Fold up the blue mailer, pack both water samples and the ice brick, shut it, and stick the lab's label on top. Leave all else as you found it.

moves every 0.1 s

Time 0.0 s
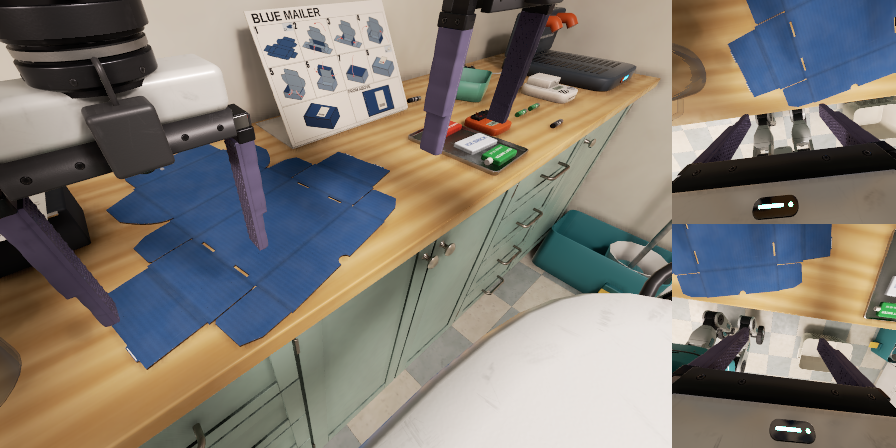C541 R536539338500600500578500563128e597494302 L462555296500600500578500563128e410506245 E461541

hold
R500498500 L500498500
R500493500e500493500 L500493500e500493500
R500486500e500485500 L500486500e500485500
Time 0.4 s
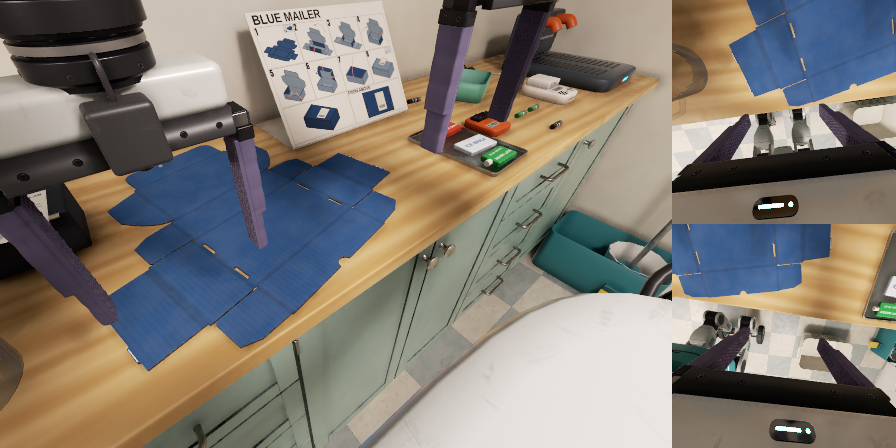C541 R536539338500600500578500563128e597495302 L462555296500600500578500563128e410507245 E461541

R500479500e500480500 L500479500e500480500
R500475500e499477499 L500475500e501478500
R500475500e499477499 L500475500e501477500
R500478500e500479500 L500478500e500478500
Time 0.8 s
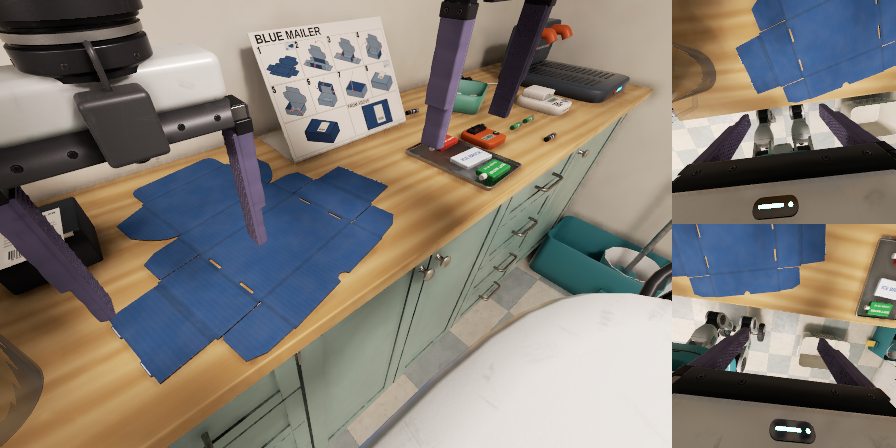C541 R536537339500600500578500563128e597494302 L462554296500600500578500563128e411507245 E461541

R500479500e500479500 L500479500e500479500
R500479500e500479500 L500479500e500479500
R500480500e500480500 L500480500e500479500
R500481500e500481500 L500481500e500480500
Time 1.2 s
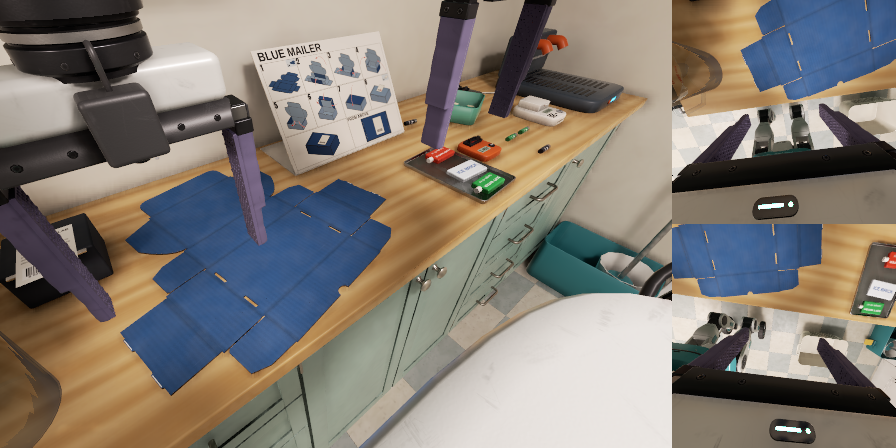C541 R536537339500600500578500563128e597494302 L462554296500600500578500563128e411506245 E461541

R500481500e500481500 L500480500e500481500
R500481500e500480500 L500480500e500481500
R500480500e500480500 L500481500e500480500
R500482500e501481500 L500482500e500481500
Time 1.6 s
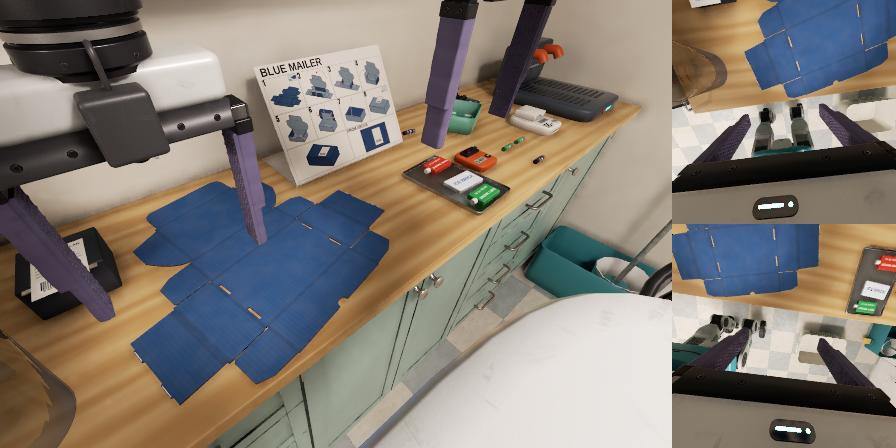C541 R536537339500600500578500563128e597493302 L462553296500600500578500563128e411505245 E461541

R500486500e502483501 L500486500e498483500
R500493500e502490501 L500493500e498490501
hold
hold
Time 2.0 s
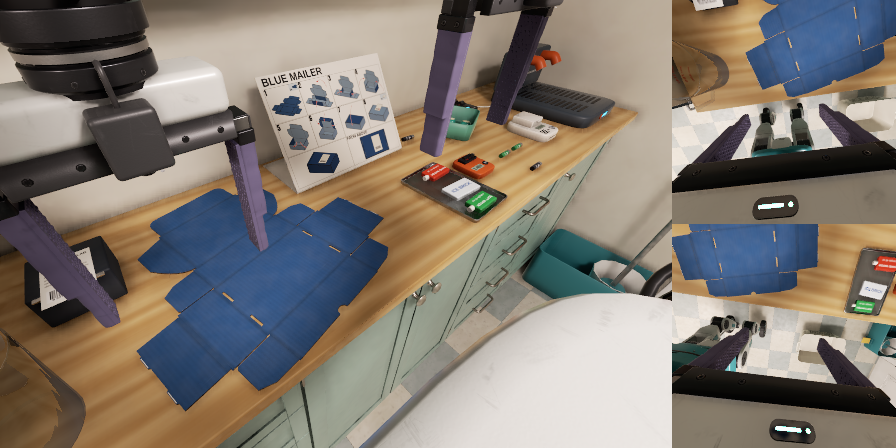C541 R536539338500600500578500563128e597494302 L462556296500600500578500563128e410506245 E461541

hold
hold
hold
B500500502
B500500508
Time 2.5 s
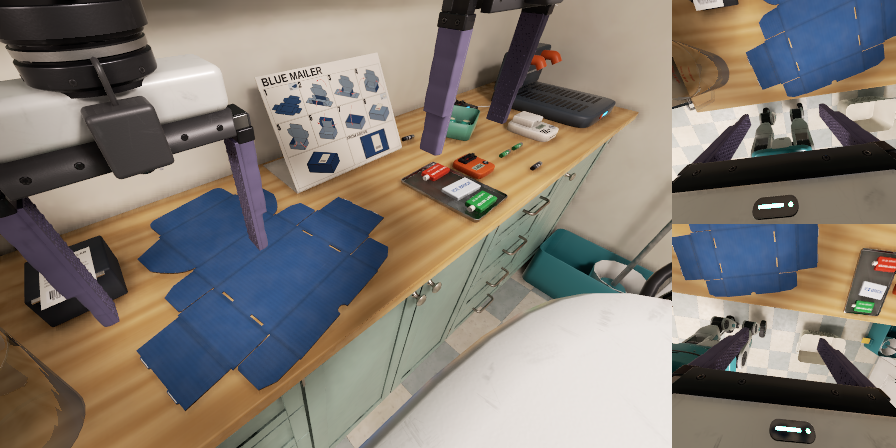C541 R536539339500600500578500563128e597494302 L462555296500600500578500563128e410506245 E461541

B500500516
B500500524
B500500531
R499500500 B500500538
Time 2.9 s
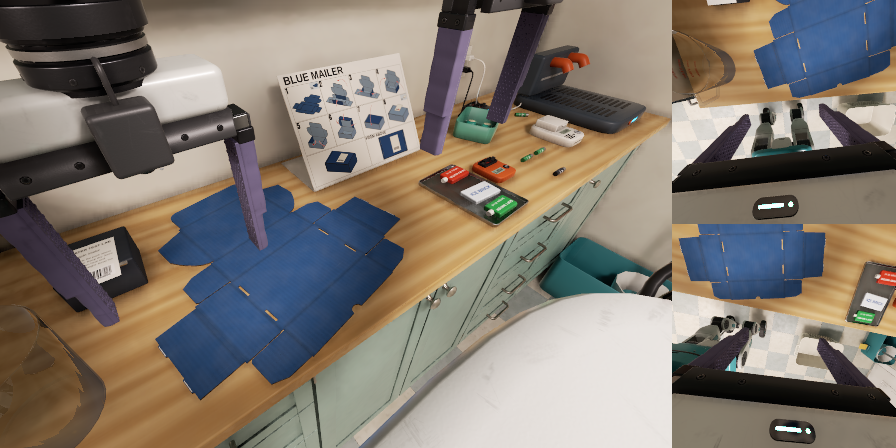C541 R536539339500600500578500563128e597494302 L462555296500600500578500563128e410506245 E461541

B500500545
B500500551
L499500499 B500500556
B500500562
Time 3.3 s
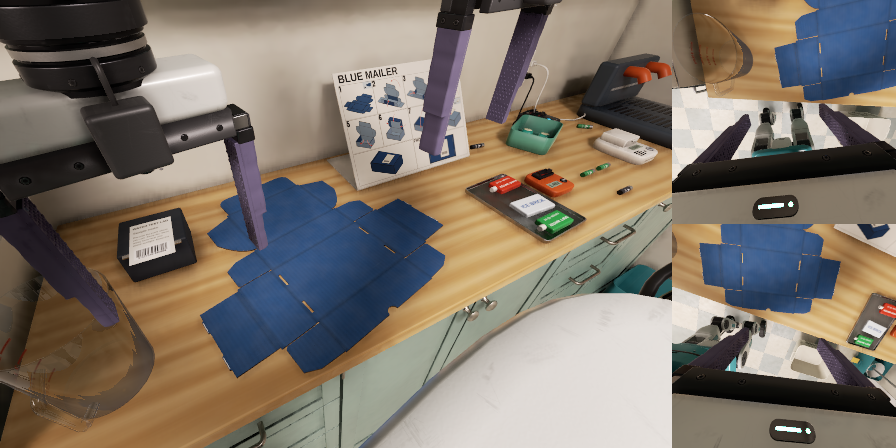C541 R536539339500600500578500563128e597494302 L461555296500600500578500563128e410506245 E461541

R499500500 B500500567
B500500571
B500500575
B500500578
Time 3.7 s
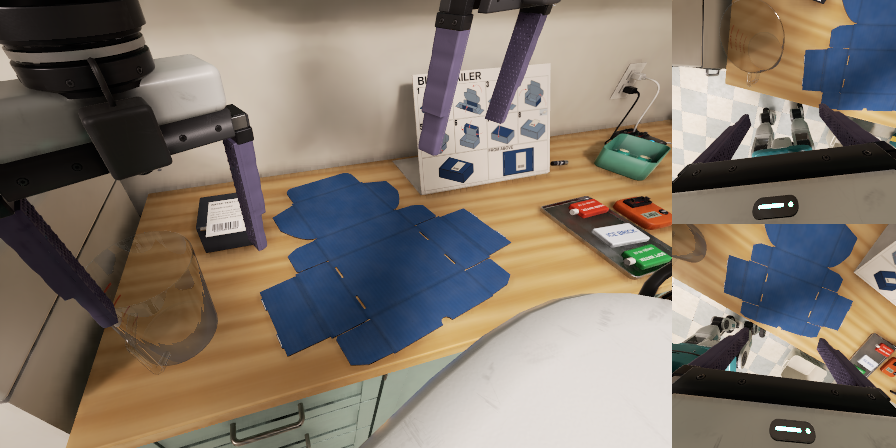C541 R535539339500600500578500563128e597494302 L461555296500600500578500563128e410506245 E461541

B500500580
B500500582
B500500583
B500500583
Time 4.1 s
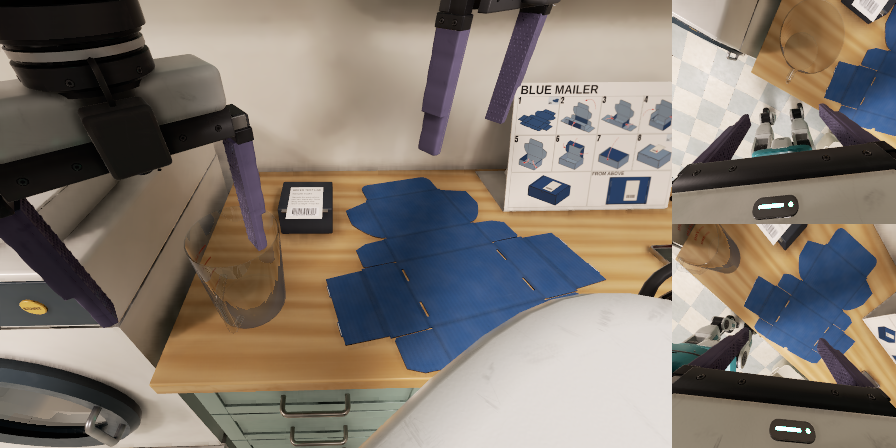C541 R535539339500600500578500563128e597494302 L461555296500600500578500563128e410506245 E461541

B500500583
B500500582
B500500580
B500500577
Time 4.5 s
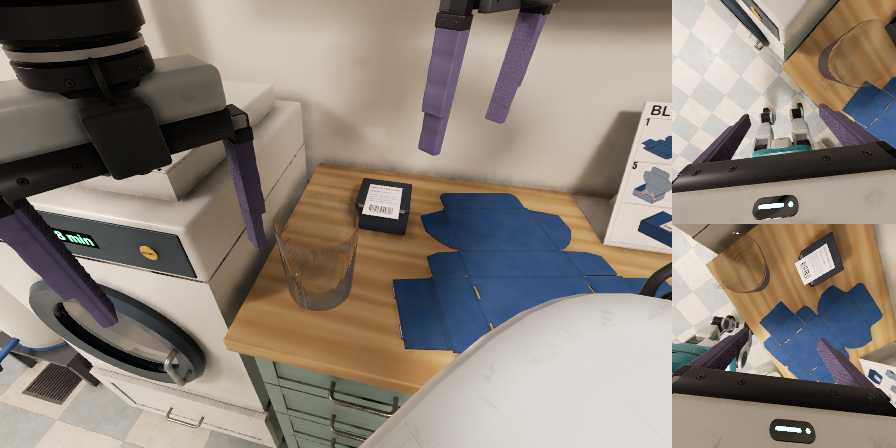C541 R535539339500600500578500563128e594494305 L461555296500600500578500563128e409506242 E461541

B500500574
L500500500 B500500571
B500500566
B500500561
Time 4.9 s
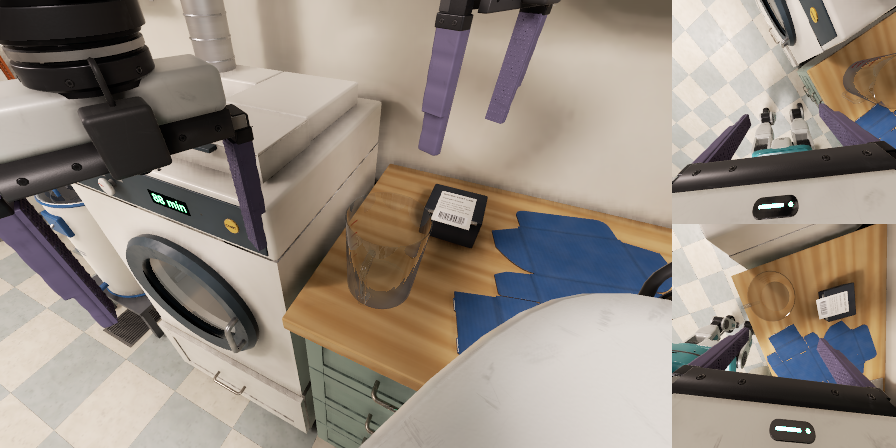C541 R535539339500600500578500563128e597494302 L461555296500600500578500563128e410506245 E461541

B500500555
B500500550
B500500543
R501500500 B500500536
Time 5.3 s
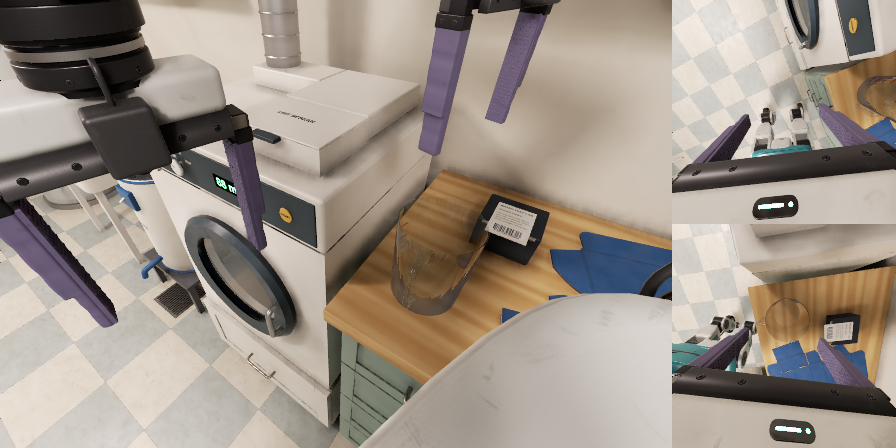C541 R535539339500600500578500563128e597494302 L461555296500600500578500563128e410507245 E461541

B500500529
L501500500 B500500523
B500500515
R501499500 L501500501 B500500507
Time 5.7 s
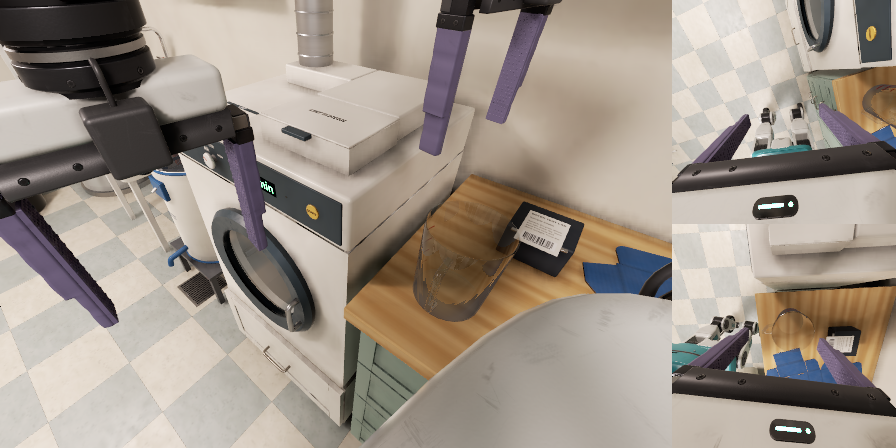C541 R536539339500600500578500563128e597494302 L461555296500600500578500563128e410506244 E461541

B496500501
R501500500 B487500500
B476500500
B465500500
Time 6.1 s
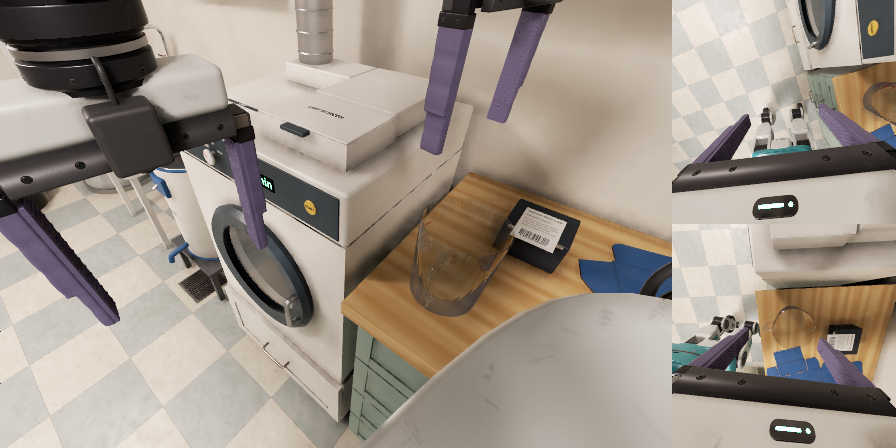C541 R536539338500600500578500563128e598494301 L462555296500600500578500563128e411506244 E461541

B455500500
B447500500
B441500500
B436500500
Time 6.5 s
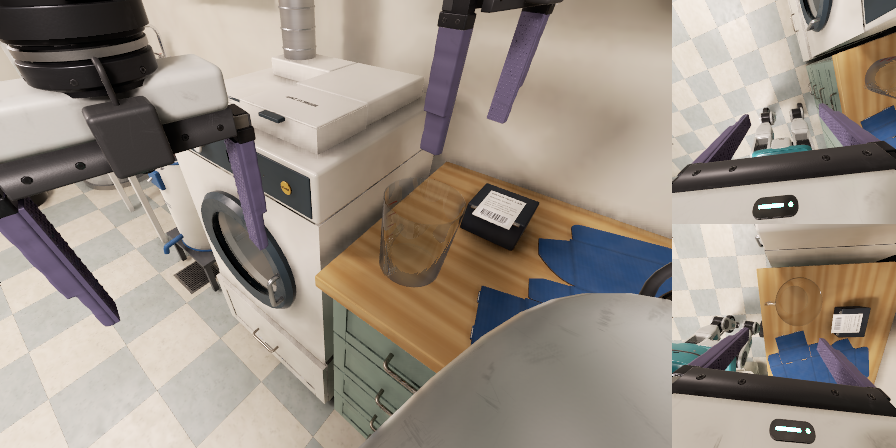C541 R536539338500600500578500563128e598494302 L462555296500600500578500563128e410506245 E461541

B434500500
B435500500
B437500500
B441500500
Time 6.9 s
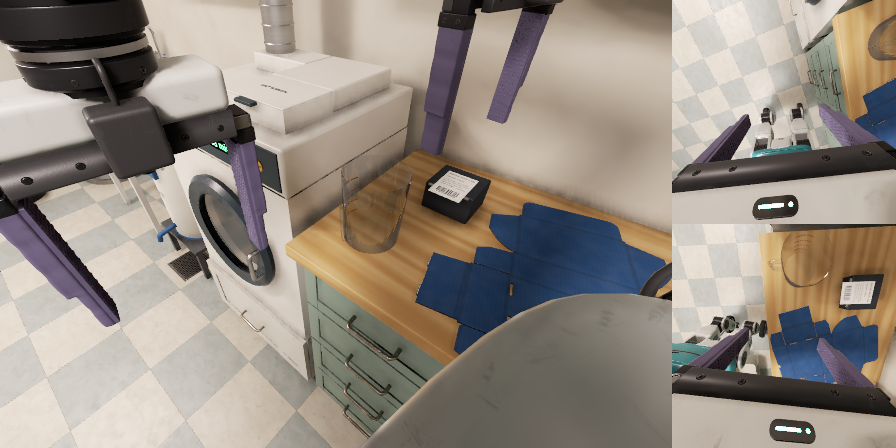C541 R536539339500600500578500563128e597494302 L462555296500600500578500563128e410506245 E461541

B447500500
B455500500
B465500500
B475500500
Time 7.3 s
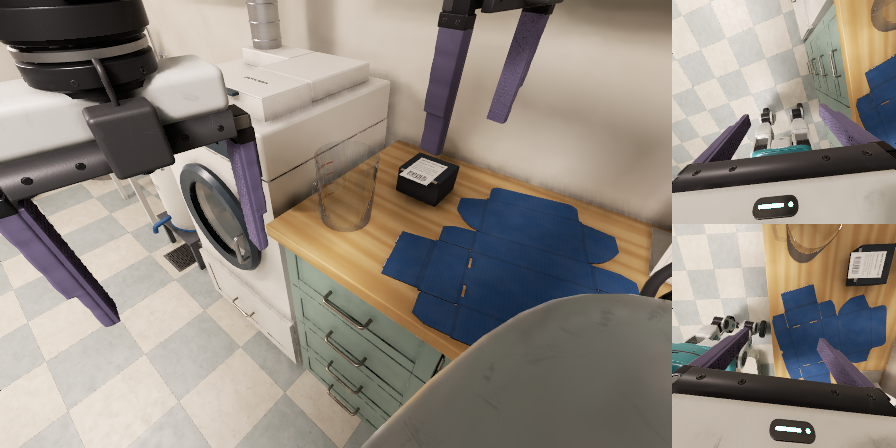C541 R536539339500600500578500563128e597494302 L462555296500600500578500563128e410507245 E461541

B486500500
B496500499
B501500493
B501500485
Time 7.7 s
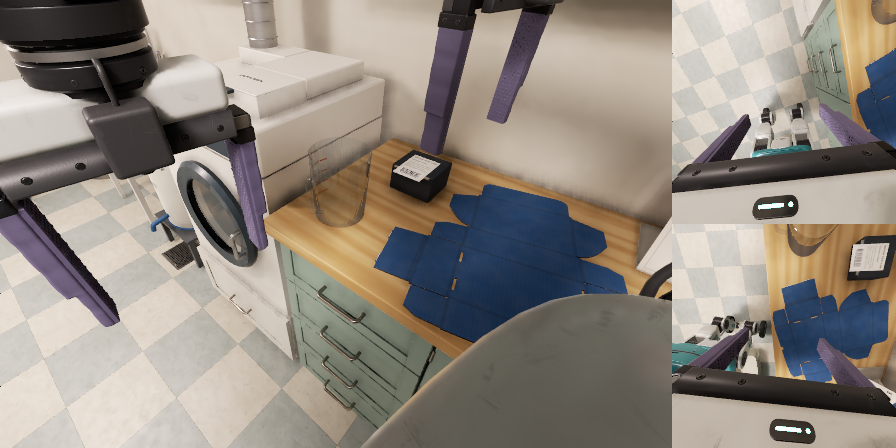C541 R536539338500600500578500563128e598494302 L462555296500600500578500563128e410506245 E461541

B500500476
L502499499 B499500468
R501500500 B499500460
B499500453
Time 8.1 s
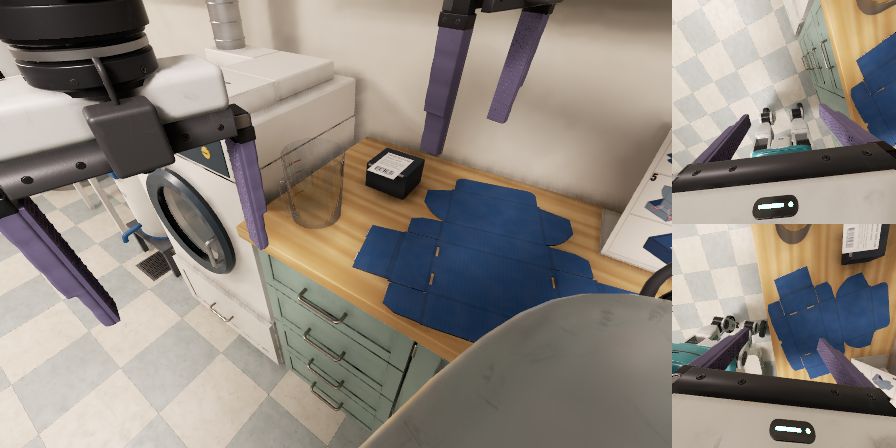C541 R536539339500600500578500563128e599494300 L462555296500600500578500563128e411506247 E461541

R501500500 B500500446
R501500499 L501500500 B500500440
B500500434
B500500429
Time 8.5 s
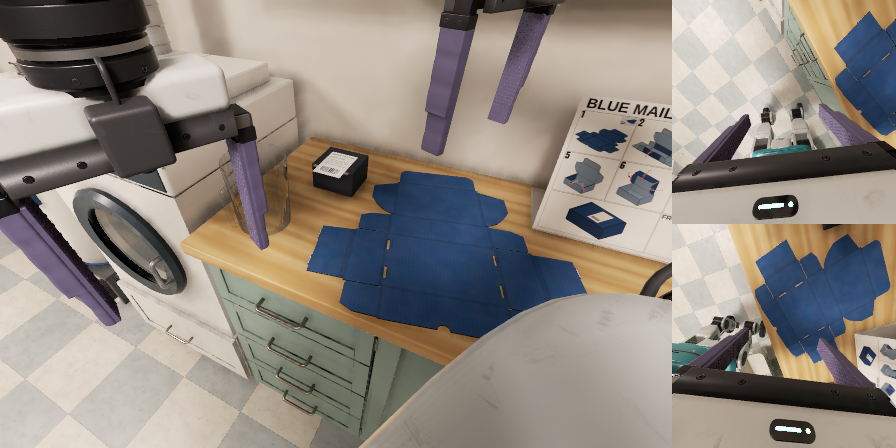C541 R536539338500600500578500563128e600495299 L462555296500600500578500563128e411506248 E461541

B500500425
B500500422
R501500500 B500500420
B500500419
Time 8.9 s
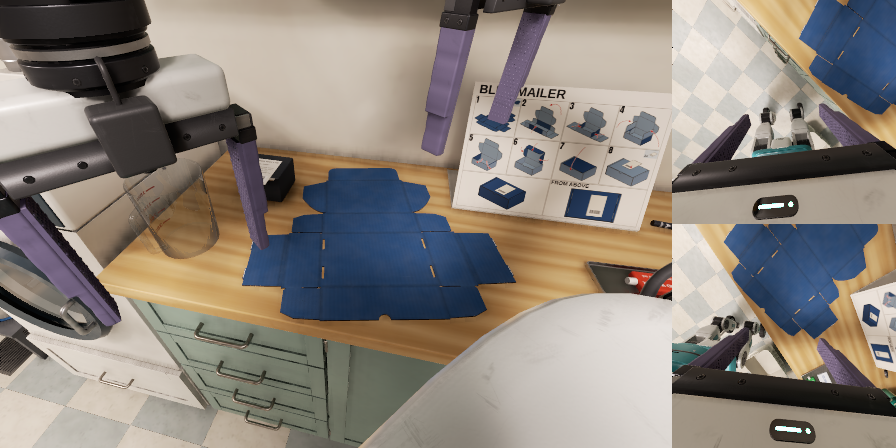C541 R536539338500600500578500563128e601495299 L462555296500600500578500563128e411506248 E461541

B500500418
B500500418
B500500419
B500500422
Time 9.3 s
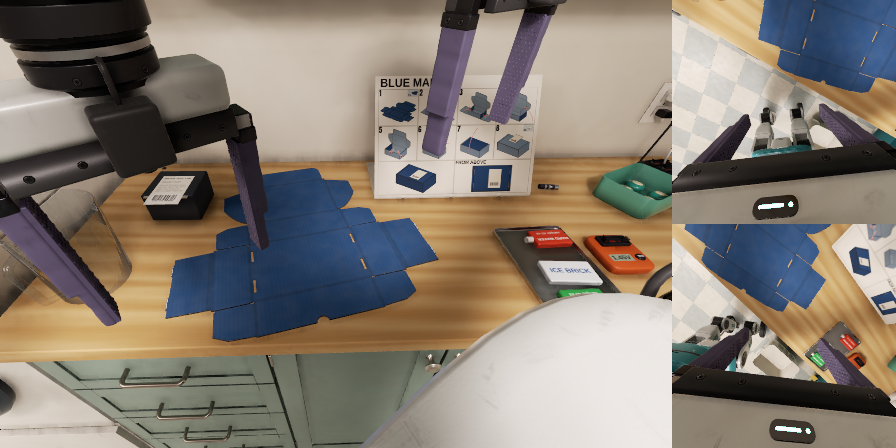C541 R536539338500600500578500563128e598495302 L462555296500600500578500563128e410506245 E461541

B500500425
L500500500 B500500429
B500500433
B500500439
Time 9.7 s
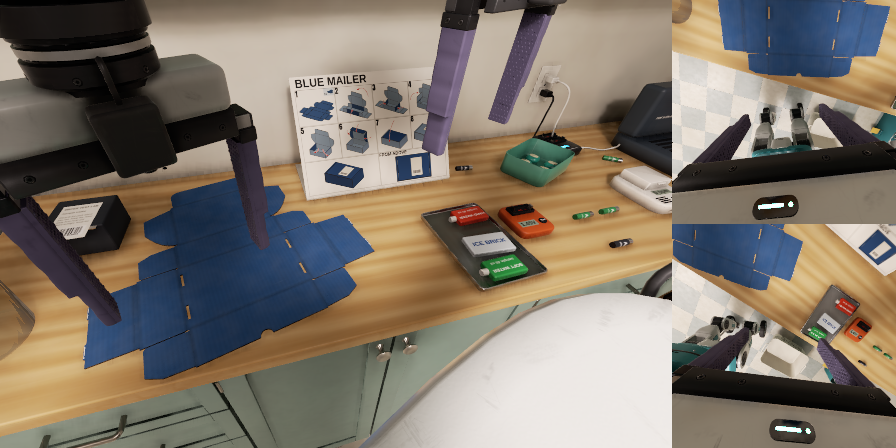C541 R536539338500600500578500563128e598495302 L462555296500600500578500563128e410506245 E461541

R499500500 B500500445
B500500451
B500500458
B500500466
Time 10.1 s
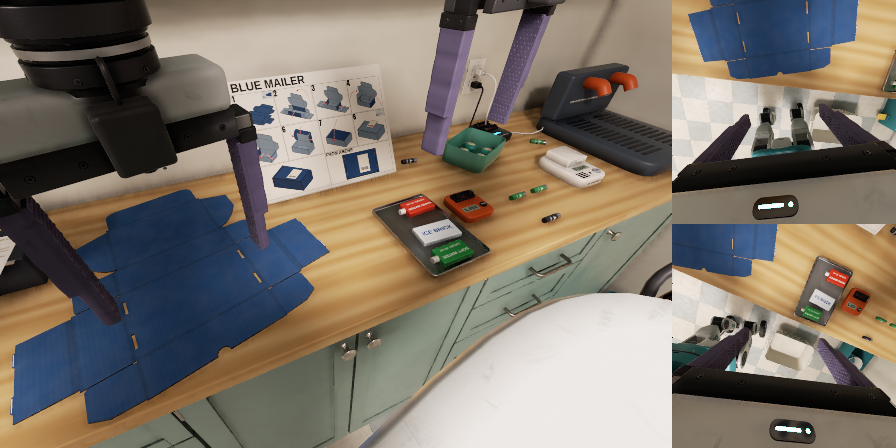C541 R536539338500600500578500563128e598495302 L462555296500600500578500563128e410506245 E461541

R499499500 L499500500 B500500475
B500500483
L499500499 B500500491
R499500500
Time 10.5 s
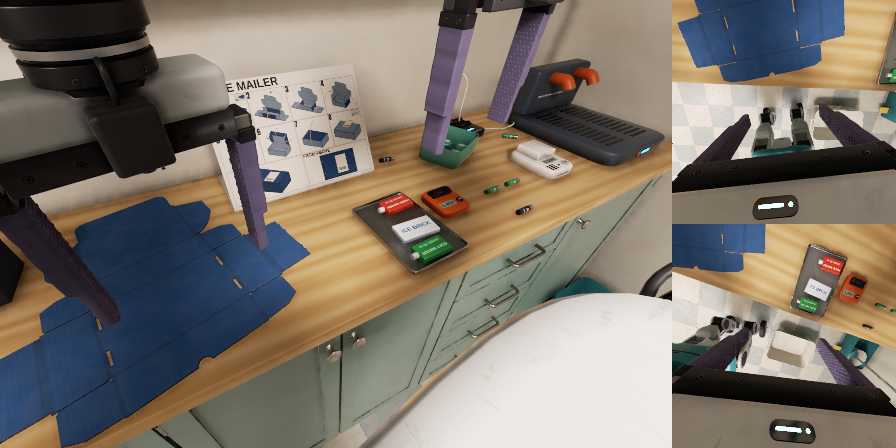C541 R536539338500600500578500563128e598494302 L462555296500600500578500563128e410506245 E461541

hold
hold
hold
hold
E510501
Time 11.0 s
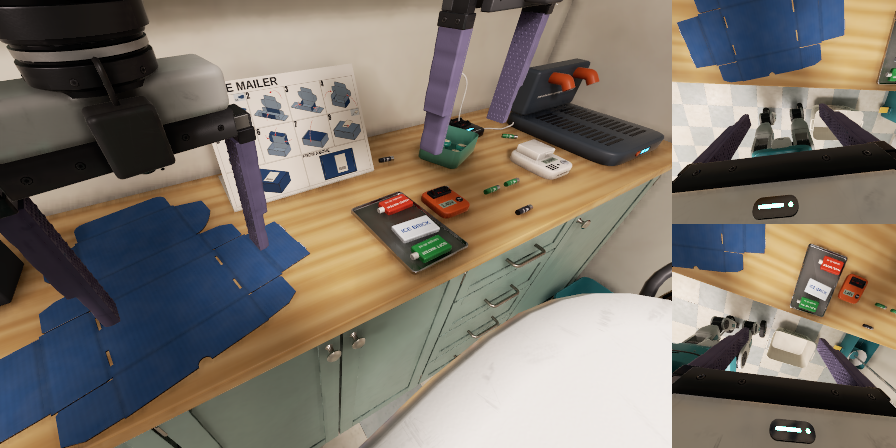C541 R536539338500600500578500563128e597494302 L462555296500600500578500563128e410506245 E461541

E535502
E568505
E597506
E611508
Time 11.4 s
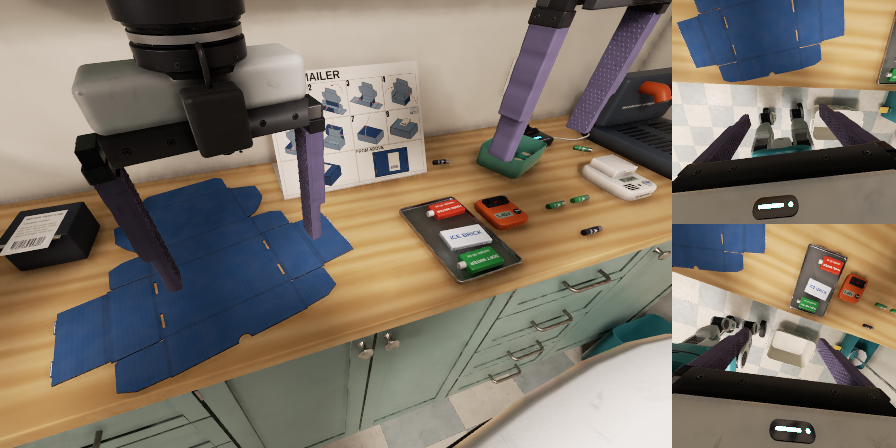C542 R554539330500600500588500548128e609494283 L474555301500600500588500548128e414506260 E471542

E606507
E581506
E548503
hold
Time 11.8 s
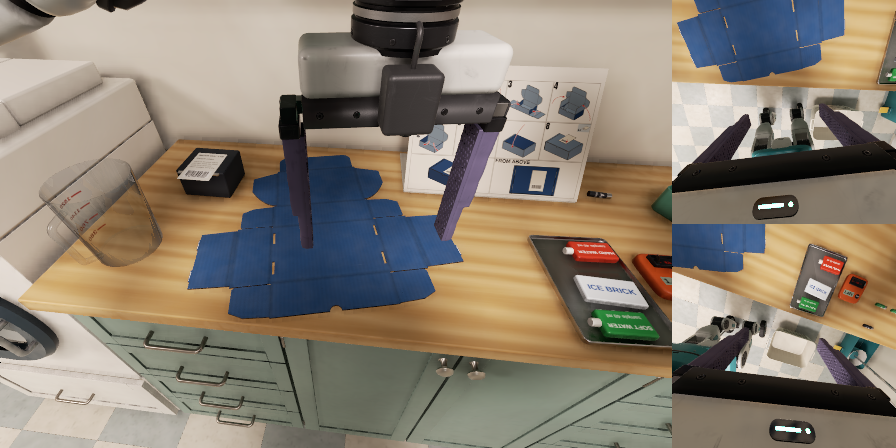C544 R592538295500600500600500506128e621493230 L507554304500600500600500506128e436506292 E497543

hold
hold
hold
hold
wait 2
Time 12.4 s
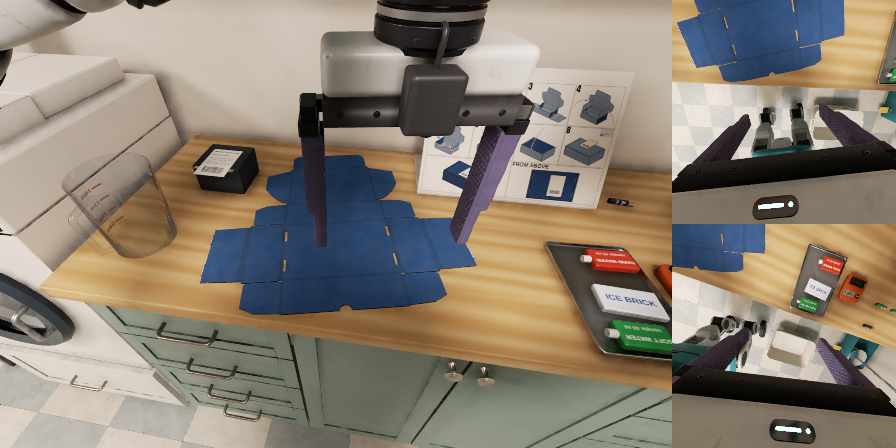C544 R594538293500600500600500503128e621493226 L509554303500600500600500503128e437505294 E498543

Re504507504
Re507512508
R501503499500500500460e508513506 L499501502500500500460
R503519491501500500460e513523496 L490511514501500500460e488497499
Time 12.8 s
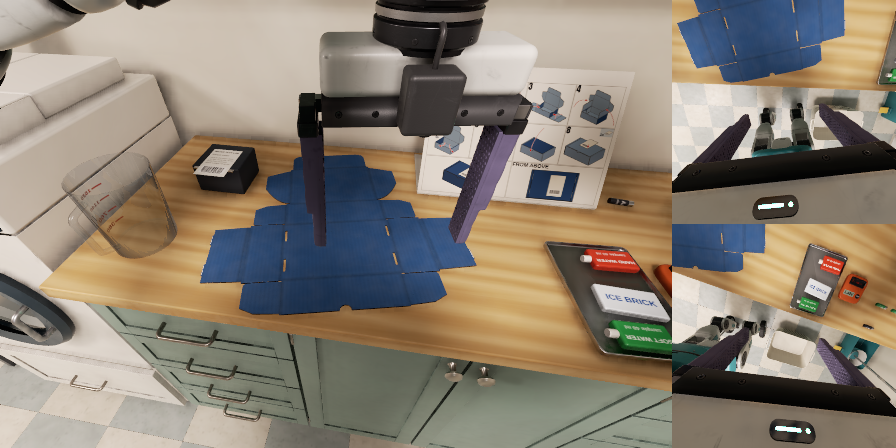C544 R594540292500600500600500503128e623497228 L509555304500600500600500503128e437506294 E498543

R504537482501500501460e518536484 L478522528502500499460e477503501
R502539482502499501460e515535482 L476523531502499499500e476510503
R501532487501499500460e511531489 L480520526501499499460e482512503
R501528490501500500462e511538498 L483518523501500500460
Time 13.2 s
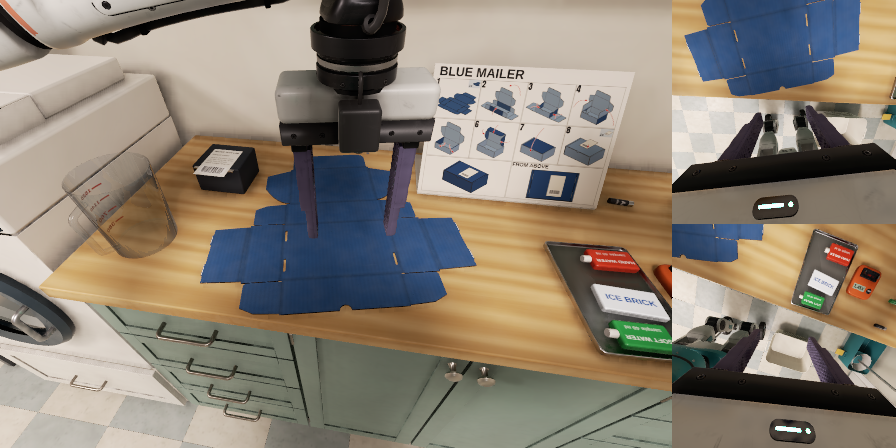C544 R595553286499600503600501504088e630512222 L500564315501600502600499504081e428509294 E498543

R497529496501500501500e509536503 L480520527502500500470
R493531505501499501500 L476524533503499499500
R490527512501499500500 L476524531
R489518515e504537531 L481518524
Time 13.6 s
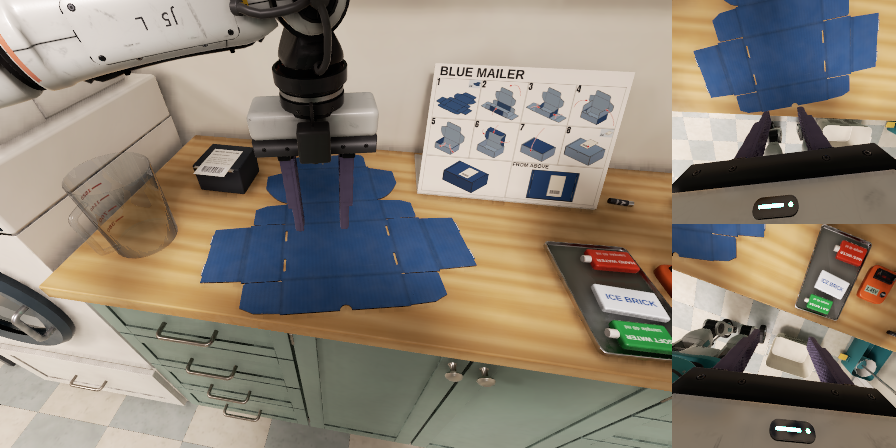C544 R592567288499600505600501505088e633524225 L490574329502600504600497504051e421515295 E498543

R490512517501500501500e502552543 L487514518501500500500
R491510518501500501500e497539537 L488513517502499500500e496503501
R487511521501500500500e494523532 L485514519e492509500
R481514531502500500500e490521539 L479519527502500499500e489515500
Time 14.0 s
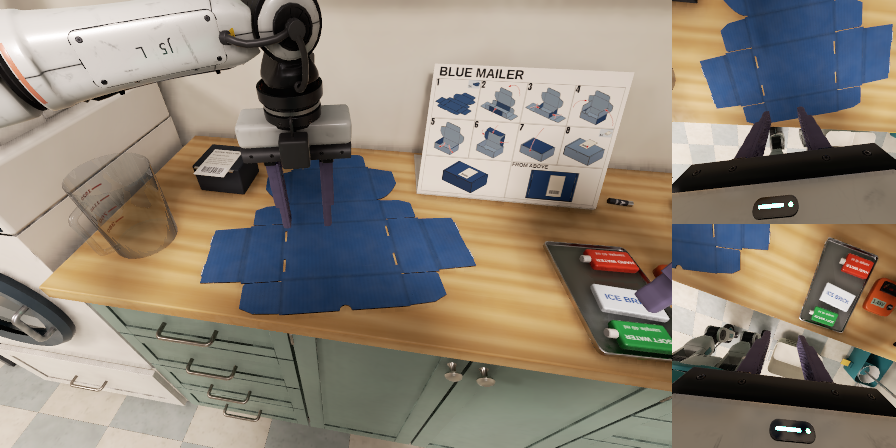C544 R588571295497600506600502505050e632541241 L485580336502600506600497505051e418519296 E498544

R476518541502499501500e486518543 L474526535503500499500e489520501
R474520546502499501500e485510540 L472529538503499499500e490522501
R474520545503500501500e484503536 L472529537
R474520545503500501500e485500531 L472528537502499499500
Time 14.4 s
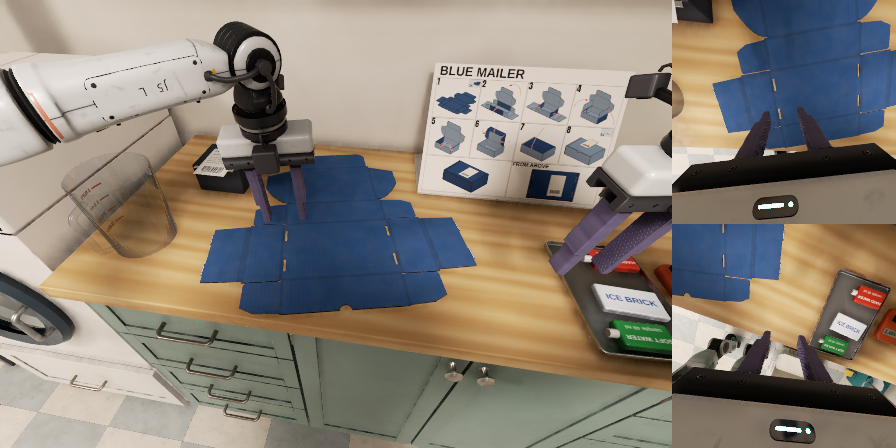C544 R575580316496600509600503506050e626546259 L471593354504600509600495506051e414527296 E498544

R474520545503499501500e483499531 L472528537503499499500
R474520546503499501500e481502530 L472528537
R474520546504500501500 L472529537503500499500
R475520545504500502500 L473528538504499499500
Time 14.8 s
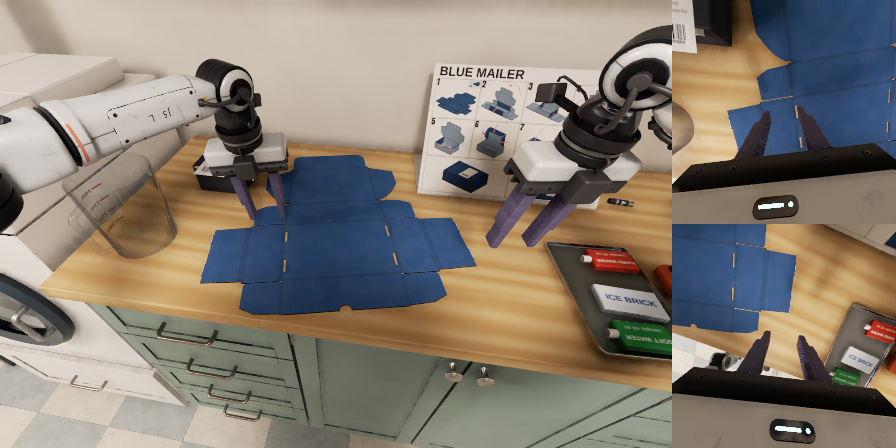C544 R565588334496599511600504507050e616547274 L461604368506599511600494506051e416535297 E498543

R475520545503499502500 L476525533
R475520546503499501500 L487513519
R474520546503500501500
R474520545503500502500
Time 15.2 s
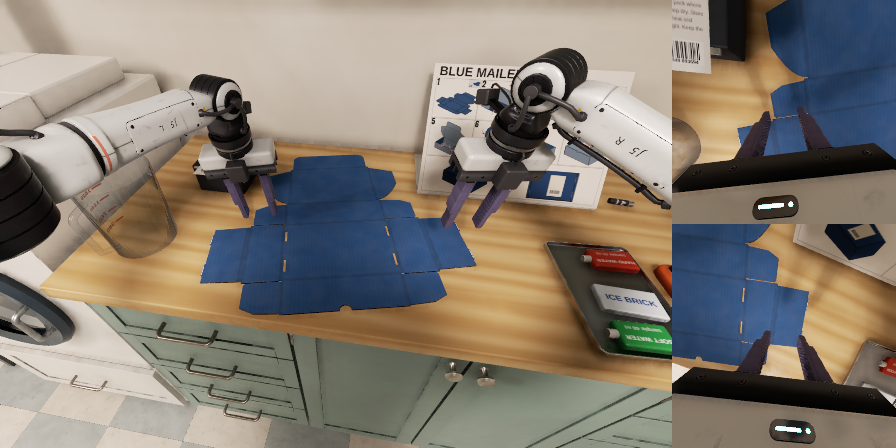C544 R553597355494599514600505508050e602550286 L454610377506599514600493507051e421539298 E498544

R474521545504499502500 L501499500
R475521545
R475521546504500501500
R474520546504500501500
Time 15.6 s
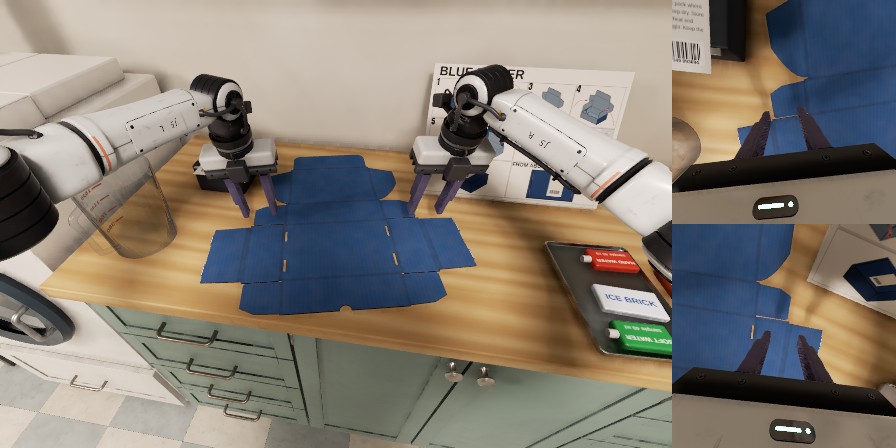C544 R541606375492598518599506509050e585551296 L454610377506599514600493507051e421539298 E498543

R478518540503500501500
R488511523
R498505508502500501500
R502501501
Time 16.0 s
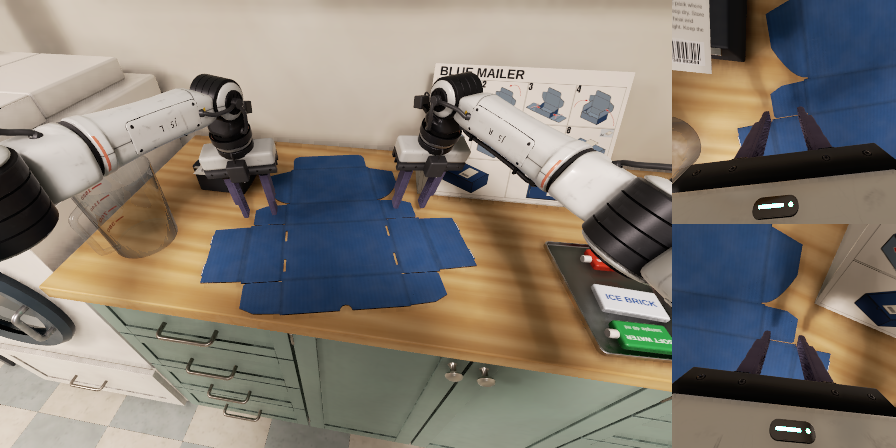C544 R537610383492598519599506510050e571549301 L454610377506599514600493507051e421539298 E498544

hold
hold
hold
R500510501 L500509501
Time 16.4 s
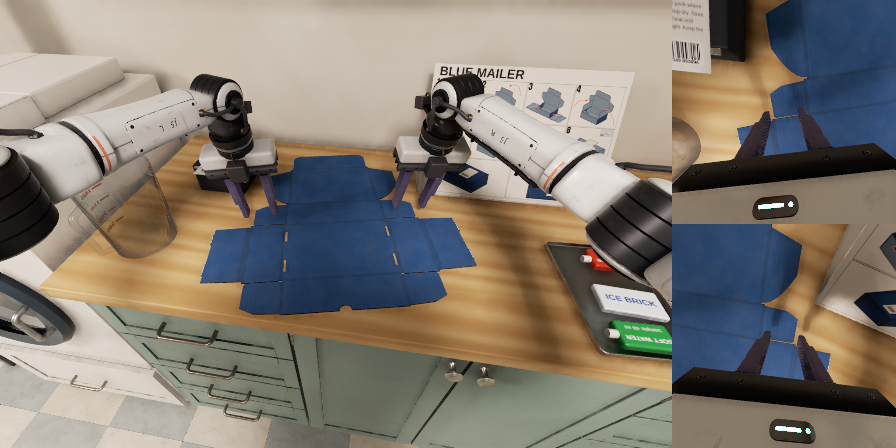C544 R537610383491598520599507510050e572550301 L454611377506599514600493507051e421539298 E498544

R499518501 L499518501
R499518501 L499518501
R499511501 L499511501
R500507500 L500507500
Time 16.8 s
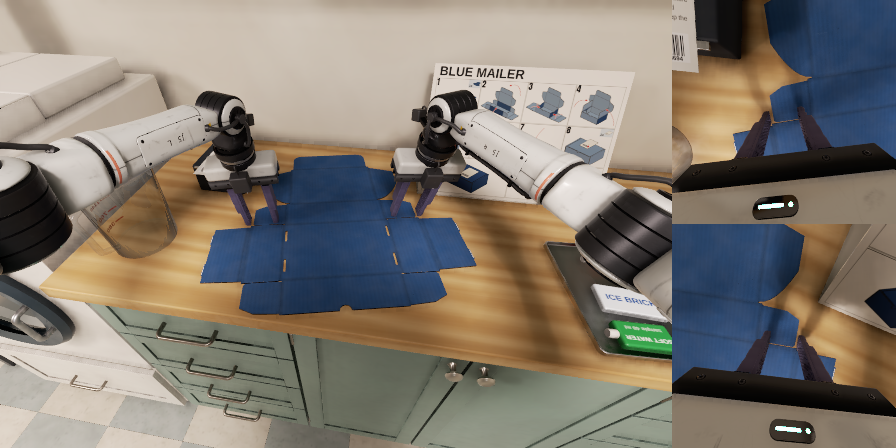C544 R536616384491598520599507510050e571552300 L454617377506599514600493507051e422542298 E498544

R500507500 L500506500
L500506500
hold
hold
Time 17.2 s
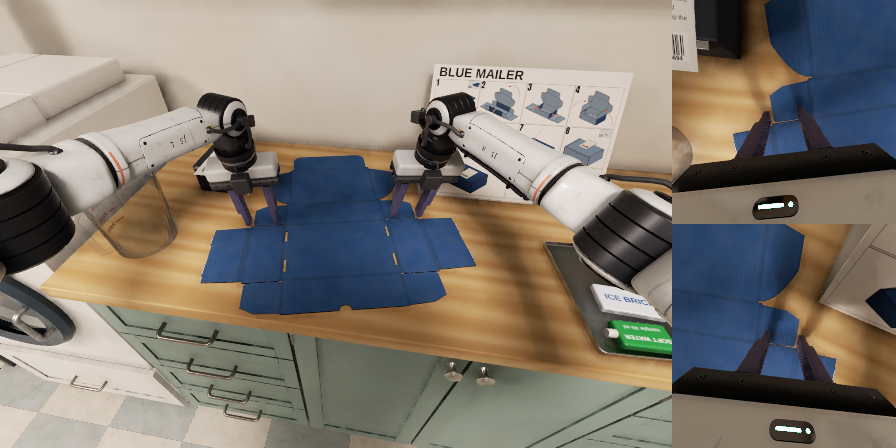C544 R536617384492597521599506510050e570552301 L454617377505599514600494507050e422542299 E498543

R500503497 L502503497
R499500493498500501500 L504501493
R498500484496501500500 L504501486498500499500
R499500477495501500500 L503501479496501499500
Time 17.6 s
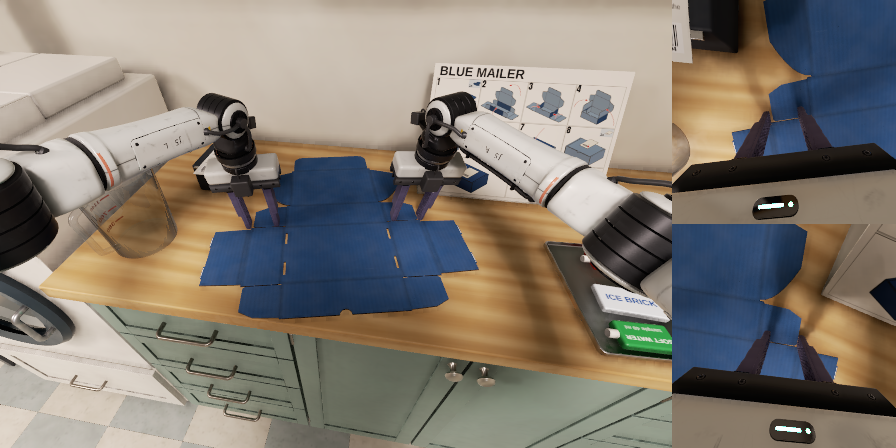C544 R536617380492598518599506509051e573553300 L455617374505599514600494507051e419542298 E498544

R499501474493501500500 L502501475495501499500
R499501473492501500500 L502501474494501498500
R499501472492501500500 L502501474494500498500
R500501471492500501500 L503501473494500499500
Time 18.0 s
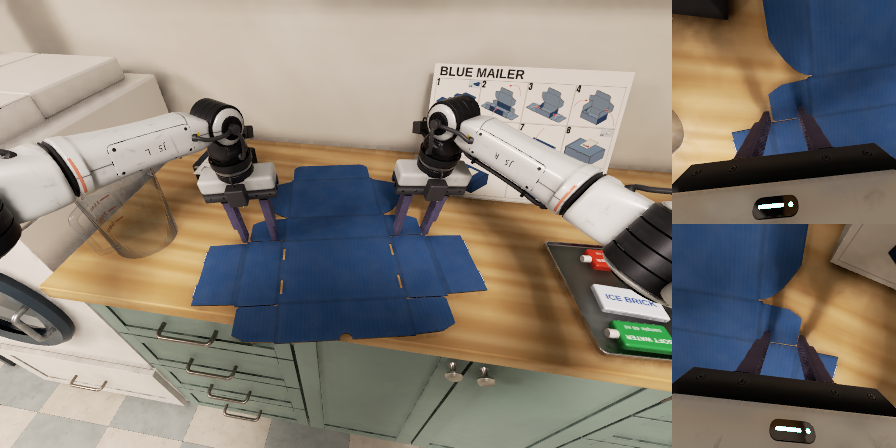C544 R536617369493599508600506507051e578554298 L455617364506600506600494506051e412541296 E498543

R500501473493500501500 L503501475495501499500
R499501477493501500500 L502501479495501499500
R500501486 L500501488
L500501496
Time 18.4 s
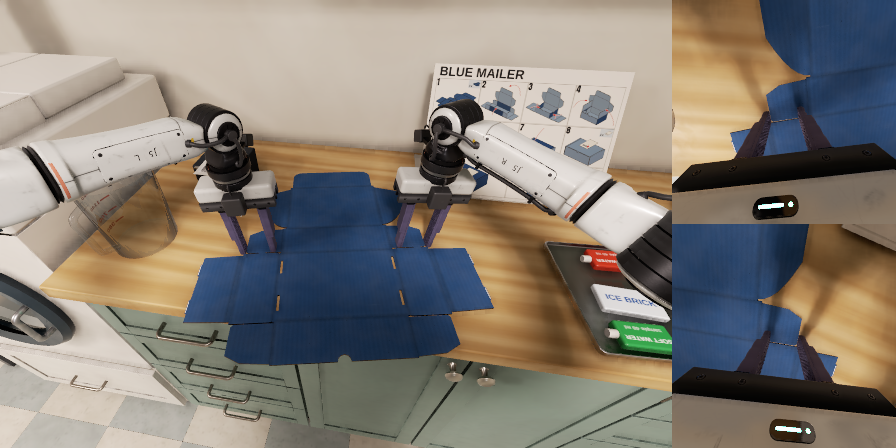C544 R536617360493600500600507506050e581556297 L456617355506600501600494505051e408541294 E498543

hold
hold
R502500501 L497500500
R504500502 L495500501
R504500506 L496500505
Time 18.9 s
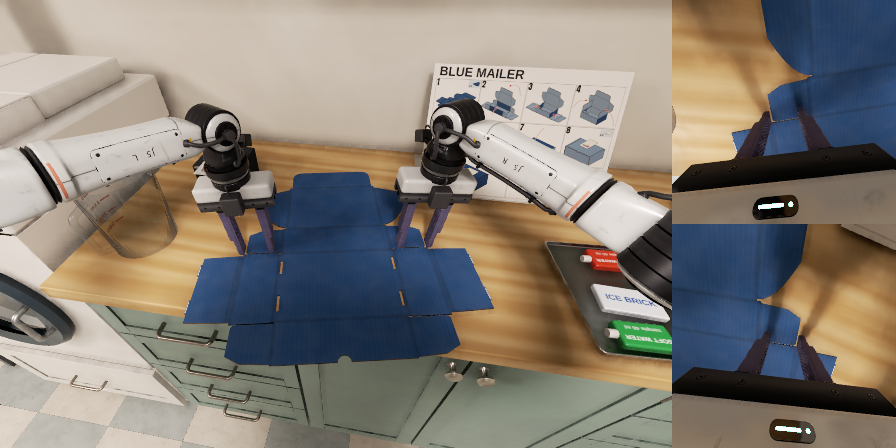C544 R537617360493600500600507506050e581555297 L455617355507600500600493505050e407541294 E498543

R501500509 L499501509
R496501507 L503501508
R493501504 L505502505
R492501502 L507502503
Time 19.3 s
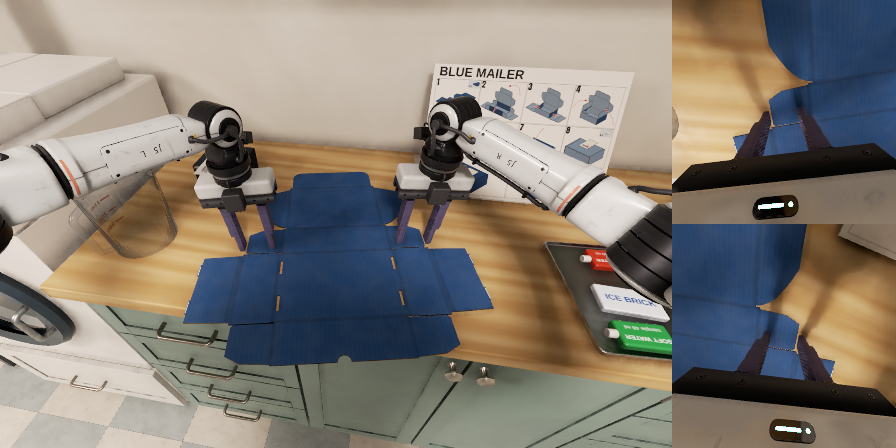C544 R536617363493600500600507505050e578555298 L455617358506600500600494506051e410541295 E498543

R492500501 L508501502
R494495500500500502500 L508495502501500497500
R493488500500499505500 L508488501501500494500
R492483499500499509500 L509483501501501491500
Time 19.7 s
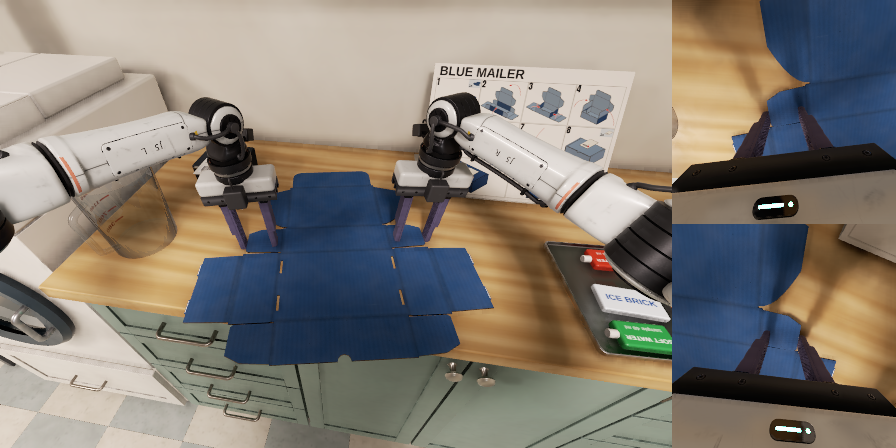C544 R536615363492600500600508505053e578554298 L456615358508600500599492507053e410541295 E498544

R491483499499499511500 L510483500501501489500
R489484499499499512500 L511484501501501488500
R488484500500500512500 L512484501501500487500
R486485499500500512500 L514485501501500487500
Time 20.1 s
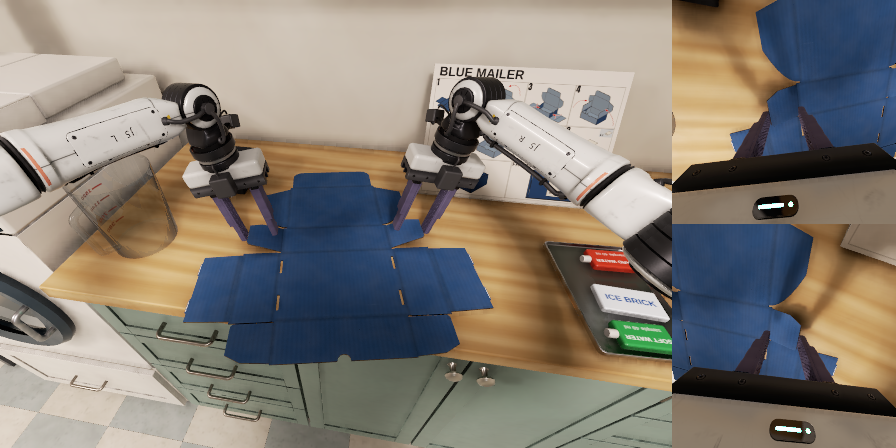C544 R534608363478598499597522505053e582553297 L457608359522598501597478506053e404540293 E498544

R486488499499499512500 L515487500501501488500
R488494499 L513493500
L509499500500500496500
R494503500500500503500
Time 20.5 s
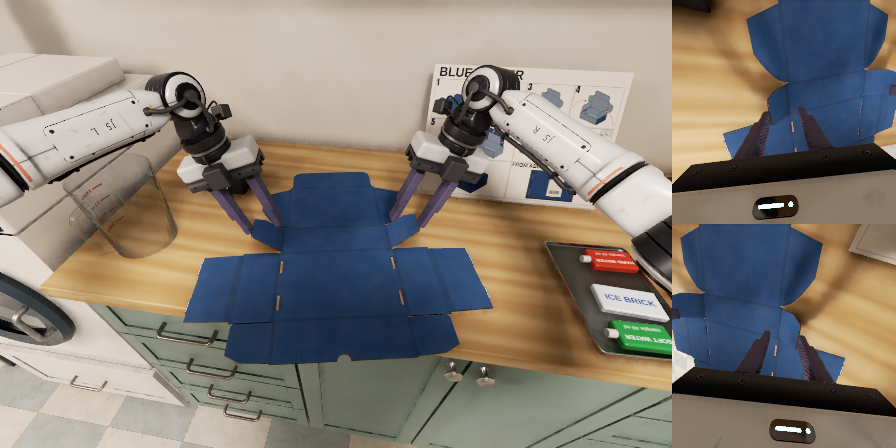C544 R531604363470595498595530505052e583552297 L460604359530595502595470506052e402540293 E498543

hold
L506504500
R495505500 L505505500
R500510500 L500510500
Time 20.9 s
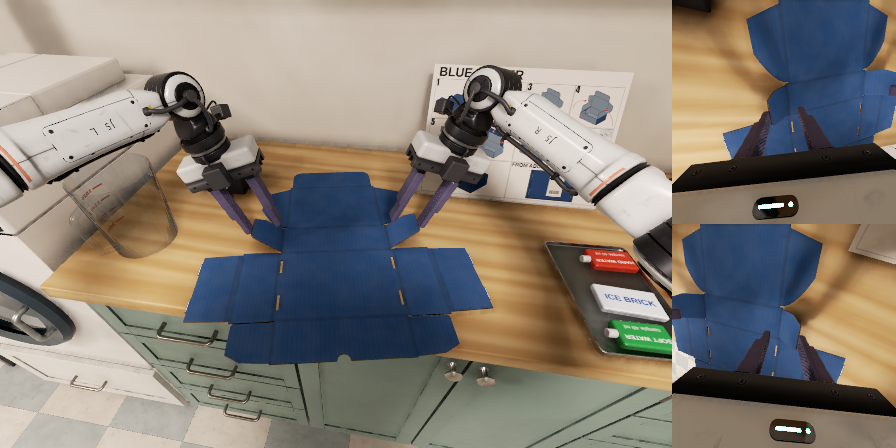C544 R531603363469595499595531505052e583553297 L460604359530595502595469506052e402540292 E498543

R506516500 L494516499
R509520501 L492519499
R508520501 L492519499
R506518500 L494518499
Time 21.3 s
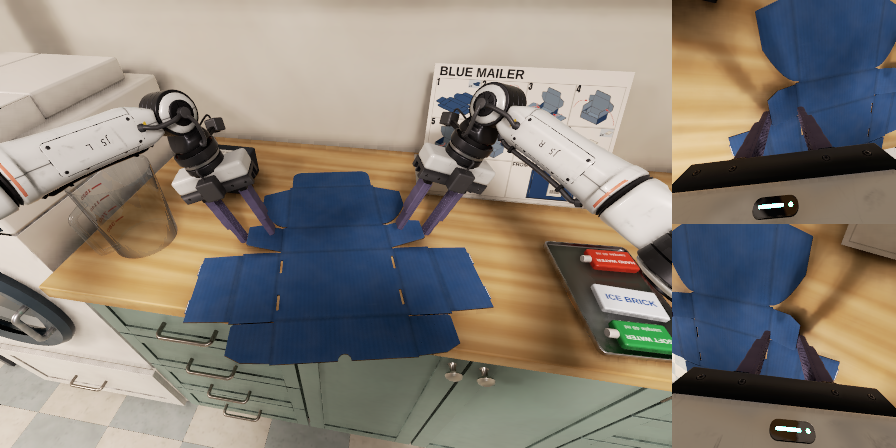C544 R535609363468595498595532505051e585555295 L456610358531595502595469506051e400543291 E498543

R504515499 L496515500
R497506500500500502500 L503506500500500498500
R491496500500500503500 L510495501500500497500
R489489499500500504500 L511488501501500495500
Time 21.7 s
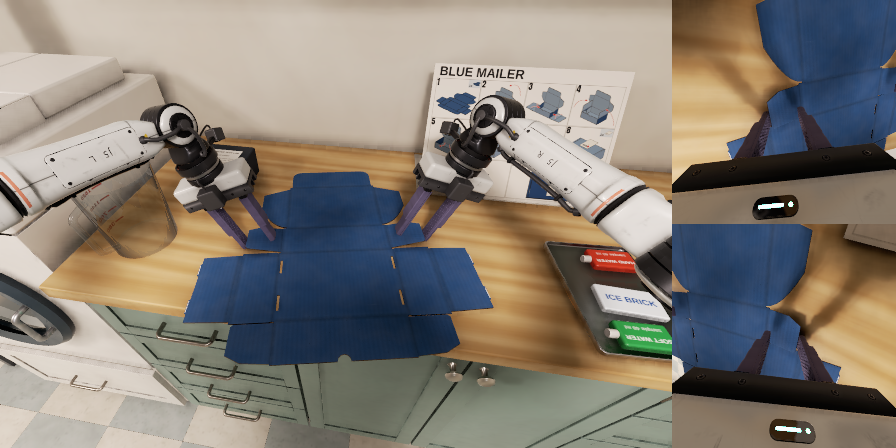C544 R535613363465594498594535505051e586557294 L456613358534594502594466506051e400545290 E498543

R489485499500500505500 L512485501501500494500
R488483499499500506500 L512484500500500494500
R486483499499500506500 L514483501500500495500
R483484499500500504500 L517484501500500496500
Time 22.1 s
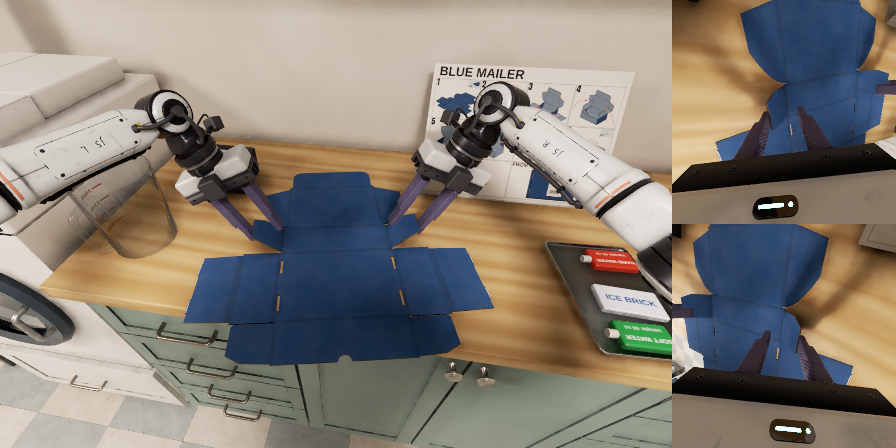C544 R530607362459591498591541505051e585556295 L461607358541591502591459506051e399544290 E498543

R479485499500500502500 L520485501
R477489499500500502500 L523489501500500498500
R476493499500500503500 L525493502501500498500
R474499499500499503500 L526500502500500497500
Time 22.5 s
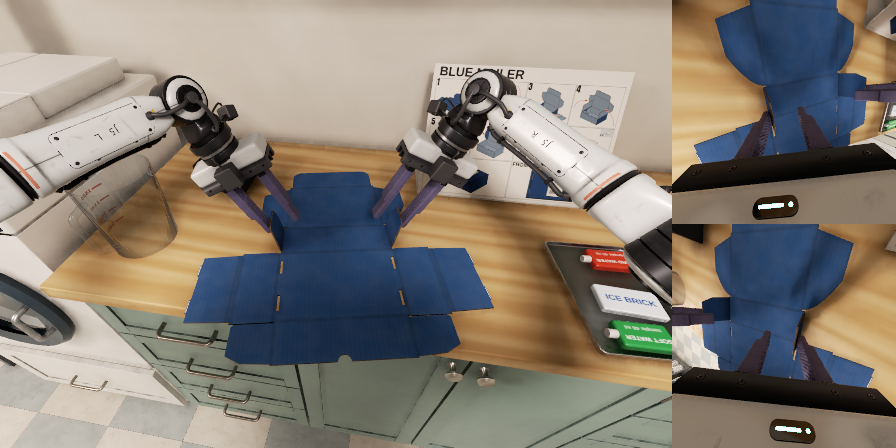C544 R522602362456590498589545505050e582555297 L470602359544590502589456505051e403543292 E498543

R474506499500500503500 L526506502500500497500
R476514499500500503500 L524514501500500496500
R479519499500500504500 L521519501501500496500
R484522499 L515522501501500497500
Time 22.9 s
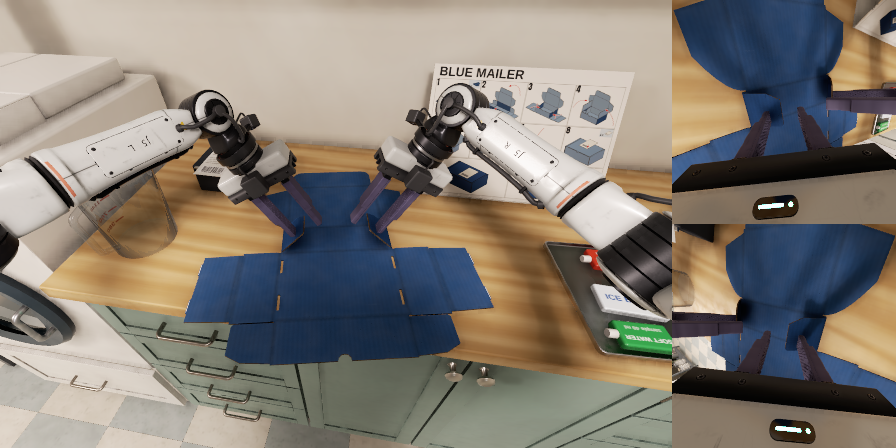C544 R511605362451587497587549505050e577558297 L481605360549587502587451505050e409547294 E498543

R490521499500500503500 L510521501500500498500
R495514499 L505513500
L502505500500500499500
hold
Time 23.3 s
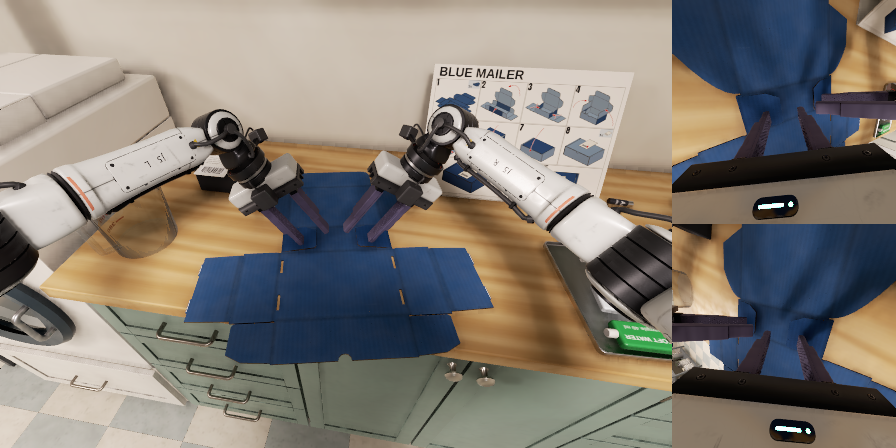C544 R507611361448586498585552505050e576561297 L484611360551586503586449505051e411550294 E498543

R500500500 L500501500
R505490500499500499500 L495490500500500501500
R513478501500500497500 L488479499500500503500
R521474501500500496500 L479475499500500504500e488481498
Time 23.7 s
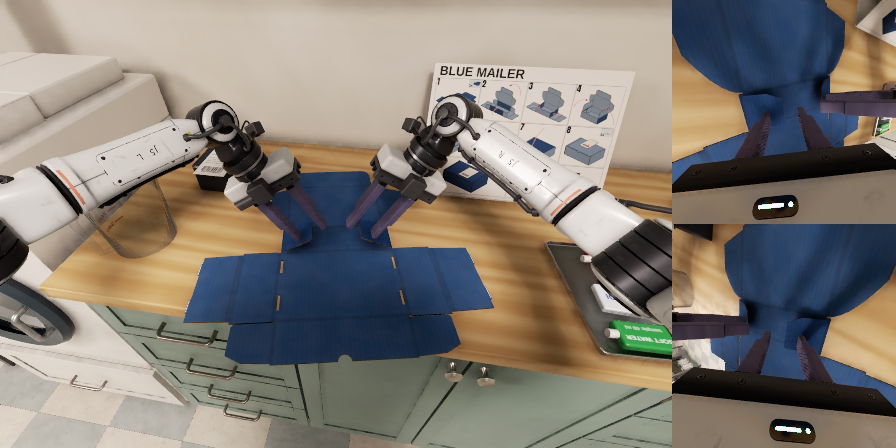C544 R509607361450587497587550505050e577558297 L482607360549587503587451505051e409547294 E498544

R526480501500500496500 L474480498499500504500
R530490502500500496500 L470489499499500503500
R530498502500500497500 L470497498500500503500
R519501501500500498500 L481500498500500502500
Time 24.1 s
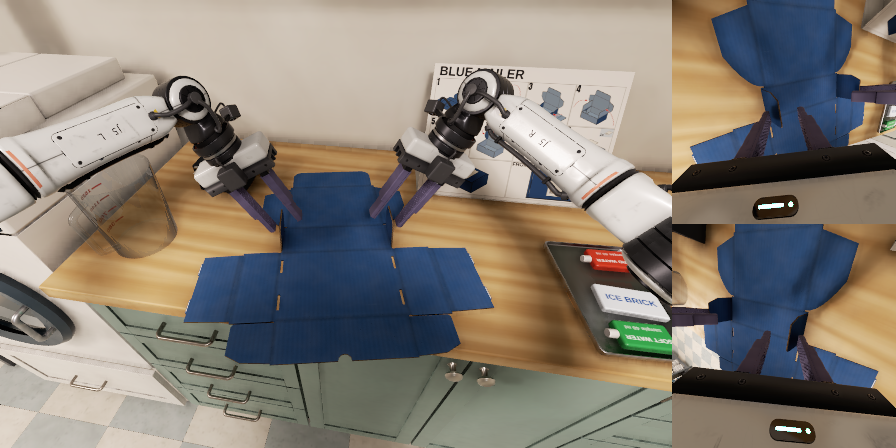C544 R522601362455589498589545505050e583554296 L470602359545590503589455505051e402543292 E498543

R507500500 L493500499
hold
hold
hold
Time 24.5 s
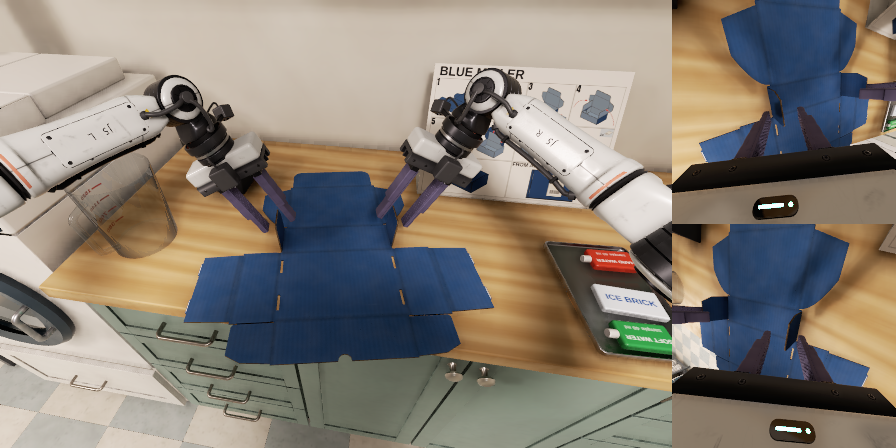C544 R523602362456590498590544505050e583554296 L468602359544590503590456505051e402543292 E498543

hold
R501500479e517512489 L502499481
R501500456500500499460 L507499464501500500460
R499502446501500498460 L518503464504500500460
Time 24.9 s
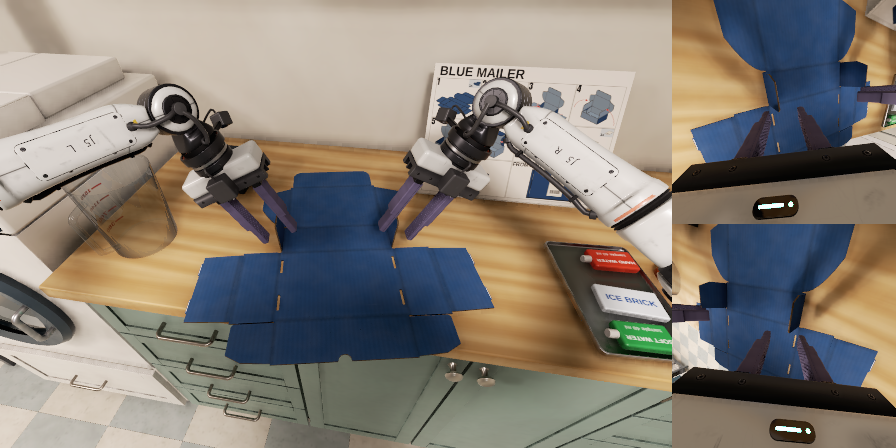C544 R524602353457590498590543505050e591558291 L469602351544590503590456505051e396543288 E498544

R495505447502500496460 L530510475506501499460
R493509449502500495500 L538515483507501499500
R492509448501500494464 L542516487508500499500
R492508447501500494500 L543516488509500499466
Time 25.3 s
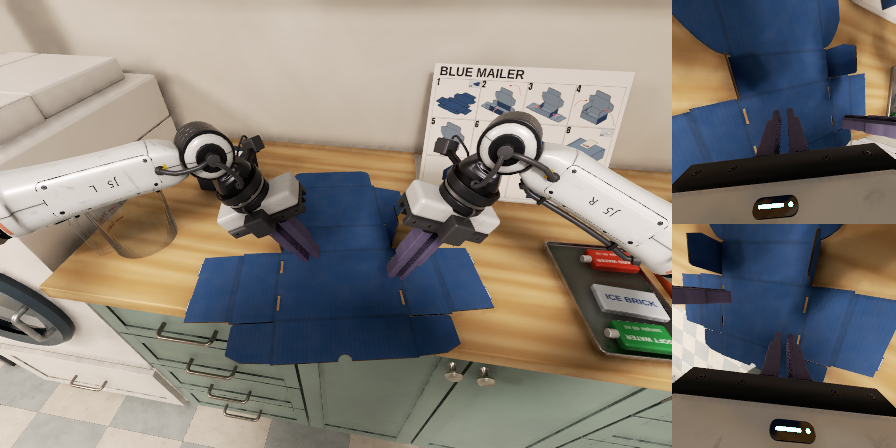C544 R521604331464593502593536506010e601562283 L485607343544589513589455500013e395545288 E498544

R492508448502500494500 L540516489509500499500
R492509448502500495500 L528517492506500499500
R492509448502500495500 L514518496503500499500e506506502
R492509449502500494500 L503516497
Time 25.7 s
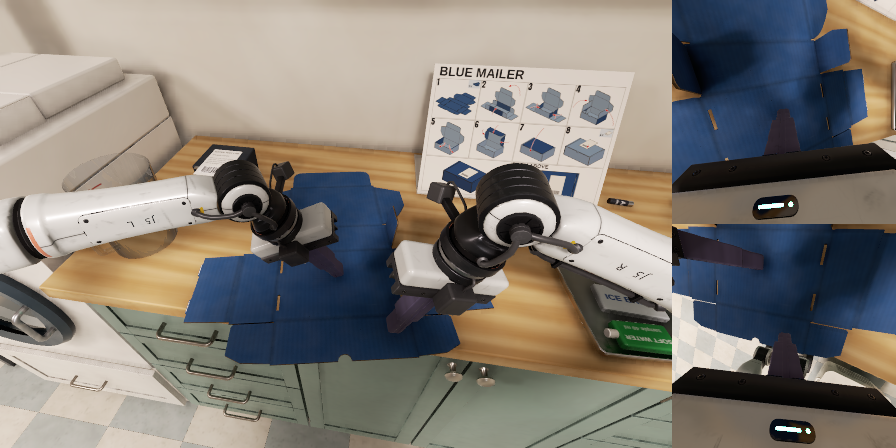C544 R517609305473596507596527507000e605565279 L497616339545587521589455496000e400549290 E498543

R492509453502500494500 L498513497
R493514466504500496500 L497513497
R494519483507500498500 L496517496
R494522497509500499500 L496517496
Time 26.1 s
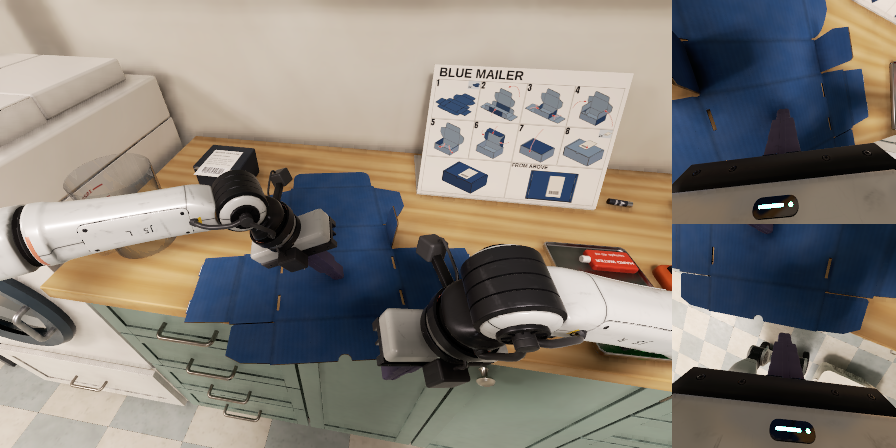C544 R514615293478596516597521509000e602569280 L497617339547585523588453495000e399550290 E498543

R494524506511500500500
R495525509512500501500
R495523508511499501500
R497513506
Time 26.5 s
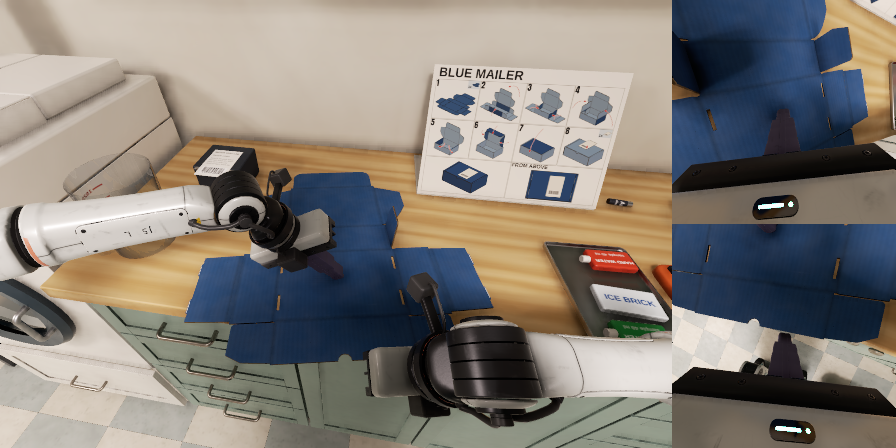C544 R512625296478592531597519513000e601575276 L497616339547585523588452495000e399550290 E498543

R499504503502500500500
hold
hold
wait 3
R500500502
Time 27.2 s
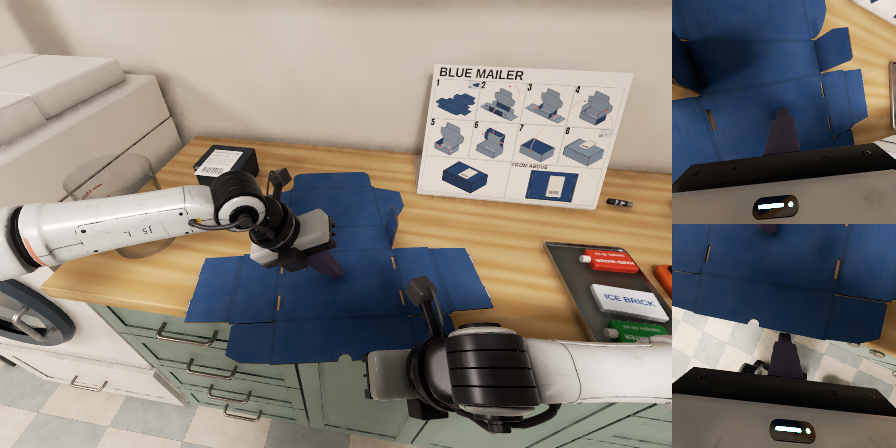C544 R512625296477592532597519512000e601576275 L497616339548585523588452495000e399550289 E498543

hold
hold
hold
R499499506
R498496511e497500503
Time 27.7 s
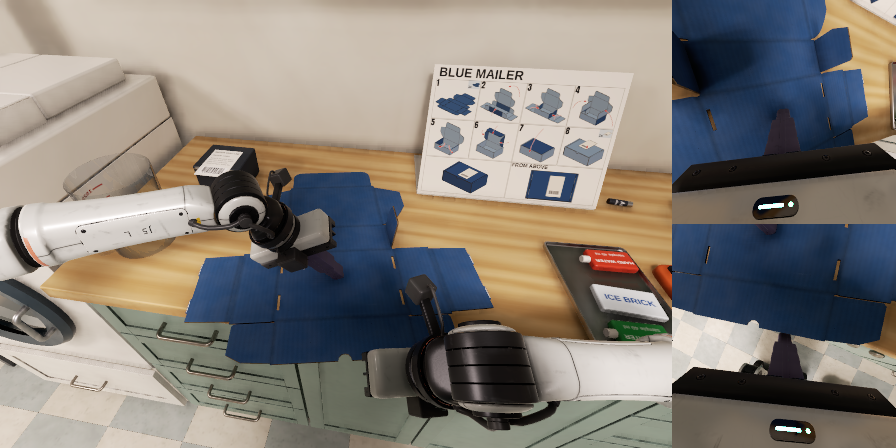C544 R512625297478592532597519512000e601575276 L497616339548585523588452495000e399550290 E498543

R498490511
R499485508
R499478511501500502500
R499474513501500504500
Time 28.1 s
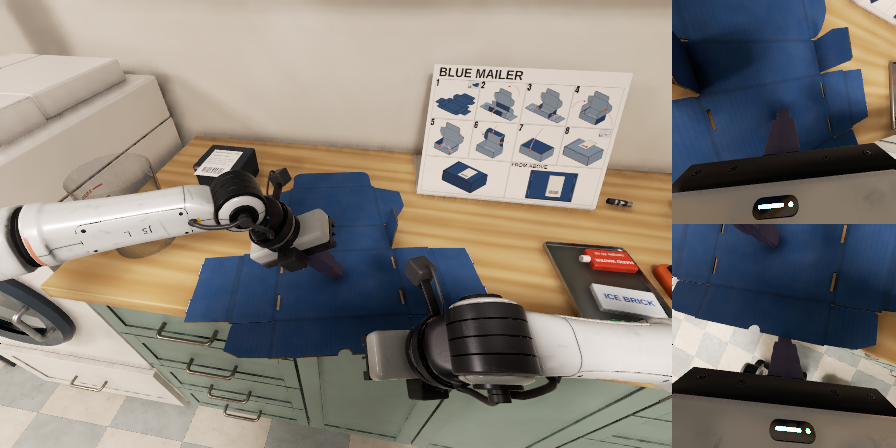C544 R511620299477592531597520513000e600573278 L497616340547585523588452495000e399550290 E498543

R498472518501499506500
R499474521501498507500
R501477526501497508500
R504481530500497508500
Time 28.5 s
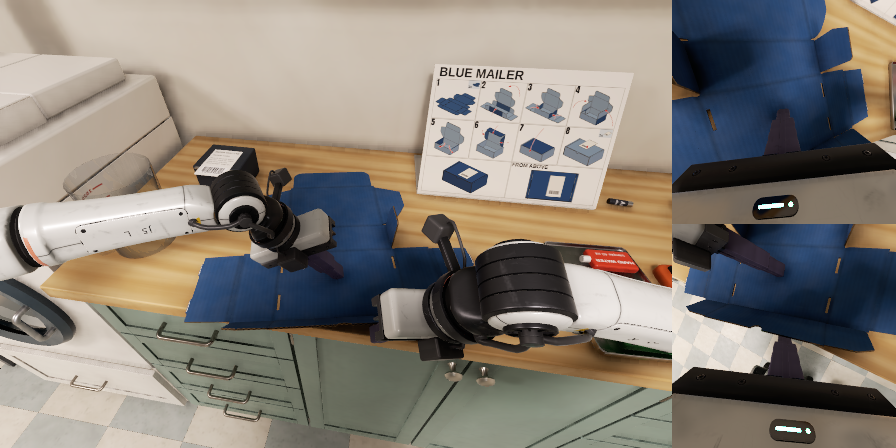C544 R511608307467589530594530516000e606567277 L497616339548585523588452495000e399550290 E498543

R503487533500498508500
R501494535500498508500
R500503536501499505500
R500512533501500502500
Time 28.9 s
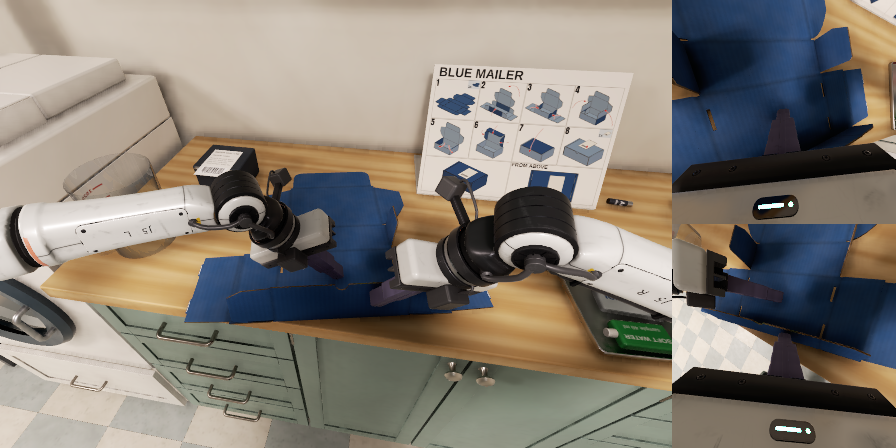C544 R511605318457586528590539519000e609565275 L497616340548585523588452495000e399550290 E498543

R501519525501500501500
R502522519
R503524515
R503527514 L496517496
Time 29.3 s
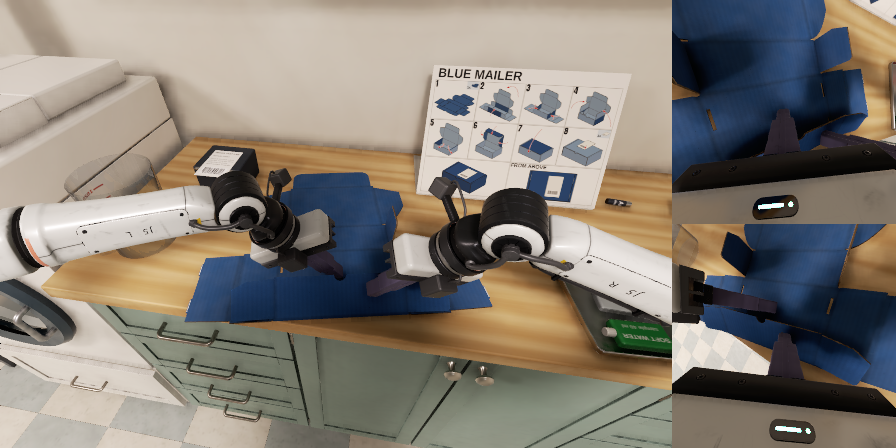C543 R511610326454584528589541521000e608567275 L497616340547585524588452494000e399551290 E498544

R504526513
R504524511
hold
hold
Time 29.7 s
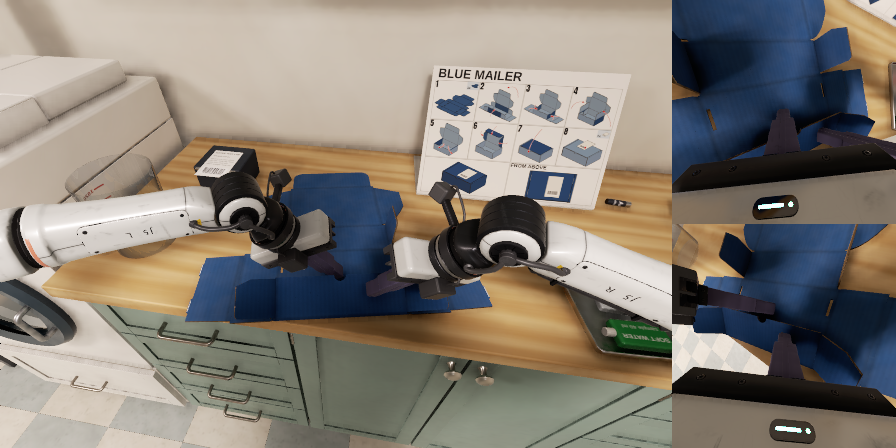C543 R511612328453583530588542521000e608568275 L497616340548585524588452494000e399551291 E498543

hold
hold
hold
hold
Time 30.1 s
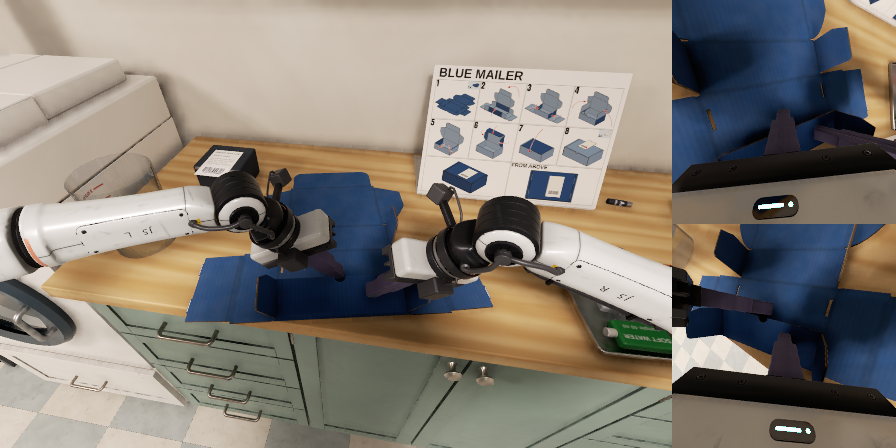C543 R511613328454584529589542521000e608568275 L497616340548585524588452494000e399551290 E498543

hold
R504512505
R503502502
R502492497 L496517496497501503500
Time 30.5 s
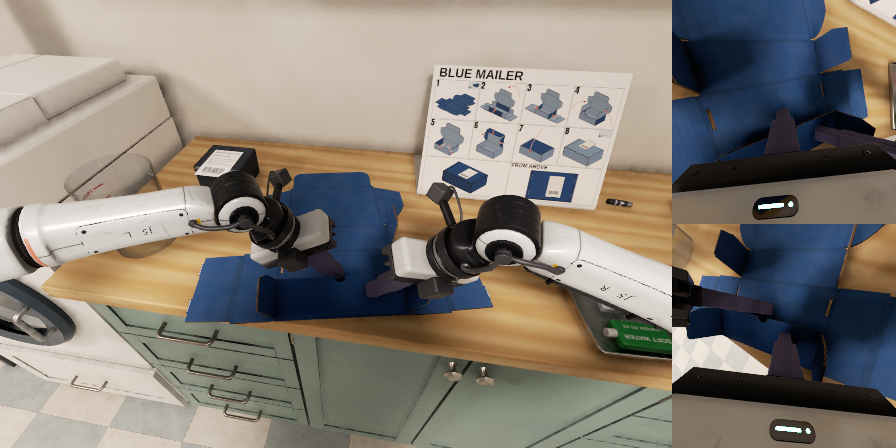C544 R511613328455584529589541520000e608568275 L497616340548585523588452495000e399551290 E498543

R502484491
R501481485
R501485480
R501491477500500499500
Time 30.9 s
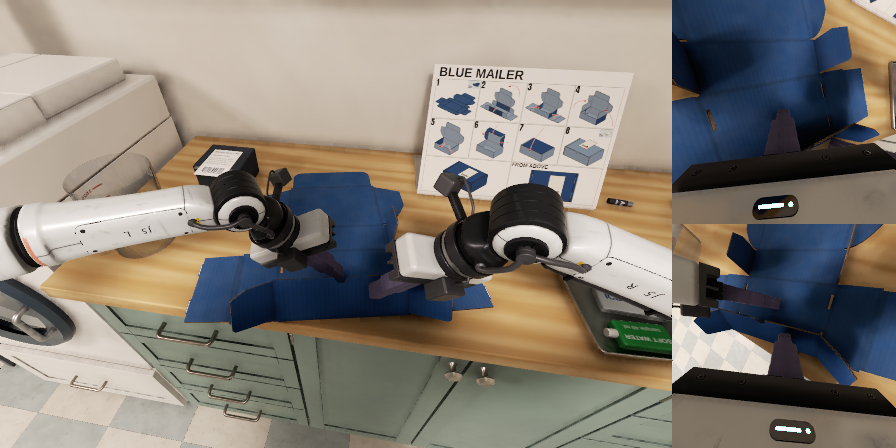C544 R511605321456585529590540519000e609565275 L497616339548585523588452494000e399550289 E498543

R502498474500501496500
R501503475500502494500
R500504484500502495500
hold
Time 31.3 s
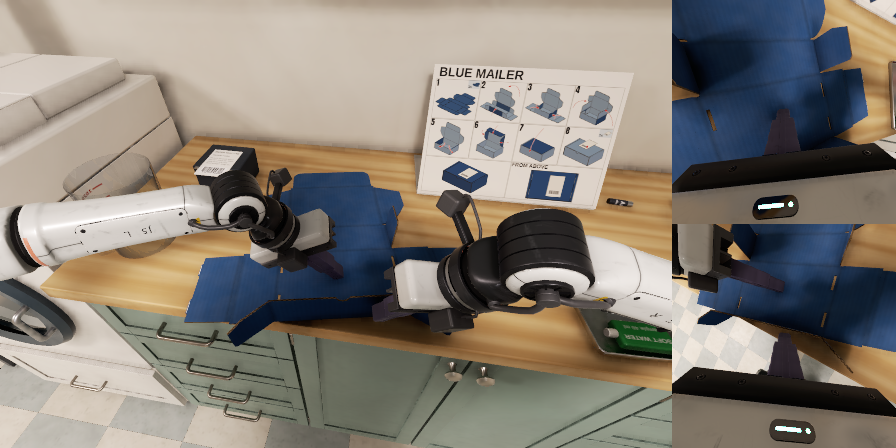C544 R512605311462587531592534517000e609565275 L497616339548585523588452494000e399550290 E498543

R500502500499500500500
R500501501
hold
R504502500499500500500
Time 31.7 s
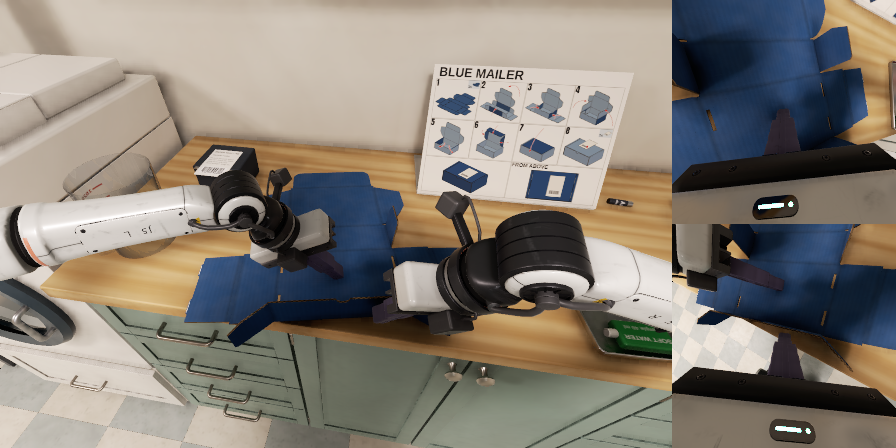C544 R512605311462587530592534517000e609565275 L497616339548585523588452494000e399550289 E498543

R521506493496500501500
R538511486492499502500
R541514484489499501500
R534517487488499500500
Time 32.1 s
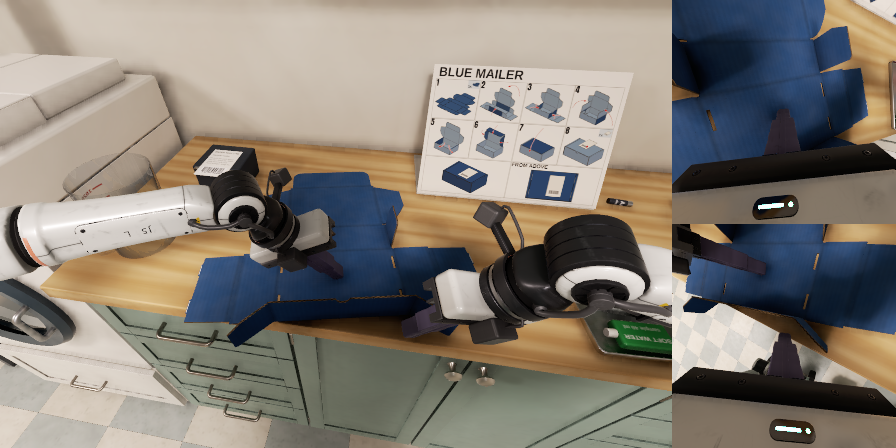C544 R525609306461590521592537514000e620560263 L497616339547585523588453494000e399550290 E498543

R525518495487500499500
R519516503488500499500
R518509515492500499500
R519502525
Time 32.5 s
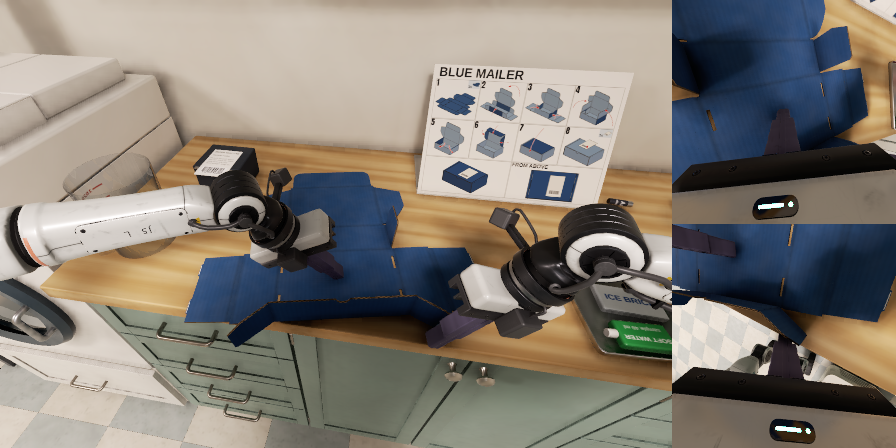C544 R534615305461592507592538509000e622558260 L497616339548585523588452494000e399550289 E498543

R517498531
R512496533
R502496534
R492496534
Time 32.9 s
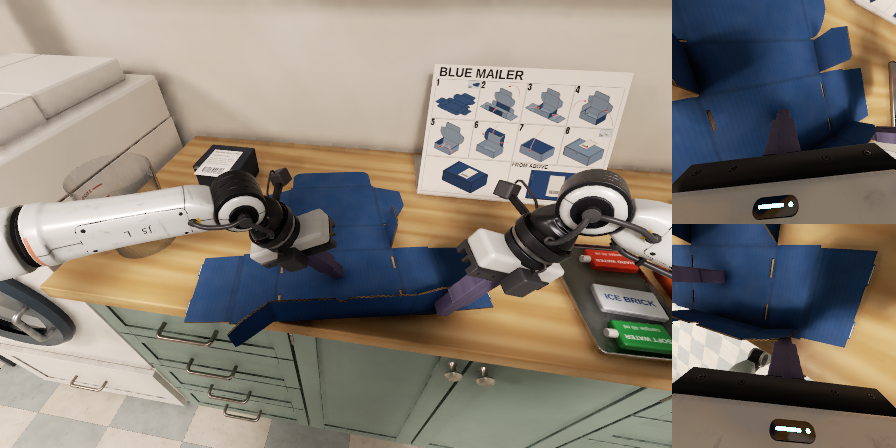C544 R540613318462592506592538508000e619559265 L497616339548585523588452494000e399550289 E498543

R483497530
R476497525
R470498516
R466500507
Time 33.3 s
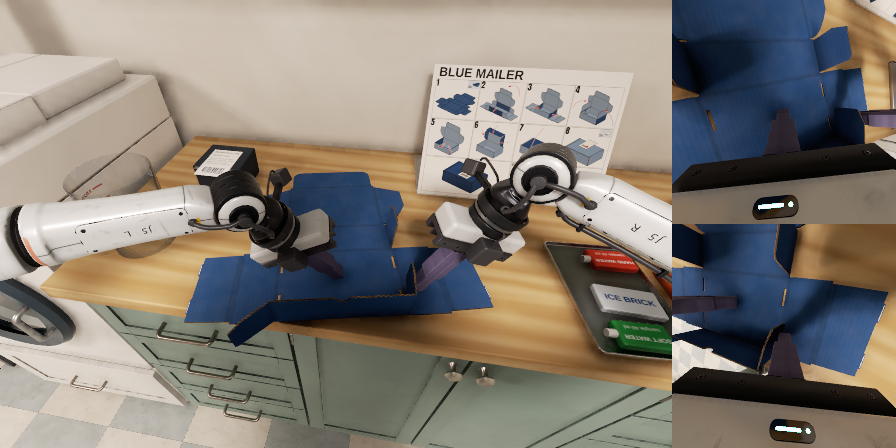C544 R530612330462592506592538508000e610562276 L497616339548585523588452494000e399550289 E498543

R466501498
R468502490
R475503482
R482504480
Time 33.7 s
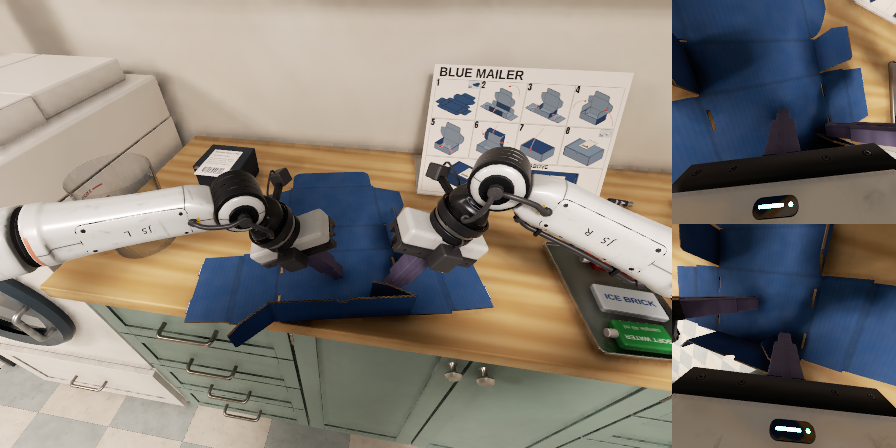C544 R517612326462592506592537508000e604564281 L497616339548585523588452494000e399550289 E498543

R490503487
hold
hold
R502501503
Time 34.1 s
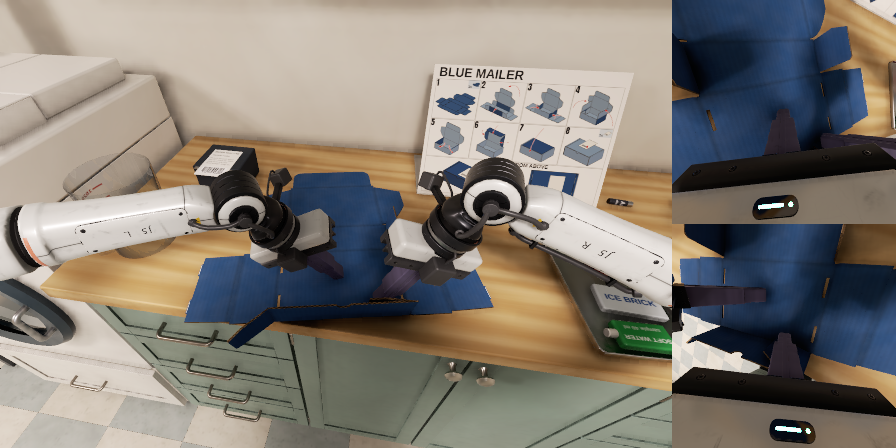C544 R514613322462592507592538508000e603565281 L497616339548585523588452494000e399550289 E498543

R509499512
R517498521
R524498521
R528499515
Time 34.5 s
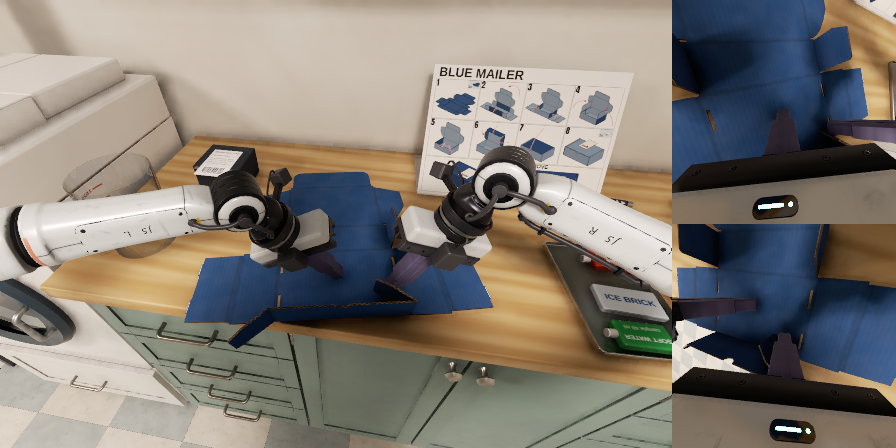C544 R520612329462592506592538508000e605563280 L497616339548585523588452494000e399550289 E498543

R531500507
R530502501
R519502499
hold
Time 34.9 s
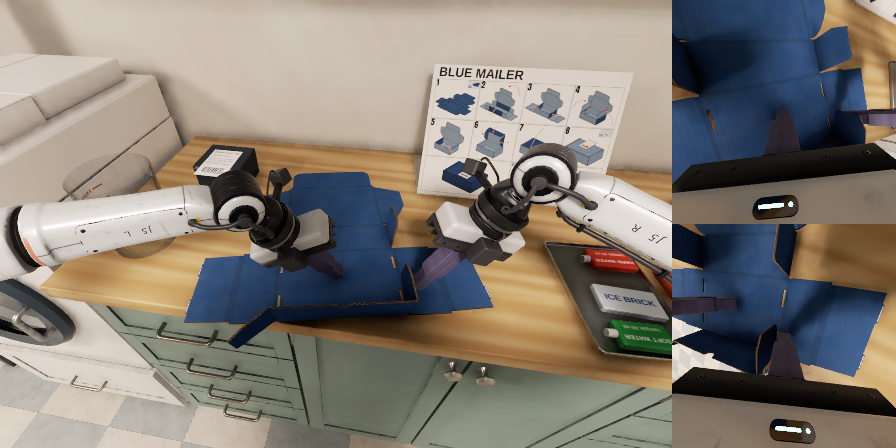C544 R532612330462592506592538508000e611561275 L497616339548585523588452494000e399550289 E498543

hold
hold
hold
hold
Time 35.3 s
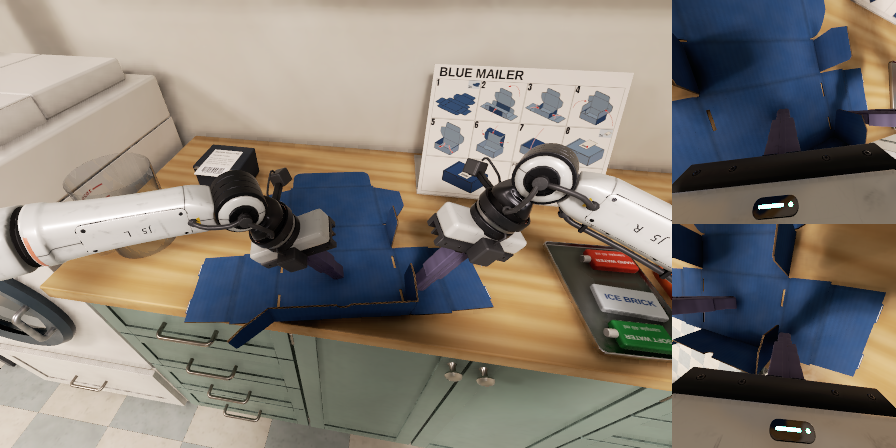C544 R532612330462592506592538508000e611561275 L497616339548585523588452494000e399550289 E498543

hold
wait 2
R504496480504500499500
R508490460508500498500
R510487451510501498500
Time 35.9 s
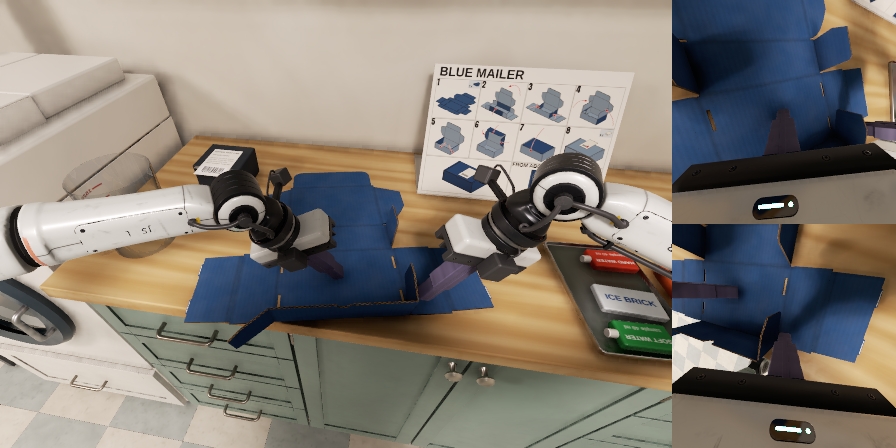C544 R534610321463592512593536510000e617559268 L497616339548585523588452494000e399550289 E498544

R506488455509501499500
R493494469508500499500
R478499484507500499500
R468502494506500499500
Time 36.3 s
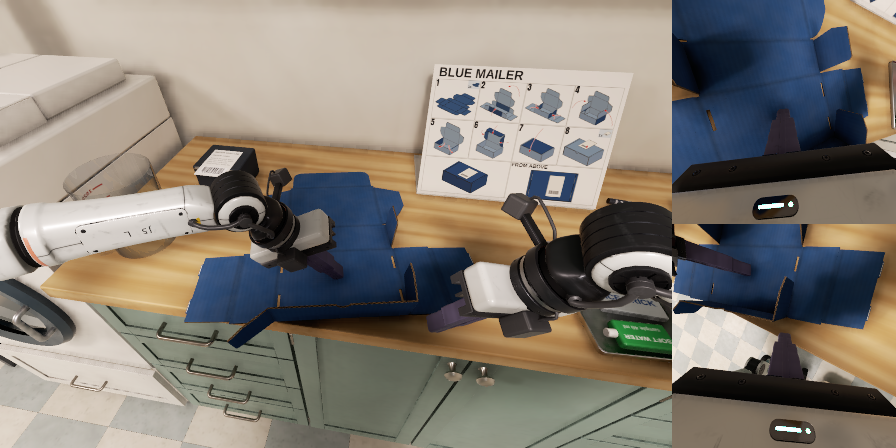C544 R531606307465590525594532514000e622557261 L497616339548585523588452494000e399550290 E498543

R468503500505500499500
R479500509504499501500
R492495517502499504500
R500494522500498506500
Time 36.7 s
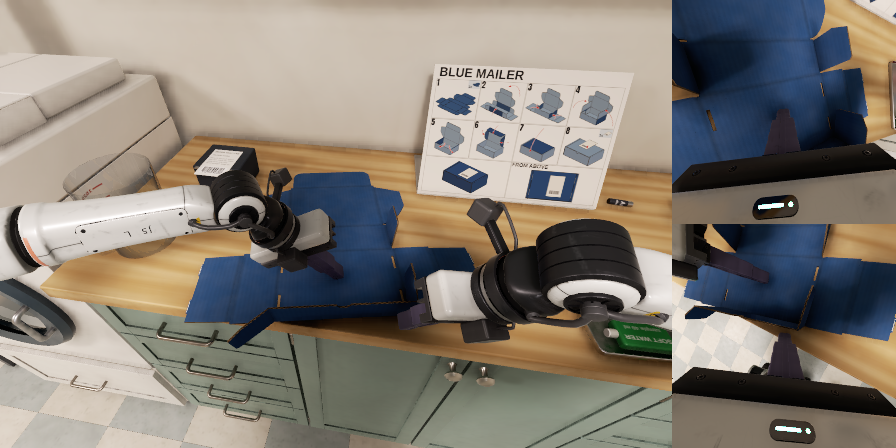C544 R522606310464588531593533517000e616562268 L497616339548585523588452494000e399550289 E498543

R501494522499497506500
R500496514500499504500
R500499506
hold
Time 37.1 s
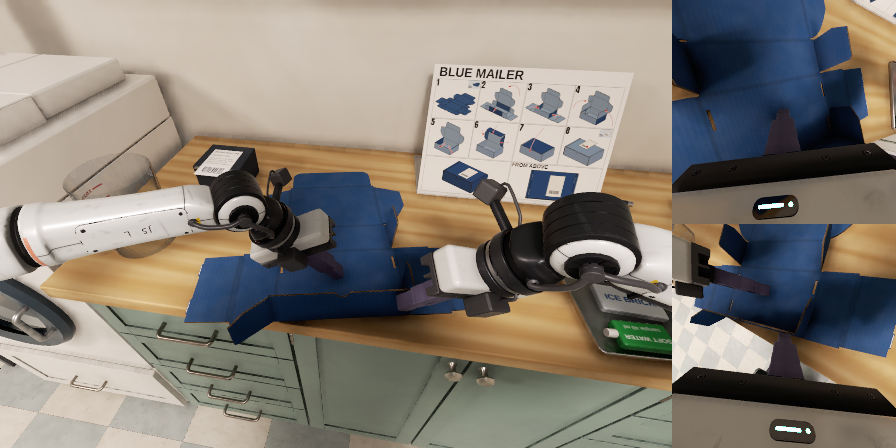C544 R522604315458586529591538518000e618561267 L497616339548585523588452494000e399550289 E498543

R500501501500500500500
R500503495500500498500
R503504489499501496500
R513504489497502496500
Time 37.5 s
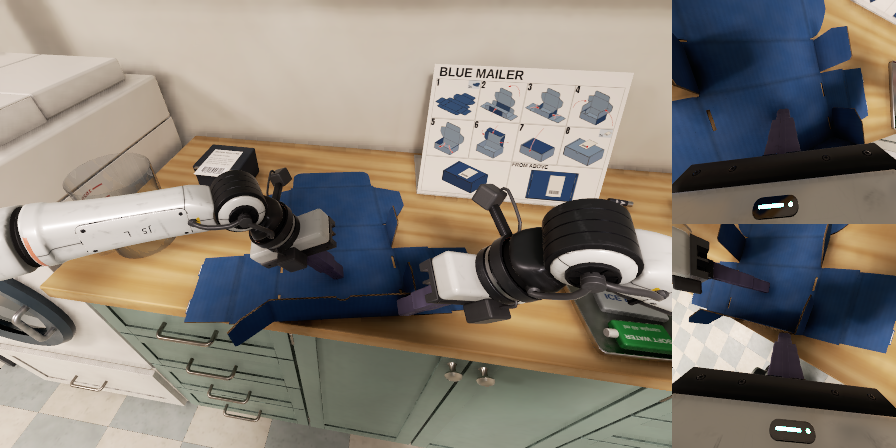C544 R522604313461587529592536518000e618561267 L497616339548585523588452494000e399550289 E498543

R525503493494501496500
R534502495491500497500
R536501498490500498500
R523501499493500499500
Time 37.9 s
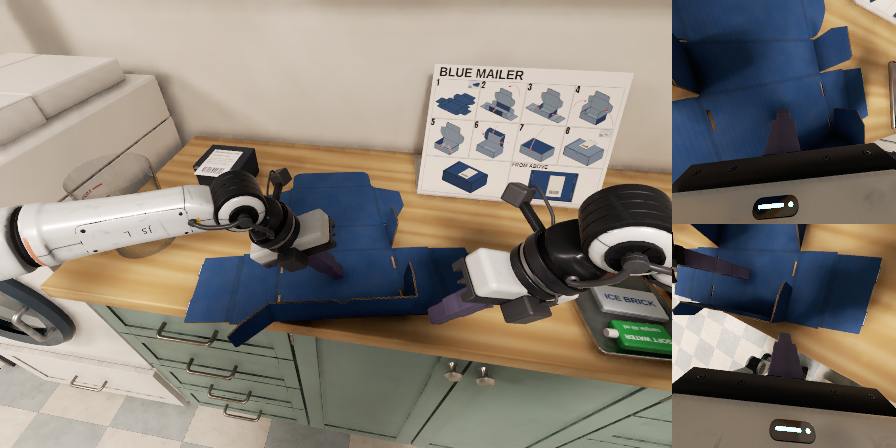C544 R535605310465591520593533513000e623555260 L497616339548585523588452494000e399550289 E498543

hold
hold
R500501502
R500501505
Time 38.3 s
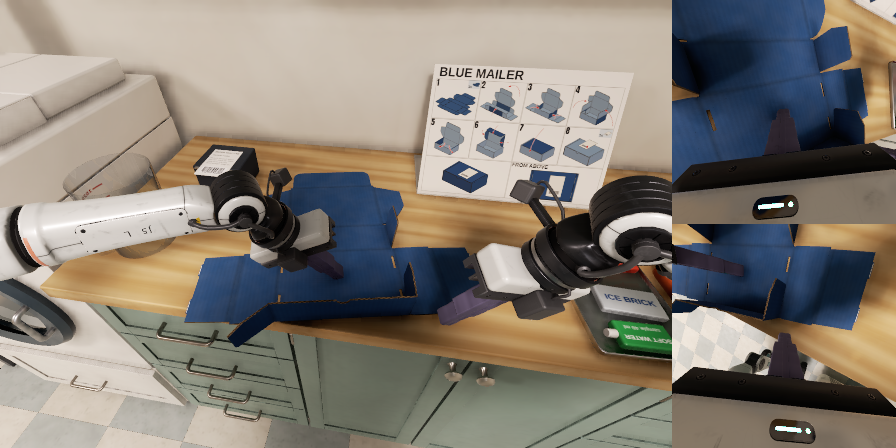C544 R537605310465592518593533512000e624555259 L497616339548585523588452494000e399550289 E498543

R499502523499501498500
R497505544499501496500
R496506554499500495500
R496505554499500495500
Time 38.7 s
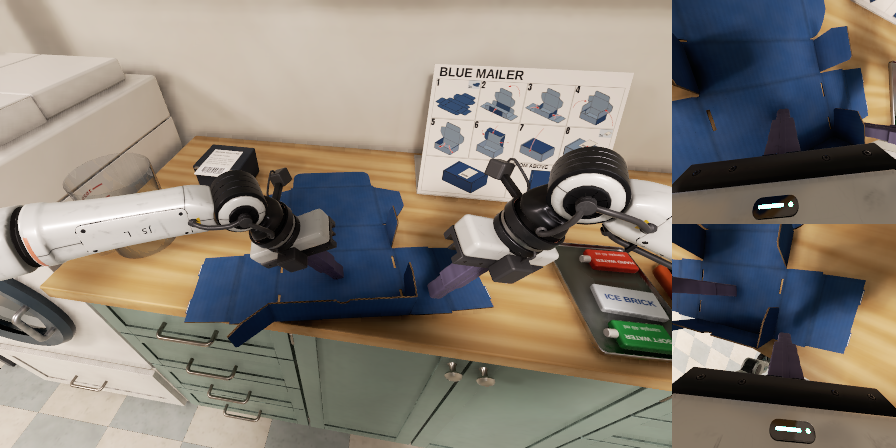C544 R536606322468593517595530511000e616558270 L497616339548585523588452494000e399550289 E498543

R497505554499501495500
R497504554499501495500
R496503554499501494500
R496502555500501493500
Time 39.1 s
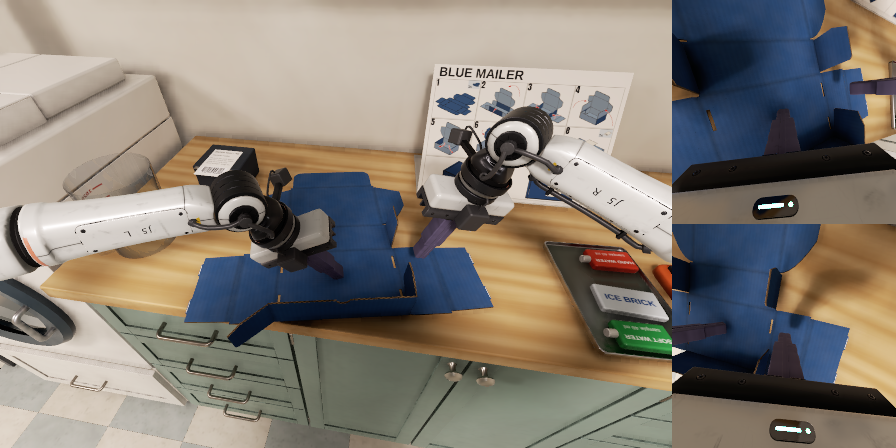C544 R535608348477596514597522510000e601558286 L497616339548585523588452494000e399550289 E498543

R496501555500502493500
R496500554500502493500
R494501550500501493500
R491501545501501494500
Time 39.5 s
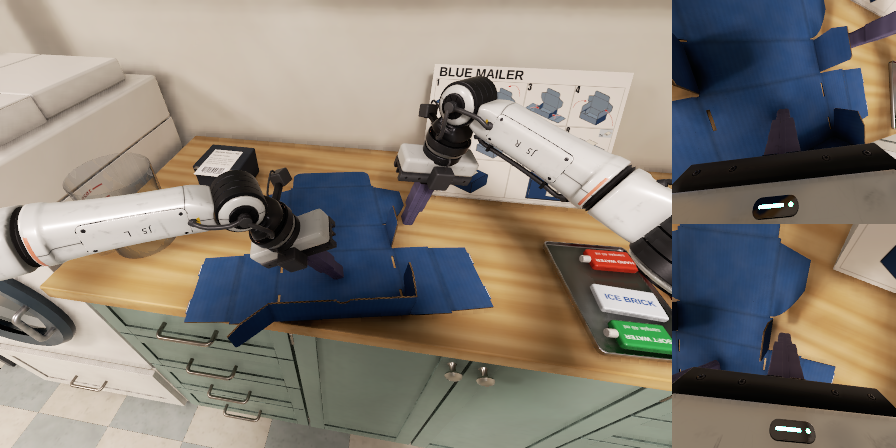C544 R533608370487598512599513508000e580552298 L497616339548585523588452494000e399550289 E498543

R482502530501501496500
R474503514
R481500500502500499500
R493496491503500500500
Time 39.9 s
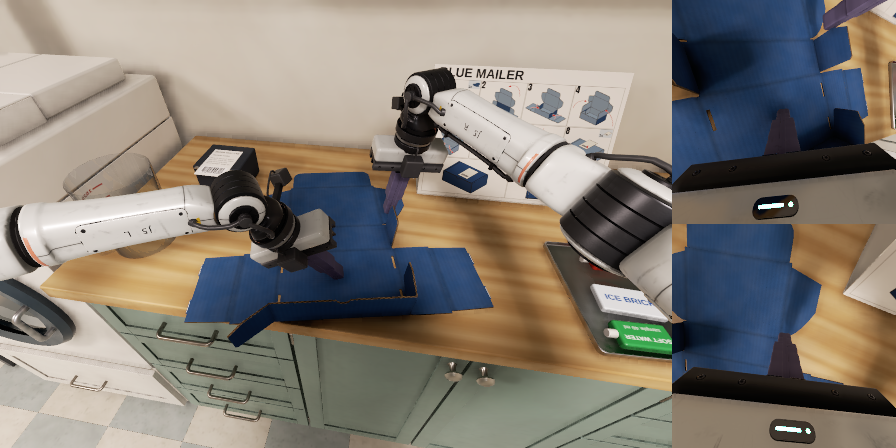C544 R525608377490599512599509508000e566548302 L497616339548585523588452494000e399550289 E498543

R501491486504500500500
R501488481504500500500
R501487477504500500500
R502489475504500501500
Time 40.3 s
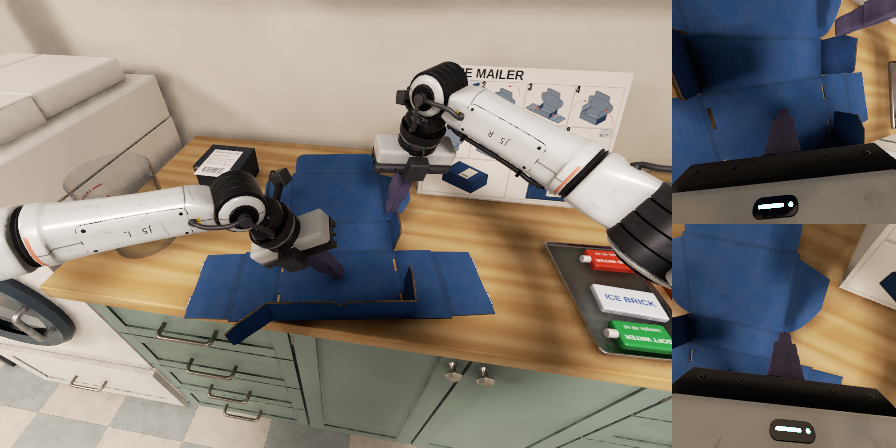C544 R525602370491597521599508508000e578549299 L497616339548585523588452494000e399550289 E498543

R501493472503500501500
R501498470503500501500
R501504470503500500500
R502511470502499500500
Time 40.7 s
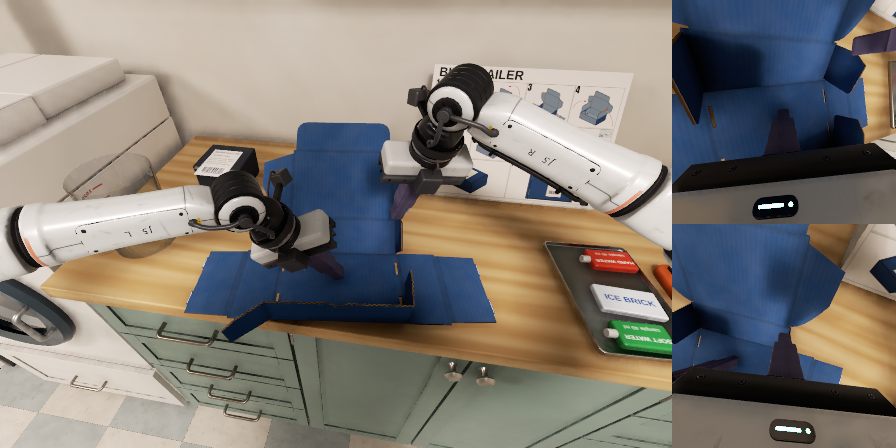C544 R525597360489594531599508508000e590551295 L497616339548585523588452494000e399551290 E498543

R502517473501499500500
R502521478499500500500
R503522487
R503521494
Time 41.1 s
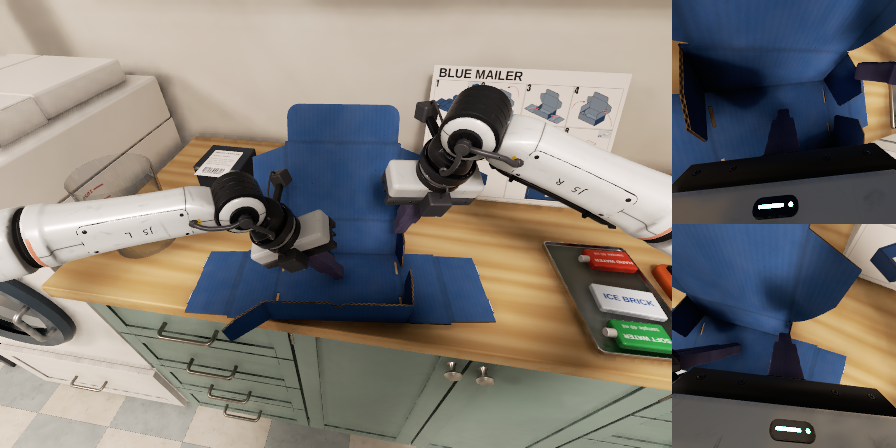C543 R525597352488592536599509510000e596553291 L497616340548585523588452494000e399551290 E498543

hold
hold
hold
R504520498498502499500
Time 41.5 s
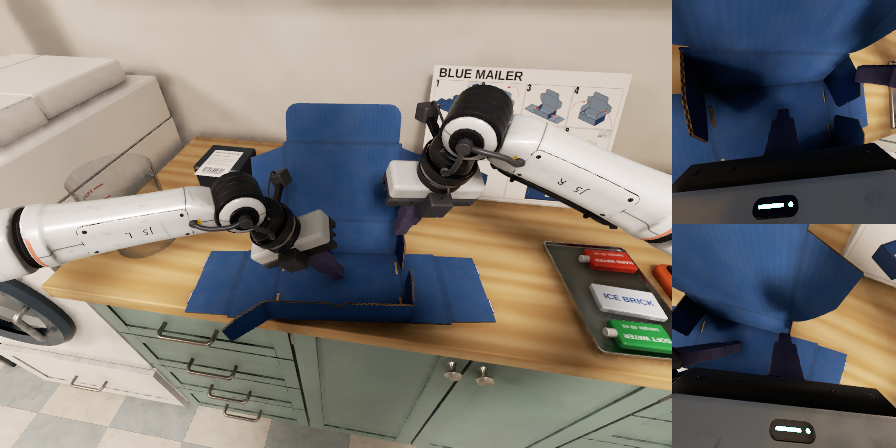C543 R525597351488593535599509510000e596553291 L497616340548585523588452494000e399551290 E498543

R504521494498504499500
R505522493497504499500
R506522493497504499500
R507521494498505499500
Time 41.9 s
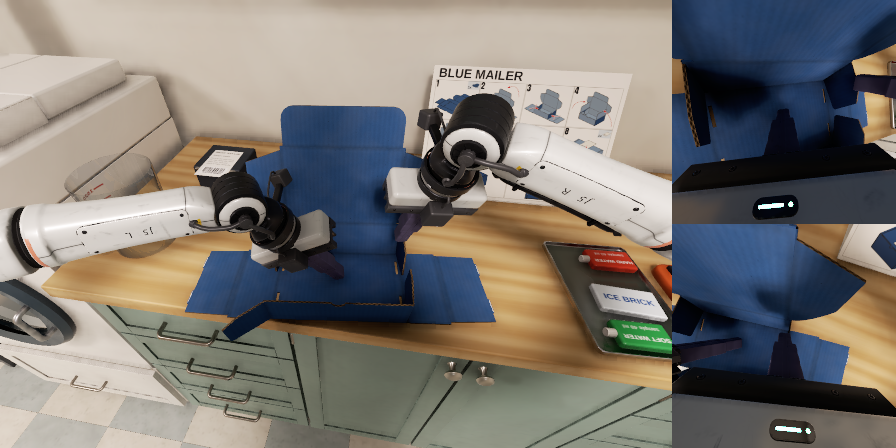C543 R525599347489593535599509505000e597554290 L498616340548585523588452494000e399551290 E498543

R506520495498505499500
hold
hold
R503513506
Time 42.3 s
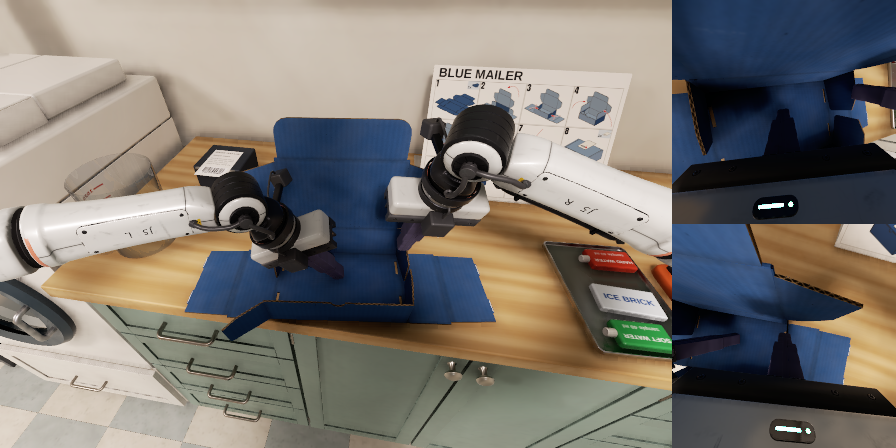C543 R526600344491593534600509502000e598555290 L497616340548585523588452494000e399551290 E498543

R503513506500501499500
hold
L495516497
L497508496497503503500
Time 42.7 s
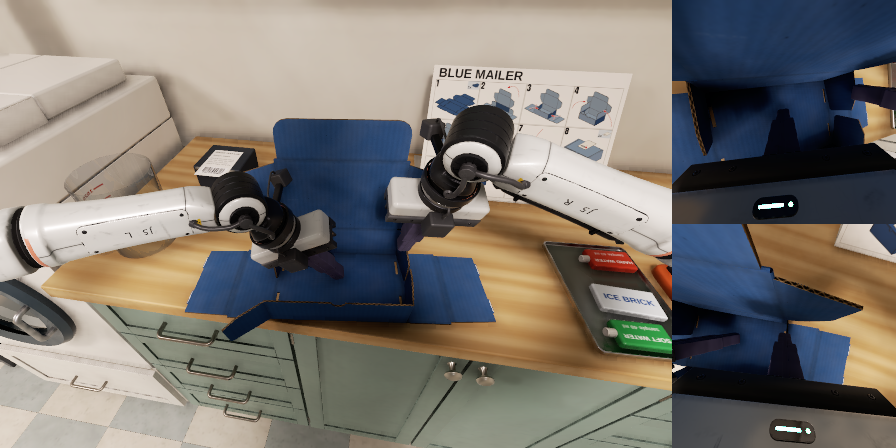C543 R526601344491594534600509502000e598555290 L497616340548585523588452494000e399551290 E498543

L496499495497506504530
L486494491496505508500
L475491489497502512500
L468492489498499515500
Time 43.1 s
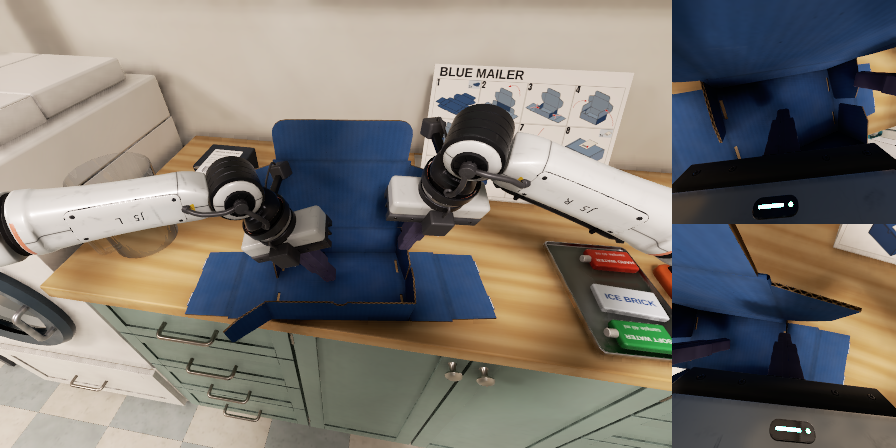C544 R527601345492593535600509501000e598554289 L492613336540590518592461490000e398546290 E498544

L464497490497497518500
L462502492497497519500
L464503494497497518500
L467504498497497517500
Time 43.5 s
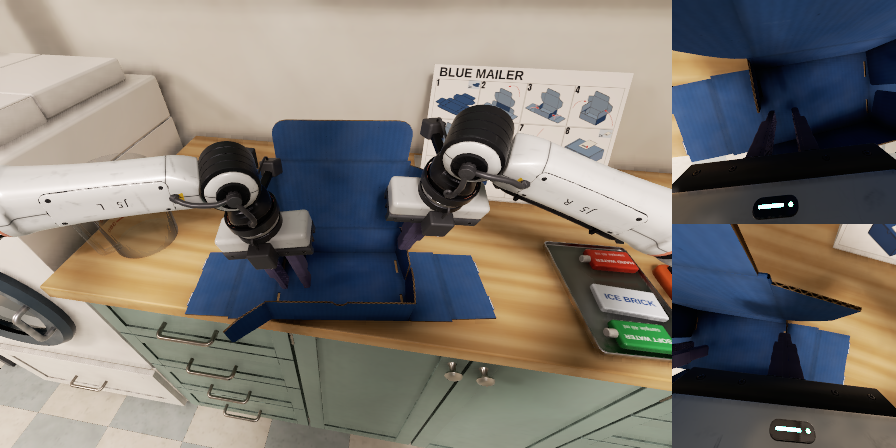C544 R526601345492593535600509501000e598555289 L476613331515598516599486495030e398539291 E498543

L473505505497498514500
L484507517498499509500
L494507526499499504500
L499508525
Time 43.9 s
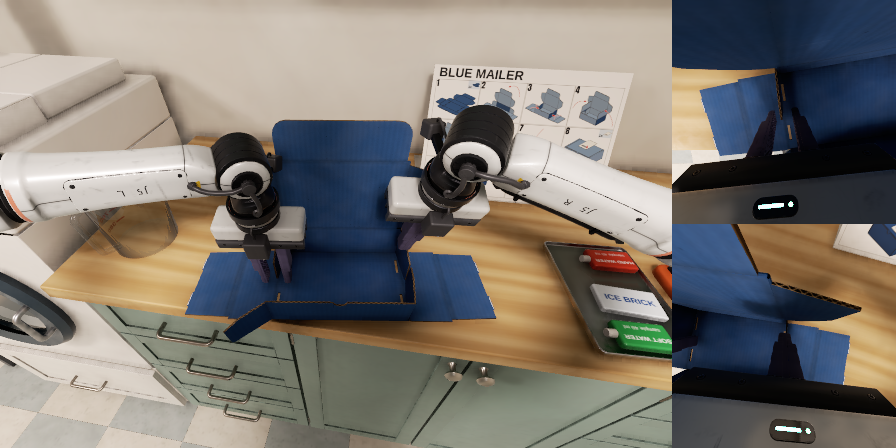C544 R526601345492593535600509501000e598555289 L468615337500599514600500498030e403538293 E498543

L500507519
L501505511
hold
hold
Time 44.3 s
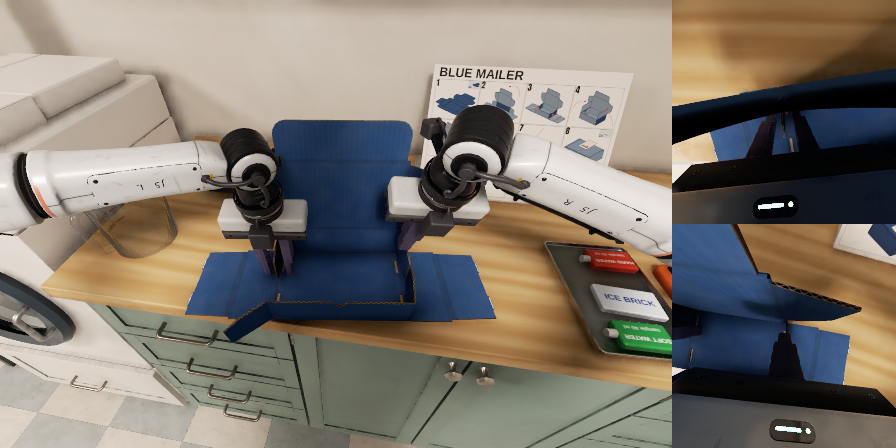C544 R526601345492593535600509501000e598555289 L468616342500599514600500498030e405539294 E498543

L500501501500500500470
hold
hold
hold
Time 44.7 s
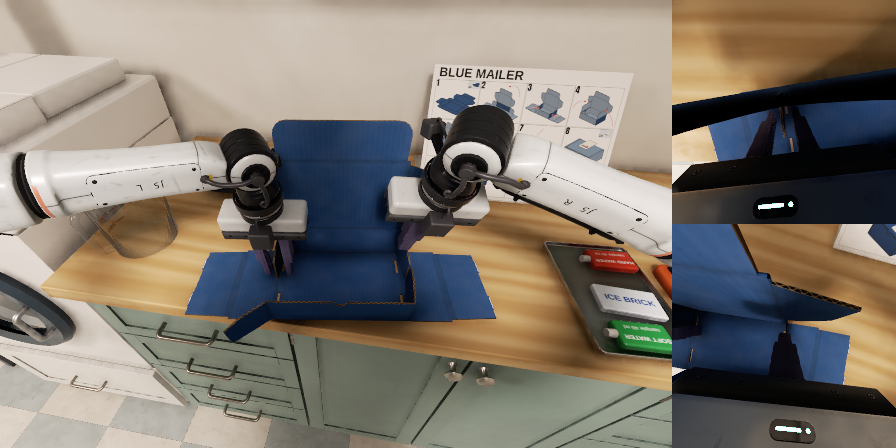C544 R526601345492593535600509501000e598555289 L468616342500599514600500498022e405539294 E498543

L500502502
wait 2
L499504502
L499507501
L499510501
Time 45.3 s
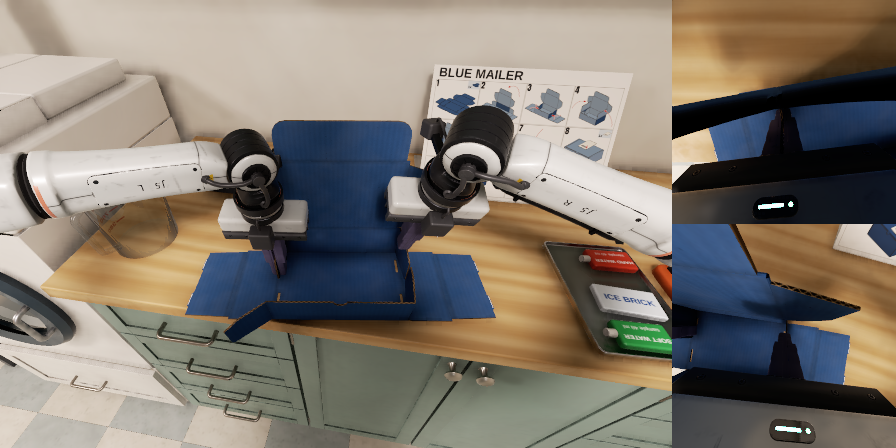C544 R526601345492593535600509501000e598555289 L469616342500599514600500497003e405539294 E498543

L499512501
hold
hold
R502503509
R504495513497499499540
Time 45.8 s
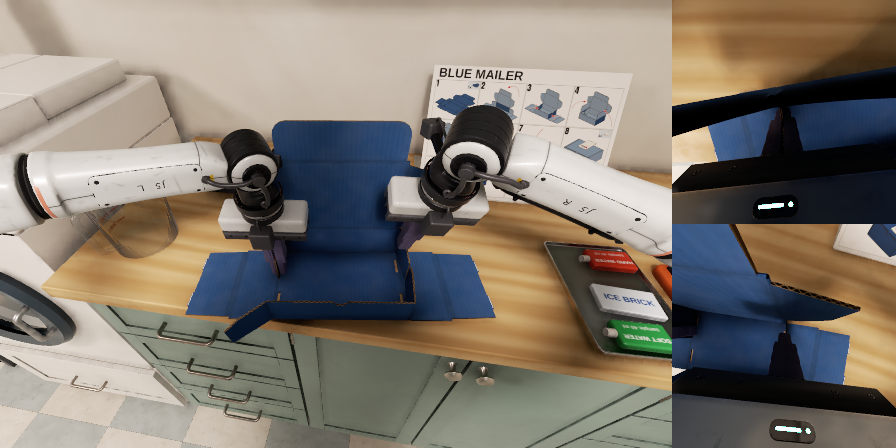C544 R526600346492593535600508501000e597554290 L469616342500599514600500497003e405539294 E498543

R515492509493499498540e498494503
R525493496488500498540
R535500489486501498540
R540508486486500498540
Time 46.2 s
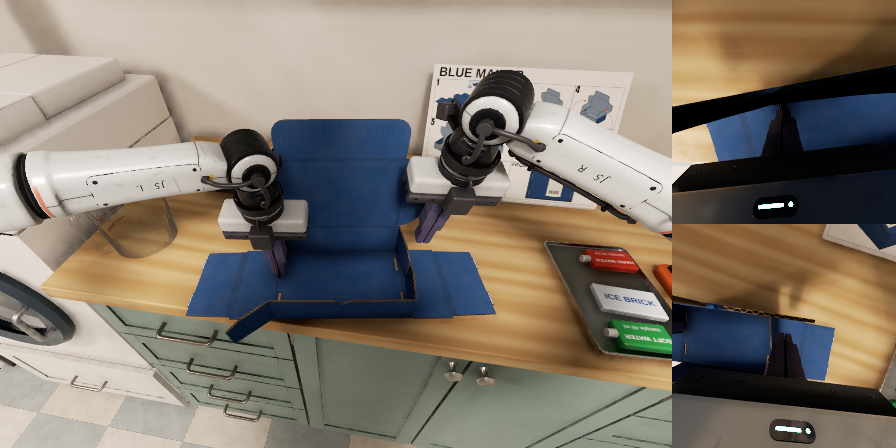C544 R537598345494598520600506500012e599552289 L469616342500599514600500498003e405539294 E498543

R542519485488500499538
R543527486490500501500
R543531488491500502500
R540530489492500502500
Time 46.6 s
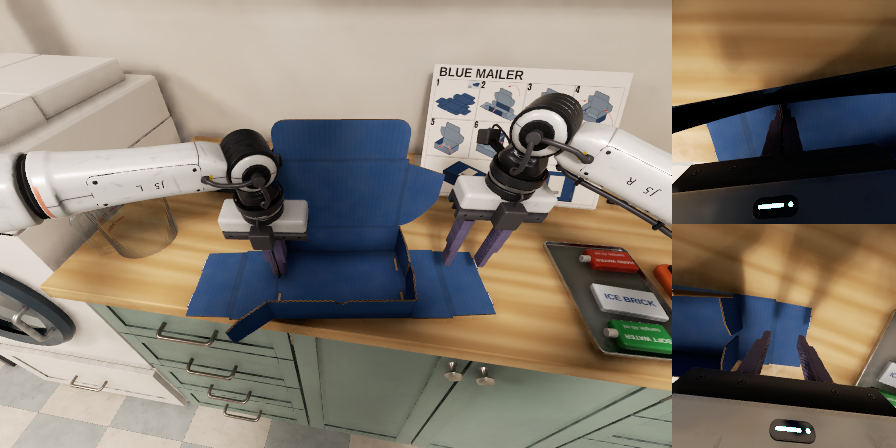C544 R555608338493600505600507500050e609553280 L469616342500599514600500498003e405539294 E498543

R523524494495500501500
R506517499
R497514501
R496513501
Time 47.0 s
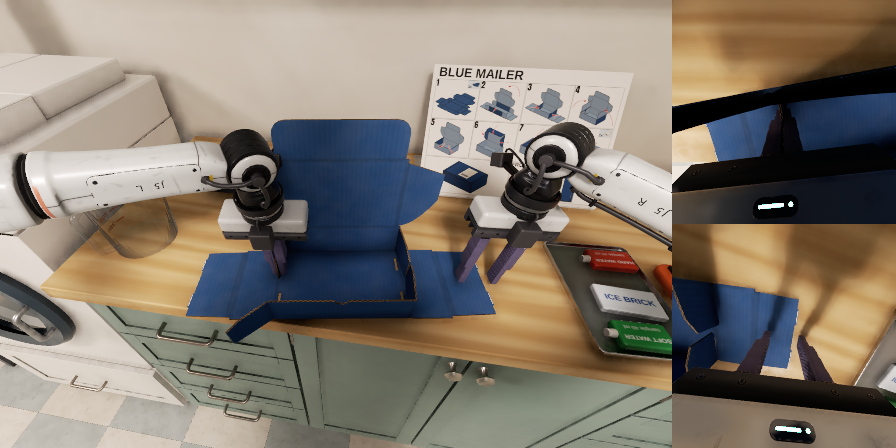C544 R561616336492600500600508499050e612556277 L469616342501599514600500498003e405539294 E498543

R494509501
R492503502
R488503502
R488503501
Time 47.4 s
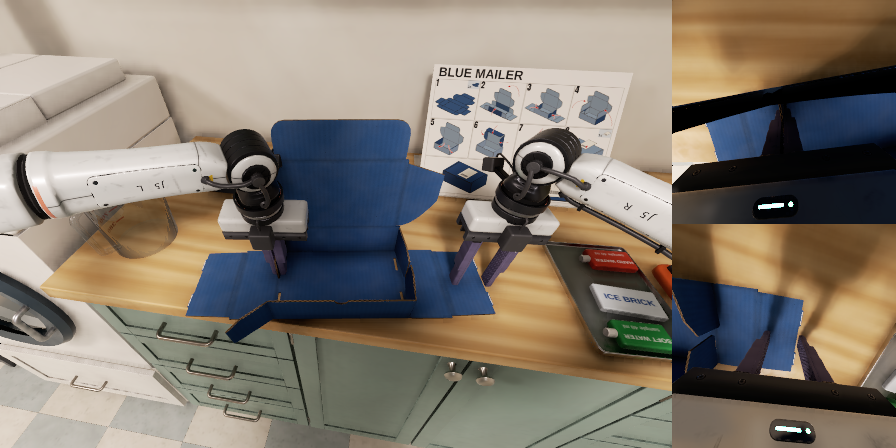C544 R559617336494600500600506499052e610556278 L468616342500599514600500498003e405539294 E498543

R491502501
R492501501
R492496501500500503500 L499512500
R492491501
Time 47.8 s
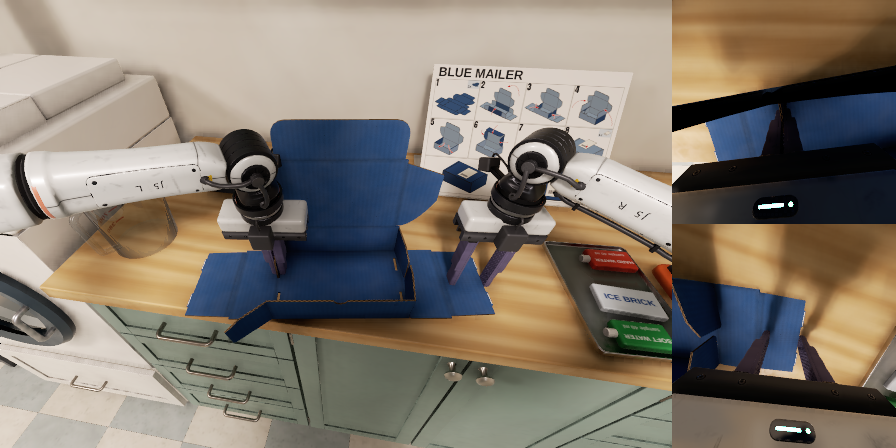C544 R558617336494600500600506499053e609556279 L468616342500599515600500498003e404539294 E498543

R491486502501500504500
R490485502502500505500
R488486502502499505500
R487487501502499506500
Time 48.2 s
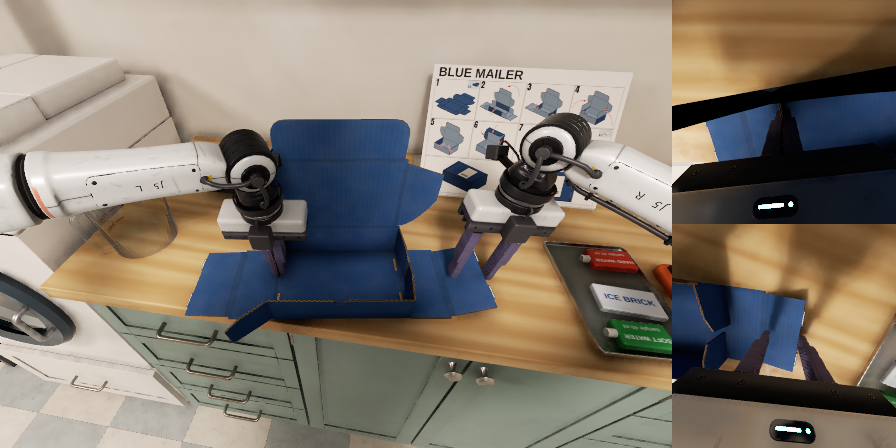C544 R557611336491600502600509499053e611555278 L468616342500599515600500498003e404539294 E498543

R486487502502499508500
R485488502503500511507
R483490502503500513500
R484493501503499514500
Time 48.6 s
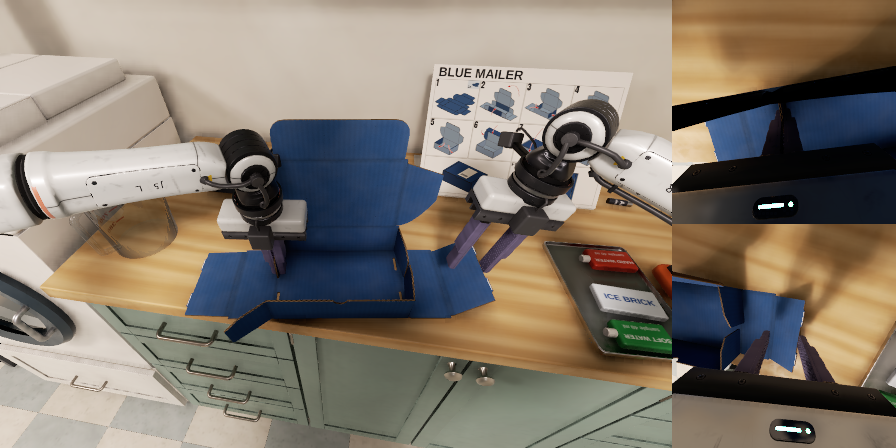C544 R554606336482598505598518500053e613554275 L468616342500599515600500498003e404539294 E498543

R486498501502499511500
hold
hold
hold
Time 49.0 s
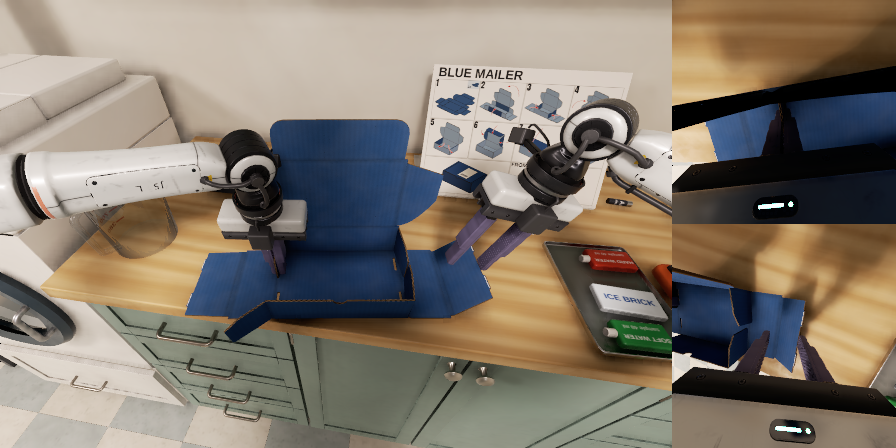C544 R553603336474596507597526501053e615554274 L468616342500599515600500498003e404539294 E498543

hold
hold
R502512501500500499500
R514519501500500494500
R519523501499500492500
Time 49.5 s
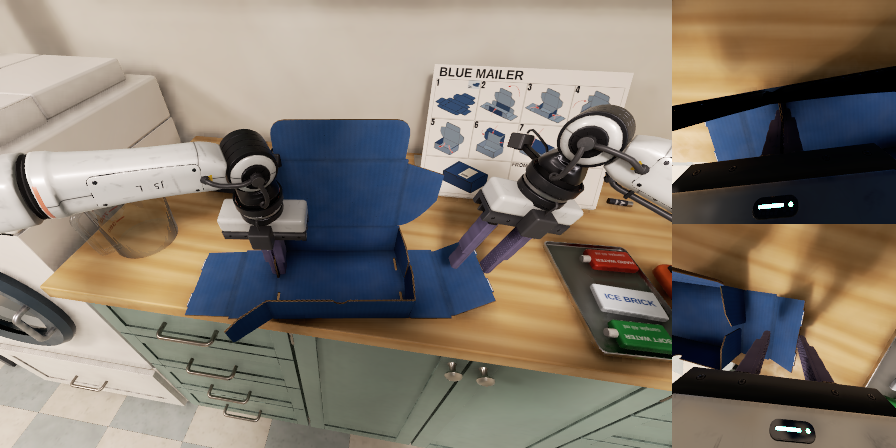C544 R556607336478597507598522501051e616554273 L468616342500599515600500498003e405539294 E498543

R518521501497500492500
R511521502495500493500
R502521502495501495500
R492512502497500500500
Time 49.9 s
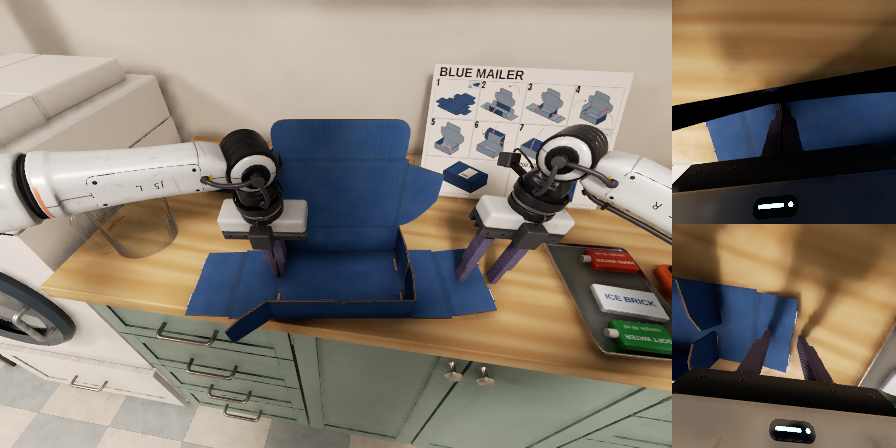C544 R561616336488599502599512499051e613556275 L468616342500599515600500498003e405539294 E498543

R487501501501500506500
R487493501504500512500
R491489500505500515500
R489485500503499516500
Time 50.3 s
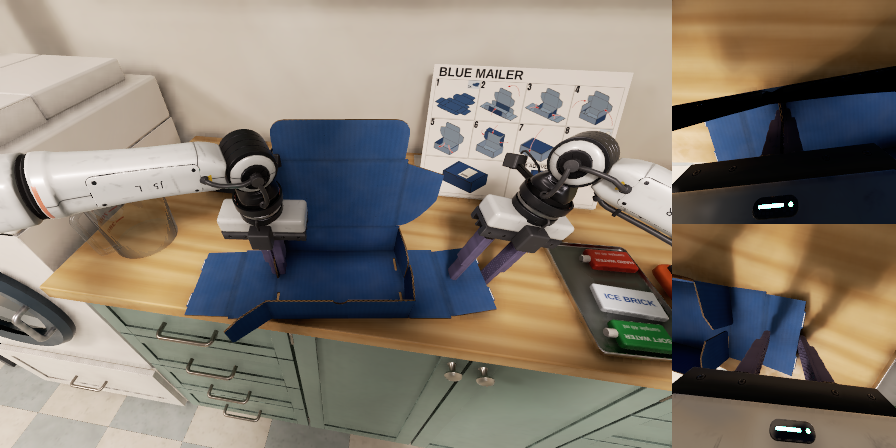C544 R557614336474596506596526500052e616557271 L468616342500599515600500498003e404539294 E498543

R485483500502498516500
R480486501501498514500
R479492501500499510500
R479501501499499509500
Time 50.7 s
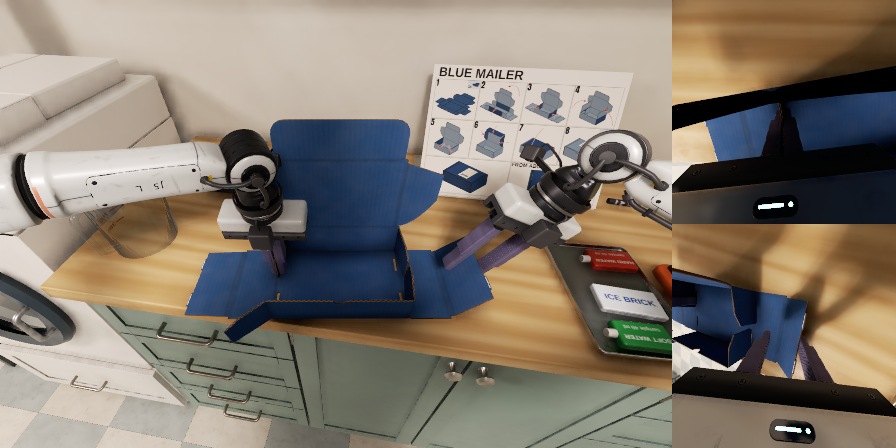C544 R551608336456590507590544503051e618557268 L468616342500599515600500498003e405539294 E498543

R480508501500499509500
R482511501500500506500
R485509501
R491506501
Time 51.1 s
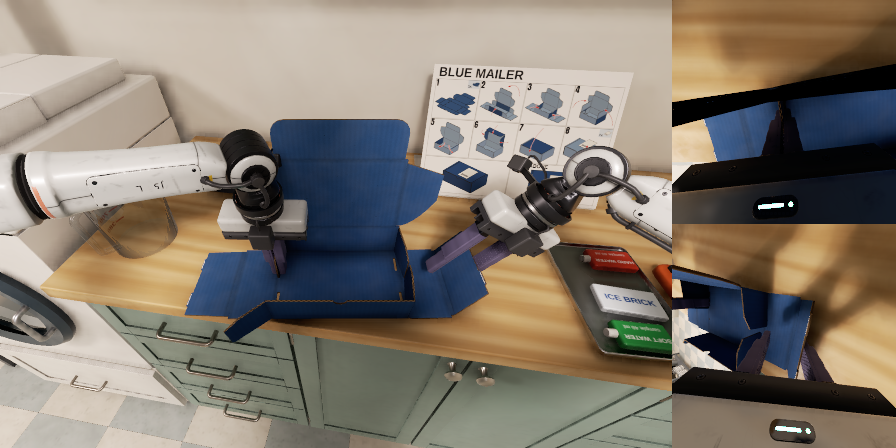C544 R543611336449585507586551503051e617560268 L468616342500599515600500498003e405539294 E498543

R496501501
R498494501
R498487502
R496482502500500497500
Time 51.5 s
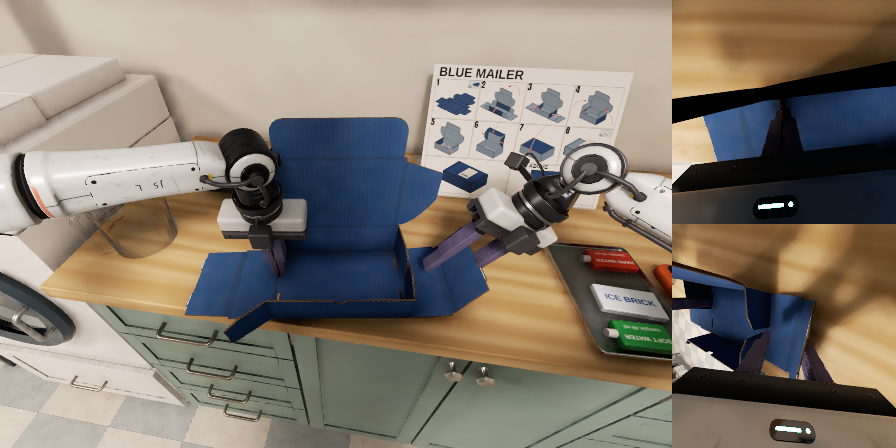C544 R542610336449586507586551503051e617560269 L468616342501599514600499498003e404539294 E498543

R493480502500500495500
R488478502500500493500
R483476502500500492500
R478476502500500493500
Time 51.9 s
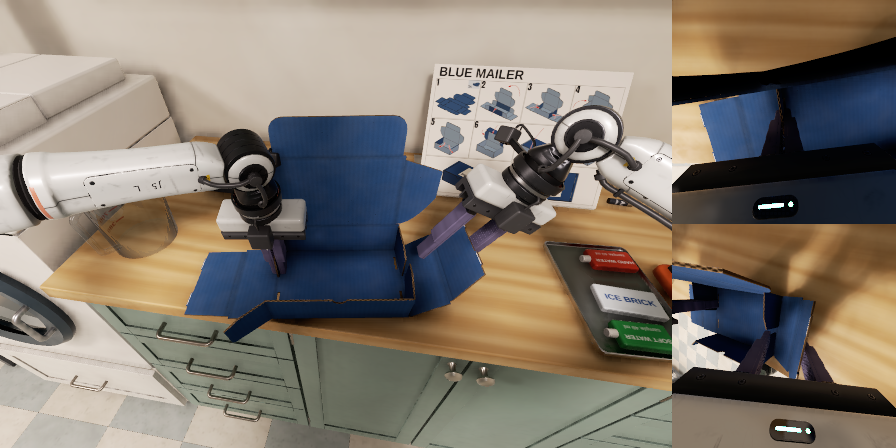C544 R538599336458590507591542502051e613556276 L468617342501599515600499499003e404539293 E498543

R474478501500500495500
R471482501500501497500
R467487501
R465495502500500503500
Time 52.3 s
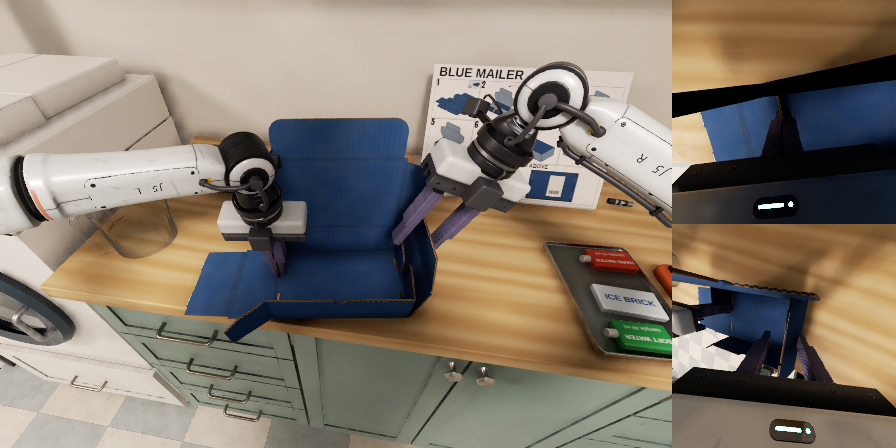C544 R527591336463592507593537502051e604553285 L468617342501599516600499498003e404539294 E498543

R466501502500499505500
R478503501500499504500
hold
hold
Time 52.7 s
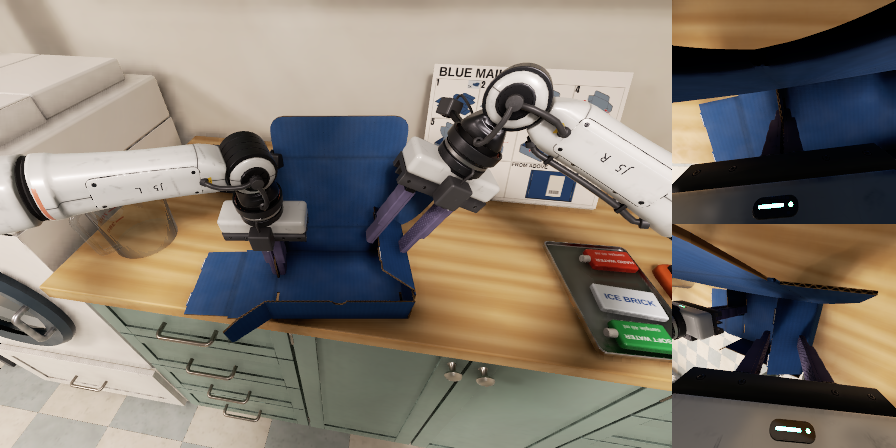C544 R516591336459591506591541502052e599554288 L468617342501599515600500498003e404539294 E498543

hold
R514485504500500499500
R530469506500499497500
R542471506500499496500
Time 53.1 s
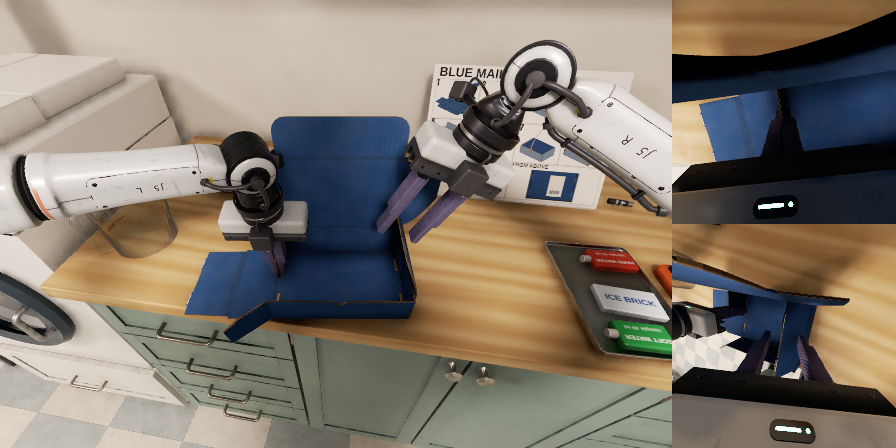C544 R522584337461592507592539503051e601550288 L469617342500599515600500498003e405539294 E498544

R547483504500499495500
R552494503500500495500
R555501502499500495500
R556504501499500496500
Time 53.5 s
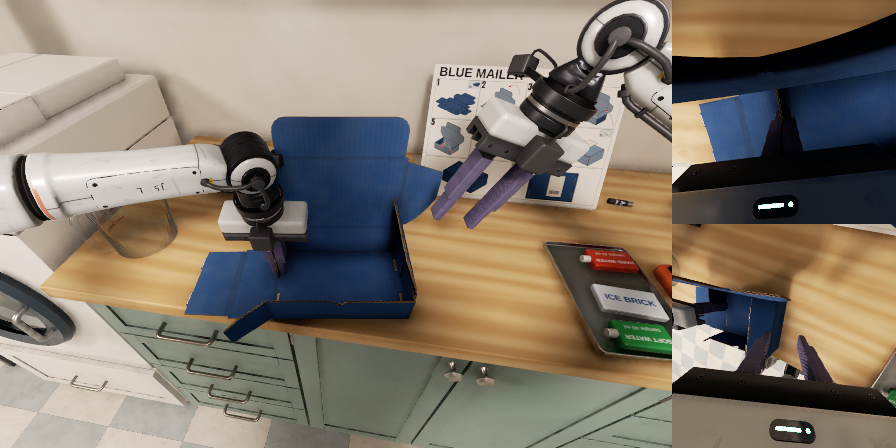C544 R544580338467594506594533504051e610546281 L468617342500599515600500498003e405539294 E498543

R553506501500500496500
R543515501
R531527502500501498500
R517541502499501500500
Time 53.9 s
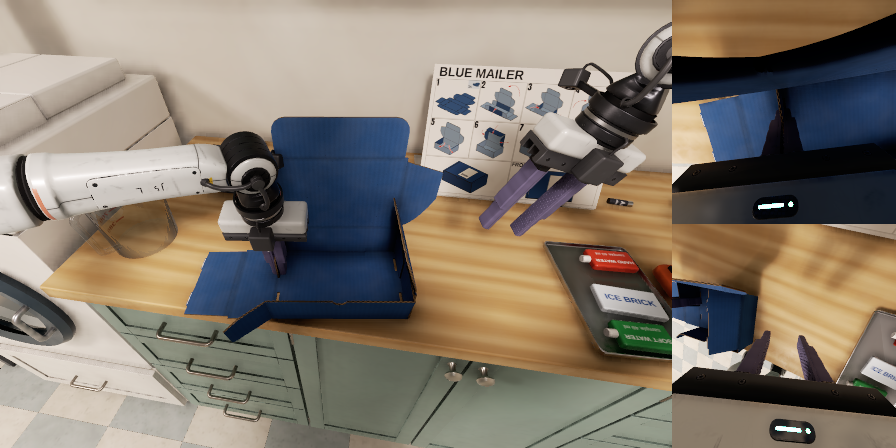C544 R563586338470595507596529503051e618547272 L468617342500599515600500498003e405539294 E498543

R503546501500500503500
R482533501500499508500
R463514501500499513500
R453504501500499516500
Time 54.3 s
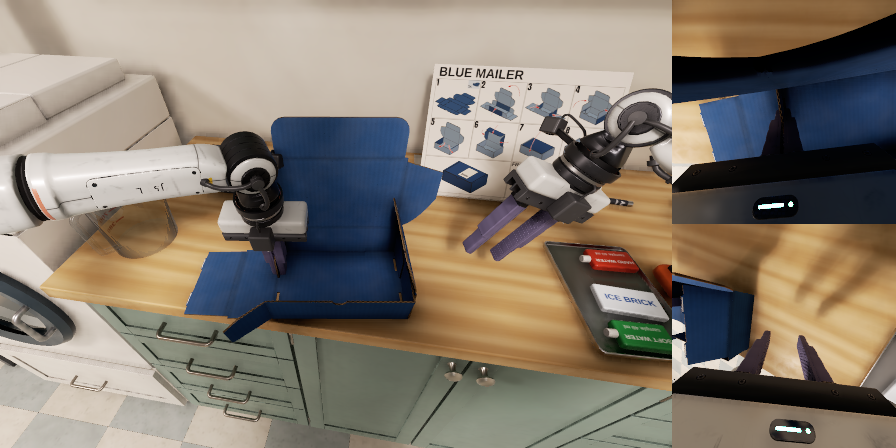C544 R559599338462592506593538504051e618553270 L468617342500599515600500498003e404539294 E498543

R452502501500499517500
R454501501500499515500
R458501501500499511500
R461500500
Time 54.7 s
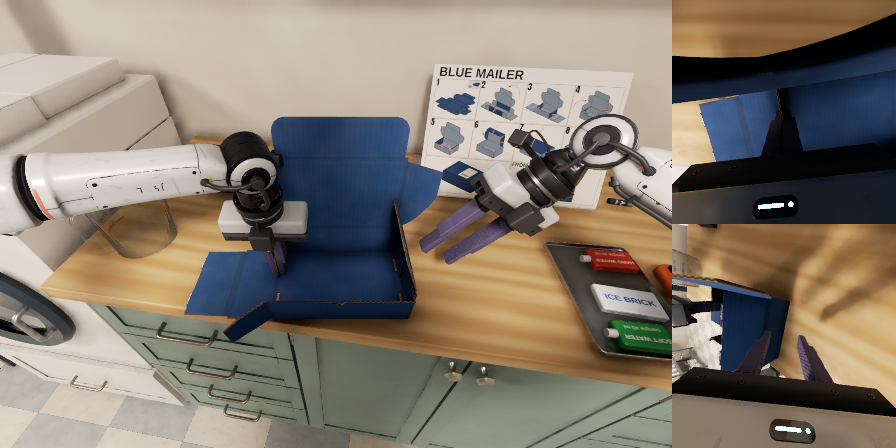C544 R539600338442582505582557505051e614559272 L468617342500599515600500498003e405539294 E498543

R464499500
R467498501500501497500
R469497501500501494500
R479500501500501494500
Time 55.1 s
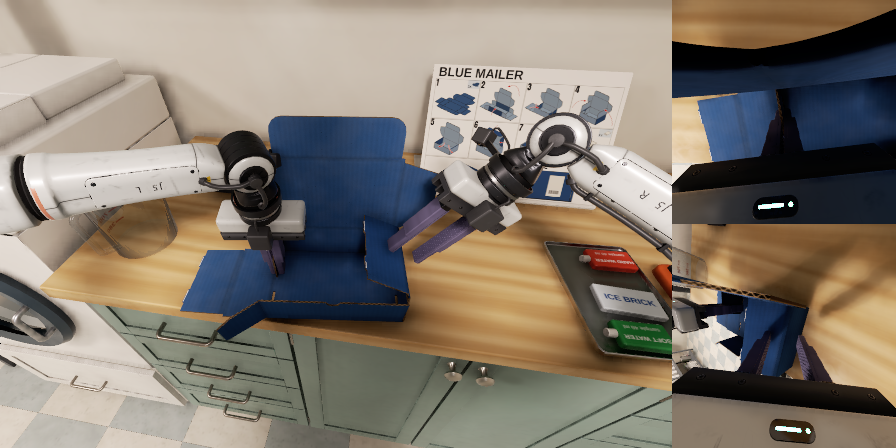C544 R525599338443582505582557505049e608560279 L467617343500599515600500499003e404539294 E498543

R491503501500500495500
R498507501500500492500
R499511500500501488497
R499513500500501485500
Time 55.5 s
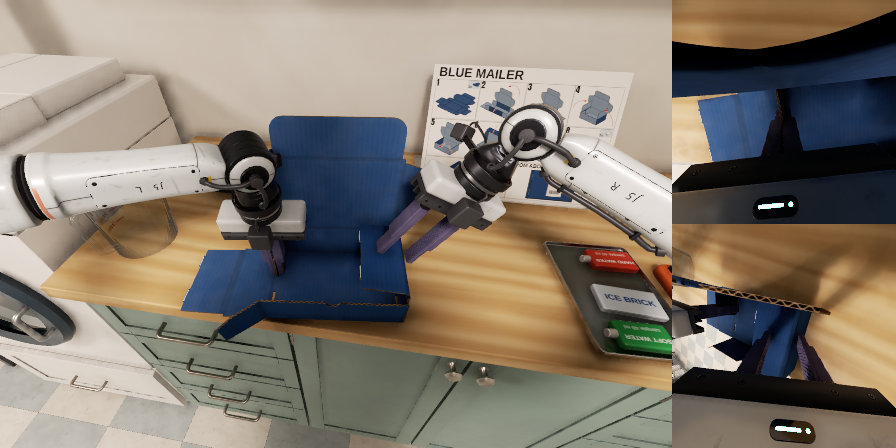C544 R521600338454589506589546505050e604559283 L468617343500599515600500499003e404539294 E498543

R499512500499501485500
R500509501499501490500
hold
R503503501
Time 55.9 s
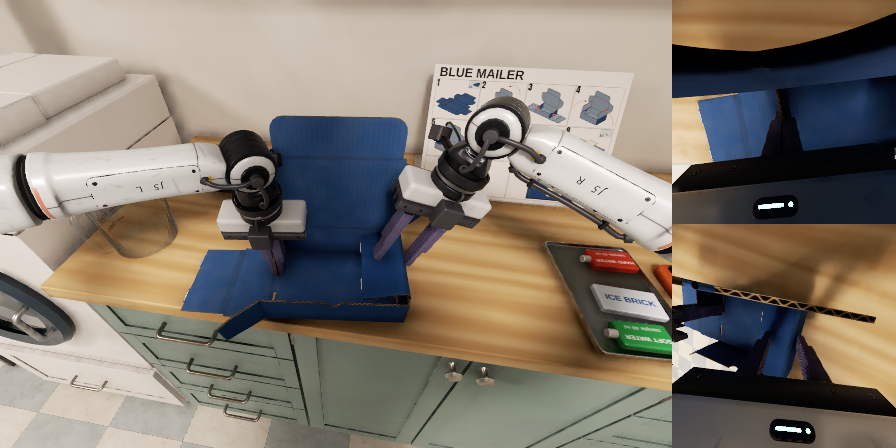C544 R520603338467594506594533504048e599557287 L468617343500599515600500499003e405539294 E498543

R503503501
hold
hold
R503509501500501493500
R503515501500501487494
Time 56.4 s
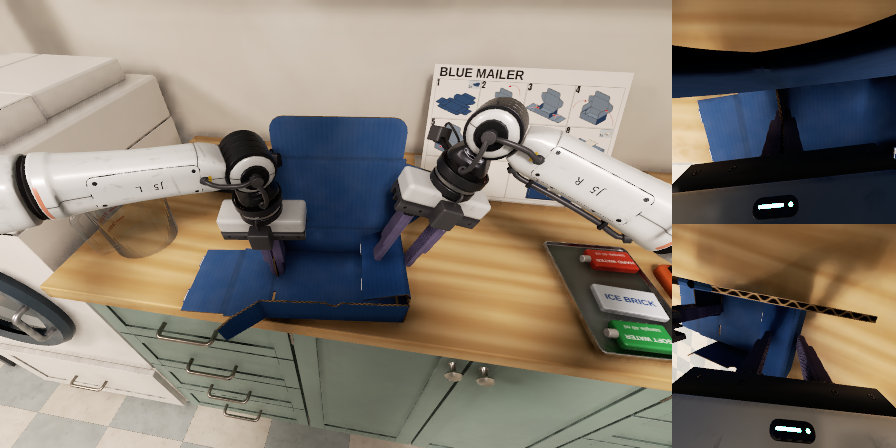C544 R521604338470595506595530503047e598557288 L468617343500599515600500499003e405539294 E498543

R502519501500501486500
R503521501500501486500
R504525500500501486500
R507529501499501485482
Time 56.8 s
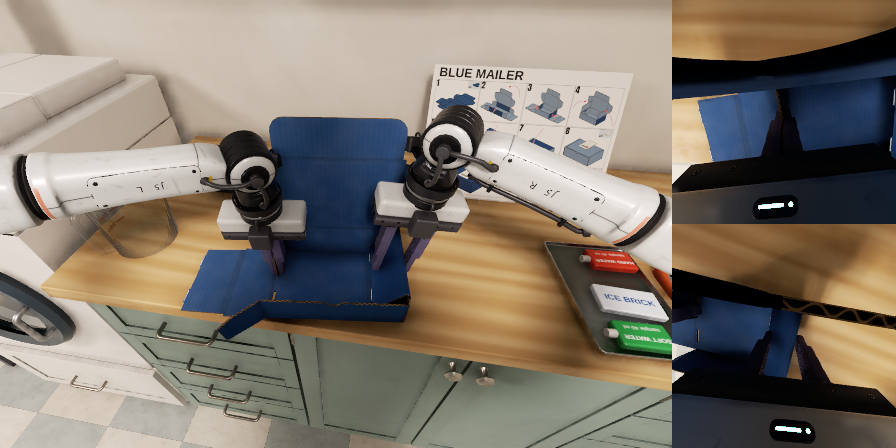C544 R520609338487599508599513502046e591556293 L468617343500599515600500499003e405539294 E498543

R509528501495500488500
R511525502492500491490 L503510497
R514523503494499494490
R516522503497499495490
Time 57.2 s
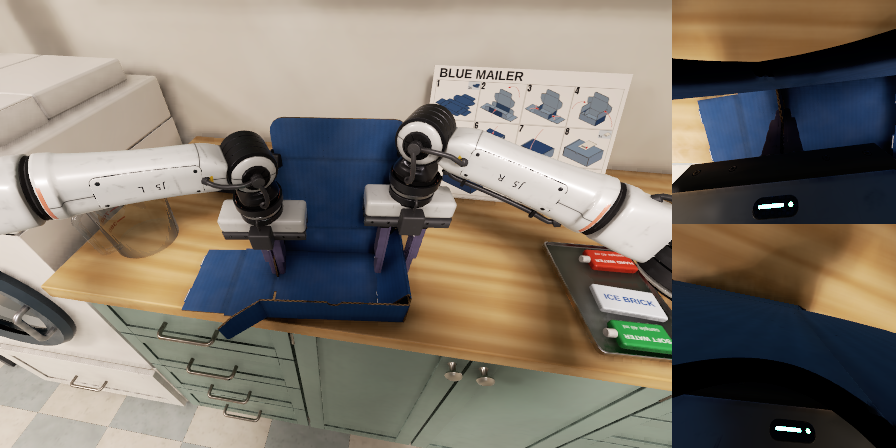C544 R521611339496600501600504501038e586554297 L468617343500599515600500499003e405539294 E498543

R515521503499500496490
R513519503500500496490
R513519503500500495490
R512518503500500495490
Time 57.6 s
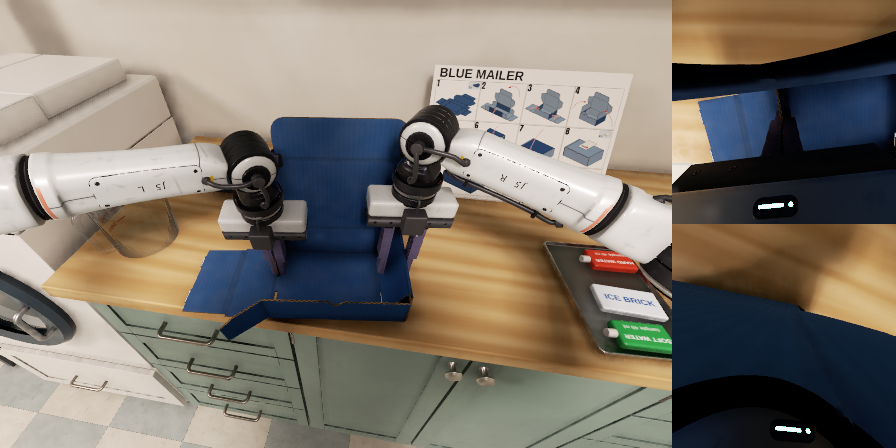C544 R522611339496600500600504501035e586554296 L468617343500599515600500499003e405539294 E498543

hold
R512517503
R512517503500500496490
hold
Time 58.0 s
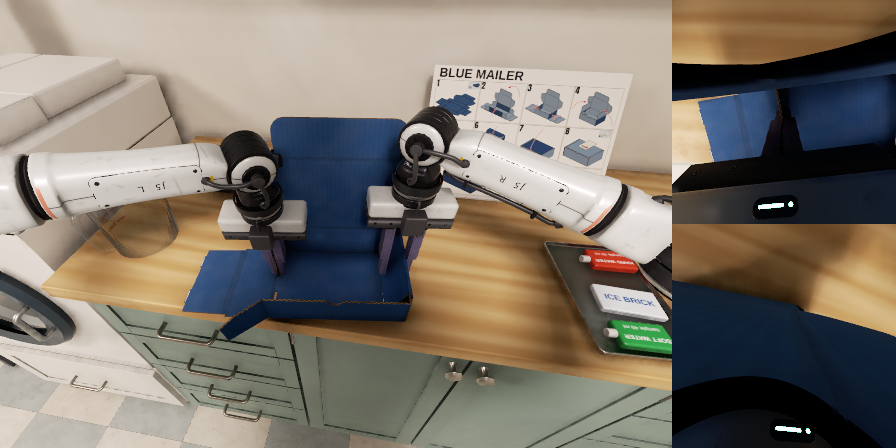C544 R523612339496600500600504501031e586555296 L468617343500599515600500499003e405539294 E498543

R511516503500500496490
R510515503500500496490
R510515503500500496490
R509514503500500497490
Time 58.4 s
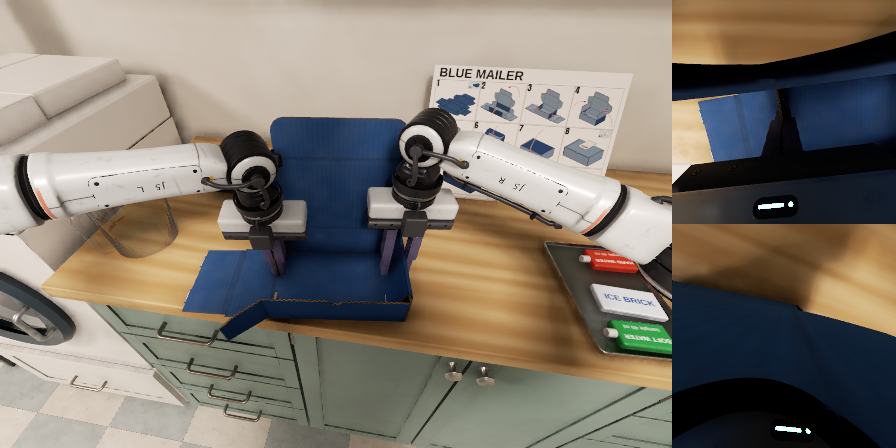C544 R523612339497600500600503501027e586555296 L468617343500599515600500499003e405539294 E498543

R509514503500500497490
R508513503500499497490
R508513503500499497490
R507512503500500497490
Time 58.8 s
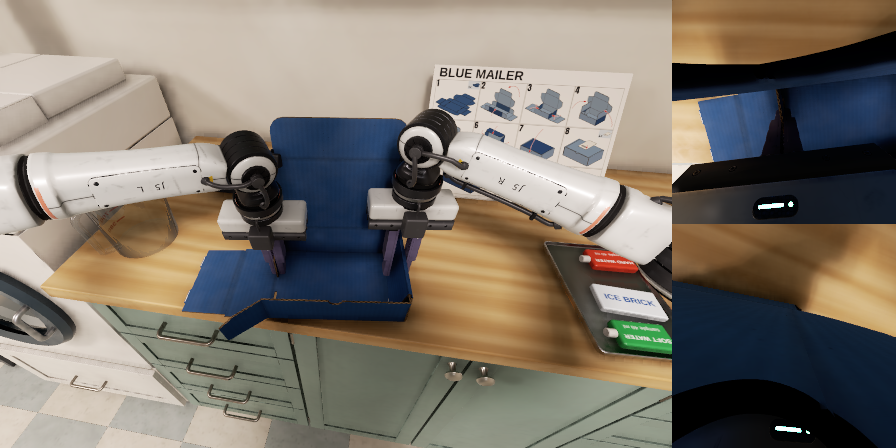C544 R523613339498600500600502501023e586555296 L468617343500599515600500499003e405539294 E498543

R507512503500500498490
R506512503500499498490
R506511503500499498490
R506511503500499498490
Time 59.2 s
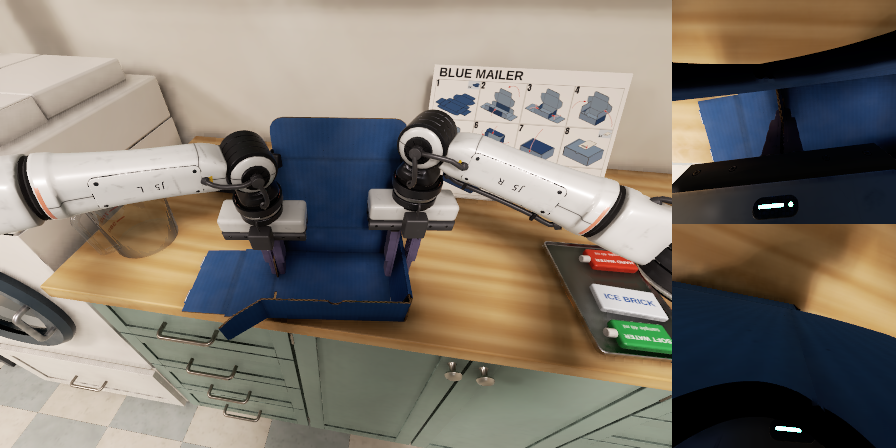C544 R524613339498600500600502501019e586555296 L468617343500599515600500499003e405539294 E498543

R505511503
hold
hold
hold
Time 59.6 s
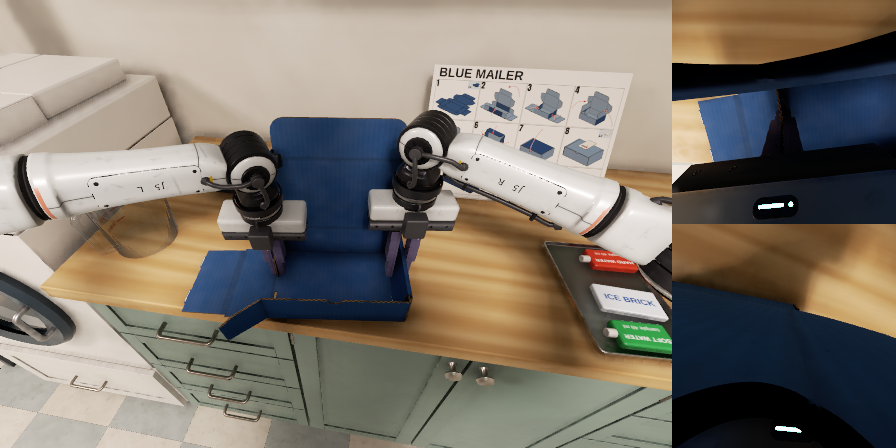C544 R524613338499600500600501501017e586555296 L468617343500599515600500499003e405539294 E498543

hold
hold
hold
hold
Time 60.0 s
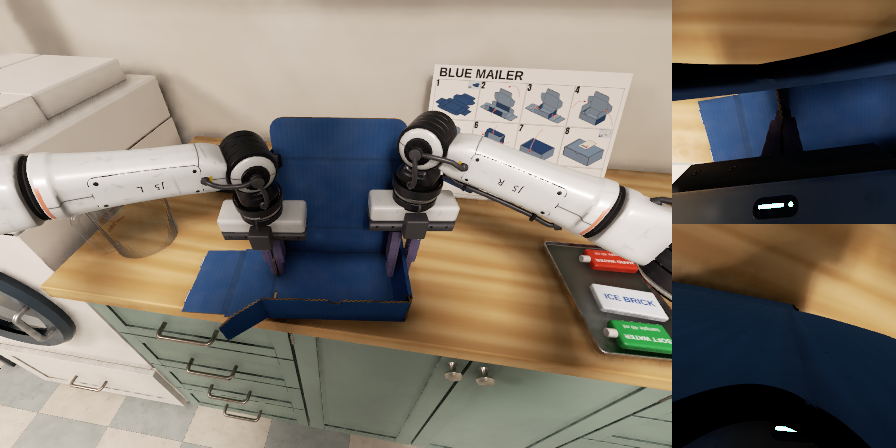C544 R524613339499600500600501501016e586555296 L468617343500599515600500499003e405539294 E498543

hold
R502508502500499499493
R502506502501499500494
R501505502500500500494
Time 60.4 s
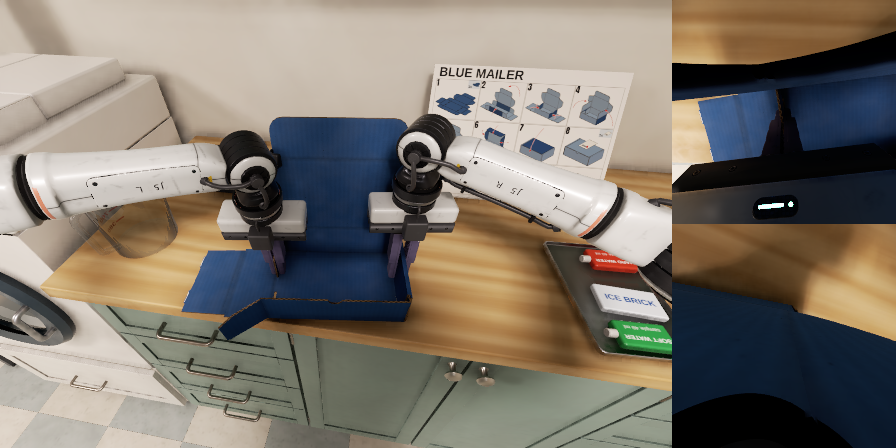C544 R525615339500600500600500501012e586555296 L468617342500599515600500499003e405539294 E498543

R501504502500500500494
hold
R500503501500499500495
R500503501500499500495
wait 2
L500504500499500500500
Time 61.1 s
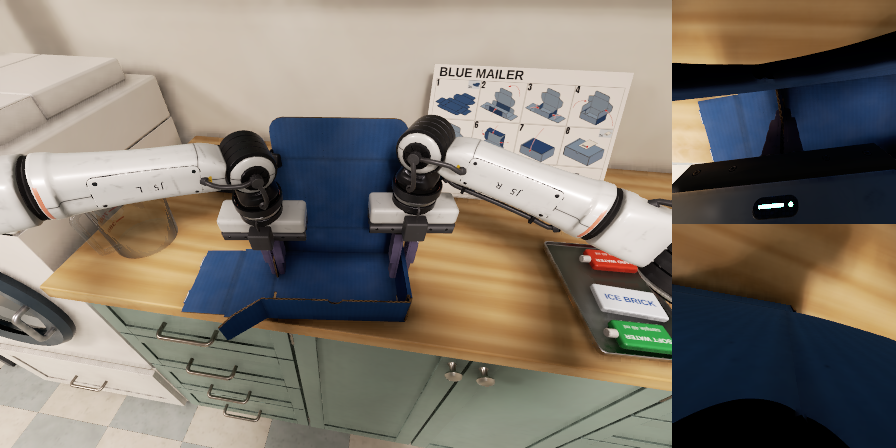C544 R525615339500600500600500499009e585555296 L468617342500599515600500499003e405539294 E498543

L498499501499498500516
L497498502499498500500
R501503500500498500500 L498498502
hold
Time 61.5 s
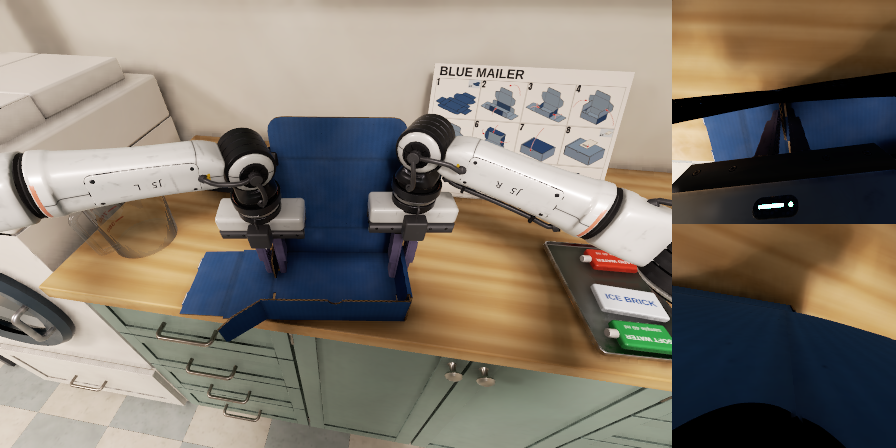C544 R525615339500600500600500500009e585555295 L467616343500599515600500501019e404538293 E498543

L501497499
L501480498
L501461498
L503456496501500499500e495476497
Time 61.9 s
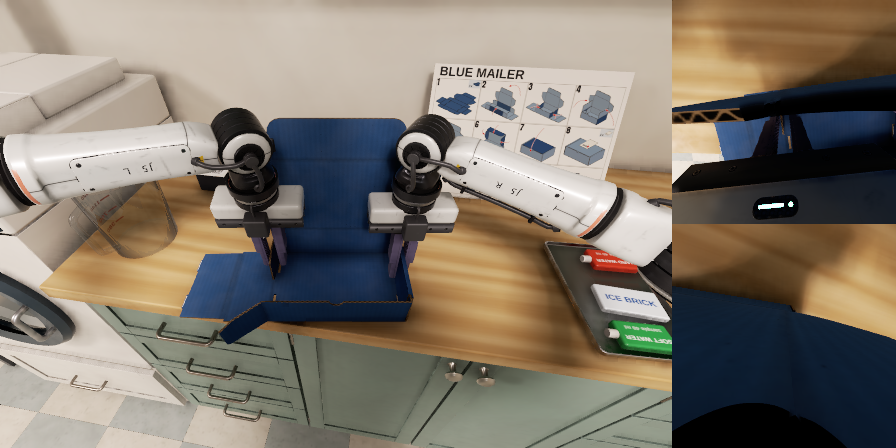C544 R525615338500600500600500501009e585555295 L467607342500599514600500501019e404534293 E498543

L507461494503501497500
L515473490508502493500
L523484485511503489500
L527489483513504488500
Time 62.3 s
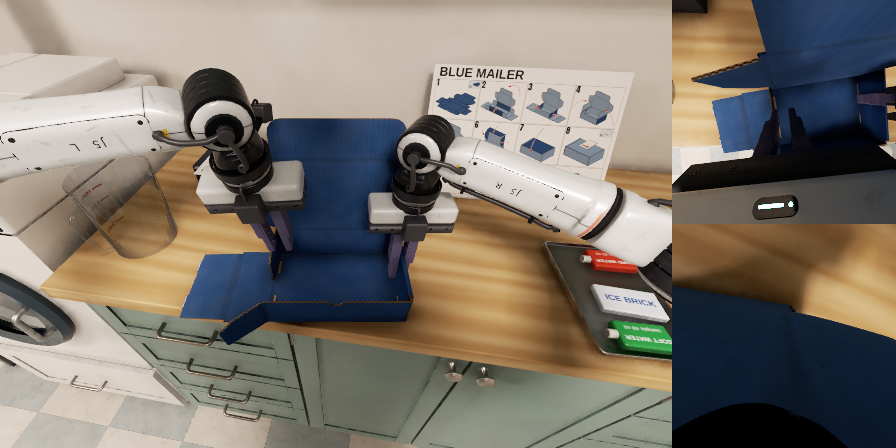C544 R525615339500600500600500501009e585555295 L474595337510596525599490498019e398529290 E498543

L529490485513505489482
L531492487513507492500
L533494490513509496500
L535497492513511499500
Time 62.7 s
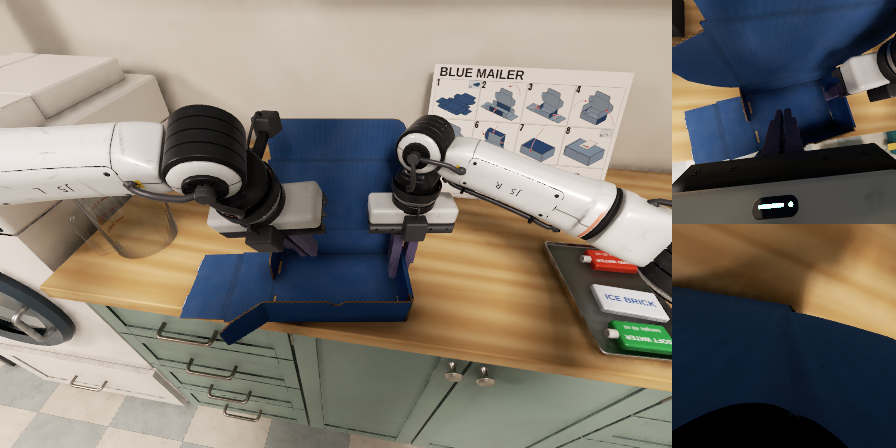C544 R525615339500600500600500501009e585555295 L487591332525587542597480484000e397530289 E498543

L536498493514512500500
L536498494514513501500
L536498494514513501500
L536498494514512501500
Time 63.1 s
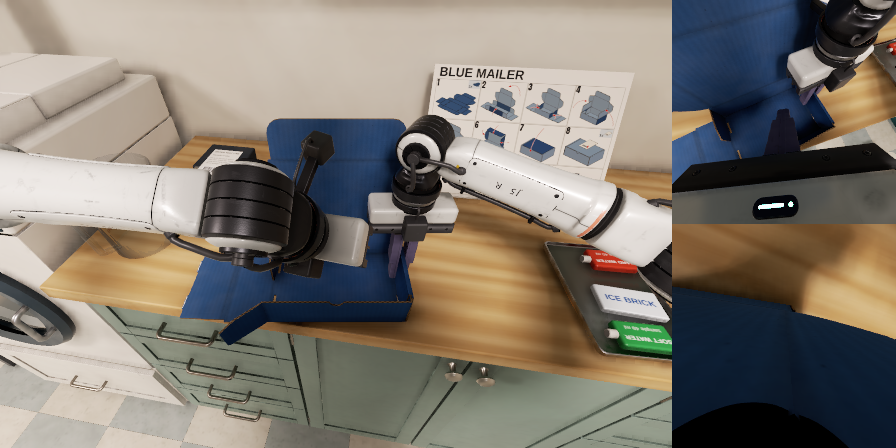C544 R525615339500600500600500501009e585555295 L501590329532579553593486466000e406531294 E498543

L537498494514512501500
L536499494514512501500
L535500495512510501500
L532505498508507501500
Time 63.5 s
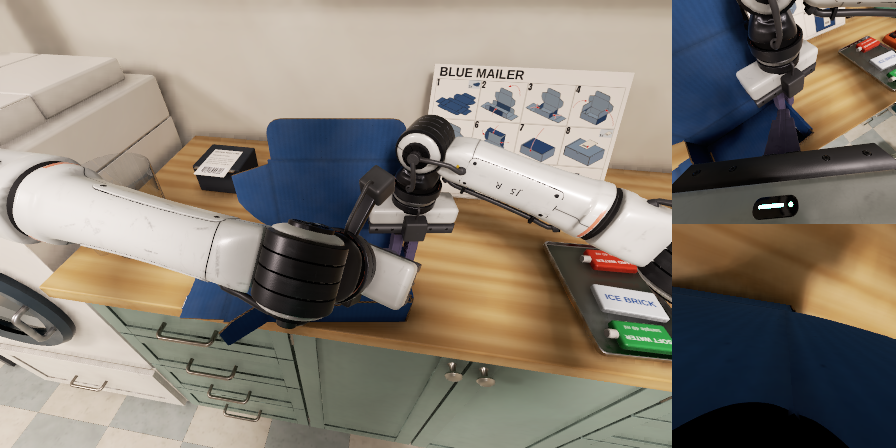C544 R525615338500600500600500501009e585555295 L518589326541567562584498446000e417533298 E498543

L528510502504503500500
L516512502
L505510501
L500510500500501500500
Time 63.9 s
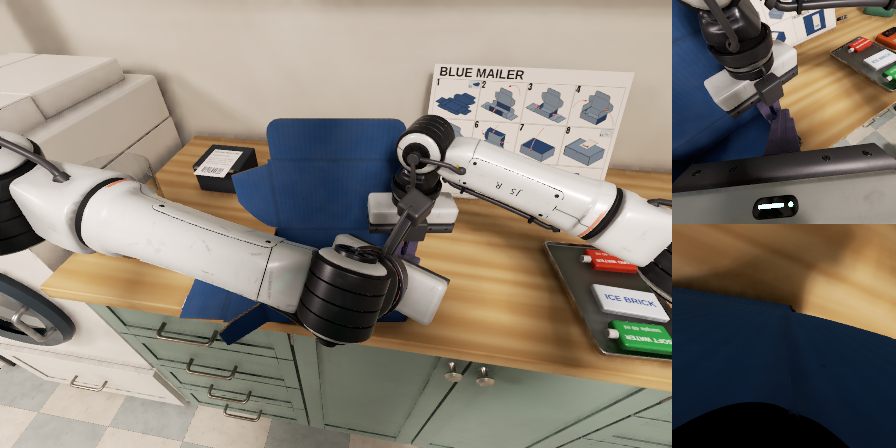C544 R525615338500600500600500501009e585555295 L526593326543564564583500444000e425537299 E498543

L499512500
L499514499
R501503500500500500506 L498516498
R501504500 L496522496
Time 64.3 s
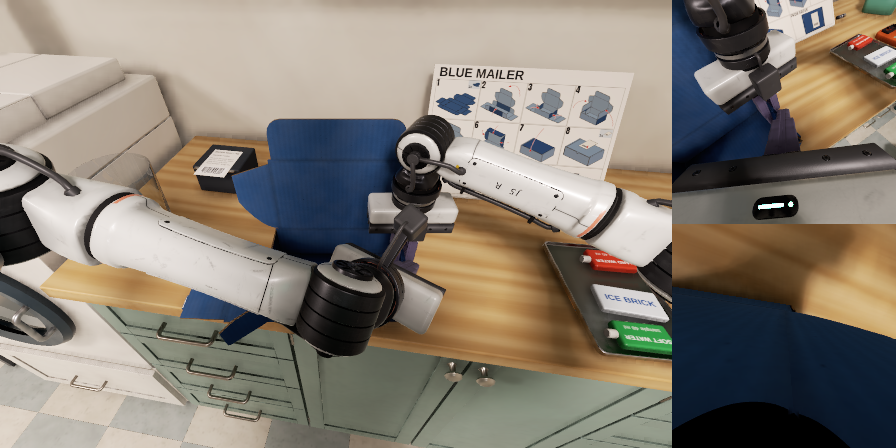C544 R525615339500600500600500501009e585555296 L526597327544562564582500443000e424540299 E498544

L495527495
R501505500 L494529495
R501506500
R501506500
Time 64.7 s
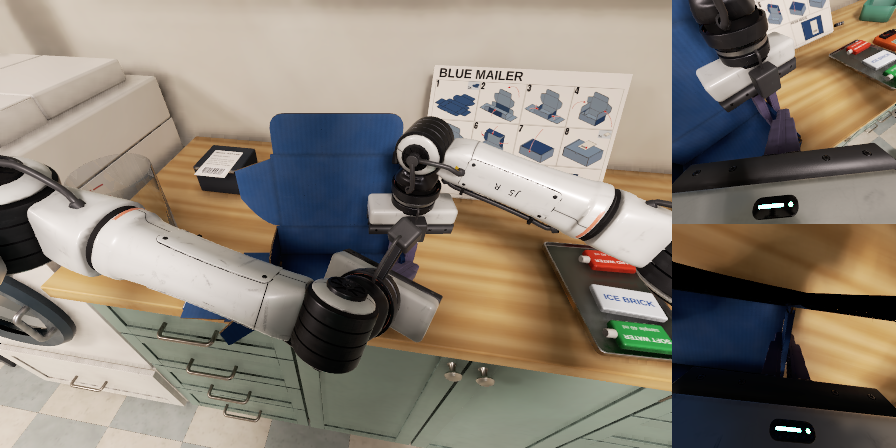C544 R525615339500600500600500501009e585555296 L526597327546558567582500443000e424542299 E498543

R501507500
hold
R501508500
hold
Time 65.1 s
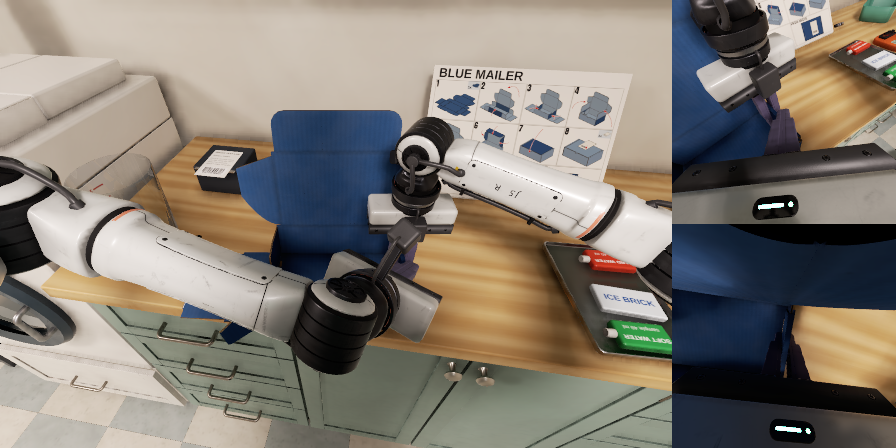C544 R525615339500600501600500501010e585555296 L526597327546558567582501443000e424542299 E498543

R501509500
R501511500
R501512500
R501511500
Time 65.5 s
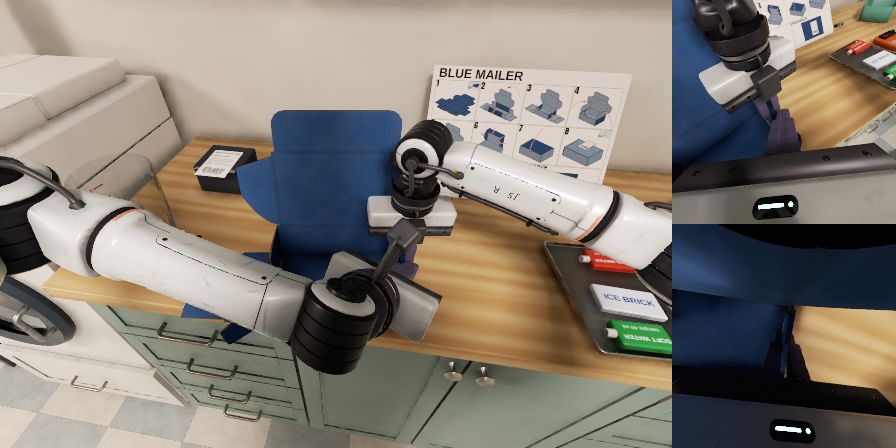C544 R525617339500600501600500501009e585556296 L526597327546558567582501443000e424542300 E498543

R501510501499499500507
R501508501499499501505
hold
hold
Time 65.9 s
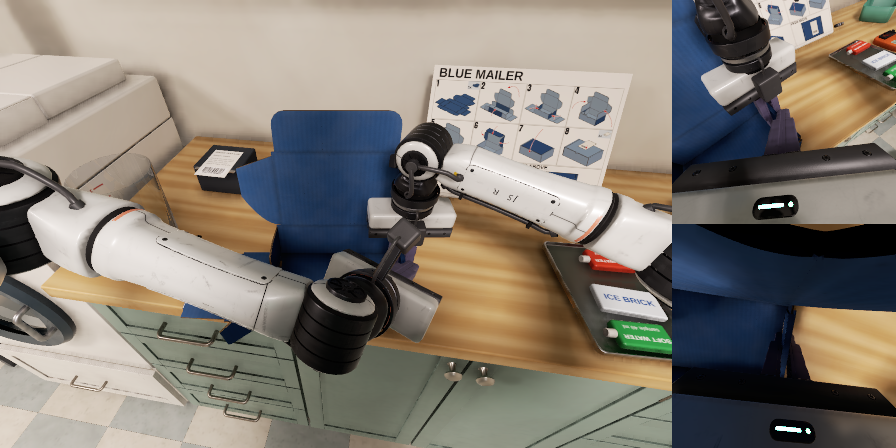C544 R525617339500600501600500501010e585556296 L526597327546558567582500443000e424542299 E498543

hold
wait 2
R501503501499500500511
R501500501
R501499501
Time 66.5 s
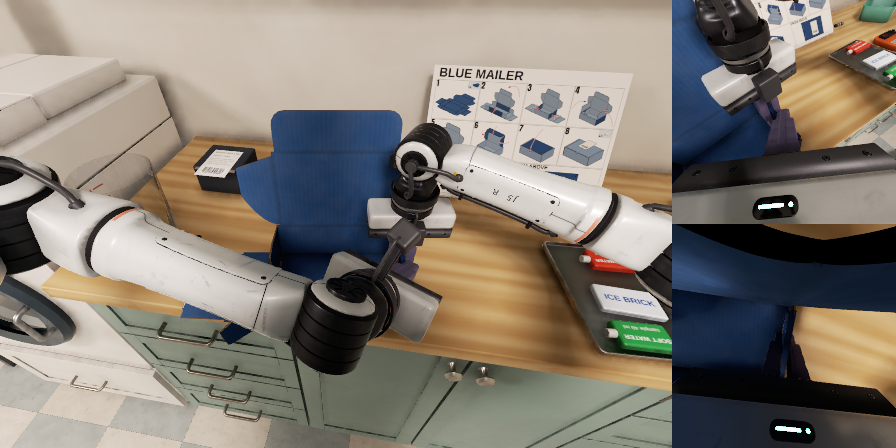C544 R525617339501600501600499501017e585556296 L526597327546558567582500443000e424542299 E498543

hold
hold
hold
hold
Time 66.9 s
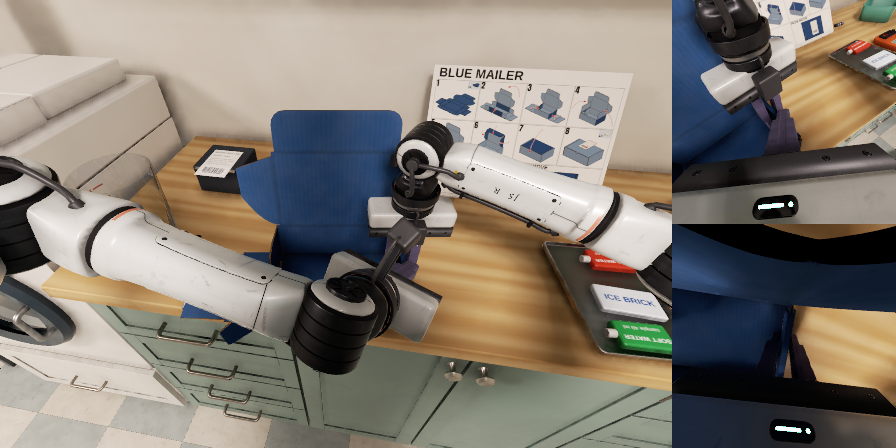C544 R525617339500600500600500501020e586556296 L526597327546558567582500443000e424542299 E498543

hold
hold
hold
hold
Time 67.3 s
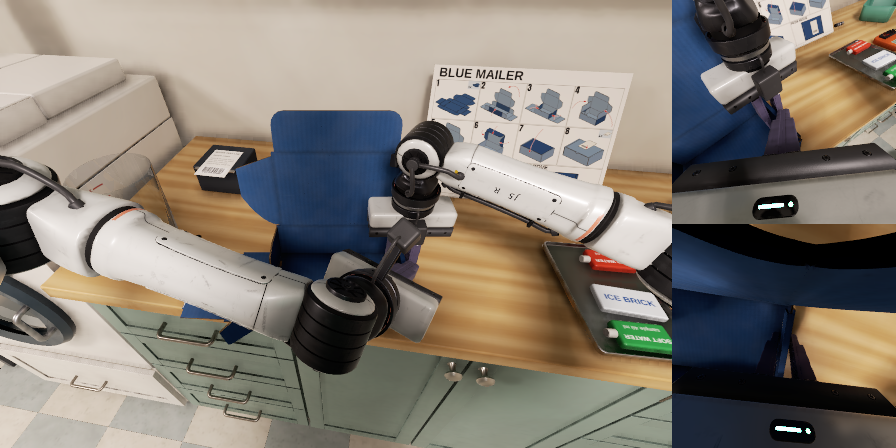C544 R525617339500600500600500501020e586556296 L526597327546558567582500443000e424542299 E498543

hold
hold
R500493501
R500486501500500500480
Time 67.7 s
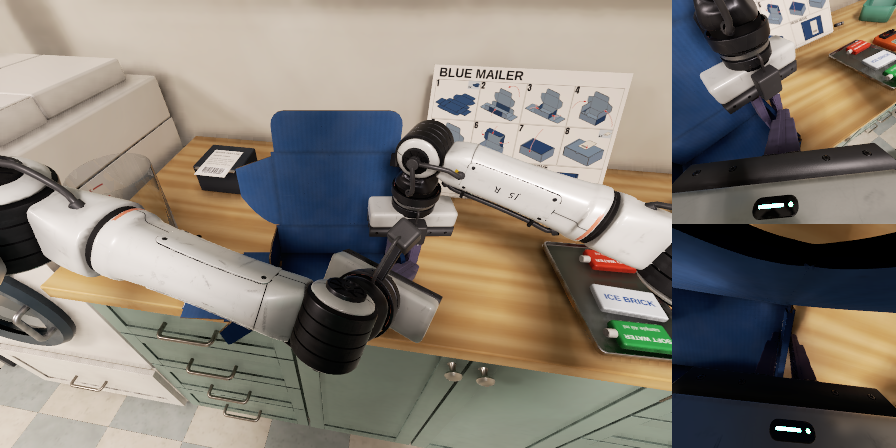C544 R525616339500600500600500501020e586555296 L526597327546558567582500443000e424542299 E498543

R501489502
hold
hold
hold
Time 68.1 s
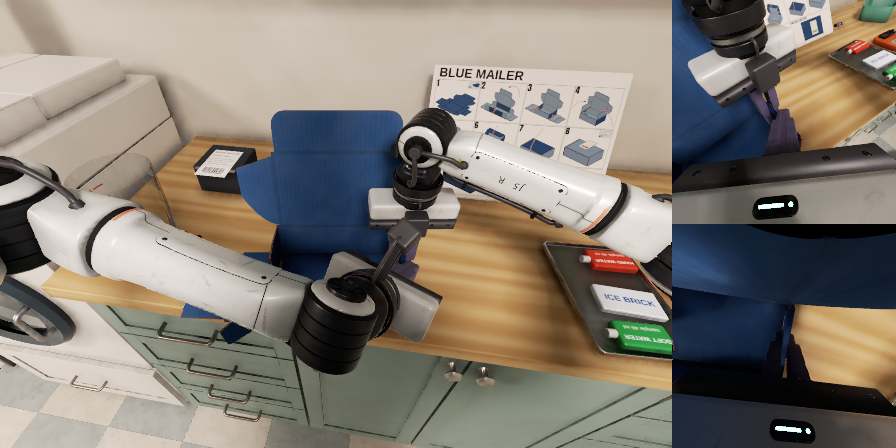C544 R525612339500600501600500501009e586554296 L526597327546558567582500443000e424542299 E498543

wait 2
R501504502
R501506502
R501509502
R501511502
R501514502
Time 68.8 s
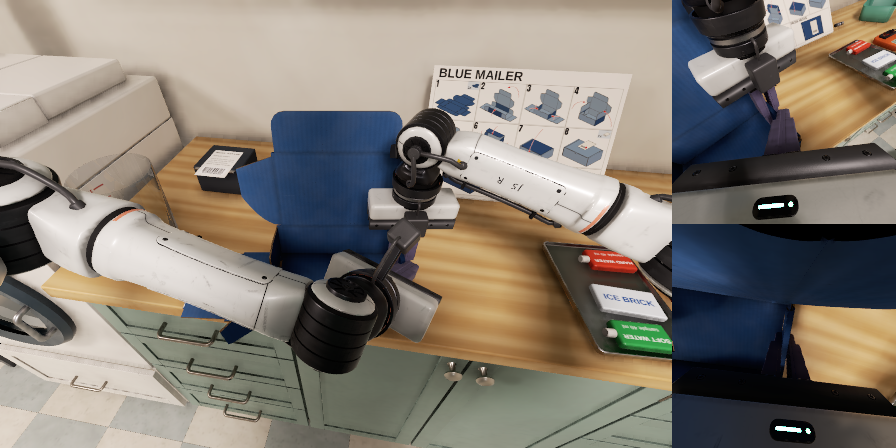C543 R525613339501600501600499501009e585554297 L526597327546558567582500443000e424542300 E498543

R501516502
R501519502
R502520501499499501511
R501519501
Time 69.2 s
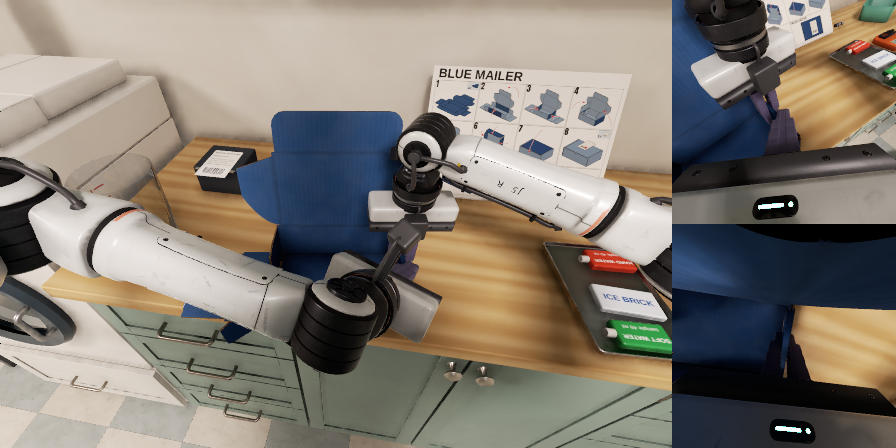C543 R525614340500600502600500501010e586555296 L527597327547558567582500443000e424542300 E498544

hold
hold
hold
R500502502
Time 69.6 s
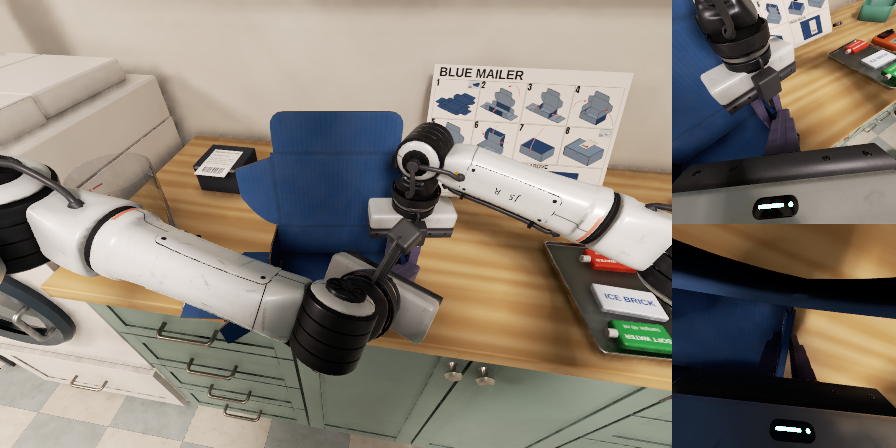C544 R525617339500600500600500501021e586556296 L526597326547559566582500443000e424542299 E498544

hold
R500500502
hold
hold
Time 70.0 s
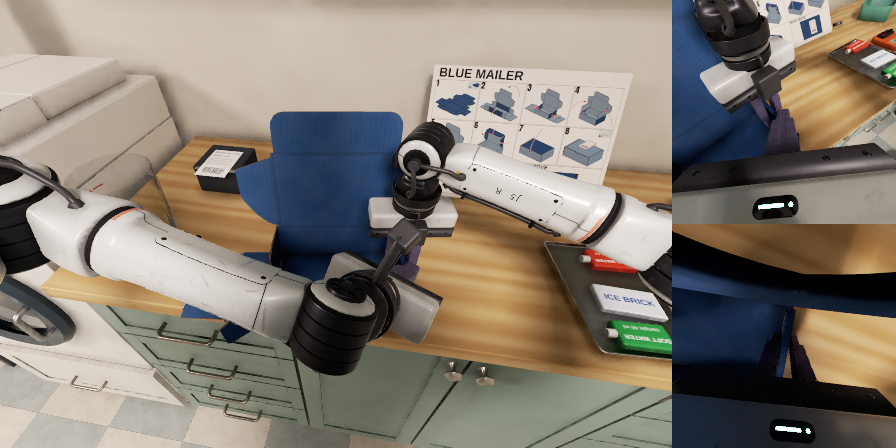C544 R525617339500600500600500501021e586556295 L526597326547559566582500443000e424542299 E498543

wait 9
R501502502
hold
R500502502
hold
L494525499
L495514501
R500501502500500500488 L495500503
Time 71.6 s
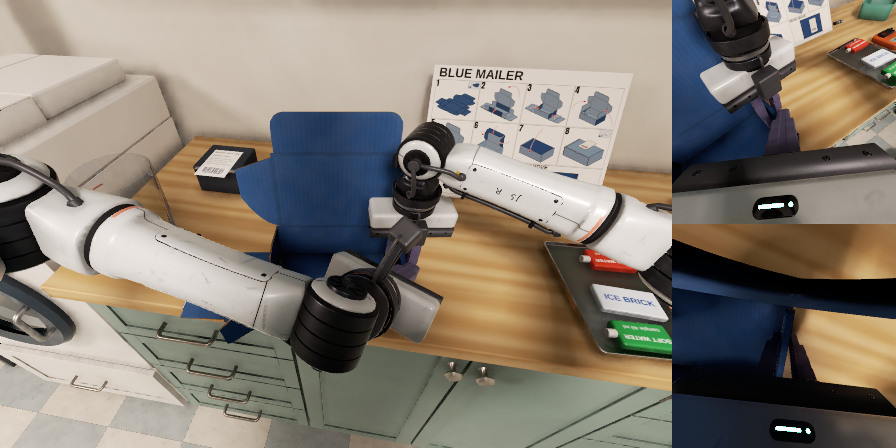C544 R525617339500600500600500501021e586556295 L526597326546560565582500443000e424541299 E498543

L486486502495498503500
L477473499496498501500
L473477496494495500500
R500499500500500500497 L474490495490492499500
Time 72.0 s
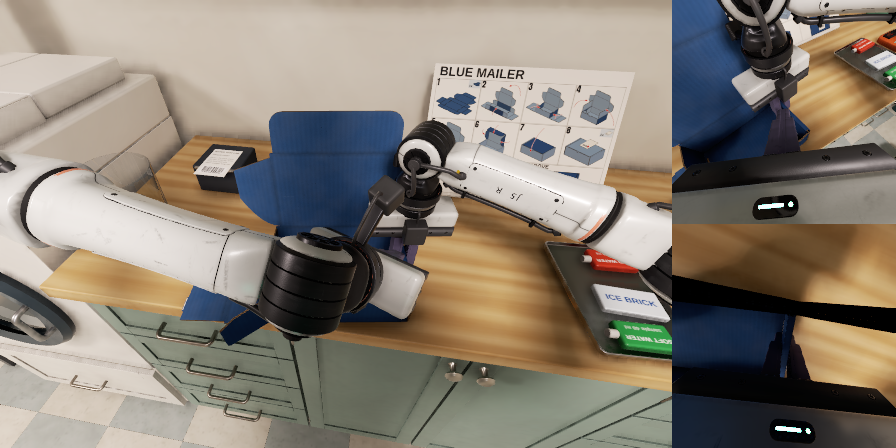C544 R525617339500600500600500501010e586556295 L518589325542566563584497446000e417533297 E498543

L476499496487490499500
R501499500 L477501496486488498500
R507499500500499500500 L477502496486488498500
R513500502500498500500 L477502495486488498500
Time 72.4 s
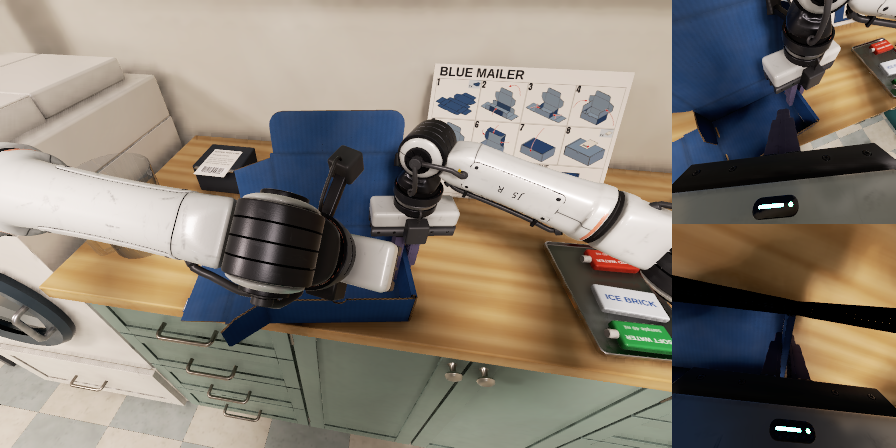C544 R526616339500600500600500502009e587555294 L507588323534577554592486463000e410532295 E498543

R516501502500497500500 L478501496486488498500
R516501502500497501500 L478502495486489498500
R510503501 L478502494486489498500
R503506500 L478502493485489498500
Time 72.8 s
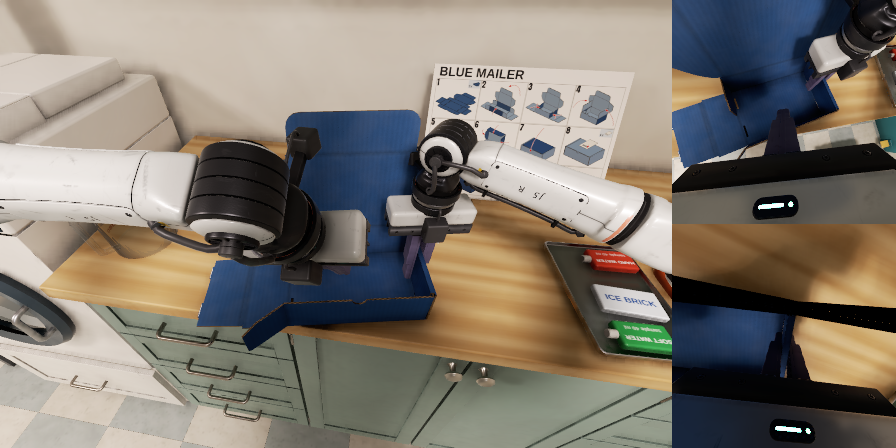C544 R532617339500600500600500506009e591555292 L499589321529585544595477481000e403531292 E498543

R500508500 L475504486485491498500
R500509500 L473508477485495496500e472504484
R500510500 L471512468484498494500
L470515464484500494500
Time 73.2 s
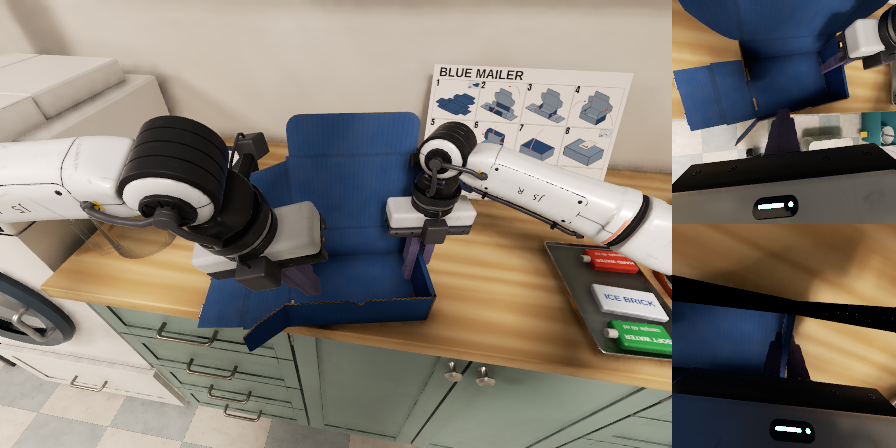C544 R532617340499600501600500506009e591555293 L486592311531592525595469498000e391534286 E498543

L473521467487501495500
L477527474490501496500
L480534483494501498500
L484537490
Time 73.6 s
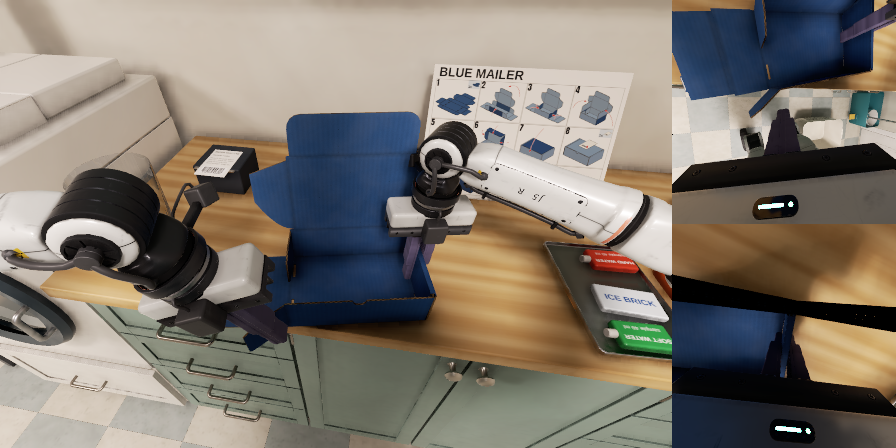C544 R532617340500600501600500506009e591555293 L475603299537592511593463502000e378541274 E498543

L492524496
L498508499
L500501501
hold
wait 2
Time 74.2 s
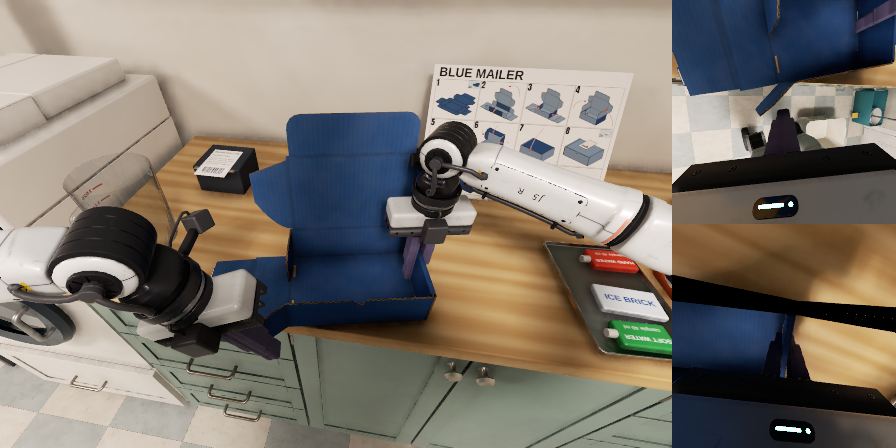C544 R532617340500600501600500506009e591555293 L473609298537592510593463502000e376544272 E498543

L500501502
L500501503
hold
hold
hold
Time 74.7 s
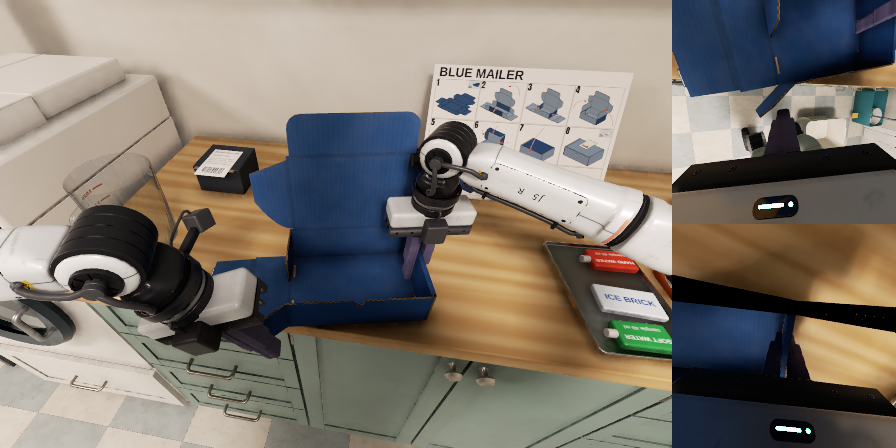C544 R532617340500600501600500506009e591555293 L473609299537592510593463502000e376544272 E498543

L492511505
L484520511
L479515518
L478505524
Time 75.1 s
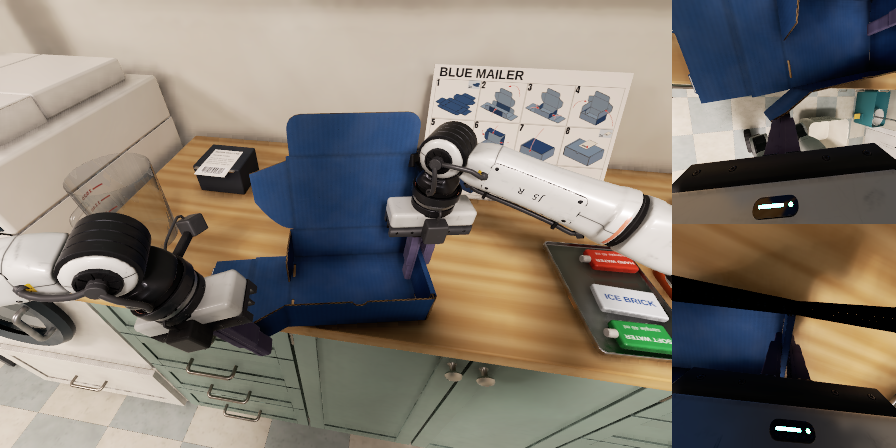C544 R532617340499600501600500506009e591555293 L468613303537592511593463502000e373545268 E498543

L483503530
L492500533e504496507
L501498534
L509498533
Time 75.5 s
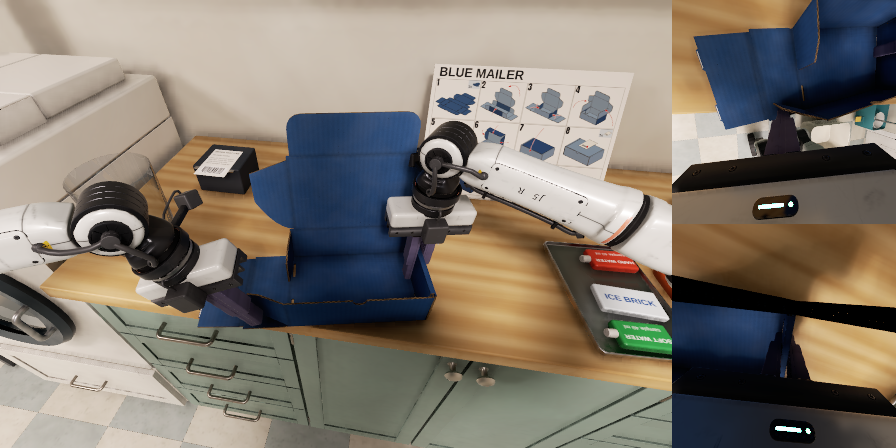C544 R532617340499600501600500506009e591555293 L463613314537592510593463502000e375544270 E498543

L518499529
L525499523
L531500515
L533500507
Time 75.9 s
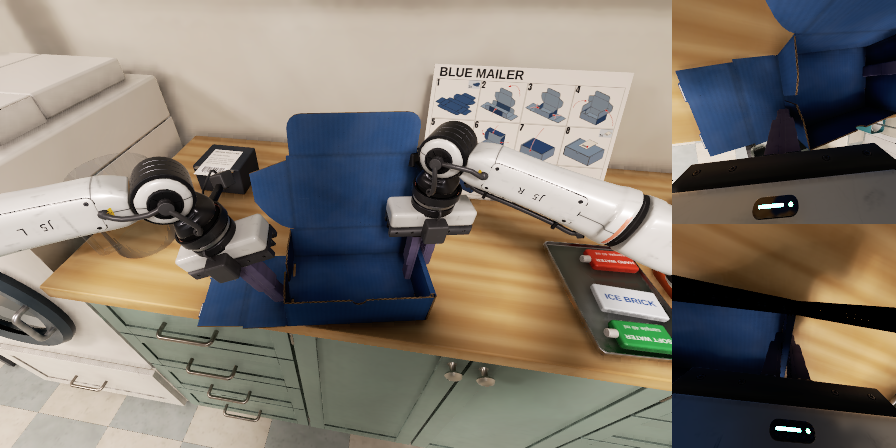C544 R532617340499600501600501505009e591555293 L472613325537593510593463502000e385545280 E498543

L532501498
L530501489
L524502483
L518502482
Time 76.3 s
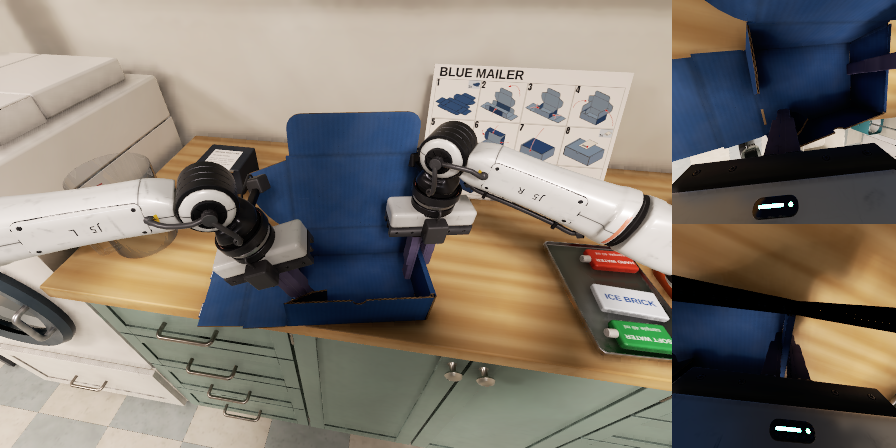C544 R532617340499600501600500505009e591555293 L485613322536593510593463502000e392546286 E498543

L510502489
hold
hold
L498501501
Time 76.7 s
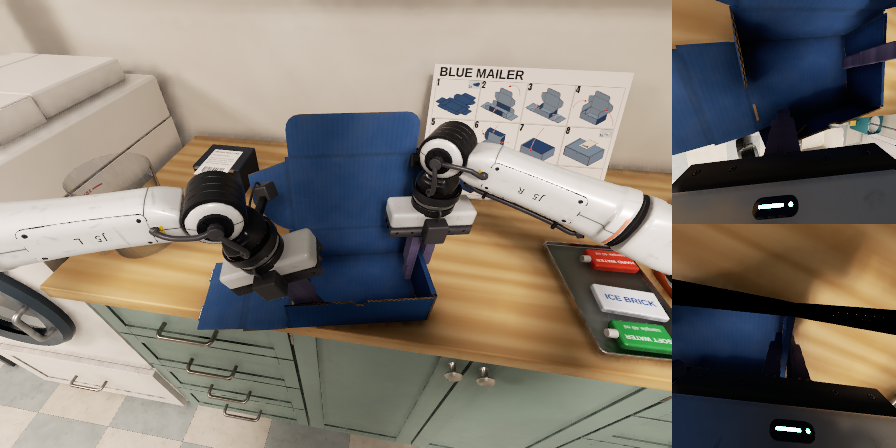C544 R532617340500600501600500506009e591555293 L488613318537592511593463502000e393547287 E498543

L491501511e494496497
L481500520
L474499520
L470500514
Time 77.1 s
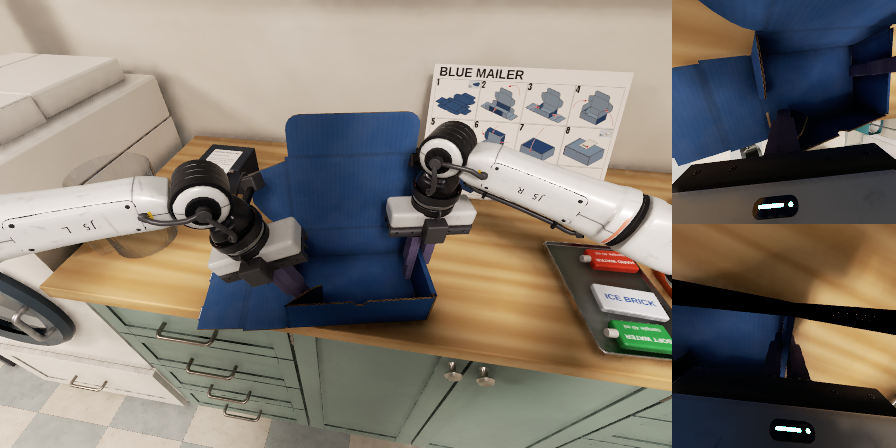C544 R532617340500600501600500506009e591555293 L483613323537592510593463502000e390545284 E498543

L467501504
L469501497
L481501497
hold
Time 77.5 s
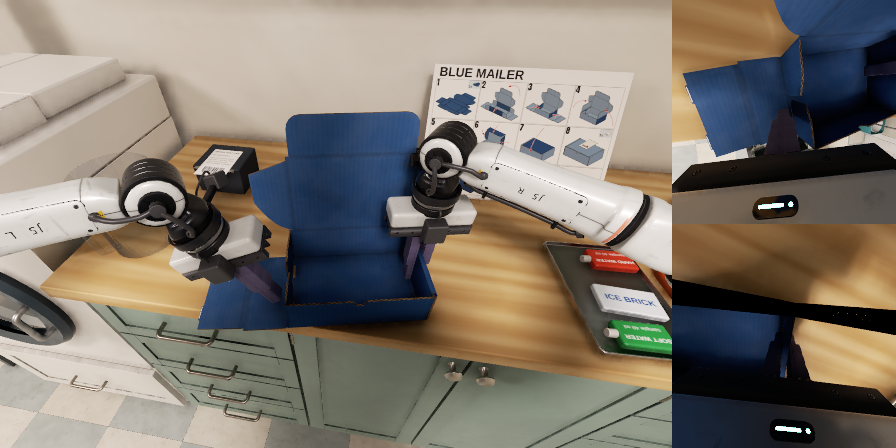C544 R532617340500600501600500506009e591555293 L470613324537592511593463502000e382545277 E498543

L500501501
hold
hold
hold
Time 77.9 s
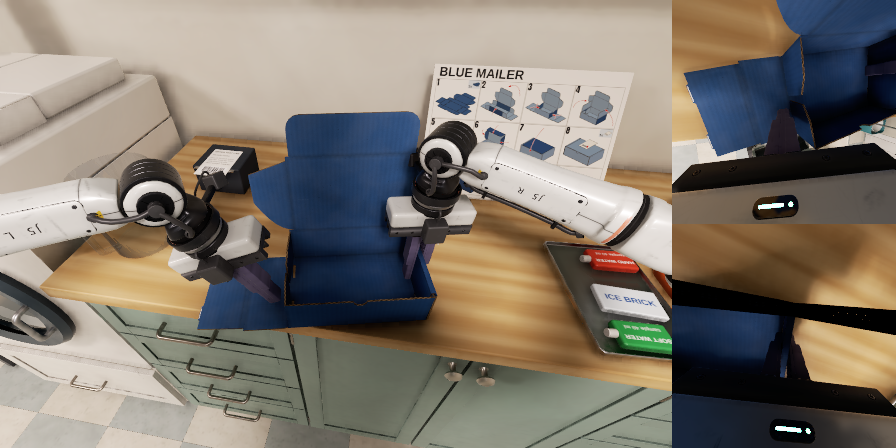C544 R532617340500600501600500506009e591555293 L469613324537592510593463502000e382545277 E498543

L481494504499499506540
L461489507497498513540
L454491509496498515540
L454499509495499514540
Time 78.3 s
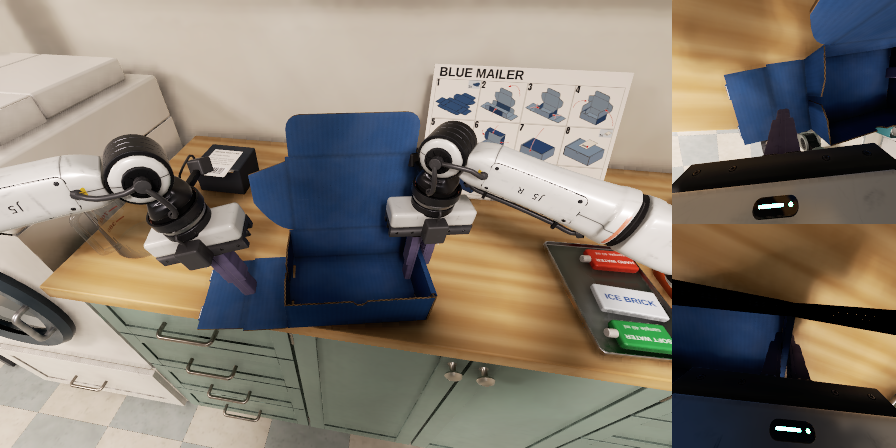C544 R532617340499600501600500506009e591555293 L456609327523597508597477505000e380540277 E498543

L454507510494499512540
L457511510494499511538e502496502
L475513506496500507500e503498503
L494514502e503502503
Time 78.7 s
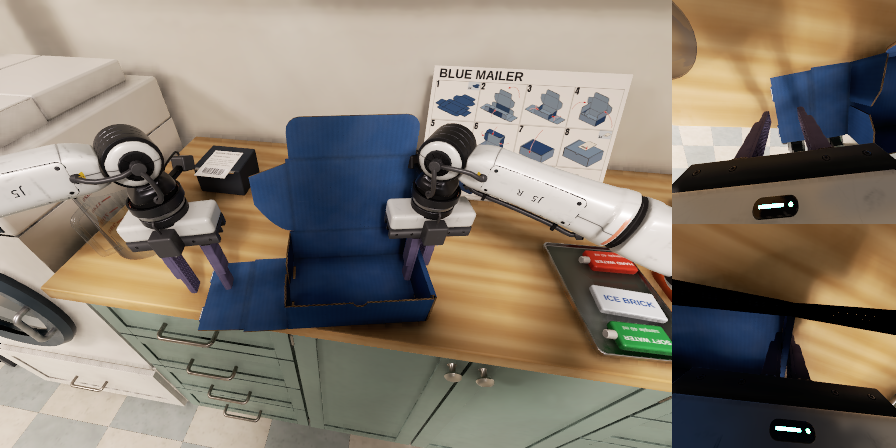C544 R532618340500600501600500506009e591556293 L440614330508600501599492507050e381540277 E498543

L502514501
L504512502
L506508502
L508503502
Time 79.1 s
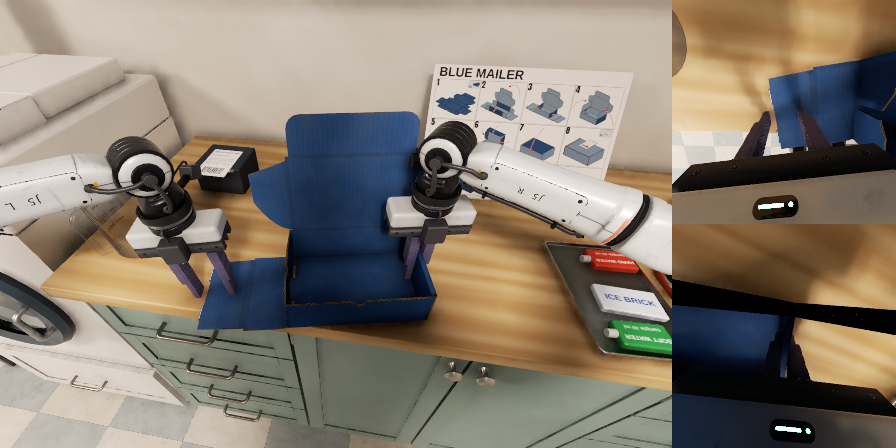C544 R532617340500600501600500506009e591555293 L441617330507600501600493507051e382541279 E498543

L511503502
L512502501
L509502501
L506501501
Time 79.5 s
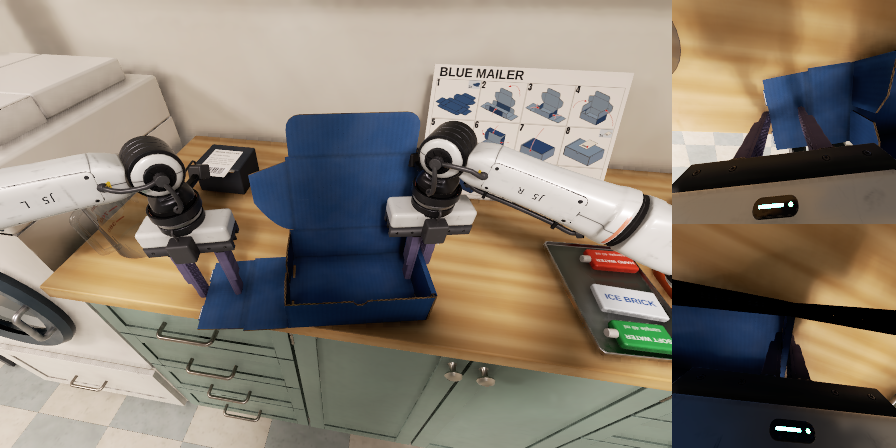C544 R532617340500600501600500506009e591555293 L443617330506600501600494507052e384541280 E498543

L506496501
L507491501500500497500
L508486501501500496500
L509485501502500496500
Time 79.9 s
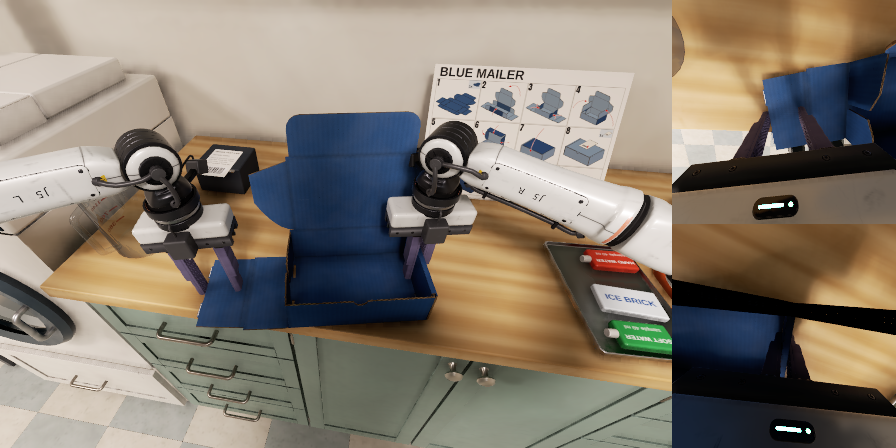C544 R532617340500600501600500506009e591555293 L444615330507600501600493507053e383540280 E498543

L511486501502500495500
L512487501502500494500
L513487502503501492500
L515487502503501490500
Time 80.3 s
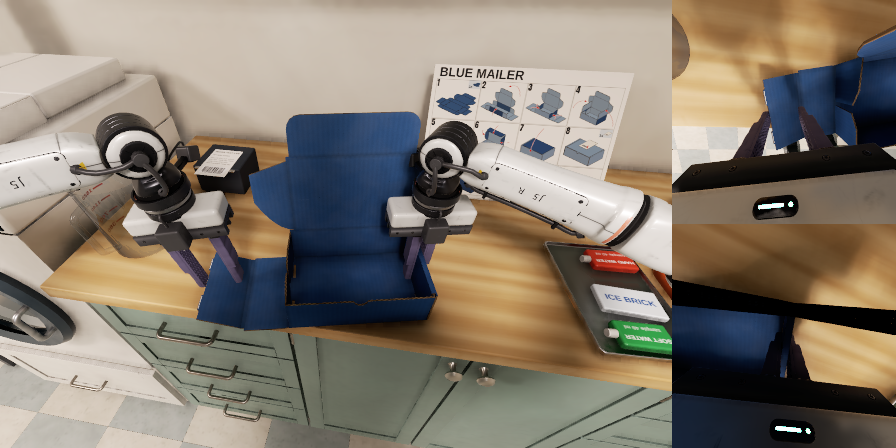C544 R532617340500600501600500506009e591555293 L446608330513599504599487506053e381538278 E498543

L516489502504501487500
L515492502504501486500
L513497501502500490507
L510502501501500494500
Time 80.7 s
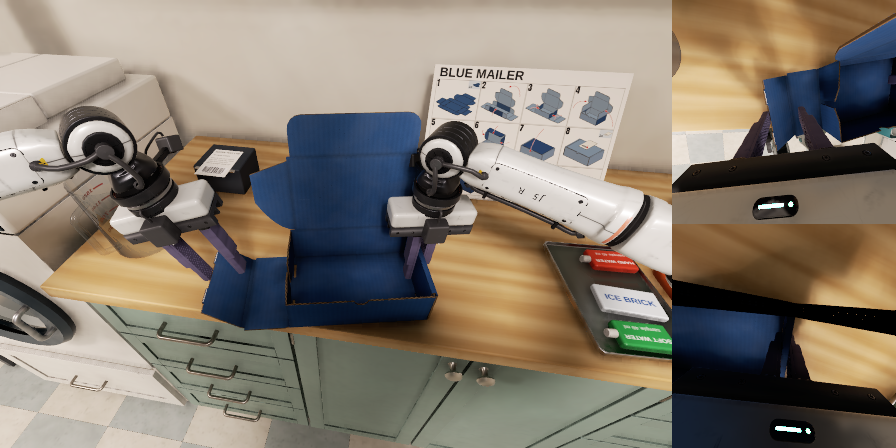C544 R533617340500600501600500506009e591555293 L448604331525596509596474505053e377539274 E498543

hold
hold
hold
hold
L497512499499500502500
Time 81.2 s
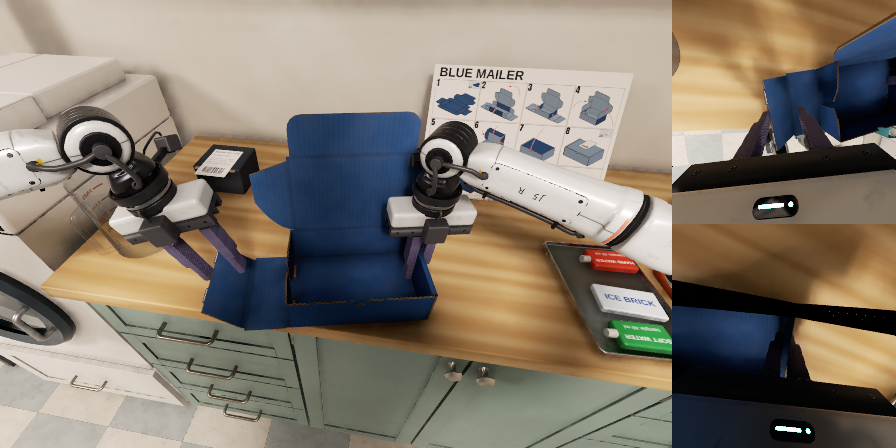C544 R533617340500600501600500506009e591555293 L448604331525596509596474505053e377539273 E498543

L485519498499499506500
L481522497498498508500
L482520498497498508500
L489521500495499507500
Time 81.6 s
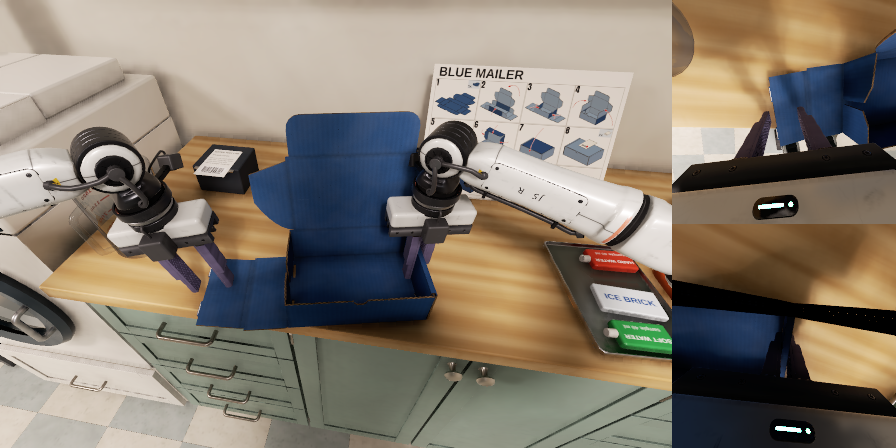C544 R532617340500600501600500506009e591555293 L440612329514599506599486508051e377540273 E498543

L498521501494500505500e511502512
L508512502497500499500
L514500502502500493500
L512493501505500489500
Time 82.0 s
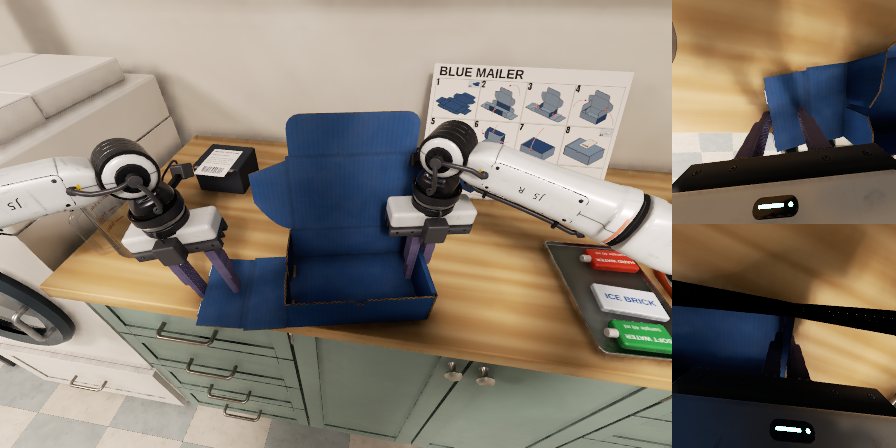C544 R532617340500600501600500506009e591555293 L444616330518598504598482508051e379541275 E498543

L509489501506501486500
L511485501504501484500
L514483501503501484500
L519486502502501486500
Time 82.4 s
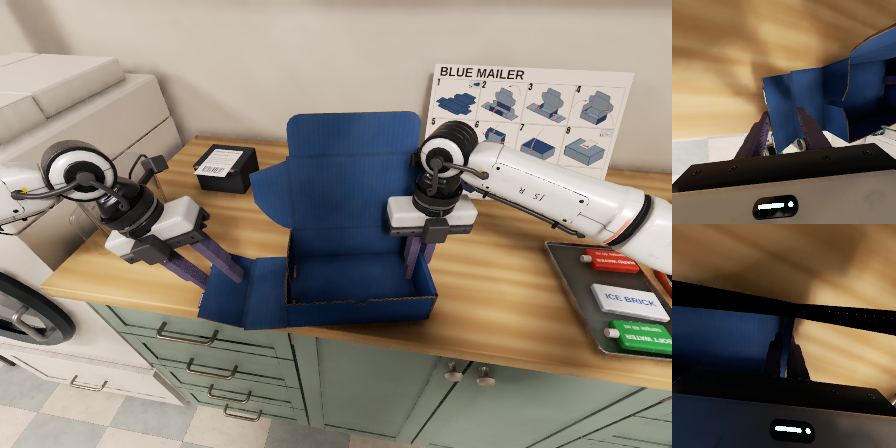C544 R533617340500600501600500506009e591555293 L447610330536593510593463506051e373542268 E498543

L520492502501501490500
L520500503500501491500
L520508503500501491500
L518511502
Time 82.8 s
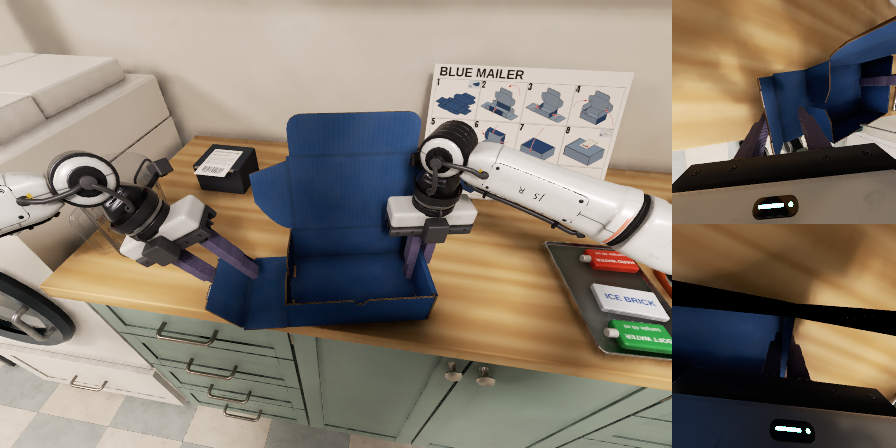C544 R533617340500600501600500506009e591555293 L455609331549586510587450504052e373545267 E498544

L516510502501500497500
L515512501500501498500
L506505502
L501493502
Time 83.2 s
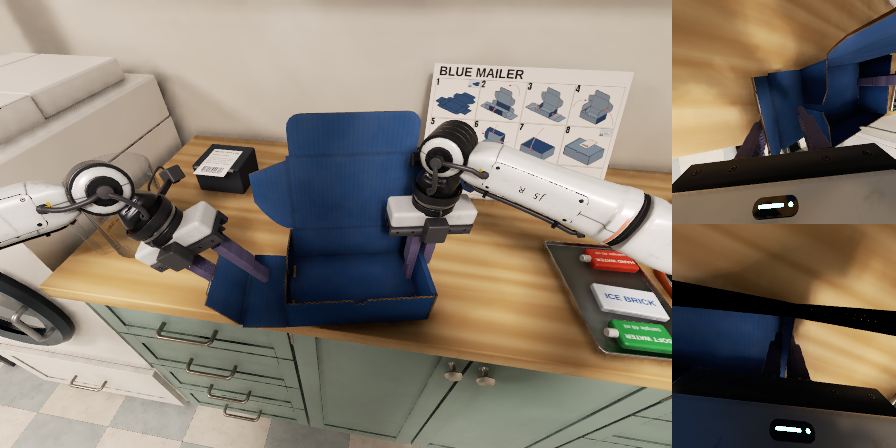C544 R532617340500600501600500506009e591555293 L459611331551586510586449504051e374547269 E498543

L501486501500500501500
L504482502500499503500
L507480502500499505500
L511478502499500507500
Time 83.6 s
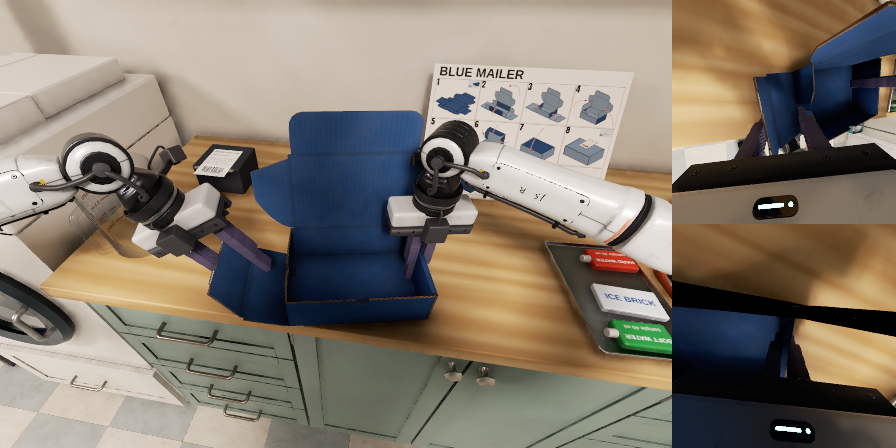C544 R533617340499600501600501506009e591555293 L461603331546588511588453504051e375543271 E498543

L516477502499500508500e517482521
L521477503499500507500e519480522
L525478504500500505500
L529482504500499503500
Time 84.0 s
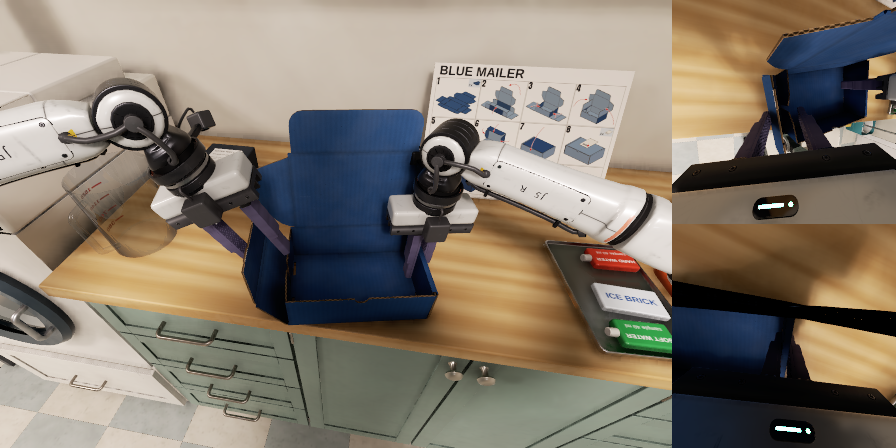C544 R532616340499600501600501506009e591555293 L470592332537592510592462505051e384535280 E498543

L533486504
L535495504500500497500
L535501504500501494500
L522504503
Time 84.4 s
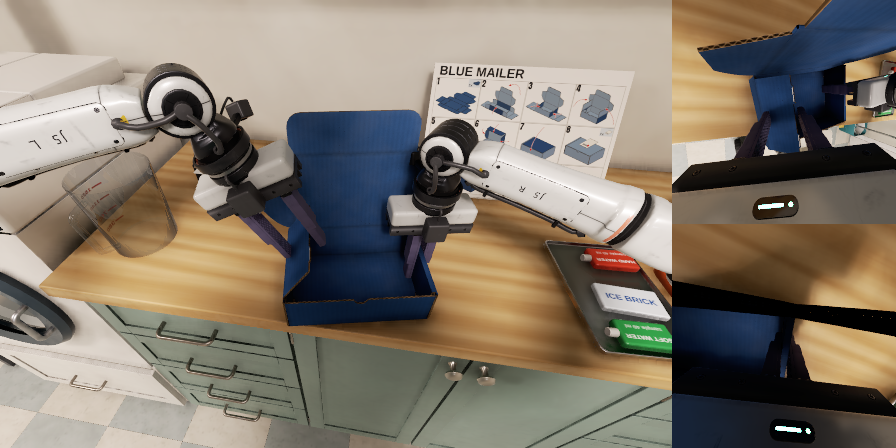C544 R532617340500600501600500506009e591555293 L483590333540591510591459505051e393534287 E498543

hold
hold
hold
L485484503500501501500
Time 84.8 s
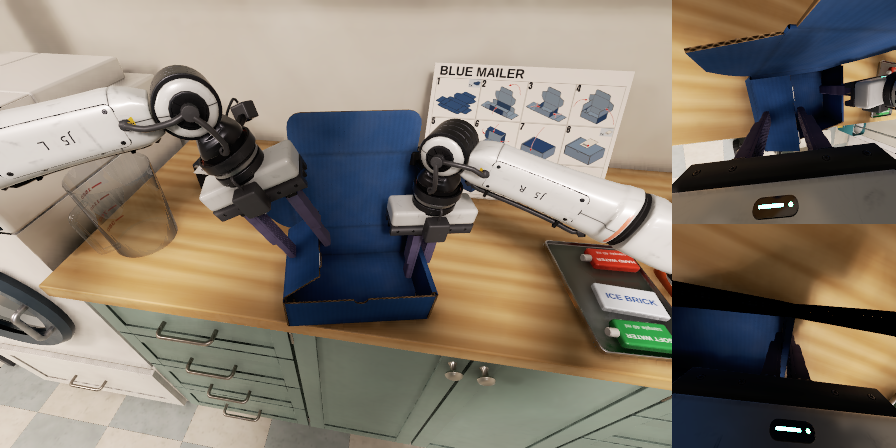C544 R533617340500600501600500506009e591555293 L485590333541591510591459505051e394535288 E498543

L469469504500501503500
L457471504500501504500
L452483501499501505500
L448493499499500505500
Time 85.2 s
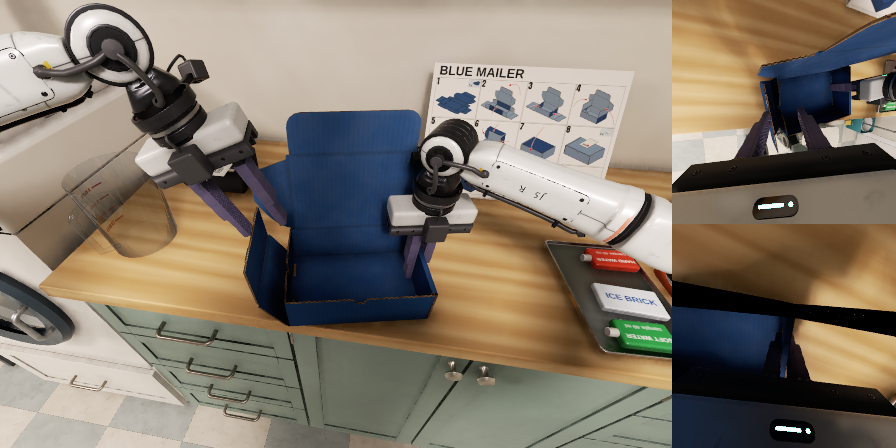C544 R532617340499600501600500506009e591555293 L466579334535593509593465504051e386530282 E498543

L445500498499500505500e474497476
L443503498499500505500e475499475
L445506498499500505500e479501477
L456516498e483505480
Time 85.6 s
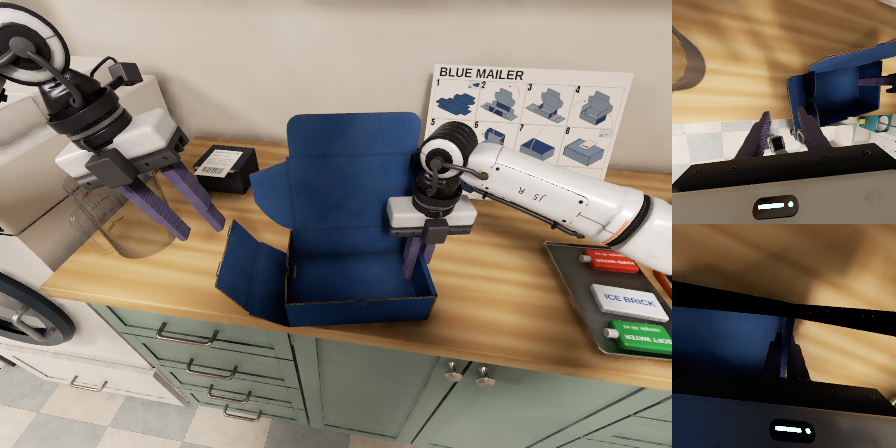C544 R532617340500600501600500506009e591555293 L445580332530595509595470504051e376531272 E498543

L468527499
L482540500500500500500
L497546501500500498500
L518534502500500492500
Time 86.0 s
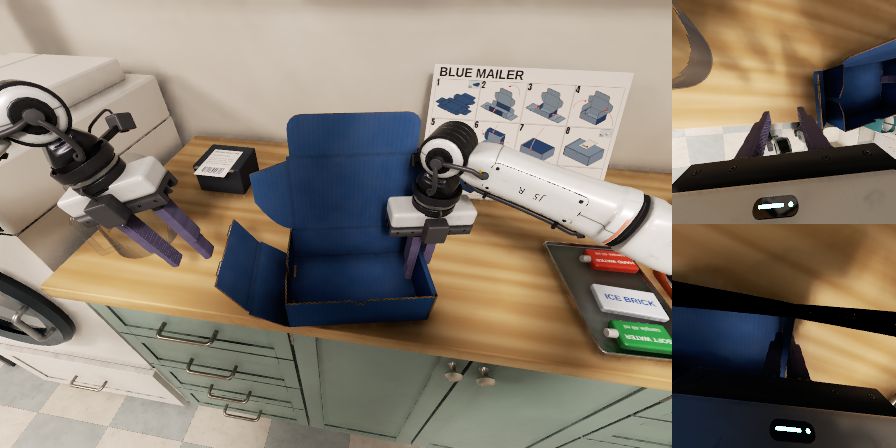C544 R532617340500600501600500506009e591555293 L437598332532594508595468504051e372536266 E498543

L537515504501501486500
L546504505502501483500
L548502504501501483500
L546501504501501486500e507509508
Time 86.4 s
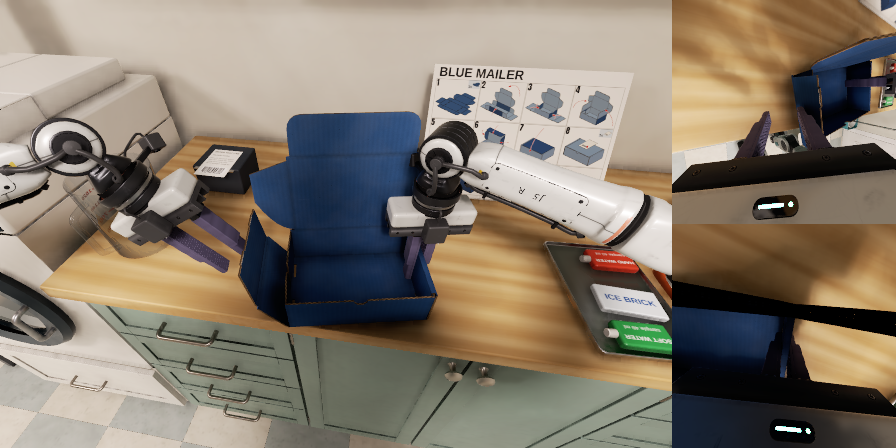C544 R533617340500600501600500506009e591555293 L457600333554584509584446502050e373543268 E498543

L543502504501501489500
L539501503
L536501503
L533499503500499504500
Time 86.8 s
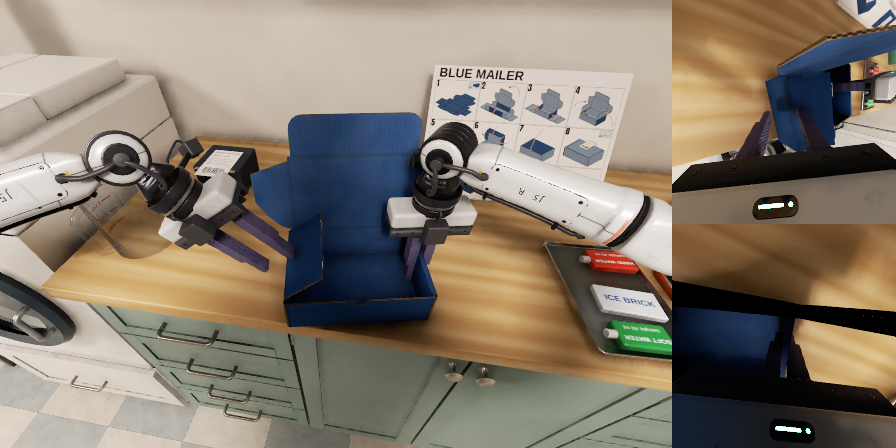C544 R533618340500600501600500506009e591555293 L473600335559581509581441501049e379545275 E498543

L530497503500499506500
R498510499499500500500 L520500501499500506500
L507502501499500505500
L501507501499499508500
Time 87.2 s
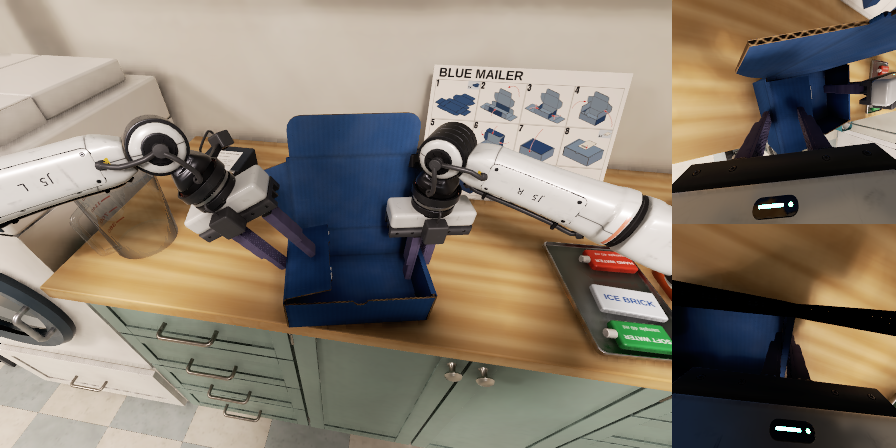C544 R532618340500600501600500506009e591555293 L479599335552585509585447501050e386543282 E498543

R499510499 L501510501499499512497
L501512501499499515500e520485516
L500511501499499515500
L500509501499499510500
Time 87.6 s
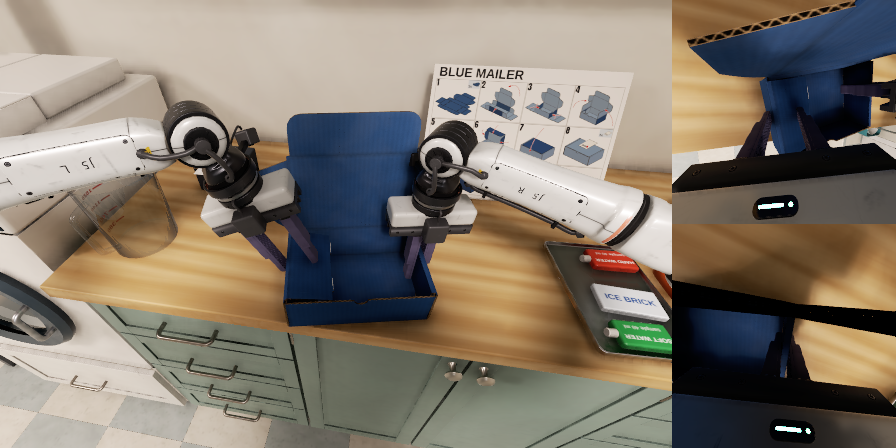C544 R532617340500600501600500506009e591555293 L480602335533594509594467503048e394537288 E498543

hold
L500504502500500500500
hold
hold
hold
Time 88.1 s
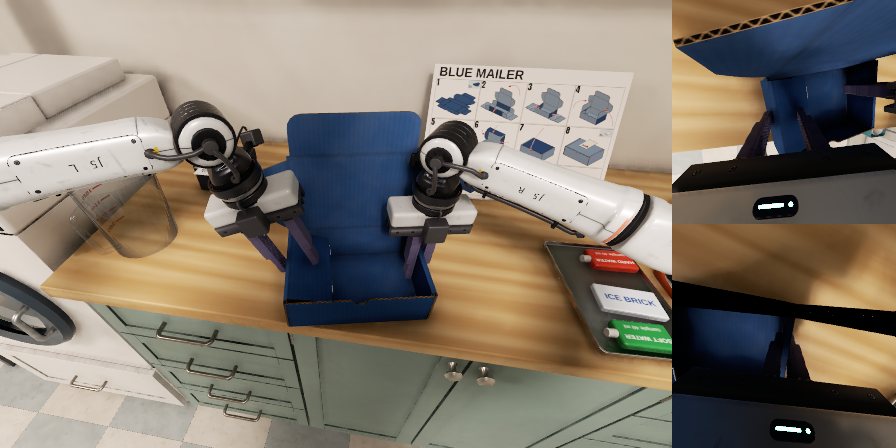C544 R533617340500600501600500506009e591555293 L480603335532594508595468503048e395536289 E498543

L499509501500499506500
L499515501500499511494
L499519501499499514500
L498521501499499514500
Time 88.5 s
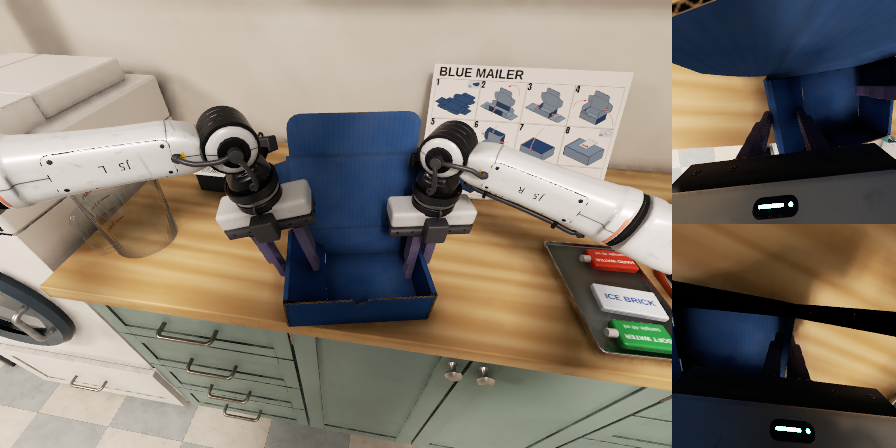C544 R532617340500600501600500506009e591555293 L480607334519598508598480505048e402535292 E498543

L498523501499499513500
L498523501498499512483
L496517503495499509500
L499508503493500504490
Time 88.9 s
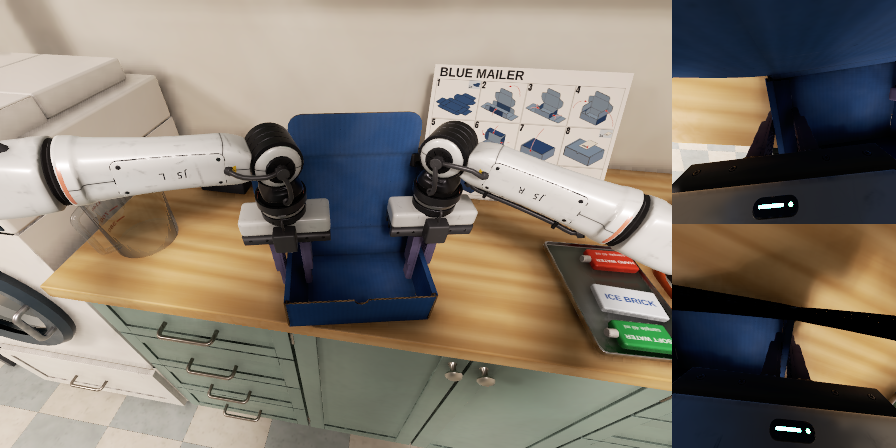C544 R533617340500600501600500506009e591555293 L478614335502600506600497506030e412536297 E498543

L495507503495500501490
L493506503498500500490
L493506503500500501490
L494506503500500502490
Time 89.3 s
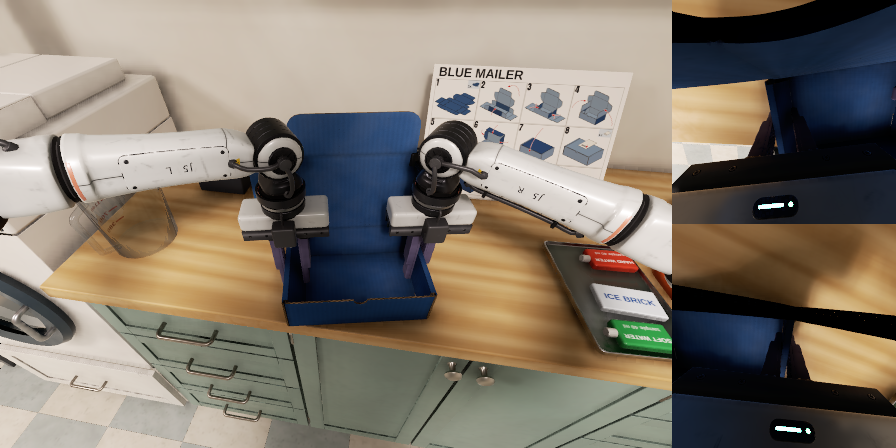C544 R532617340500600501600500506009e591555293 L477614335502600500600498506027e412536297 E498543

L494506503
hold
hold
hold
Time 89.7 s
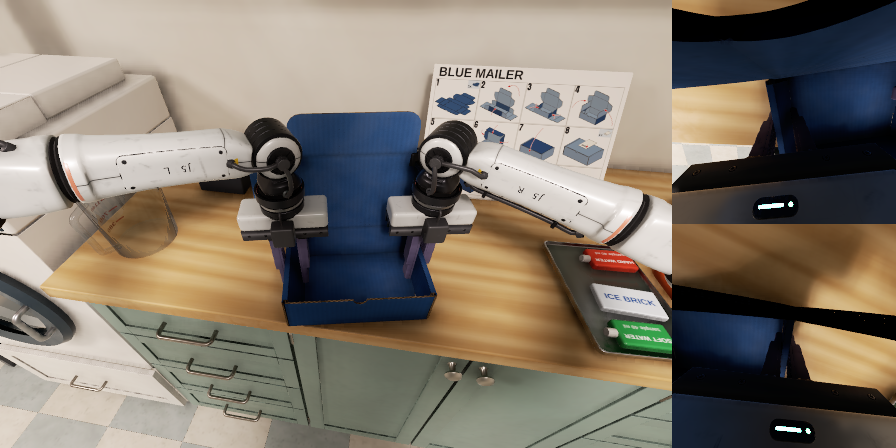C544 R532617340500600501600500505009e591555293 L477614335502600500600498506025e412536297 E498543

hold
hold
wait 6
L492504502499499502490
L490501502
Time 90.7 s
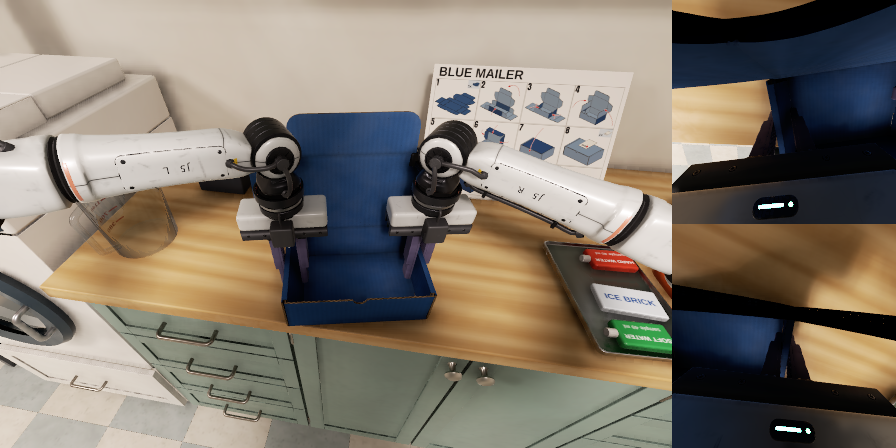C544 R532617340499600501600501505009e591555293 L476614335502600500600498506024e412536297 E498543

L488499501
L489497501500500502490
L491498501500500502490
L494499501500499502492
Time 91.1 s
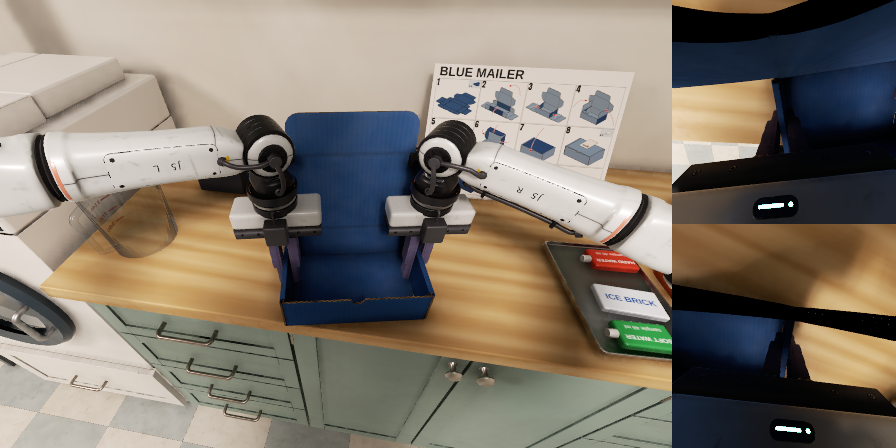C544 R531617340499600501600501506009e591555293 L475613335502600500600498506013e410535296 E498543

L495500501499499502494
L496500501499500502495
L497500502500500501495
L498500502500499501495
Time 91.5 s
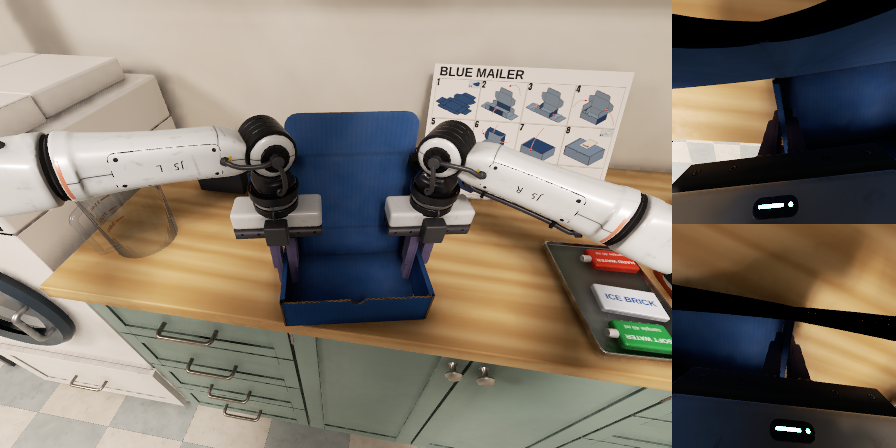C544 R531617340499600501600501506009e591555293 L474613335500600500600500506009e411535296 E498543

L501502502
L504504502
L505505502
L505504502500500499500
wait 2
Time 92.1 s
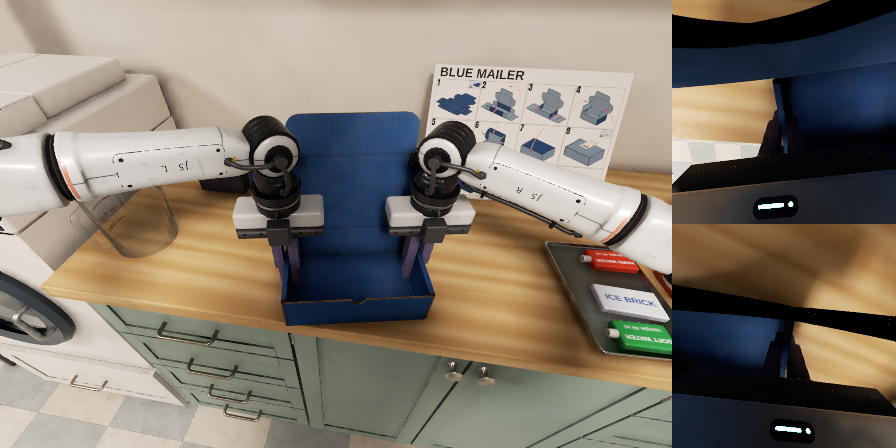C544 R532617340499600501600501506009e591555293 L475614335499600500600501506009e412535297 E498543

R501504496 L503504501
R499499493499500499513 L502503501
R499498494 L501503500
R498495496 L499502500
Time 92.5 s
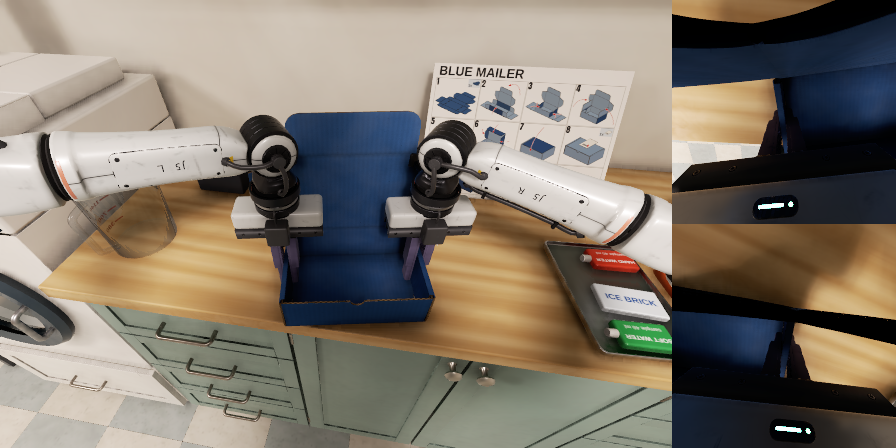C544 R532617339500600500600500505009e591555293 L474613334500600500600500505009e411535296 E498544

R498479498
R498460499
R499453499500499501500
R497456498502499501500e503474503
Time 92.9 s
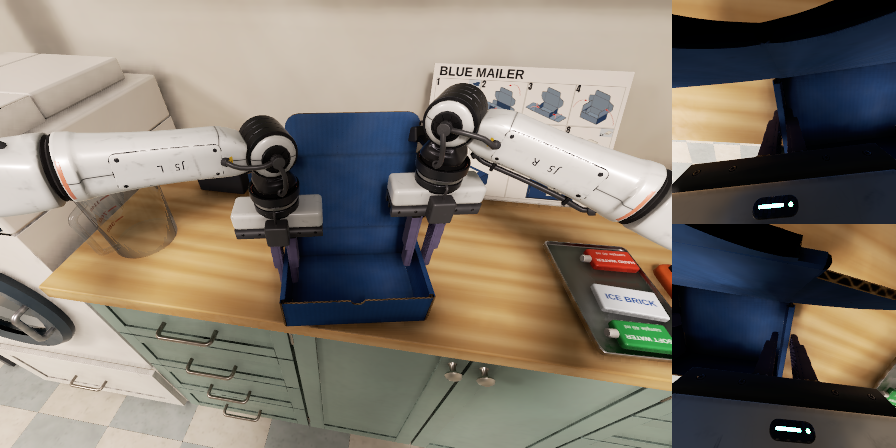C544 R531605338500600500600500505022e591549294 L474614334500600500600500506009e411535296 E498543

R491469495507499504500e510478498
R483483491511499507500e516492492
R480490488514499509500e516502490
R478491488515498509478e515505490
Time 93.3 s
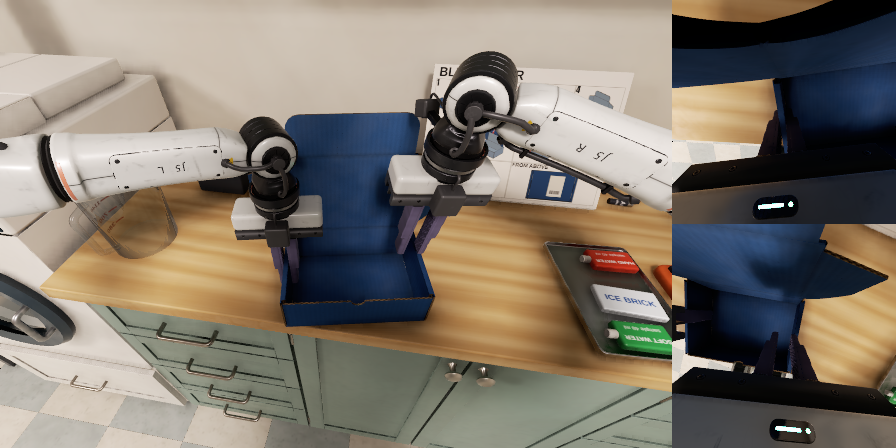C544 R525593334491598516599508508022e597544292 L474614334500600500600500506009e411535296 E498543

R476493488515496508500e512504492
R474494490515495507500
R472496491514492505500
R470498492514490504500
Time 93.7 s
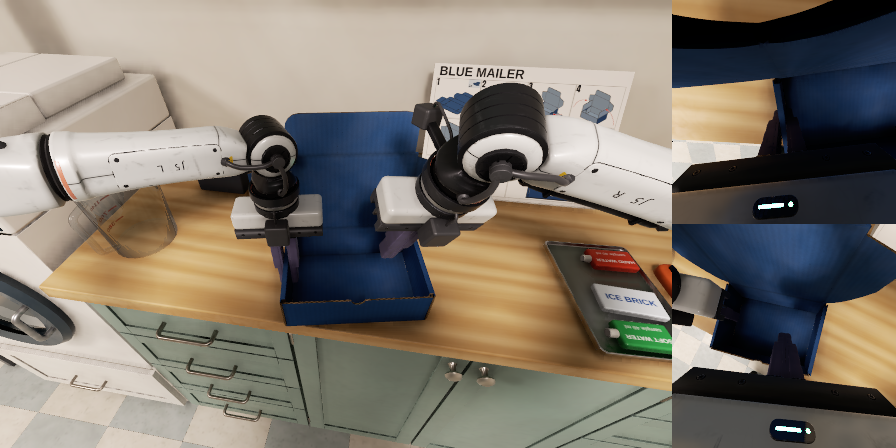C544 R514589330479591537597515519000e599546290 L474613334500600500600500506009e411535296 E498543

R468500493514488503500
R467500494513488502500
R466499494513487501500
R466499493514487501500
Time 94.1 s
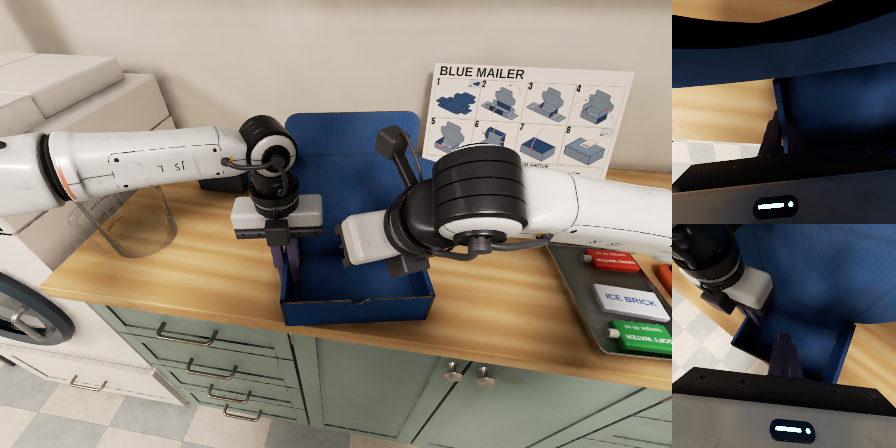C544 R500589327468581550591512539000e595548292 L474613334500600500600500506009e411535296 E498543

R467500493514488502500
R467500493513488502500
R467500493513488501500
R467501494512489501500
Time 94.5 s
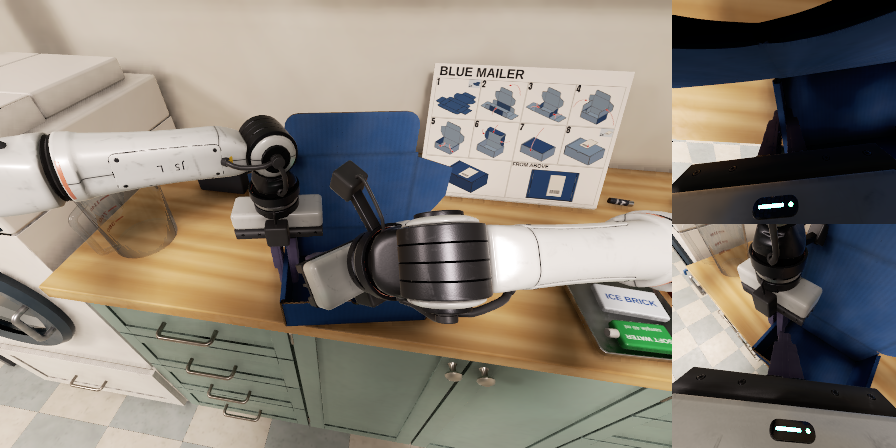C544 R485589323457569558582503556000e588552295 L474613334500600500600500506009e411535296 E498543

R469506497507493501500
R473510500503497501500
R484511501
R495510501
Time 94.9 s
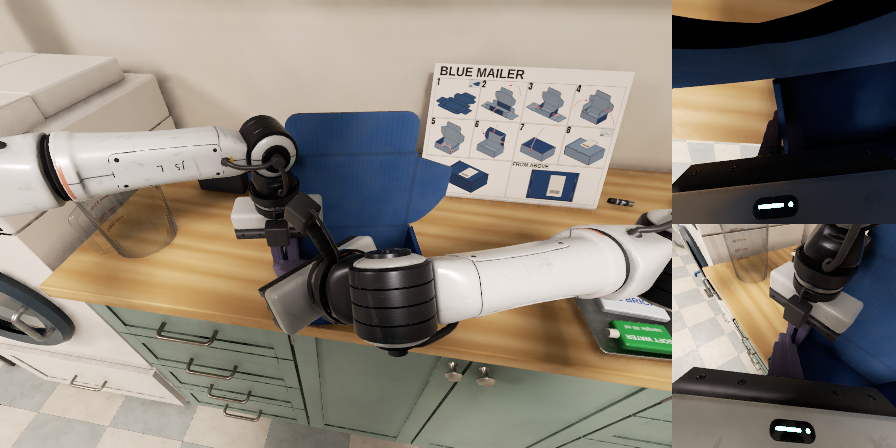C544 R474592323453564560579500562000e579556297 L474613334500600500600500506009e411535296 E498543

R501511500
R501512500
R501514499
R502516498
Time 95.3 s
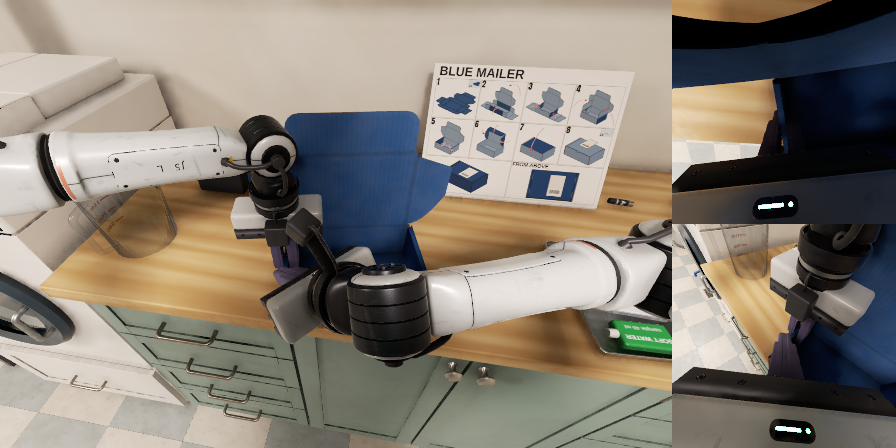C544 R474596323452564560579500562000e580559296 L474613334500600500600500506009e411535296 E498543

R505523496 L500504500
R507528496 L500506500
R507529496 L500507500
R508529498 L499508500
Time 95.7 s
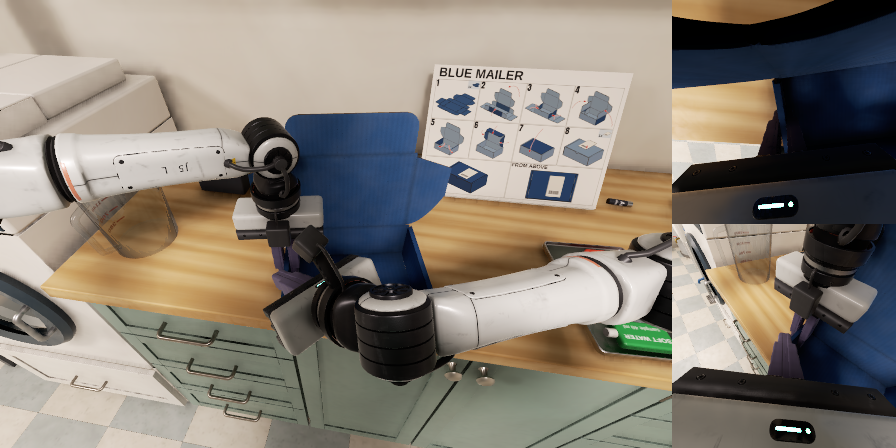C544 R473597322449558563578500563000e581561296 L474614335499600500600501506009e412536297 E498543

L499510500
L499512500
L499513500
L499515500499500500511
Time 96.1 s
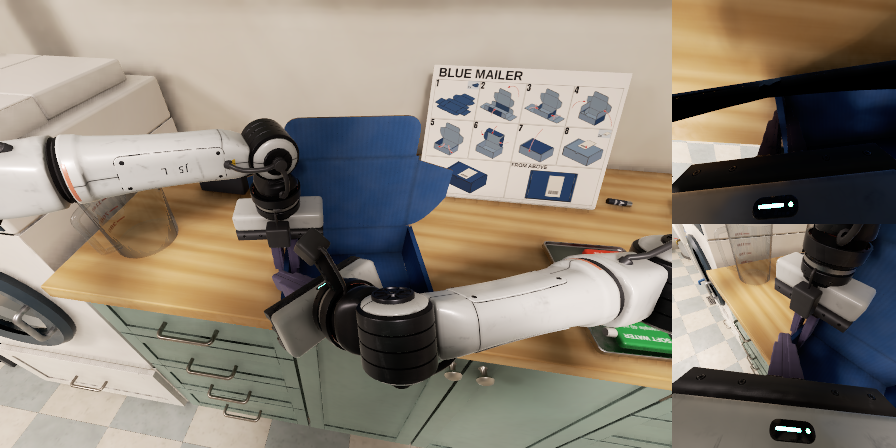C543 R473597322448558563578500563000e582562296 L474614336500600501600500506010e411536297 E498543

R507529501493501494500
hold
hold
L500504502
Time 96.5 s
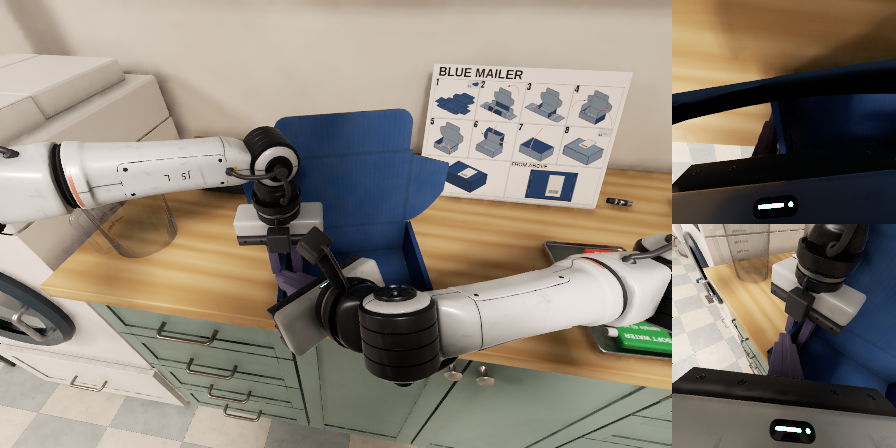C544 R474597323449559563578500563000e582561295 L474617335499600500600501506020e411537297 E498544

L500502502
L500500502
hold
hold
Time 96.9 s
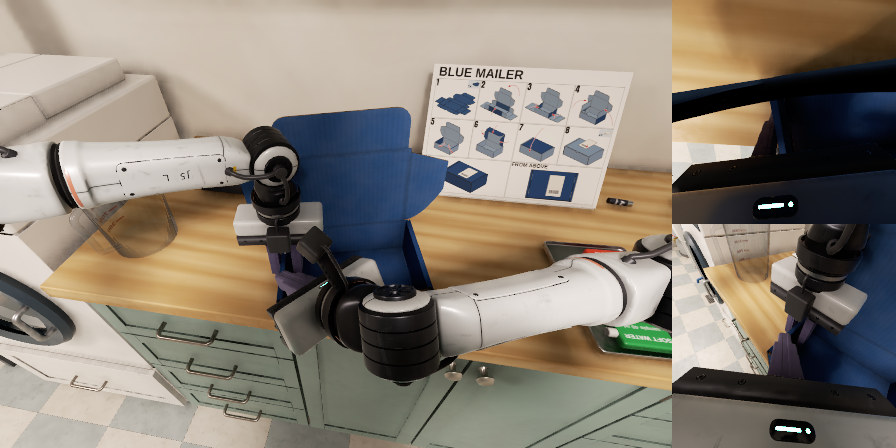C544 R474597322449559563578501563000e582561295 L474617334499600500600501506021e411537297 E498543

hold
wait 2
R502518500
R501511501
R499504502
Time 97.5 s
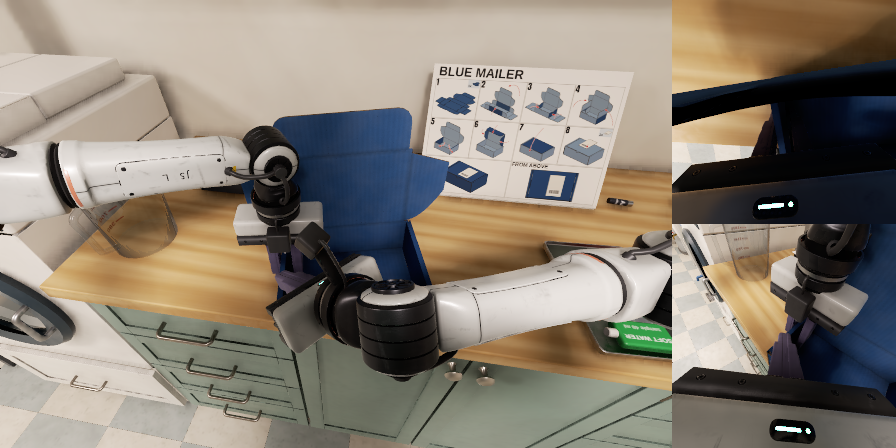C544 R474597322450561561578501562000e581560295 L474617334500600500600500506021e411537296 E498543

R499498503
R499496502
R499496502
R499496501
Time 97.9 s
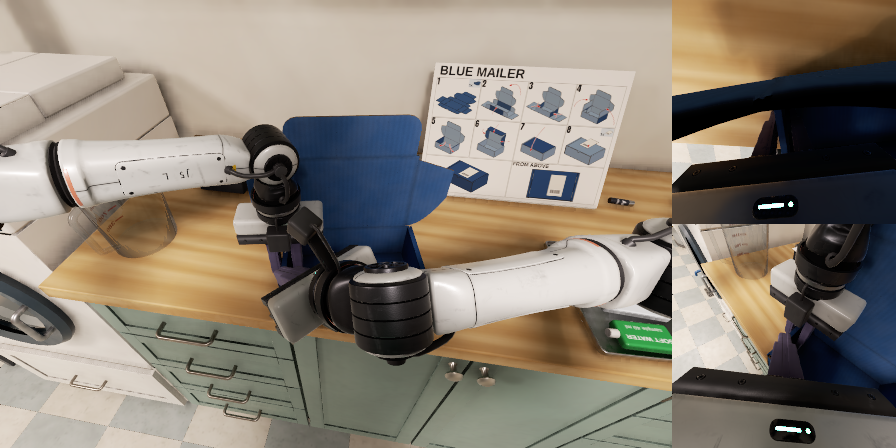C544 R474596323452564560578500562000e580557296 L474617334500600500600500506021e411537296 E498544

R502494500 L500497500
R515485499 L500482500
R528477498499501500540 L500465500
R533480499496507501540e524489493 L500457500
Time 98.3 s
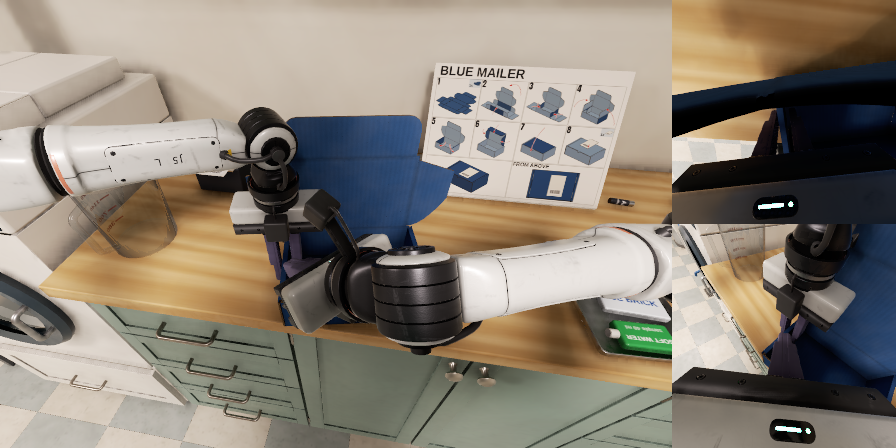C544 R480589322453565560579500562000e586553295 L474609334500600500600500506021e411533296 E498544

R531490501492512502540e516496493 L499458499500500500540
R530496503490515502540 L491464493501500500500
R530497503489516502540 L483471485502500500500
R530496502489516503540 L475477478503500500500
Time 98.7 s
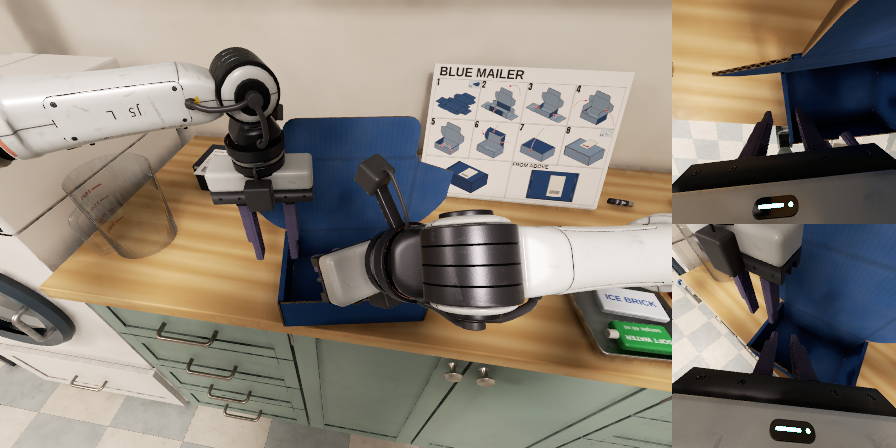C544 R492586323461570560588509547023e592551293 L472594332500600501600500506044e405525293 E498544

R530495501490515503527 L469481474503500500500
R530496501490515502500 L466484472503500500500
R530496502490515502500 L466484471503500500500
R530496502490515502500 L466484471503500501500e466492471
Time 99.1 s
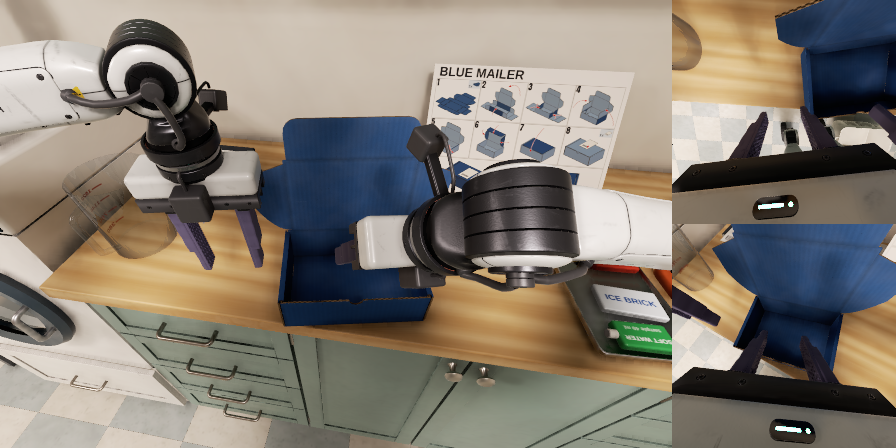C544 R507584324472579555596520520061e599549289 L457585319500600508600499506061e388522282 E498543

R530495501489515502500 L469485473502500501500e470492471
R530495501489515502500 L481491483
R529495501490515502500
R529496502490516502500 L499501500
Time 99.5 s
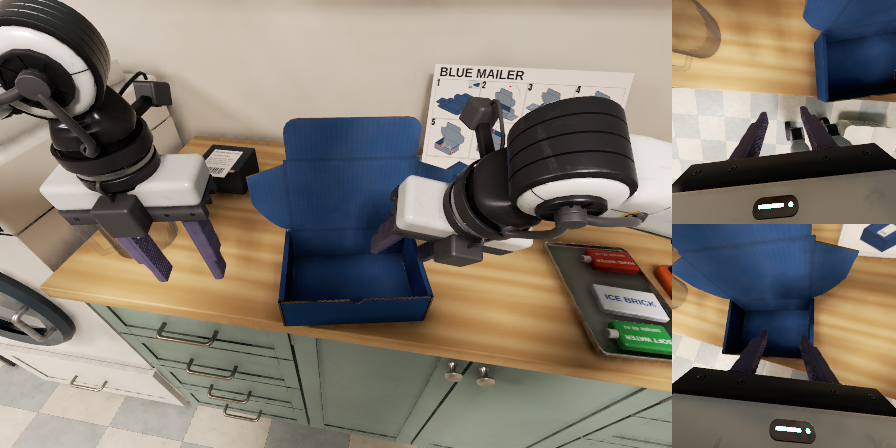C544 R520582324481586547597525495061e604546286 L448580312500599511600500506061e380520274 E498543

R530496501490516502500
R529495501490515502500
R529494500490515503500
R529496500490515503500
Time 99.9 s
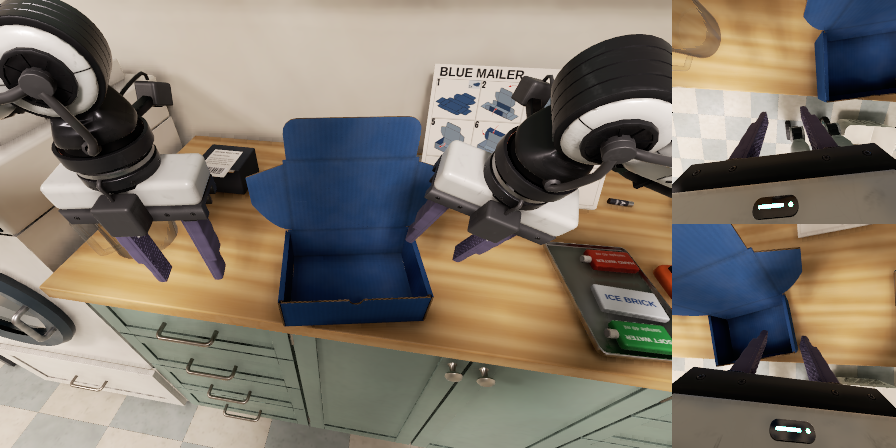C544 R533579324487592537591525468061e610544282 L448581312499600510600500506061e380520274 E498543

R529497499490515502500
R530497498490515502500
R530498498491516503500
R531500497492516503500
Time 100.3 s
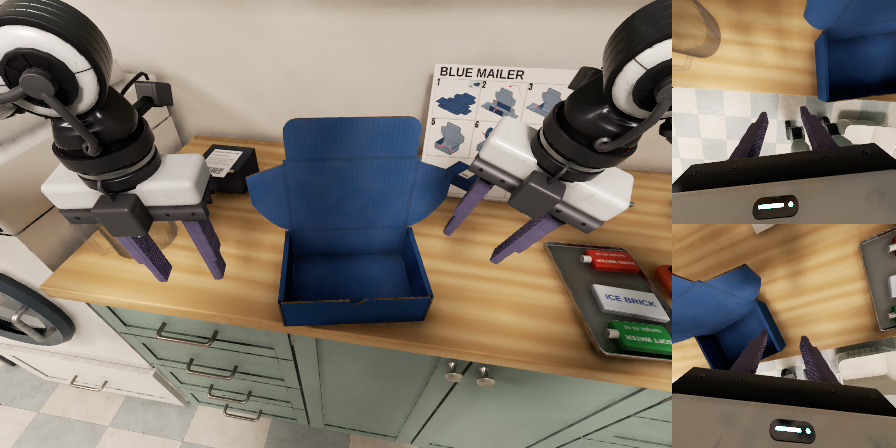C544 R546578324490596526580523445061e615542276 L448581312499600510600500506061e380520274 E498543

R531502496492516503500
R531503495492516503500
R531504494493516503500
R531505493493517503500
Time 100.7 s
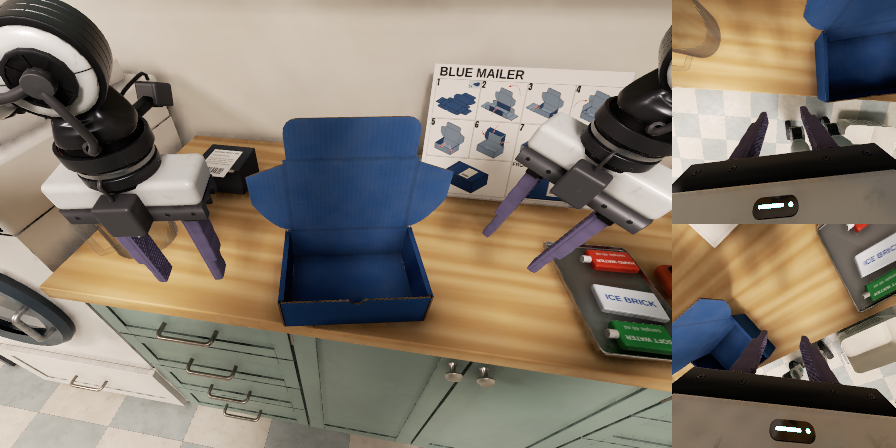C544 R558579322491598518565519427061e621542268 L448581312499600510600500506061e380520274 E498543

R532506493494517503500
R533507492494517503500
R533508491495517503500
R532509491495517503500
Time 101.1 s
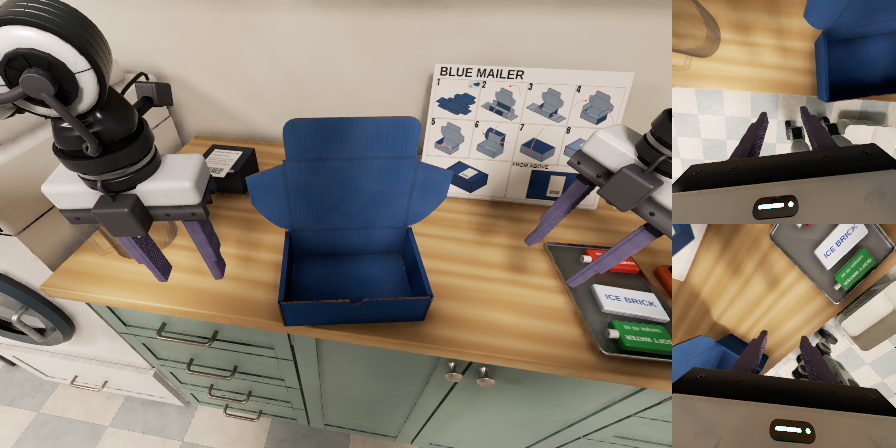C544 R572582318489599511543515411061e627541257 L448581312499600510600500506061e380520274 E498543

R532509491495517503500
R533509491495517503500
R533509491495518503500
R533509491495518503500
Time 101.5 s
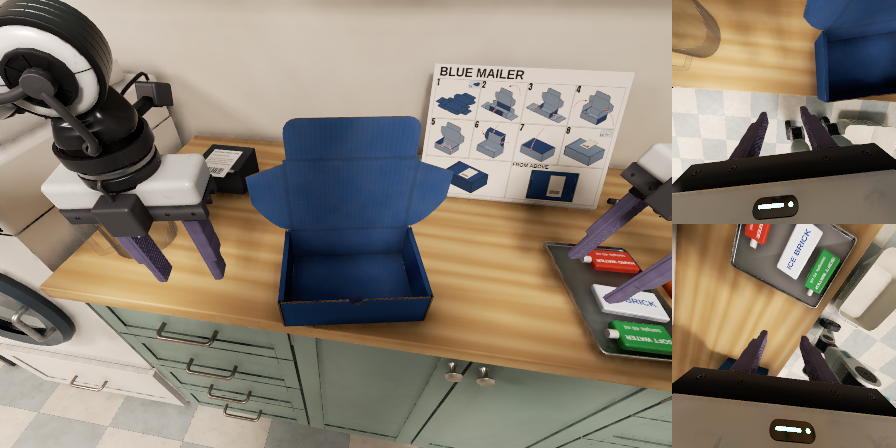C544 R586586315487599507518509402061e631539246 L448581312499600510600500506061e380520274 E498543

R532510491495517503500
R531512491495515502500
R530514492496513502500
R527518494497509501500
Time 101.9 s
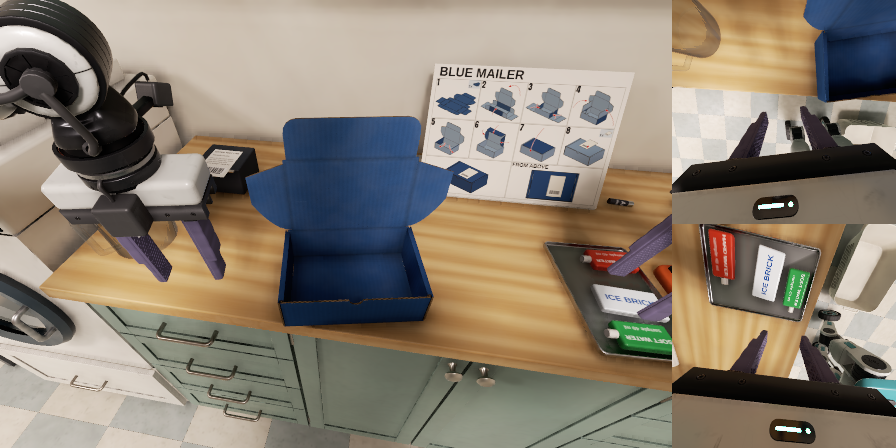C544 R600590311484599503493502400061e633537237 L448581312499600510600500506061e380520274 E498543

R524523495499505501500
R522526495500502500500
R520528496
R520529497
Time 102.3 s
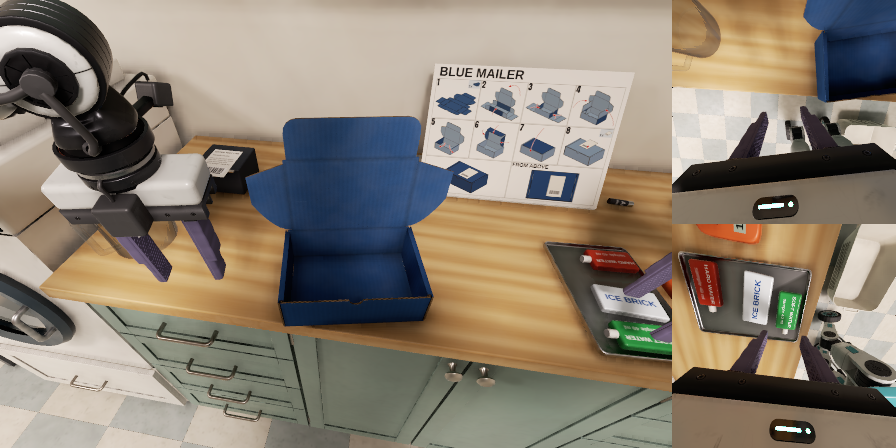C544 R611602308483598502486500401061e634535232 L448581312499600510600500506061e380520274 E498543

R519527496
R512516498
hold
R500500500 L500500500
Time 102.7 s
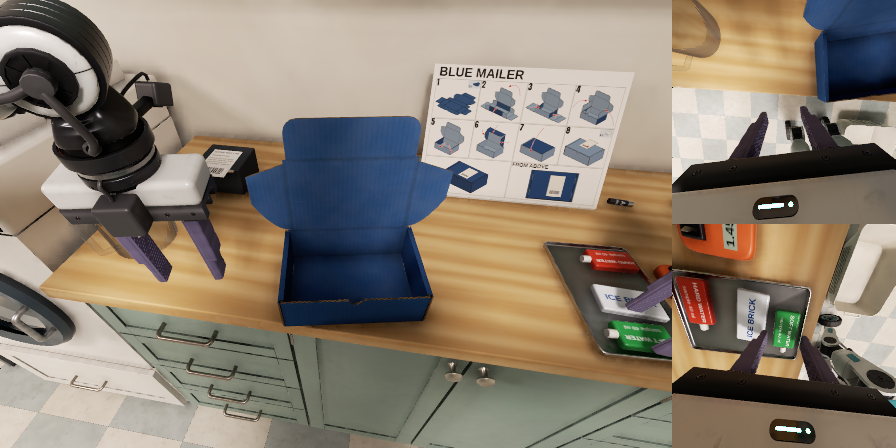C544 R616610307483598503486500401061e633535231 L448581312499600510600500506061e380520274 E498543

hold
hold
L500500500501500500500
hold
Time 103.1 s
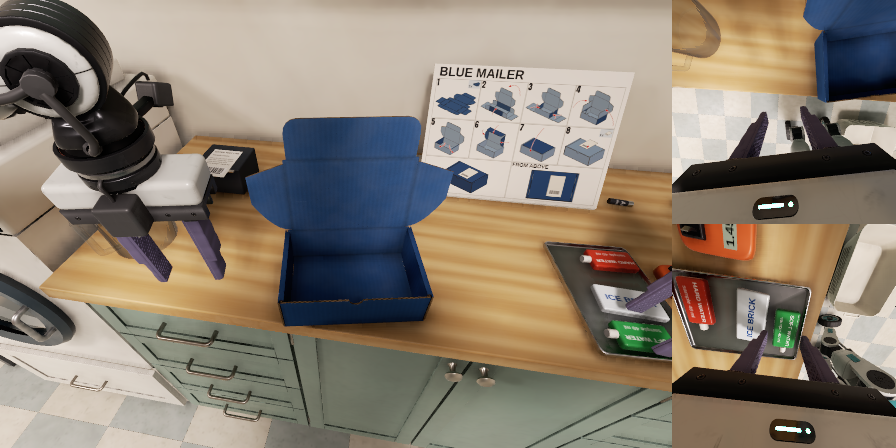C544 R616610307483598503486500401061e634535231 L448581312499599510600500506061e380520274 E498543

R499498499
hold
hold
hold
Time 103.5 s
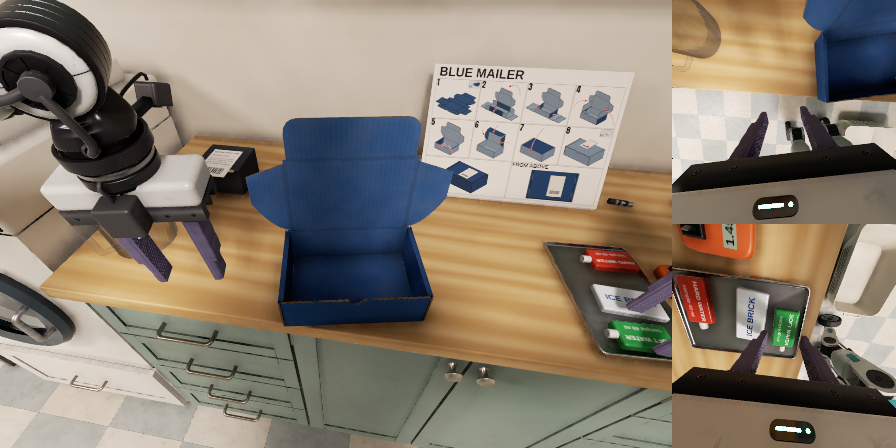C544 R616609307483599503486500401061e634535231 L448581312499599511600500506061e380520274 E498543

R504501498500500500494
R508503497
R506506497
R502508499
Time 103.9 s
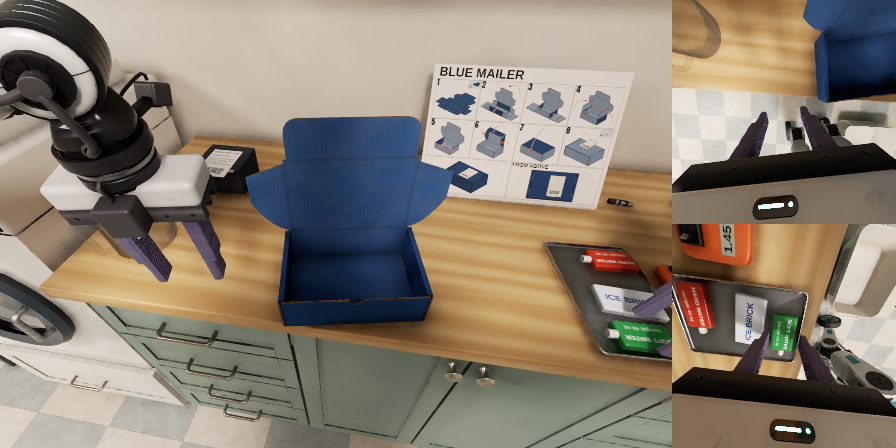C544 R618610306483598503486500401055e634534230 L448581312499599511600500506061e380520274 E498543

R500510500
R499511500
R500508500
R500503500
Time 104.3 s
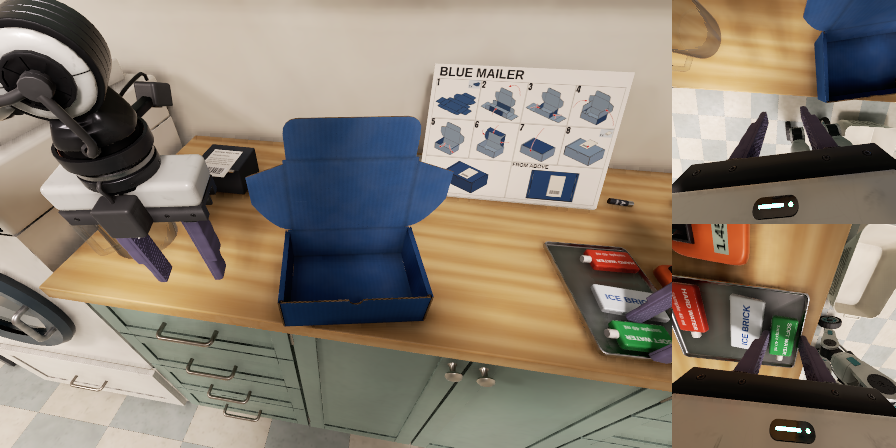C544 R618614306483598502486500401055e634535230 L448581312499599511600500506061e380520274 E498543

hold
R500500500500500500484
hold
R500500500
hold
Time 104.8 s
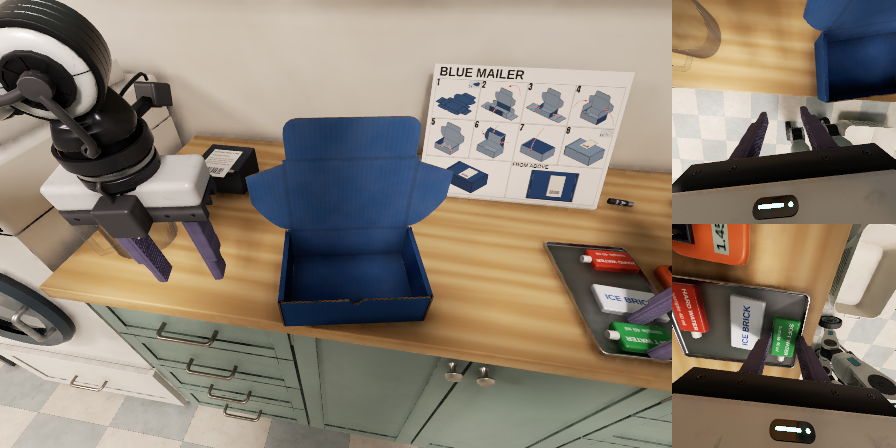C544 R618614306483598503486500401046e634535230 L448581312499599511600500506061e380520274 E498543

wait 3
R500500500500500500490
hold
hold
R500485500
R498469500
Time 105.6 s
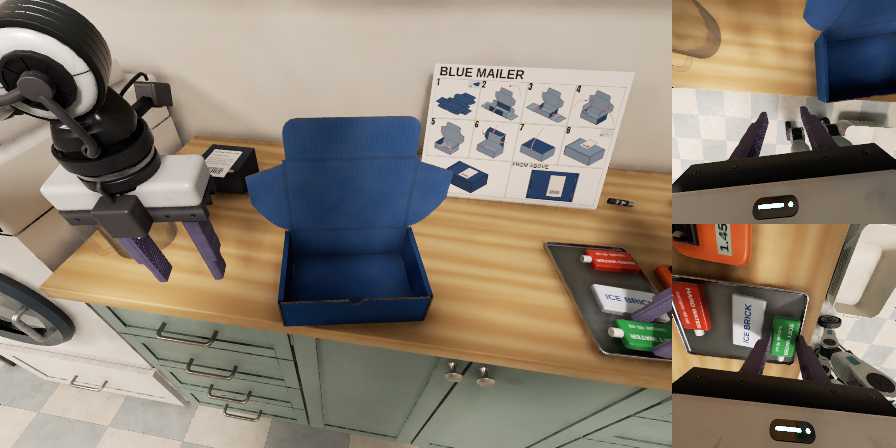C544 R618610306483599503486501401045e634534230 L448581312499599511600500506061e380520274 E498544

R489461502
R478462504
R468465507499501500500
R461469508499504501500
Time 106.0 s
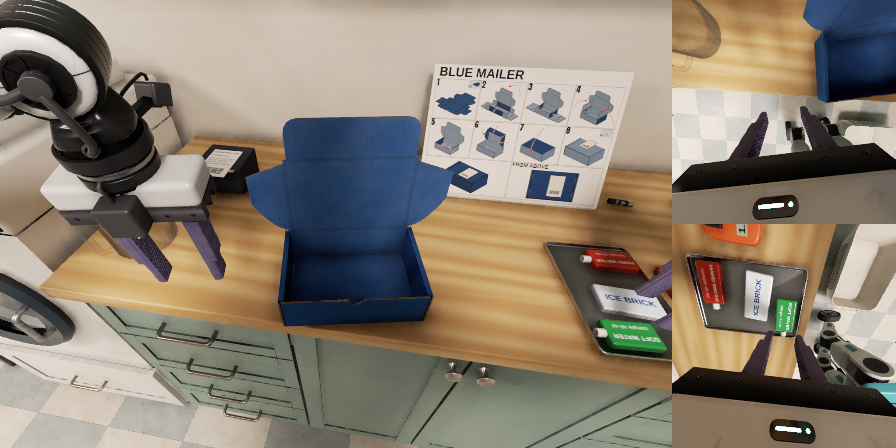C544 R608594308483599503485500401036e634535232 L448581312499599511600500506061e380520274 E498543

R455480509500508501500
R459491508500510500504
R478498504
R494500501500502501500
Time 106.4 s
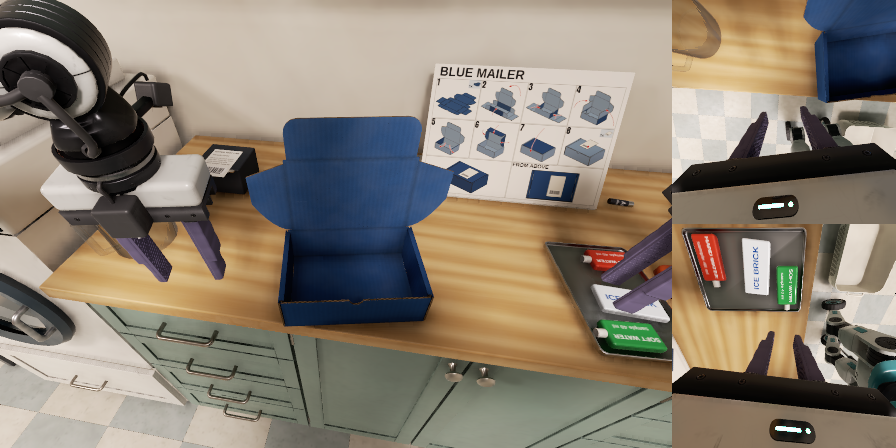C544 R594590311484599505475500403036e633538239 L448581312499599511600500506061e380520274 E498543

hold
hold
R503502500500499500522
R520510497500495500500
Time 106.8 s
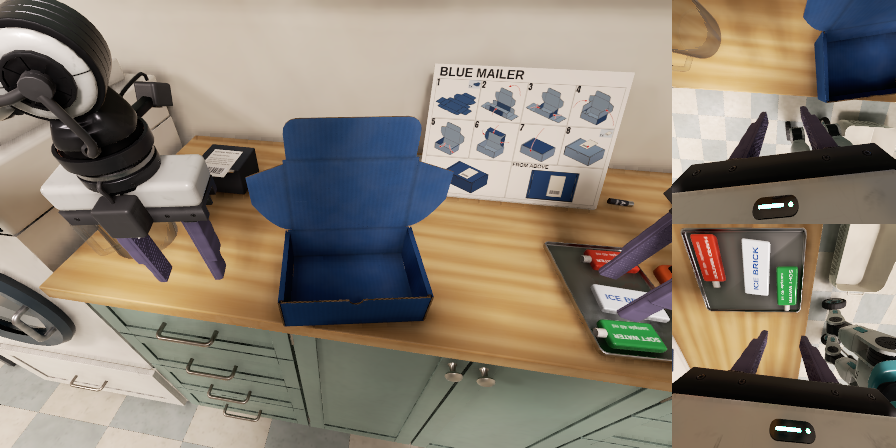C544 R596591310483598505476501403062e633538238 L448581312499599511600500506061e380520274 E498543

R538520493500491500500
R544526492500489500500
R540527494500490500500
R524530496500494500500
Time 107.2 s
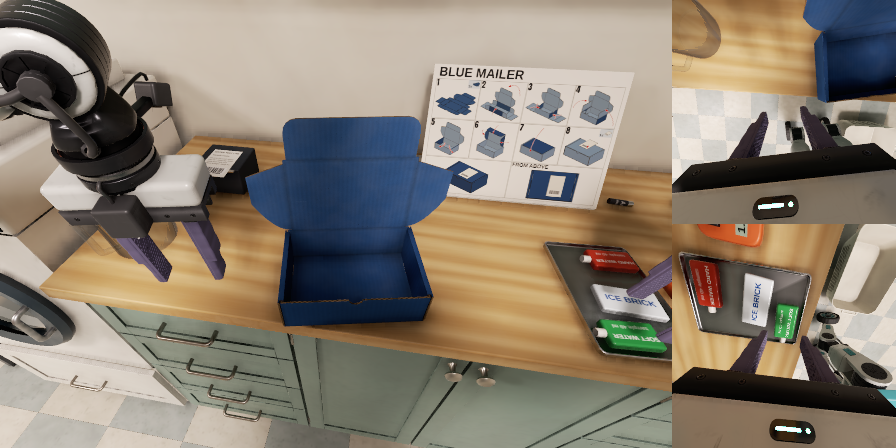C544 R613602308482598502490500400062e633535232 L448581312499599511600500506061e380520274 E498543

R509531498
R501521500500499499500
hold
R500500500
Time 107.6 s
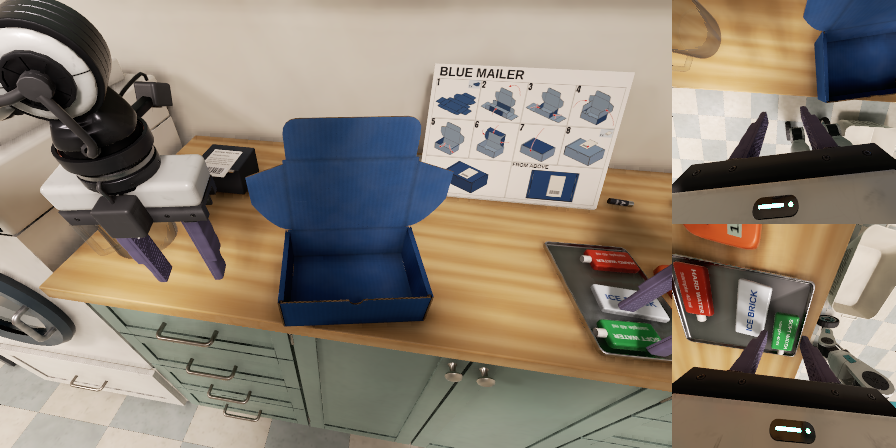C544 R614610307483598501492500400062e634536232 L448581312499599511600500506061e380520274 E498543

hold
hold
hold
R500501500500501500494
R500503499
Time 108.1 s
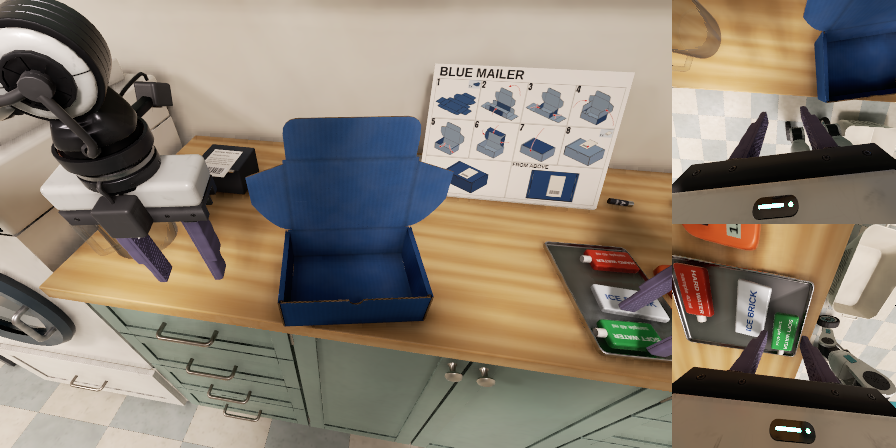C544 R614610307483599502491500400062e634535232 L448581312499599511600500506061e380520274 E498543

R500506499
R500507499
R500508500
R500508500
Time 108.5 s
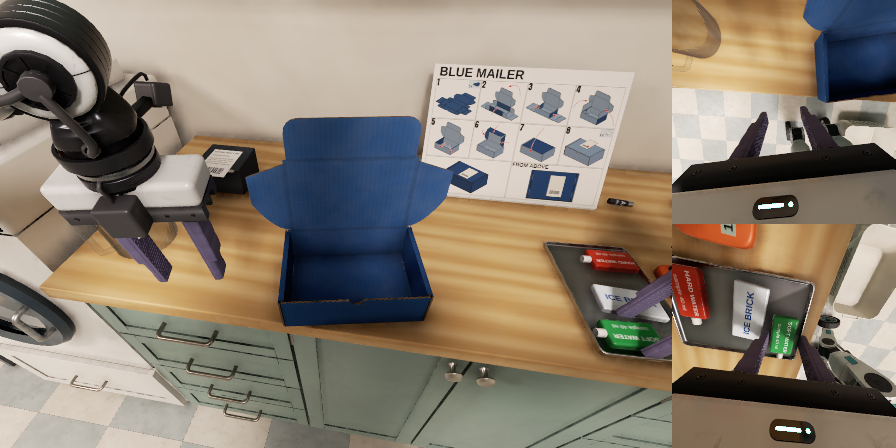C544 R614613307483598502491500400056e634535232 L448581312499599511600500506061e380520274 E498543

R500507500
R500506500
R500504500
R500502500
R500502500500500500484
hold
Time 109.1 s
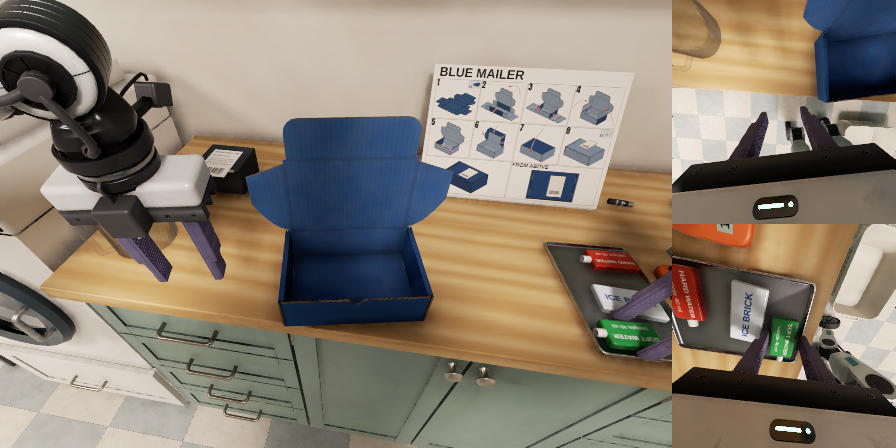C544 R614615307483599501491500400056e634536232 L448581312499599511600500506061e380520274 E498543

hold
hold
hold
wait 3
R500500500501500500490
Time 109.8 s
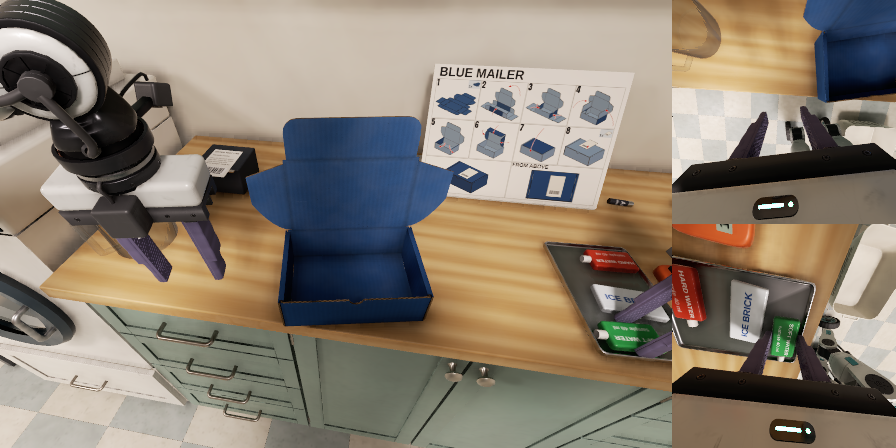C544 R614615307483599501491500400046e634536233 L448581312499599511600500506061e380520274 E498543

R500498501
R500490501
R500481502
R500478501
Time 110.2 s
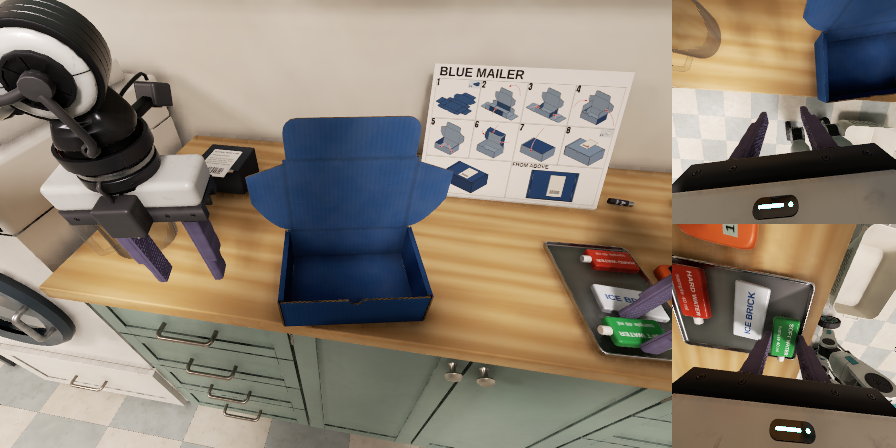C544 R614611307483599502491501400045e634535232 L448581312499599511600500506061e380520274 E498543

R499480502
R500488501
hold
hold
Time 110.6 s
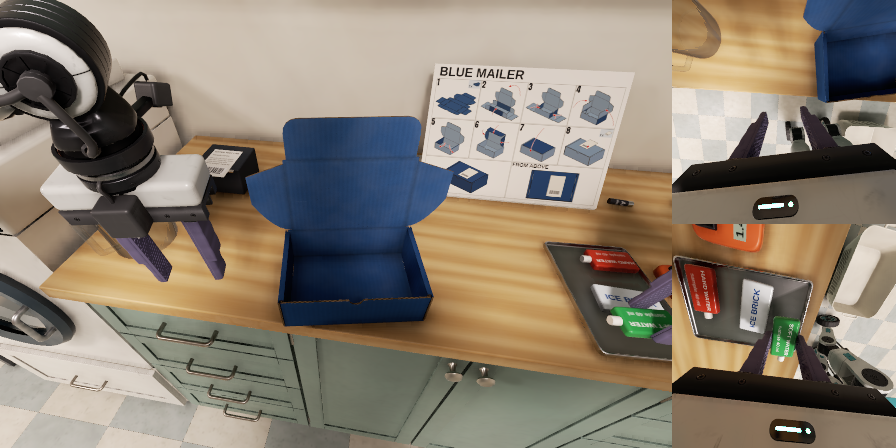C544 R614605308483599502491500400045e634535232 L448581312499599511600500506061e380520274 E498543

R500500500
R496499501500501500500
R478495504500508500500
R458491508500514500500
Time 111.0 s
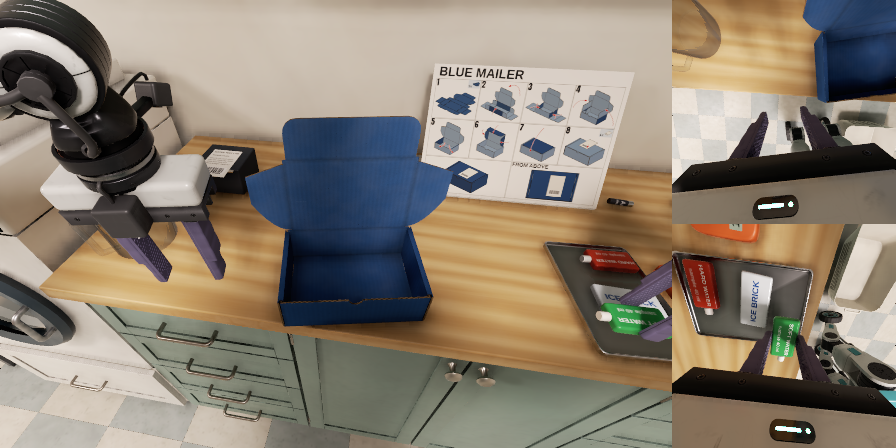C544 R607604309483599503483501402045e633535232 L448581312499599511600500506061e380520274 E498543

R448489510500516500500
R447489510500517501500
R448489510500517501500
R448489510500517501500
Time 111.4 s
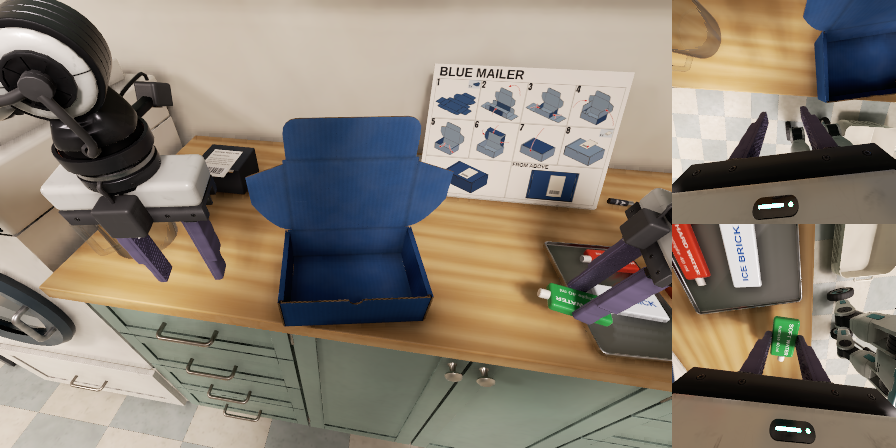C544 R585599313485599508459501409045e632541241 L448581312499599511600500506061e380520274 E498543

R448490510500517501500e488513537
R448490510500518501500e484512541
R448490510500518501500e481514542
R448492510500517501500e476511545
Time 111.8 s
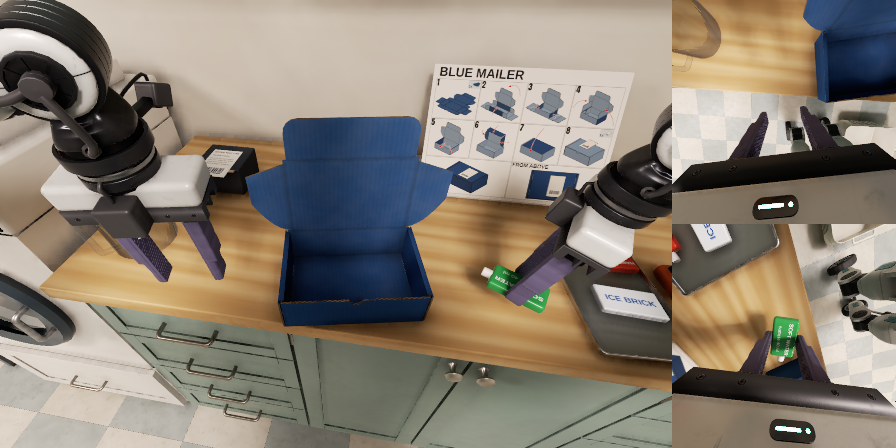C544 R565595317486598511439500421045e626547258 L448581312499599511600500506061e380520274 E498543

R447493510500517501500e471510546
R447494510500517500500e466509546
R448495510500517500500
R448497510500517501500
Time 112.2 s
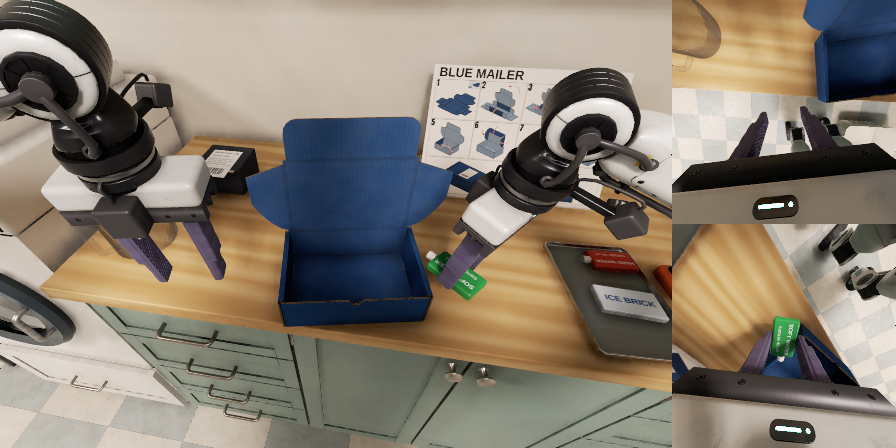C544 R539593322490599514419500441045e611551279 L448581312499599511600500506061e380520274 E498543

R448499511500517501500e459494537
R448500511501517500500e458488534
R447499510501517500500e455484531
R447500510501517501500e454487526
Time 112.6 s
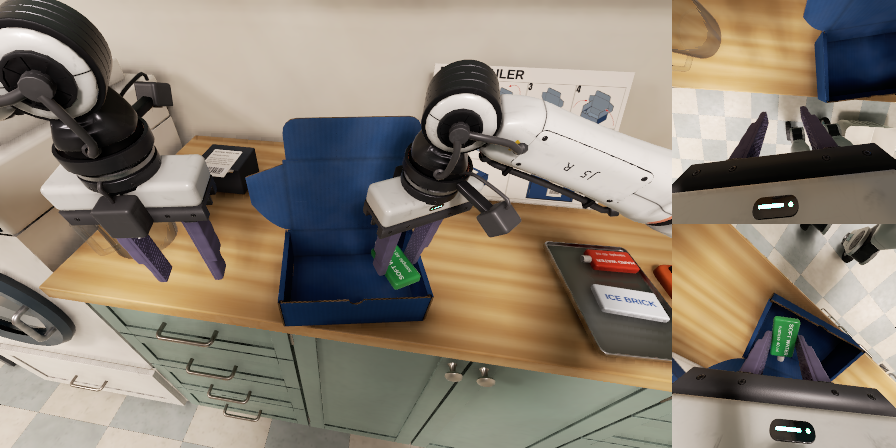C544 R519592326494599516408501461045e592547294 L448581312499599511600500506061e380520274 E498543

R448500511500517501500
R448500511500517501500
R450502510501516501500
R454506509501515501500
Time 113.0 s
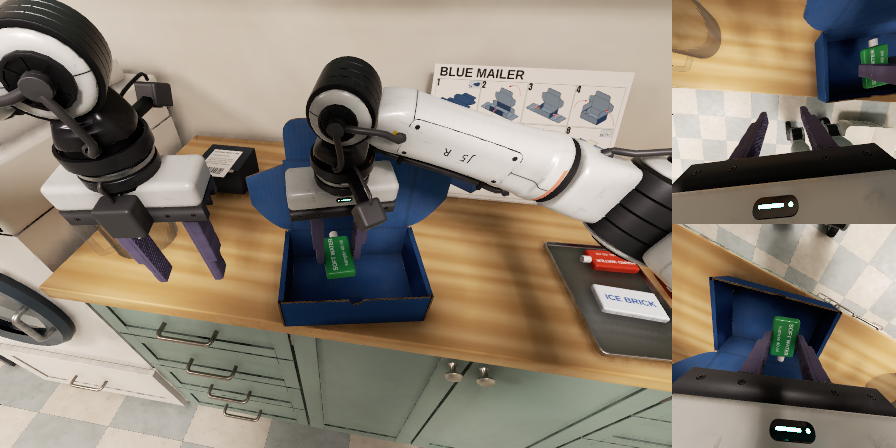C544 R494593331498599517401500488045e569544302 L448581312499599511600500506061e380520274 E498543

R469520506501510501500
R484533503501504501500
R494541501500501501500
R497540500
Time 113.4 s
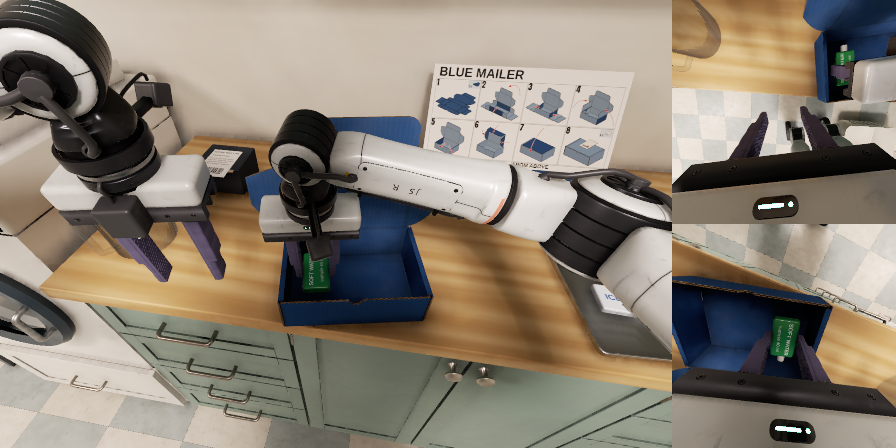C544 R487607332499598517400500495045e559549302 L448581312499599511600500506061e380520274 E498543

R498531500
R500520500500500500510
R500510500500500500504
hold
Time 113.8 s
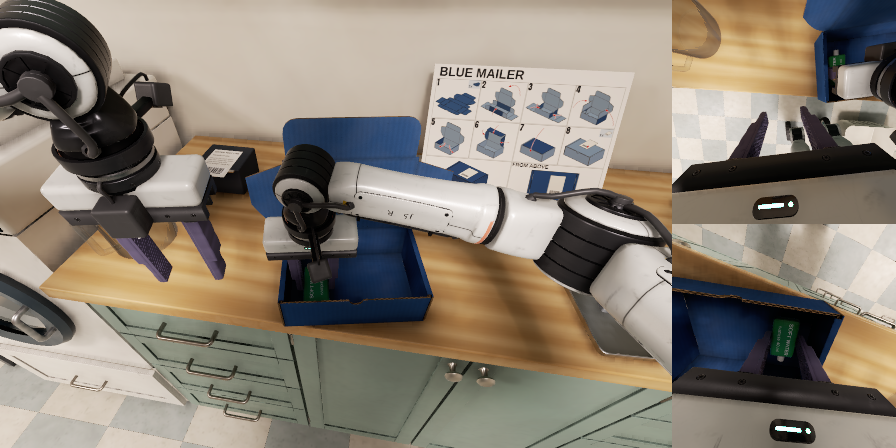C544 R486615332499598517400500495054e559554301 L448581312499599511600500506061e380520274 E498543

hold
hold
hold
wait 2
R500485499
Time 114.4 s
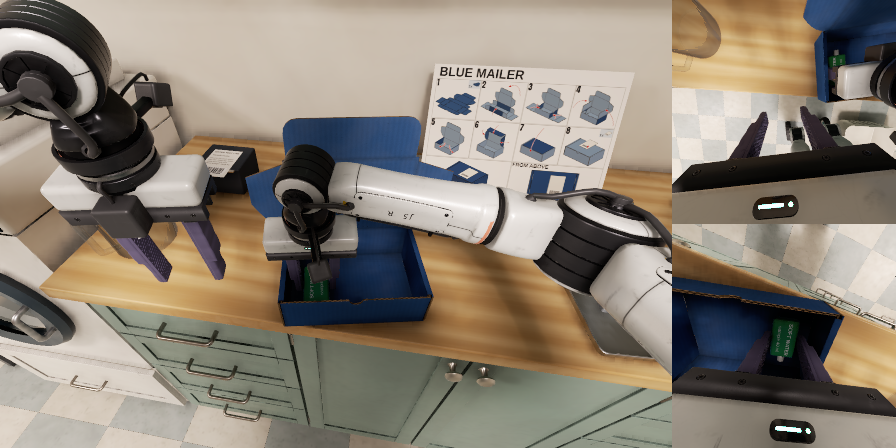C544 R487615332499599517400500495049e559554301 L448581312499599511600500506061e380520274 E498543

R500470499
R500463499
R500464499
R500464499
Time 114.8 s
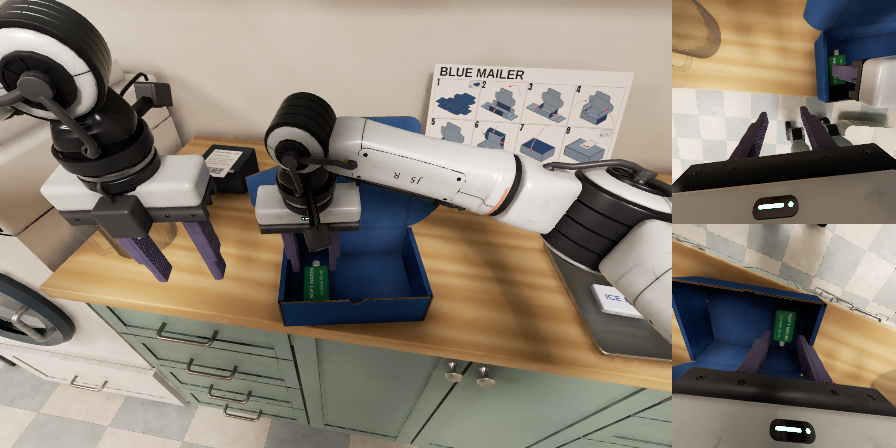C544 R487599332499598517400500495049e559547303 L448581312499599511600500506061e380520274 E498543

R504467498500499500522
R522479498500494500500e522485500
R542493498500488500500e546495495
R552499497500484500500
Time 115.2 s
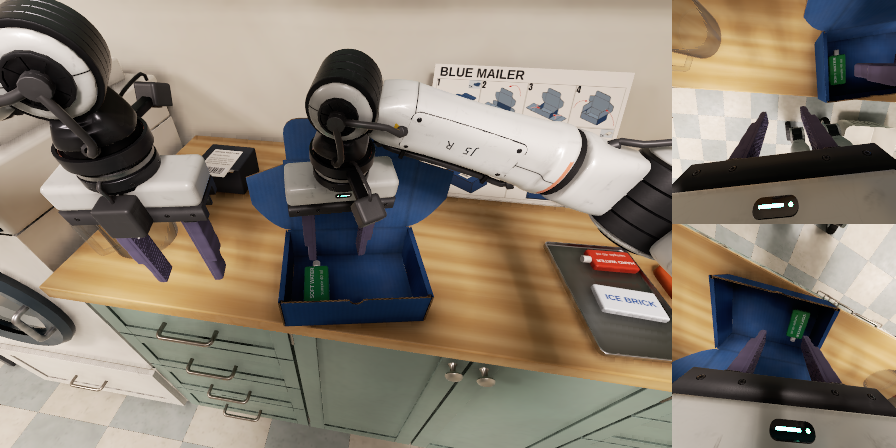C544 R496591331497598518401500486066e569542302 L448581312499599511600500506061e380520274 E498543

R553501496499484500500
R551500497499484500500
R552500497499484499500
R553500497500484499500
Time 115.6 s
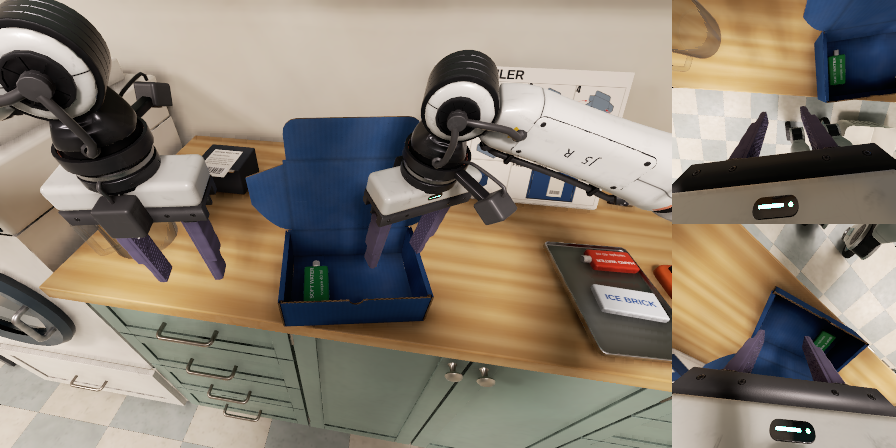C544 R519591330493598517407500462071e592543294 L448581312499599511600500506061e380520274 E498543

R552500496500484500500
R551500496499485500500
R552499496499485499500
R552499497500484499500
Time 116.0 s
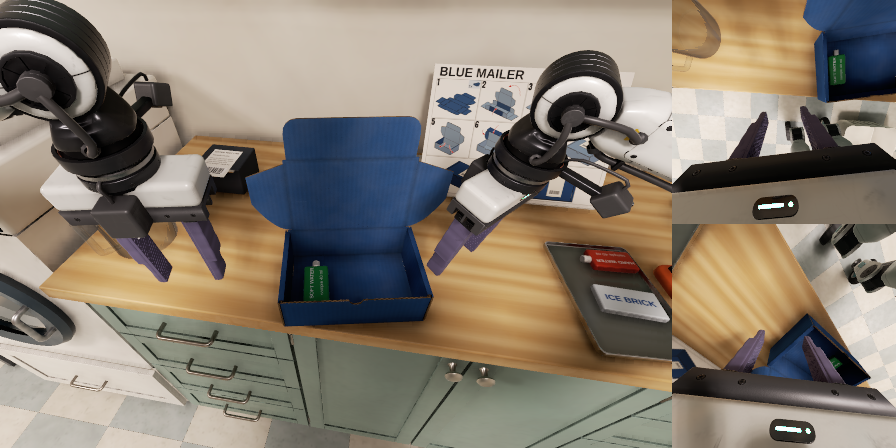C544 R541591328489598514419500442071e611543280 L448581312499599511600500506061e380520274 E498543

R552500497500484499500
R552500497499484499500
R552499497499484500500
R552500497500484500500
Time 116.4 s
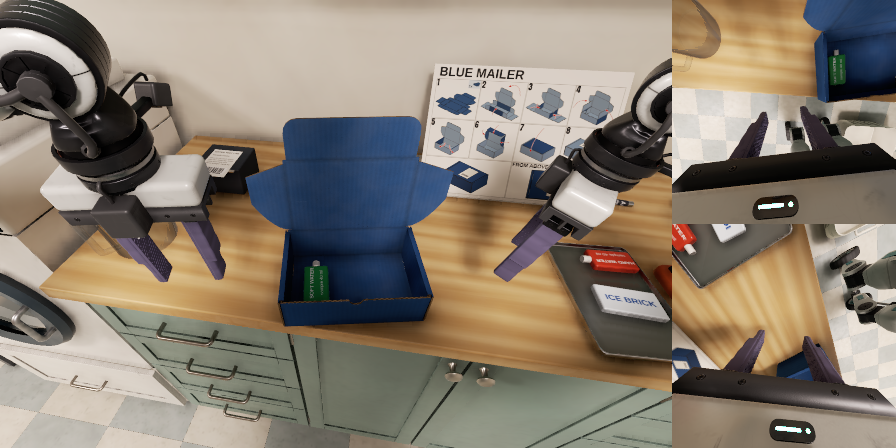C544 R567590326486598511438499422071e623542265 L448581312499599511600500506061e380520274 E498543

R552500497500484499500
R552499496500484499500
R552499496500484500500
R552500497500484500500
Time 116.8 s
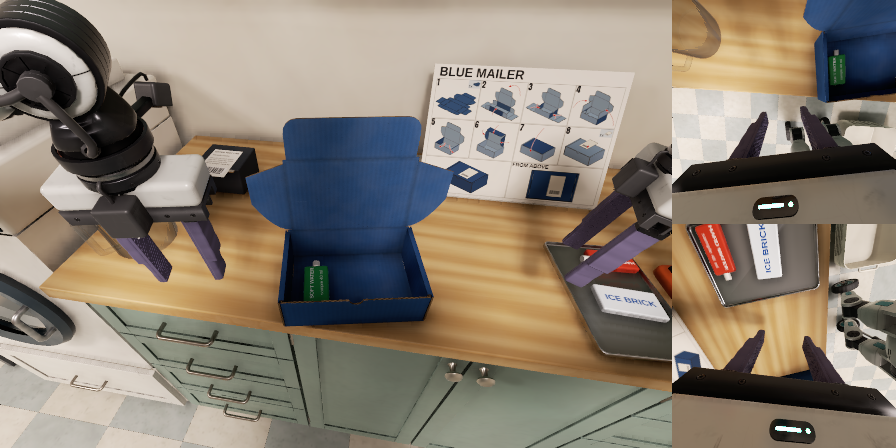C544 R590590325483598507458500409071e629540253 L448581312499599511600500506061e380520274 E498543

R552501497500484499500
R549503497500486499500
R544507497500488499500
R535514498500492499500
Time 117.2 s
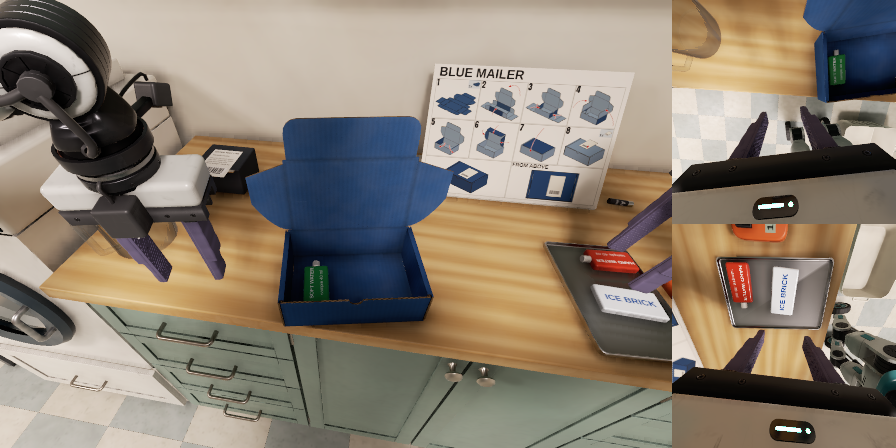C544 R610592324482598504477500403071e630539248 L448581312499599511600500506061e380520274 E498543

R528522498
R524526499
R522527499
R522528499
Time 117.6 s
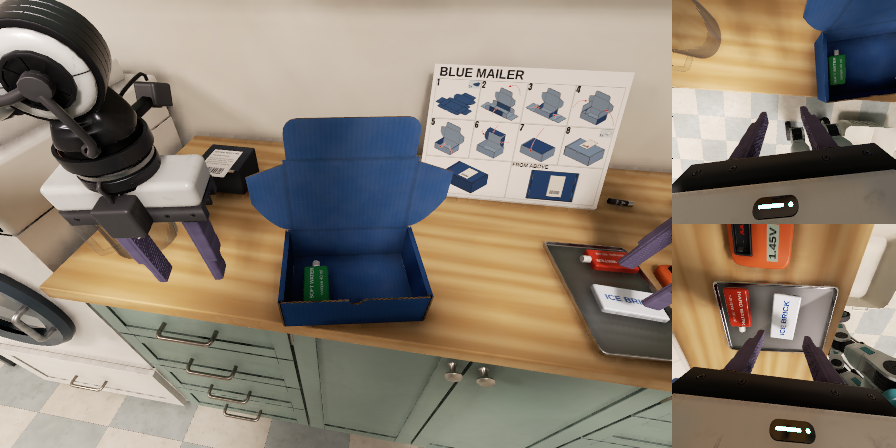C544 R620604323483598503478499402071e631541246 L448581312499599511600500506061e380520274 E498543

R520526499
R512516499
R504505500
hold
hold
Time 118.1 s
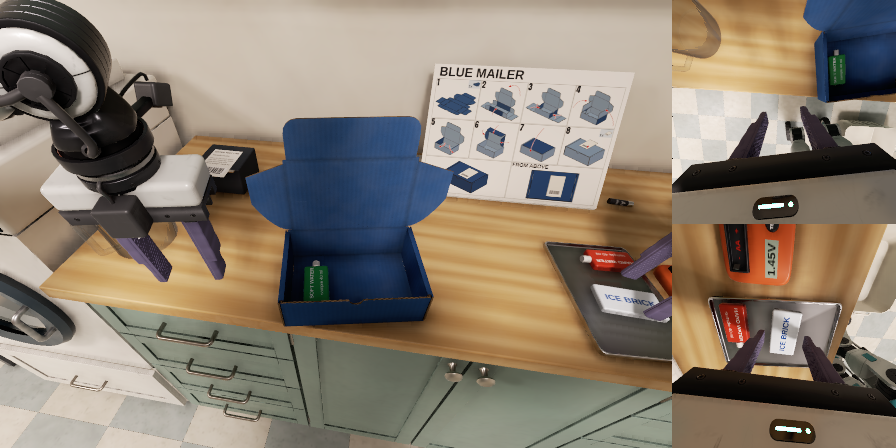C544 R625609323483598504478500402071e631542246 L448581312499599511600500506061e380520274 E498543

R499505500500499500497
R498509501
R498511501
R499509501
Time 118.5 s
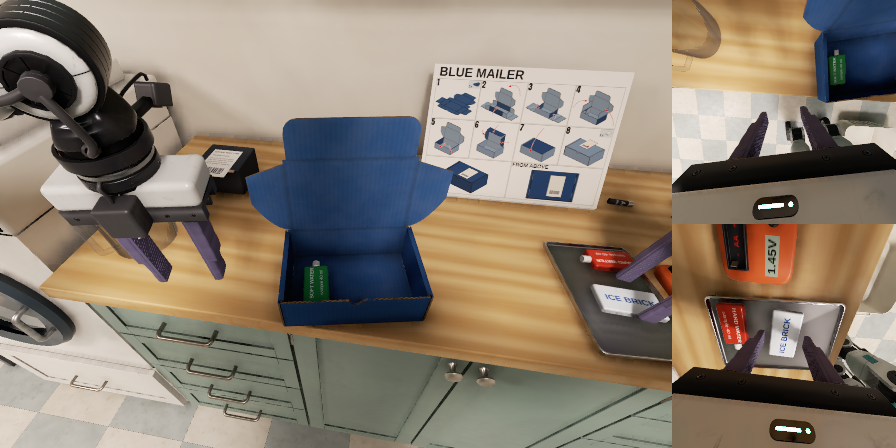C544 R624612323483598503479500402071e631542246 L448581312499599511600500506061e380520274 E498543

R500509500
R500508500
R500505500
hold
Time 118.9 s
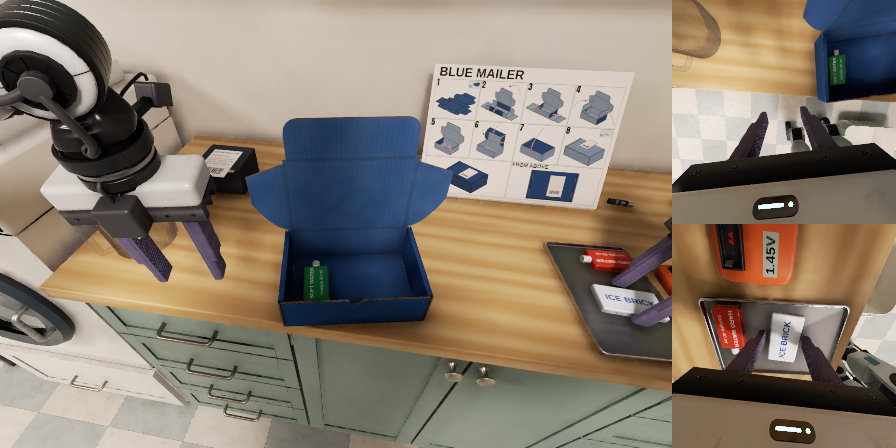C544 R624616323483598503479500402068e631543246 L448581312499599511600500506061e380520274 E498543

hold
R500500500500500500481
hold
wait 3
R500500500500500500491
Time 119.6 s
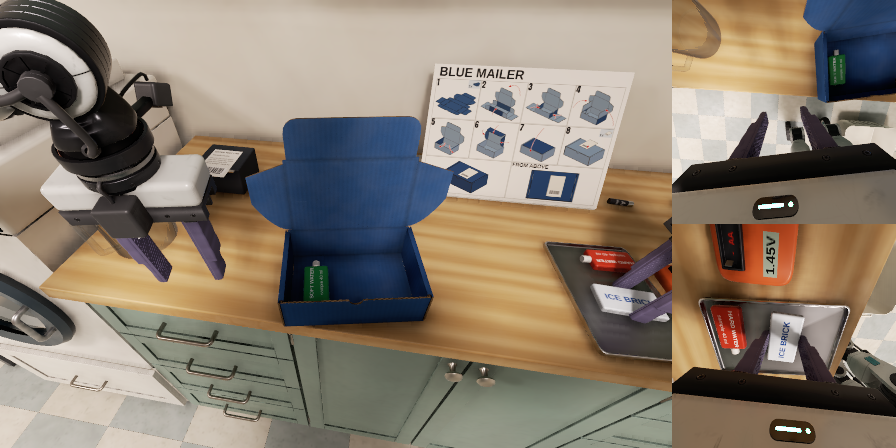C544 R624616323483598503479500402055e631543246 L448581312499599511600500506061e380520274 E498543

hold
hold
R500485500
R498470500
R490463500
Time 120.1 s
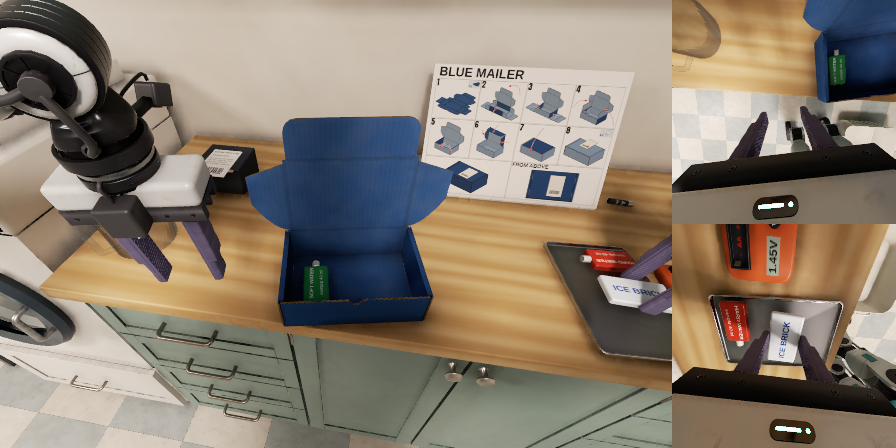C544 R623608323483598504479500402055e631542246 L448581312499599511600500506061e380520274 E498543

R480463501500500500500
R471464502e500492505
R464467502500502500500
R458476503500506500500
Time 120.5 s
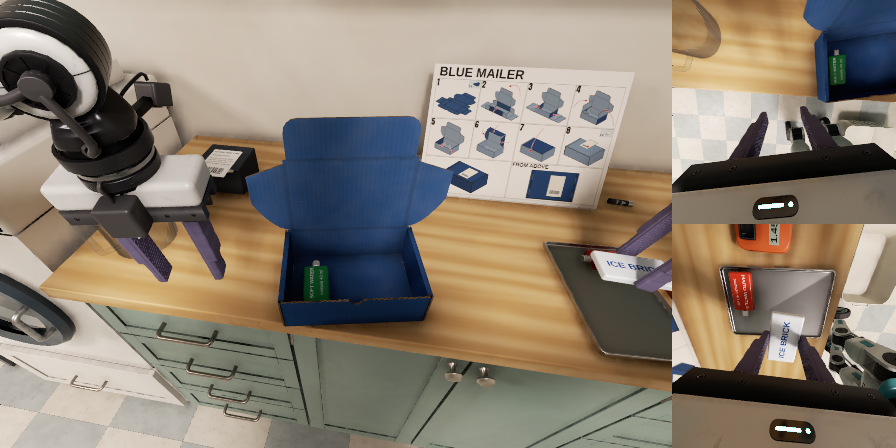C544 R612594324484599504478501403055e631539247 L448581312499599511600500506061e380520274 E498543

R454486504500510501500
R452494505499514501500
R450499505500517501500
R449501505500519501500
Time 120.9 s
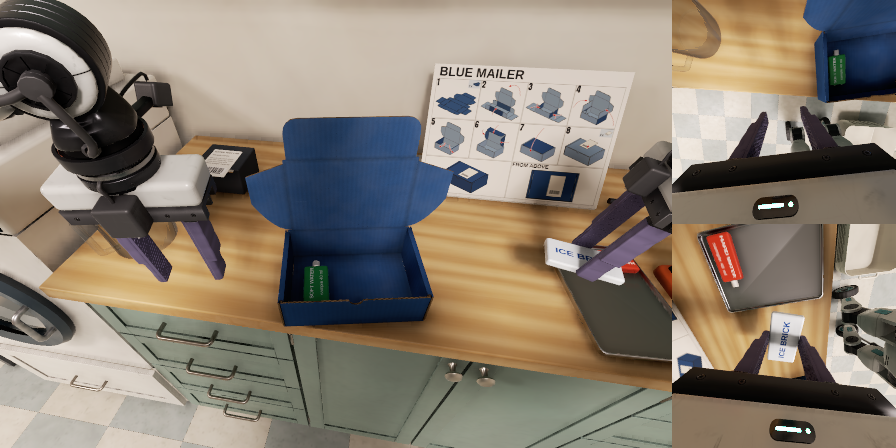C544 R589591326485599508456500410055e629540253 L448581312499599511600500506061e380520274 E498544

R449501504500519501500
R449501505500518501500
R450501505500518500500
R450501504500518500500e483502530
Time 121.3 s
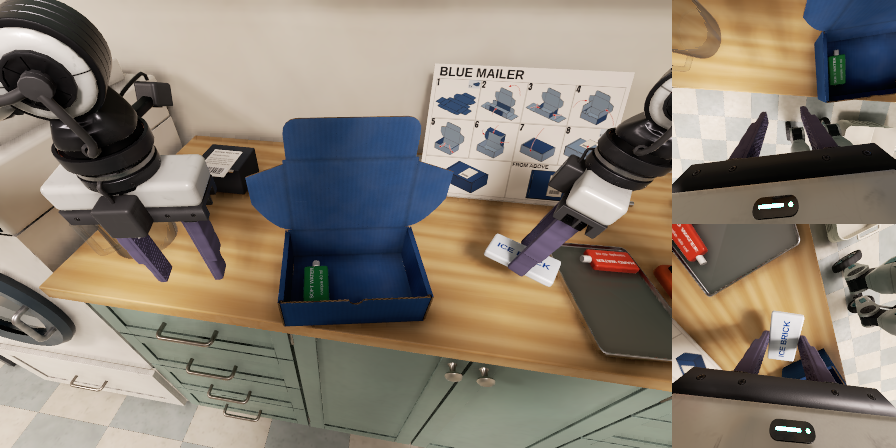C544 R567591328488599512433500426055e624542263 L448581312499599511600500506061e380520274 E498543

R449501504500519501500
R449501505500519501500
R450501505500518501500
R450501505500518500500
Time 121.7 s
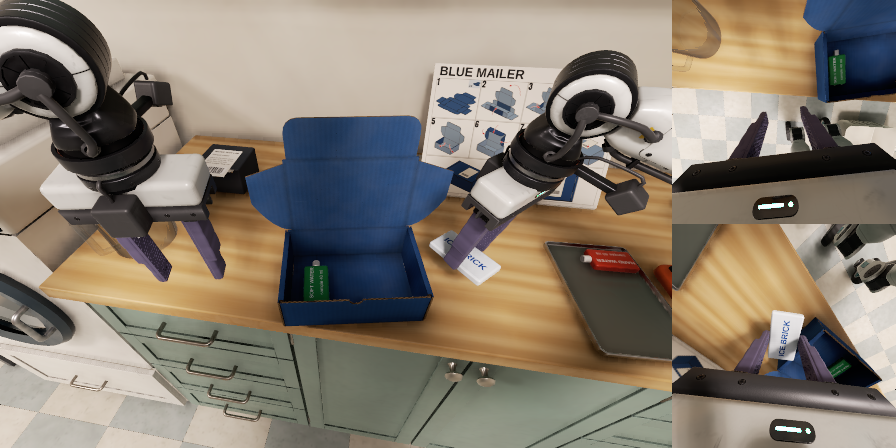C544 R545591330491599514415500447055e613543278 L448580312499599511600500506061e380520274 E498543

R450501504500519500500
R449500505501519500500
R450500505501518501500
R449501504500518501500
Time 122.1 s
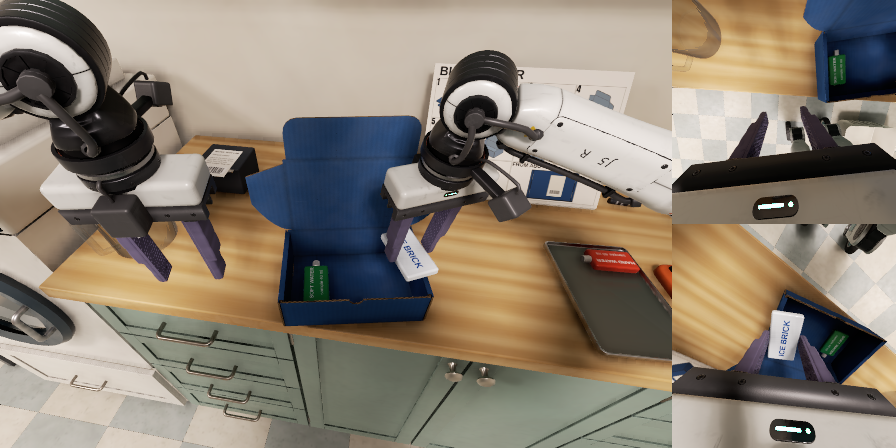C544 R522592332495599516404500473055e596544292 L448580312499599511600500506061e380520274 E498543

R451502504500518500500
R456507504501516500500
R463513503501513501500
R478526502500507501500
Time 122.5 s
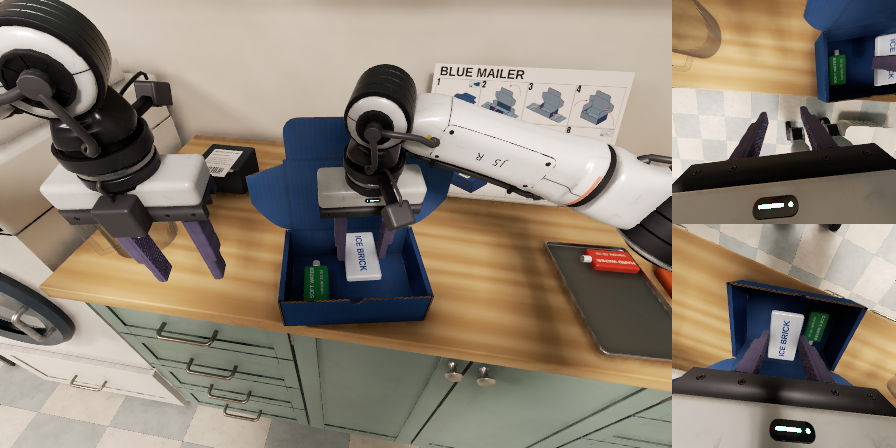C544 R506595333499599517400500493055e577545300 L448580312499599511600500506061e380520274 E498543

R490536501
R496539500
R498535500
R499527500
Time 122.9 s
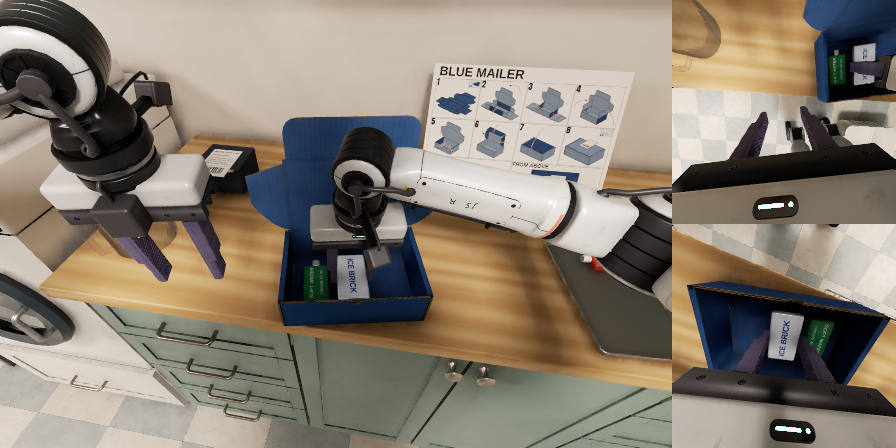C544 R503612334499599517400500495055e574552299 L448580312499599511600500506061e380520274 E498543

R500519500501500500510
R501510500500500500505
hold
R500502500
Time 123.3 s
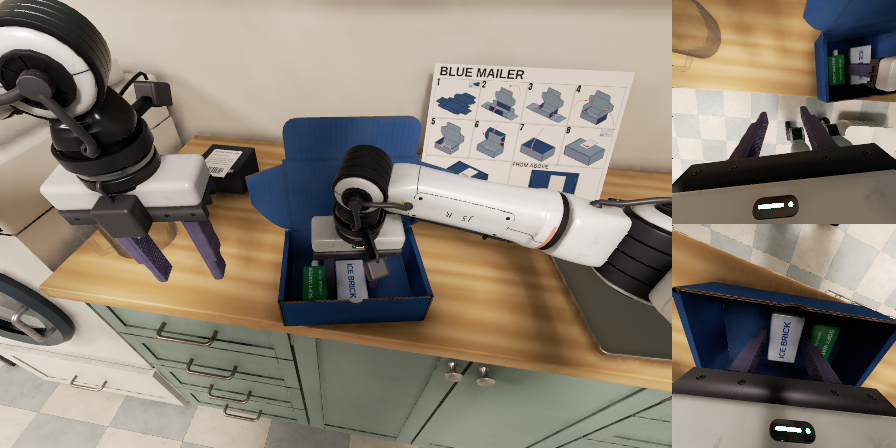C544 R503616334499599517400500495065e575555299 L448580312499599511600500506061e380520274 E498543

hold
hold
hold
hold
R500485500
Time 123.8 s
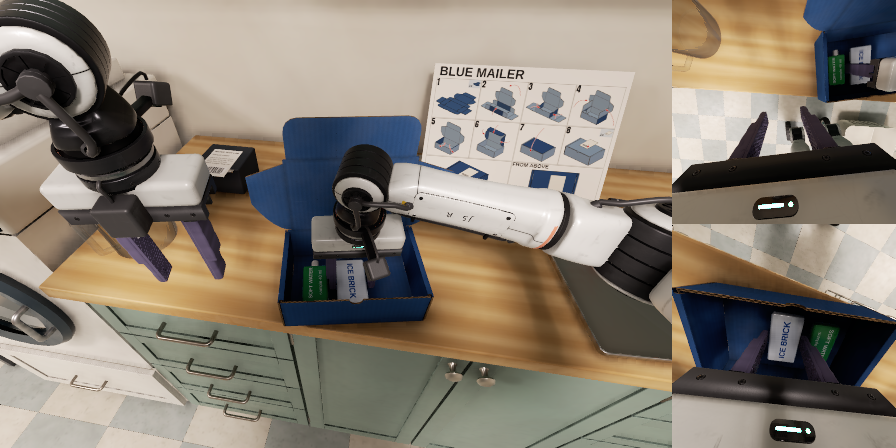C544 R503616333499599517400500495060e575555299 L448580312499599511600500506061e380520274 E498543

R500470499
R500463499
R500464498
R500464499
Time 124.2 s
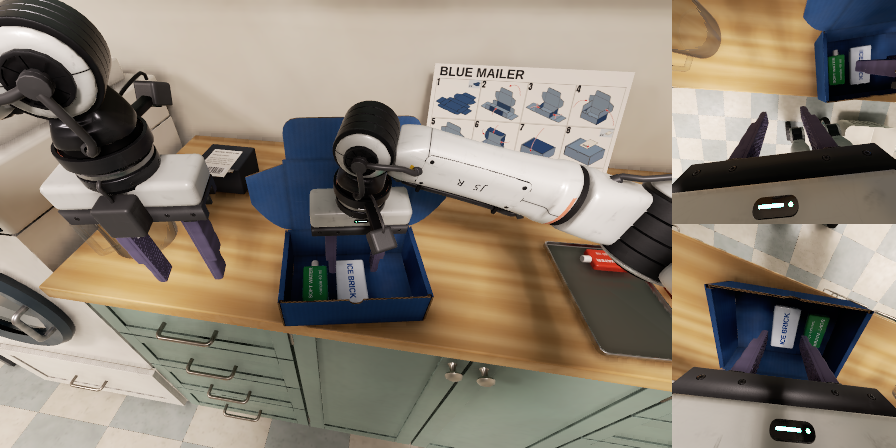C544 R503601333499599517400500495060e575548300 L448580312499599511600500506061e380520274 E498543

R503467499500499500500
R521479500499493499500
R540492501498485497500
R550499501498482497500
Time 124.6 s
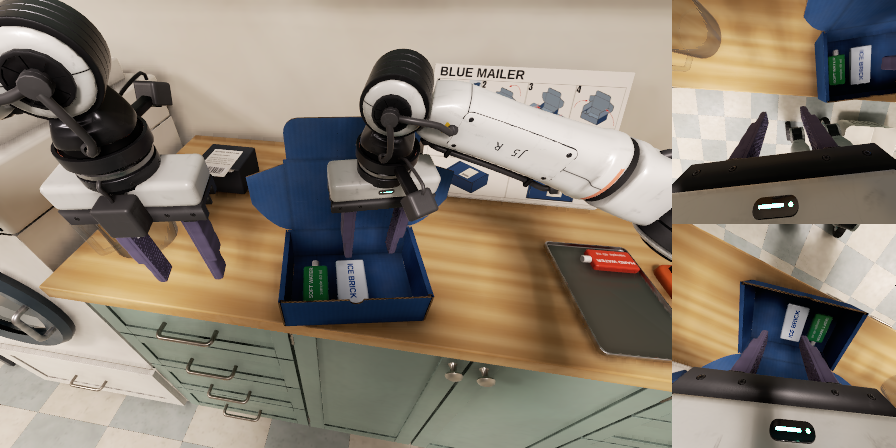C544 R512592333499599516401502484060e582543299 L448580312499599511600500506061e380520274 E498543

R550499501498481497500
R549499501497481497500
R549499501497482497500
R549500502497482497500
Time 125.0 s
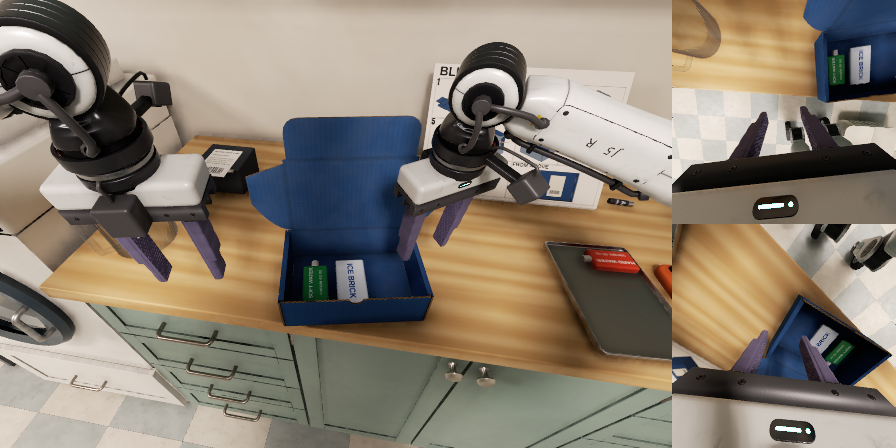C544 R533591333499599512410504457060e599543290 L448580312499599511600500506061e380520274 E498543

R549501503498481497500
R549502504498481497500
R549502504498482497500
R549503505498482497500
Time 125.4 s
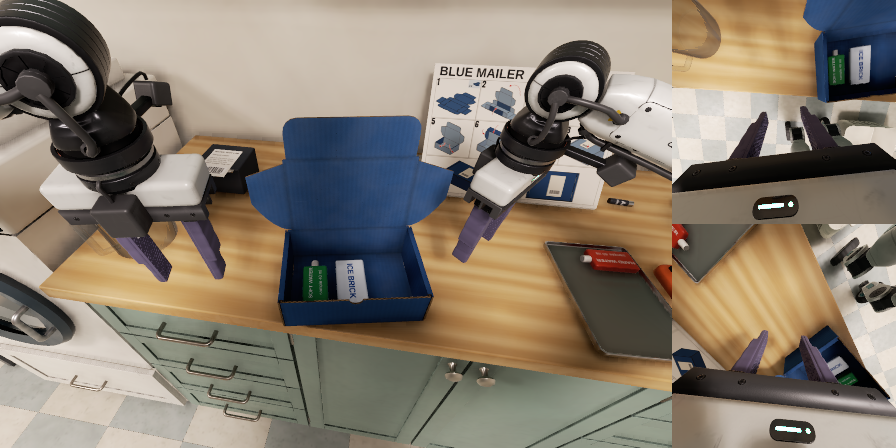C544 R555592335499600509426506433060e610542281 L448580312499599511600500506061e380520274 E498543

R549504507498481496500
R549505508498481496500
R548506508497481497500
R548506508497481497500
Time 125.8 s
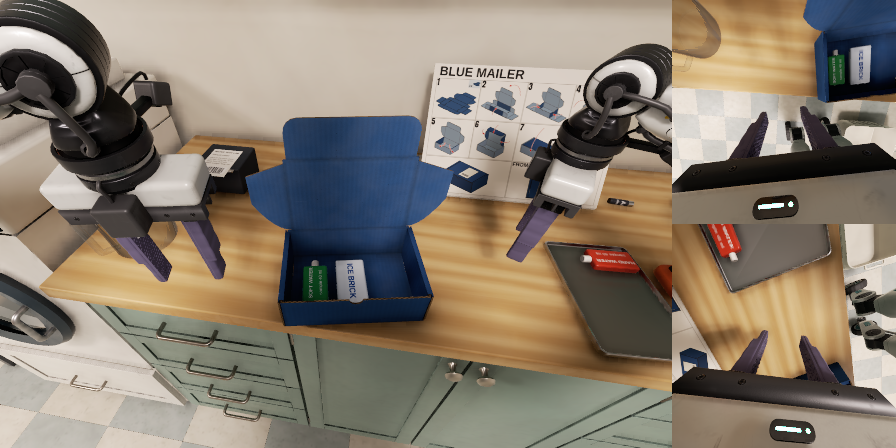C544 R576594338501600506448506415060e617541274 L448580312499599511600500506061e380520274 E498543

R548506509498482497500
R548506509499482497500e507496491
R549506508499481496500e506496492
R549505508498481496500e503498496
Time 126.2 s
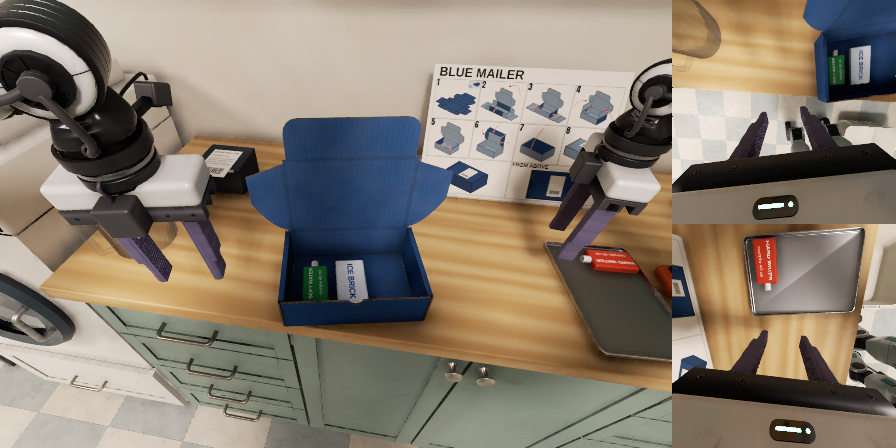C544 R595597341504600504470505405060e620541270 L448581312499599511600500506061e380520274 E498543

R549505509498481497500e501499499
R548505510498481497500e500497499
R548506509499481496500
R545508508499483496500
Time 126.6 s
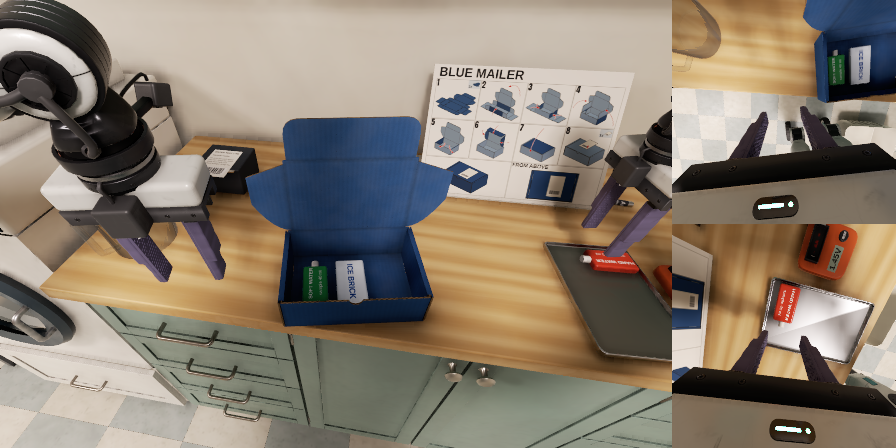C544 R619599346508600502502502400060e620540270 L448581312499599511600500506061e380520274 E498543

R539512507499485497500
R524521505499490498500
R509528502
R500520501
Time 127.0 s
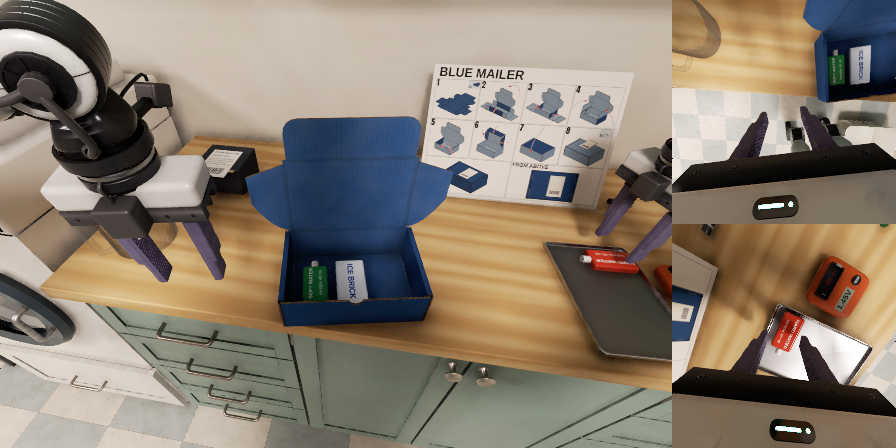C544 R630608348510600501517500401060e618542272 L448581312499599511600500506061e380520274 E498543

hold
R499500500
R500500500
R500500500500501500500
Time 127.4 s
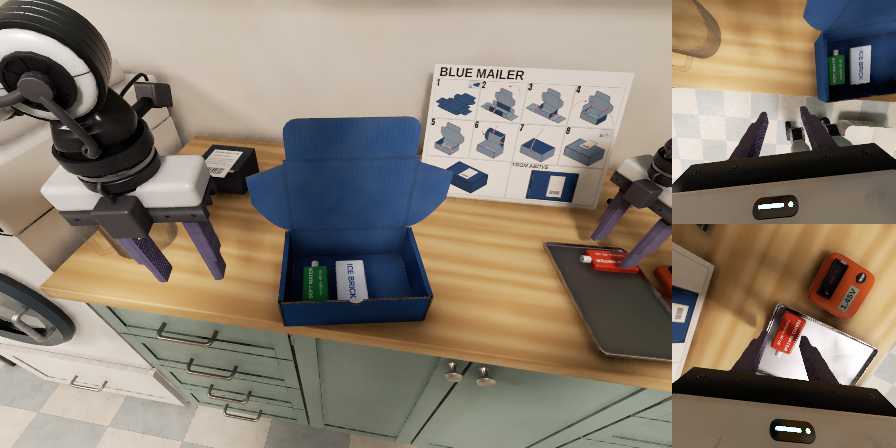C544 R630610348510599502516500401060e619543271 L448581312499599511600500506061e380520274 E498543

R501501499500505500500
R502501498500510500500
R502501498500513500500
R502501498500514500500
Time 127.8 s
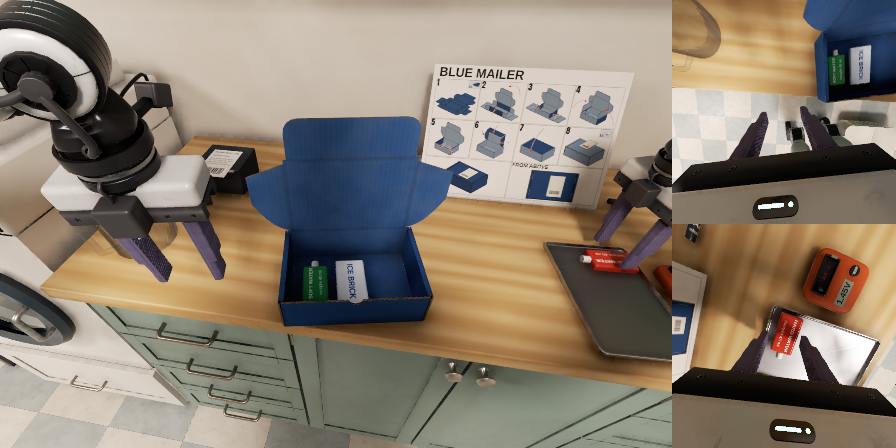C544 R630610347510599501504500400060e618543272 L448581312499599511600500506061e380520274 E498543

R502501498500514500500
R502502498500513500500
R502504499
R501507500500502500500
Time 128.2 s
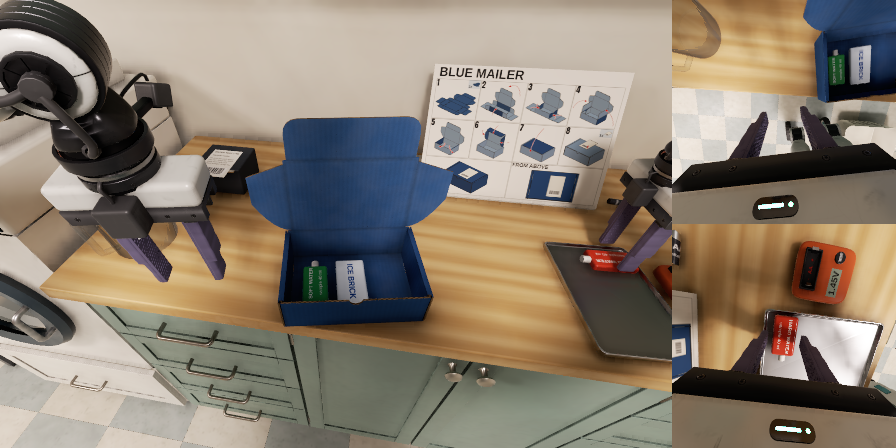C544 R631611346510599499487500401060e618543272 L448581312499599511600500506061e380520274 E498543

R500510500
R500512500
R500508500
hold
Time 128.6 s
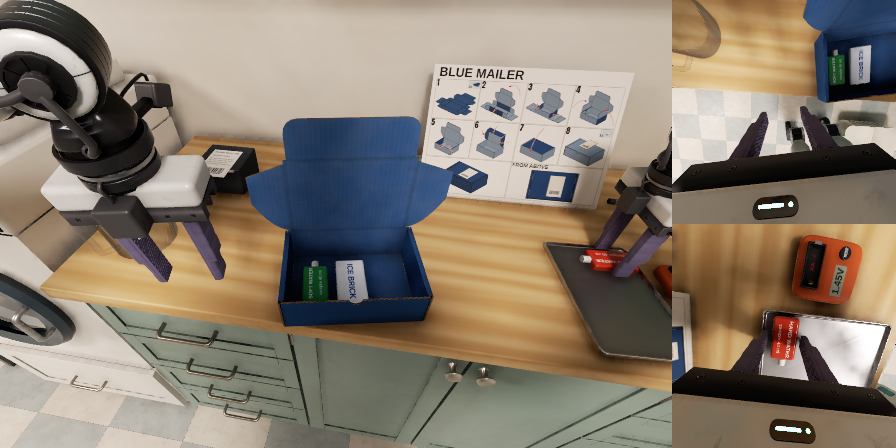C544 R631615346510599499486500401059e618545272 L448581312499599511600500506061e380520274 E498543

hold
R500501500500500500480
hold
hold
hold
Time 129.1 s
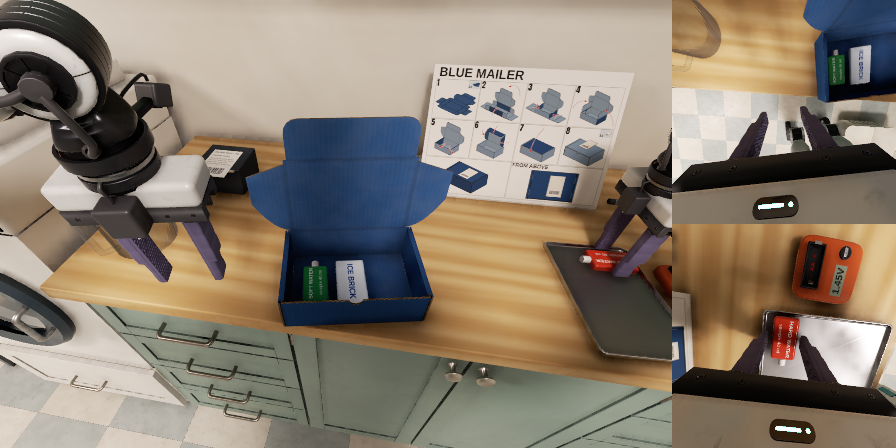C544 R631615346510599499486501401059e618545272 L448581312499599511600500506061e380520274 E498543

hold
hold
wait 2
R499486500499500500490
R497473500499499500500
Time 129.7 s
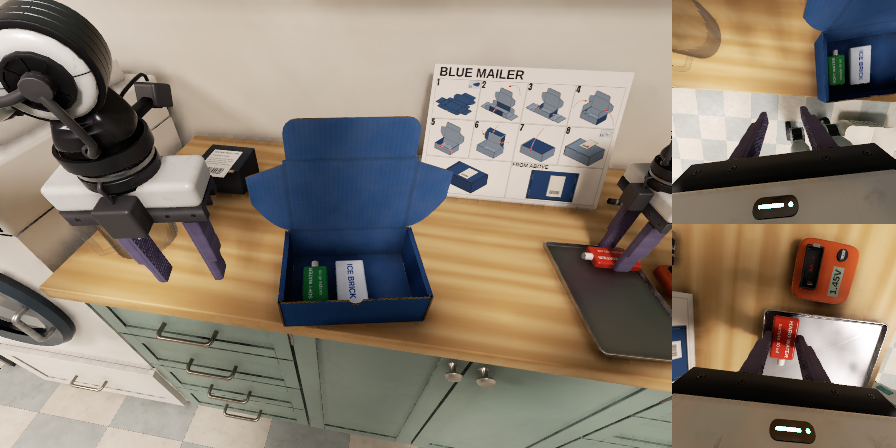C544 R631613346510599498486500401046e618544272 L448581312499599511600500506061e380520274 E498543

R489471499500495500500
R479479496500490500500
R470486495500486500500
R463491494500483500500
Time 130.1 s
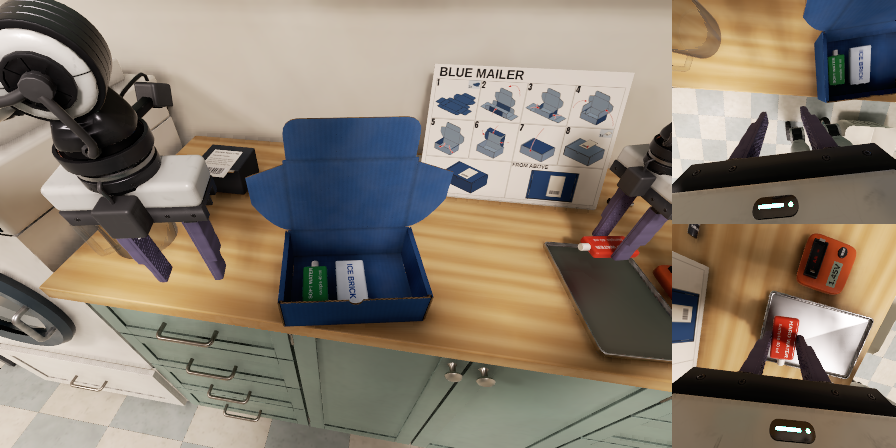C544 R621603345511599501503501400046e620541270 L448581312499599511600500506061e380520274 E498543

R460493494499482501500
R460494493499482501500
R460493494500482501500
R460493494500482501500
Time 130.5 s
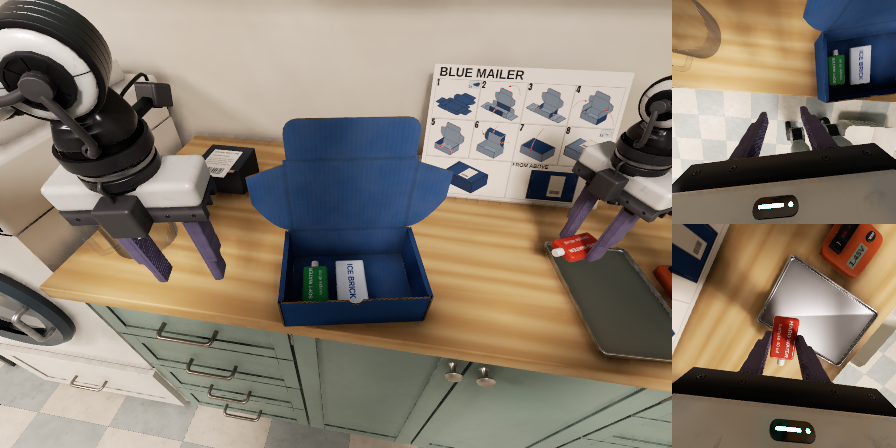C544 R603600342510599504530501405046e621541269 L448581312499599511600500506061e380520274 E498543

R460493494499482500500
R460493494499481500500
R459493494500481501500
R460493494500482501500
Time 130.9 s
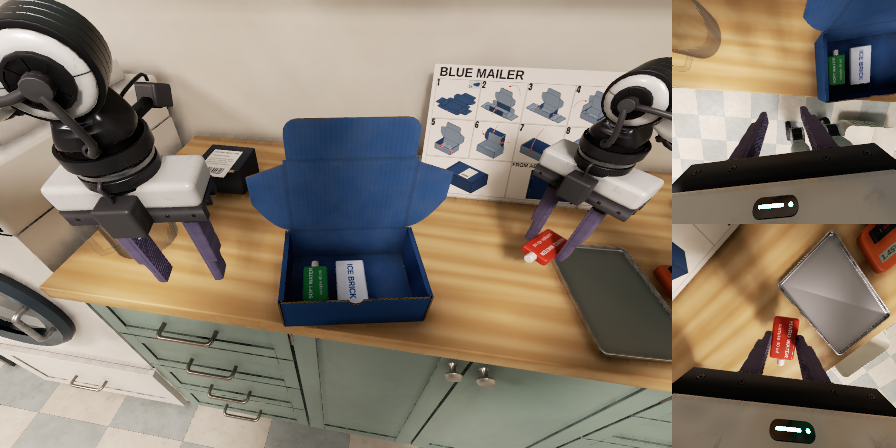C544 R586597339509599506556500417046e619541271 L448581312499599511600500506061e380520274 E498544

R460494494500482500500
R460494494500482500500
R460493494500482500500e490494513
R460493494499482501500e488496514
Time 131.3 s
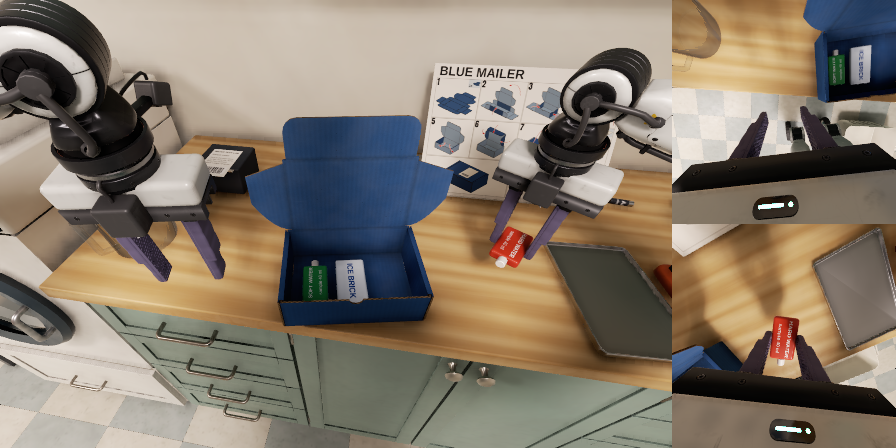C544 R568594337507599509576500435046e615539276 L448580312499599511600500506061e380520274 E498544

R459493494499482501500e486499515
R459495494500481500500e486498515
R460497496500481500500
R460497497500482500500
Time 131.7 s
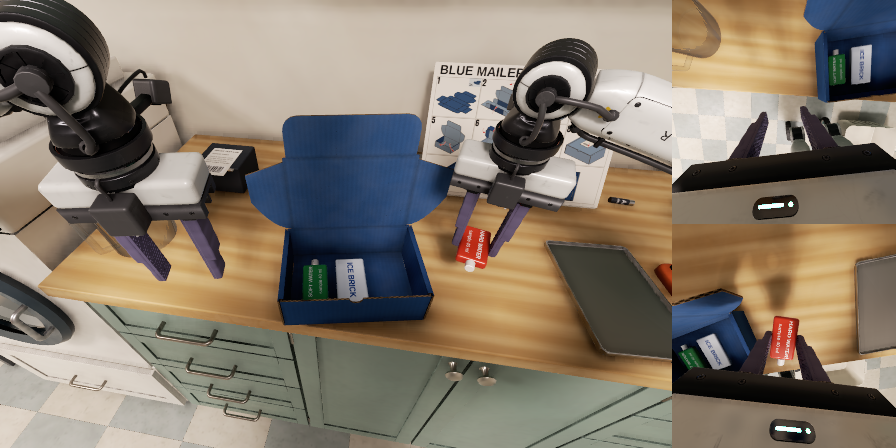C544 R550591334505599510591500459046e608538283 L448580312499599511600500506061e380520274 E498544

R459497498500482501500
R459500498500482501500
R459501500500482500500
R460502501500482500500
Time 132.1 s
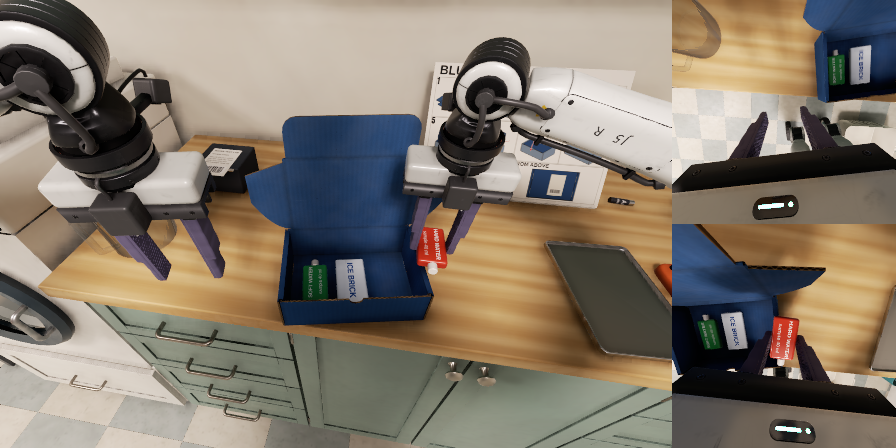C544 R535591334502599510598500482046e598538291 L448580312499599511600500506061e380520274 E498543

R462505501500483500500
R467511501500485501500
R477523500500491501500
R488534500501496501500
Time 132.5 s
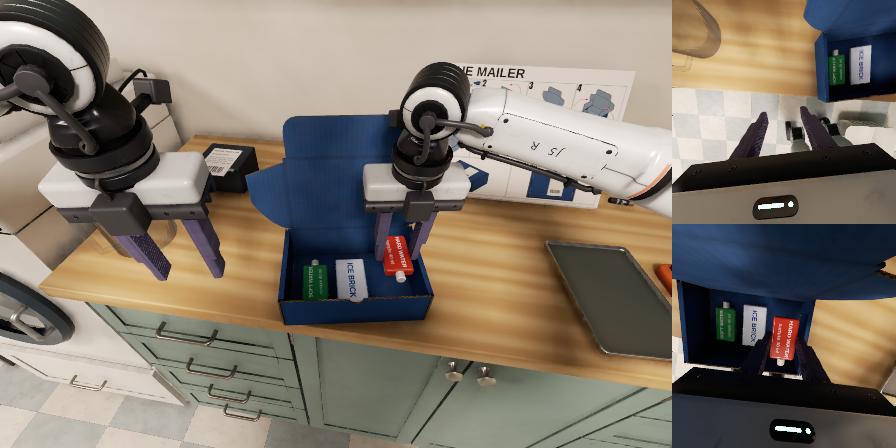C544 R521597334500600510600500503046e589541296 L448580312499599511600500506061e380520274 E498543

R494539500
R497537500500500500500
R499529500
R500519500500500500510
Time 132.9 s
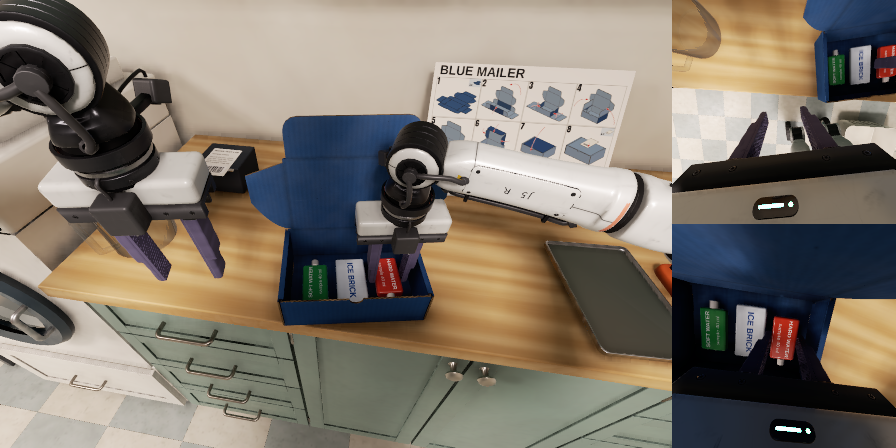C544 R519612334500599510600500505046e587548296 L448580312499599511600500506061e380520274 E498543

R500509500501500500504
hold
R500500500500500500500
hold
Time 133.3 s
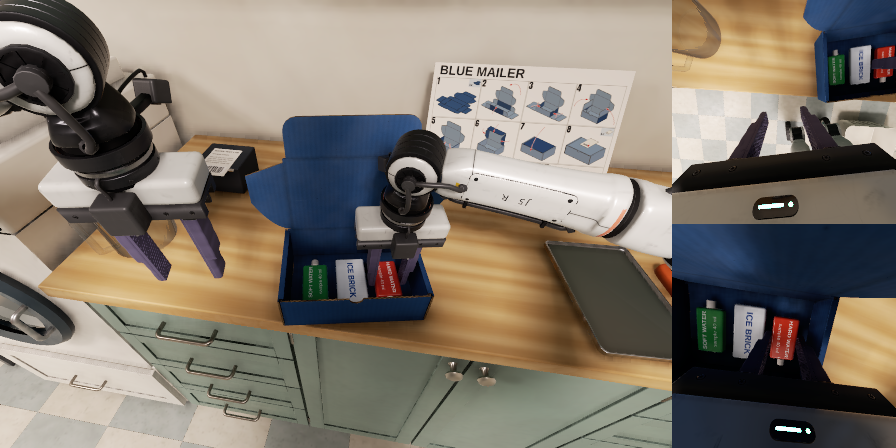C544 R519614334499599511600500505046e588549296 L448580312499599511600500506061e380520274 E498543

hold
hold
hold
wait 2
R500485499
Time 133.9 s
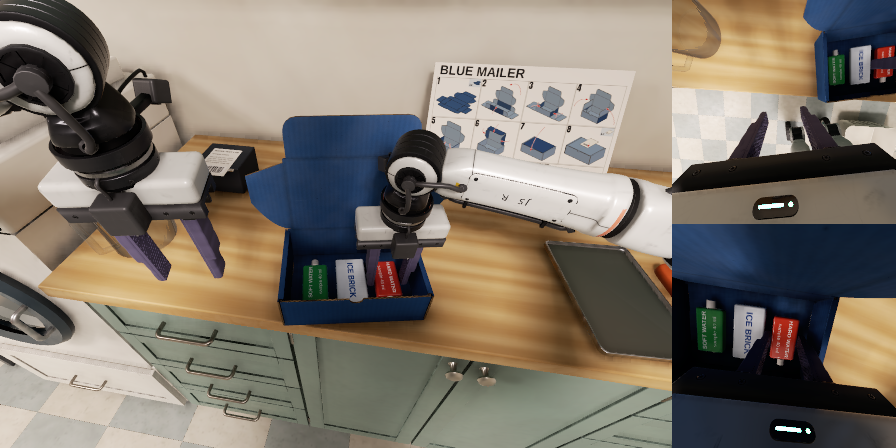C544 R519614334500599510600500505050e587549296 L448580312499599511600500506061e380520274 E498543

R500470499
R500463499
R500464499
R500465499
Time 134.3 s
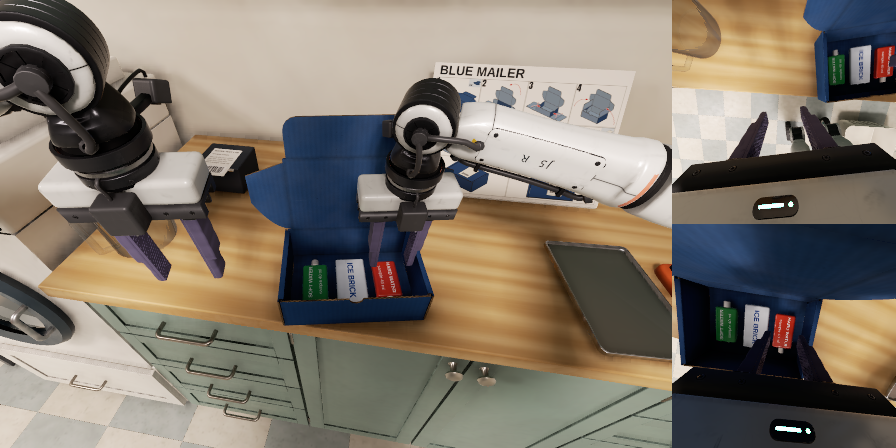C544 R519600334499599511600500505050e588542296 L448580312499599511600500506061e380520274 E498543

R502466498500501500491 L500499501500499500480
R509475496499508500500 L501497503500492500500
R517485495498515501500 L502494506499485499500
R521490494498518501500 L502493508499483499500
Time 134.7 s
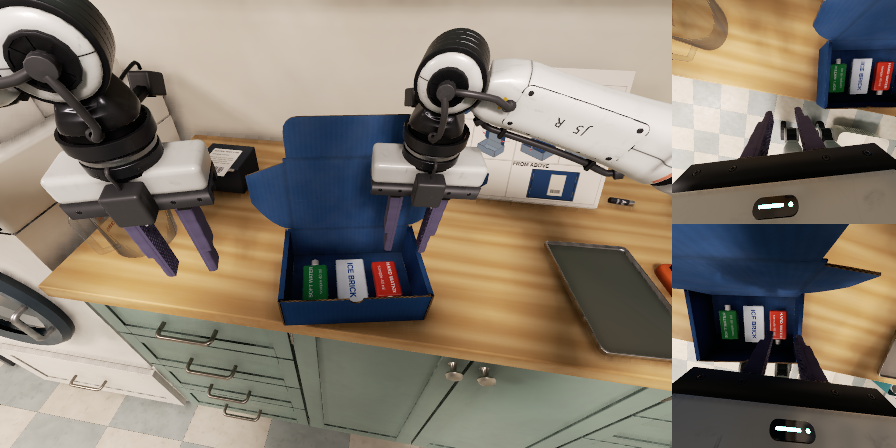C544 R524588332500600509599501490041e590537296 L448578314499600510598499520041e381519275 E498543

R520490494499518501500 L502492508499482499500
R520489494499518501500e516490492 L501492507499482499500
R521490493498518501500e516485490 L502492508499482499500e503494503
R521490494498518501500e515488490 L502493508499482499500e506494504
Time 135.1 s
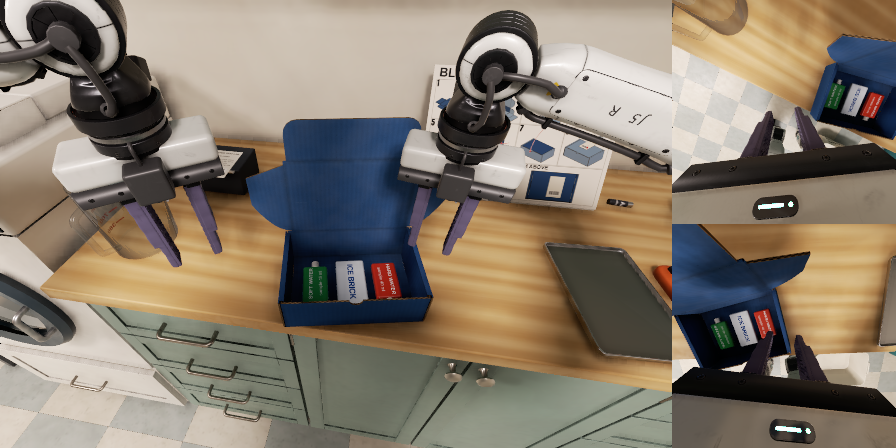C544 R533585329501600508593502463041e597534292 L449576317498600508589498546041e384517277 E498543

R521490494498518500500 L502494508499482499500e506494503
R520489494499518500500 L501493508499482499500
R520490493499518501500e515489488 L501492507499482499500
R520489494498519501500e514486488 L502492507499482499500
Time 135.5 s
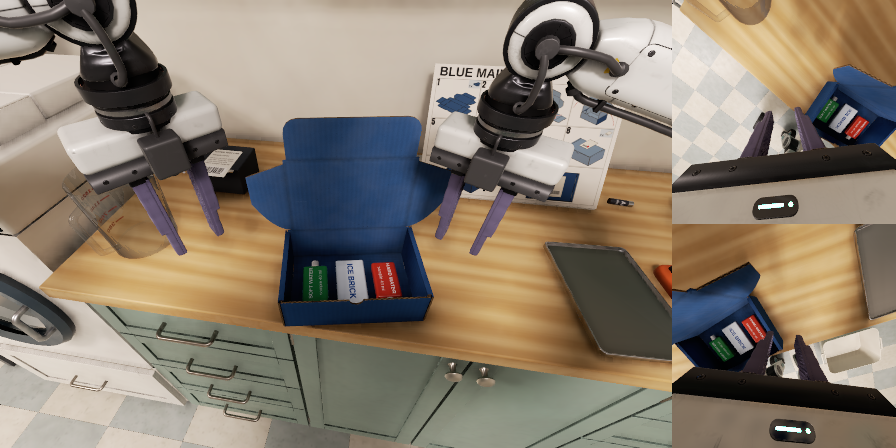C544 R542580326501600506579502439041e604531287 L450572320498600505573498569041e387515279 E498544

R520489495498519501500e512490489 L502493508499482499500
R519489497499518501500e509494491 L502493508499482499500
R516488500499518501500e507495493 L502492508499482499500
R513486504499518501500e503492496 L501492508500482499500
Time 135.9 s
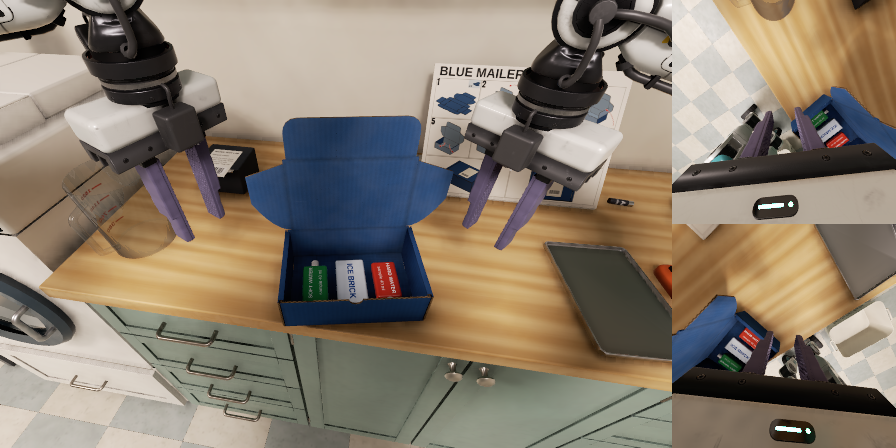C544 R549575326501600504561502421041e608527283 L450569323498600503554499584041e390512280 E498544

R511485507498518501500e500488498 L501493507499482499500
R509484510498518500500e497486500 L502493507499482499500
R506483513499518500500e494485502 L502493508499482499500
R505483515499518501500e493484502 L502493508499482499500
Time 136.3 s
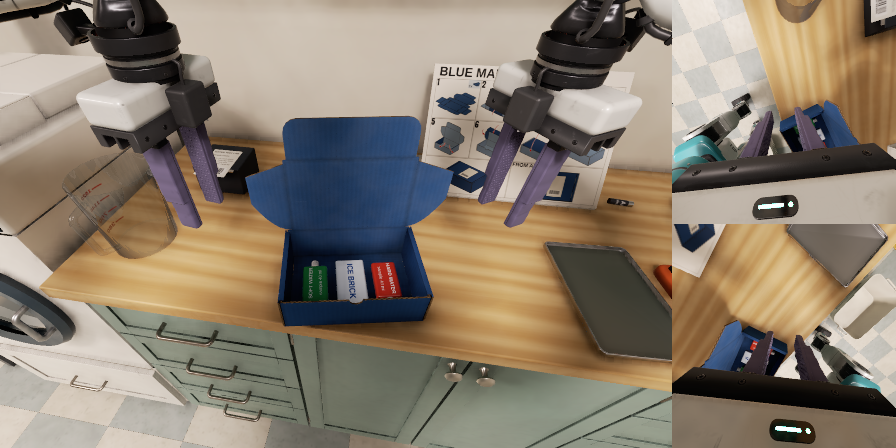C544 R553568330501600501537501407041e607522282 L451566327499600501529500596041e393510282 E498543

R505484515499517501500e493484502 L502493507500483499500
R503490510500510500500e495489501 L501495505500490499500
R501497503500503500500
hold
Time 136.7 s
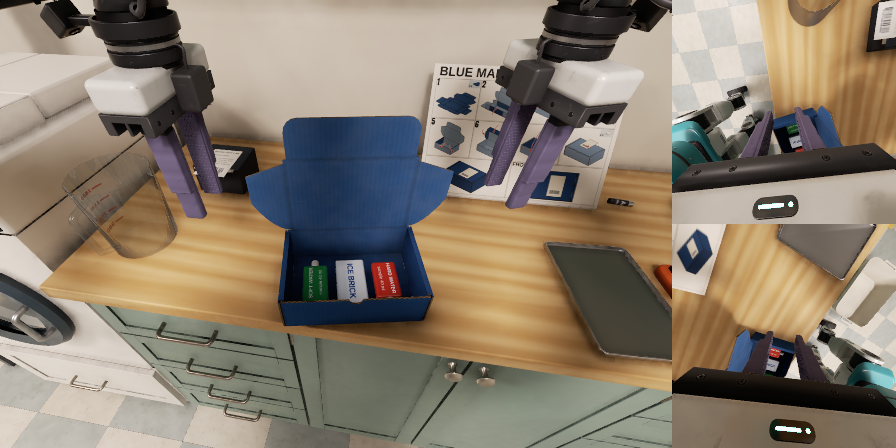C544 R554564334500600500522500402041e605517283 L452564329500600500513500599041e394509282 E498543

hold
hold
hold
L500500499
hold
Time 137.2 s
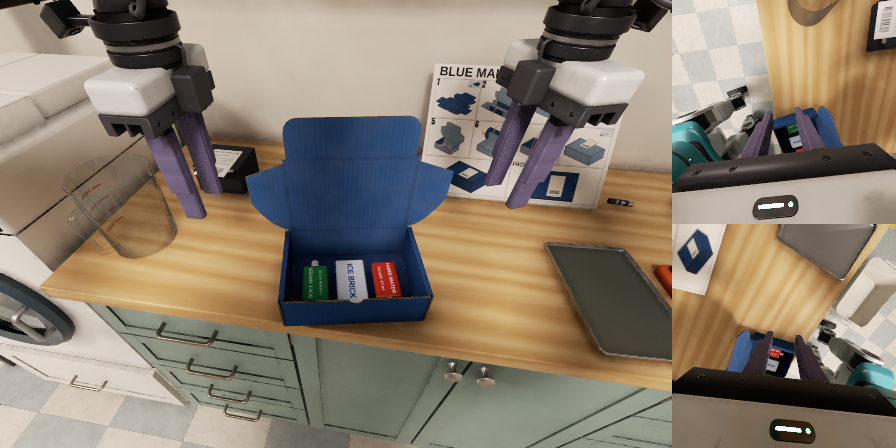C544 R554564334500600500522500403041e605517283 L452564329500600500513500599041e394509282 E498543

L500500499
hold
hold
R487496518500505500500 L511496519500495500500
R473492537500509500500 L523492539500491500500
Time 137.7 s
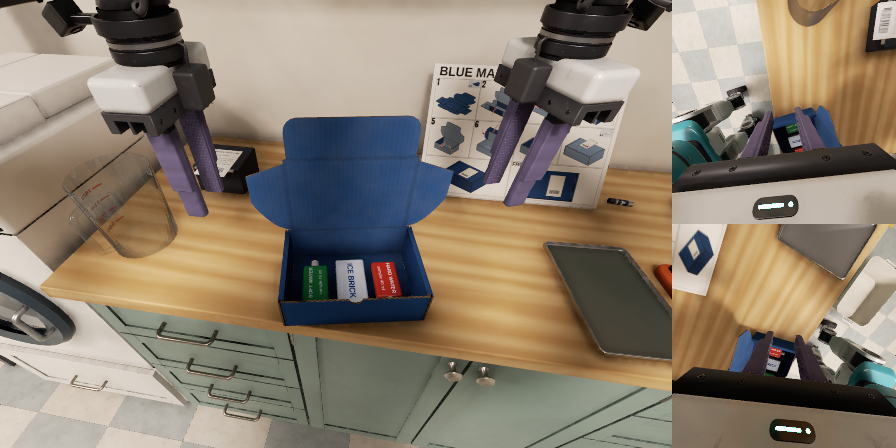C544 R554564335500600500521500402041e603516285 L452564329500600500512500599041e397509284 E498544

R468493545500510500500 L527492547500490500500
R470495542500510500500 L525495544500490500500
R479505528501507500500 L518505531501493500500
R489518515502504499500 L510519517501496500500
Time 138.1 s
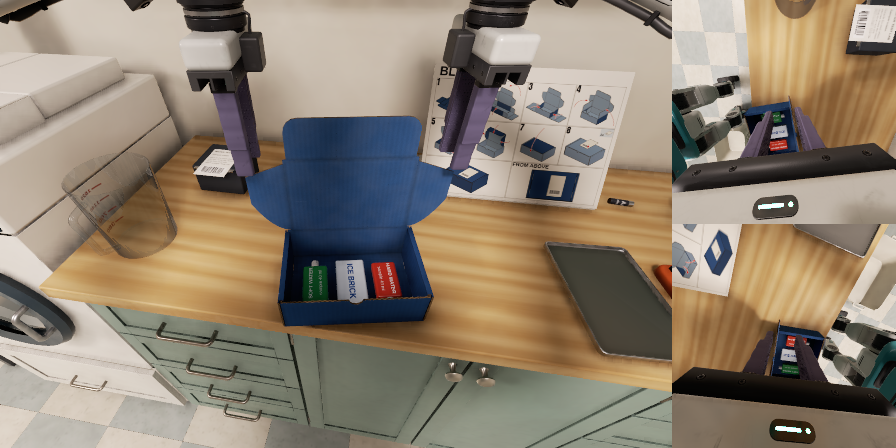C544 R540562353500600499506499400041e583514295 L464562349500600499497501600041e417509292 E498543

R496528507 L504528507
R498530502 L501530503
R500520500 L500519501501500500500
R501506500500500501500
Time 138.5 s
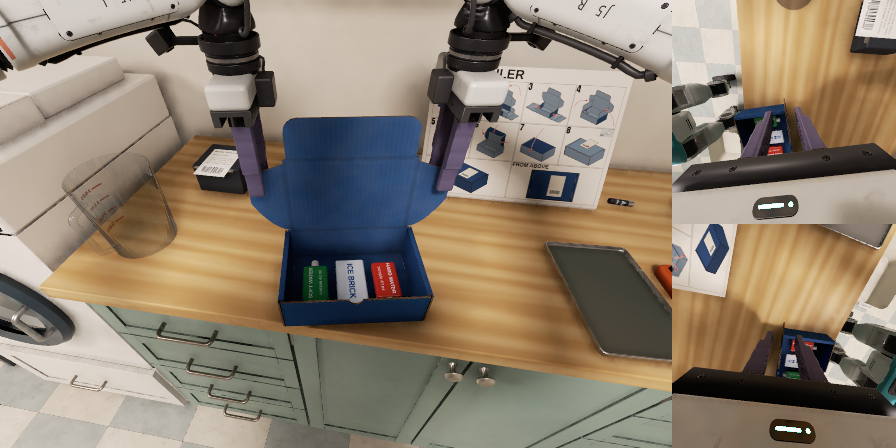C544 R539573355500600500505500400041e584519296 L465573351500600500496500600041e416514294 E498543

L500500500
R500500500500500500460 L499500500500500500460
hold
hold
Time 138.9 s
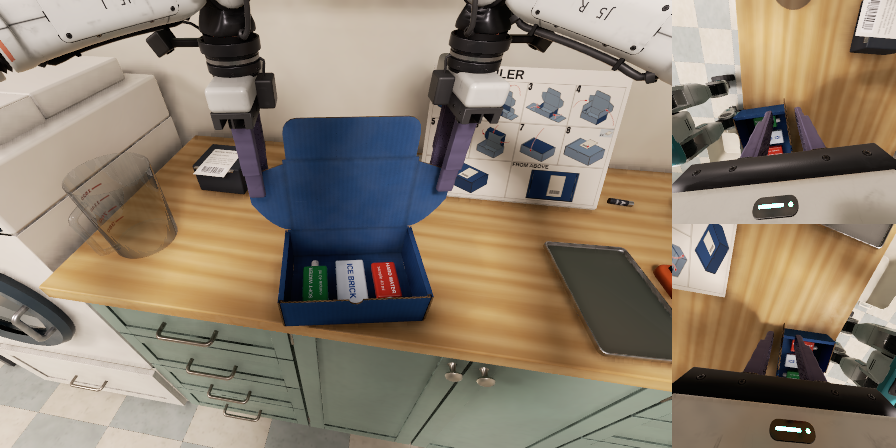C544 R539573355500600500505500400028e584519296 L465573351500600500496500600041e416514294 E498543

hold
hold
hold
hold
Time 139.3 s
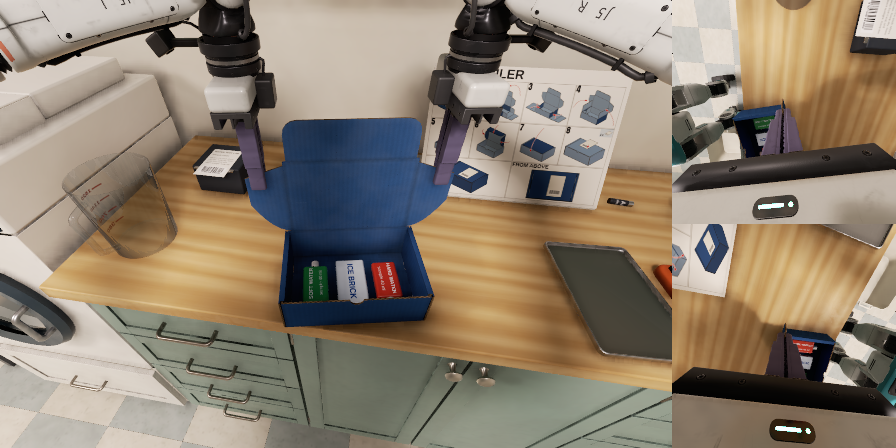C544 R539573355500600500505500400002e584519296 L464573351500600500496500600003e416514294 E498543

hold
R500500496501508500500 L501500496501493500500
R500500493502515501500 L502500492503485500500
R499500491503518501500 L502500491503482500500
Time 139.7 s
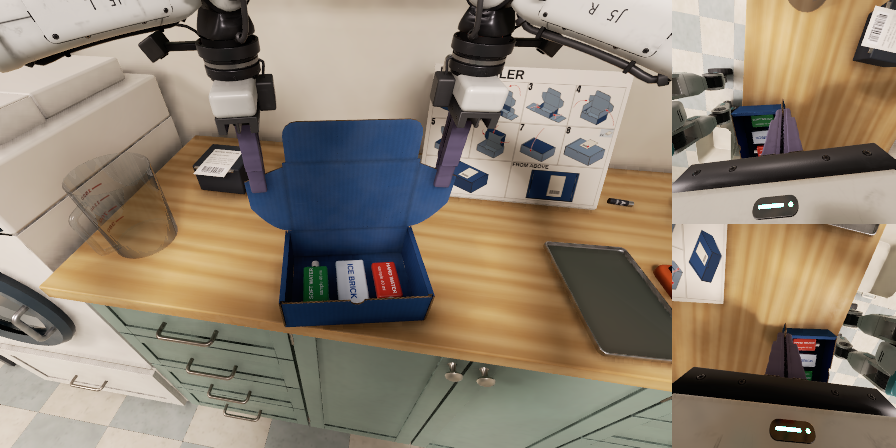C544 R539573353500600502494502400002e587519295 L465573349500600502485498599002e414513293 E498544

R499500492502518501500 L502500492502482499500
R498500492502518501500 L502500492502482499500
R498500492502518501500 L503501492503482499500
R497500491502518501500 L504501492503482499500e494492495
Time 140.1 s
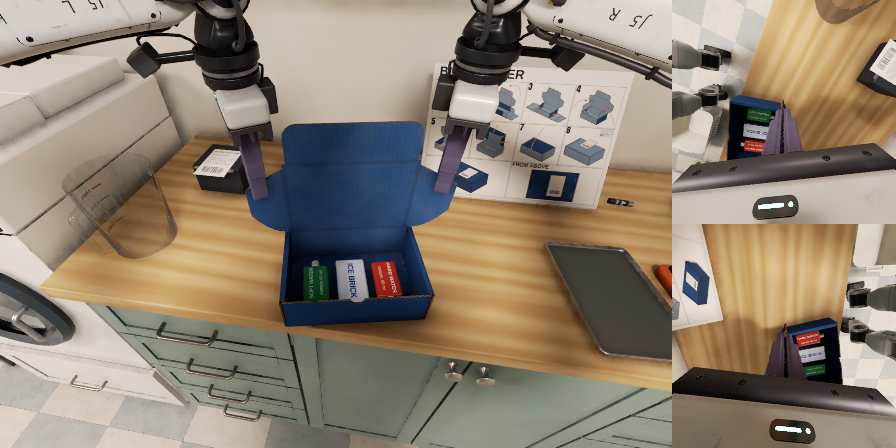C544 R538573349500600506464506407002e591519293 L466573345499600506456494590002e410512292 E498543

R497501492502518502500 L504501492502482499500
R497501492502518502500e507496495 L504501493502483498500
R496501492502518502500 L504501493503483498500
R496501492502518502500 L505501493503482498500
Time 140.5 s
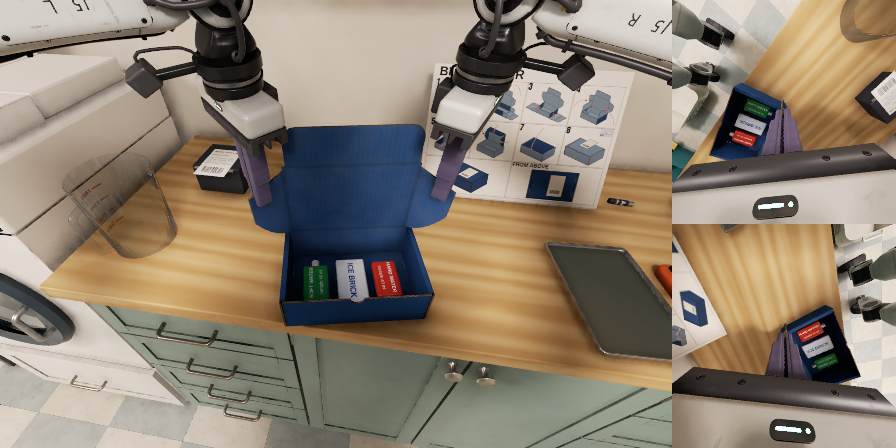C544 R537574346499599510440508420002e594518291 L467574341499599510434492575002e408509290 E498543

R495501493502518502500 L505501494503482498500
R495501493502517502500 L505501494503482498500
R495501493502517502500 L506501494503482497500
R495501493502518503500 L506501495503482497500
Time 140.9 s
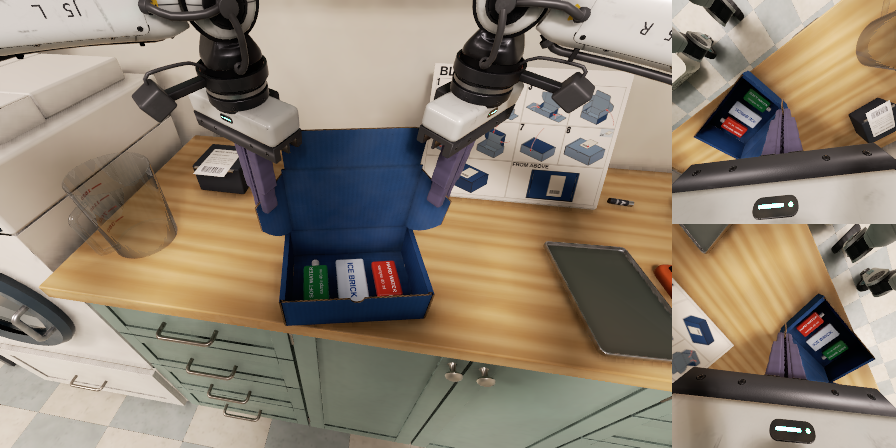C544 R535574343499599514421508439002e596518290 L469574339499599514416492554002e407508289 E498543

R494501494502518503500 L506501495503483497500
R494502495502517503500 L506502495503483497500
R494502495502517503500 L507502496503482497500
R494501495502517503500 L507502496503482497500
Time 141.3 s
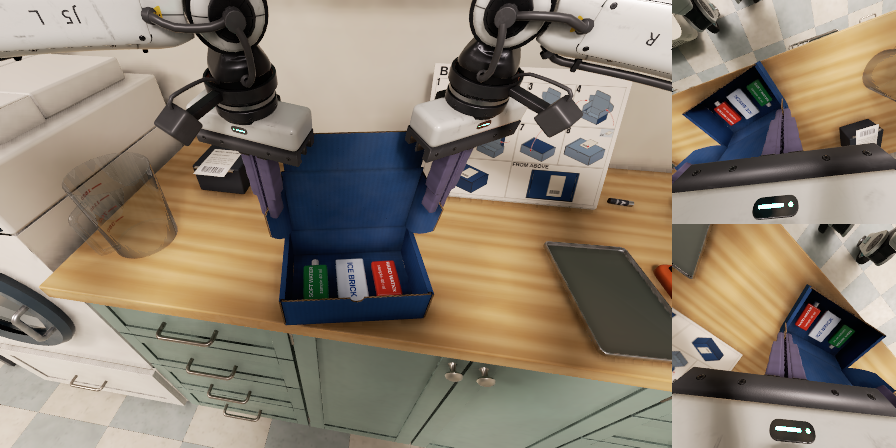C544 R533575340499598518408506462002e597517289 L472575337499598517405494529002e407507288 E498543

R494501496502517504500 L507502497503483496500
R493501496502518504500 L507502497503483496500
R493501496502517504500 L507502497503483496500
R494502496504515504500 L506502497505485496500
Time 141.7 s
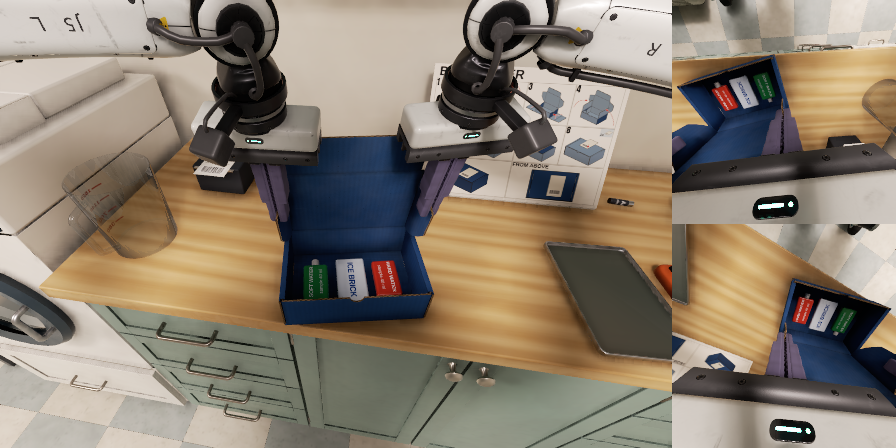C544 R530576338499598522401502487002e597517289 L475576335499598521400498504002e408505288 E498543

R495503495506513504500 L505504495507487497500
R497507492510508503500e510498493 L503507492511492498500e497490494
R500510488514503501500 L502510489515497500500e495489493
R501512486516501500500 L501512487517500501500
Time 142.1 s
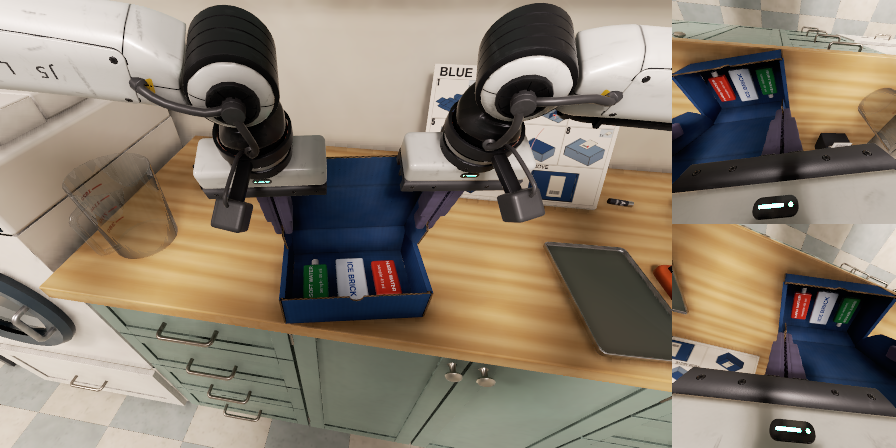C544 R529579335498592540400499497002e601517286 L476579332498592540400500494002e407502286 E498544

R501513487517500501500 L500513487517500501500
R501514489516500501500 L500514489517500501500
R501514490515500500500 L501514490516500500520
R500509494509500500500 L501509494509500500500
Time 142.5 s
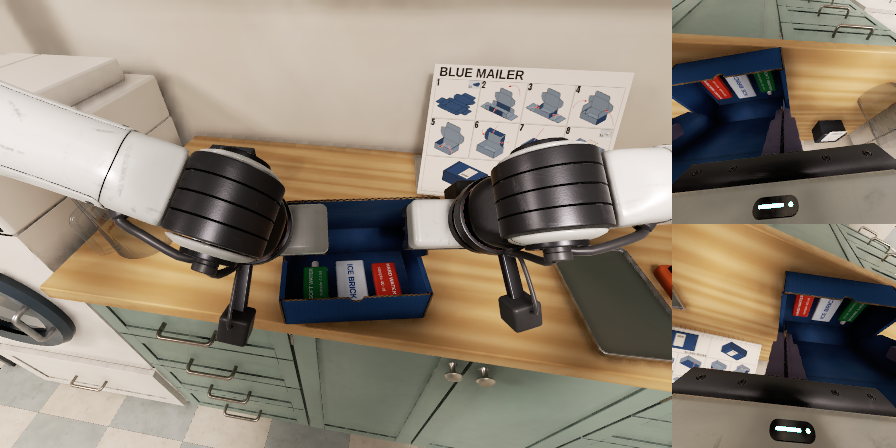C544 R529584330497580560400499497002e606521284 L476585327497580560400501495002e409501286 E498543

hold
L500500500
L500499497
R500500500 L500493484493500500500e495493494
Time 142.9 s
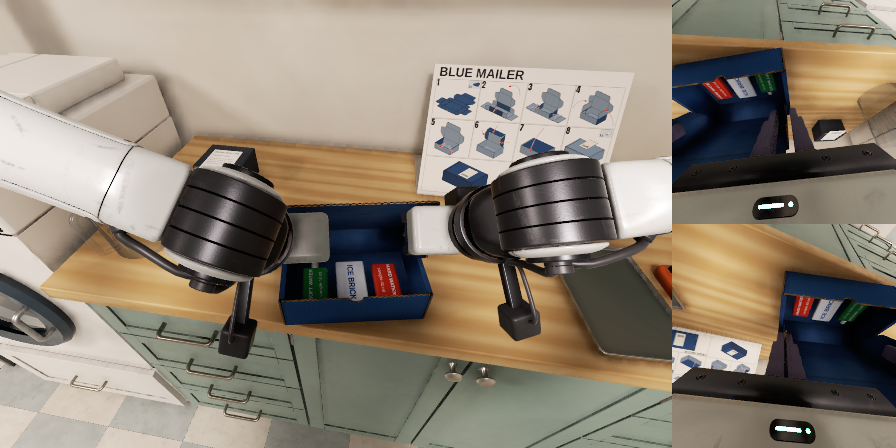C544 R529585330497579561400499497002e606522284 L476585325497580560400500495022e410501287 E498543

L498488471486501500500e488488488
L491486471486504498500
L482489478490507497500
L468493491495511495500
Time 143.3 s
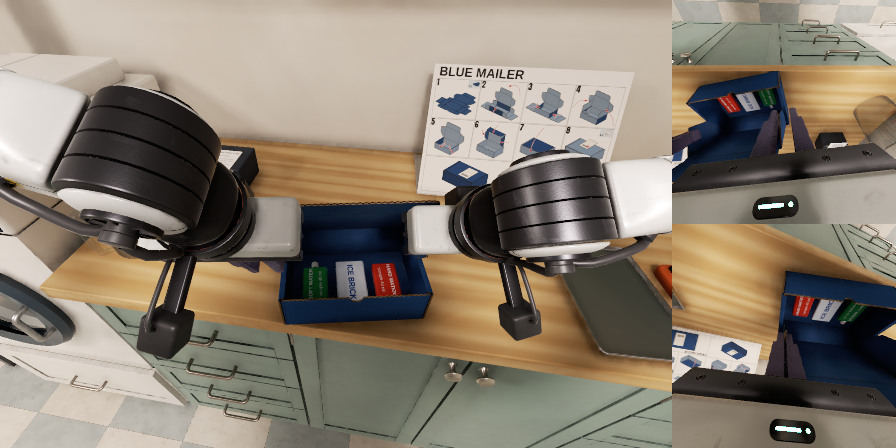C544 R529585330497579561400499497002e606522284 L471579315504589546400503502022e399499280 E498543

L460495503500514493500
L466495513503515492500
L480494521504516492500
L490493528503516493500e475521476
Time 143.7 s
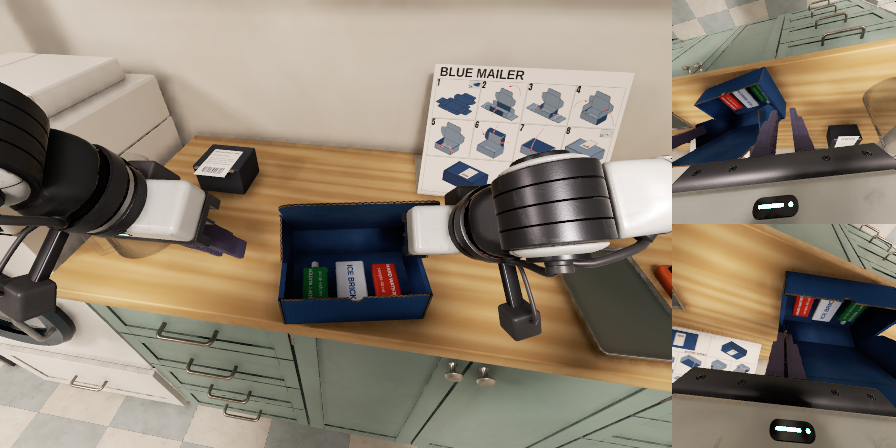C544 R529585330497579561400499497002e606522284 L459577320523585546404514523022e374512263 E498543

L495492532503516493500e485515485
L497492532504516492500e492513492
L498492531504515492540e494515497
L501492530504515492540e498513503
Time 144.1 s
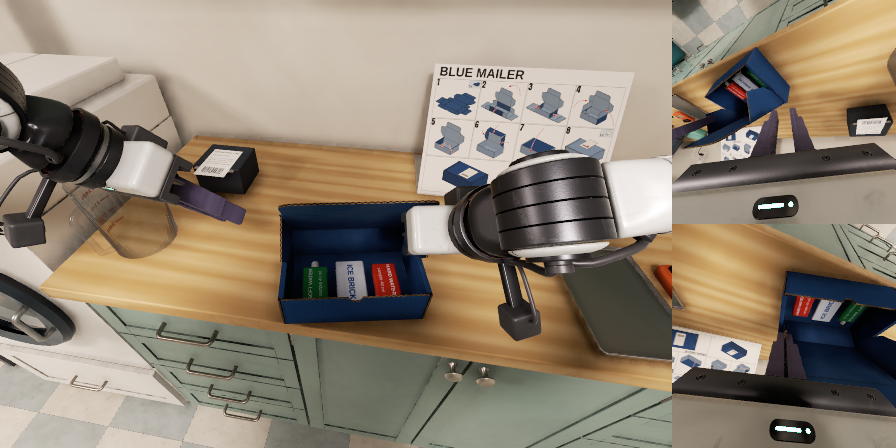C544 R529585330497579561400499497002e606522284 L458574335546579542415524548022e369518259 E498543

L505492527504516492540
L511493522505516492540
L517494518505516492540
L522494515504516492530
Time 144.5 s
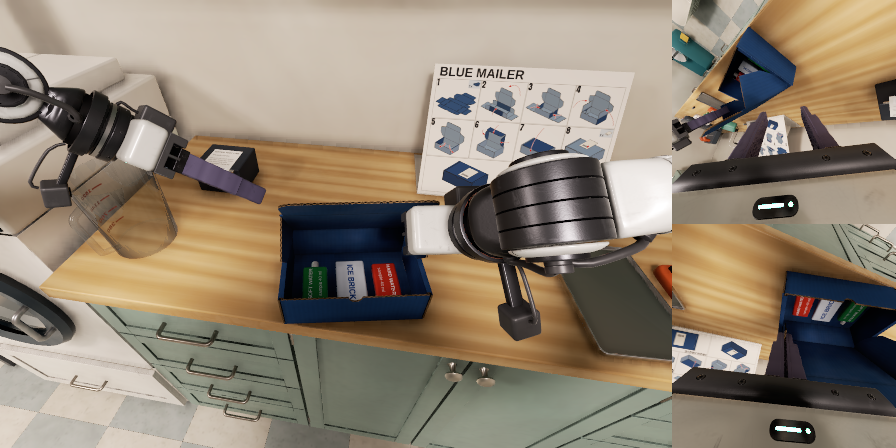C544 R529585330497579561400499497002e606522284 L462571344562571534430530565062e371523264 E498543

L525494513504516492500
L526495512504515492500
L528496510504515491500
L534498505504515491500
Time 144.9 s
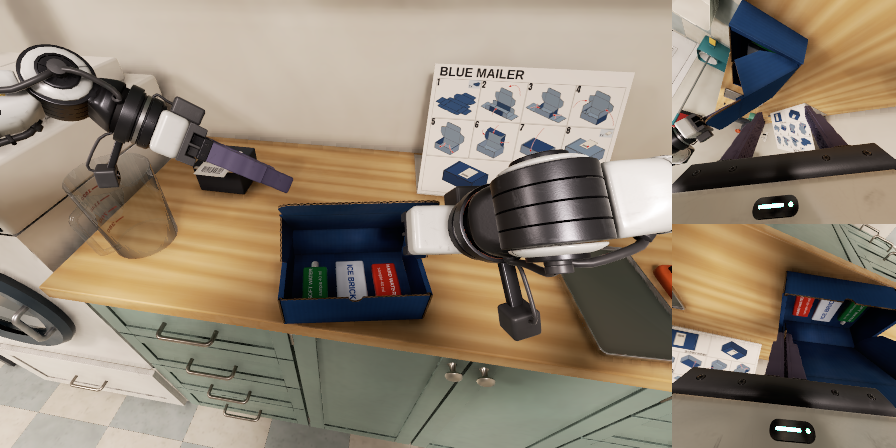C544 R529585330497579561400499497002e606522284 L475569349578559519455534583087e378530274 E498543

L539501500504515492500
L543503497504516492500
L543505495504515492500e526517521
L536510494503510494500e522513517
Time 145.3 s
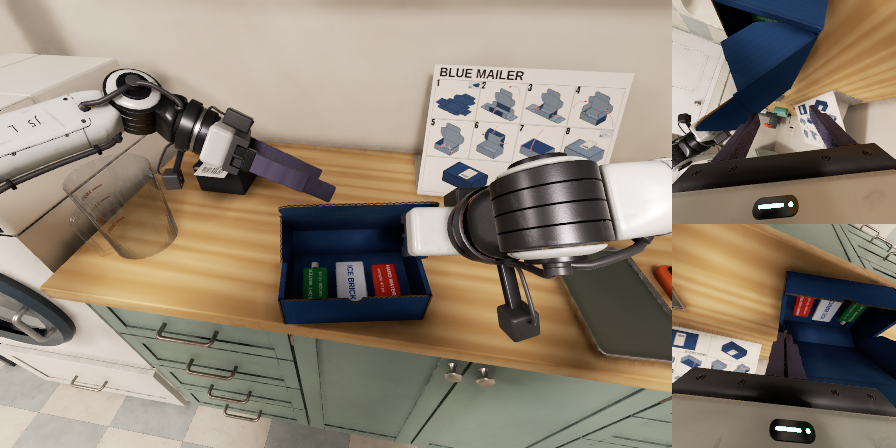C544 R529586330497579561400499497002e605522284 L493571347587549503479533592092e389539284 E498543

R500500500500500501520 L527512494502505497500
L514509495501502499500
L504502498
hold
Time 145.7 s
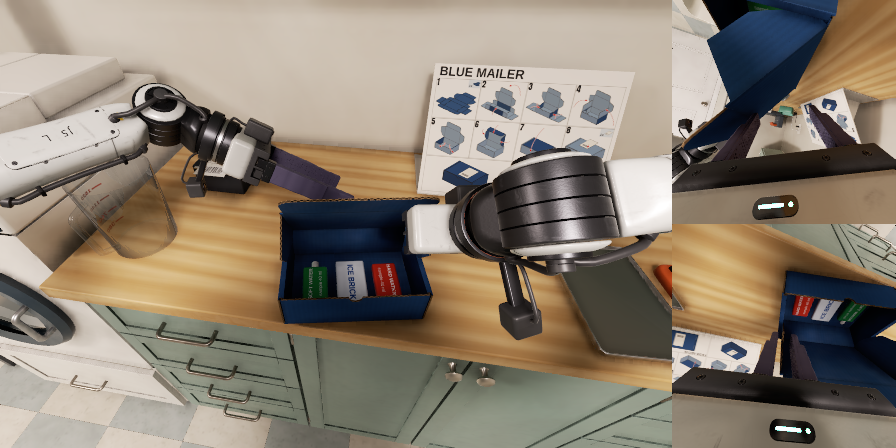C544 R529585330497579561400499497022e606522284 L499573346588547501482532593092e393540287 E498543

R500499498499500500500
R501494484493500499500
R504488471486499499500
R510486469483499500500
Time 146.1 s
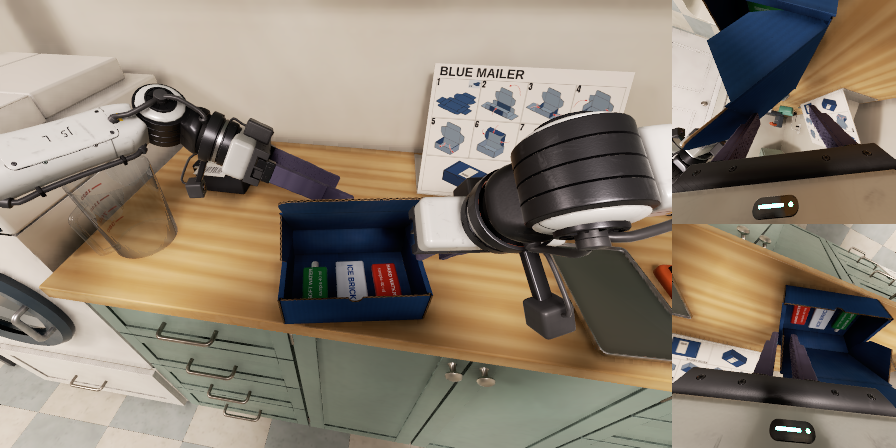C544 R531582322497587550400499496022e607520282 L499573346588547501482532593092e392540286 E498543

R518489474483499502500e519494479 L500500500500500500500
R527493483483498505500e531503468
R533496488483499508500
R525497479483499509500
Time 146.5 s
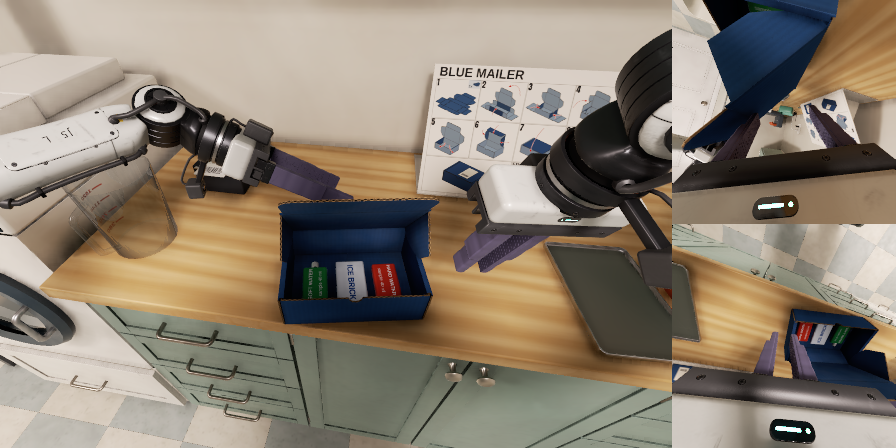C544 R542579314488596527401489496022e618521270 L498573346588547501482532593092e392541286 E498543

R511497466484499508500 L501502500
R498496456484499507500 L500510500
R489496452484499507478 L500520499
R476498463485499507500 L500526499
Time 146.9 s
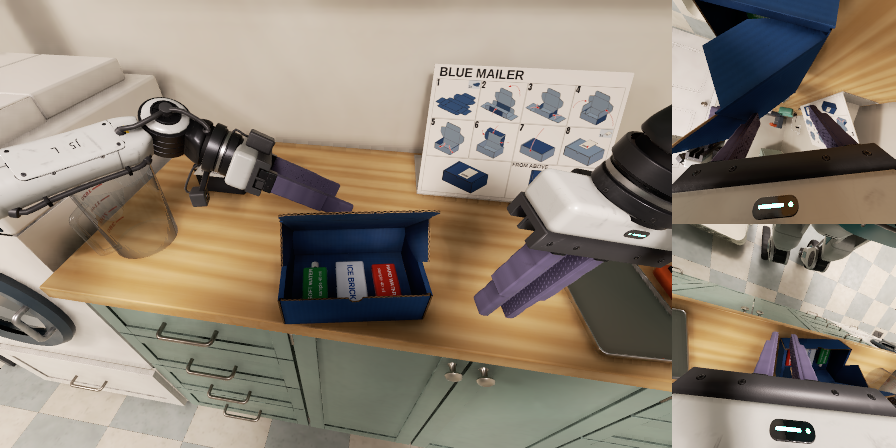C544 R542577297478597507402478497022e624524262 L499577346588547501482532593092e393543287 E498543

R464500476486500506500e486493522 L500527499
R454501487487499506500e475491534 L499527499
R448502494488499506500e471494538 L499527499
R447505499489500506500 L499527498
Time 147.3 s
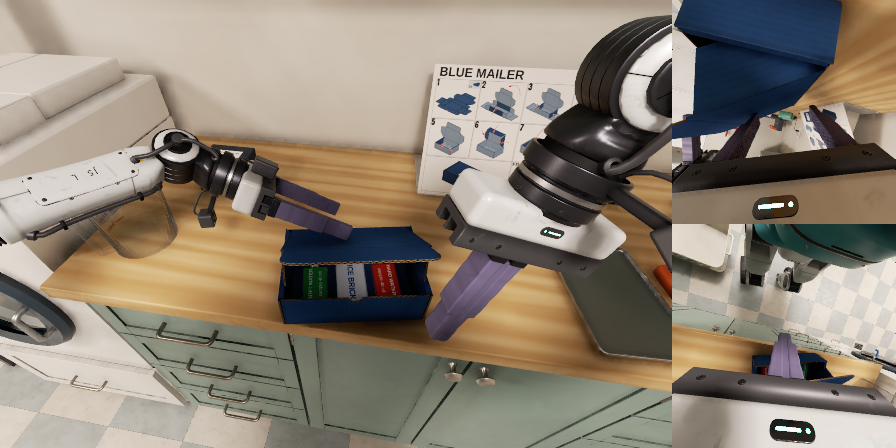C544 R523578290469594488405469501000e615521275 L499587345589546501482533593093e393548286 E498543

R448507503491500505500 L500527497
R449509507493500504500 L500527497
R453510509495500504500 L500525497
R471507507497500503500 L499516498
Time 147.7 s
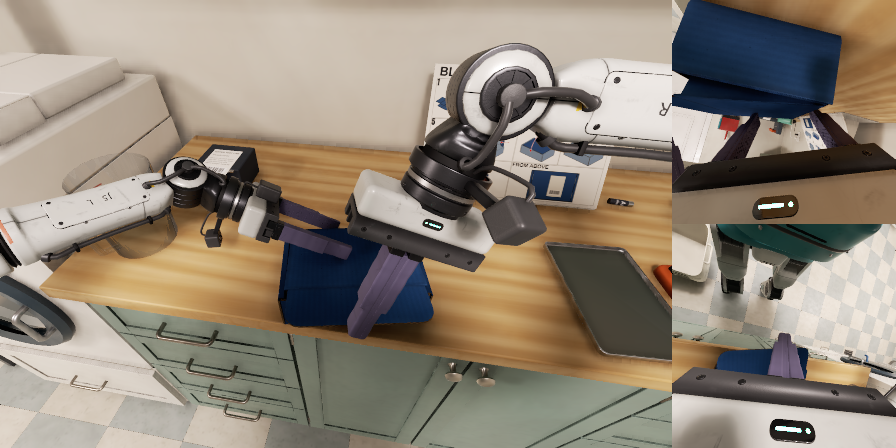C544 R500582292464590476407464505000e598523290 L499598344589546501482533593093e394554285 E498543

R490503503 L500507499
hold
hold
R499513515
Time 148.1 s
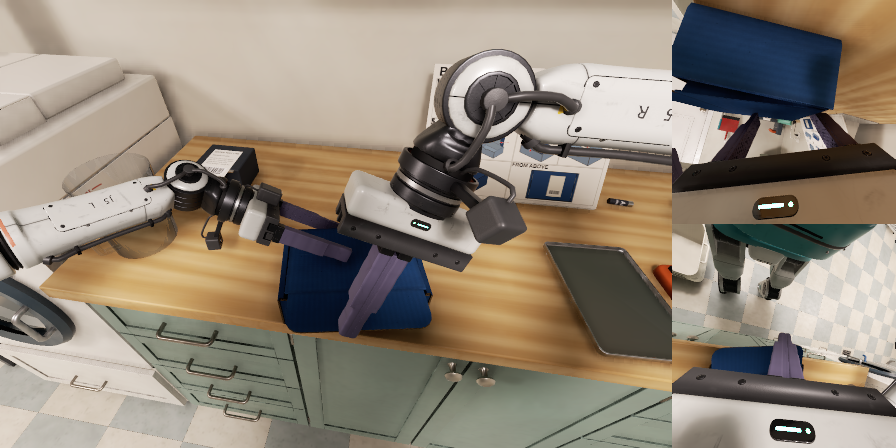C544 R499582294463590476407463505000e596523291 L499599344589546501482533593093e394554285 E498544

R499526526
R500533522
R500533512
R500532505e498511502
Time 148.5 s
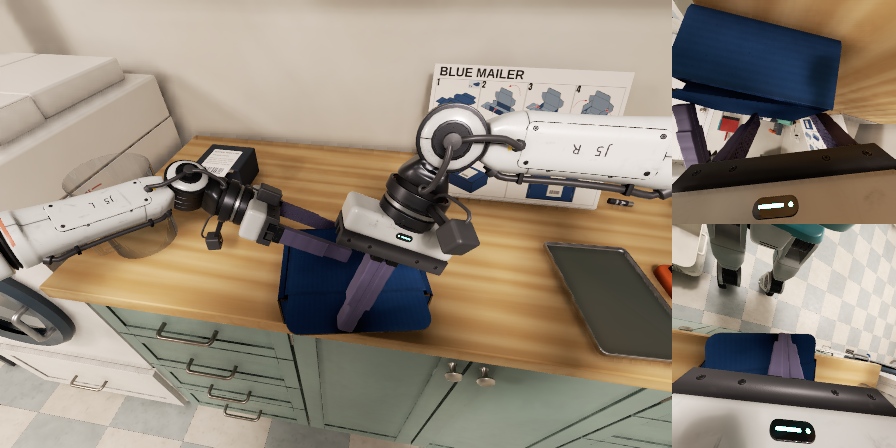C544 R498596301463590475407463505000e594530293 L499599344588547501482532593092e393554285 E498543

R500530502
R500528501 L500499501500500500500
R500528501 L500499501499500500500
R500528502 L500500501498499500500
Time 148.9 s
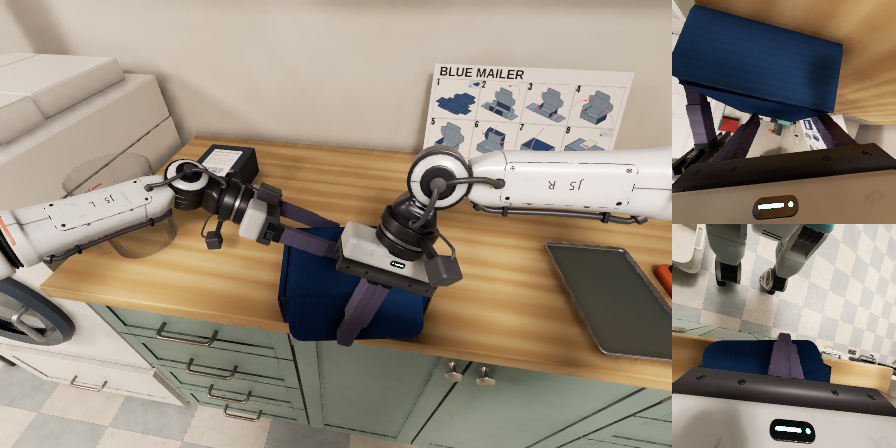C544 R498607302463590475407463505000e594535294 L499599344588547501482533593093e394554285 E498543

R500525503501500499500 L500499501498499500500
R500516503503500499500 L501499500498499500500
R500505504505500500500 L501499500497498500500
R500494506509501501500 L502498502492496500500
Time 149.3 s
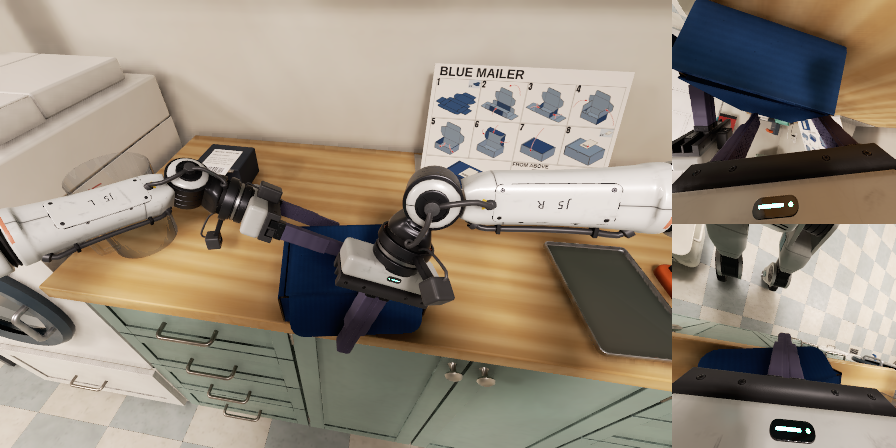C544 R498613302463591479407463503000e593538294 L499598345588547502479537590093e394553285 E498543

R500485509512501501500 L503496503487494500500
R499478511513501501500 L504494502486494500500
R500476512514500500500 L504495501486494499500
R500477512513500500500 L503496501486494499500
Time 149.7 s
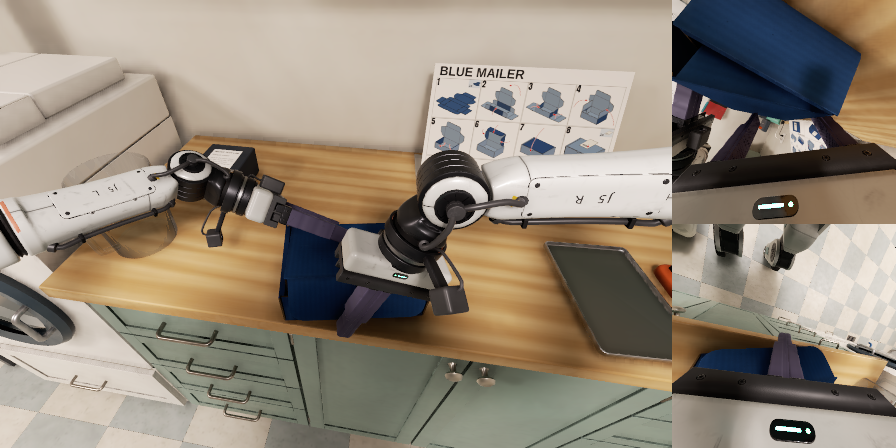C544 R498604305463593496407463496000e596531292 L500596347588547501470554579094e395551287 E498543

R499478512512500501500 L503496502487494500500
R499480512511501501500 L503495502488494500500
R499482513509501501500 L503496502490495500500
R499488514506500500500 L502497501492497499500
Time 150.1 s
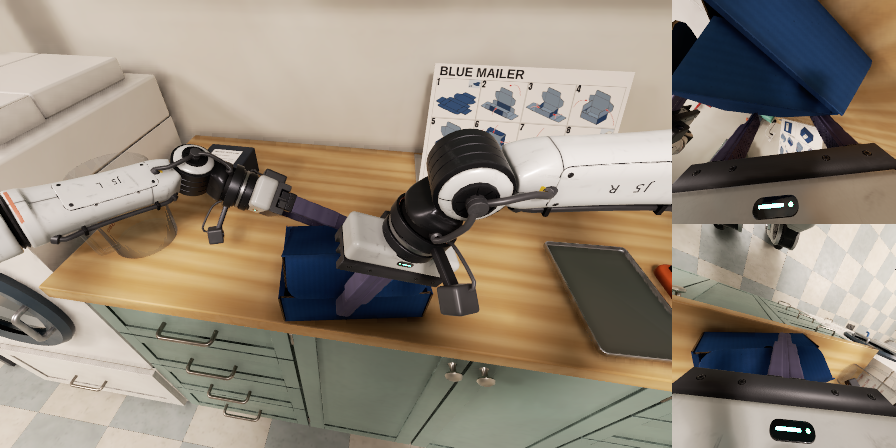C544 R498597310462592509408463491000e597527291 L501595348588547501464565567093e397549288 E498543

R500493515504500500500e498493500 L502498501495498499500
R500496515
R500497514 L501499498499500500500
R499499511 L500500498500501500500
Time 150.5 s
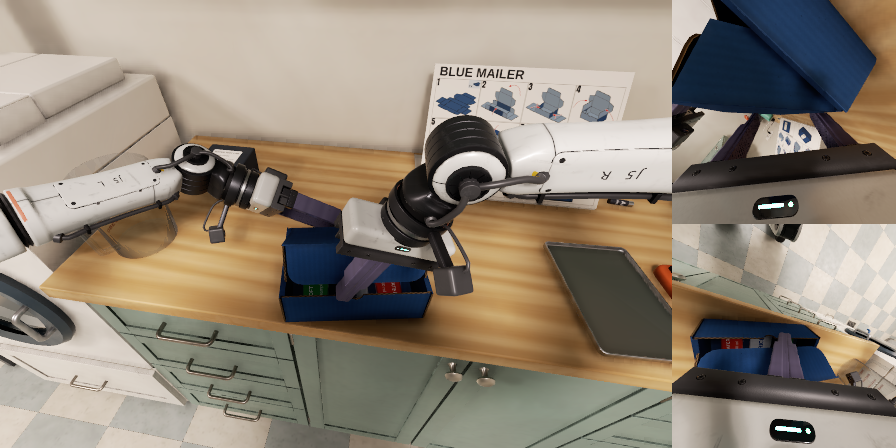C544 R498596315462592510408463491000e596525291 L501595349588547501464567564093e397549288 E498543

L500501497503502500500
L499503495508505501500
R500498500 L497507493513508501500
R500497499499500500500 L497510491515509501500e495504496
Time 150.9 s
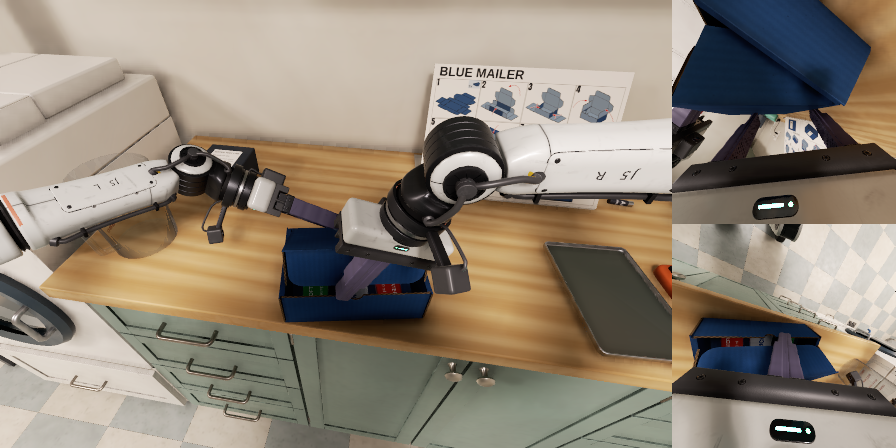C544 R498597315462592510408463491000e596526292 L500594347589546501469558575093e396550288 E498543

R500495498498500500500 L497512491515509502500
R500492494498500500500 L497508494514508501500
R501488490497501500500 L497507495511506501500
R505485487496501500500 L497506496509505501500
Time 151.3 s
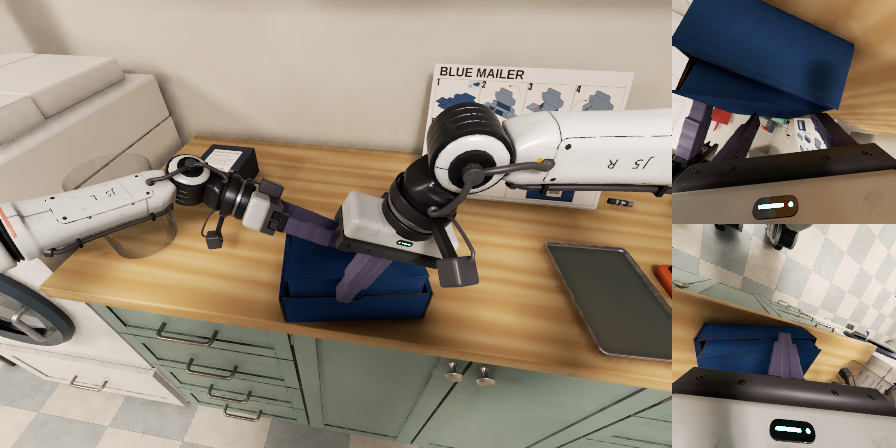C544 R498593312462592506407463493000e596525291 L500597345589546501476543587093e395552286 E498543

R510483487496500500500 L498505496508505501500
R518483491495500500500 L498506497509505501500
R525483496495500500500 L498506497509505501500
R529484498496499500500 L498506497508504501500
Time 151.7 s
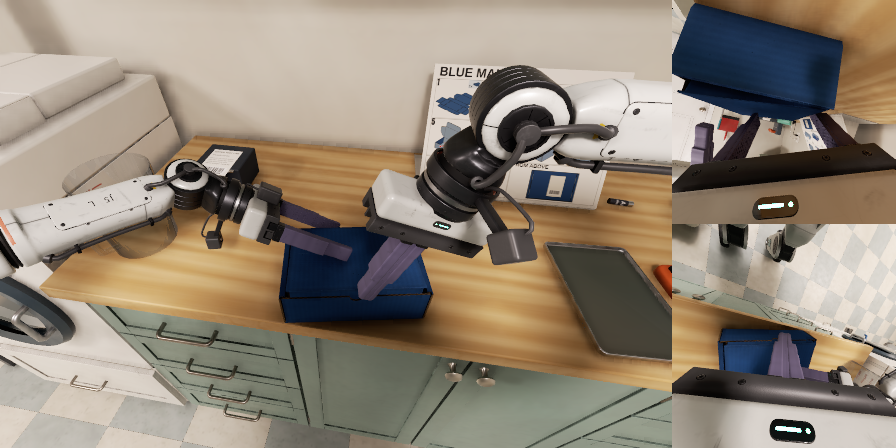C544 R505586309462593501408462495000e603523286 L499598344588547501482533593093e394554285 E498543

R529485499497499500500 L498506498506504501500
R529486501 L498506498505503500500
R527487502 L499506498504502500500
R517492500 L499505499
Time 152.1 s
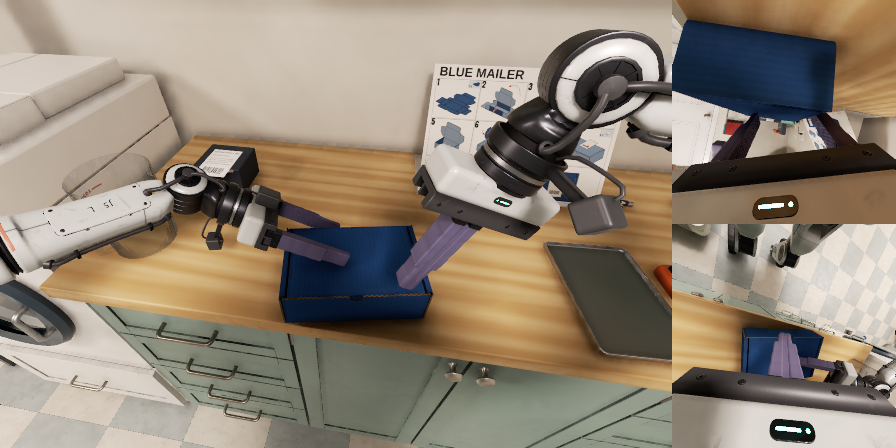C544 R519580309462592499408462496000e612523279 L498600343589546501486525596093e393555284 E498544

hold
R500500500
hold
hold
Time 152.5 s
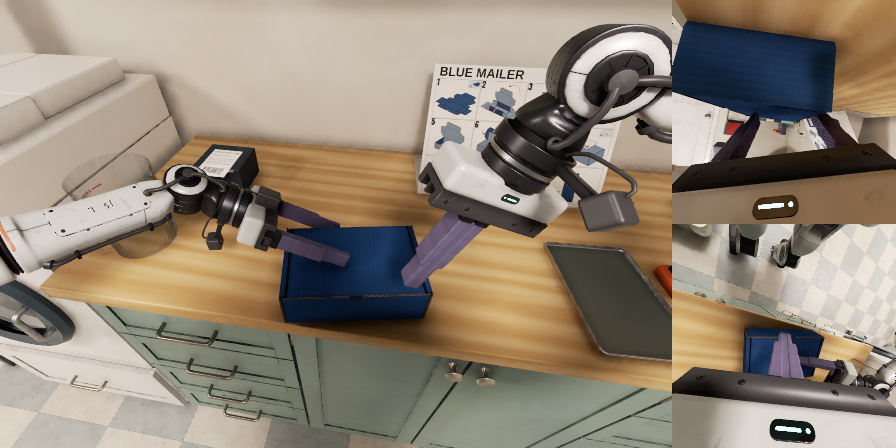C544 R519579309462592498408462495000e613523278 L498600343589546501486525596093e393556284 E498543

R500501500500500500534 L499498505495498501500
L498490511491496501500
L491474509493496501500
L482464502498499501460
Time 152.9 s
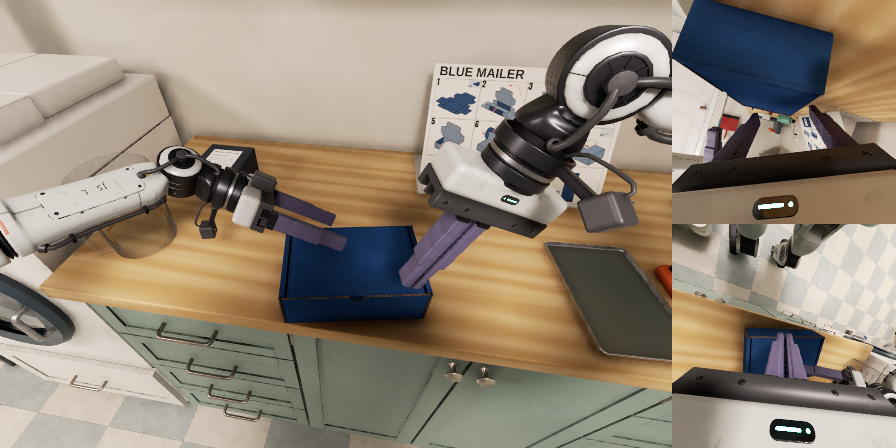C544 R519580309462592498408462495015e612523277 L496592346588547501481534592092e393552285 E498544

L474464497503501501460
L469471493506503502460
L463479489509505503500
L459484486511506504460e475485480
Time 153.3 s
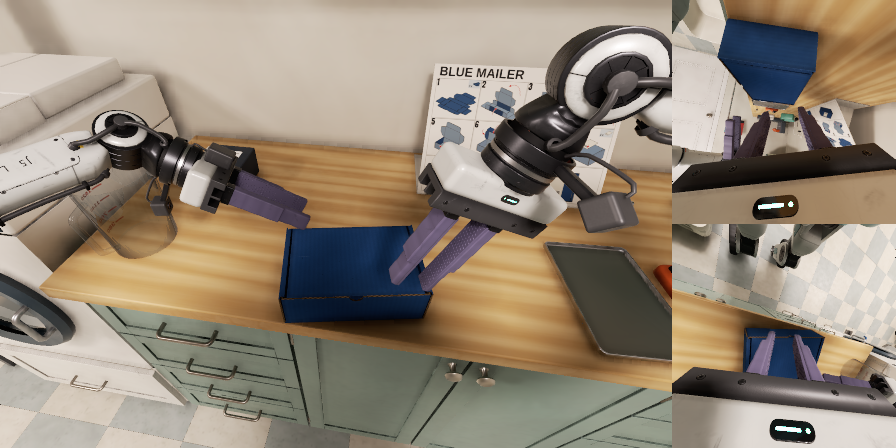C544 R519580309462592498408462495034e613523278 L481581342586550502485523596043e384545279 E498543

L457486484512507505478
L457487484512507505500
L457488485512507505500
L460489486511506505500
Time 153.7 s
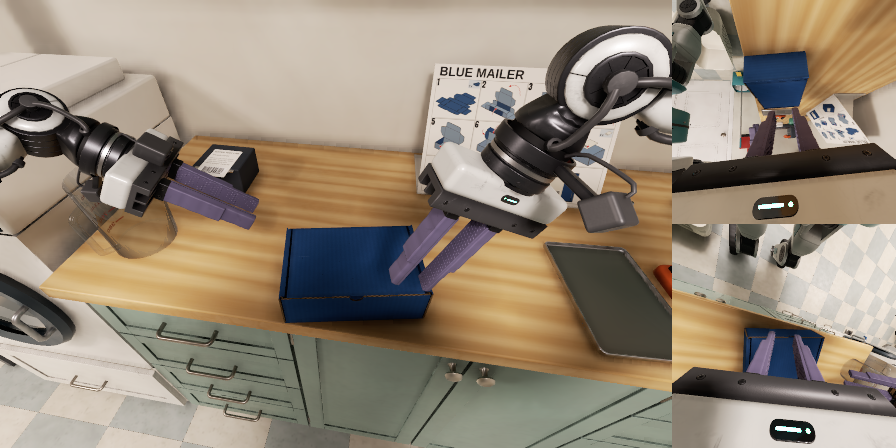C544 R519580309462592498408462495034e613523278 L462575336583556504493504600031e373540268 E498543

L476492491507504503500
L492498497
hold
hold
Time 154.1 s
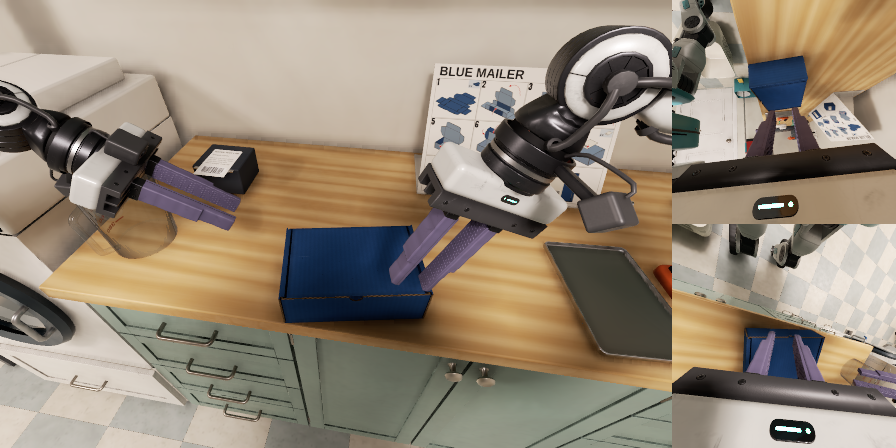C544 R519580309462592498408462495034e613523278 L458574334582558504495499600031e370539264 E498543

hold
hold
R499499500
R495499501499500502500e498496501
R487497501499500505500
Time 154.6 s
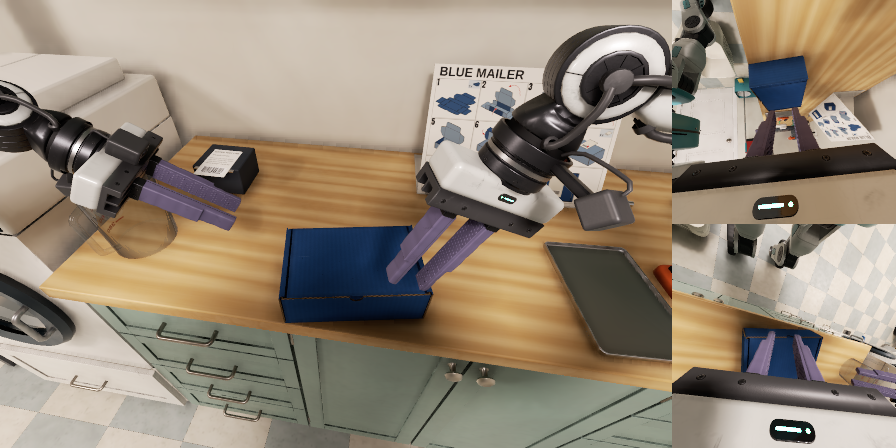C544 R518579309461592498408461496034e612523278 L458574334582558504495500600031e370539264 E498543

R477495501499499509500
R469492501498498513500e493503507
R461487503497499516500e492501508
R454482507497500519500e491504510
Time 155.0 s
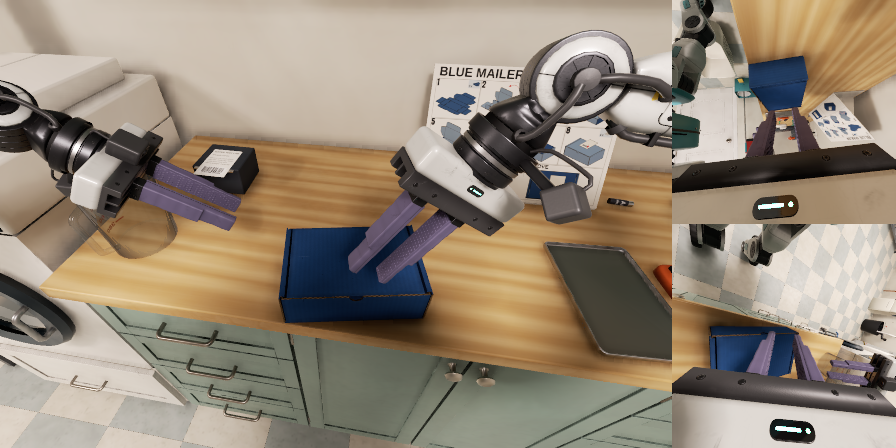C544 R503575310443582494418442496034e610523281 L458574334582558504495500600031e370539264 E498543

R450478511497501523500e489506511
R447472517498503525500e489506511
R447467524498507527500e489508511
R449464532498510528500e487509512
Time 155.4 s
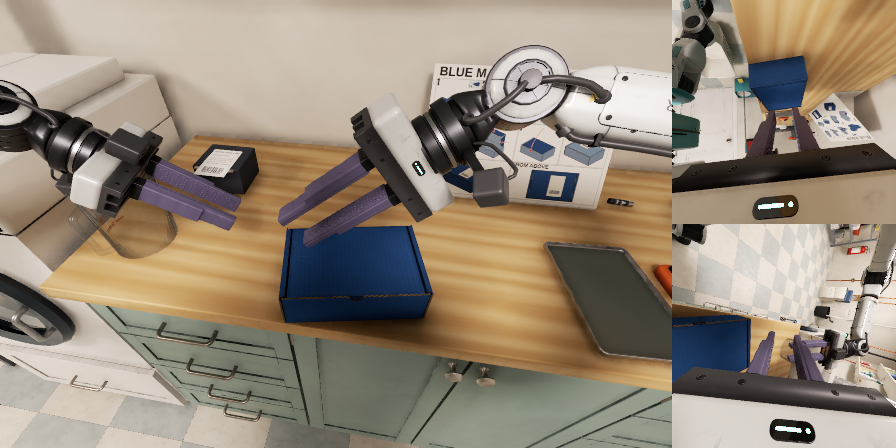C544 R480562318416555496445416503034e604526286 L458574334582558504495499600031e370539264 E498543

R455463542499513528500e485512513
R462464552499517527500e483511513
R471467561499521525500e483511512
R482474569499525522500e482514512
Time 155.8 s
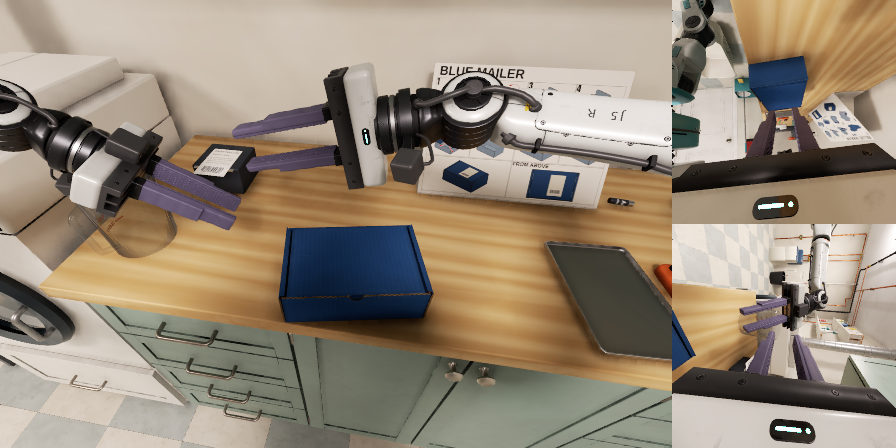C544 R466549338404524515478403513034e596529292 L458574334582558504495500600031e370539264 E498543

R493483573499527519500e482515511
R504494574498529515500 Le500498501
R513506573496531510500
R520516568495531507500
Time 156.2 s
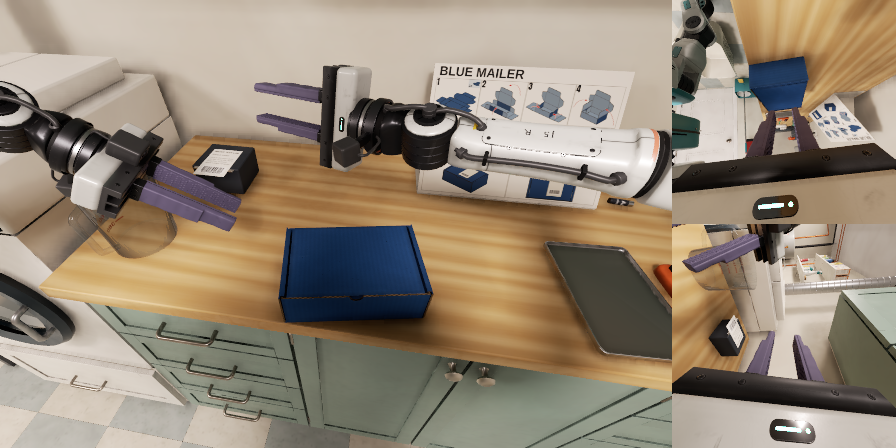C544 R467546373418505557509402520034e588536296 L458574334582558504495500600031e370539264 E498543

R526520560495530504500e482514507
R531530550494528501500
R533535542493526498500e484513505
R531535533493523497500
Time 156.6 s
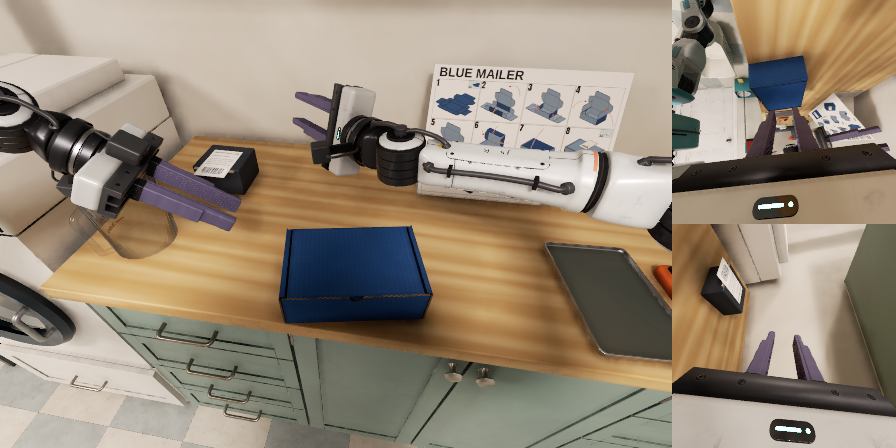C544 R480560393446511584518405524034e581542299 L458575334582558504495500600031e370539264 E498543

R528534523493520496500
R525530516494516496500e489506503
R521525511494513496500e491507502
R515518506495509497500
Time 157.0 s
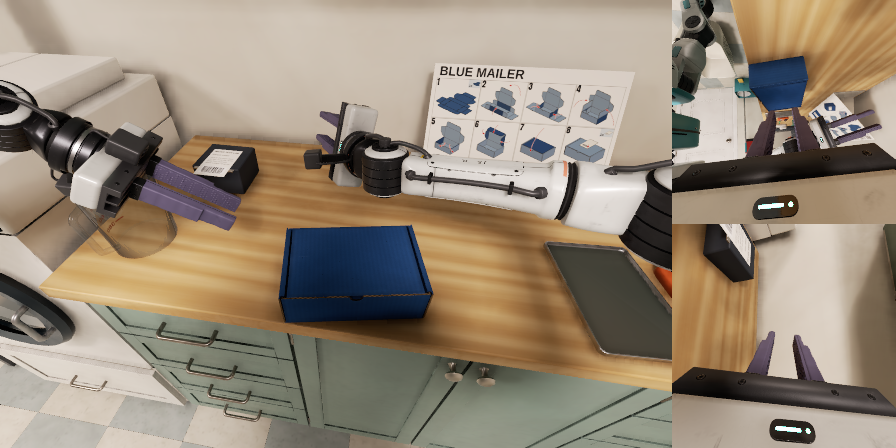C544 R490571400467521592518406528034e576544300 L458574334582558504495500600031e370539264 E498543

R508510503497505498500
R503505501499502499500
L500500500
hold
hold
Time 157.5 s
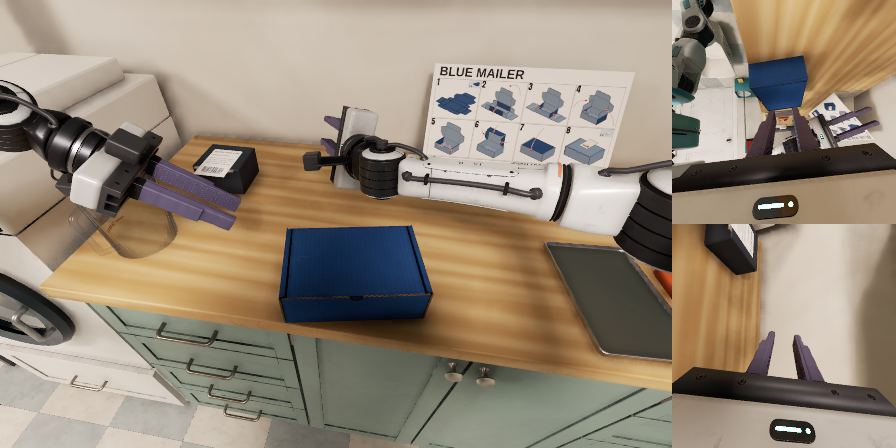C544 R491573400470523593518406529034e575545300 L458574334582558504495500600031e370539264 E498543

B500500503
B500500513
B500500528
R498500500 L498500500 B500500544
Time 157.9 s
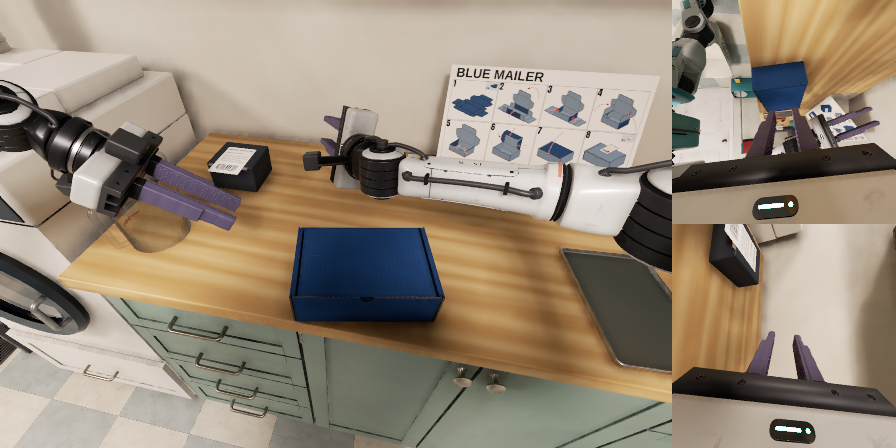C544 R491573400470523592518406529034e577545299 L458574334582558504495500600031e371539266 E498543

B500500557
R498500499 B500500565
L499500499 B500500568
B500500566
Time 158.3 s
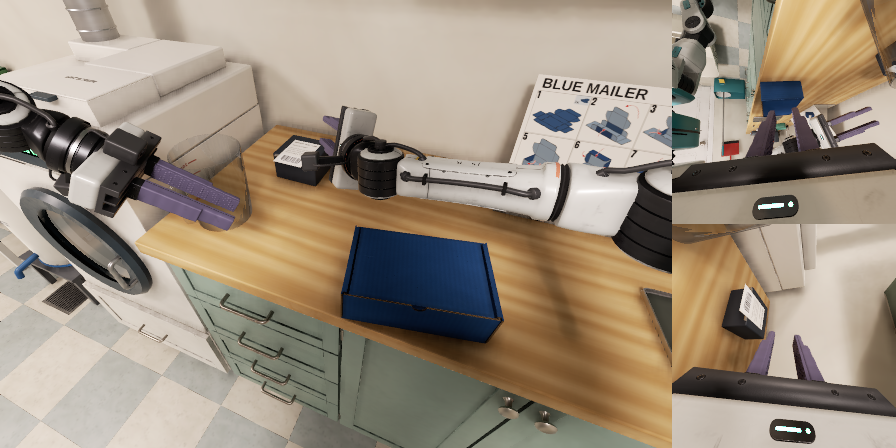C544 R491573400470523593518406529034e577545298 L458574334582558504495499600031e372539267 E498543

R500500500 B500500560
L501500500 B500500549
R501500500 B500500535
R502500500 L502500500 B500500518
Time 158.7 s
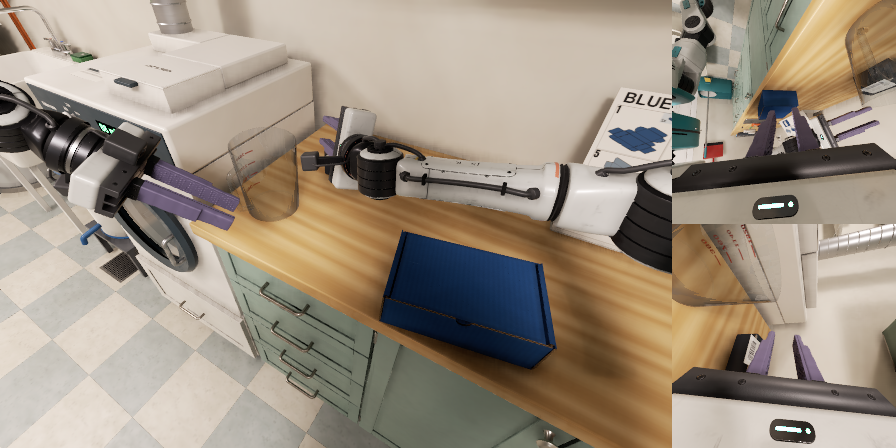C544 R491573400470523593518406529034e576545300 L458574334582557504495499600031e371539265 E498543

R503500500
L502500501
R501500500500500500500
L500500500
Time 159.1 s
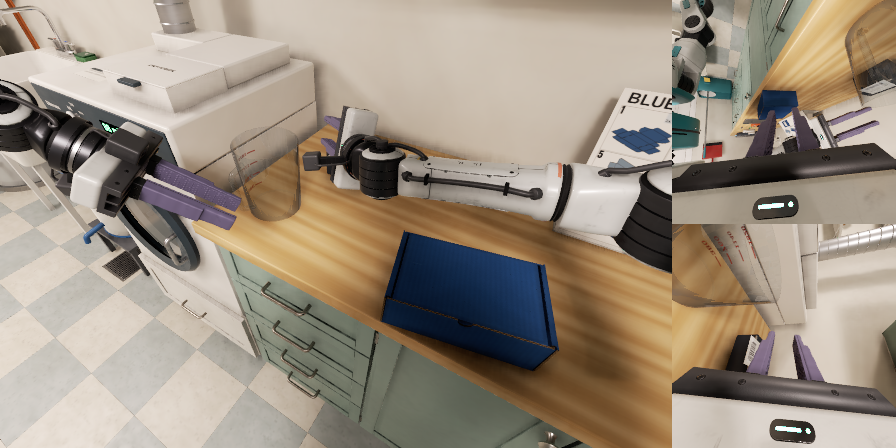C544 R491573400470523593518406529034e575545300 L458574334582558504495500600031e370539264 E498543

hold
hold
R500503500
R501516502
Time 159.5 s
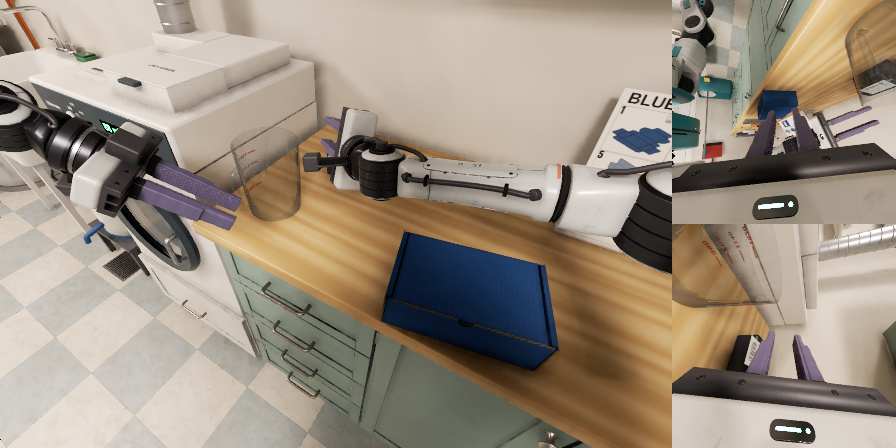C544 R491574400470523593518406529034e575545300 L458574334582558504495500600031e370539264 E498543

R502531503
R504537505
R504535506
R506531508
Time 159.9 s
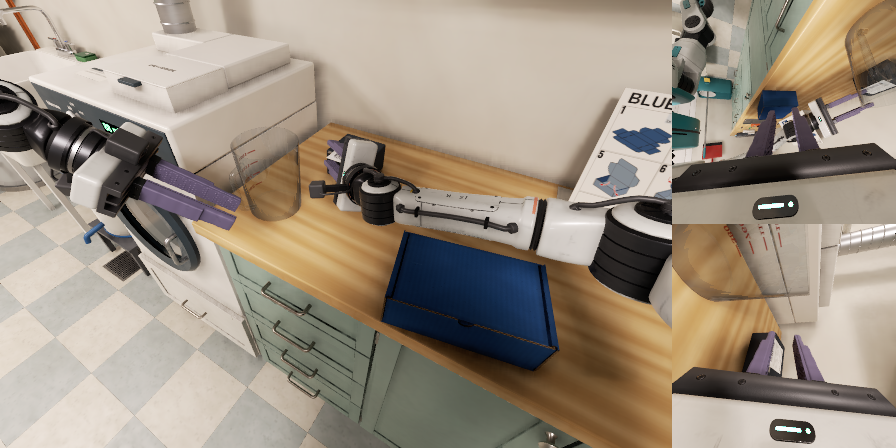C544 R493589403470523593518406529034e573555299 L458574334582558504495500600031e370539264 E498543

R507527510e493514498
R508519512e494507499
R509510514
R509504513
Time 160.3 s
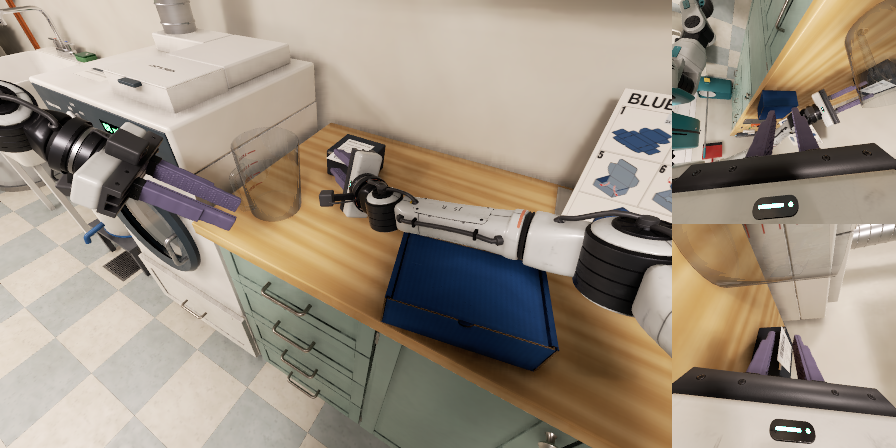C544 R497596409470523593518406529034e571559298 L458574334582558504495499600031e370539264 E498543

R507502511
R506501509
R505500508
hold
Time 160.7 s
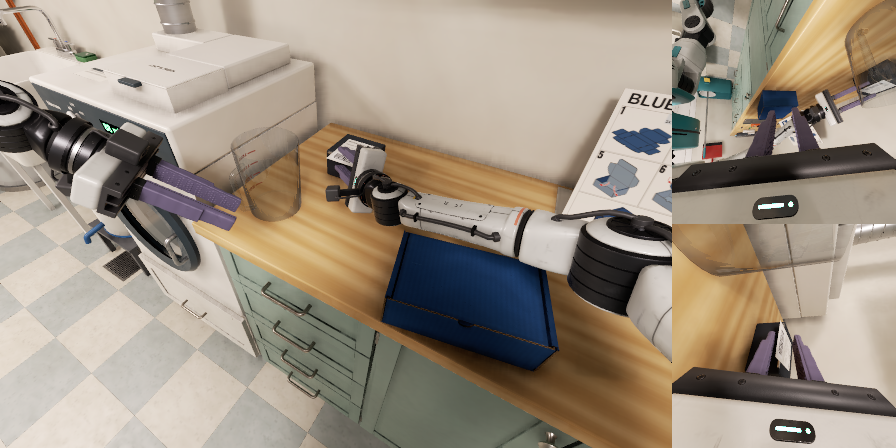C544 R499597412470523593518406529034e570559299 L458574334582558504495500600031e370539264 E498543

R501499502
hold
R500500500500500500466
hold
hold
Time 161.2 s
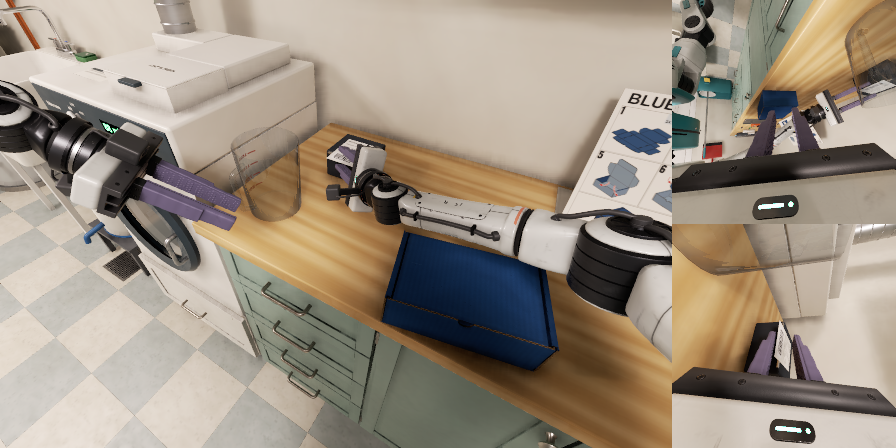C544 R499597412470523593518406529022e569559299 L458574334582558504495500600031e370539264 E498543

hold
hold
hold
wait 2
R502496502
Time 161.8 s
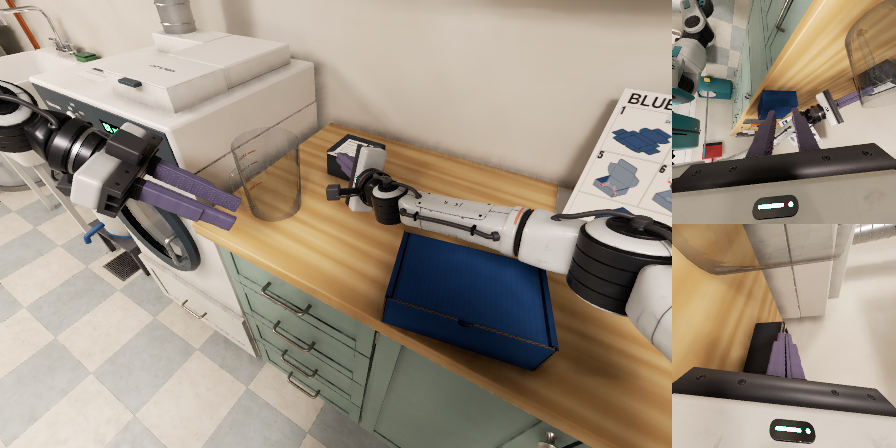C544 R499597412470523593518406529000e569559299 L458574334582558504495500600031e370539264 E498543

R503491505
R505486508
R507484511
R504485508500500500500
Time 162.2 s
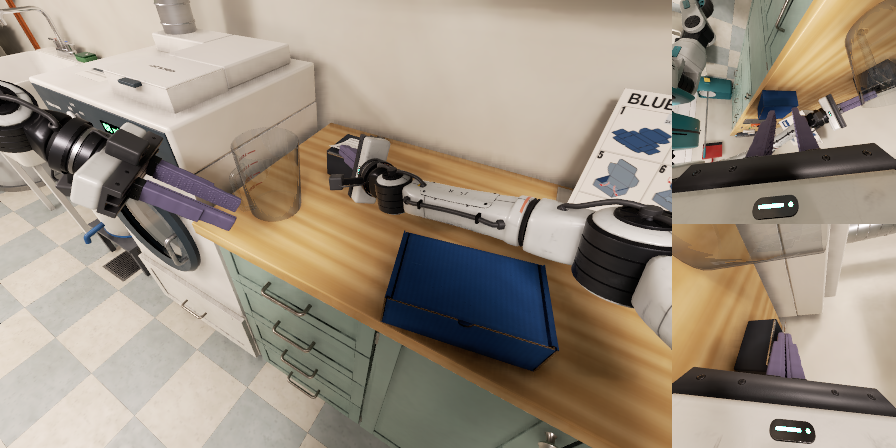C544 R500592415470523593518406529000e570556299 L458574334582558504495500600031e370539264 E498543

R505483508
R506483508
R506482509
R506481509
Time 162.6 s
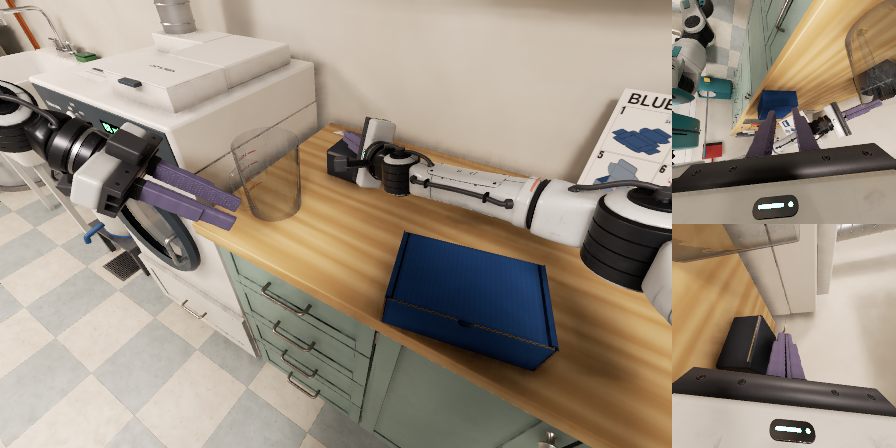C544 R503585419470523593518406529000e570551301 L458574334582558504495500600031e370539264 E498543

R505479509
R504477506
R502474502e503478502
R499472494500499500500e510477500
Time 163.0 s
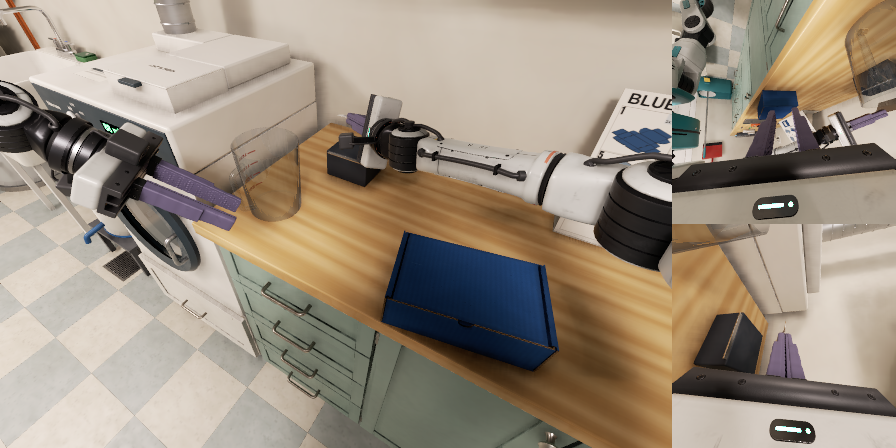C544 R505575421470523593518406529000e571543302 L458574334582558504495500600031e370539264 E498544

R496474483500498500500e516477498
R497485468499494500500
R499492457499491500500
R502501450499490500500
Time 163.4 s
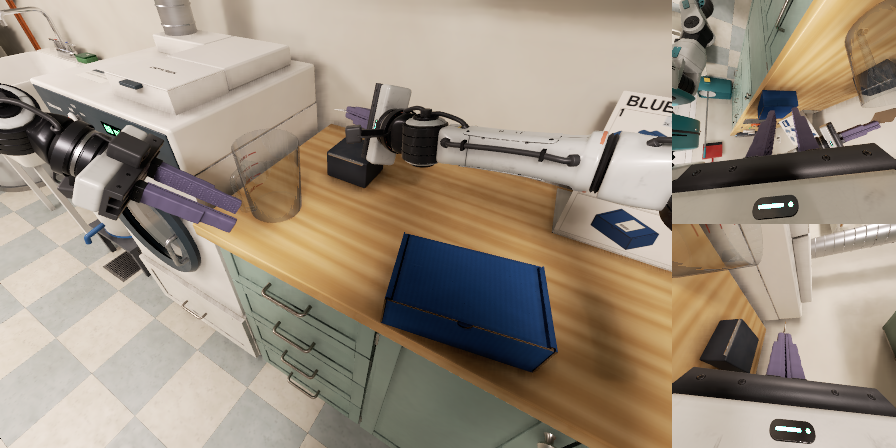C544 R504568411465524591516406531000e583537299 L458575334582558504496499600031e370539264 E498543

R500501449500489501500
R500502448500488501500
R500501448499488500500
R500501447499488500500e533496478
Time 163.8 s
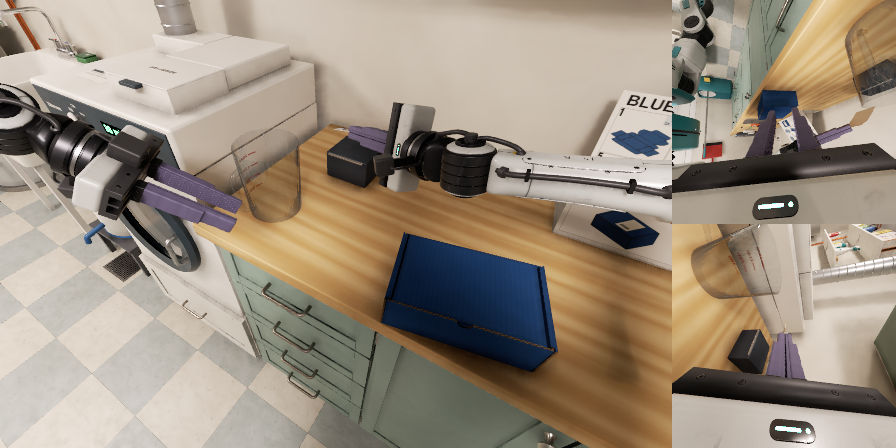C544 R504568386449524583511407534000e600537290 L458575334582558504495500600031e370539264 E498543

R500501447500488500500e531497476
R501502447499488501500e529500475
R501501448499488501500e527500475
R501502447499488500500e526500473
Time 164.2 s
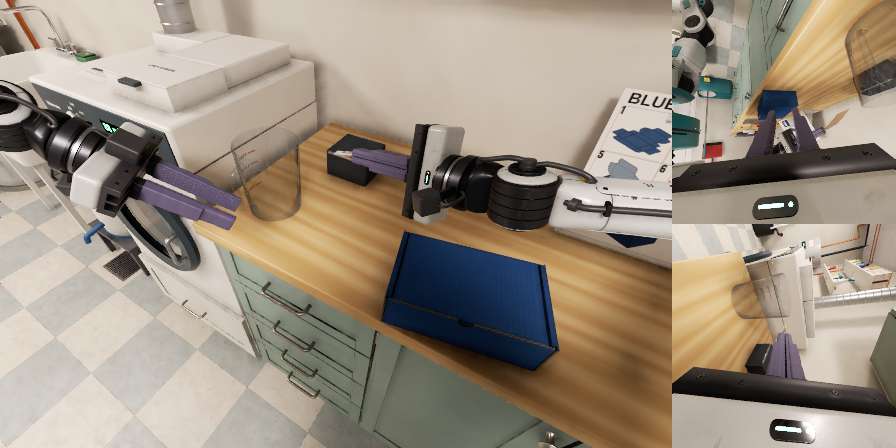C544 R505568366437524574506407536000e613536279 L458574334582558504495500600031e370539264 E498543

R500501447500488500500e523497472
R500501447500488500500e521498472
R501501450499489500500
R501501469499493500500
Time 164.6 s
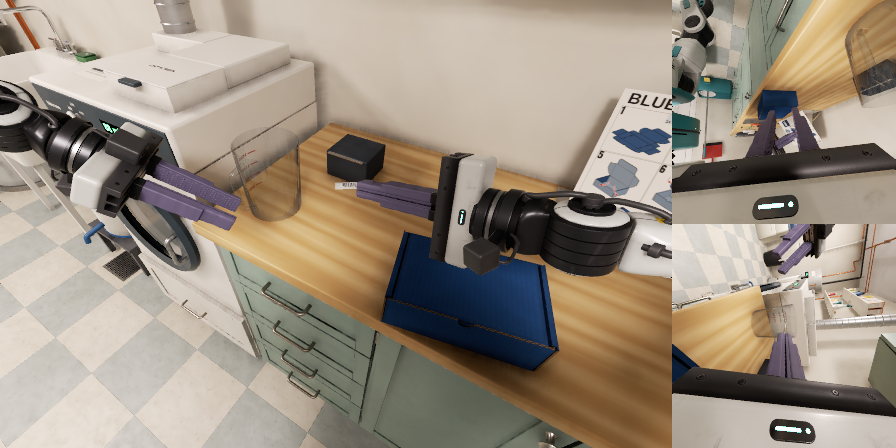C544 R505568343426525562500407537000e622535267 L458574334582558504495500600031e370539264 E498543

R500501489
R499501499500498500500
hold
hold
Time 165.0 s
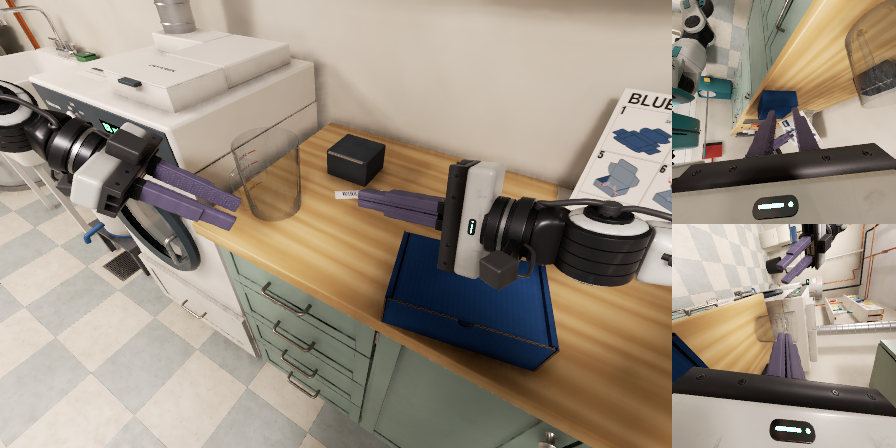C544 R505568338423525559498407538000e623535265 L458574334582558504495500600031e370539264 E498544

hold
B500500499
B500500498
B499500496
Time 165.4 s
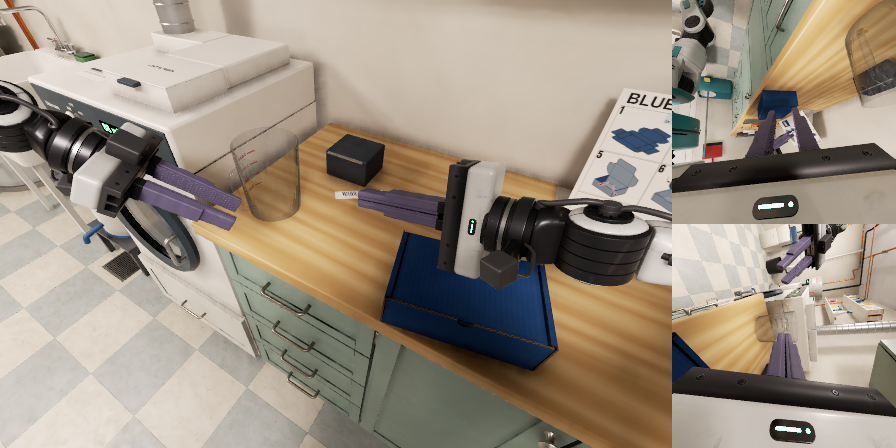C544 R505568338423525558498407537000e623535265 L458574334582558504495500600031e370539264 E498543

B498500494
B498500493
B498500492
B498500490
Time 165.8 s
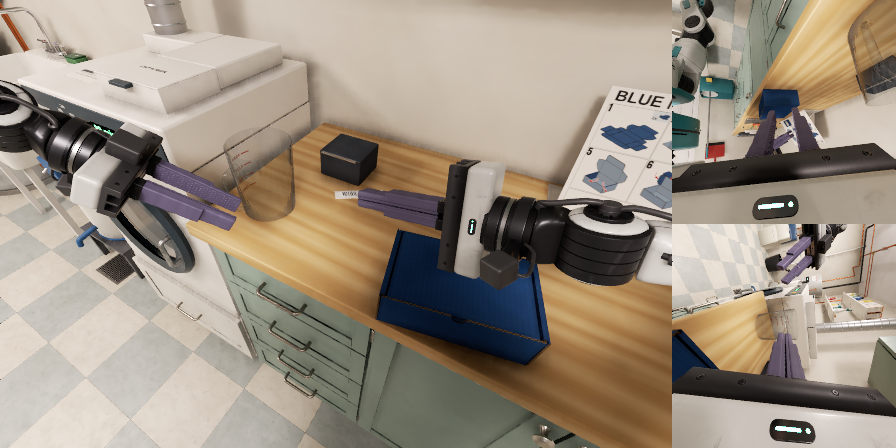C544 R505568338423525558498407537000e623535265 L458574334582558504495500600031e370539264 E498543

B498500489
B498500488
B497500487
B497500486
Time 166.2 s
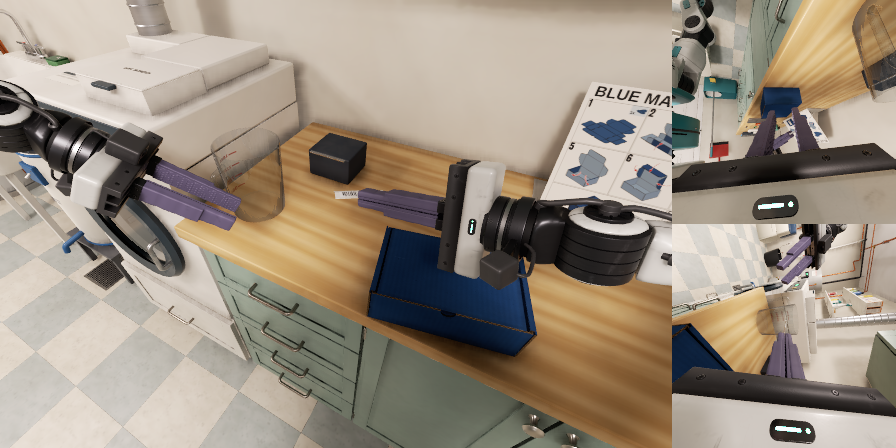C544 R505568338423525558498407537000e623535265 L458574334582558504495500600031e370539264 E498543

B496500485
B496500484
B496500483
B497500483
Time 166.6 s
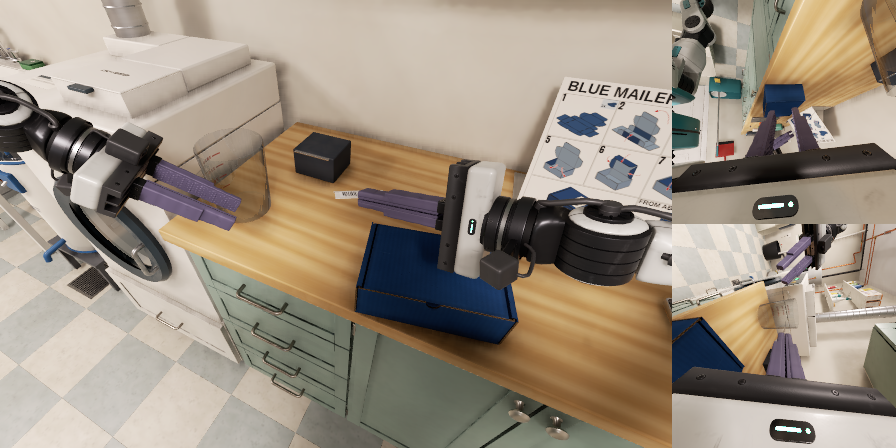C544 R505568338423525558498407537000e623535265 L458574334582558504495500600031e370539264 E498543

B497500483
B496500483
B496500482
B496500482
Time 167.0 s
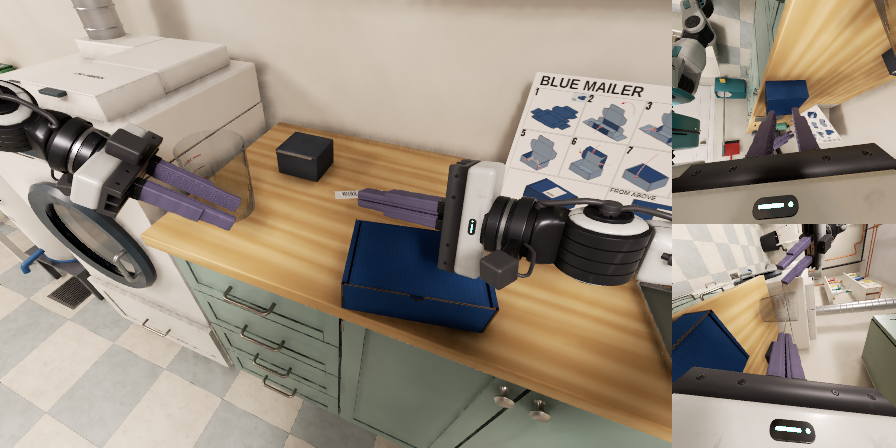C544 R505568338423525558498407538000e623535264 L458574334582558504496500600031e371539265 E498544

B496500483
B496500484
B497500484
B497500484
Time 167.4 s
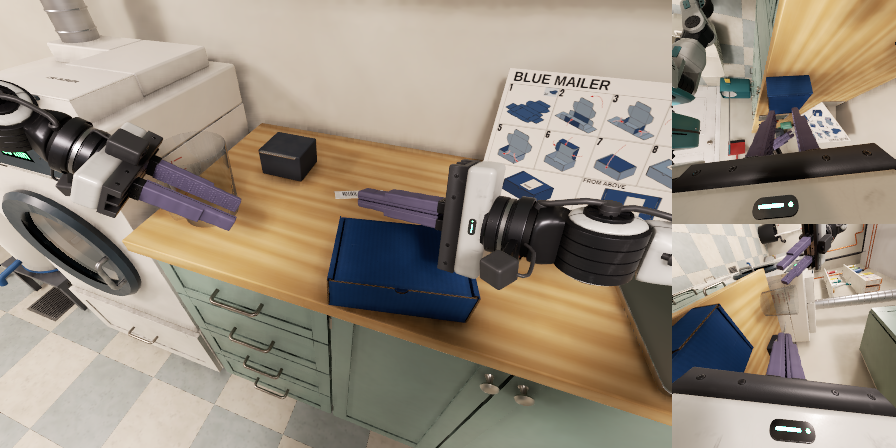C544 R505568338423525558498407537000e623535266 L458574334582558504495500600031e370539264 E498543

B497500485
B497500486
B497500487
B497500488
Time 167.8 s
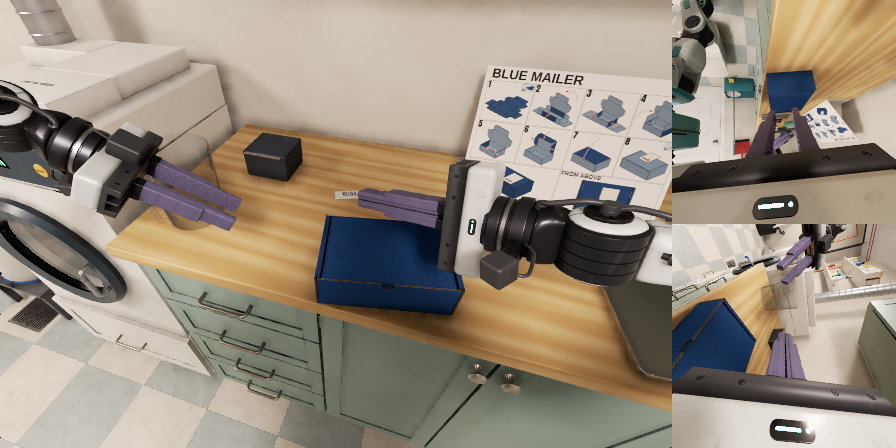C544 R505568338423525558498407537000e623535265 L458574334582558504495500600031e370539264 E498543

B497500490
B498500491
B499500493
B499500494
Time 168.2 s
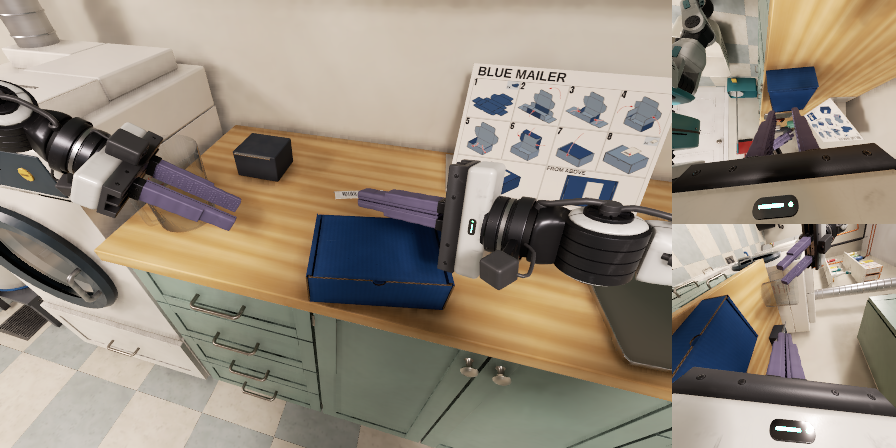C544 R505568338423525558498407537000e623535265 L458574334582558504495500600031e370539264 E498543

B499500495
hold
B499500499
hold
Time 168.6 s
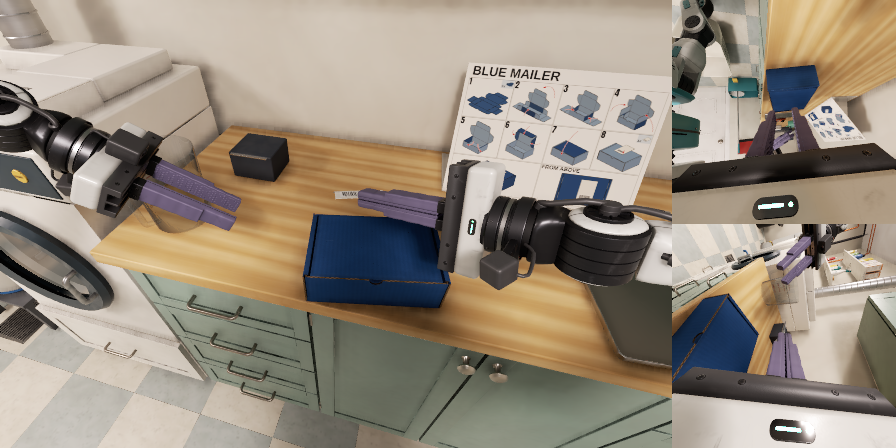C544 R505568338423525558498407537000e623535265 L458574334582558504495500600031e370539264 E498543

hold
hold
hold
hold
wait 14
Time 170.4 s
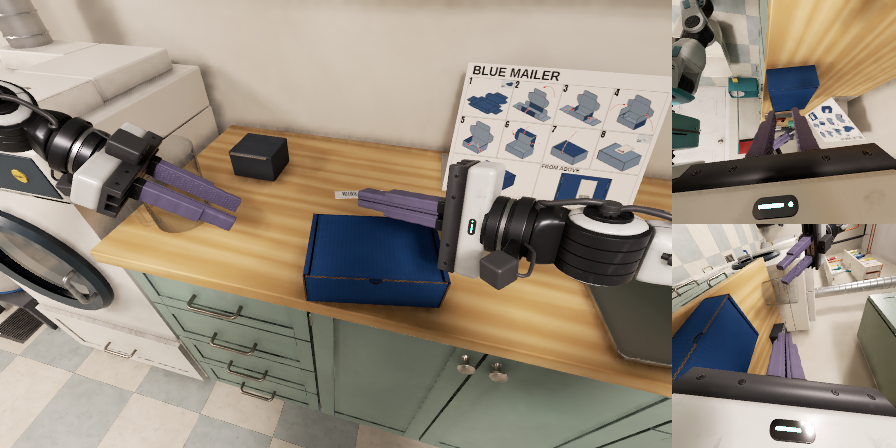C544 R505568338423525558498407537000e623535265 L458574334582558504495500600031e370539264 E498543

R512508496500503500500 L522500506500502500500
R523517491500506500500 L544501511500504500500
R529521489500506500500 L554501514500504500500
R526519490500506500500 L552500514500504500500
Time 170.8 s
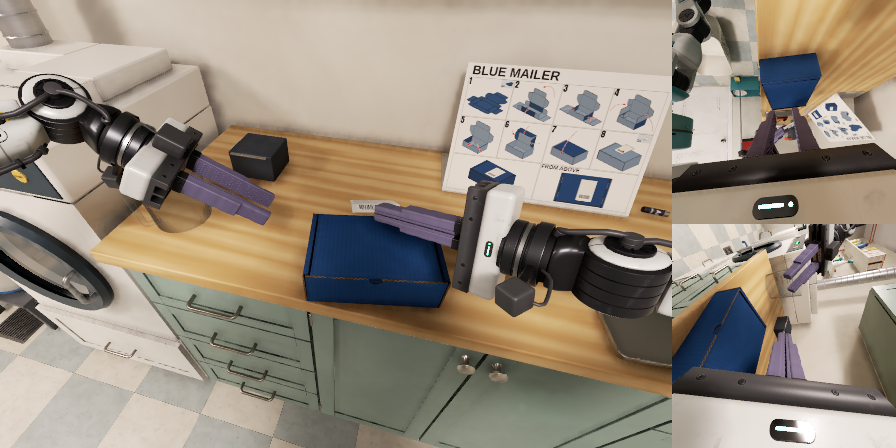C544 R513574335427525563501407538000e627540257 L473574338582558500500500600031e378540274 E498543

R515511494 L550500514500504500500
L547500512500504500500e534497528
L530500508
R500500500 L510500503
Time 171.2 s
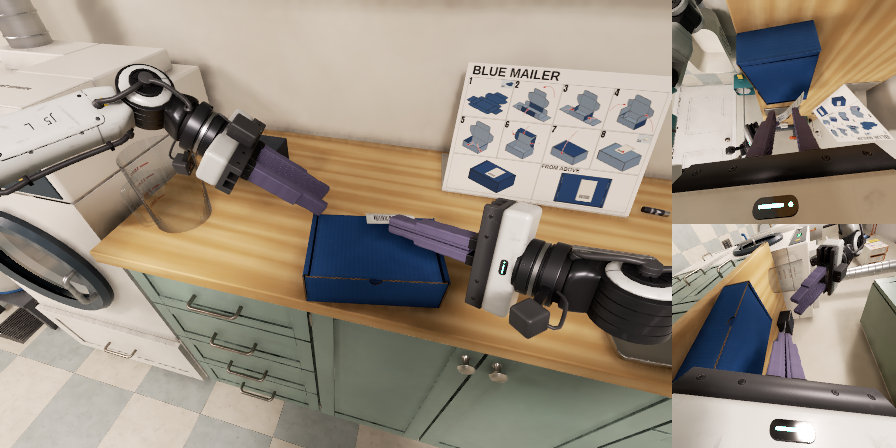C544 R517577333429525566502407538000e628542253 L492574343582558495506500600031e392539286 E498544

hold
hold
hold
R500500500
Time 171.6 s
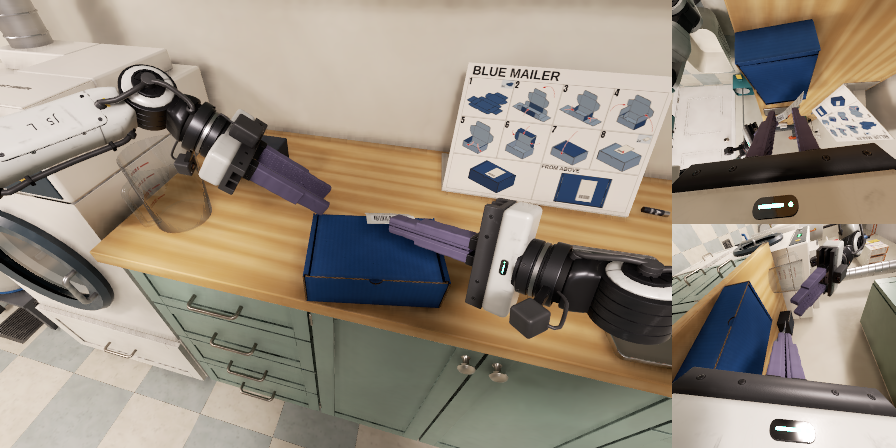C544 R517577333429525566502407538000e629542253 L492575343582558495506500600031e392539286 E498543

R500507499
R501519498
R501526498 L510506503
R500522498 L527518508
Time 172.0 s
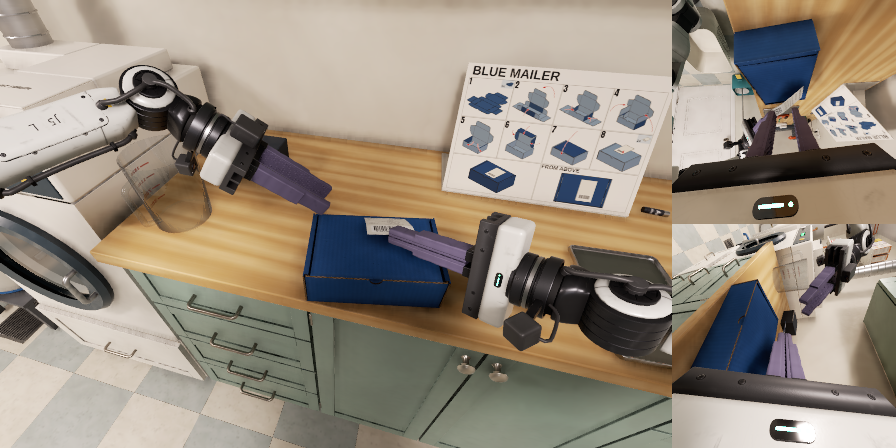C544 R518584333429525566502407538000e628546253 L493575344582557496505500600031e393540287 E498543

R500518497 L540527510
R500516497 L543528511
R500514496 L539527509
R500513496 L533525506
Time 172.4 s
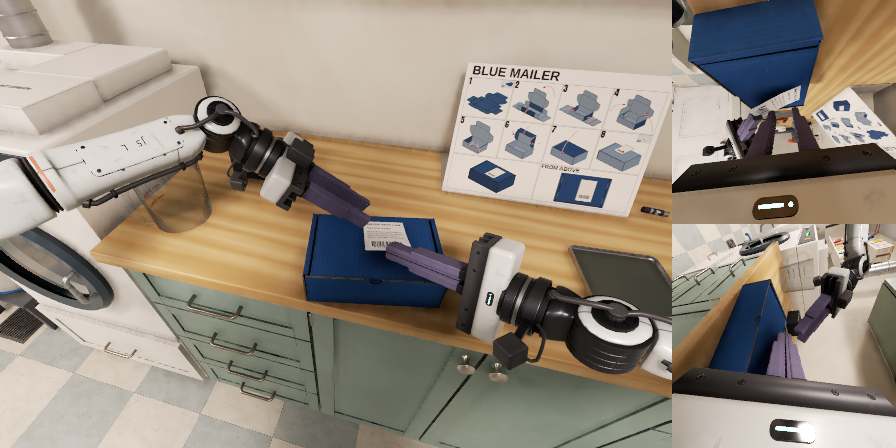C544 R517590331429525566502407538000e628551252 L509586347582557495506500600031e407545294 E498543

R500513496 L526523503
R500511496 L519521501
R500508497 L511518500
L505515499
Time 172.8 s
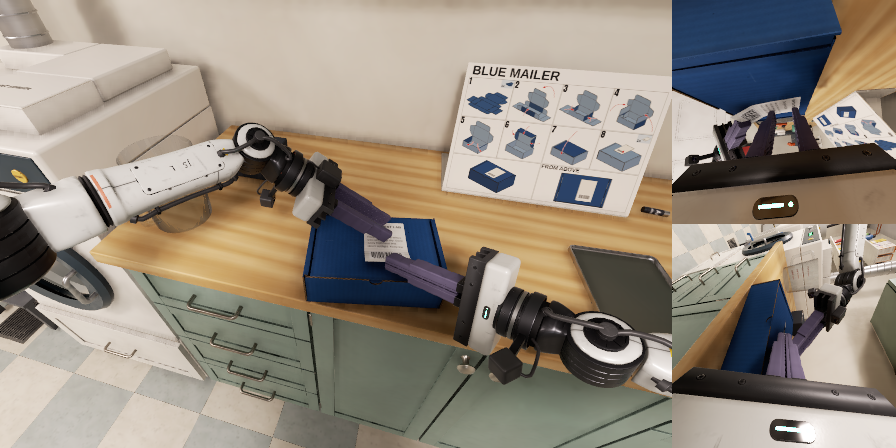C544 R517595330429525566502407537000e627554251 L519596348582557495506500600031e415550295 E498543

R499501499 L501510500
L498510499
L498510499
hold
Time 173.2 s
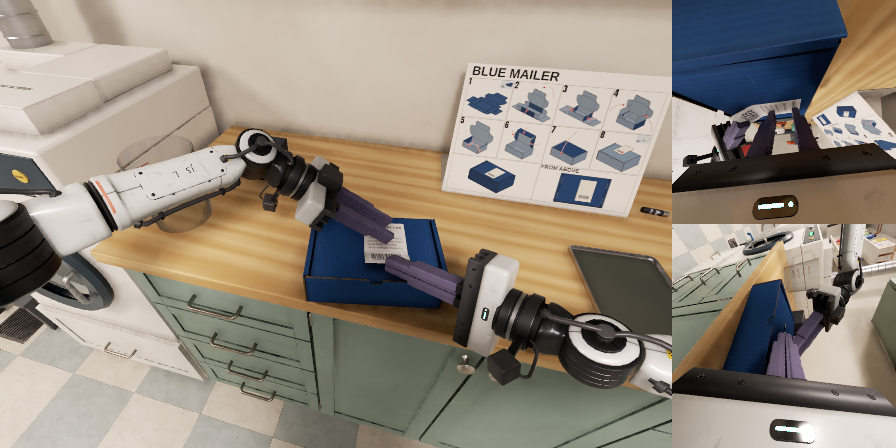C544 R518596330429525566502407538000e627554251 L520597349583556496505500600031e415552296 E498543

hold
R500500501500500500500
hold
hold
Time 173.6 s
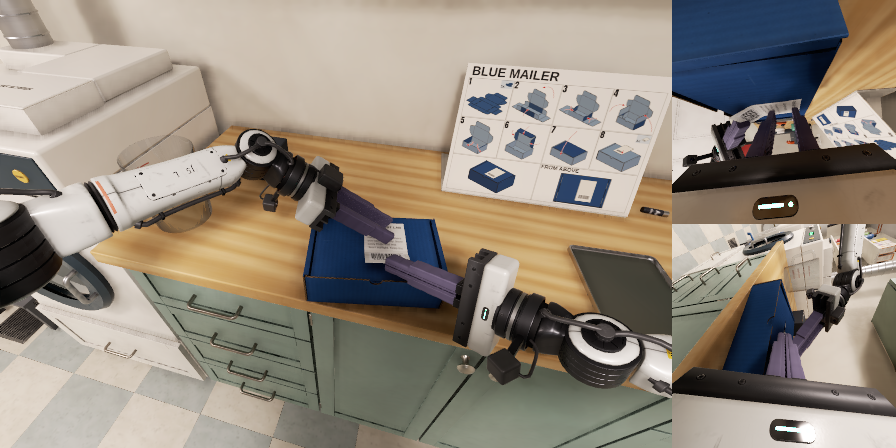C544 R518596330429525566502407538000e627554251 L520597349583556496505500600031e415552296 E498543

hold
R500500501500500500510
R500500501500500500509
hold
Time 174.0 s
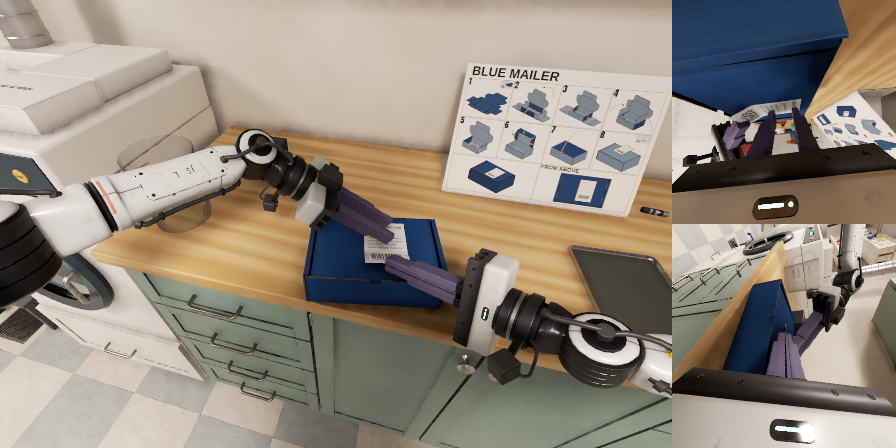C544 R518596330429526566502407538000e627554251 L520597349583556496505500600031e415552296 E498543

hold
R500502500
hold
R501500499
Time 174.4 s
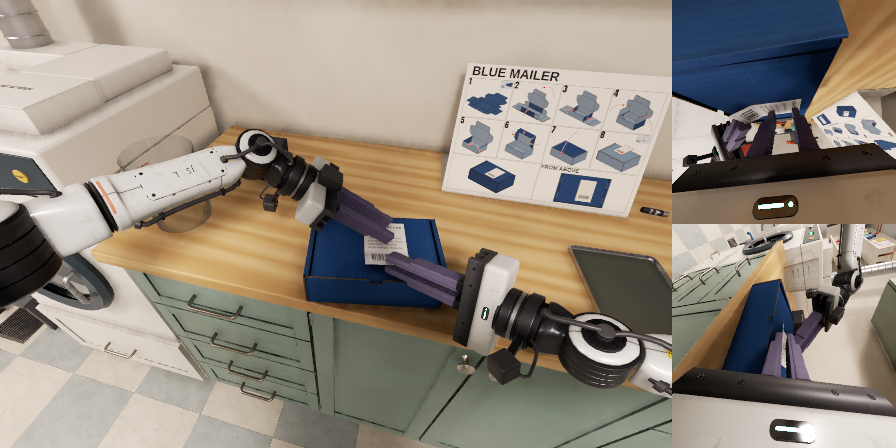C544 R518596330429525566502407537008e627554251 L520597349583556496505500600031e415552296 E498543

R504497495
R508494491
R511492490
R515491489
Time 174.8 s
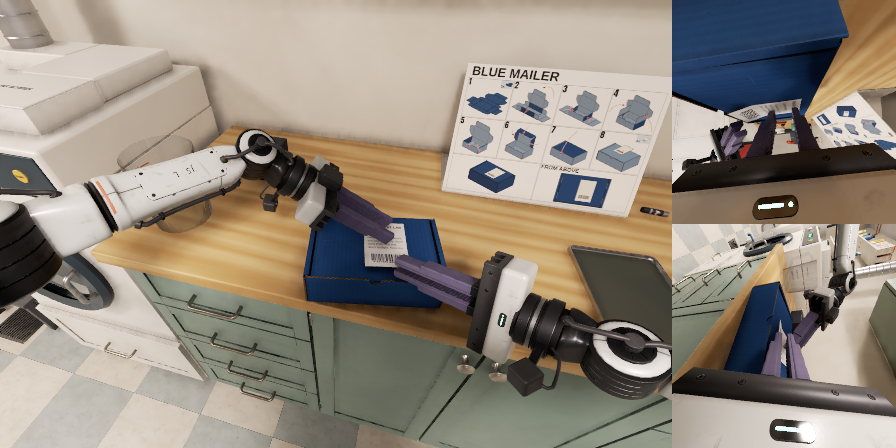C544 R521593326429525566502407538009e630551247 L520597349583556496505500600031e415552296 E498543

R522489490
R525488491500500501500 L498508499
R525488495 L498502498
R523489498 L498497498
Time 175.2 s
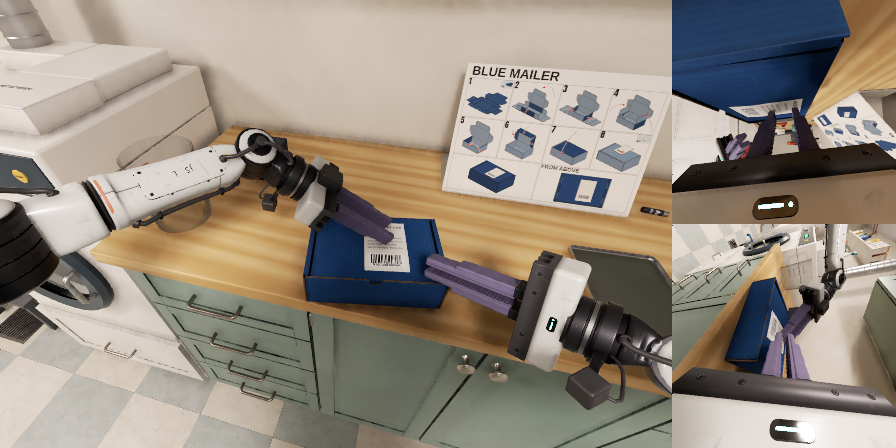C544 R532588322429525566502407538009e633542235 L520597348582557495505500600031e415551295 E498543

R522489499 L499491497
R524488498 L499488492
R525486498e499471485 L499491486
R524488498 L499494482
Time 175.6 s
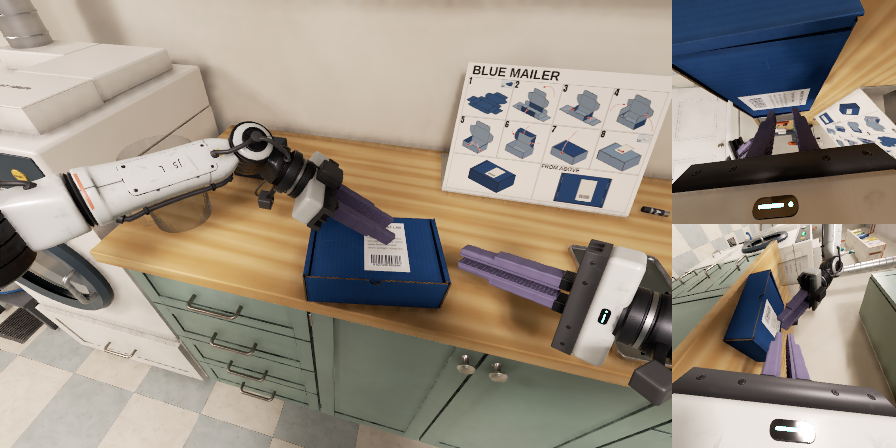C544 R542583322429525566502407537009e634531228 L520593345582558496505500600031e411548295 E498543

R515493498 L499498482
L498503483
L499510488
L500514494
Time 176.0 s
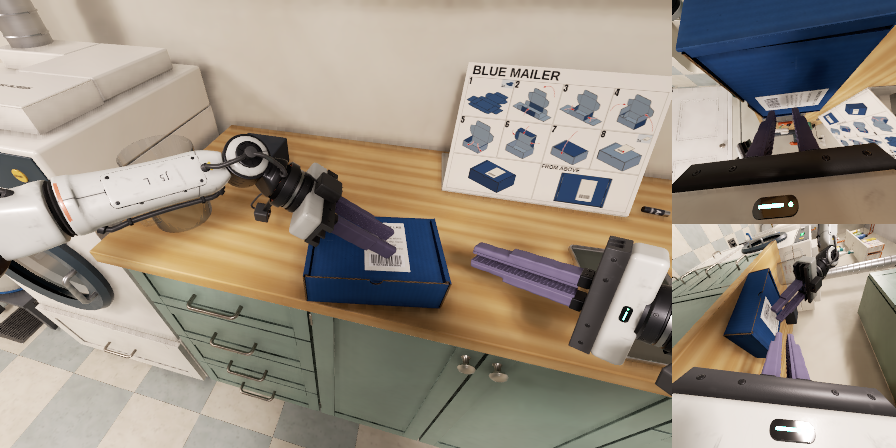C544 R545581321429525566502407538009e633525226 L519595337582558496505500600031e406548293 E498543

L500515498
L500513500
L500509500
hold
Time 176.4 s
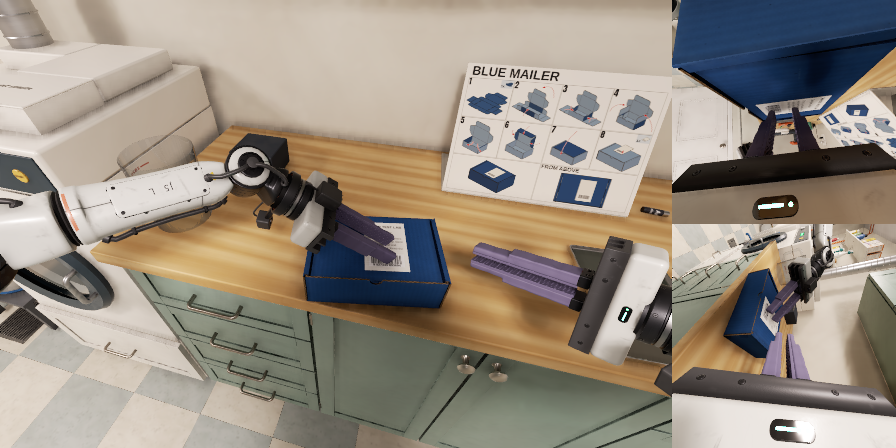C544 R545581321429525566502407538009e633526226 L520597338583556496505499600031e406551293 E498543

hold
hold
R507497500500500500540 L498499499
R515493500500500500540 L496488498499500502540
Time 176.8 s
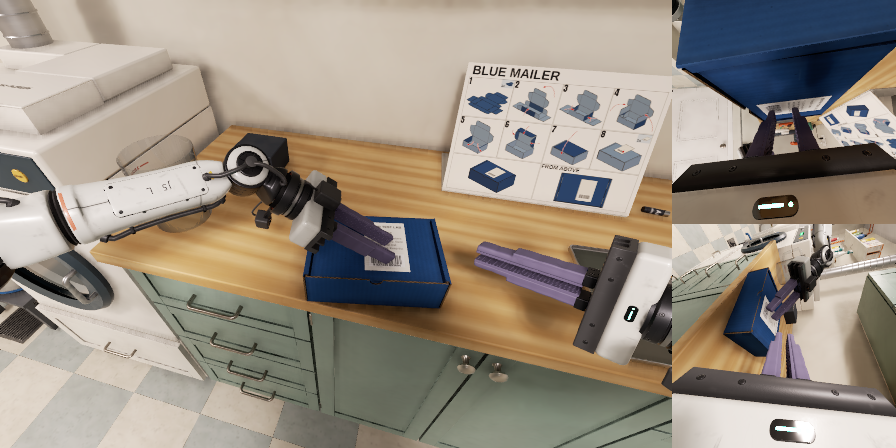C544 R547580321429525566502407538009e633524225 L519596337582557496505500600031e406551292 E498543

R518492499500500500540 L485477495
R517492498500500500540 L471472491
R516491499500500500540 L463473488e468484485
R515492500500500500540 L462473488e469484483
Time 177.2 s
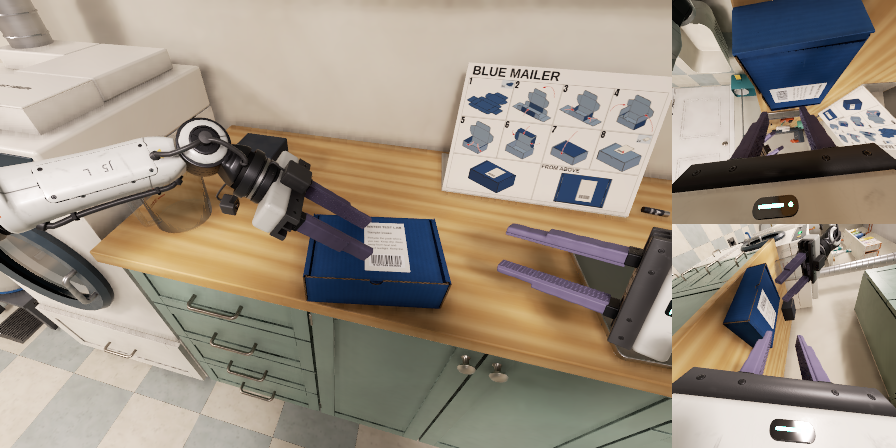C544 R554577321429525566502407538045e631515223 L509587334582558496505499600058e396544288 E498543

R510496500500500500526 L462473487e470486481
L462473487e471488479
R500500500 L462473487
L464475488
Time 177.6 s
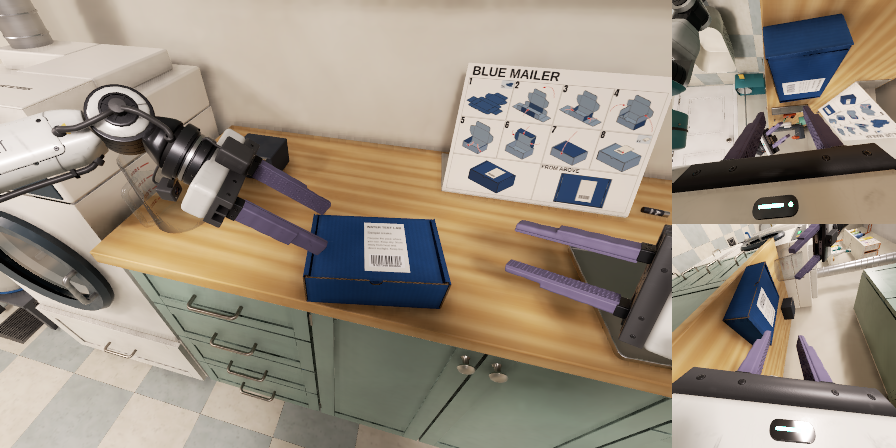C544 R557576321429525566502407538049e630513223 L490574328582558497505499600071e382539279 E498543

L478484492
L493495497499501500500
hold
hold
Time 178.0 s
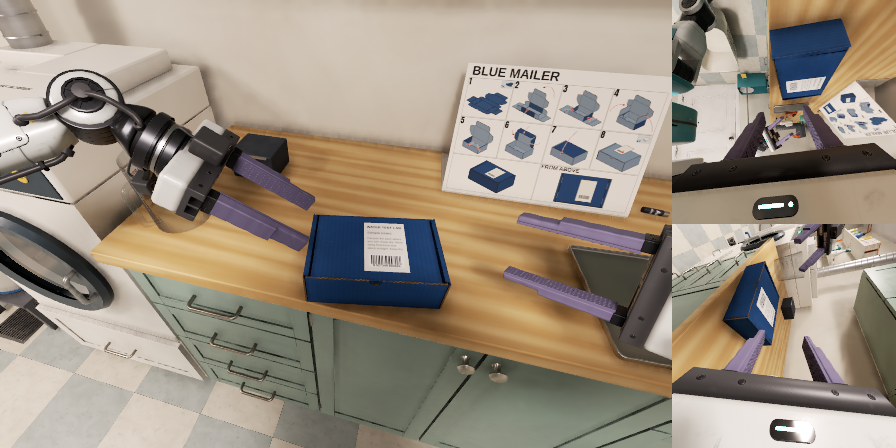C544 R556576320429525566502407538071e630513223 L486571326582558496505500600071e379538275 E498544

hold
hold
hold
hold
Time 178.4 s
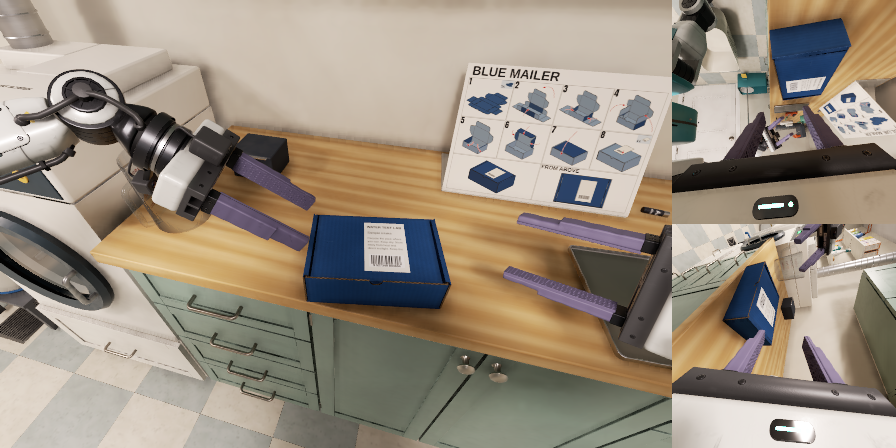C544 R556576321429525566502407538071e630513223 L486571326582558495505500600071e379538275 E498543

hold
hold
hold
hold
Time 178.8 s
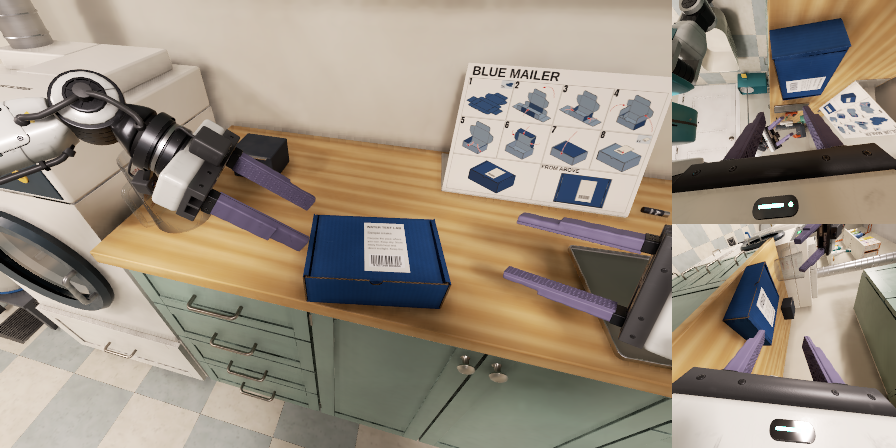C544 R557576321429525566502407538071e630513223 L486571326582558495505500600071e379538275 E498543

done
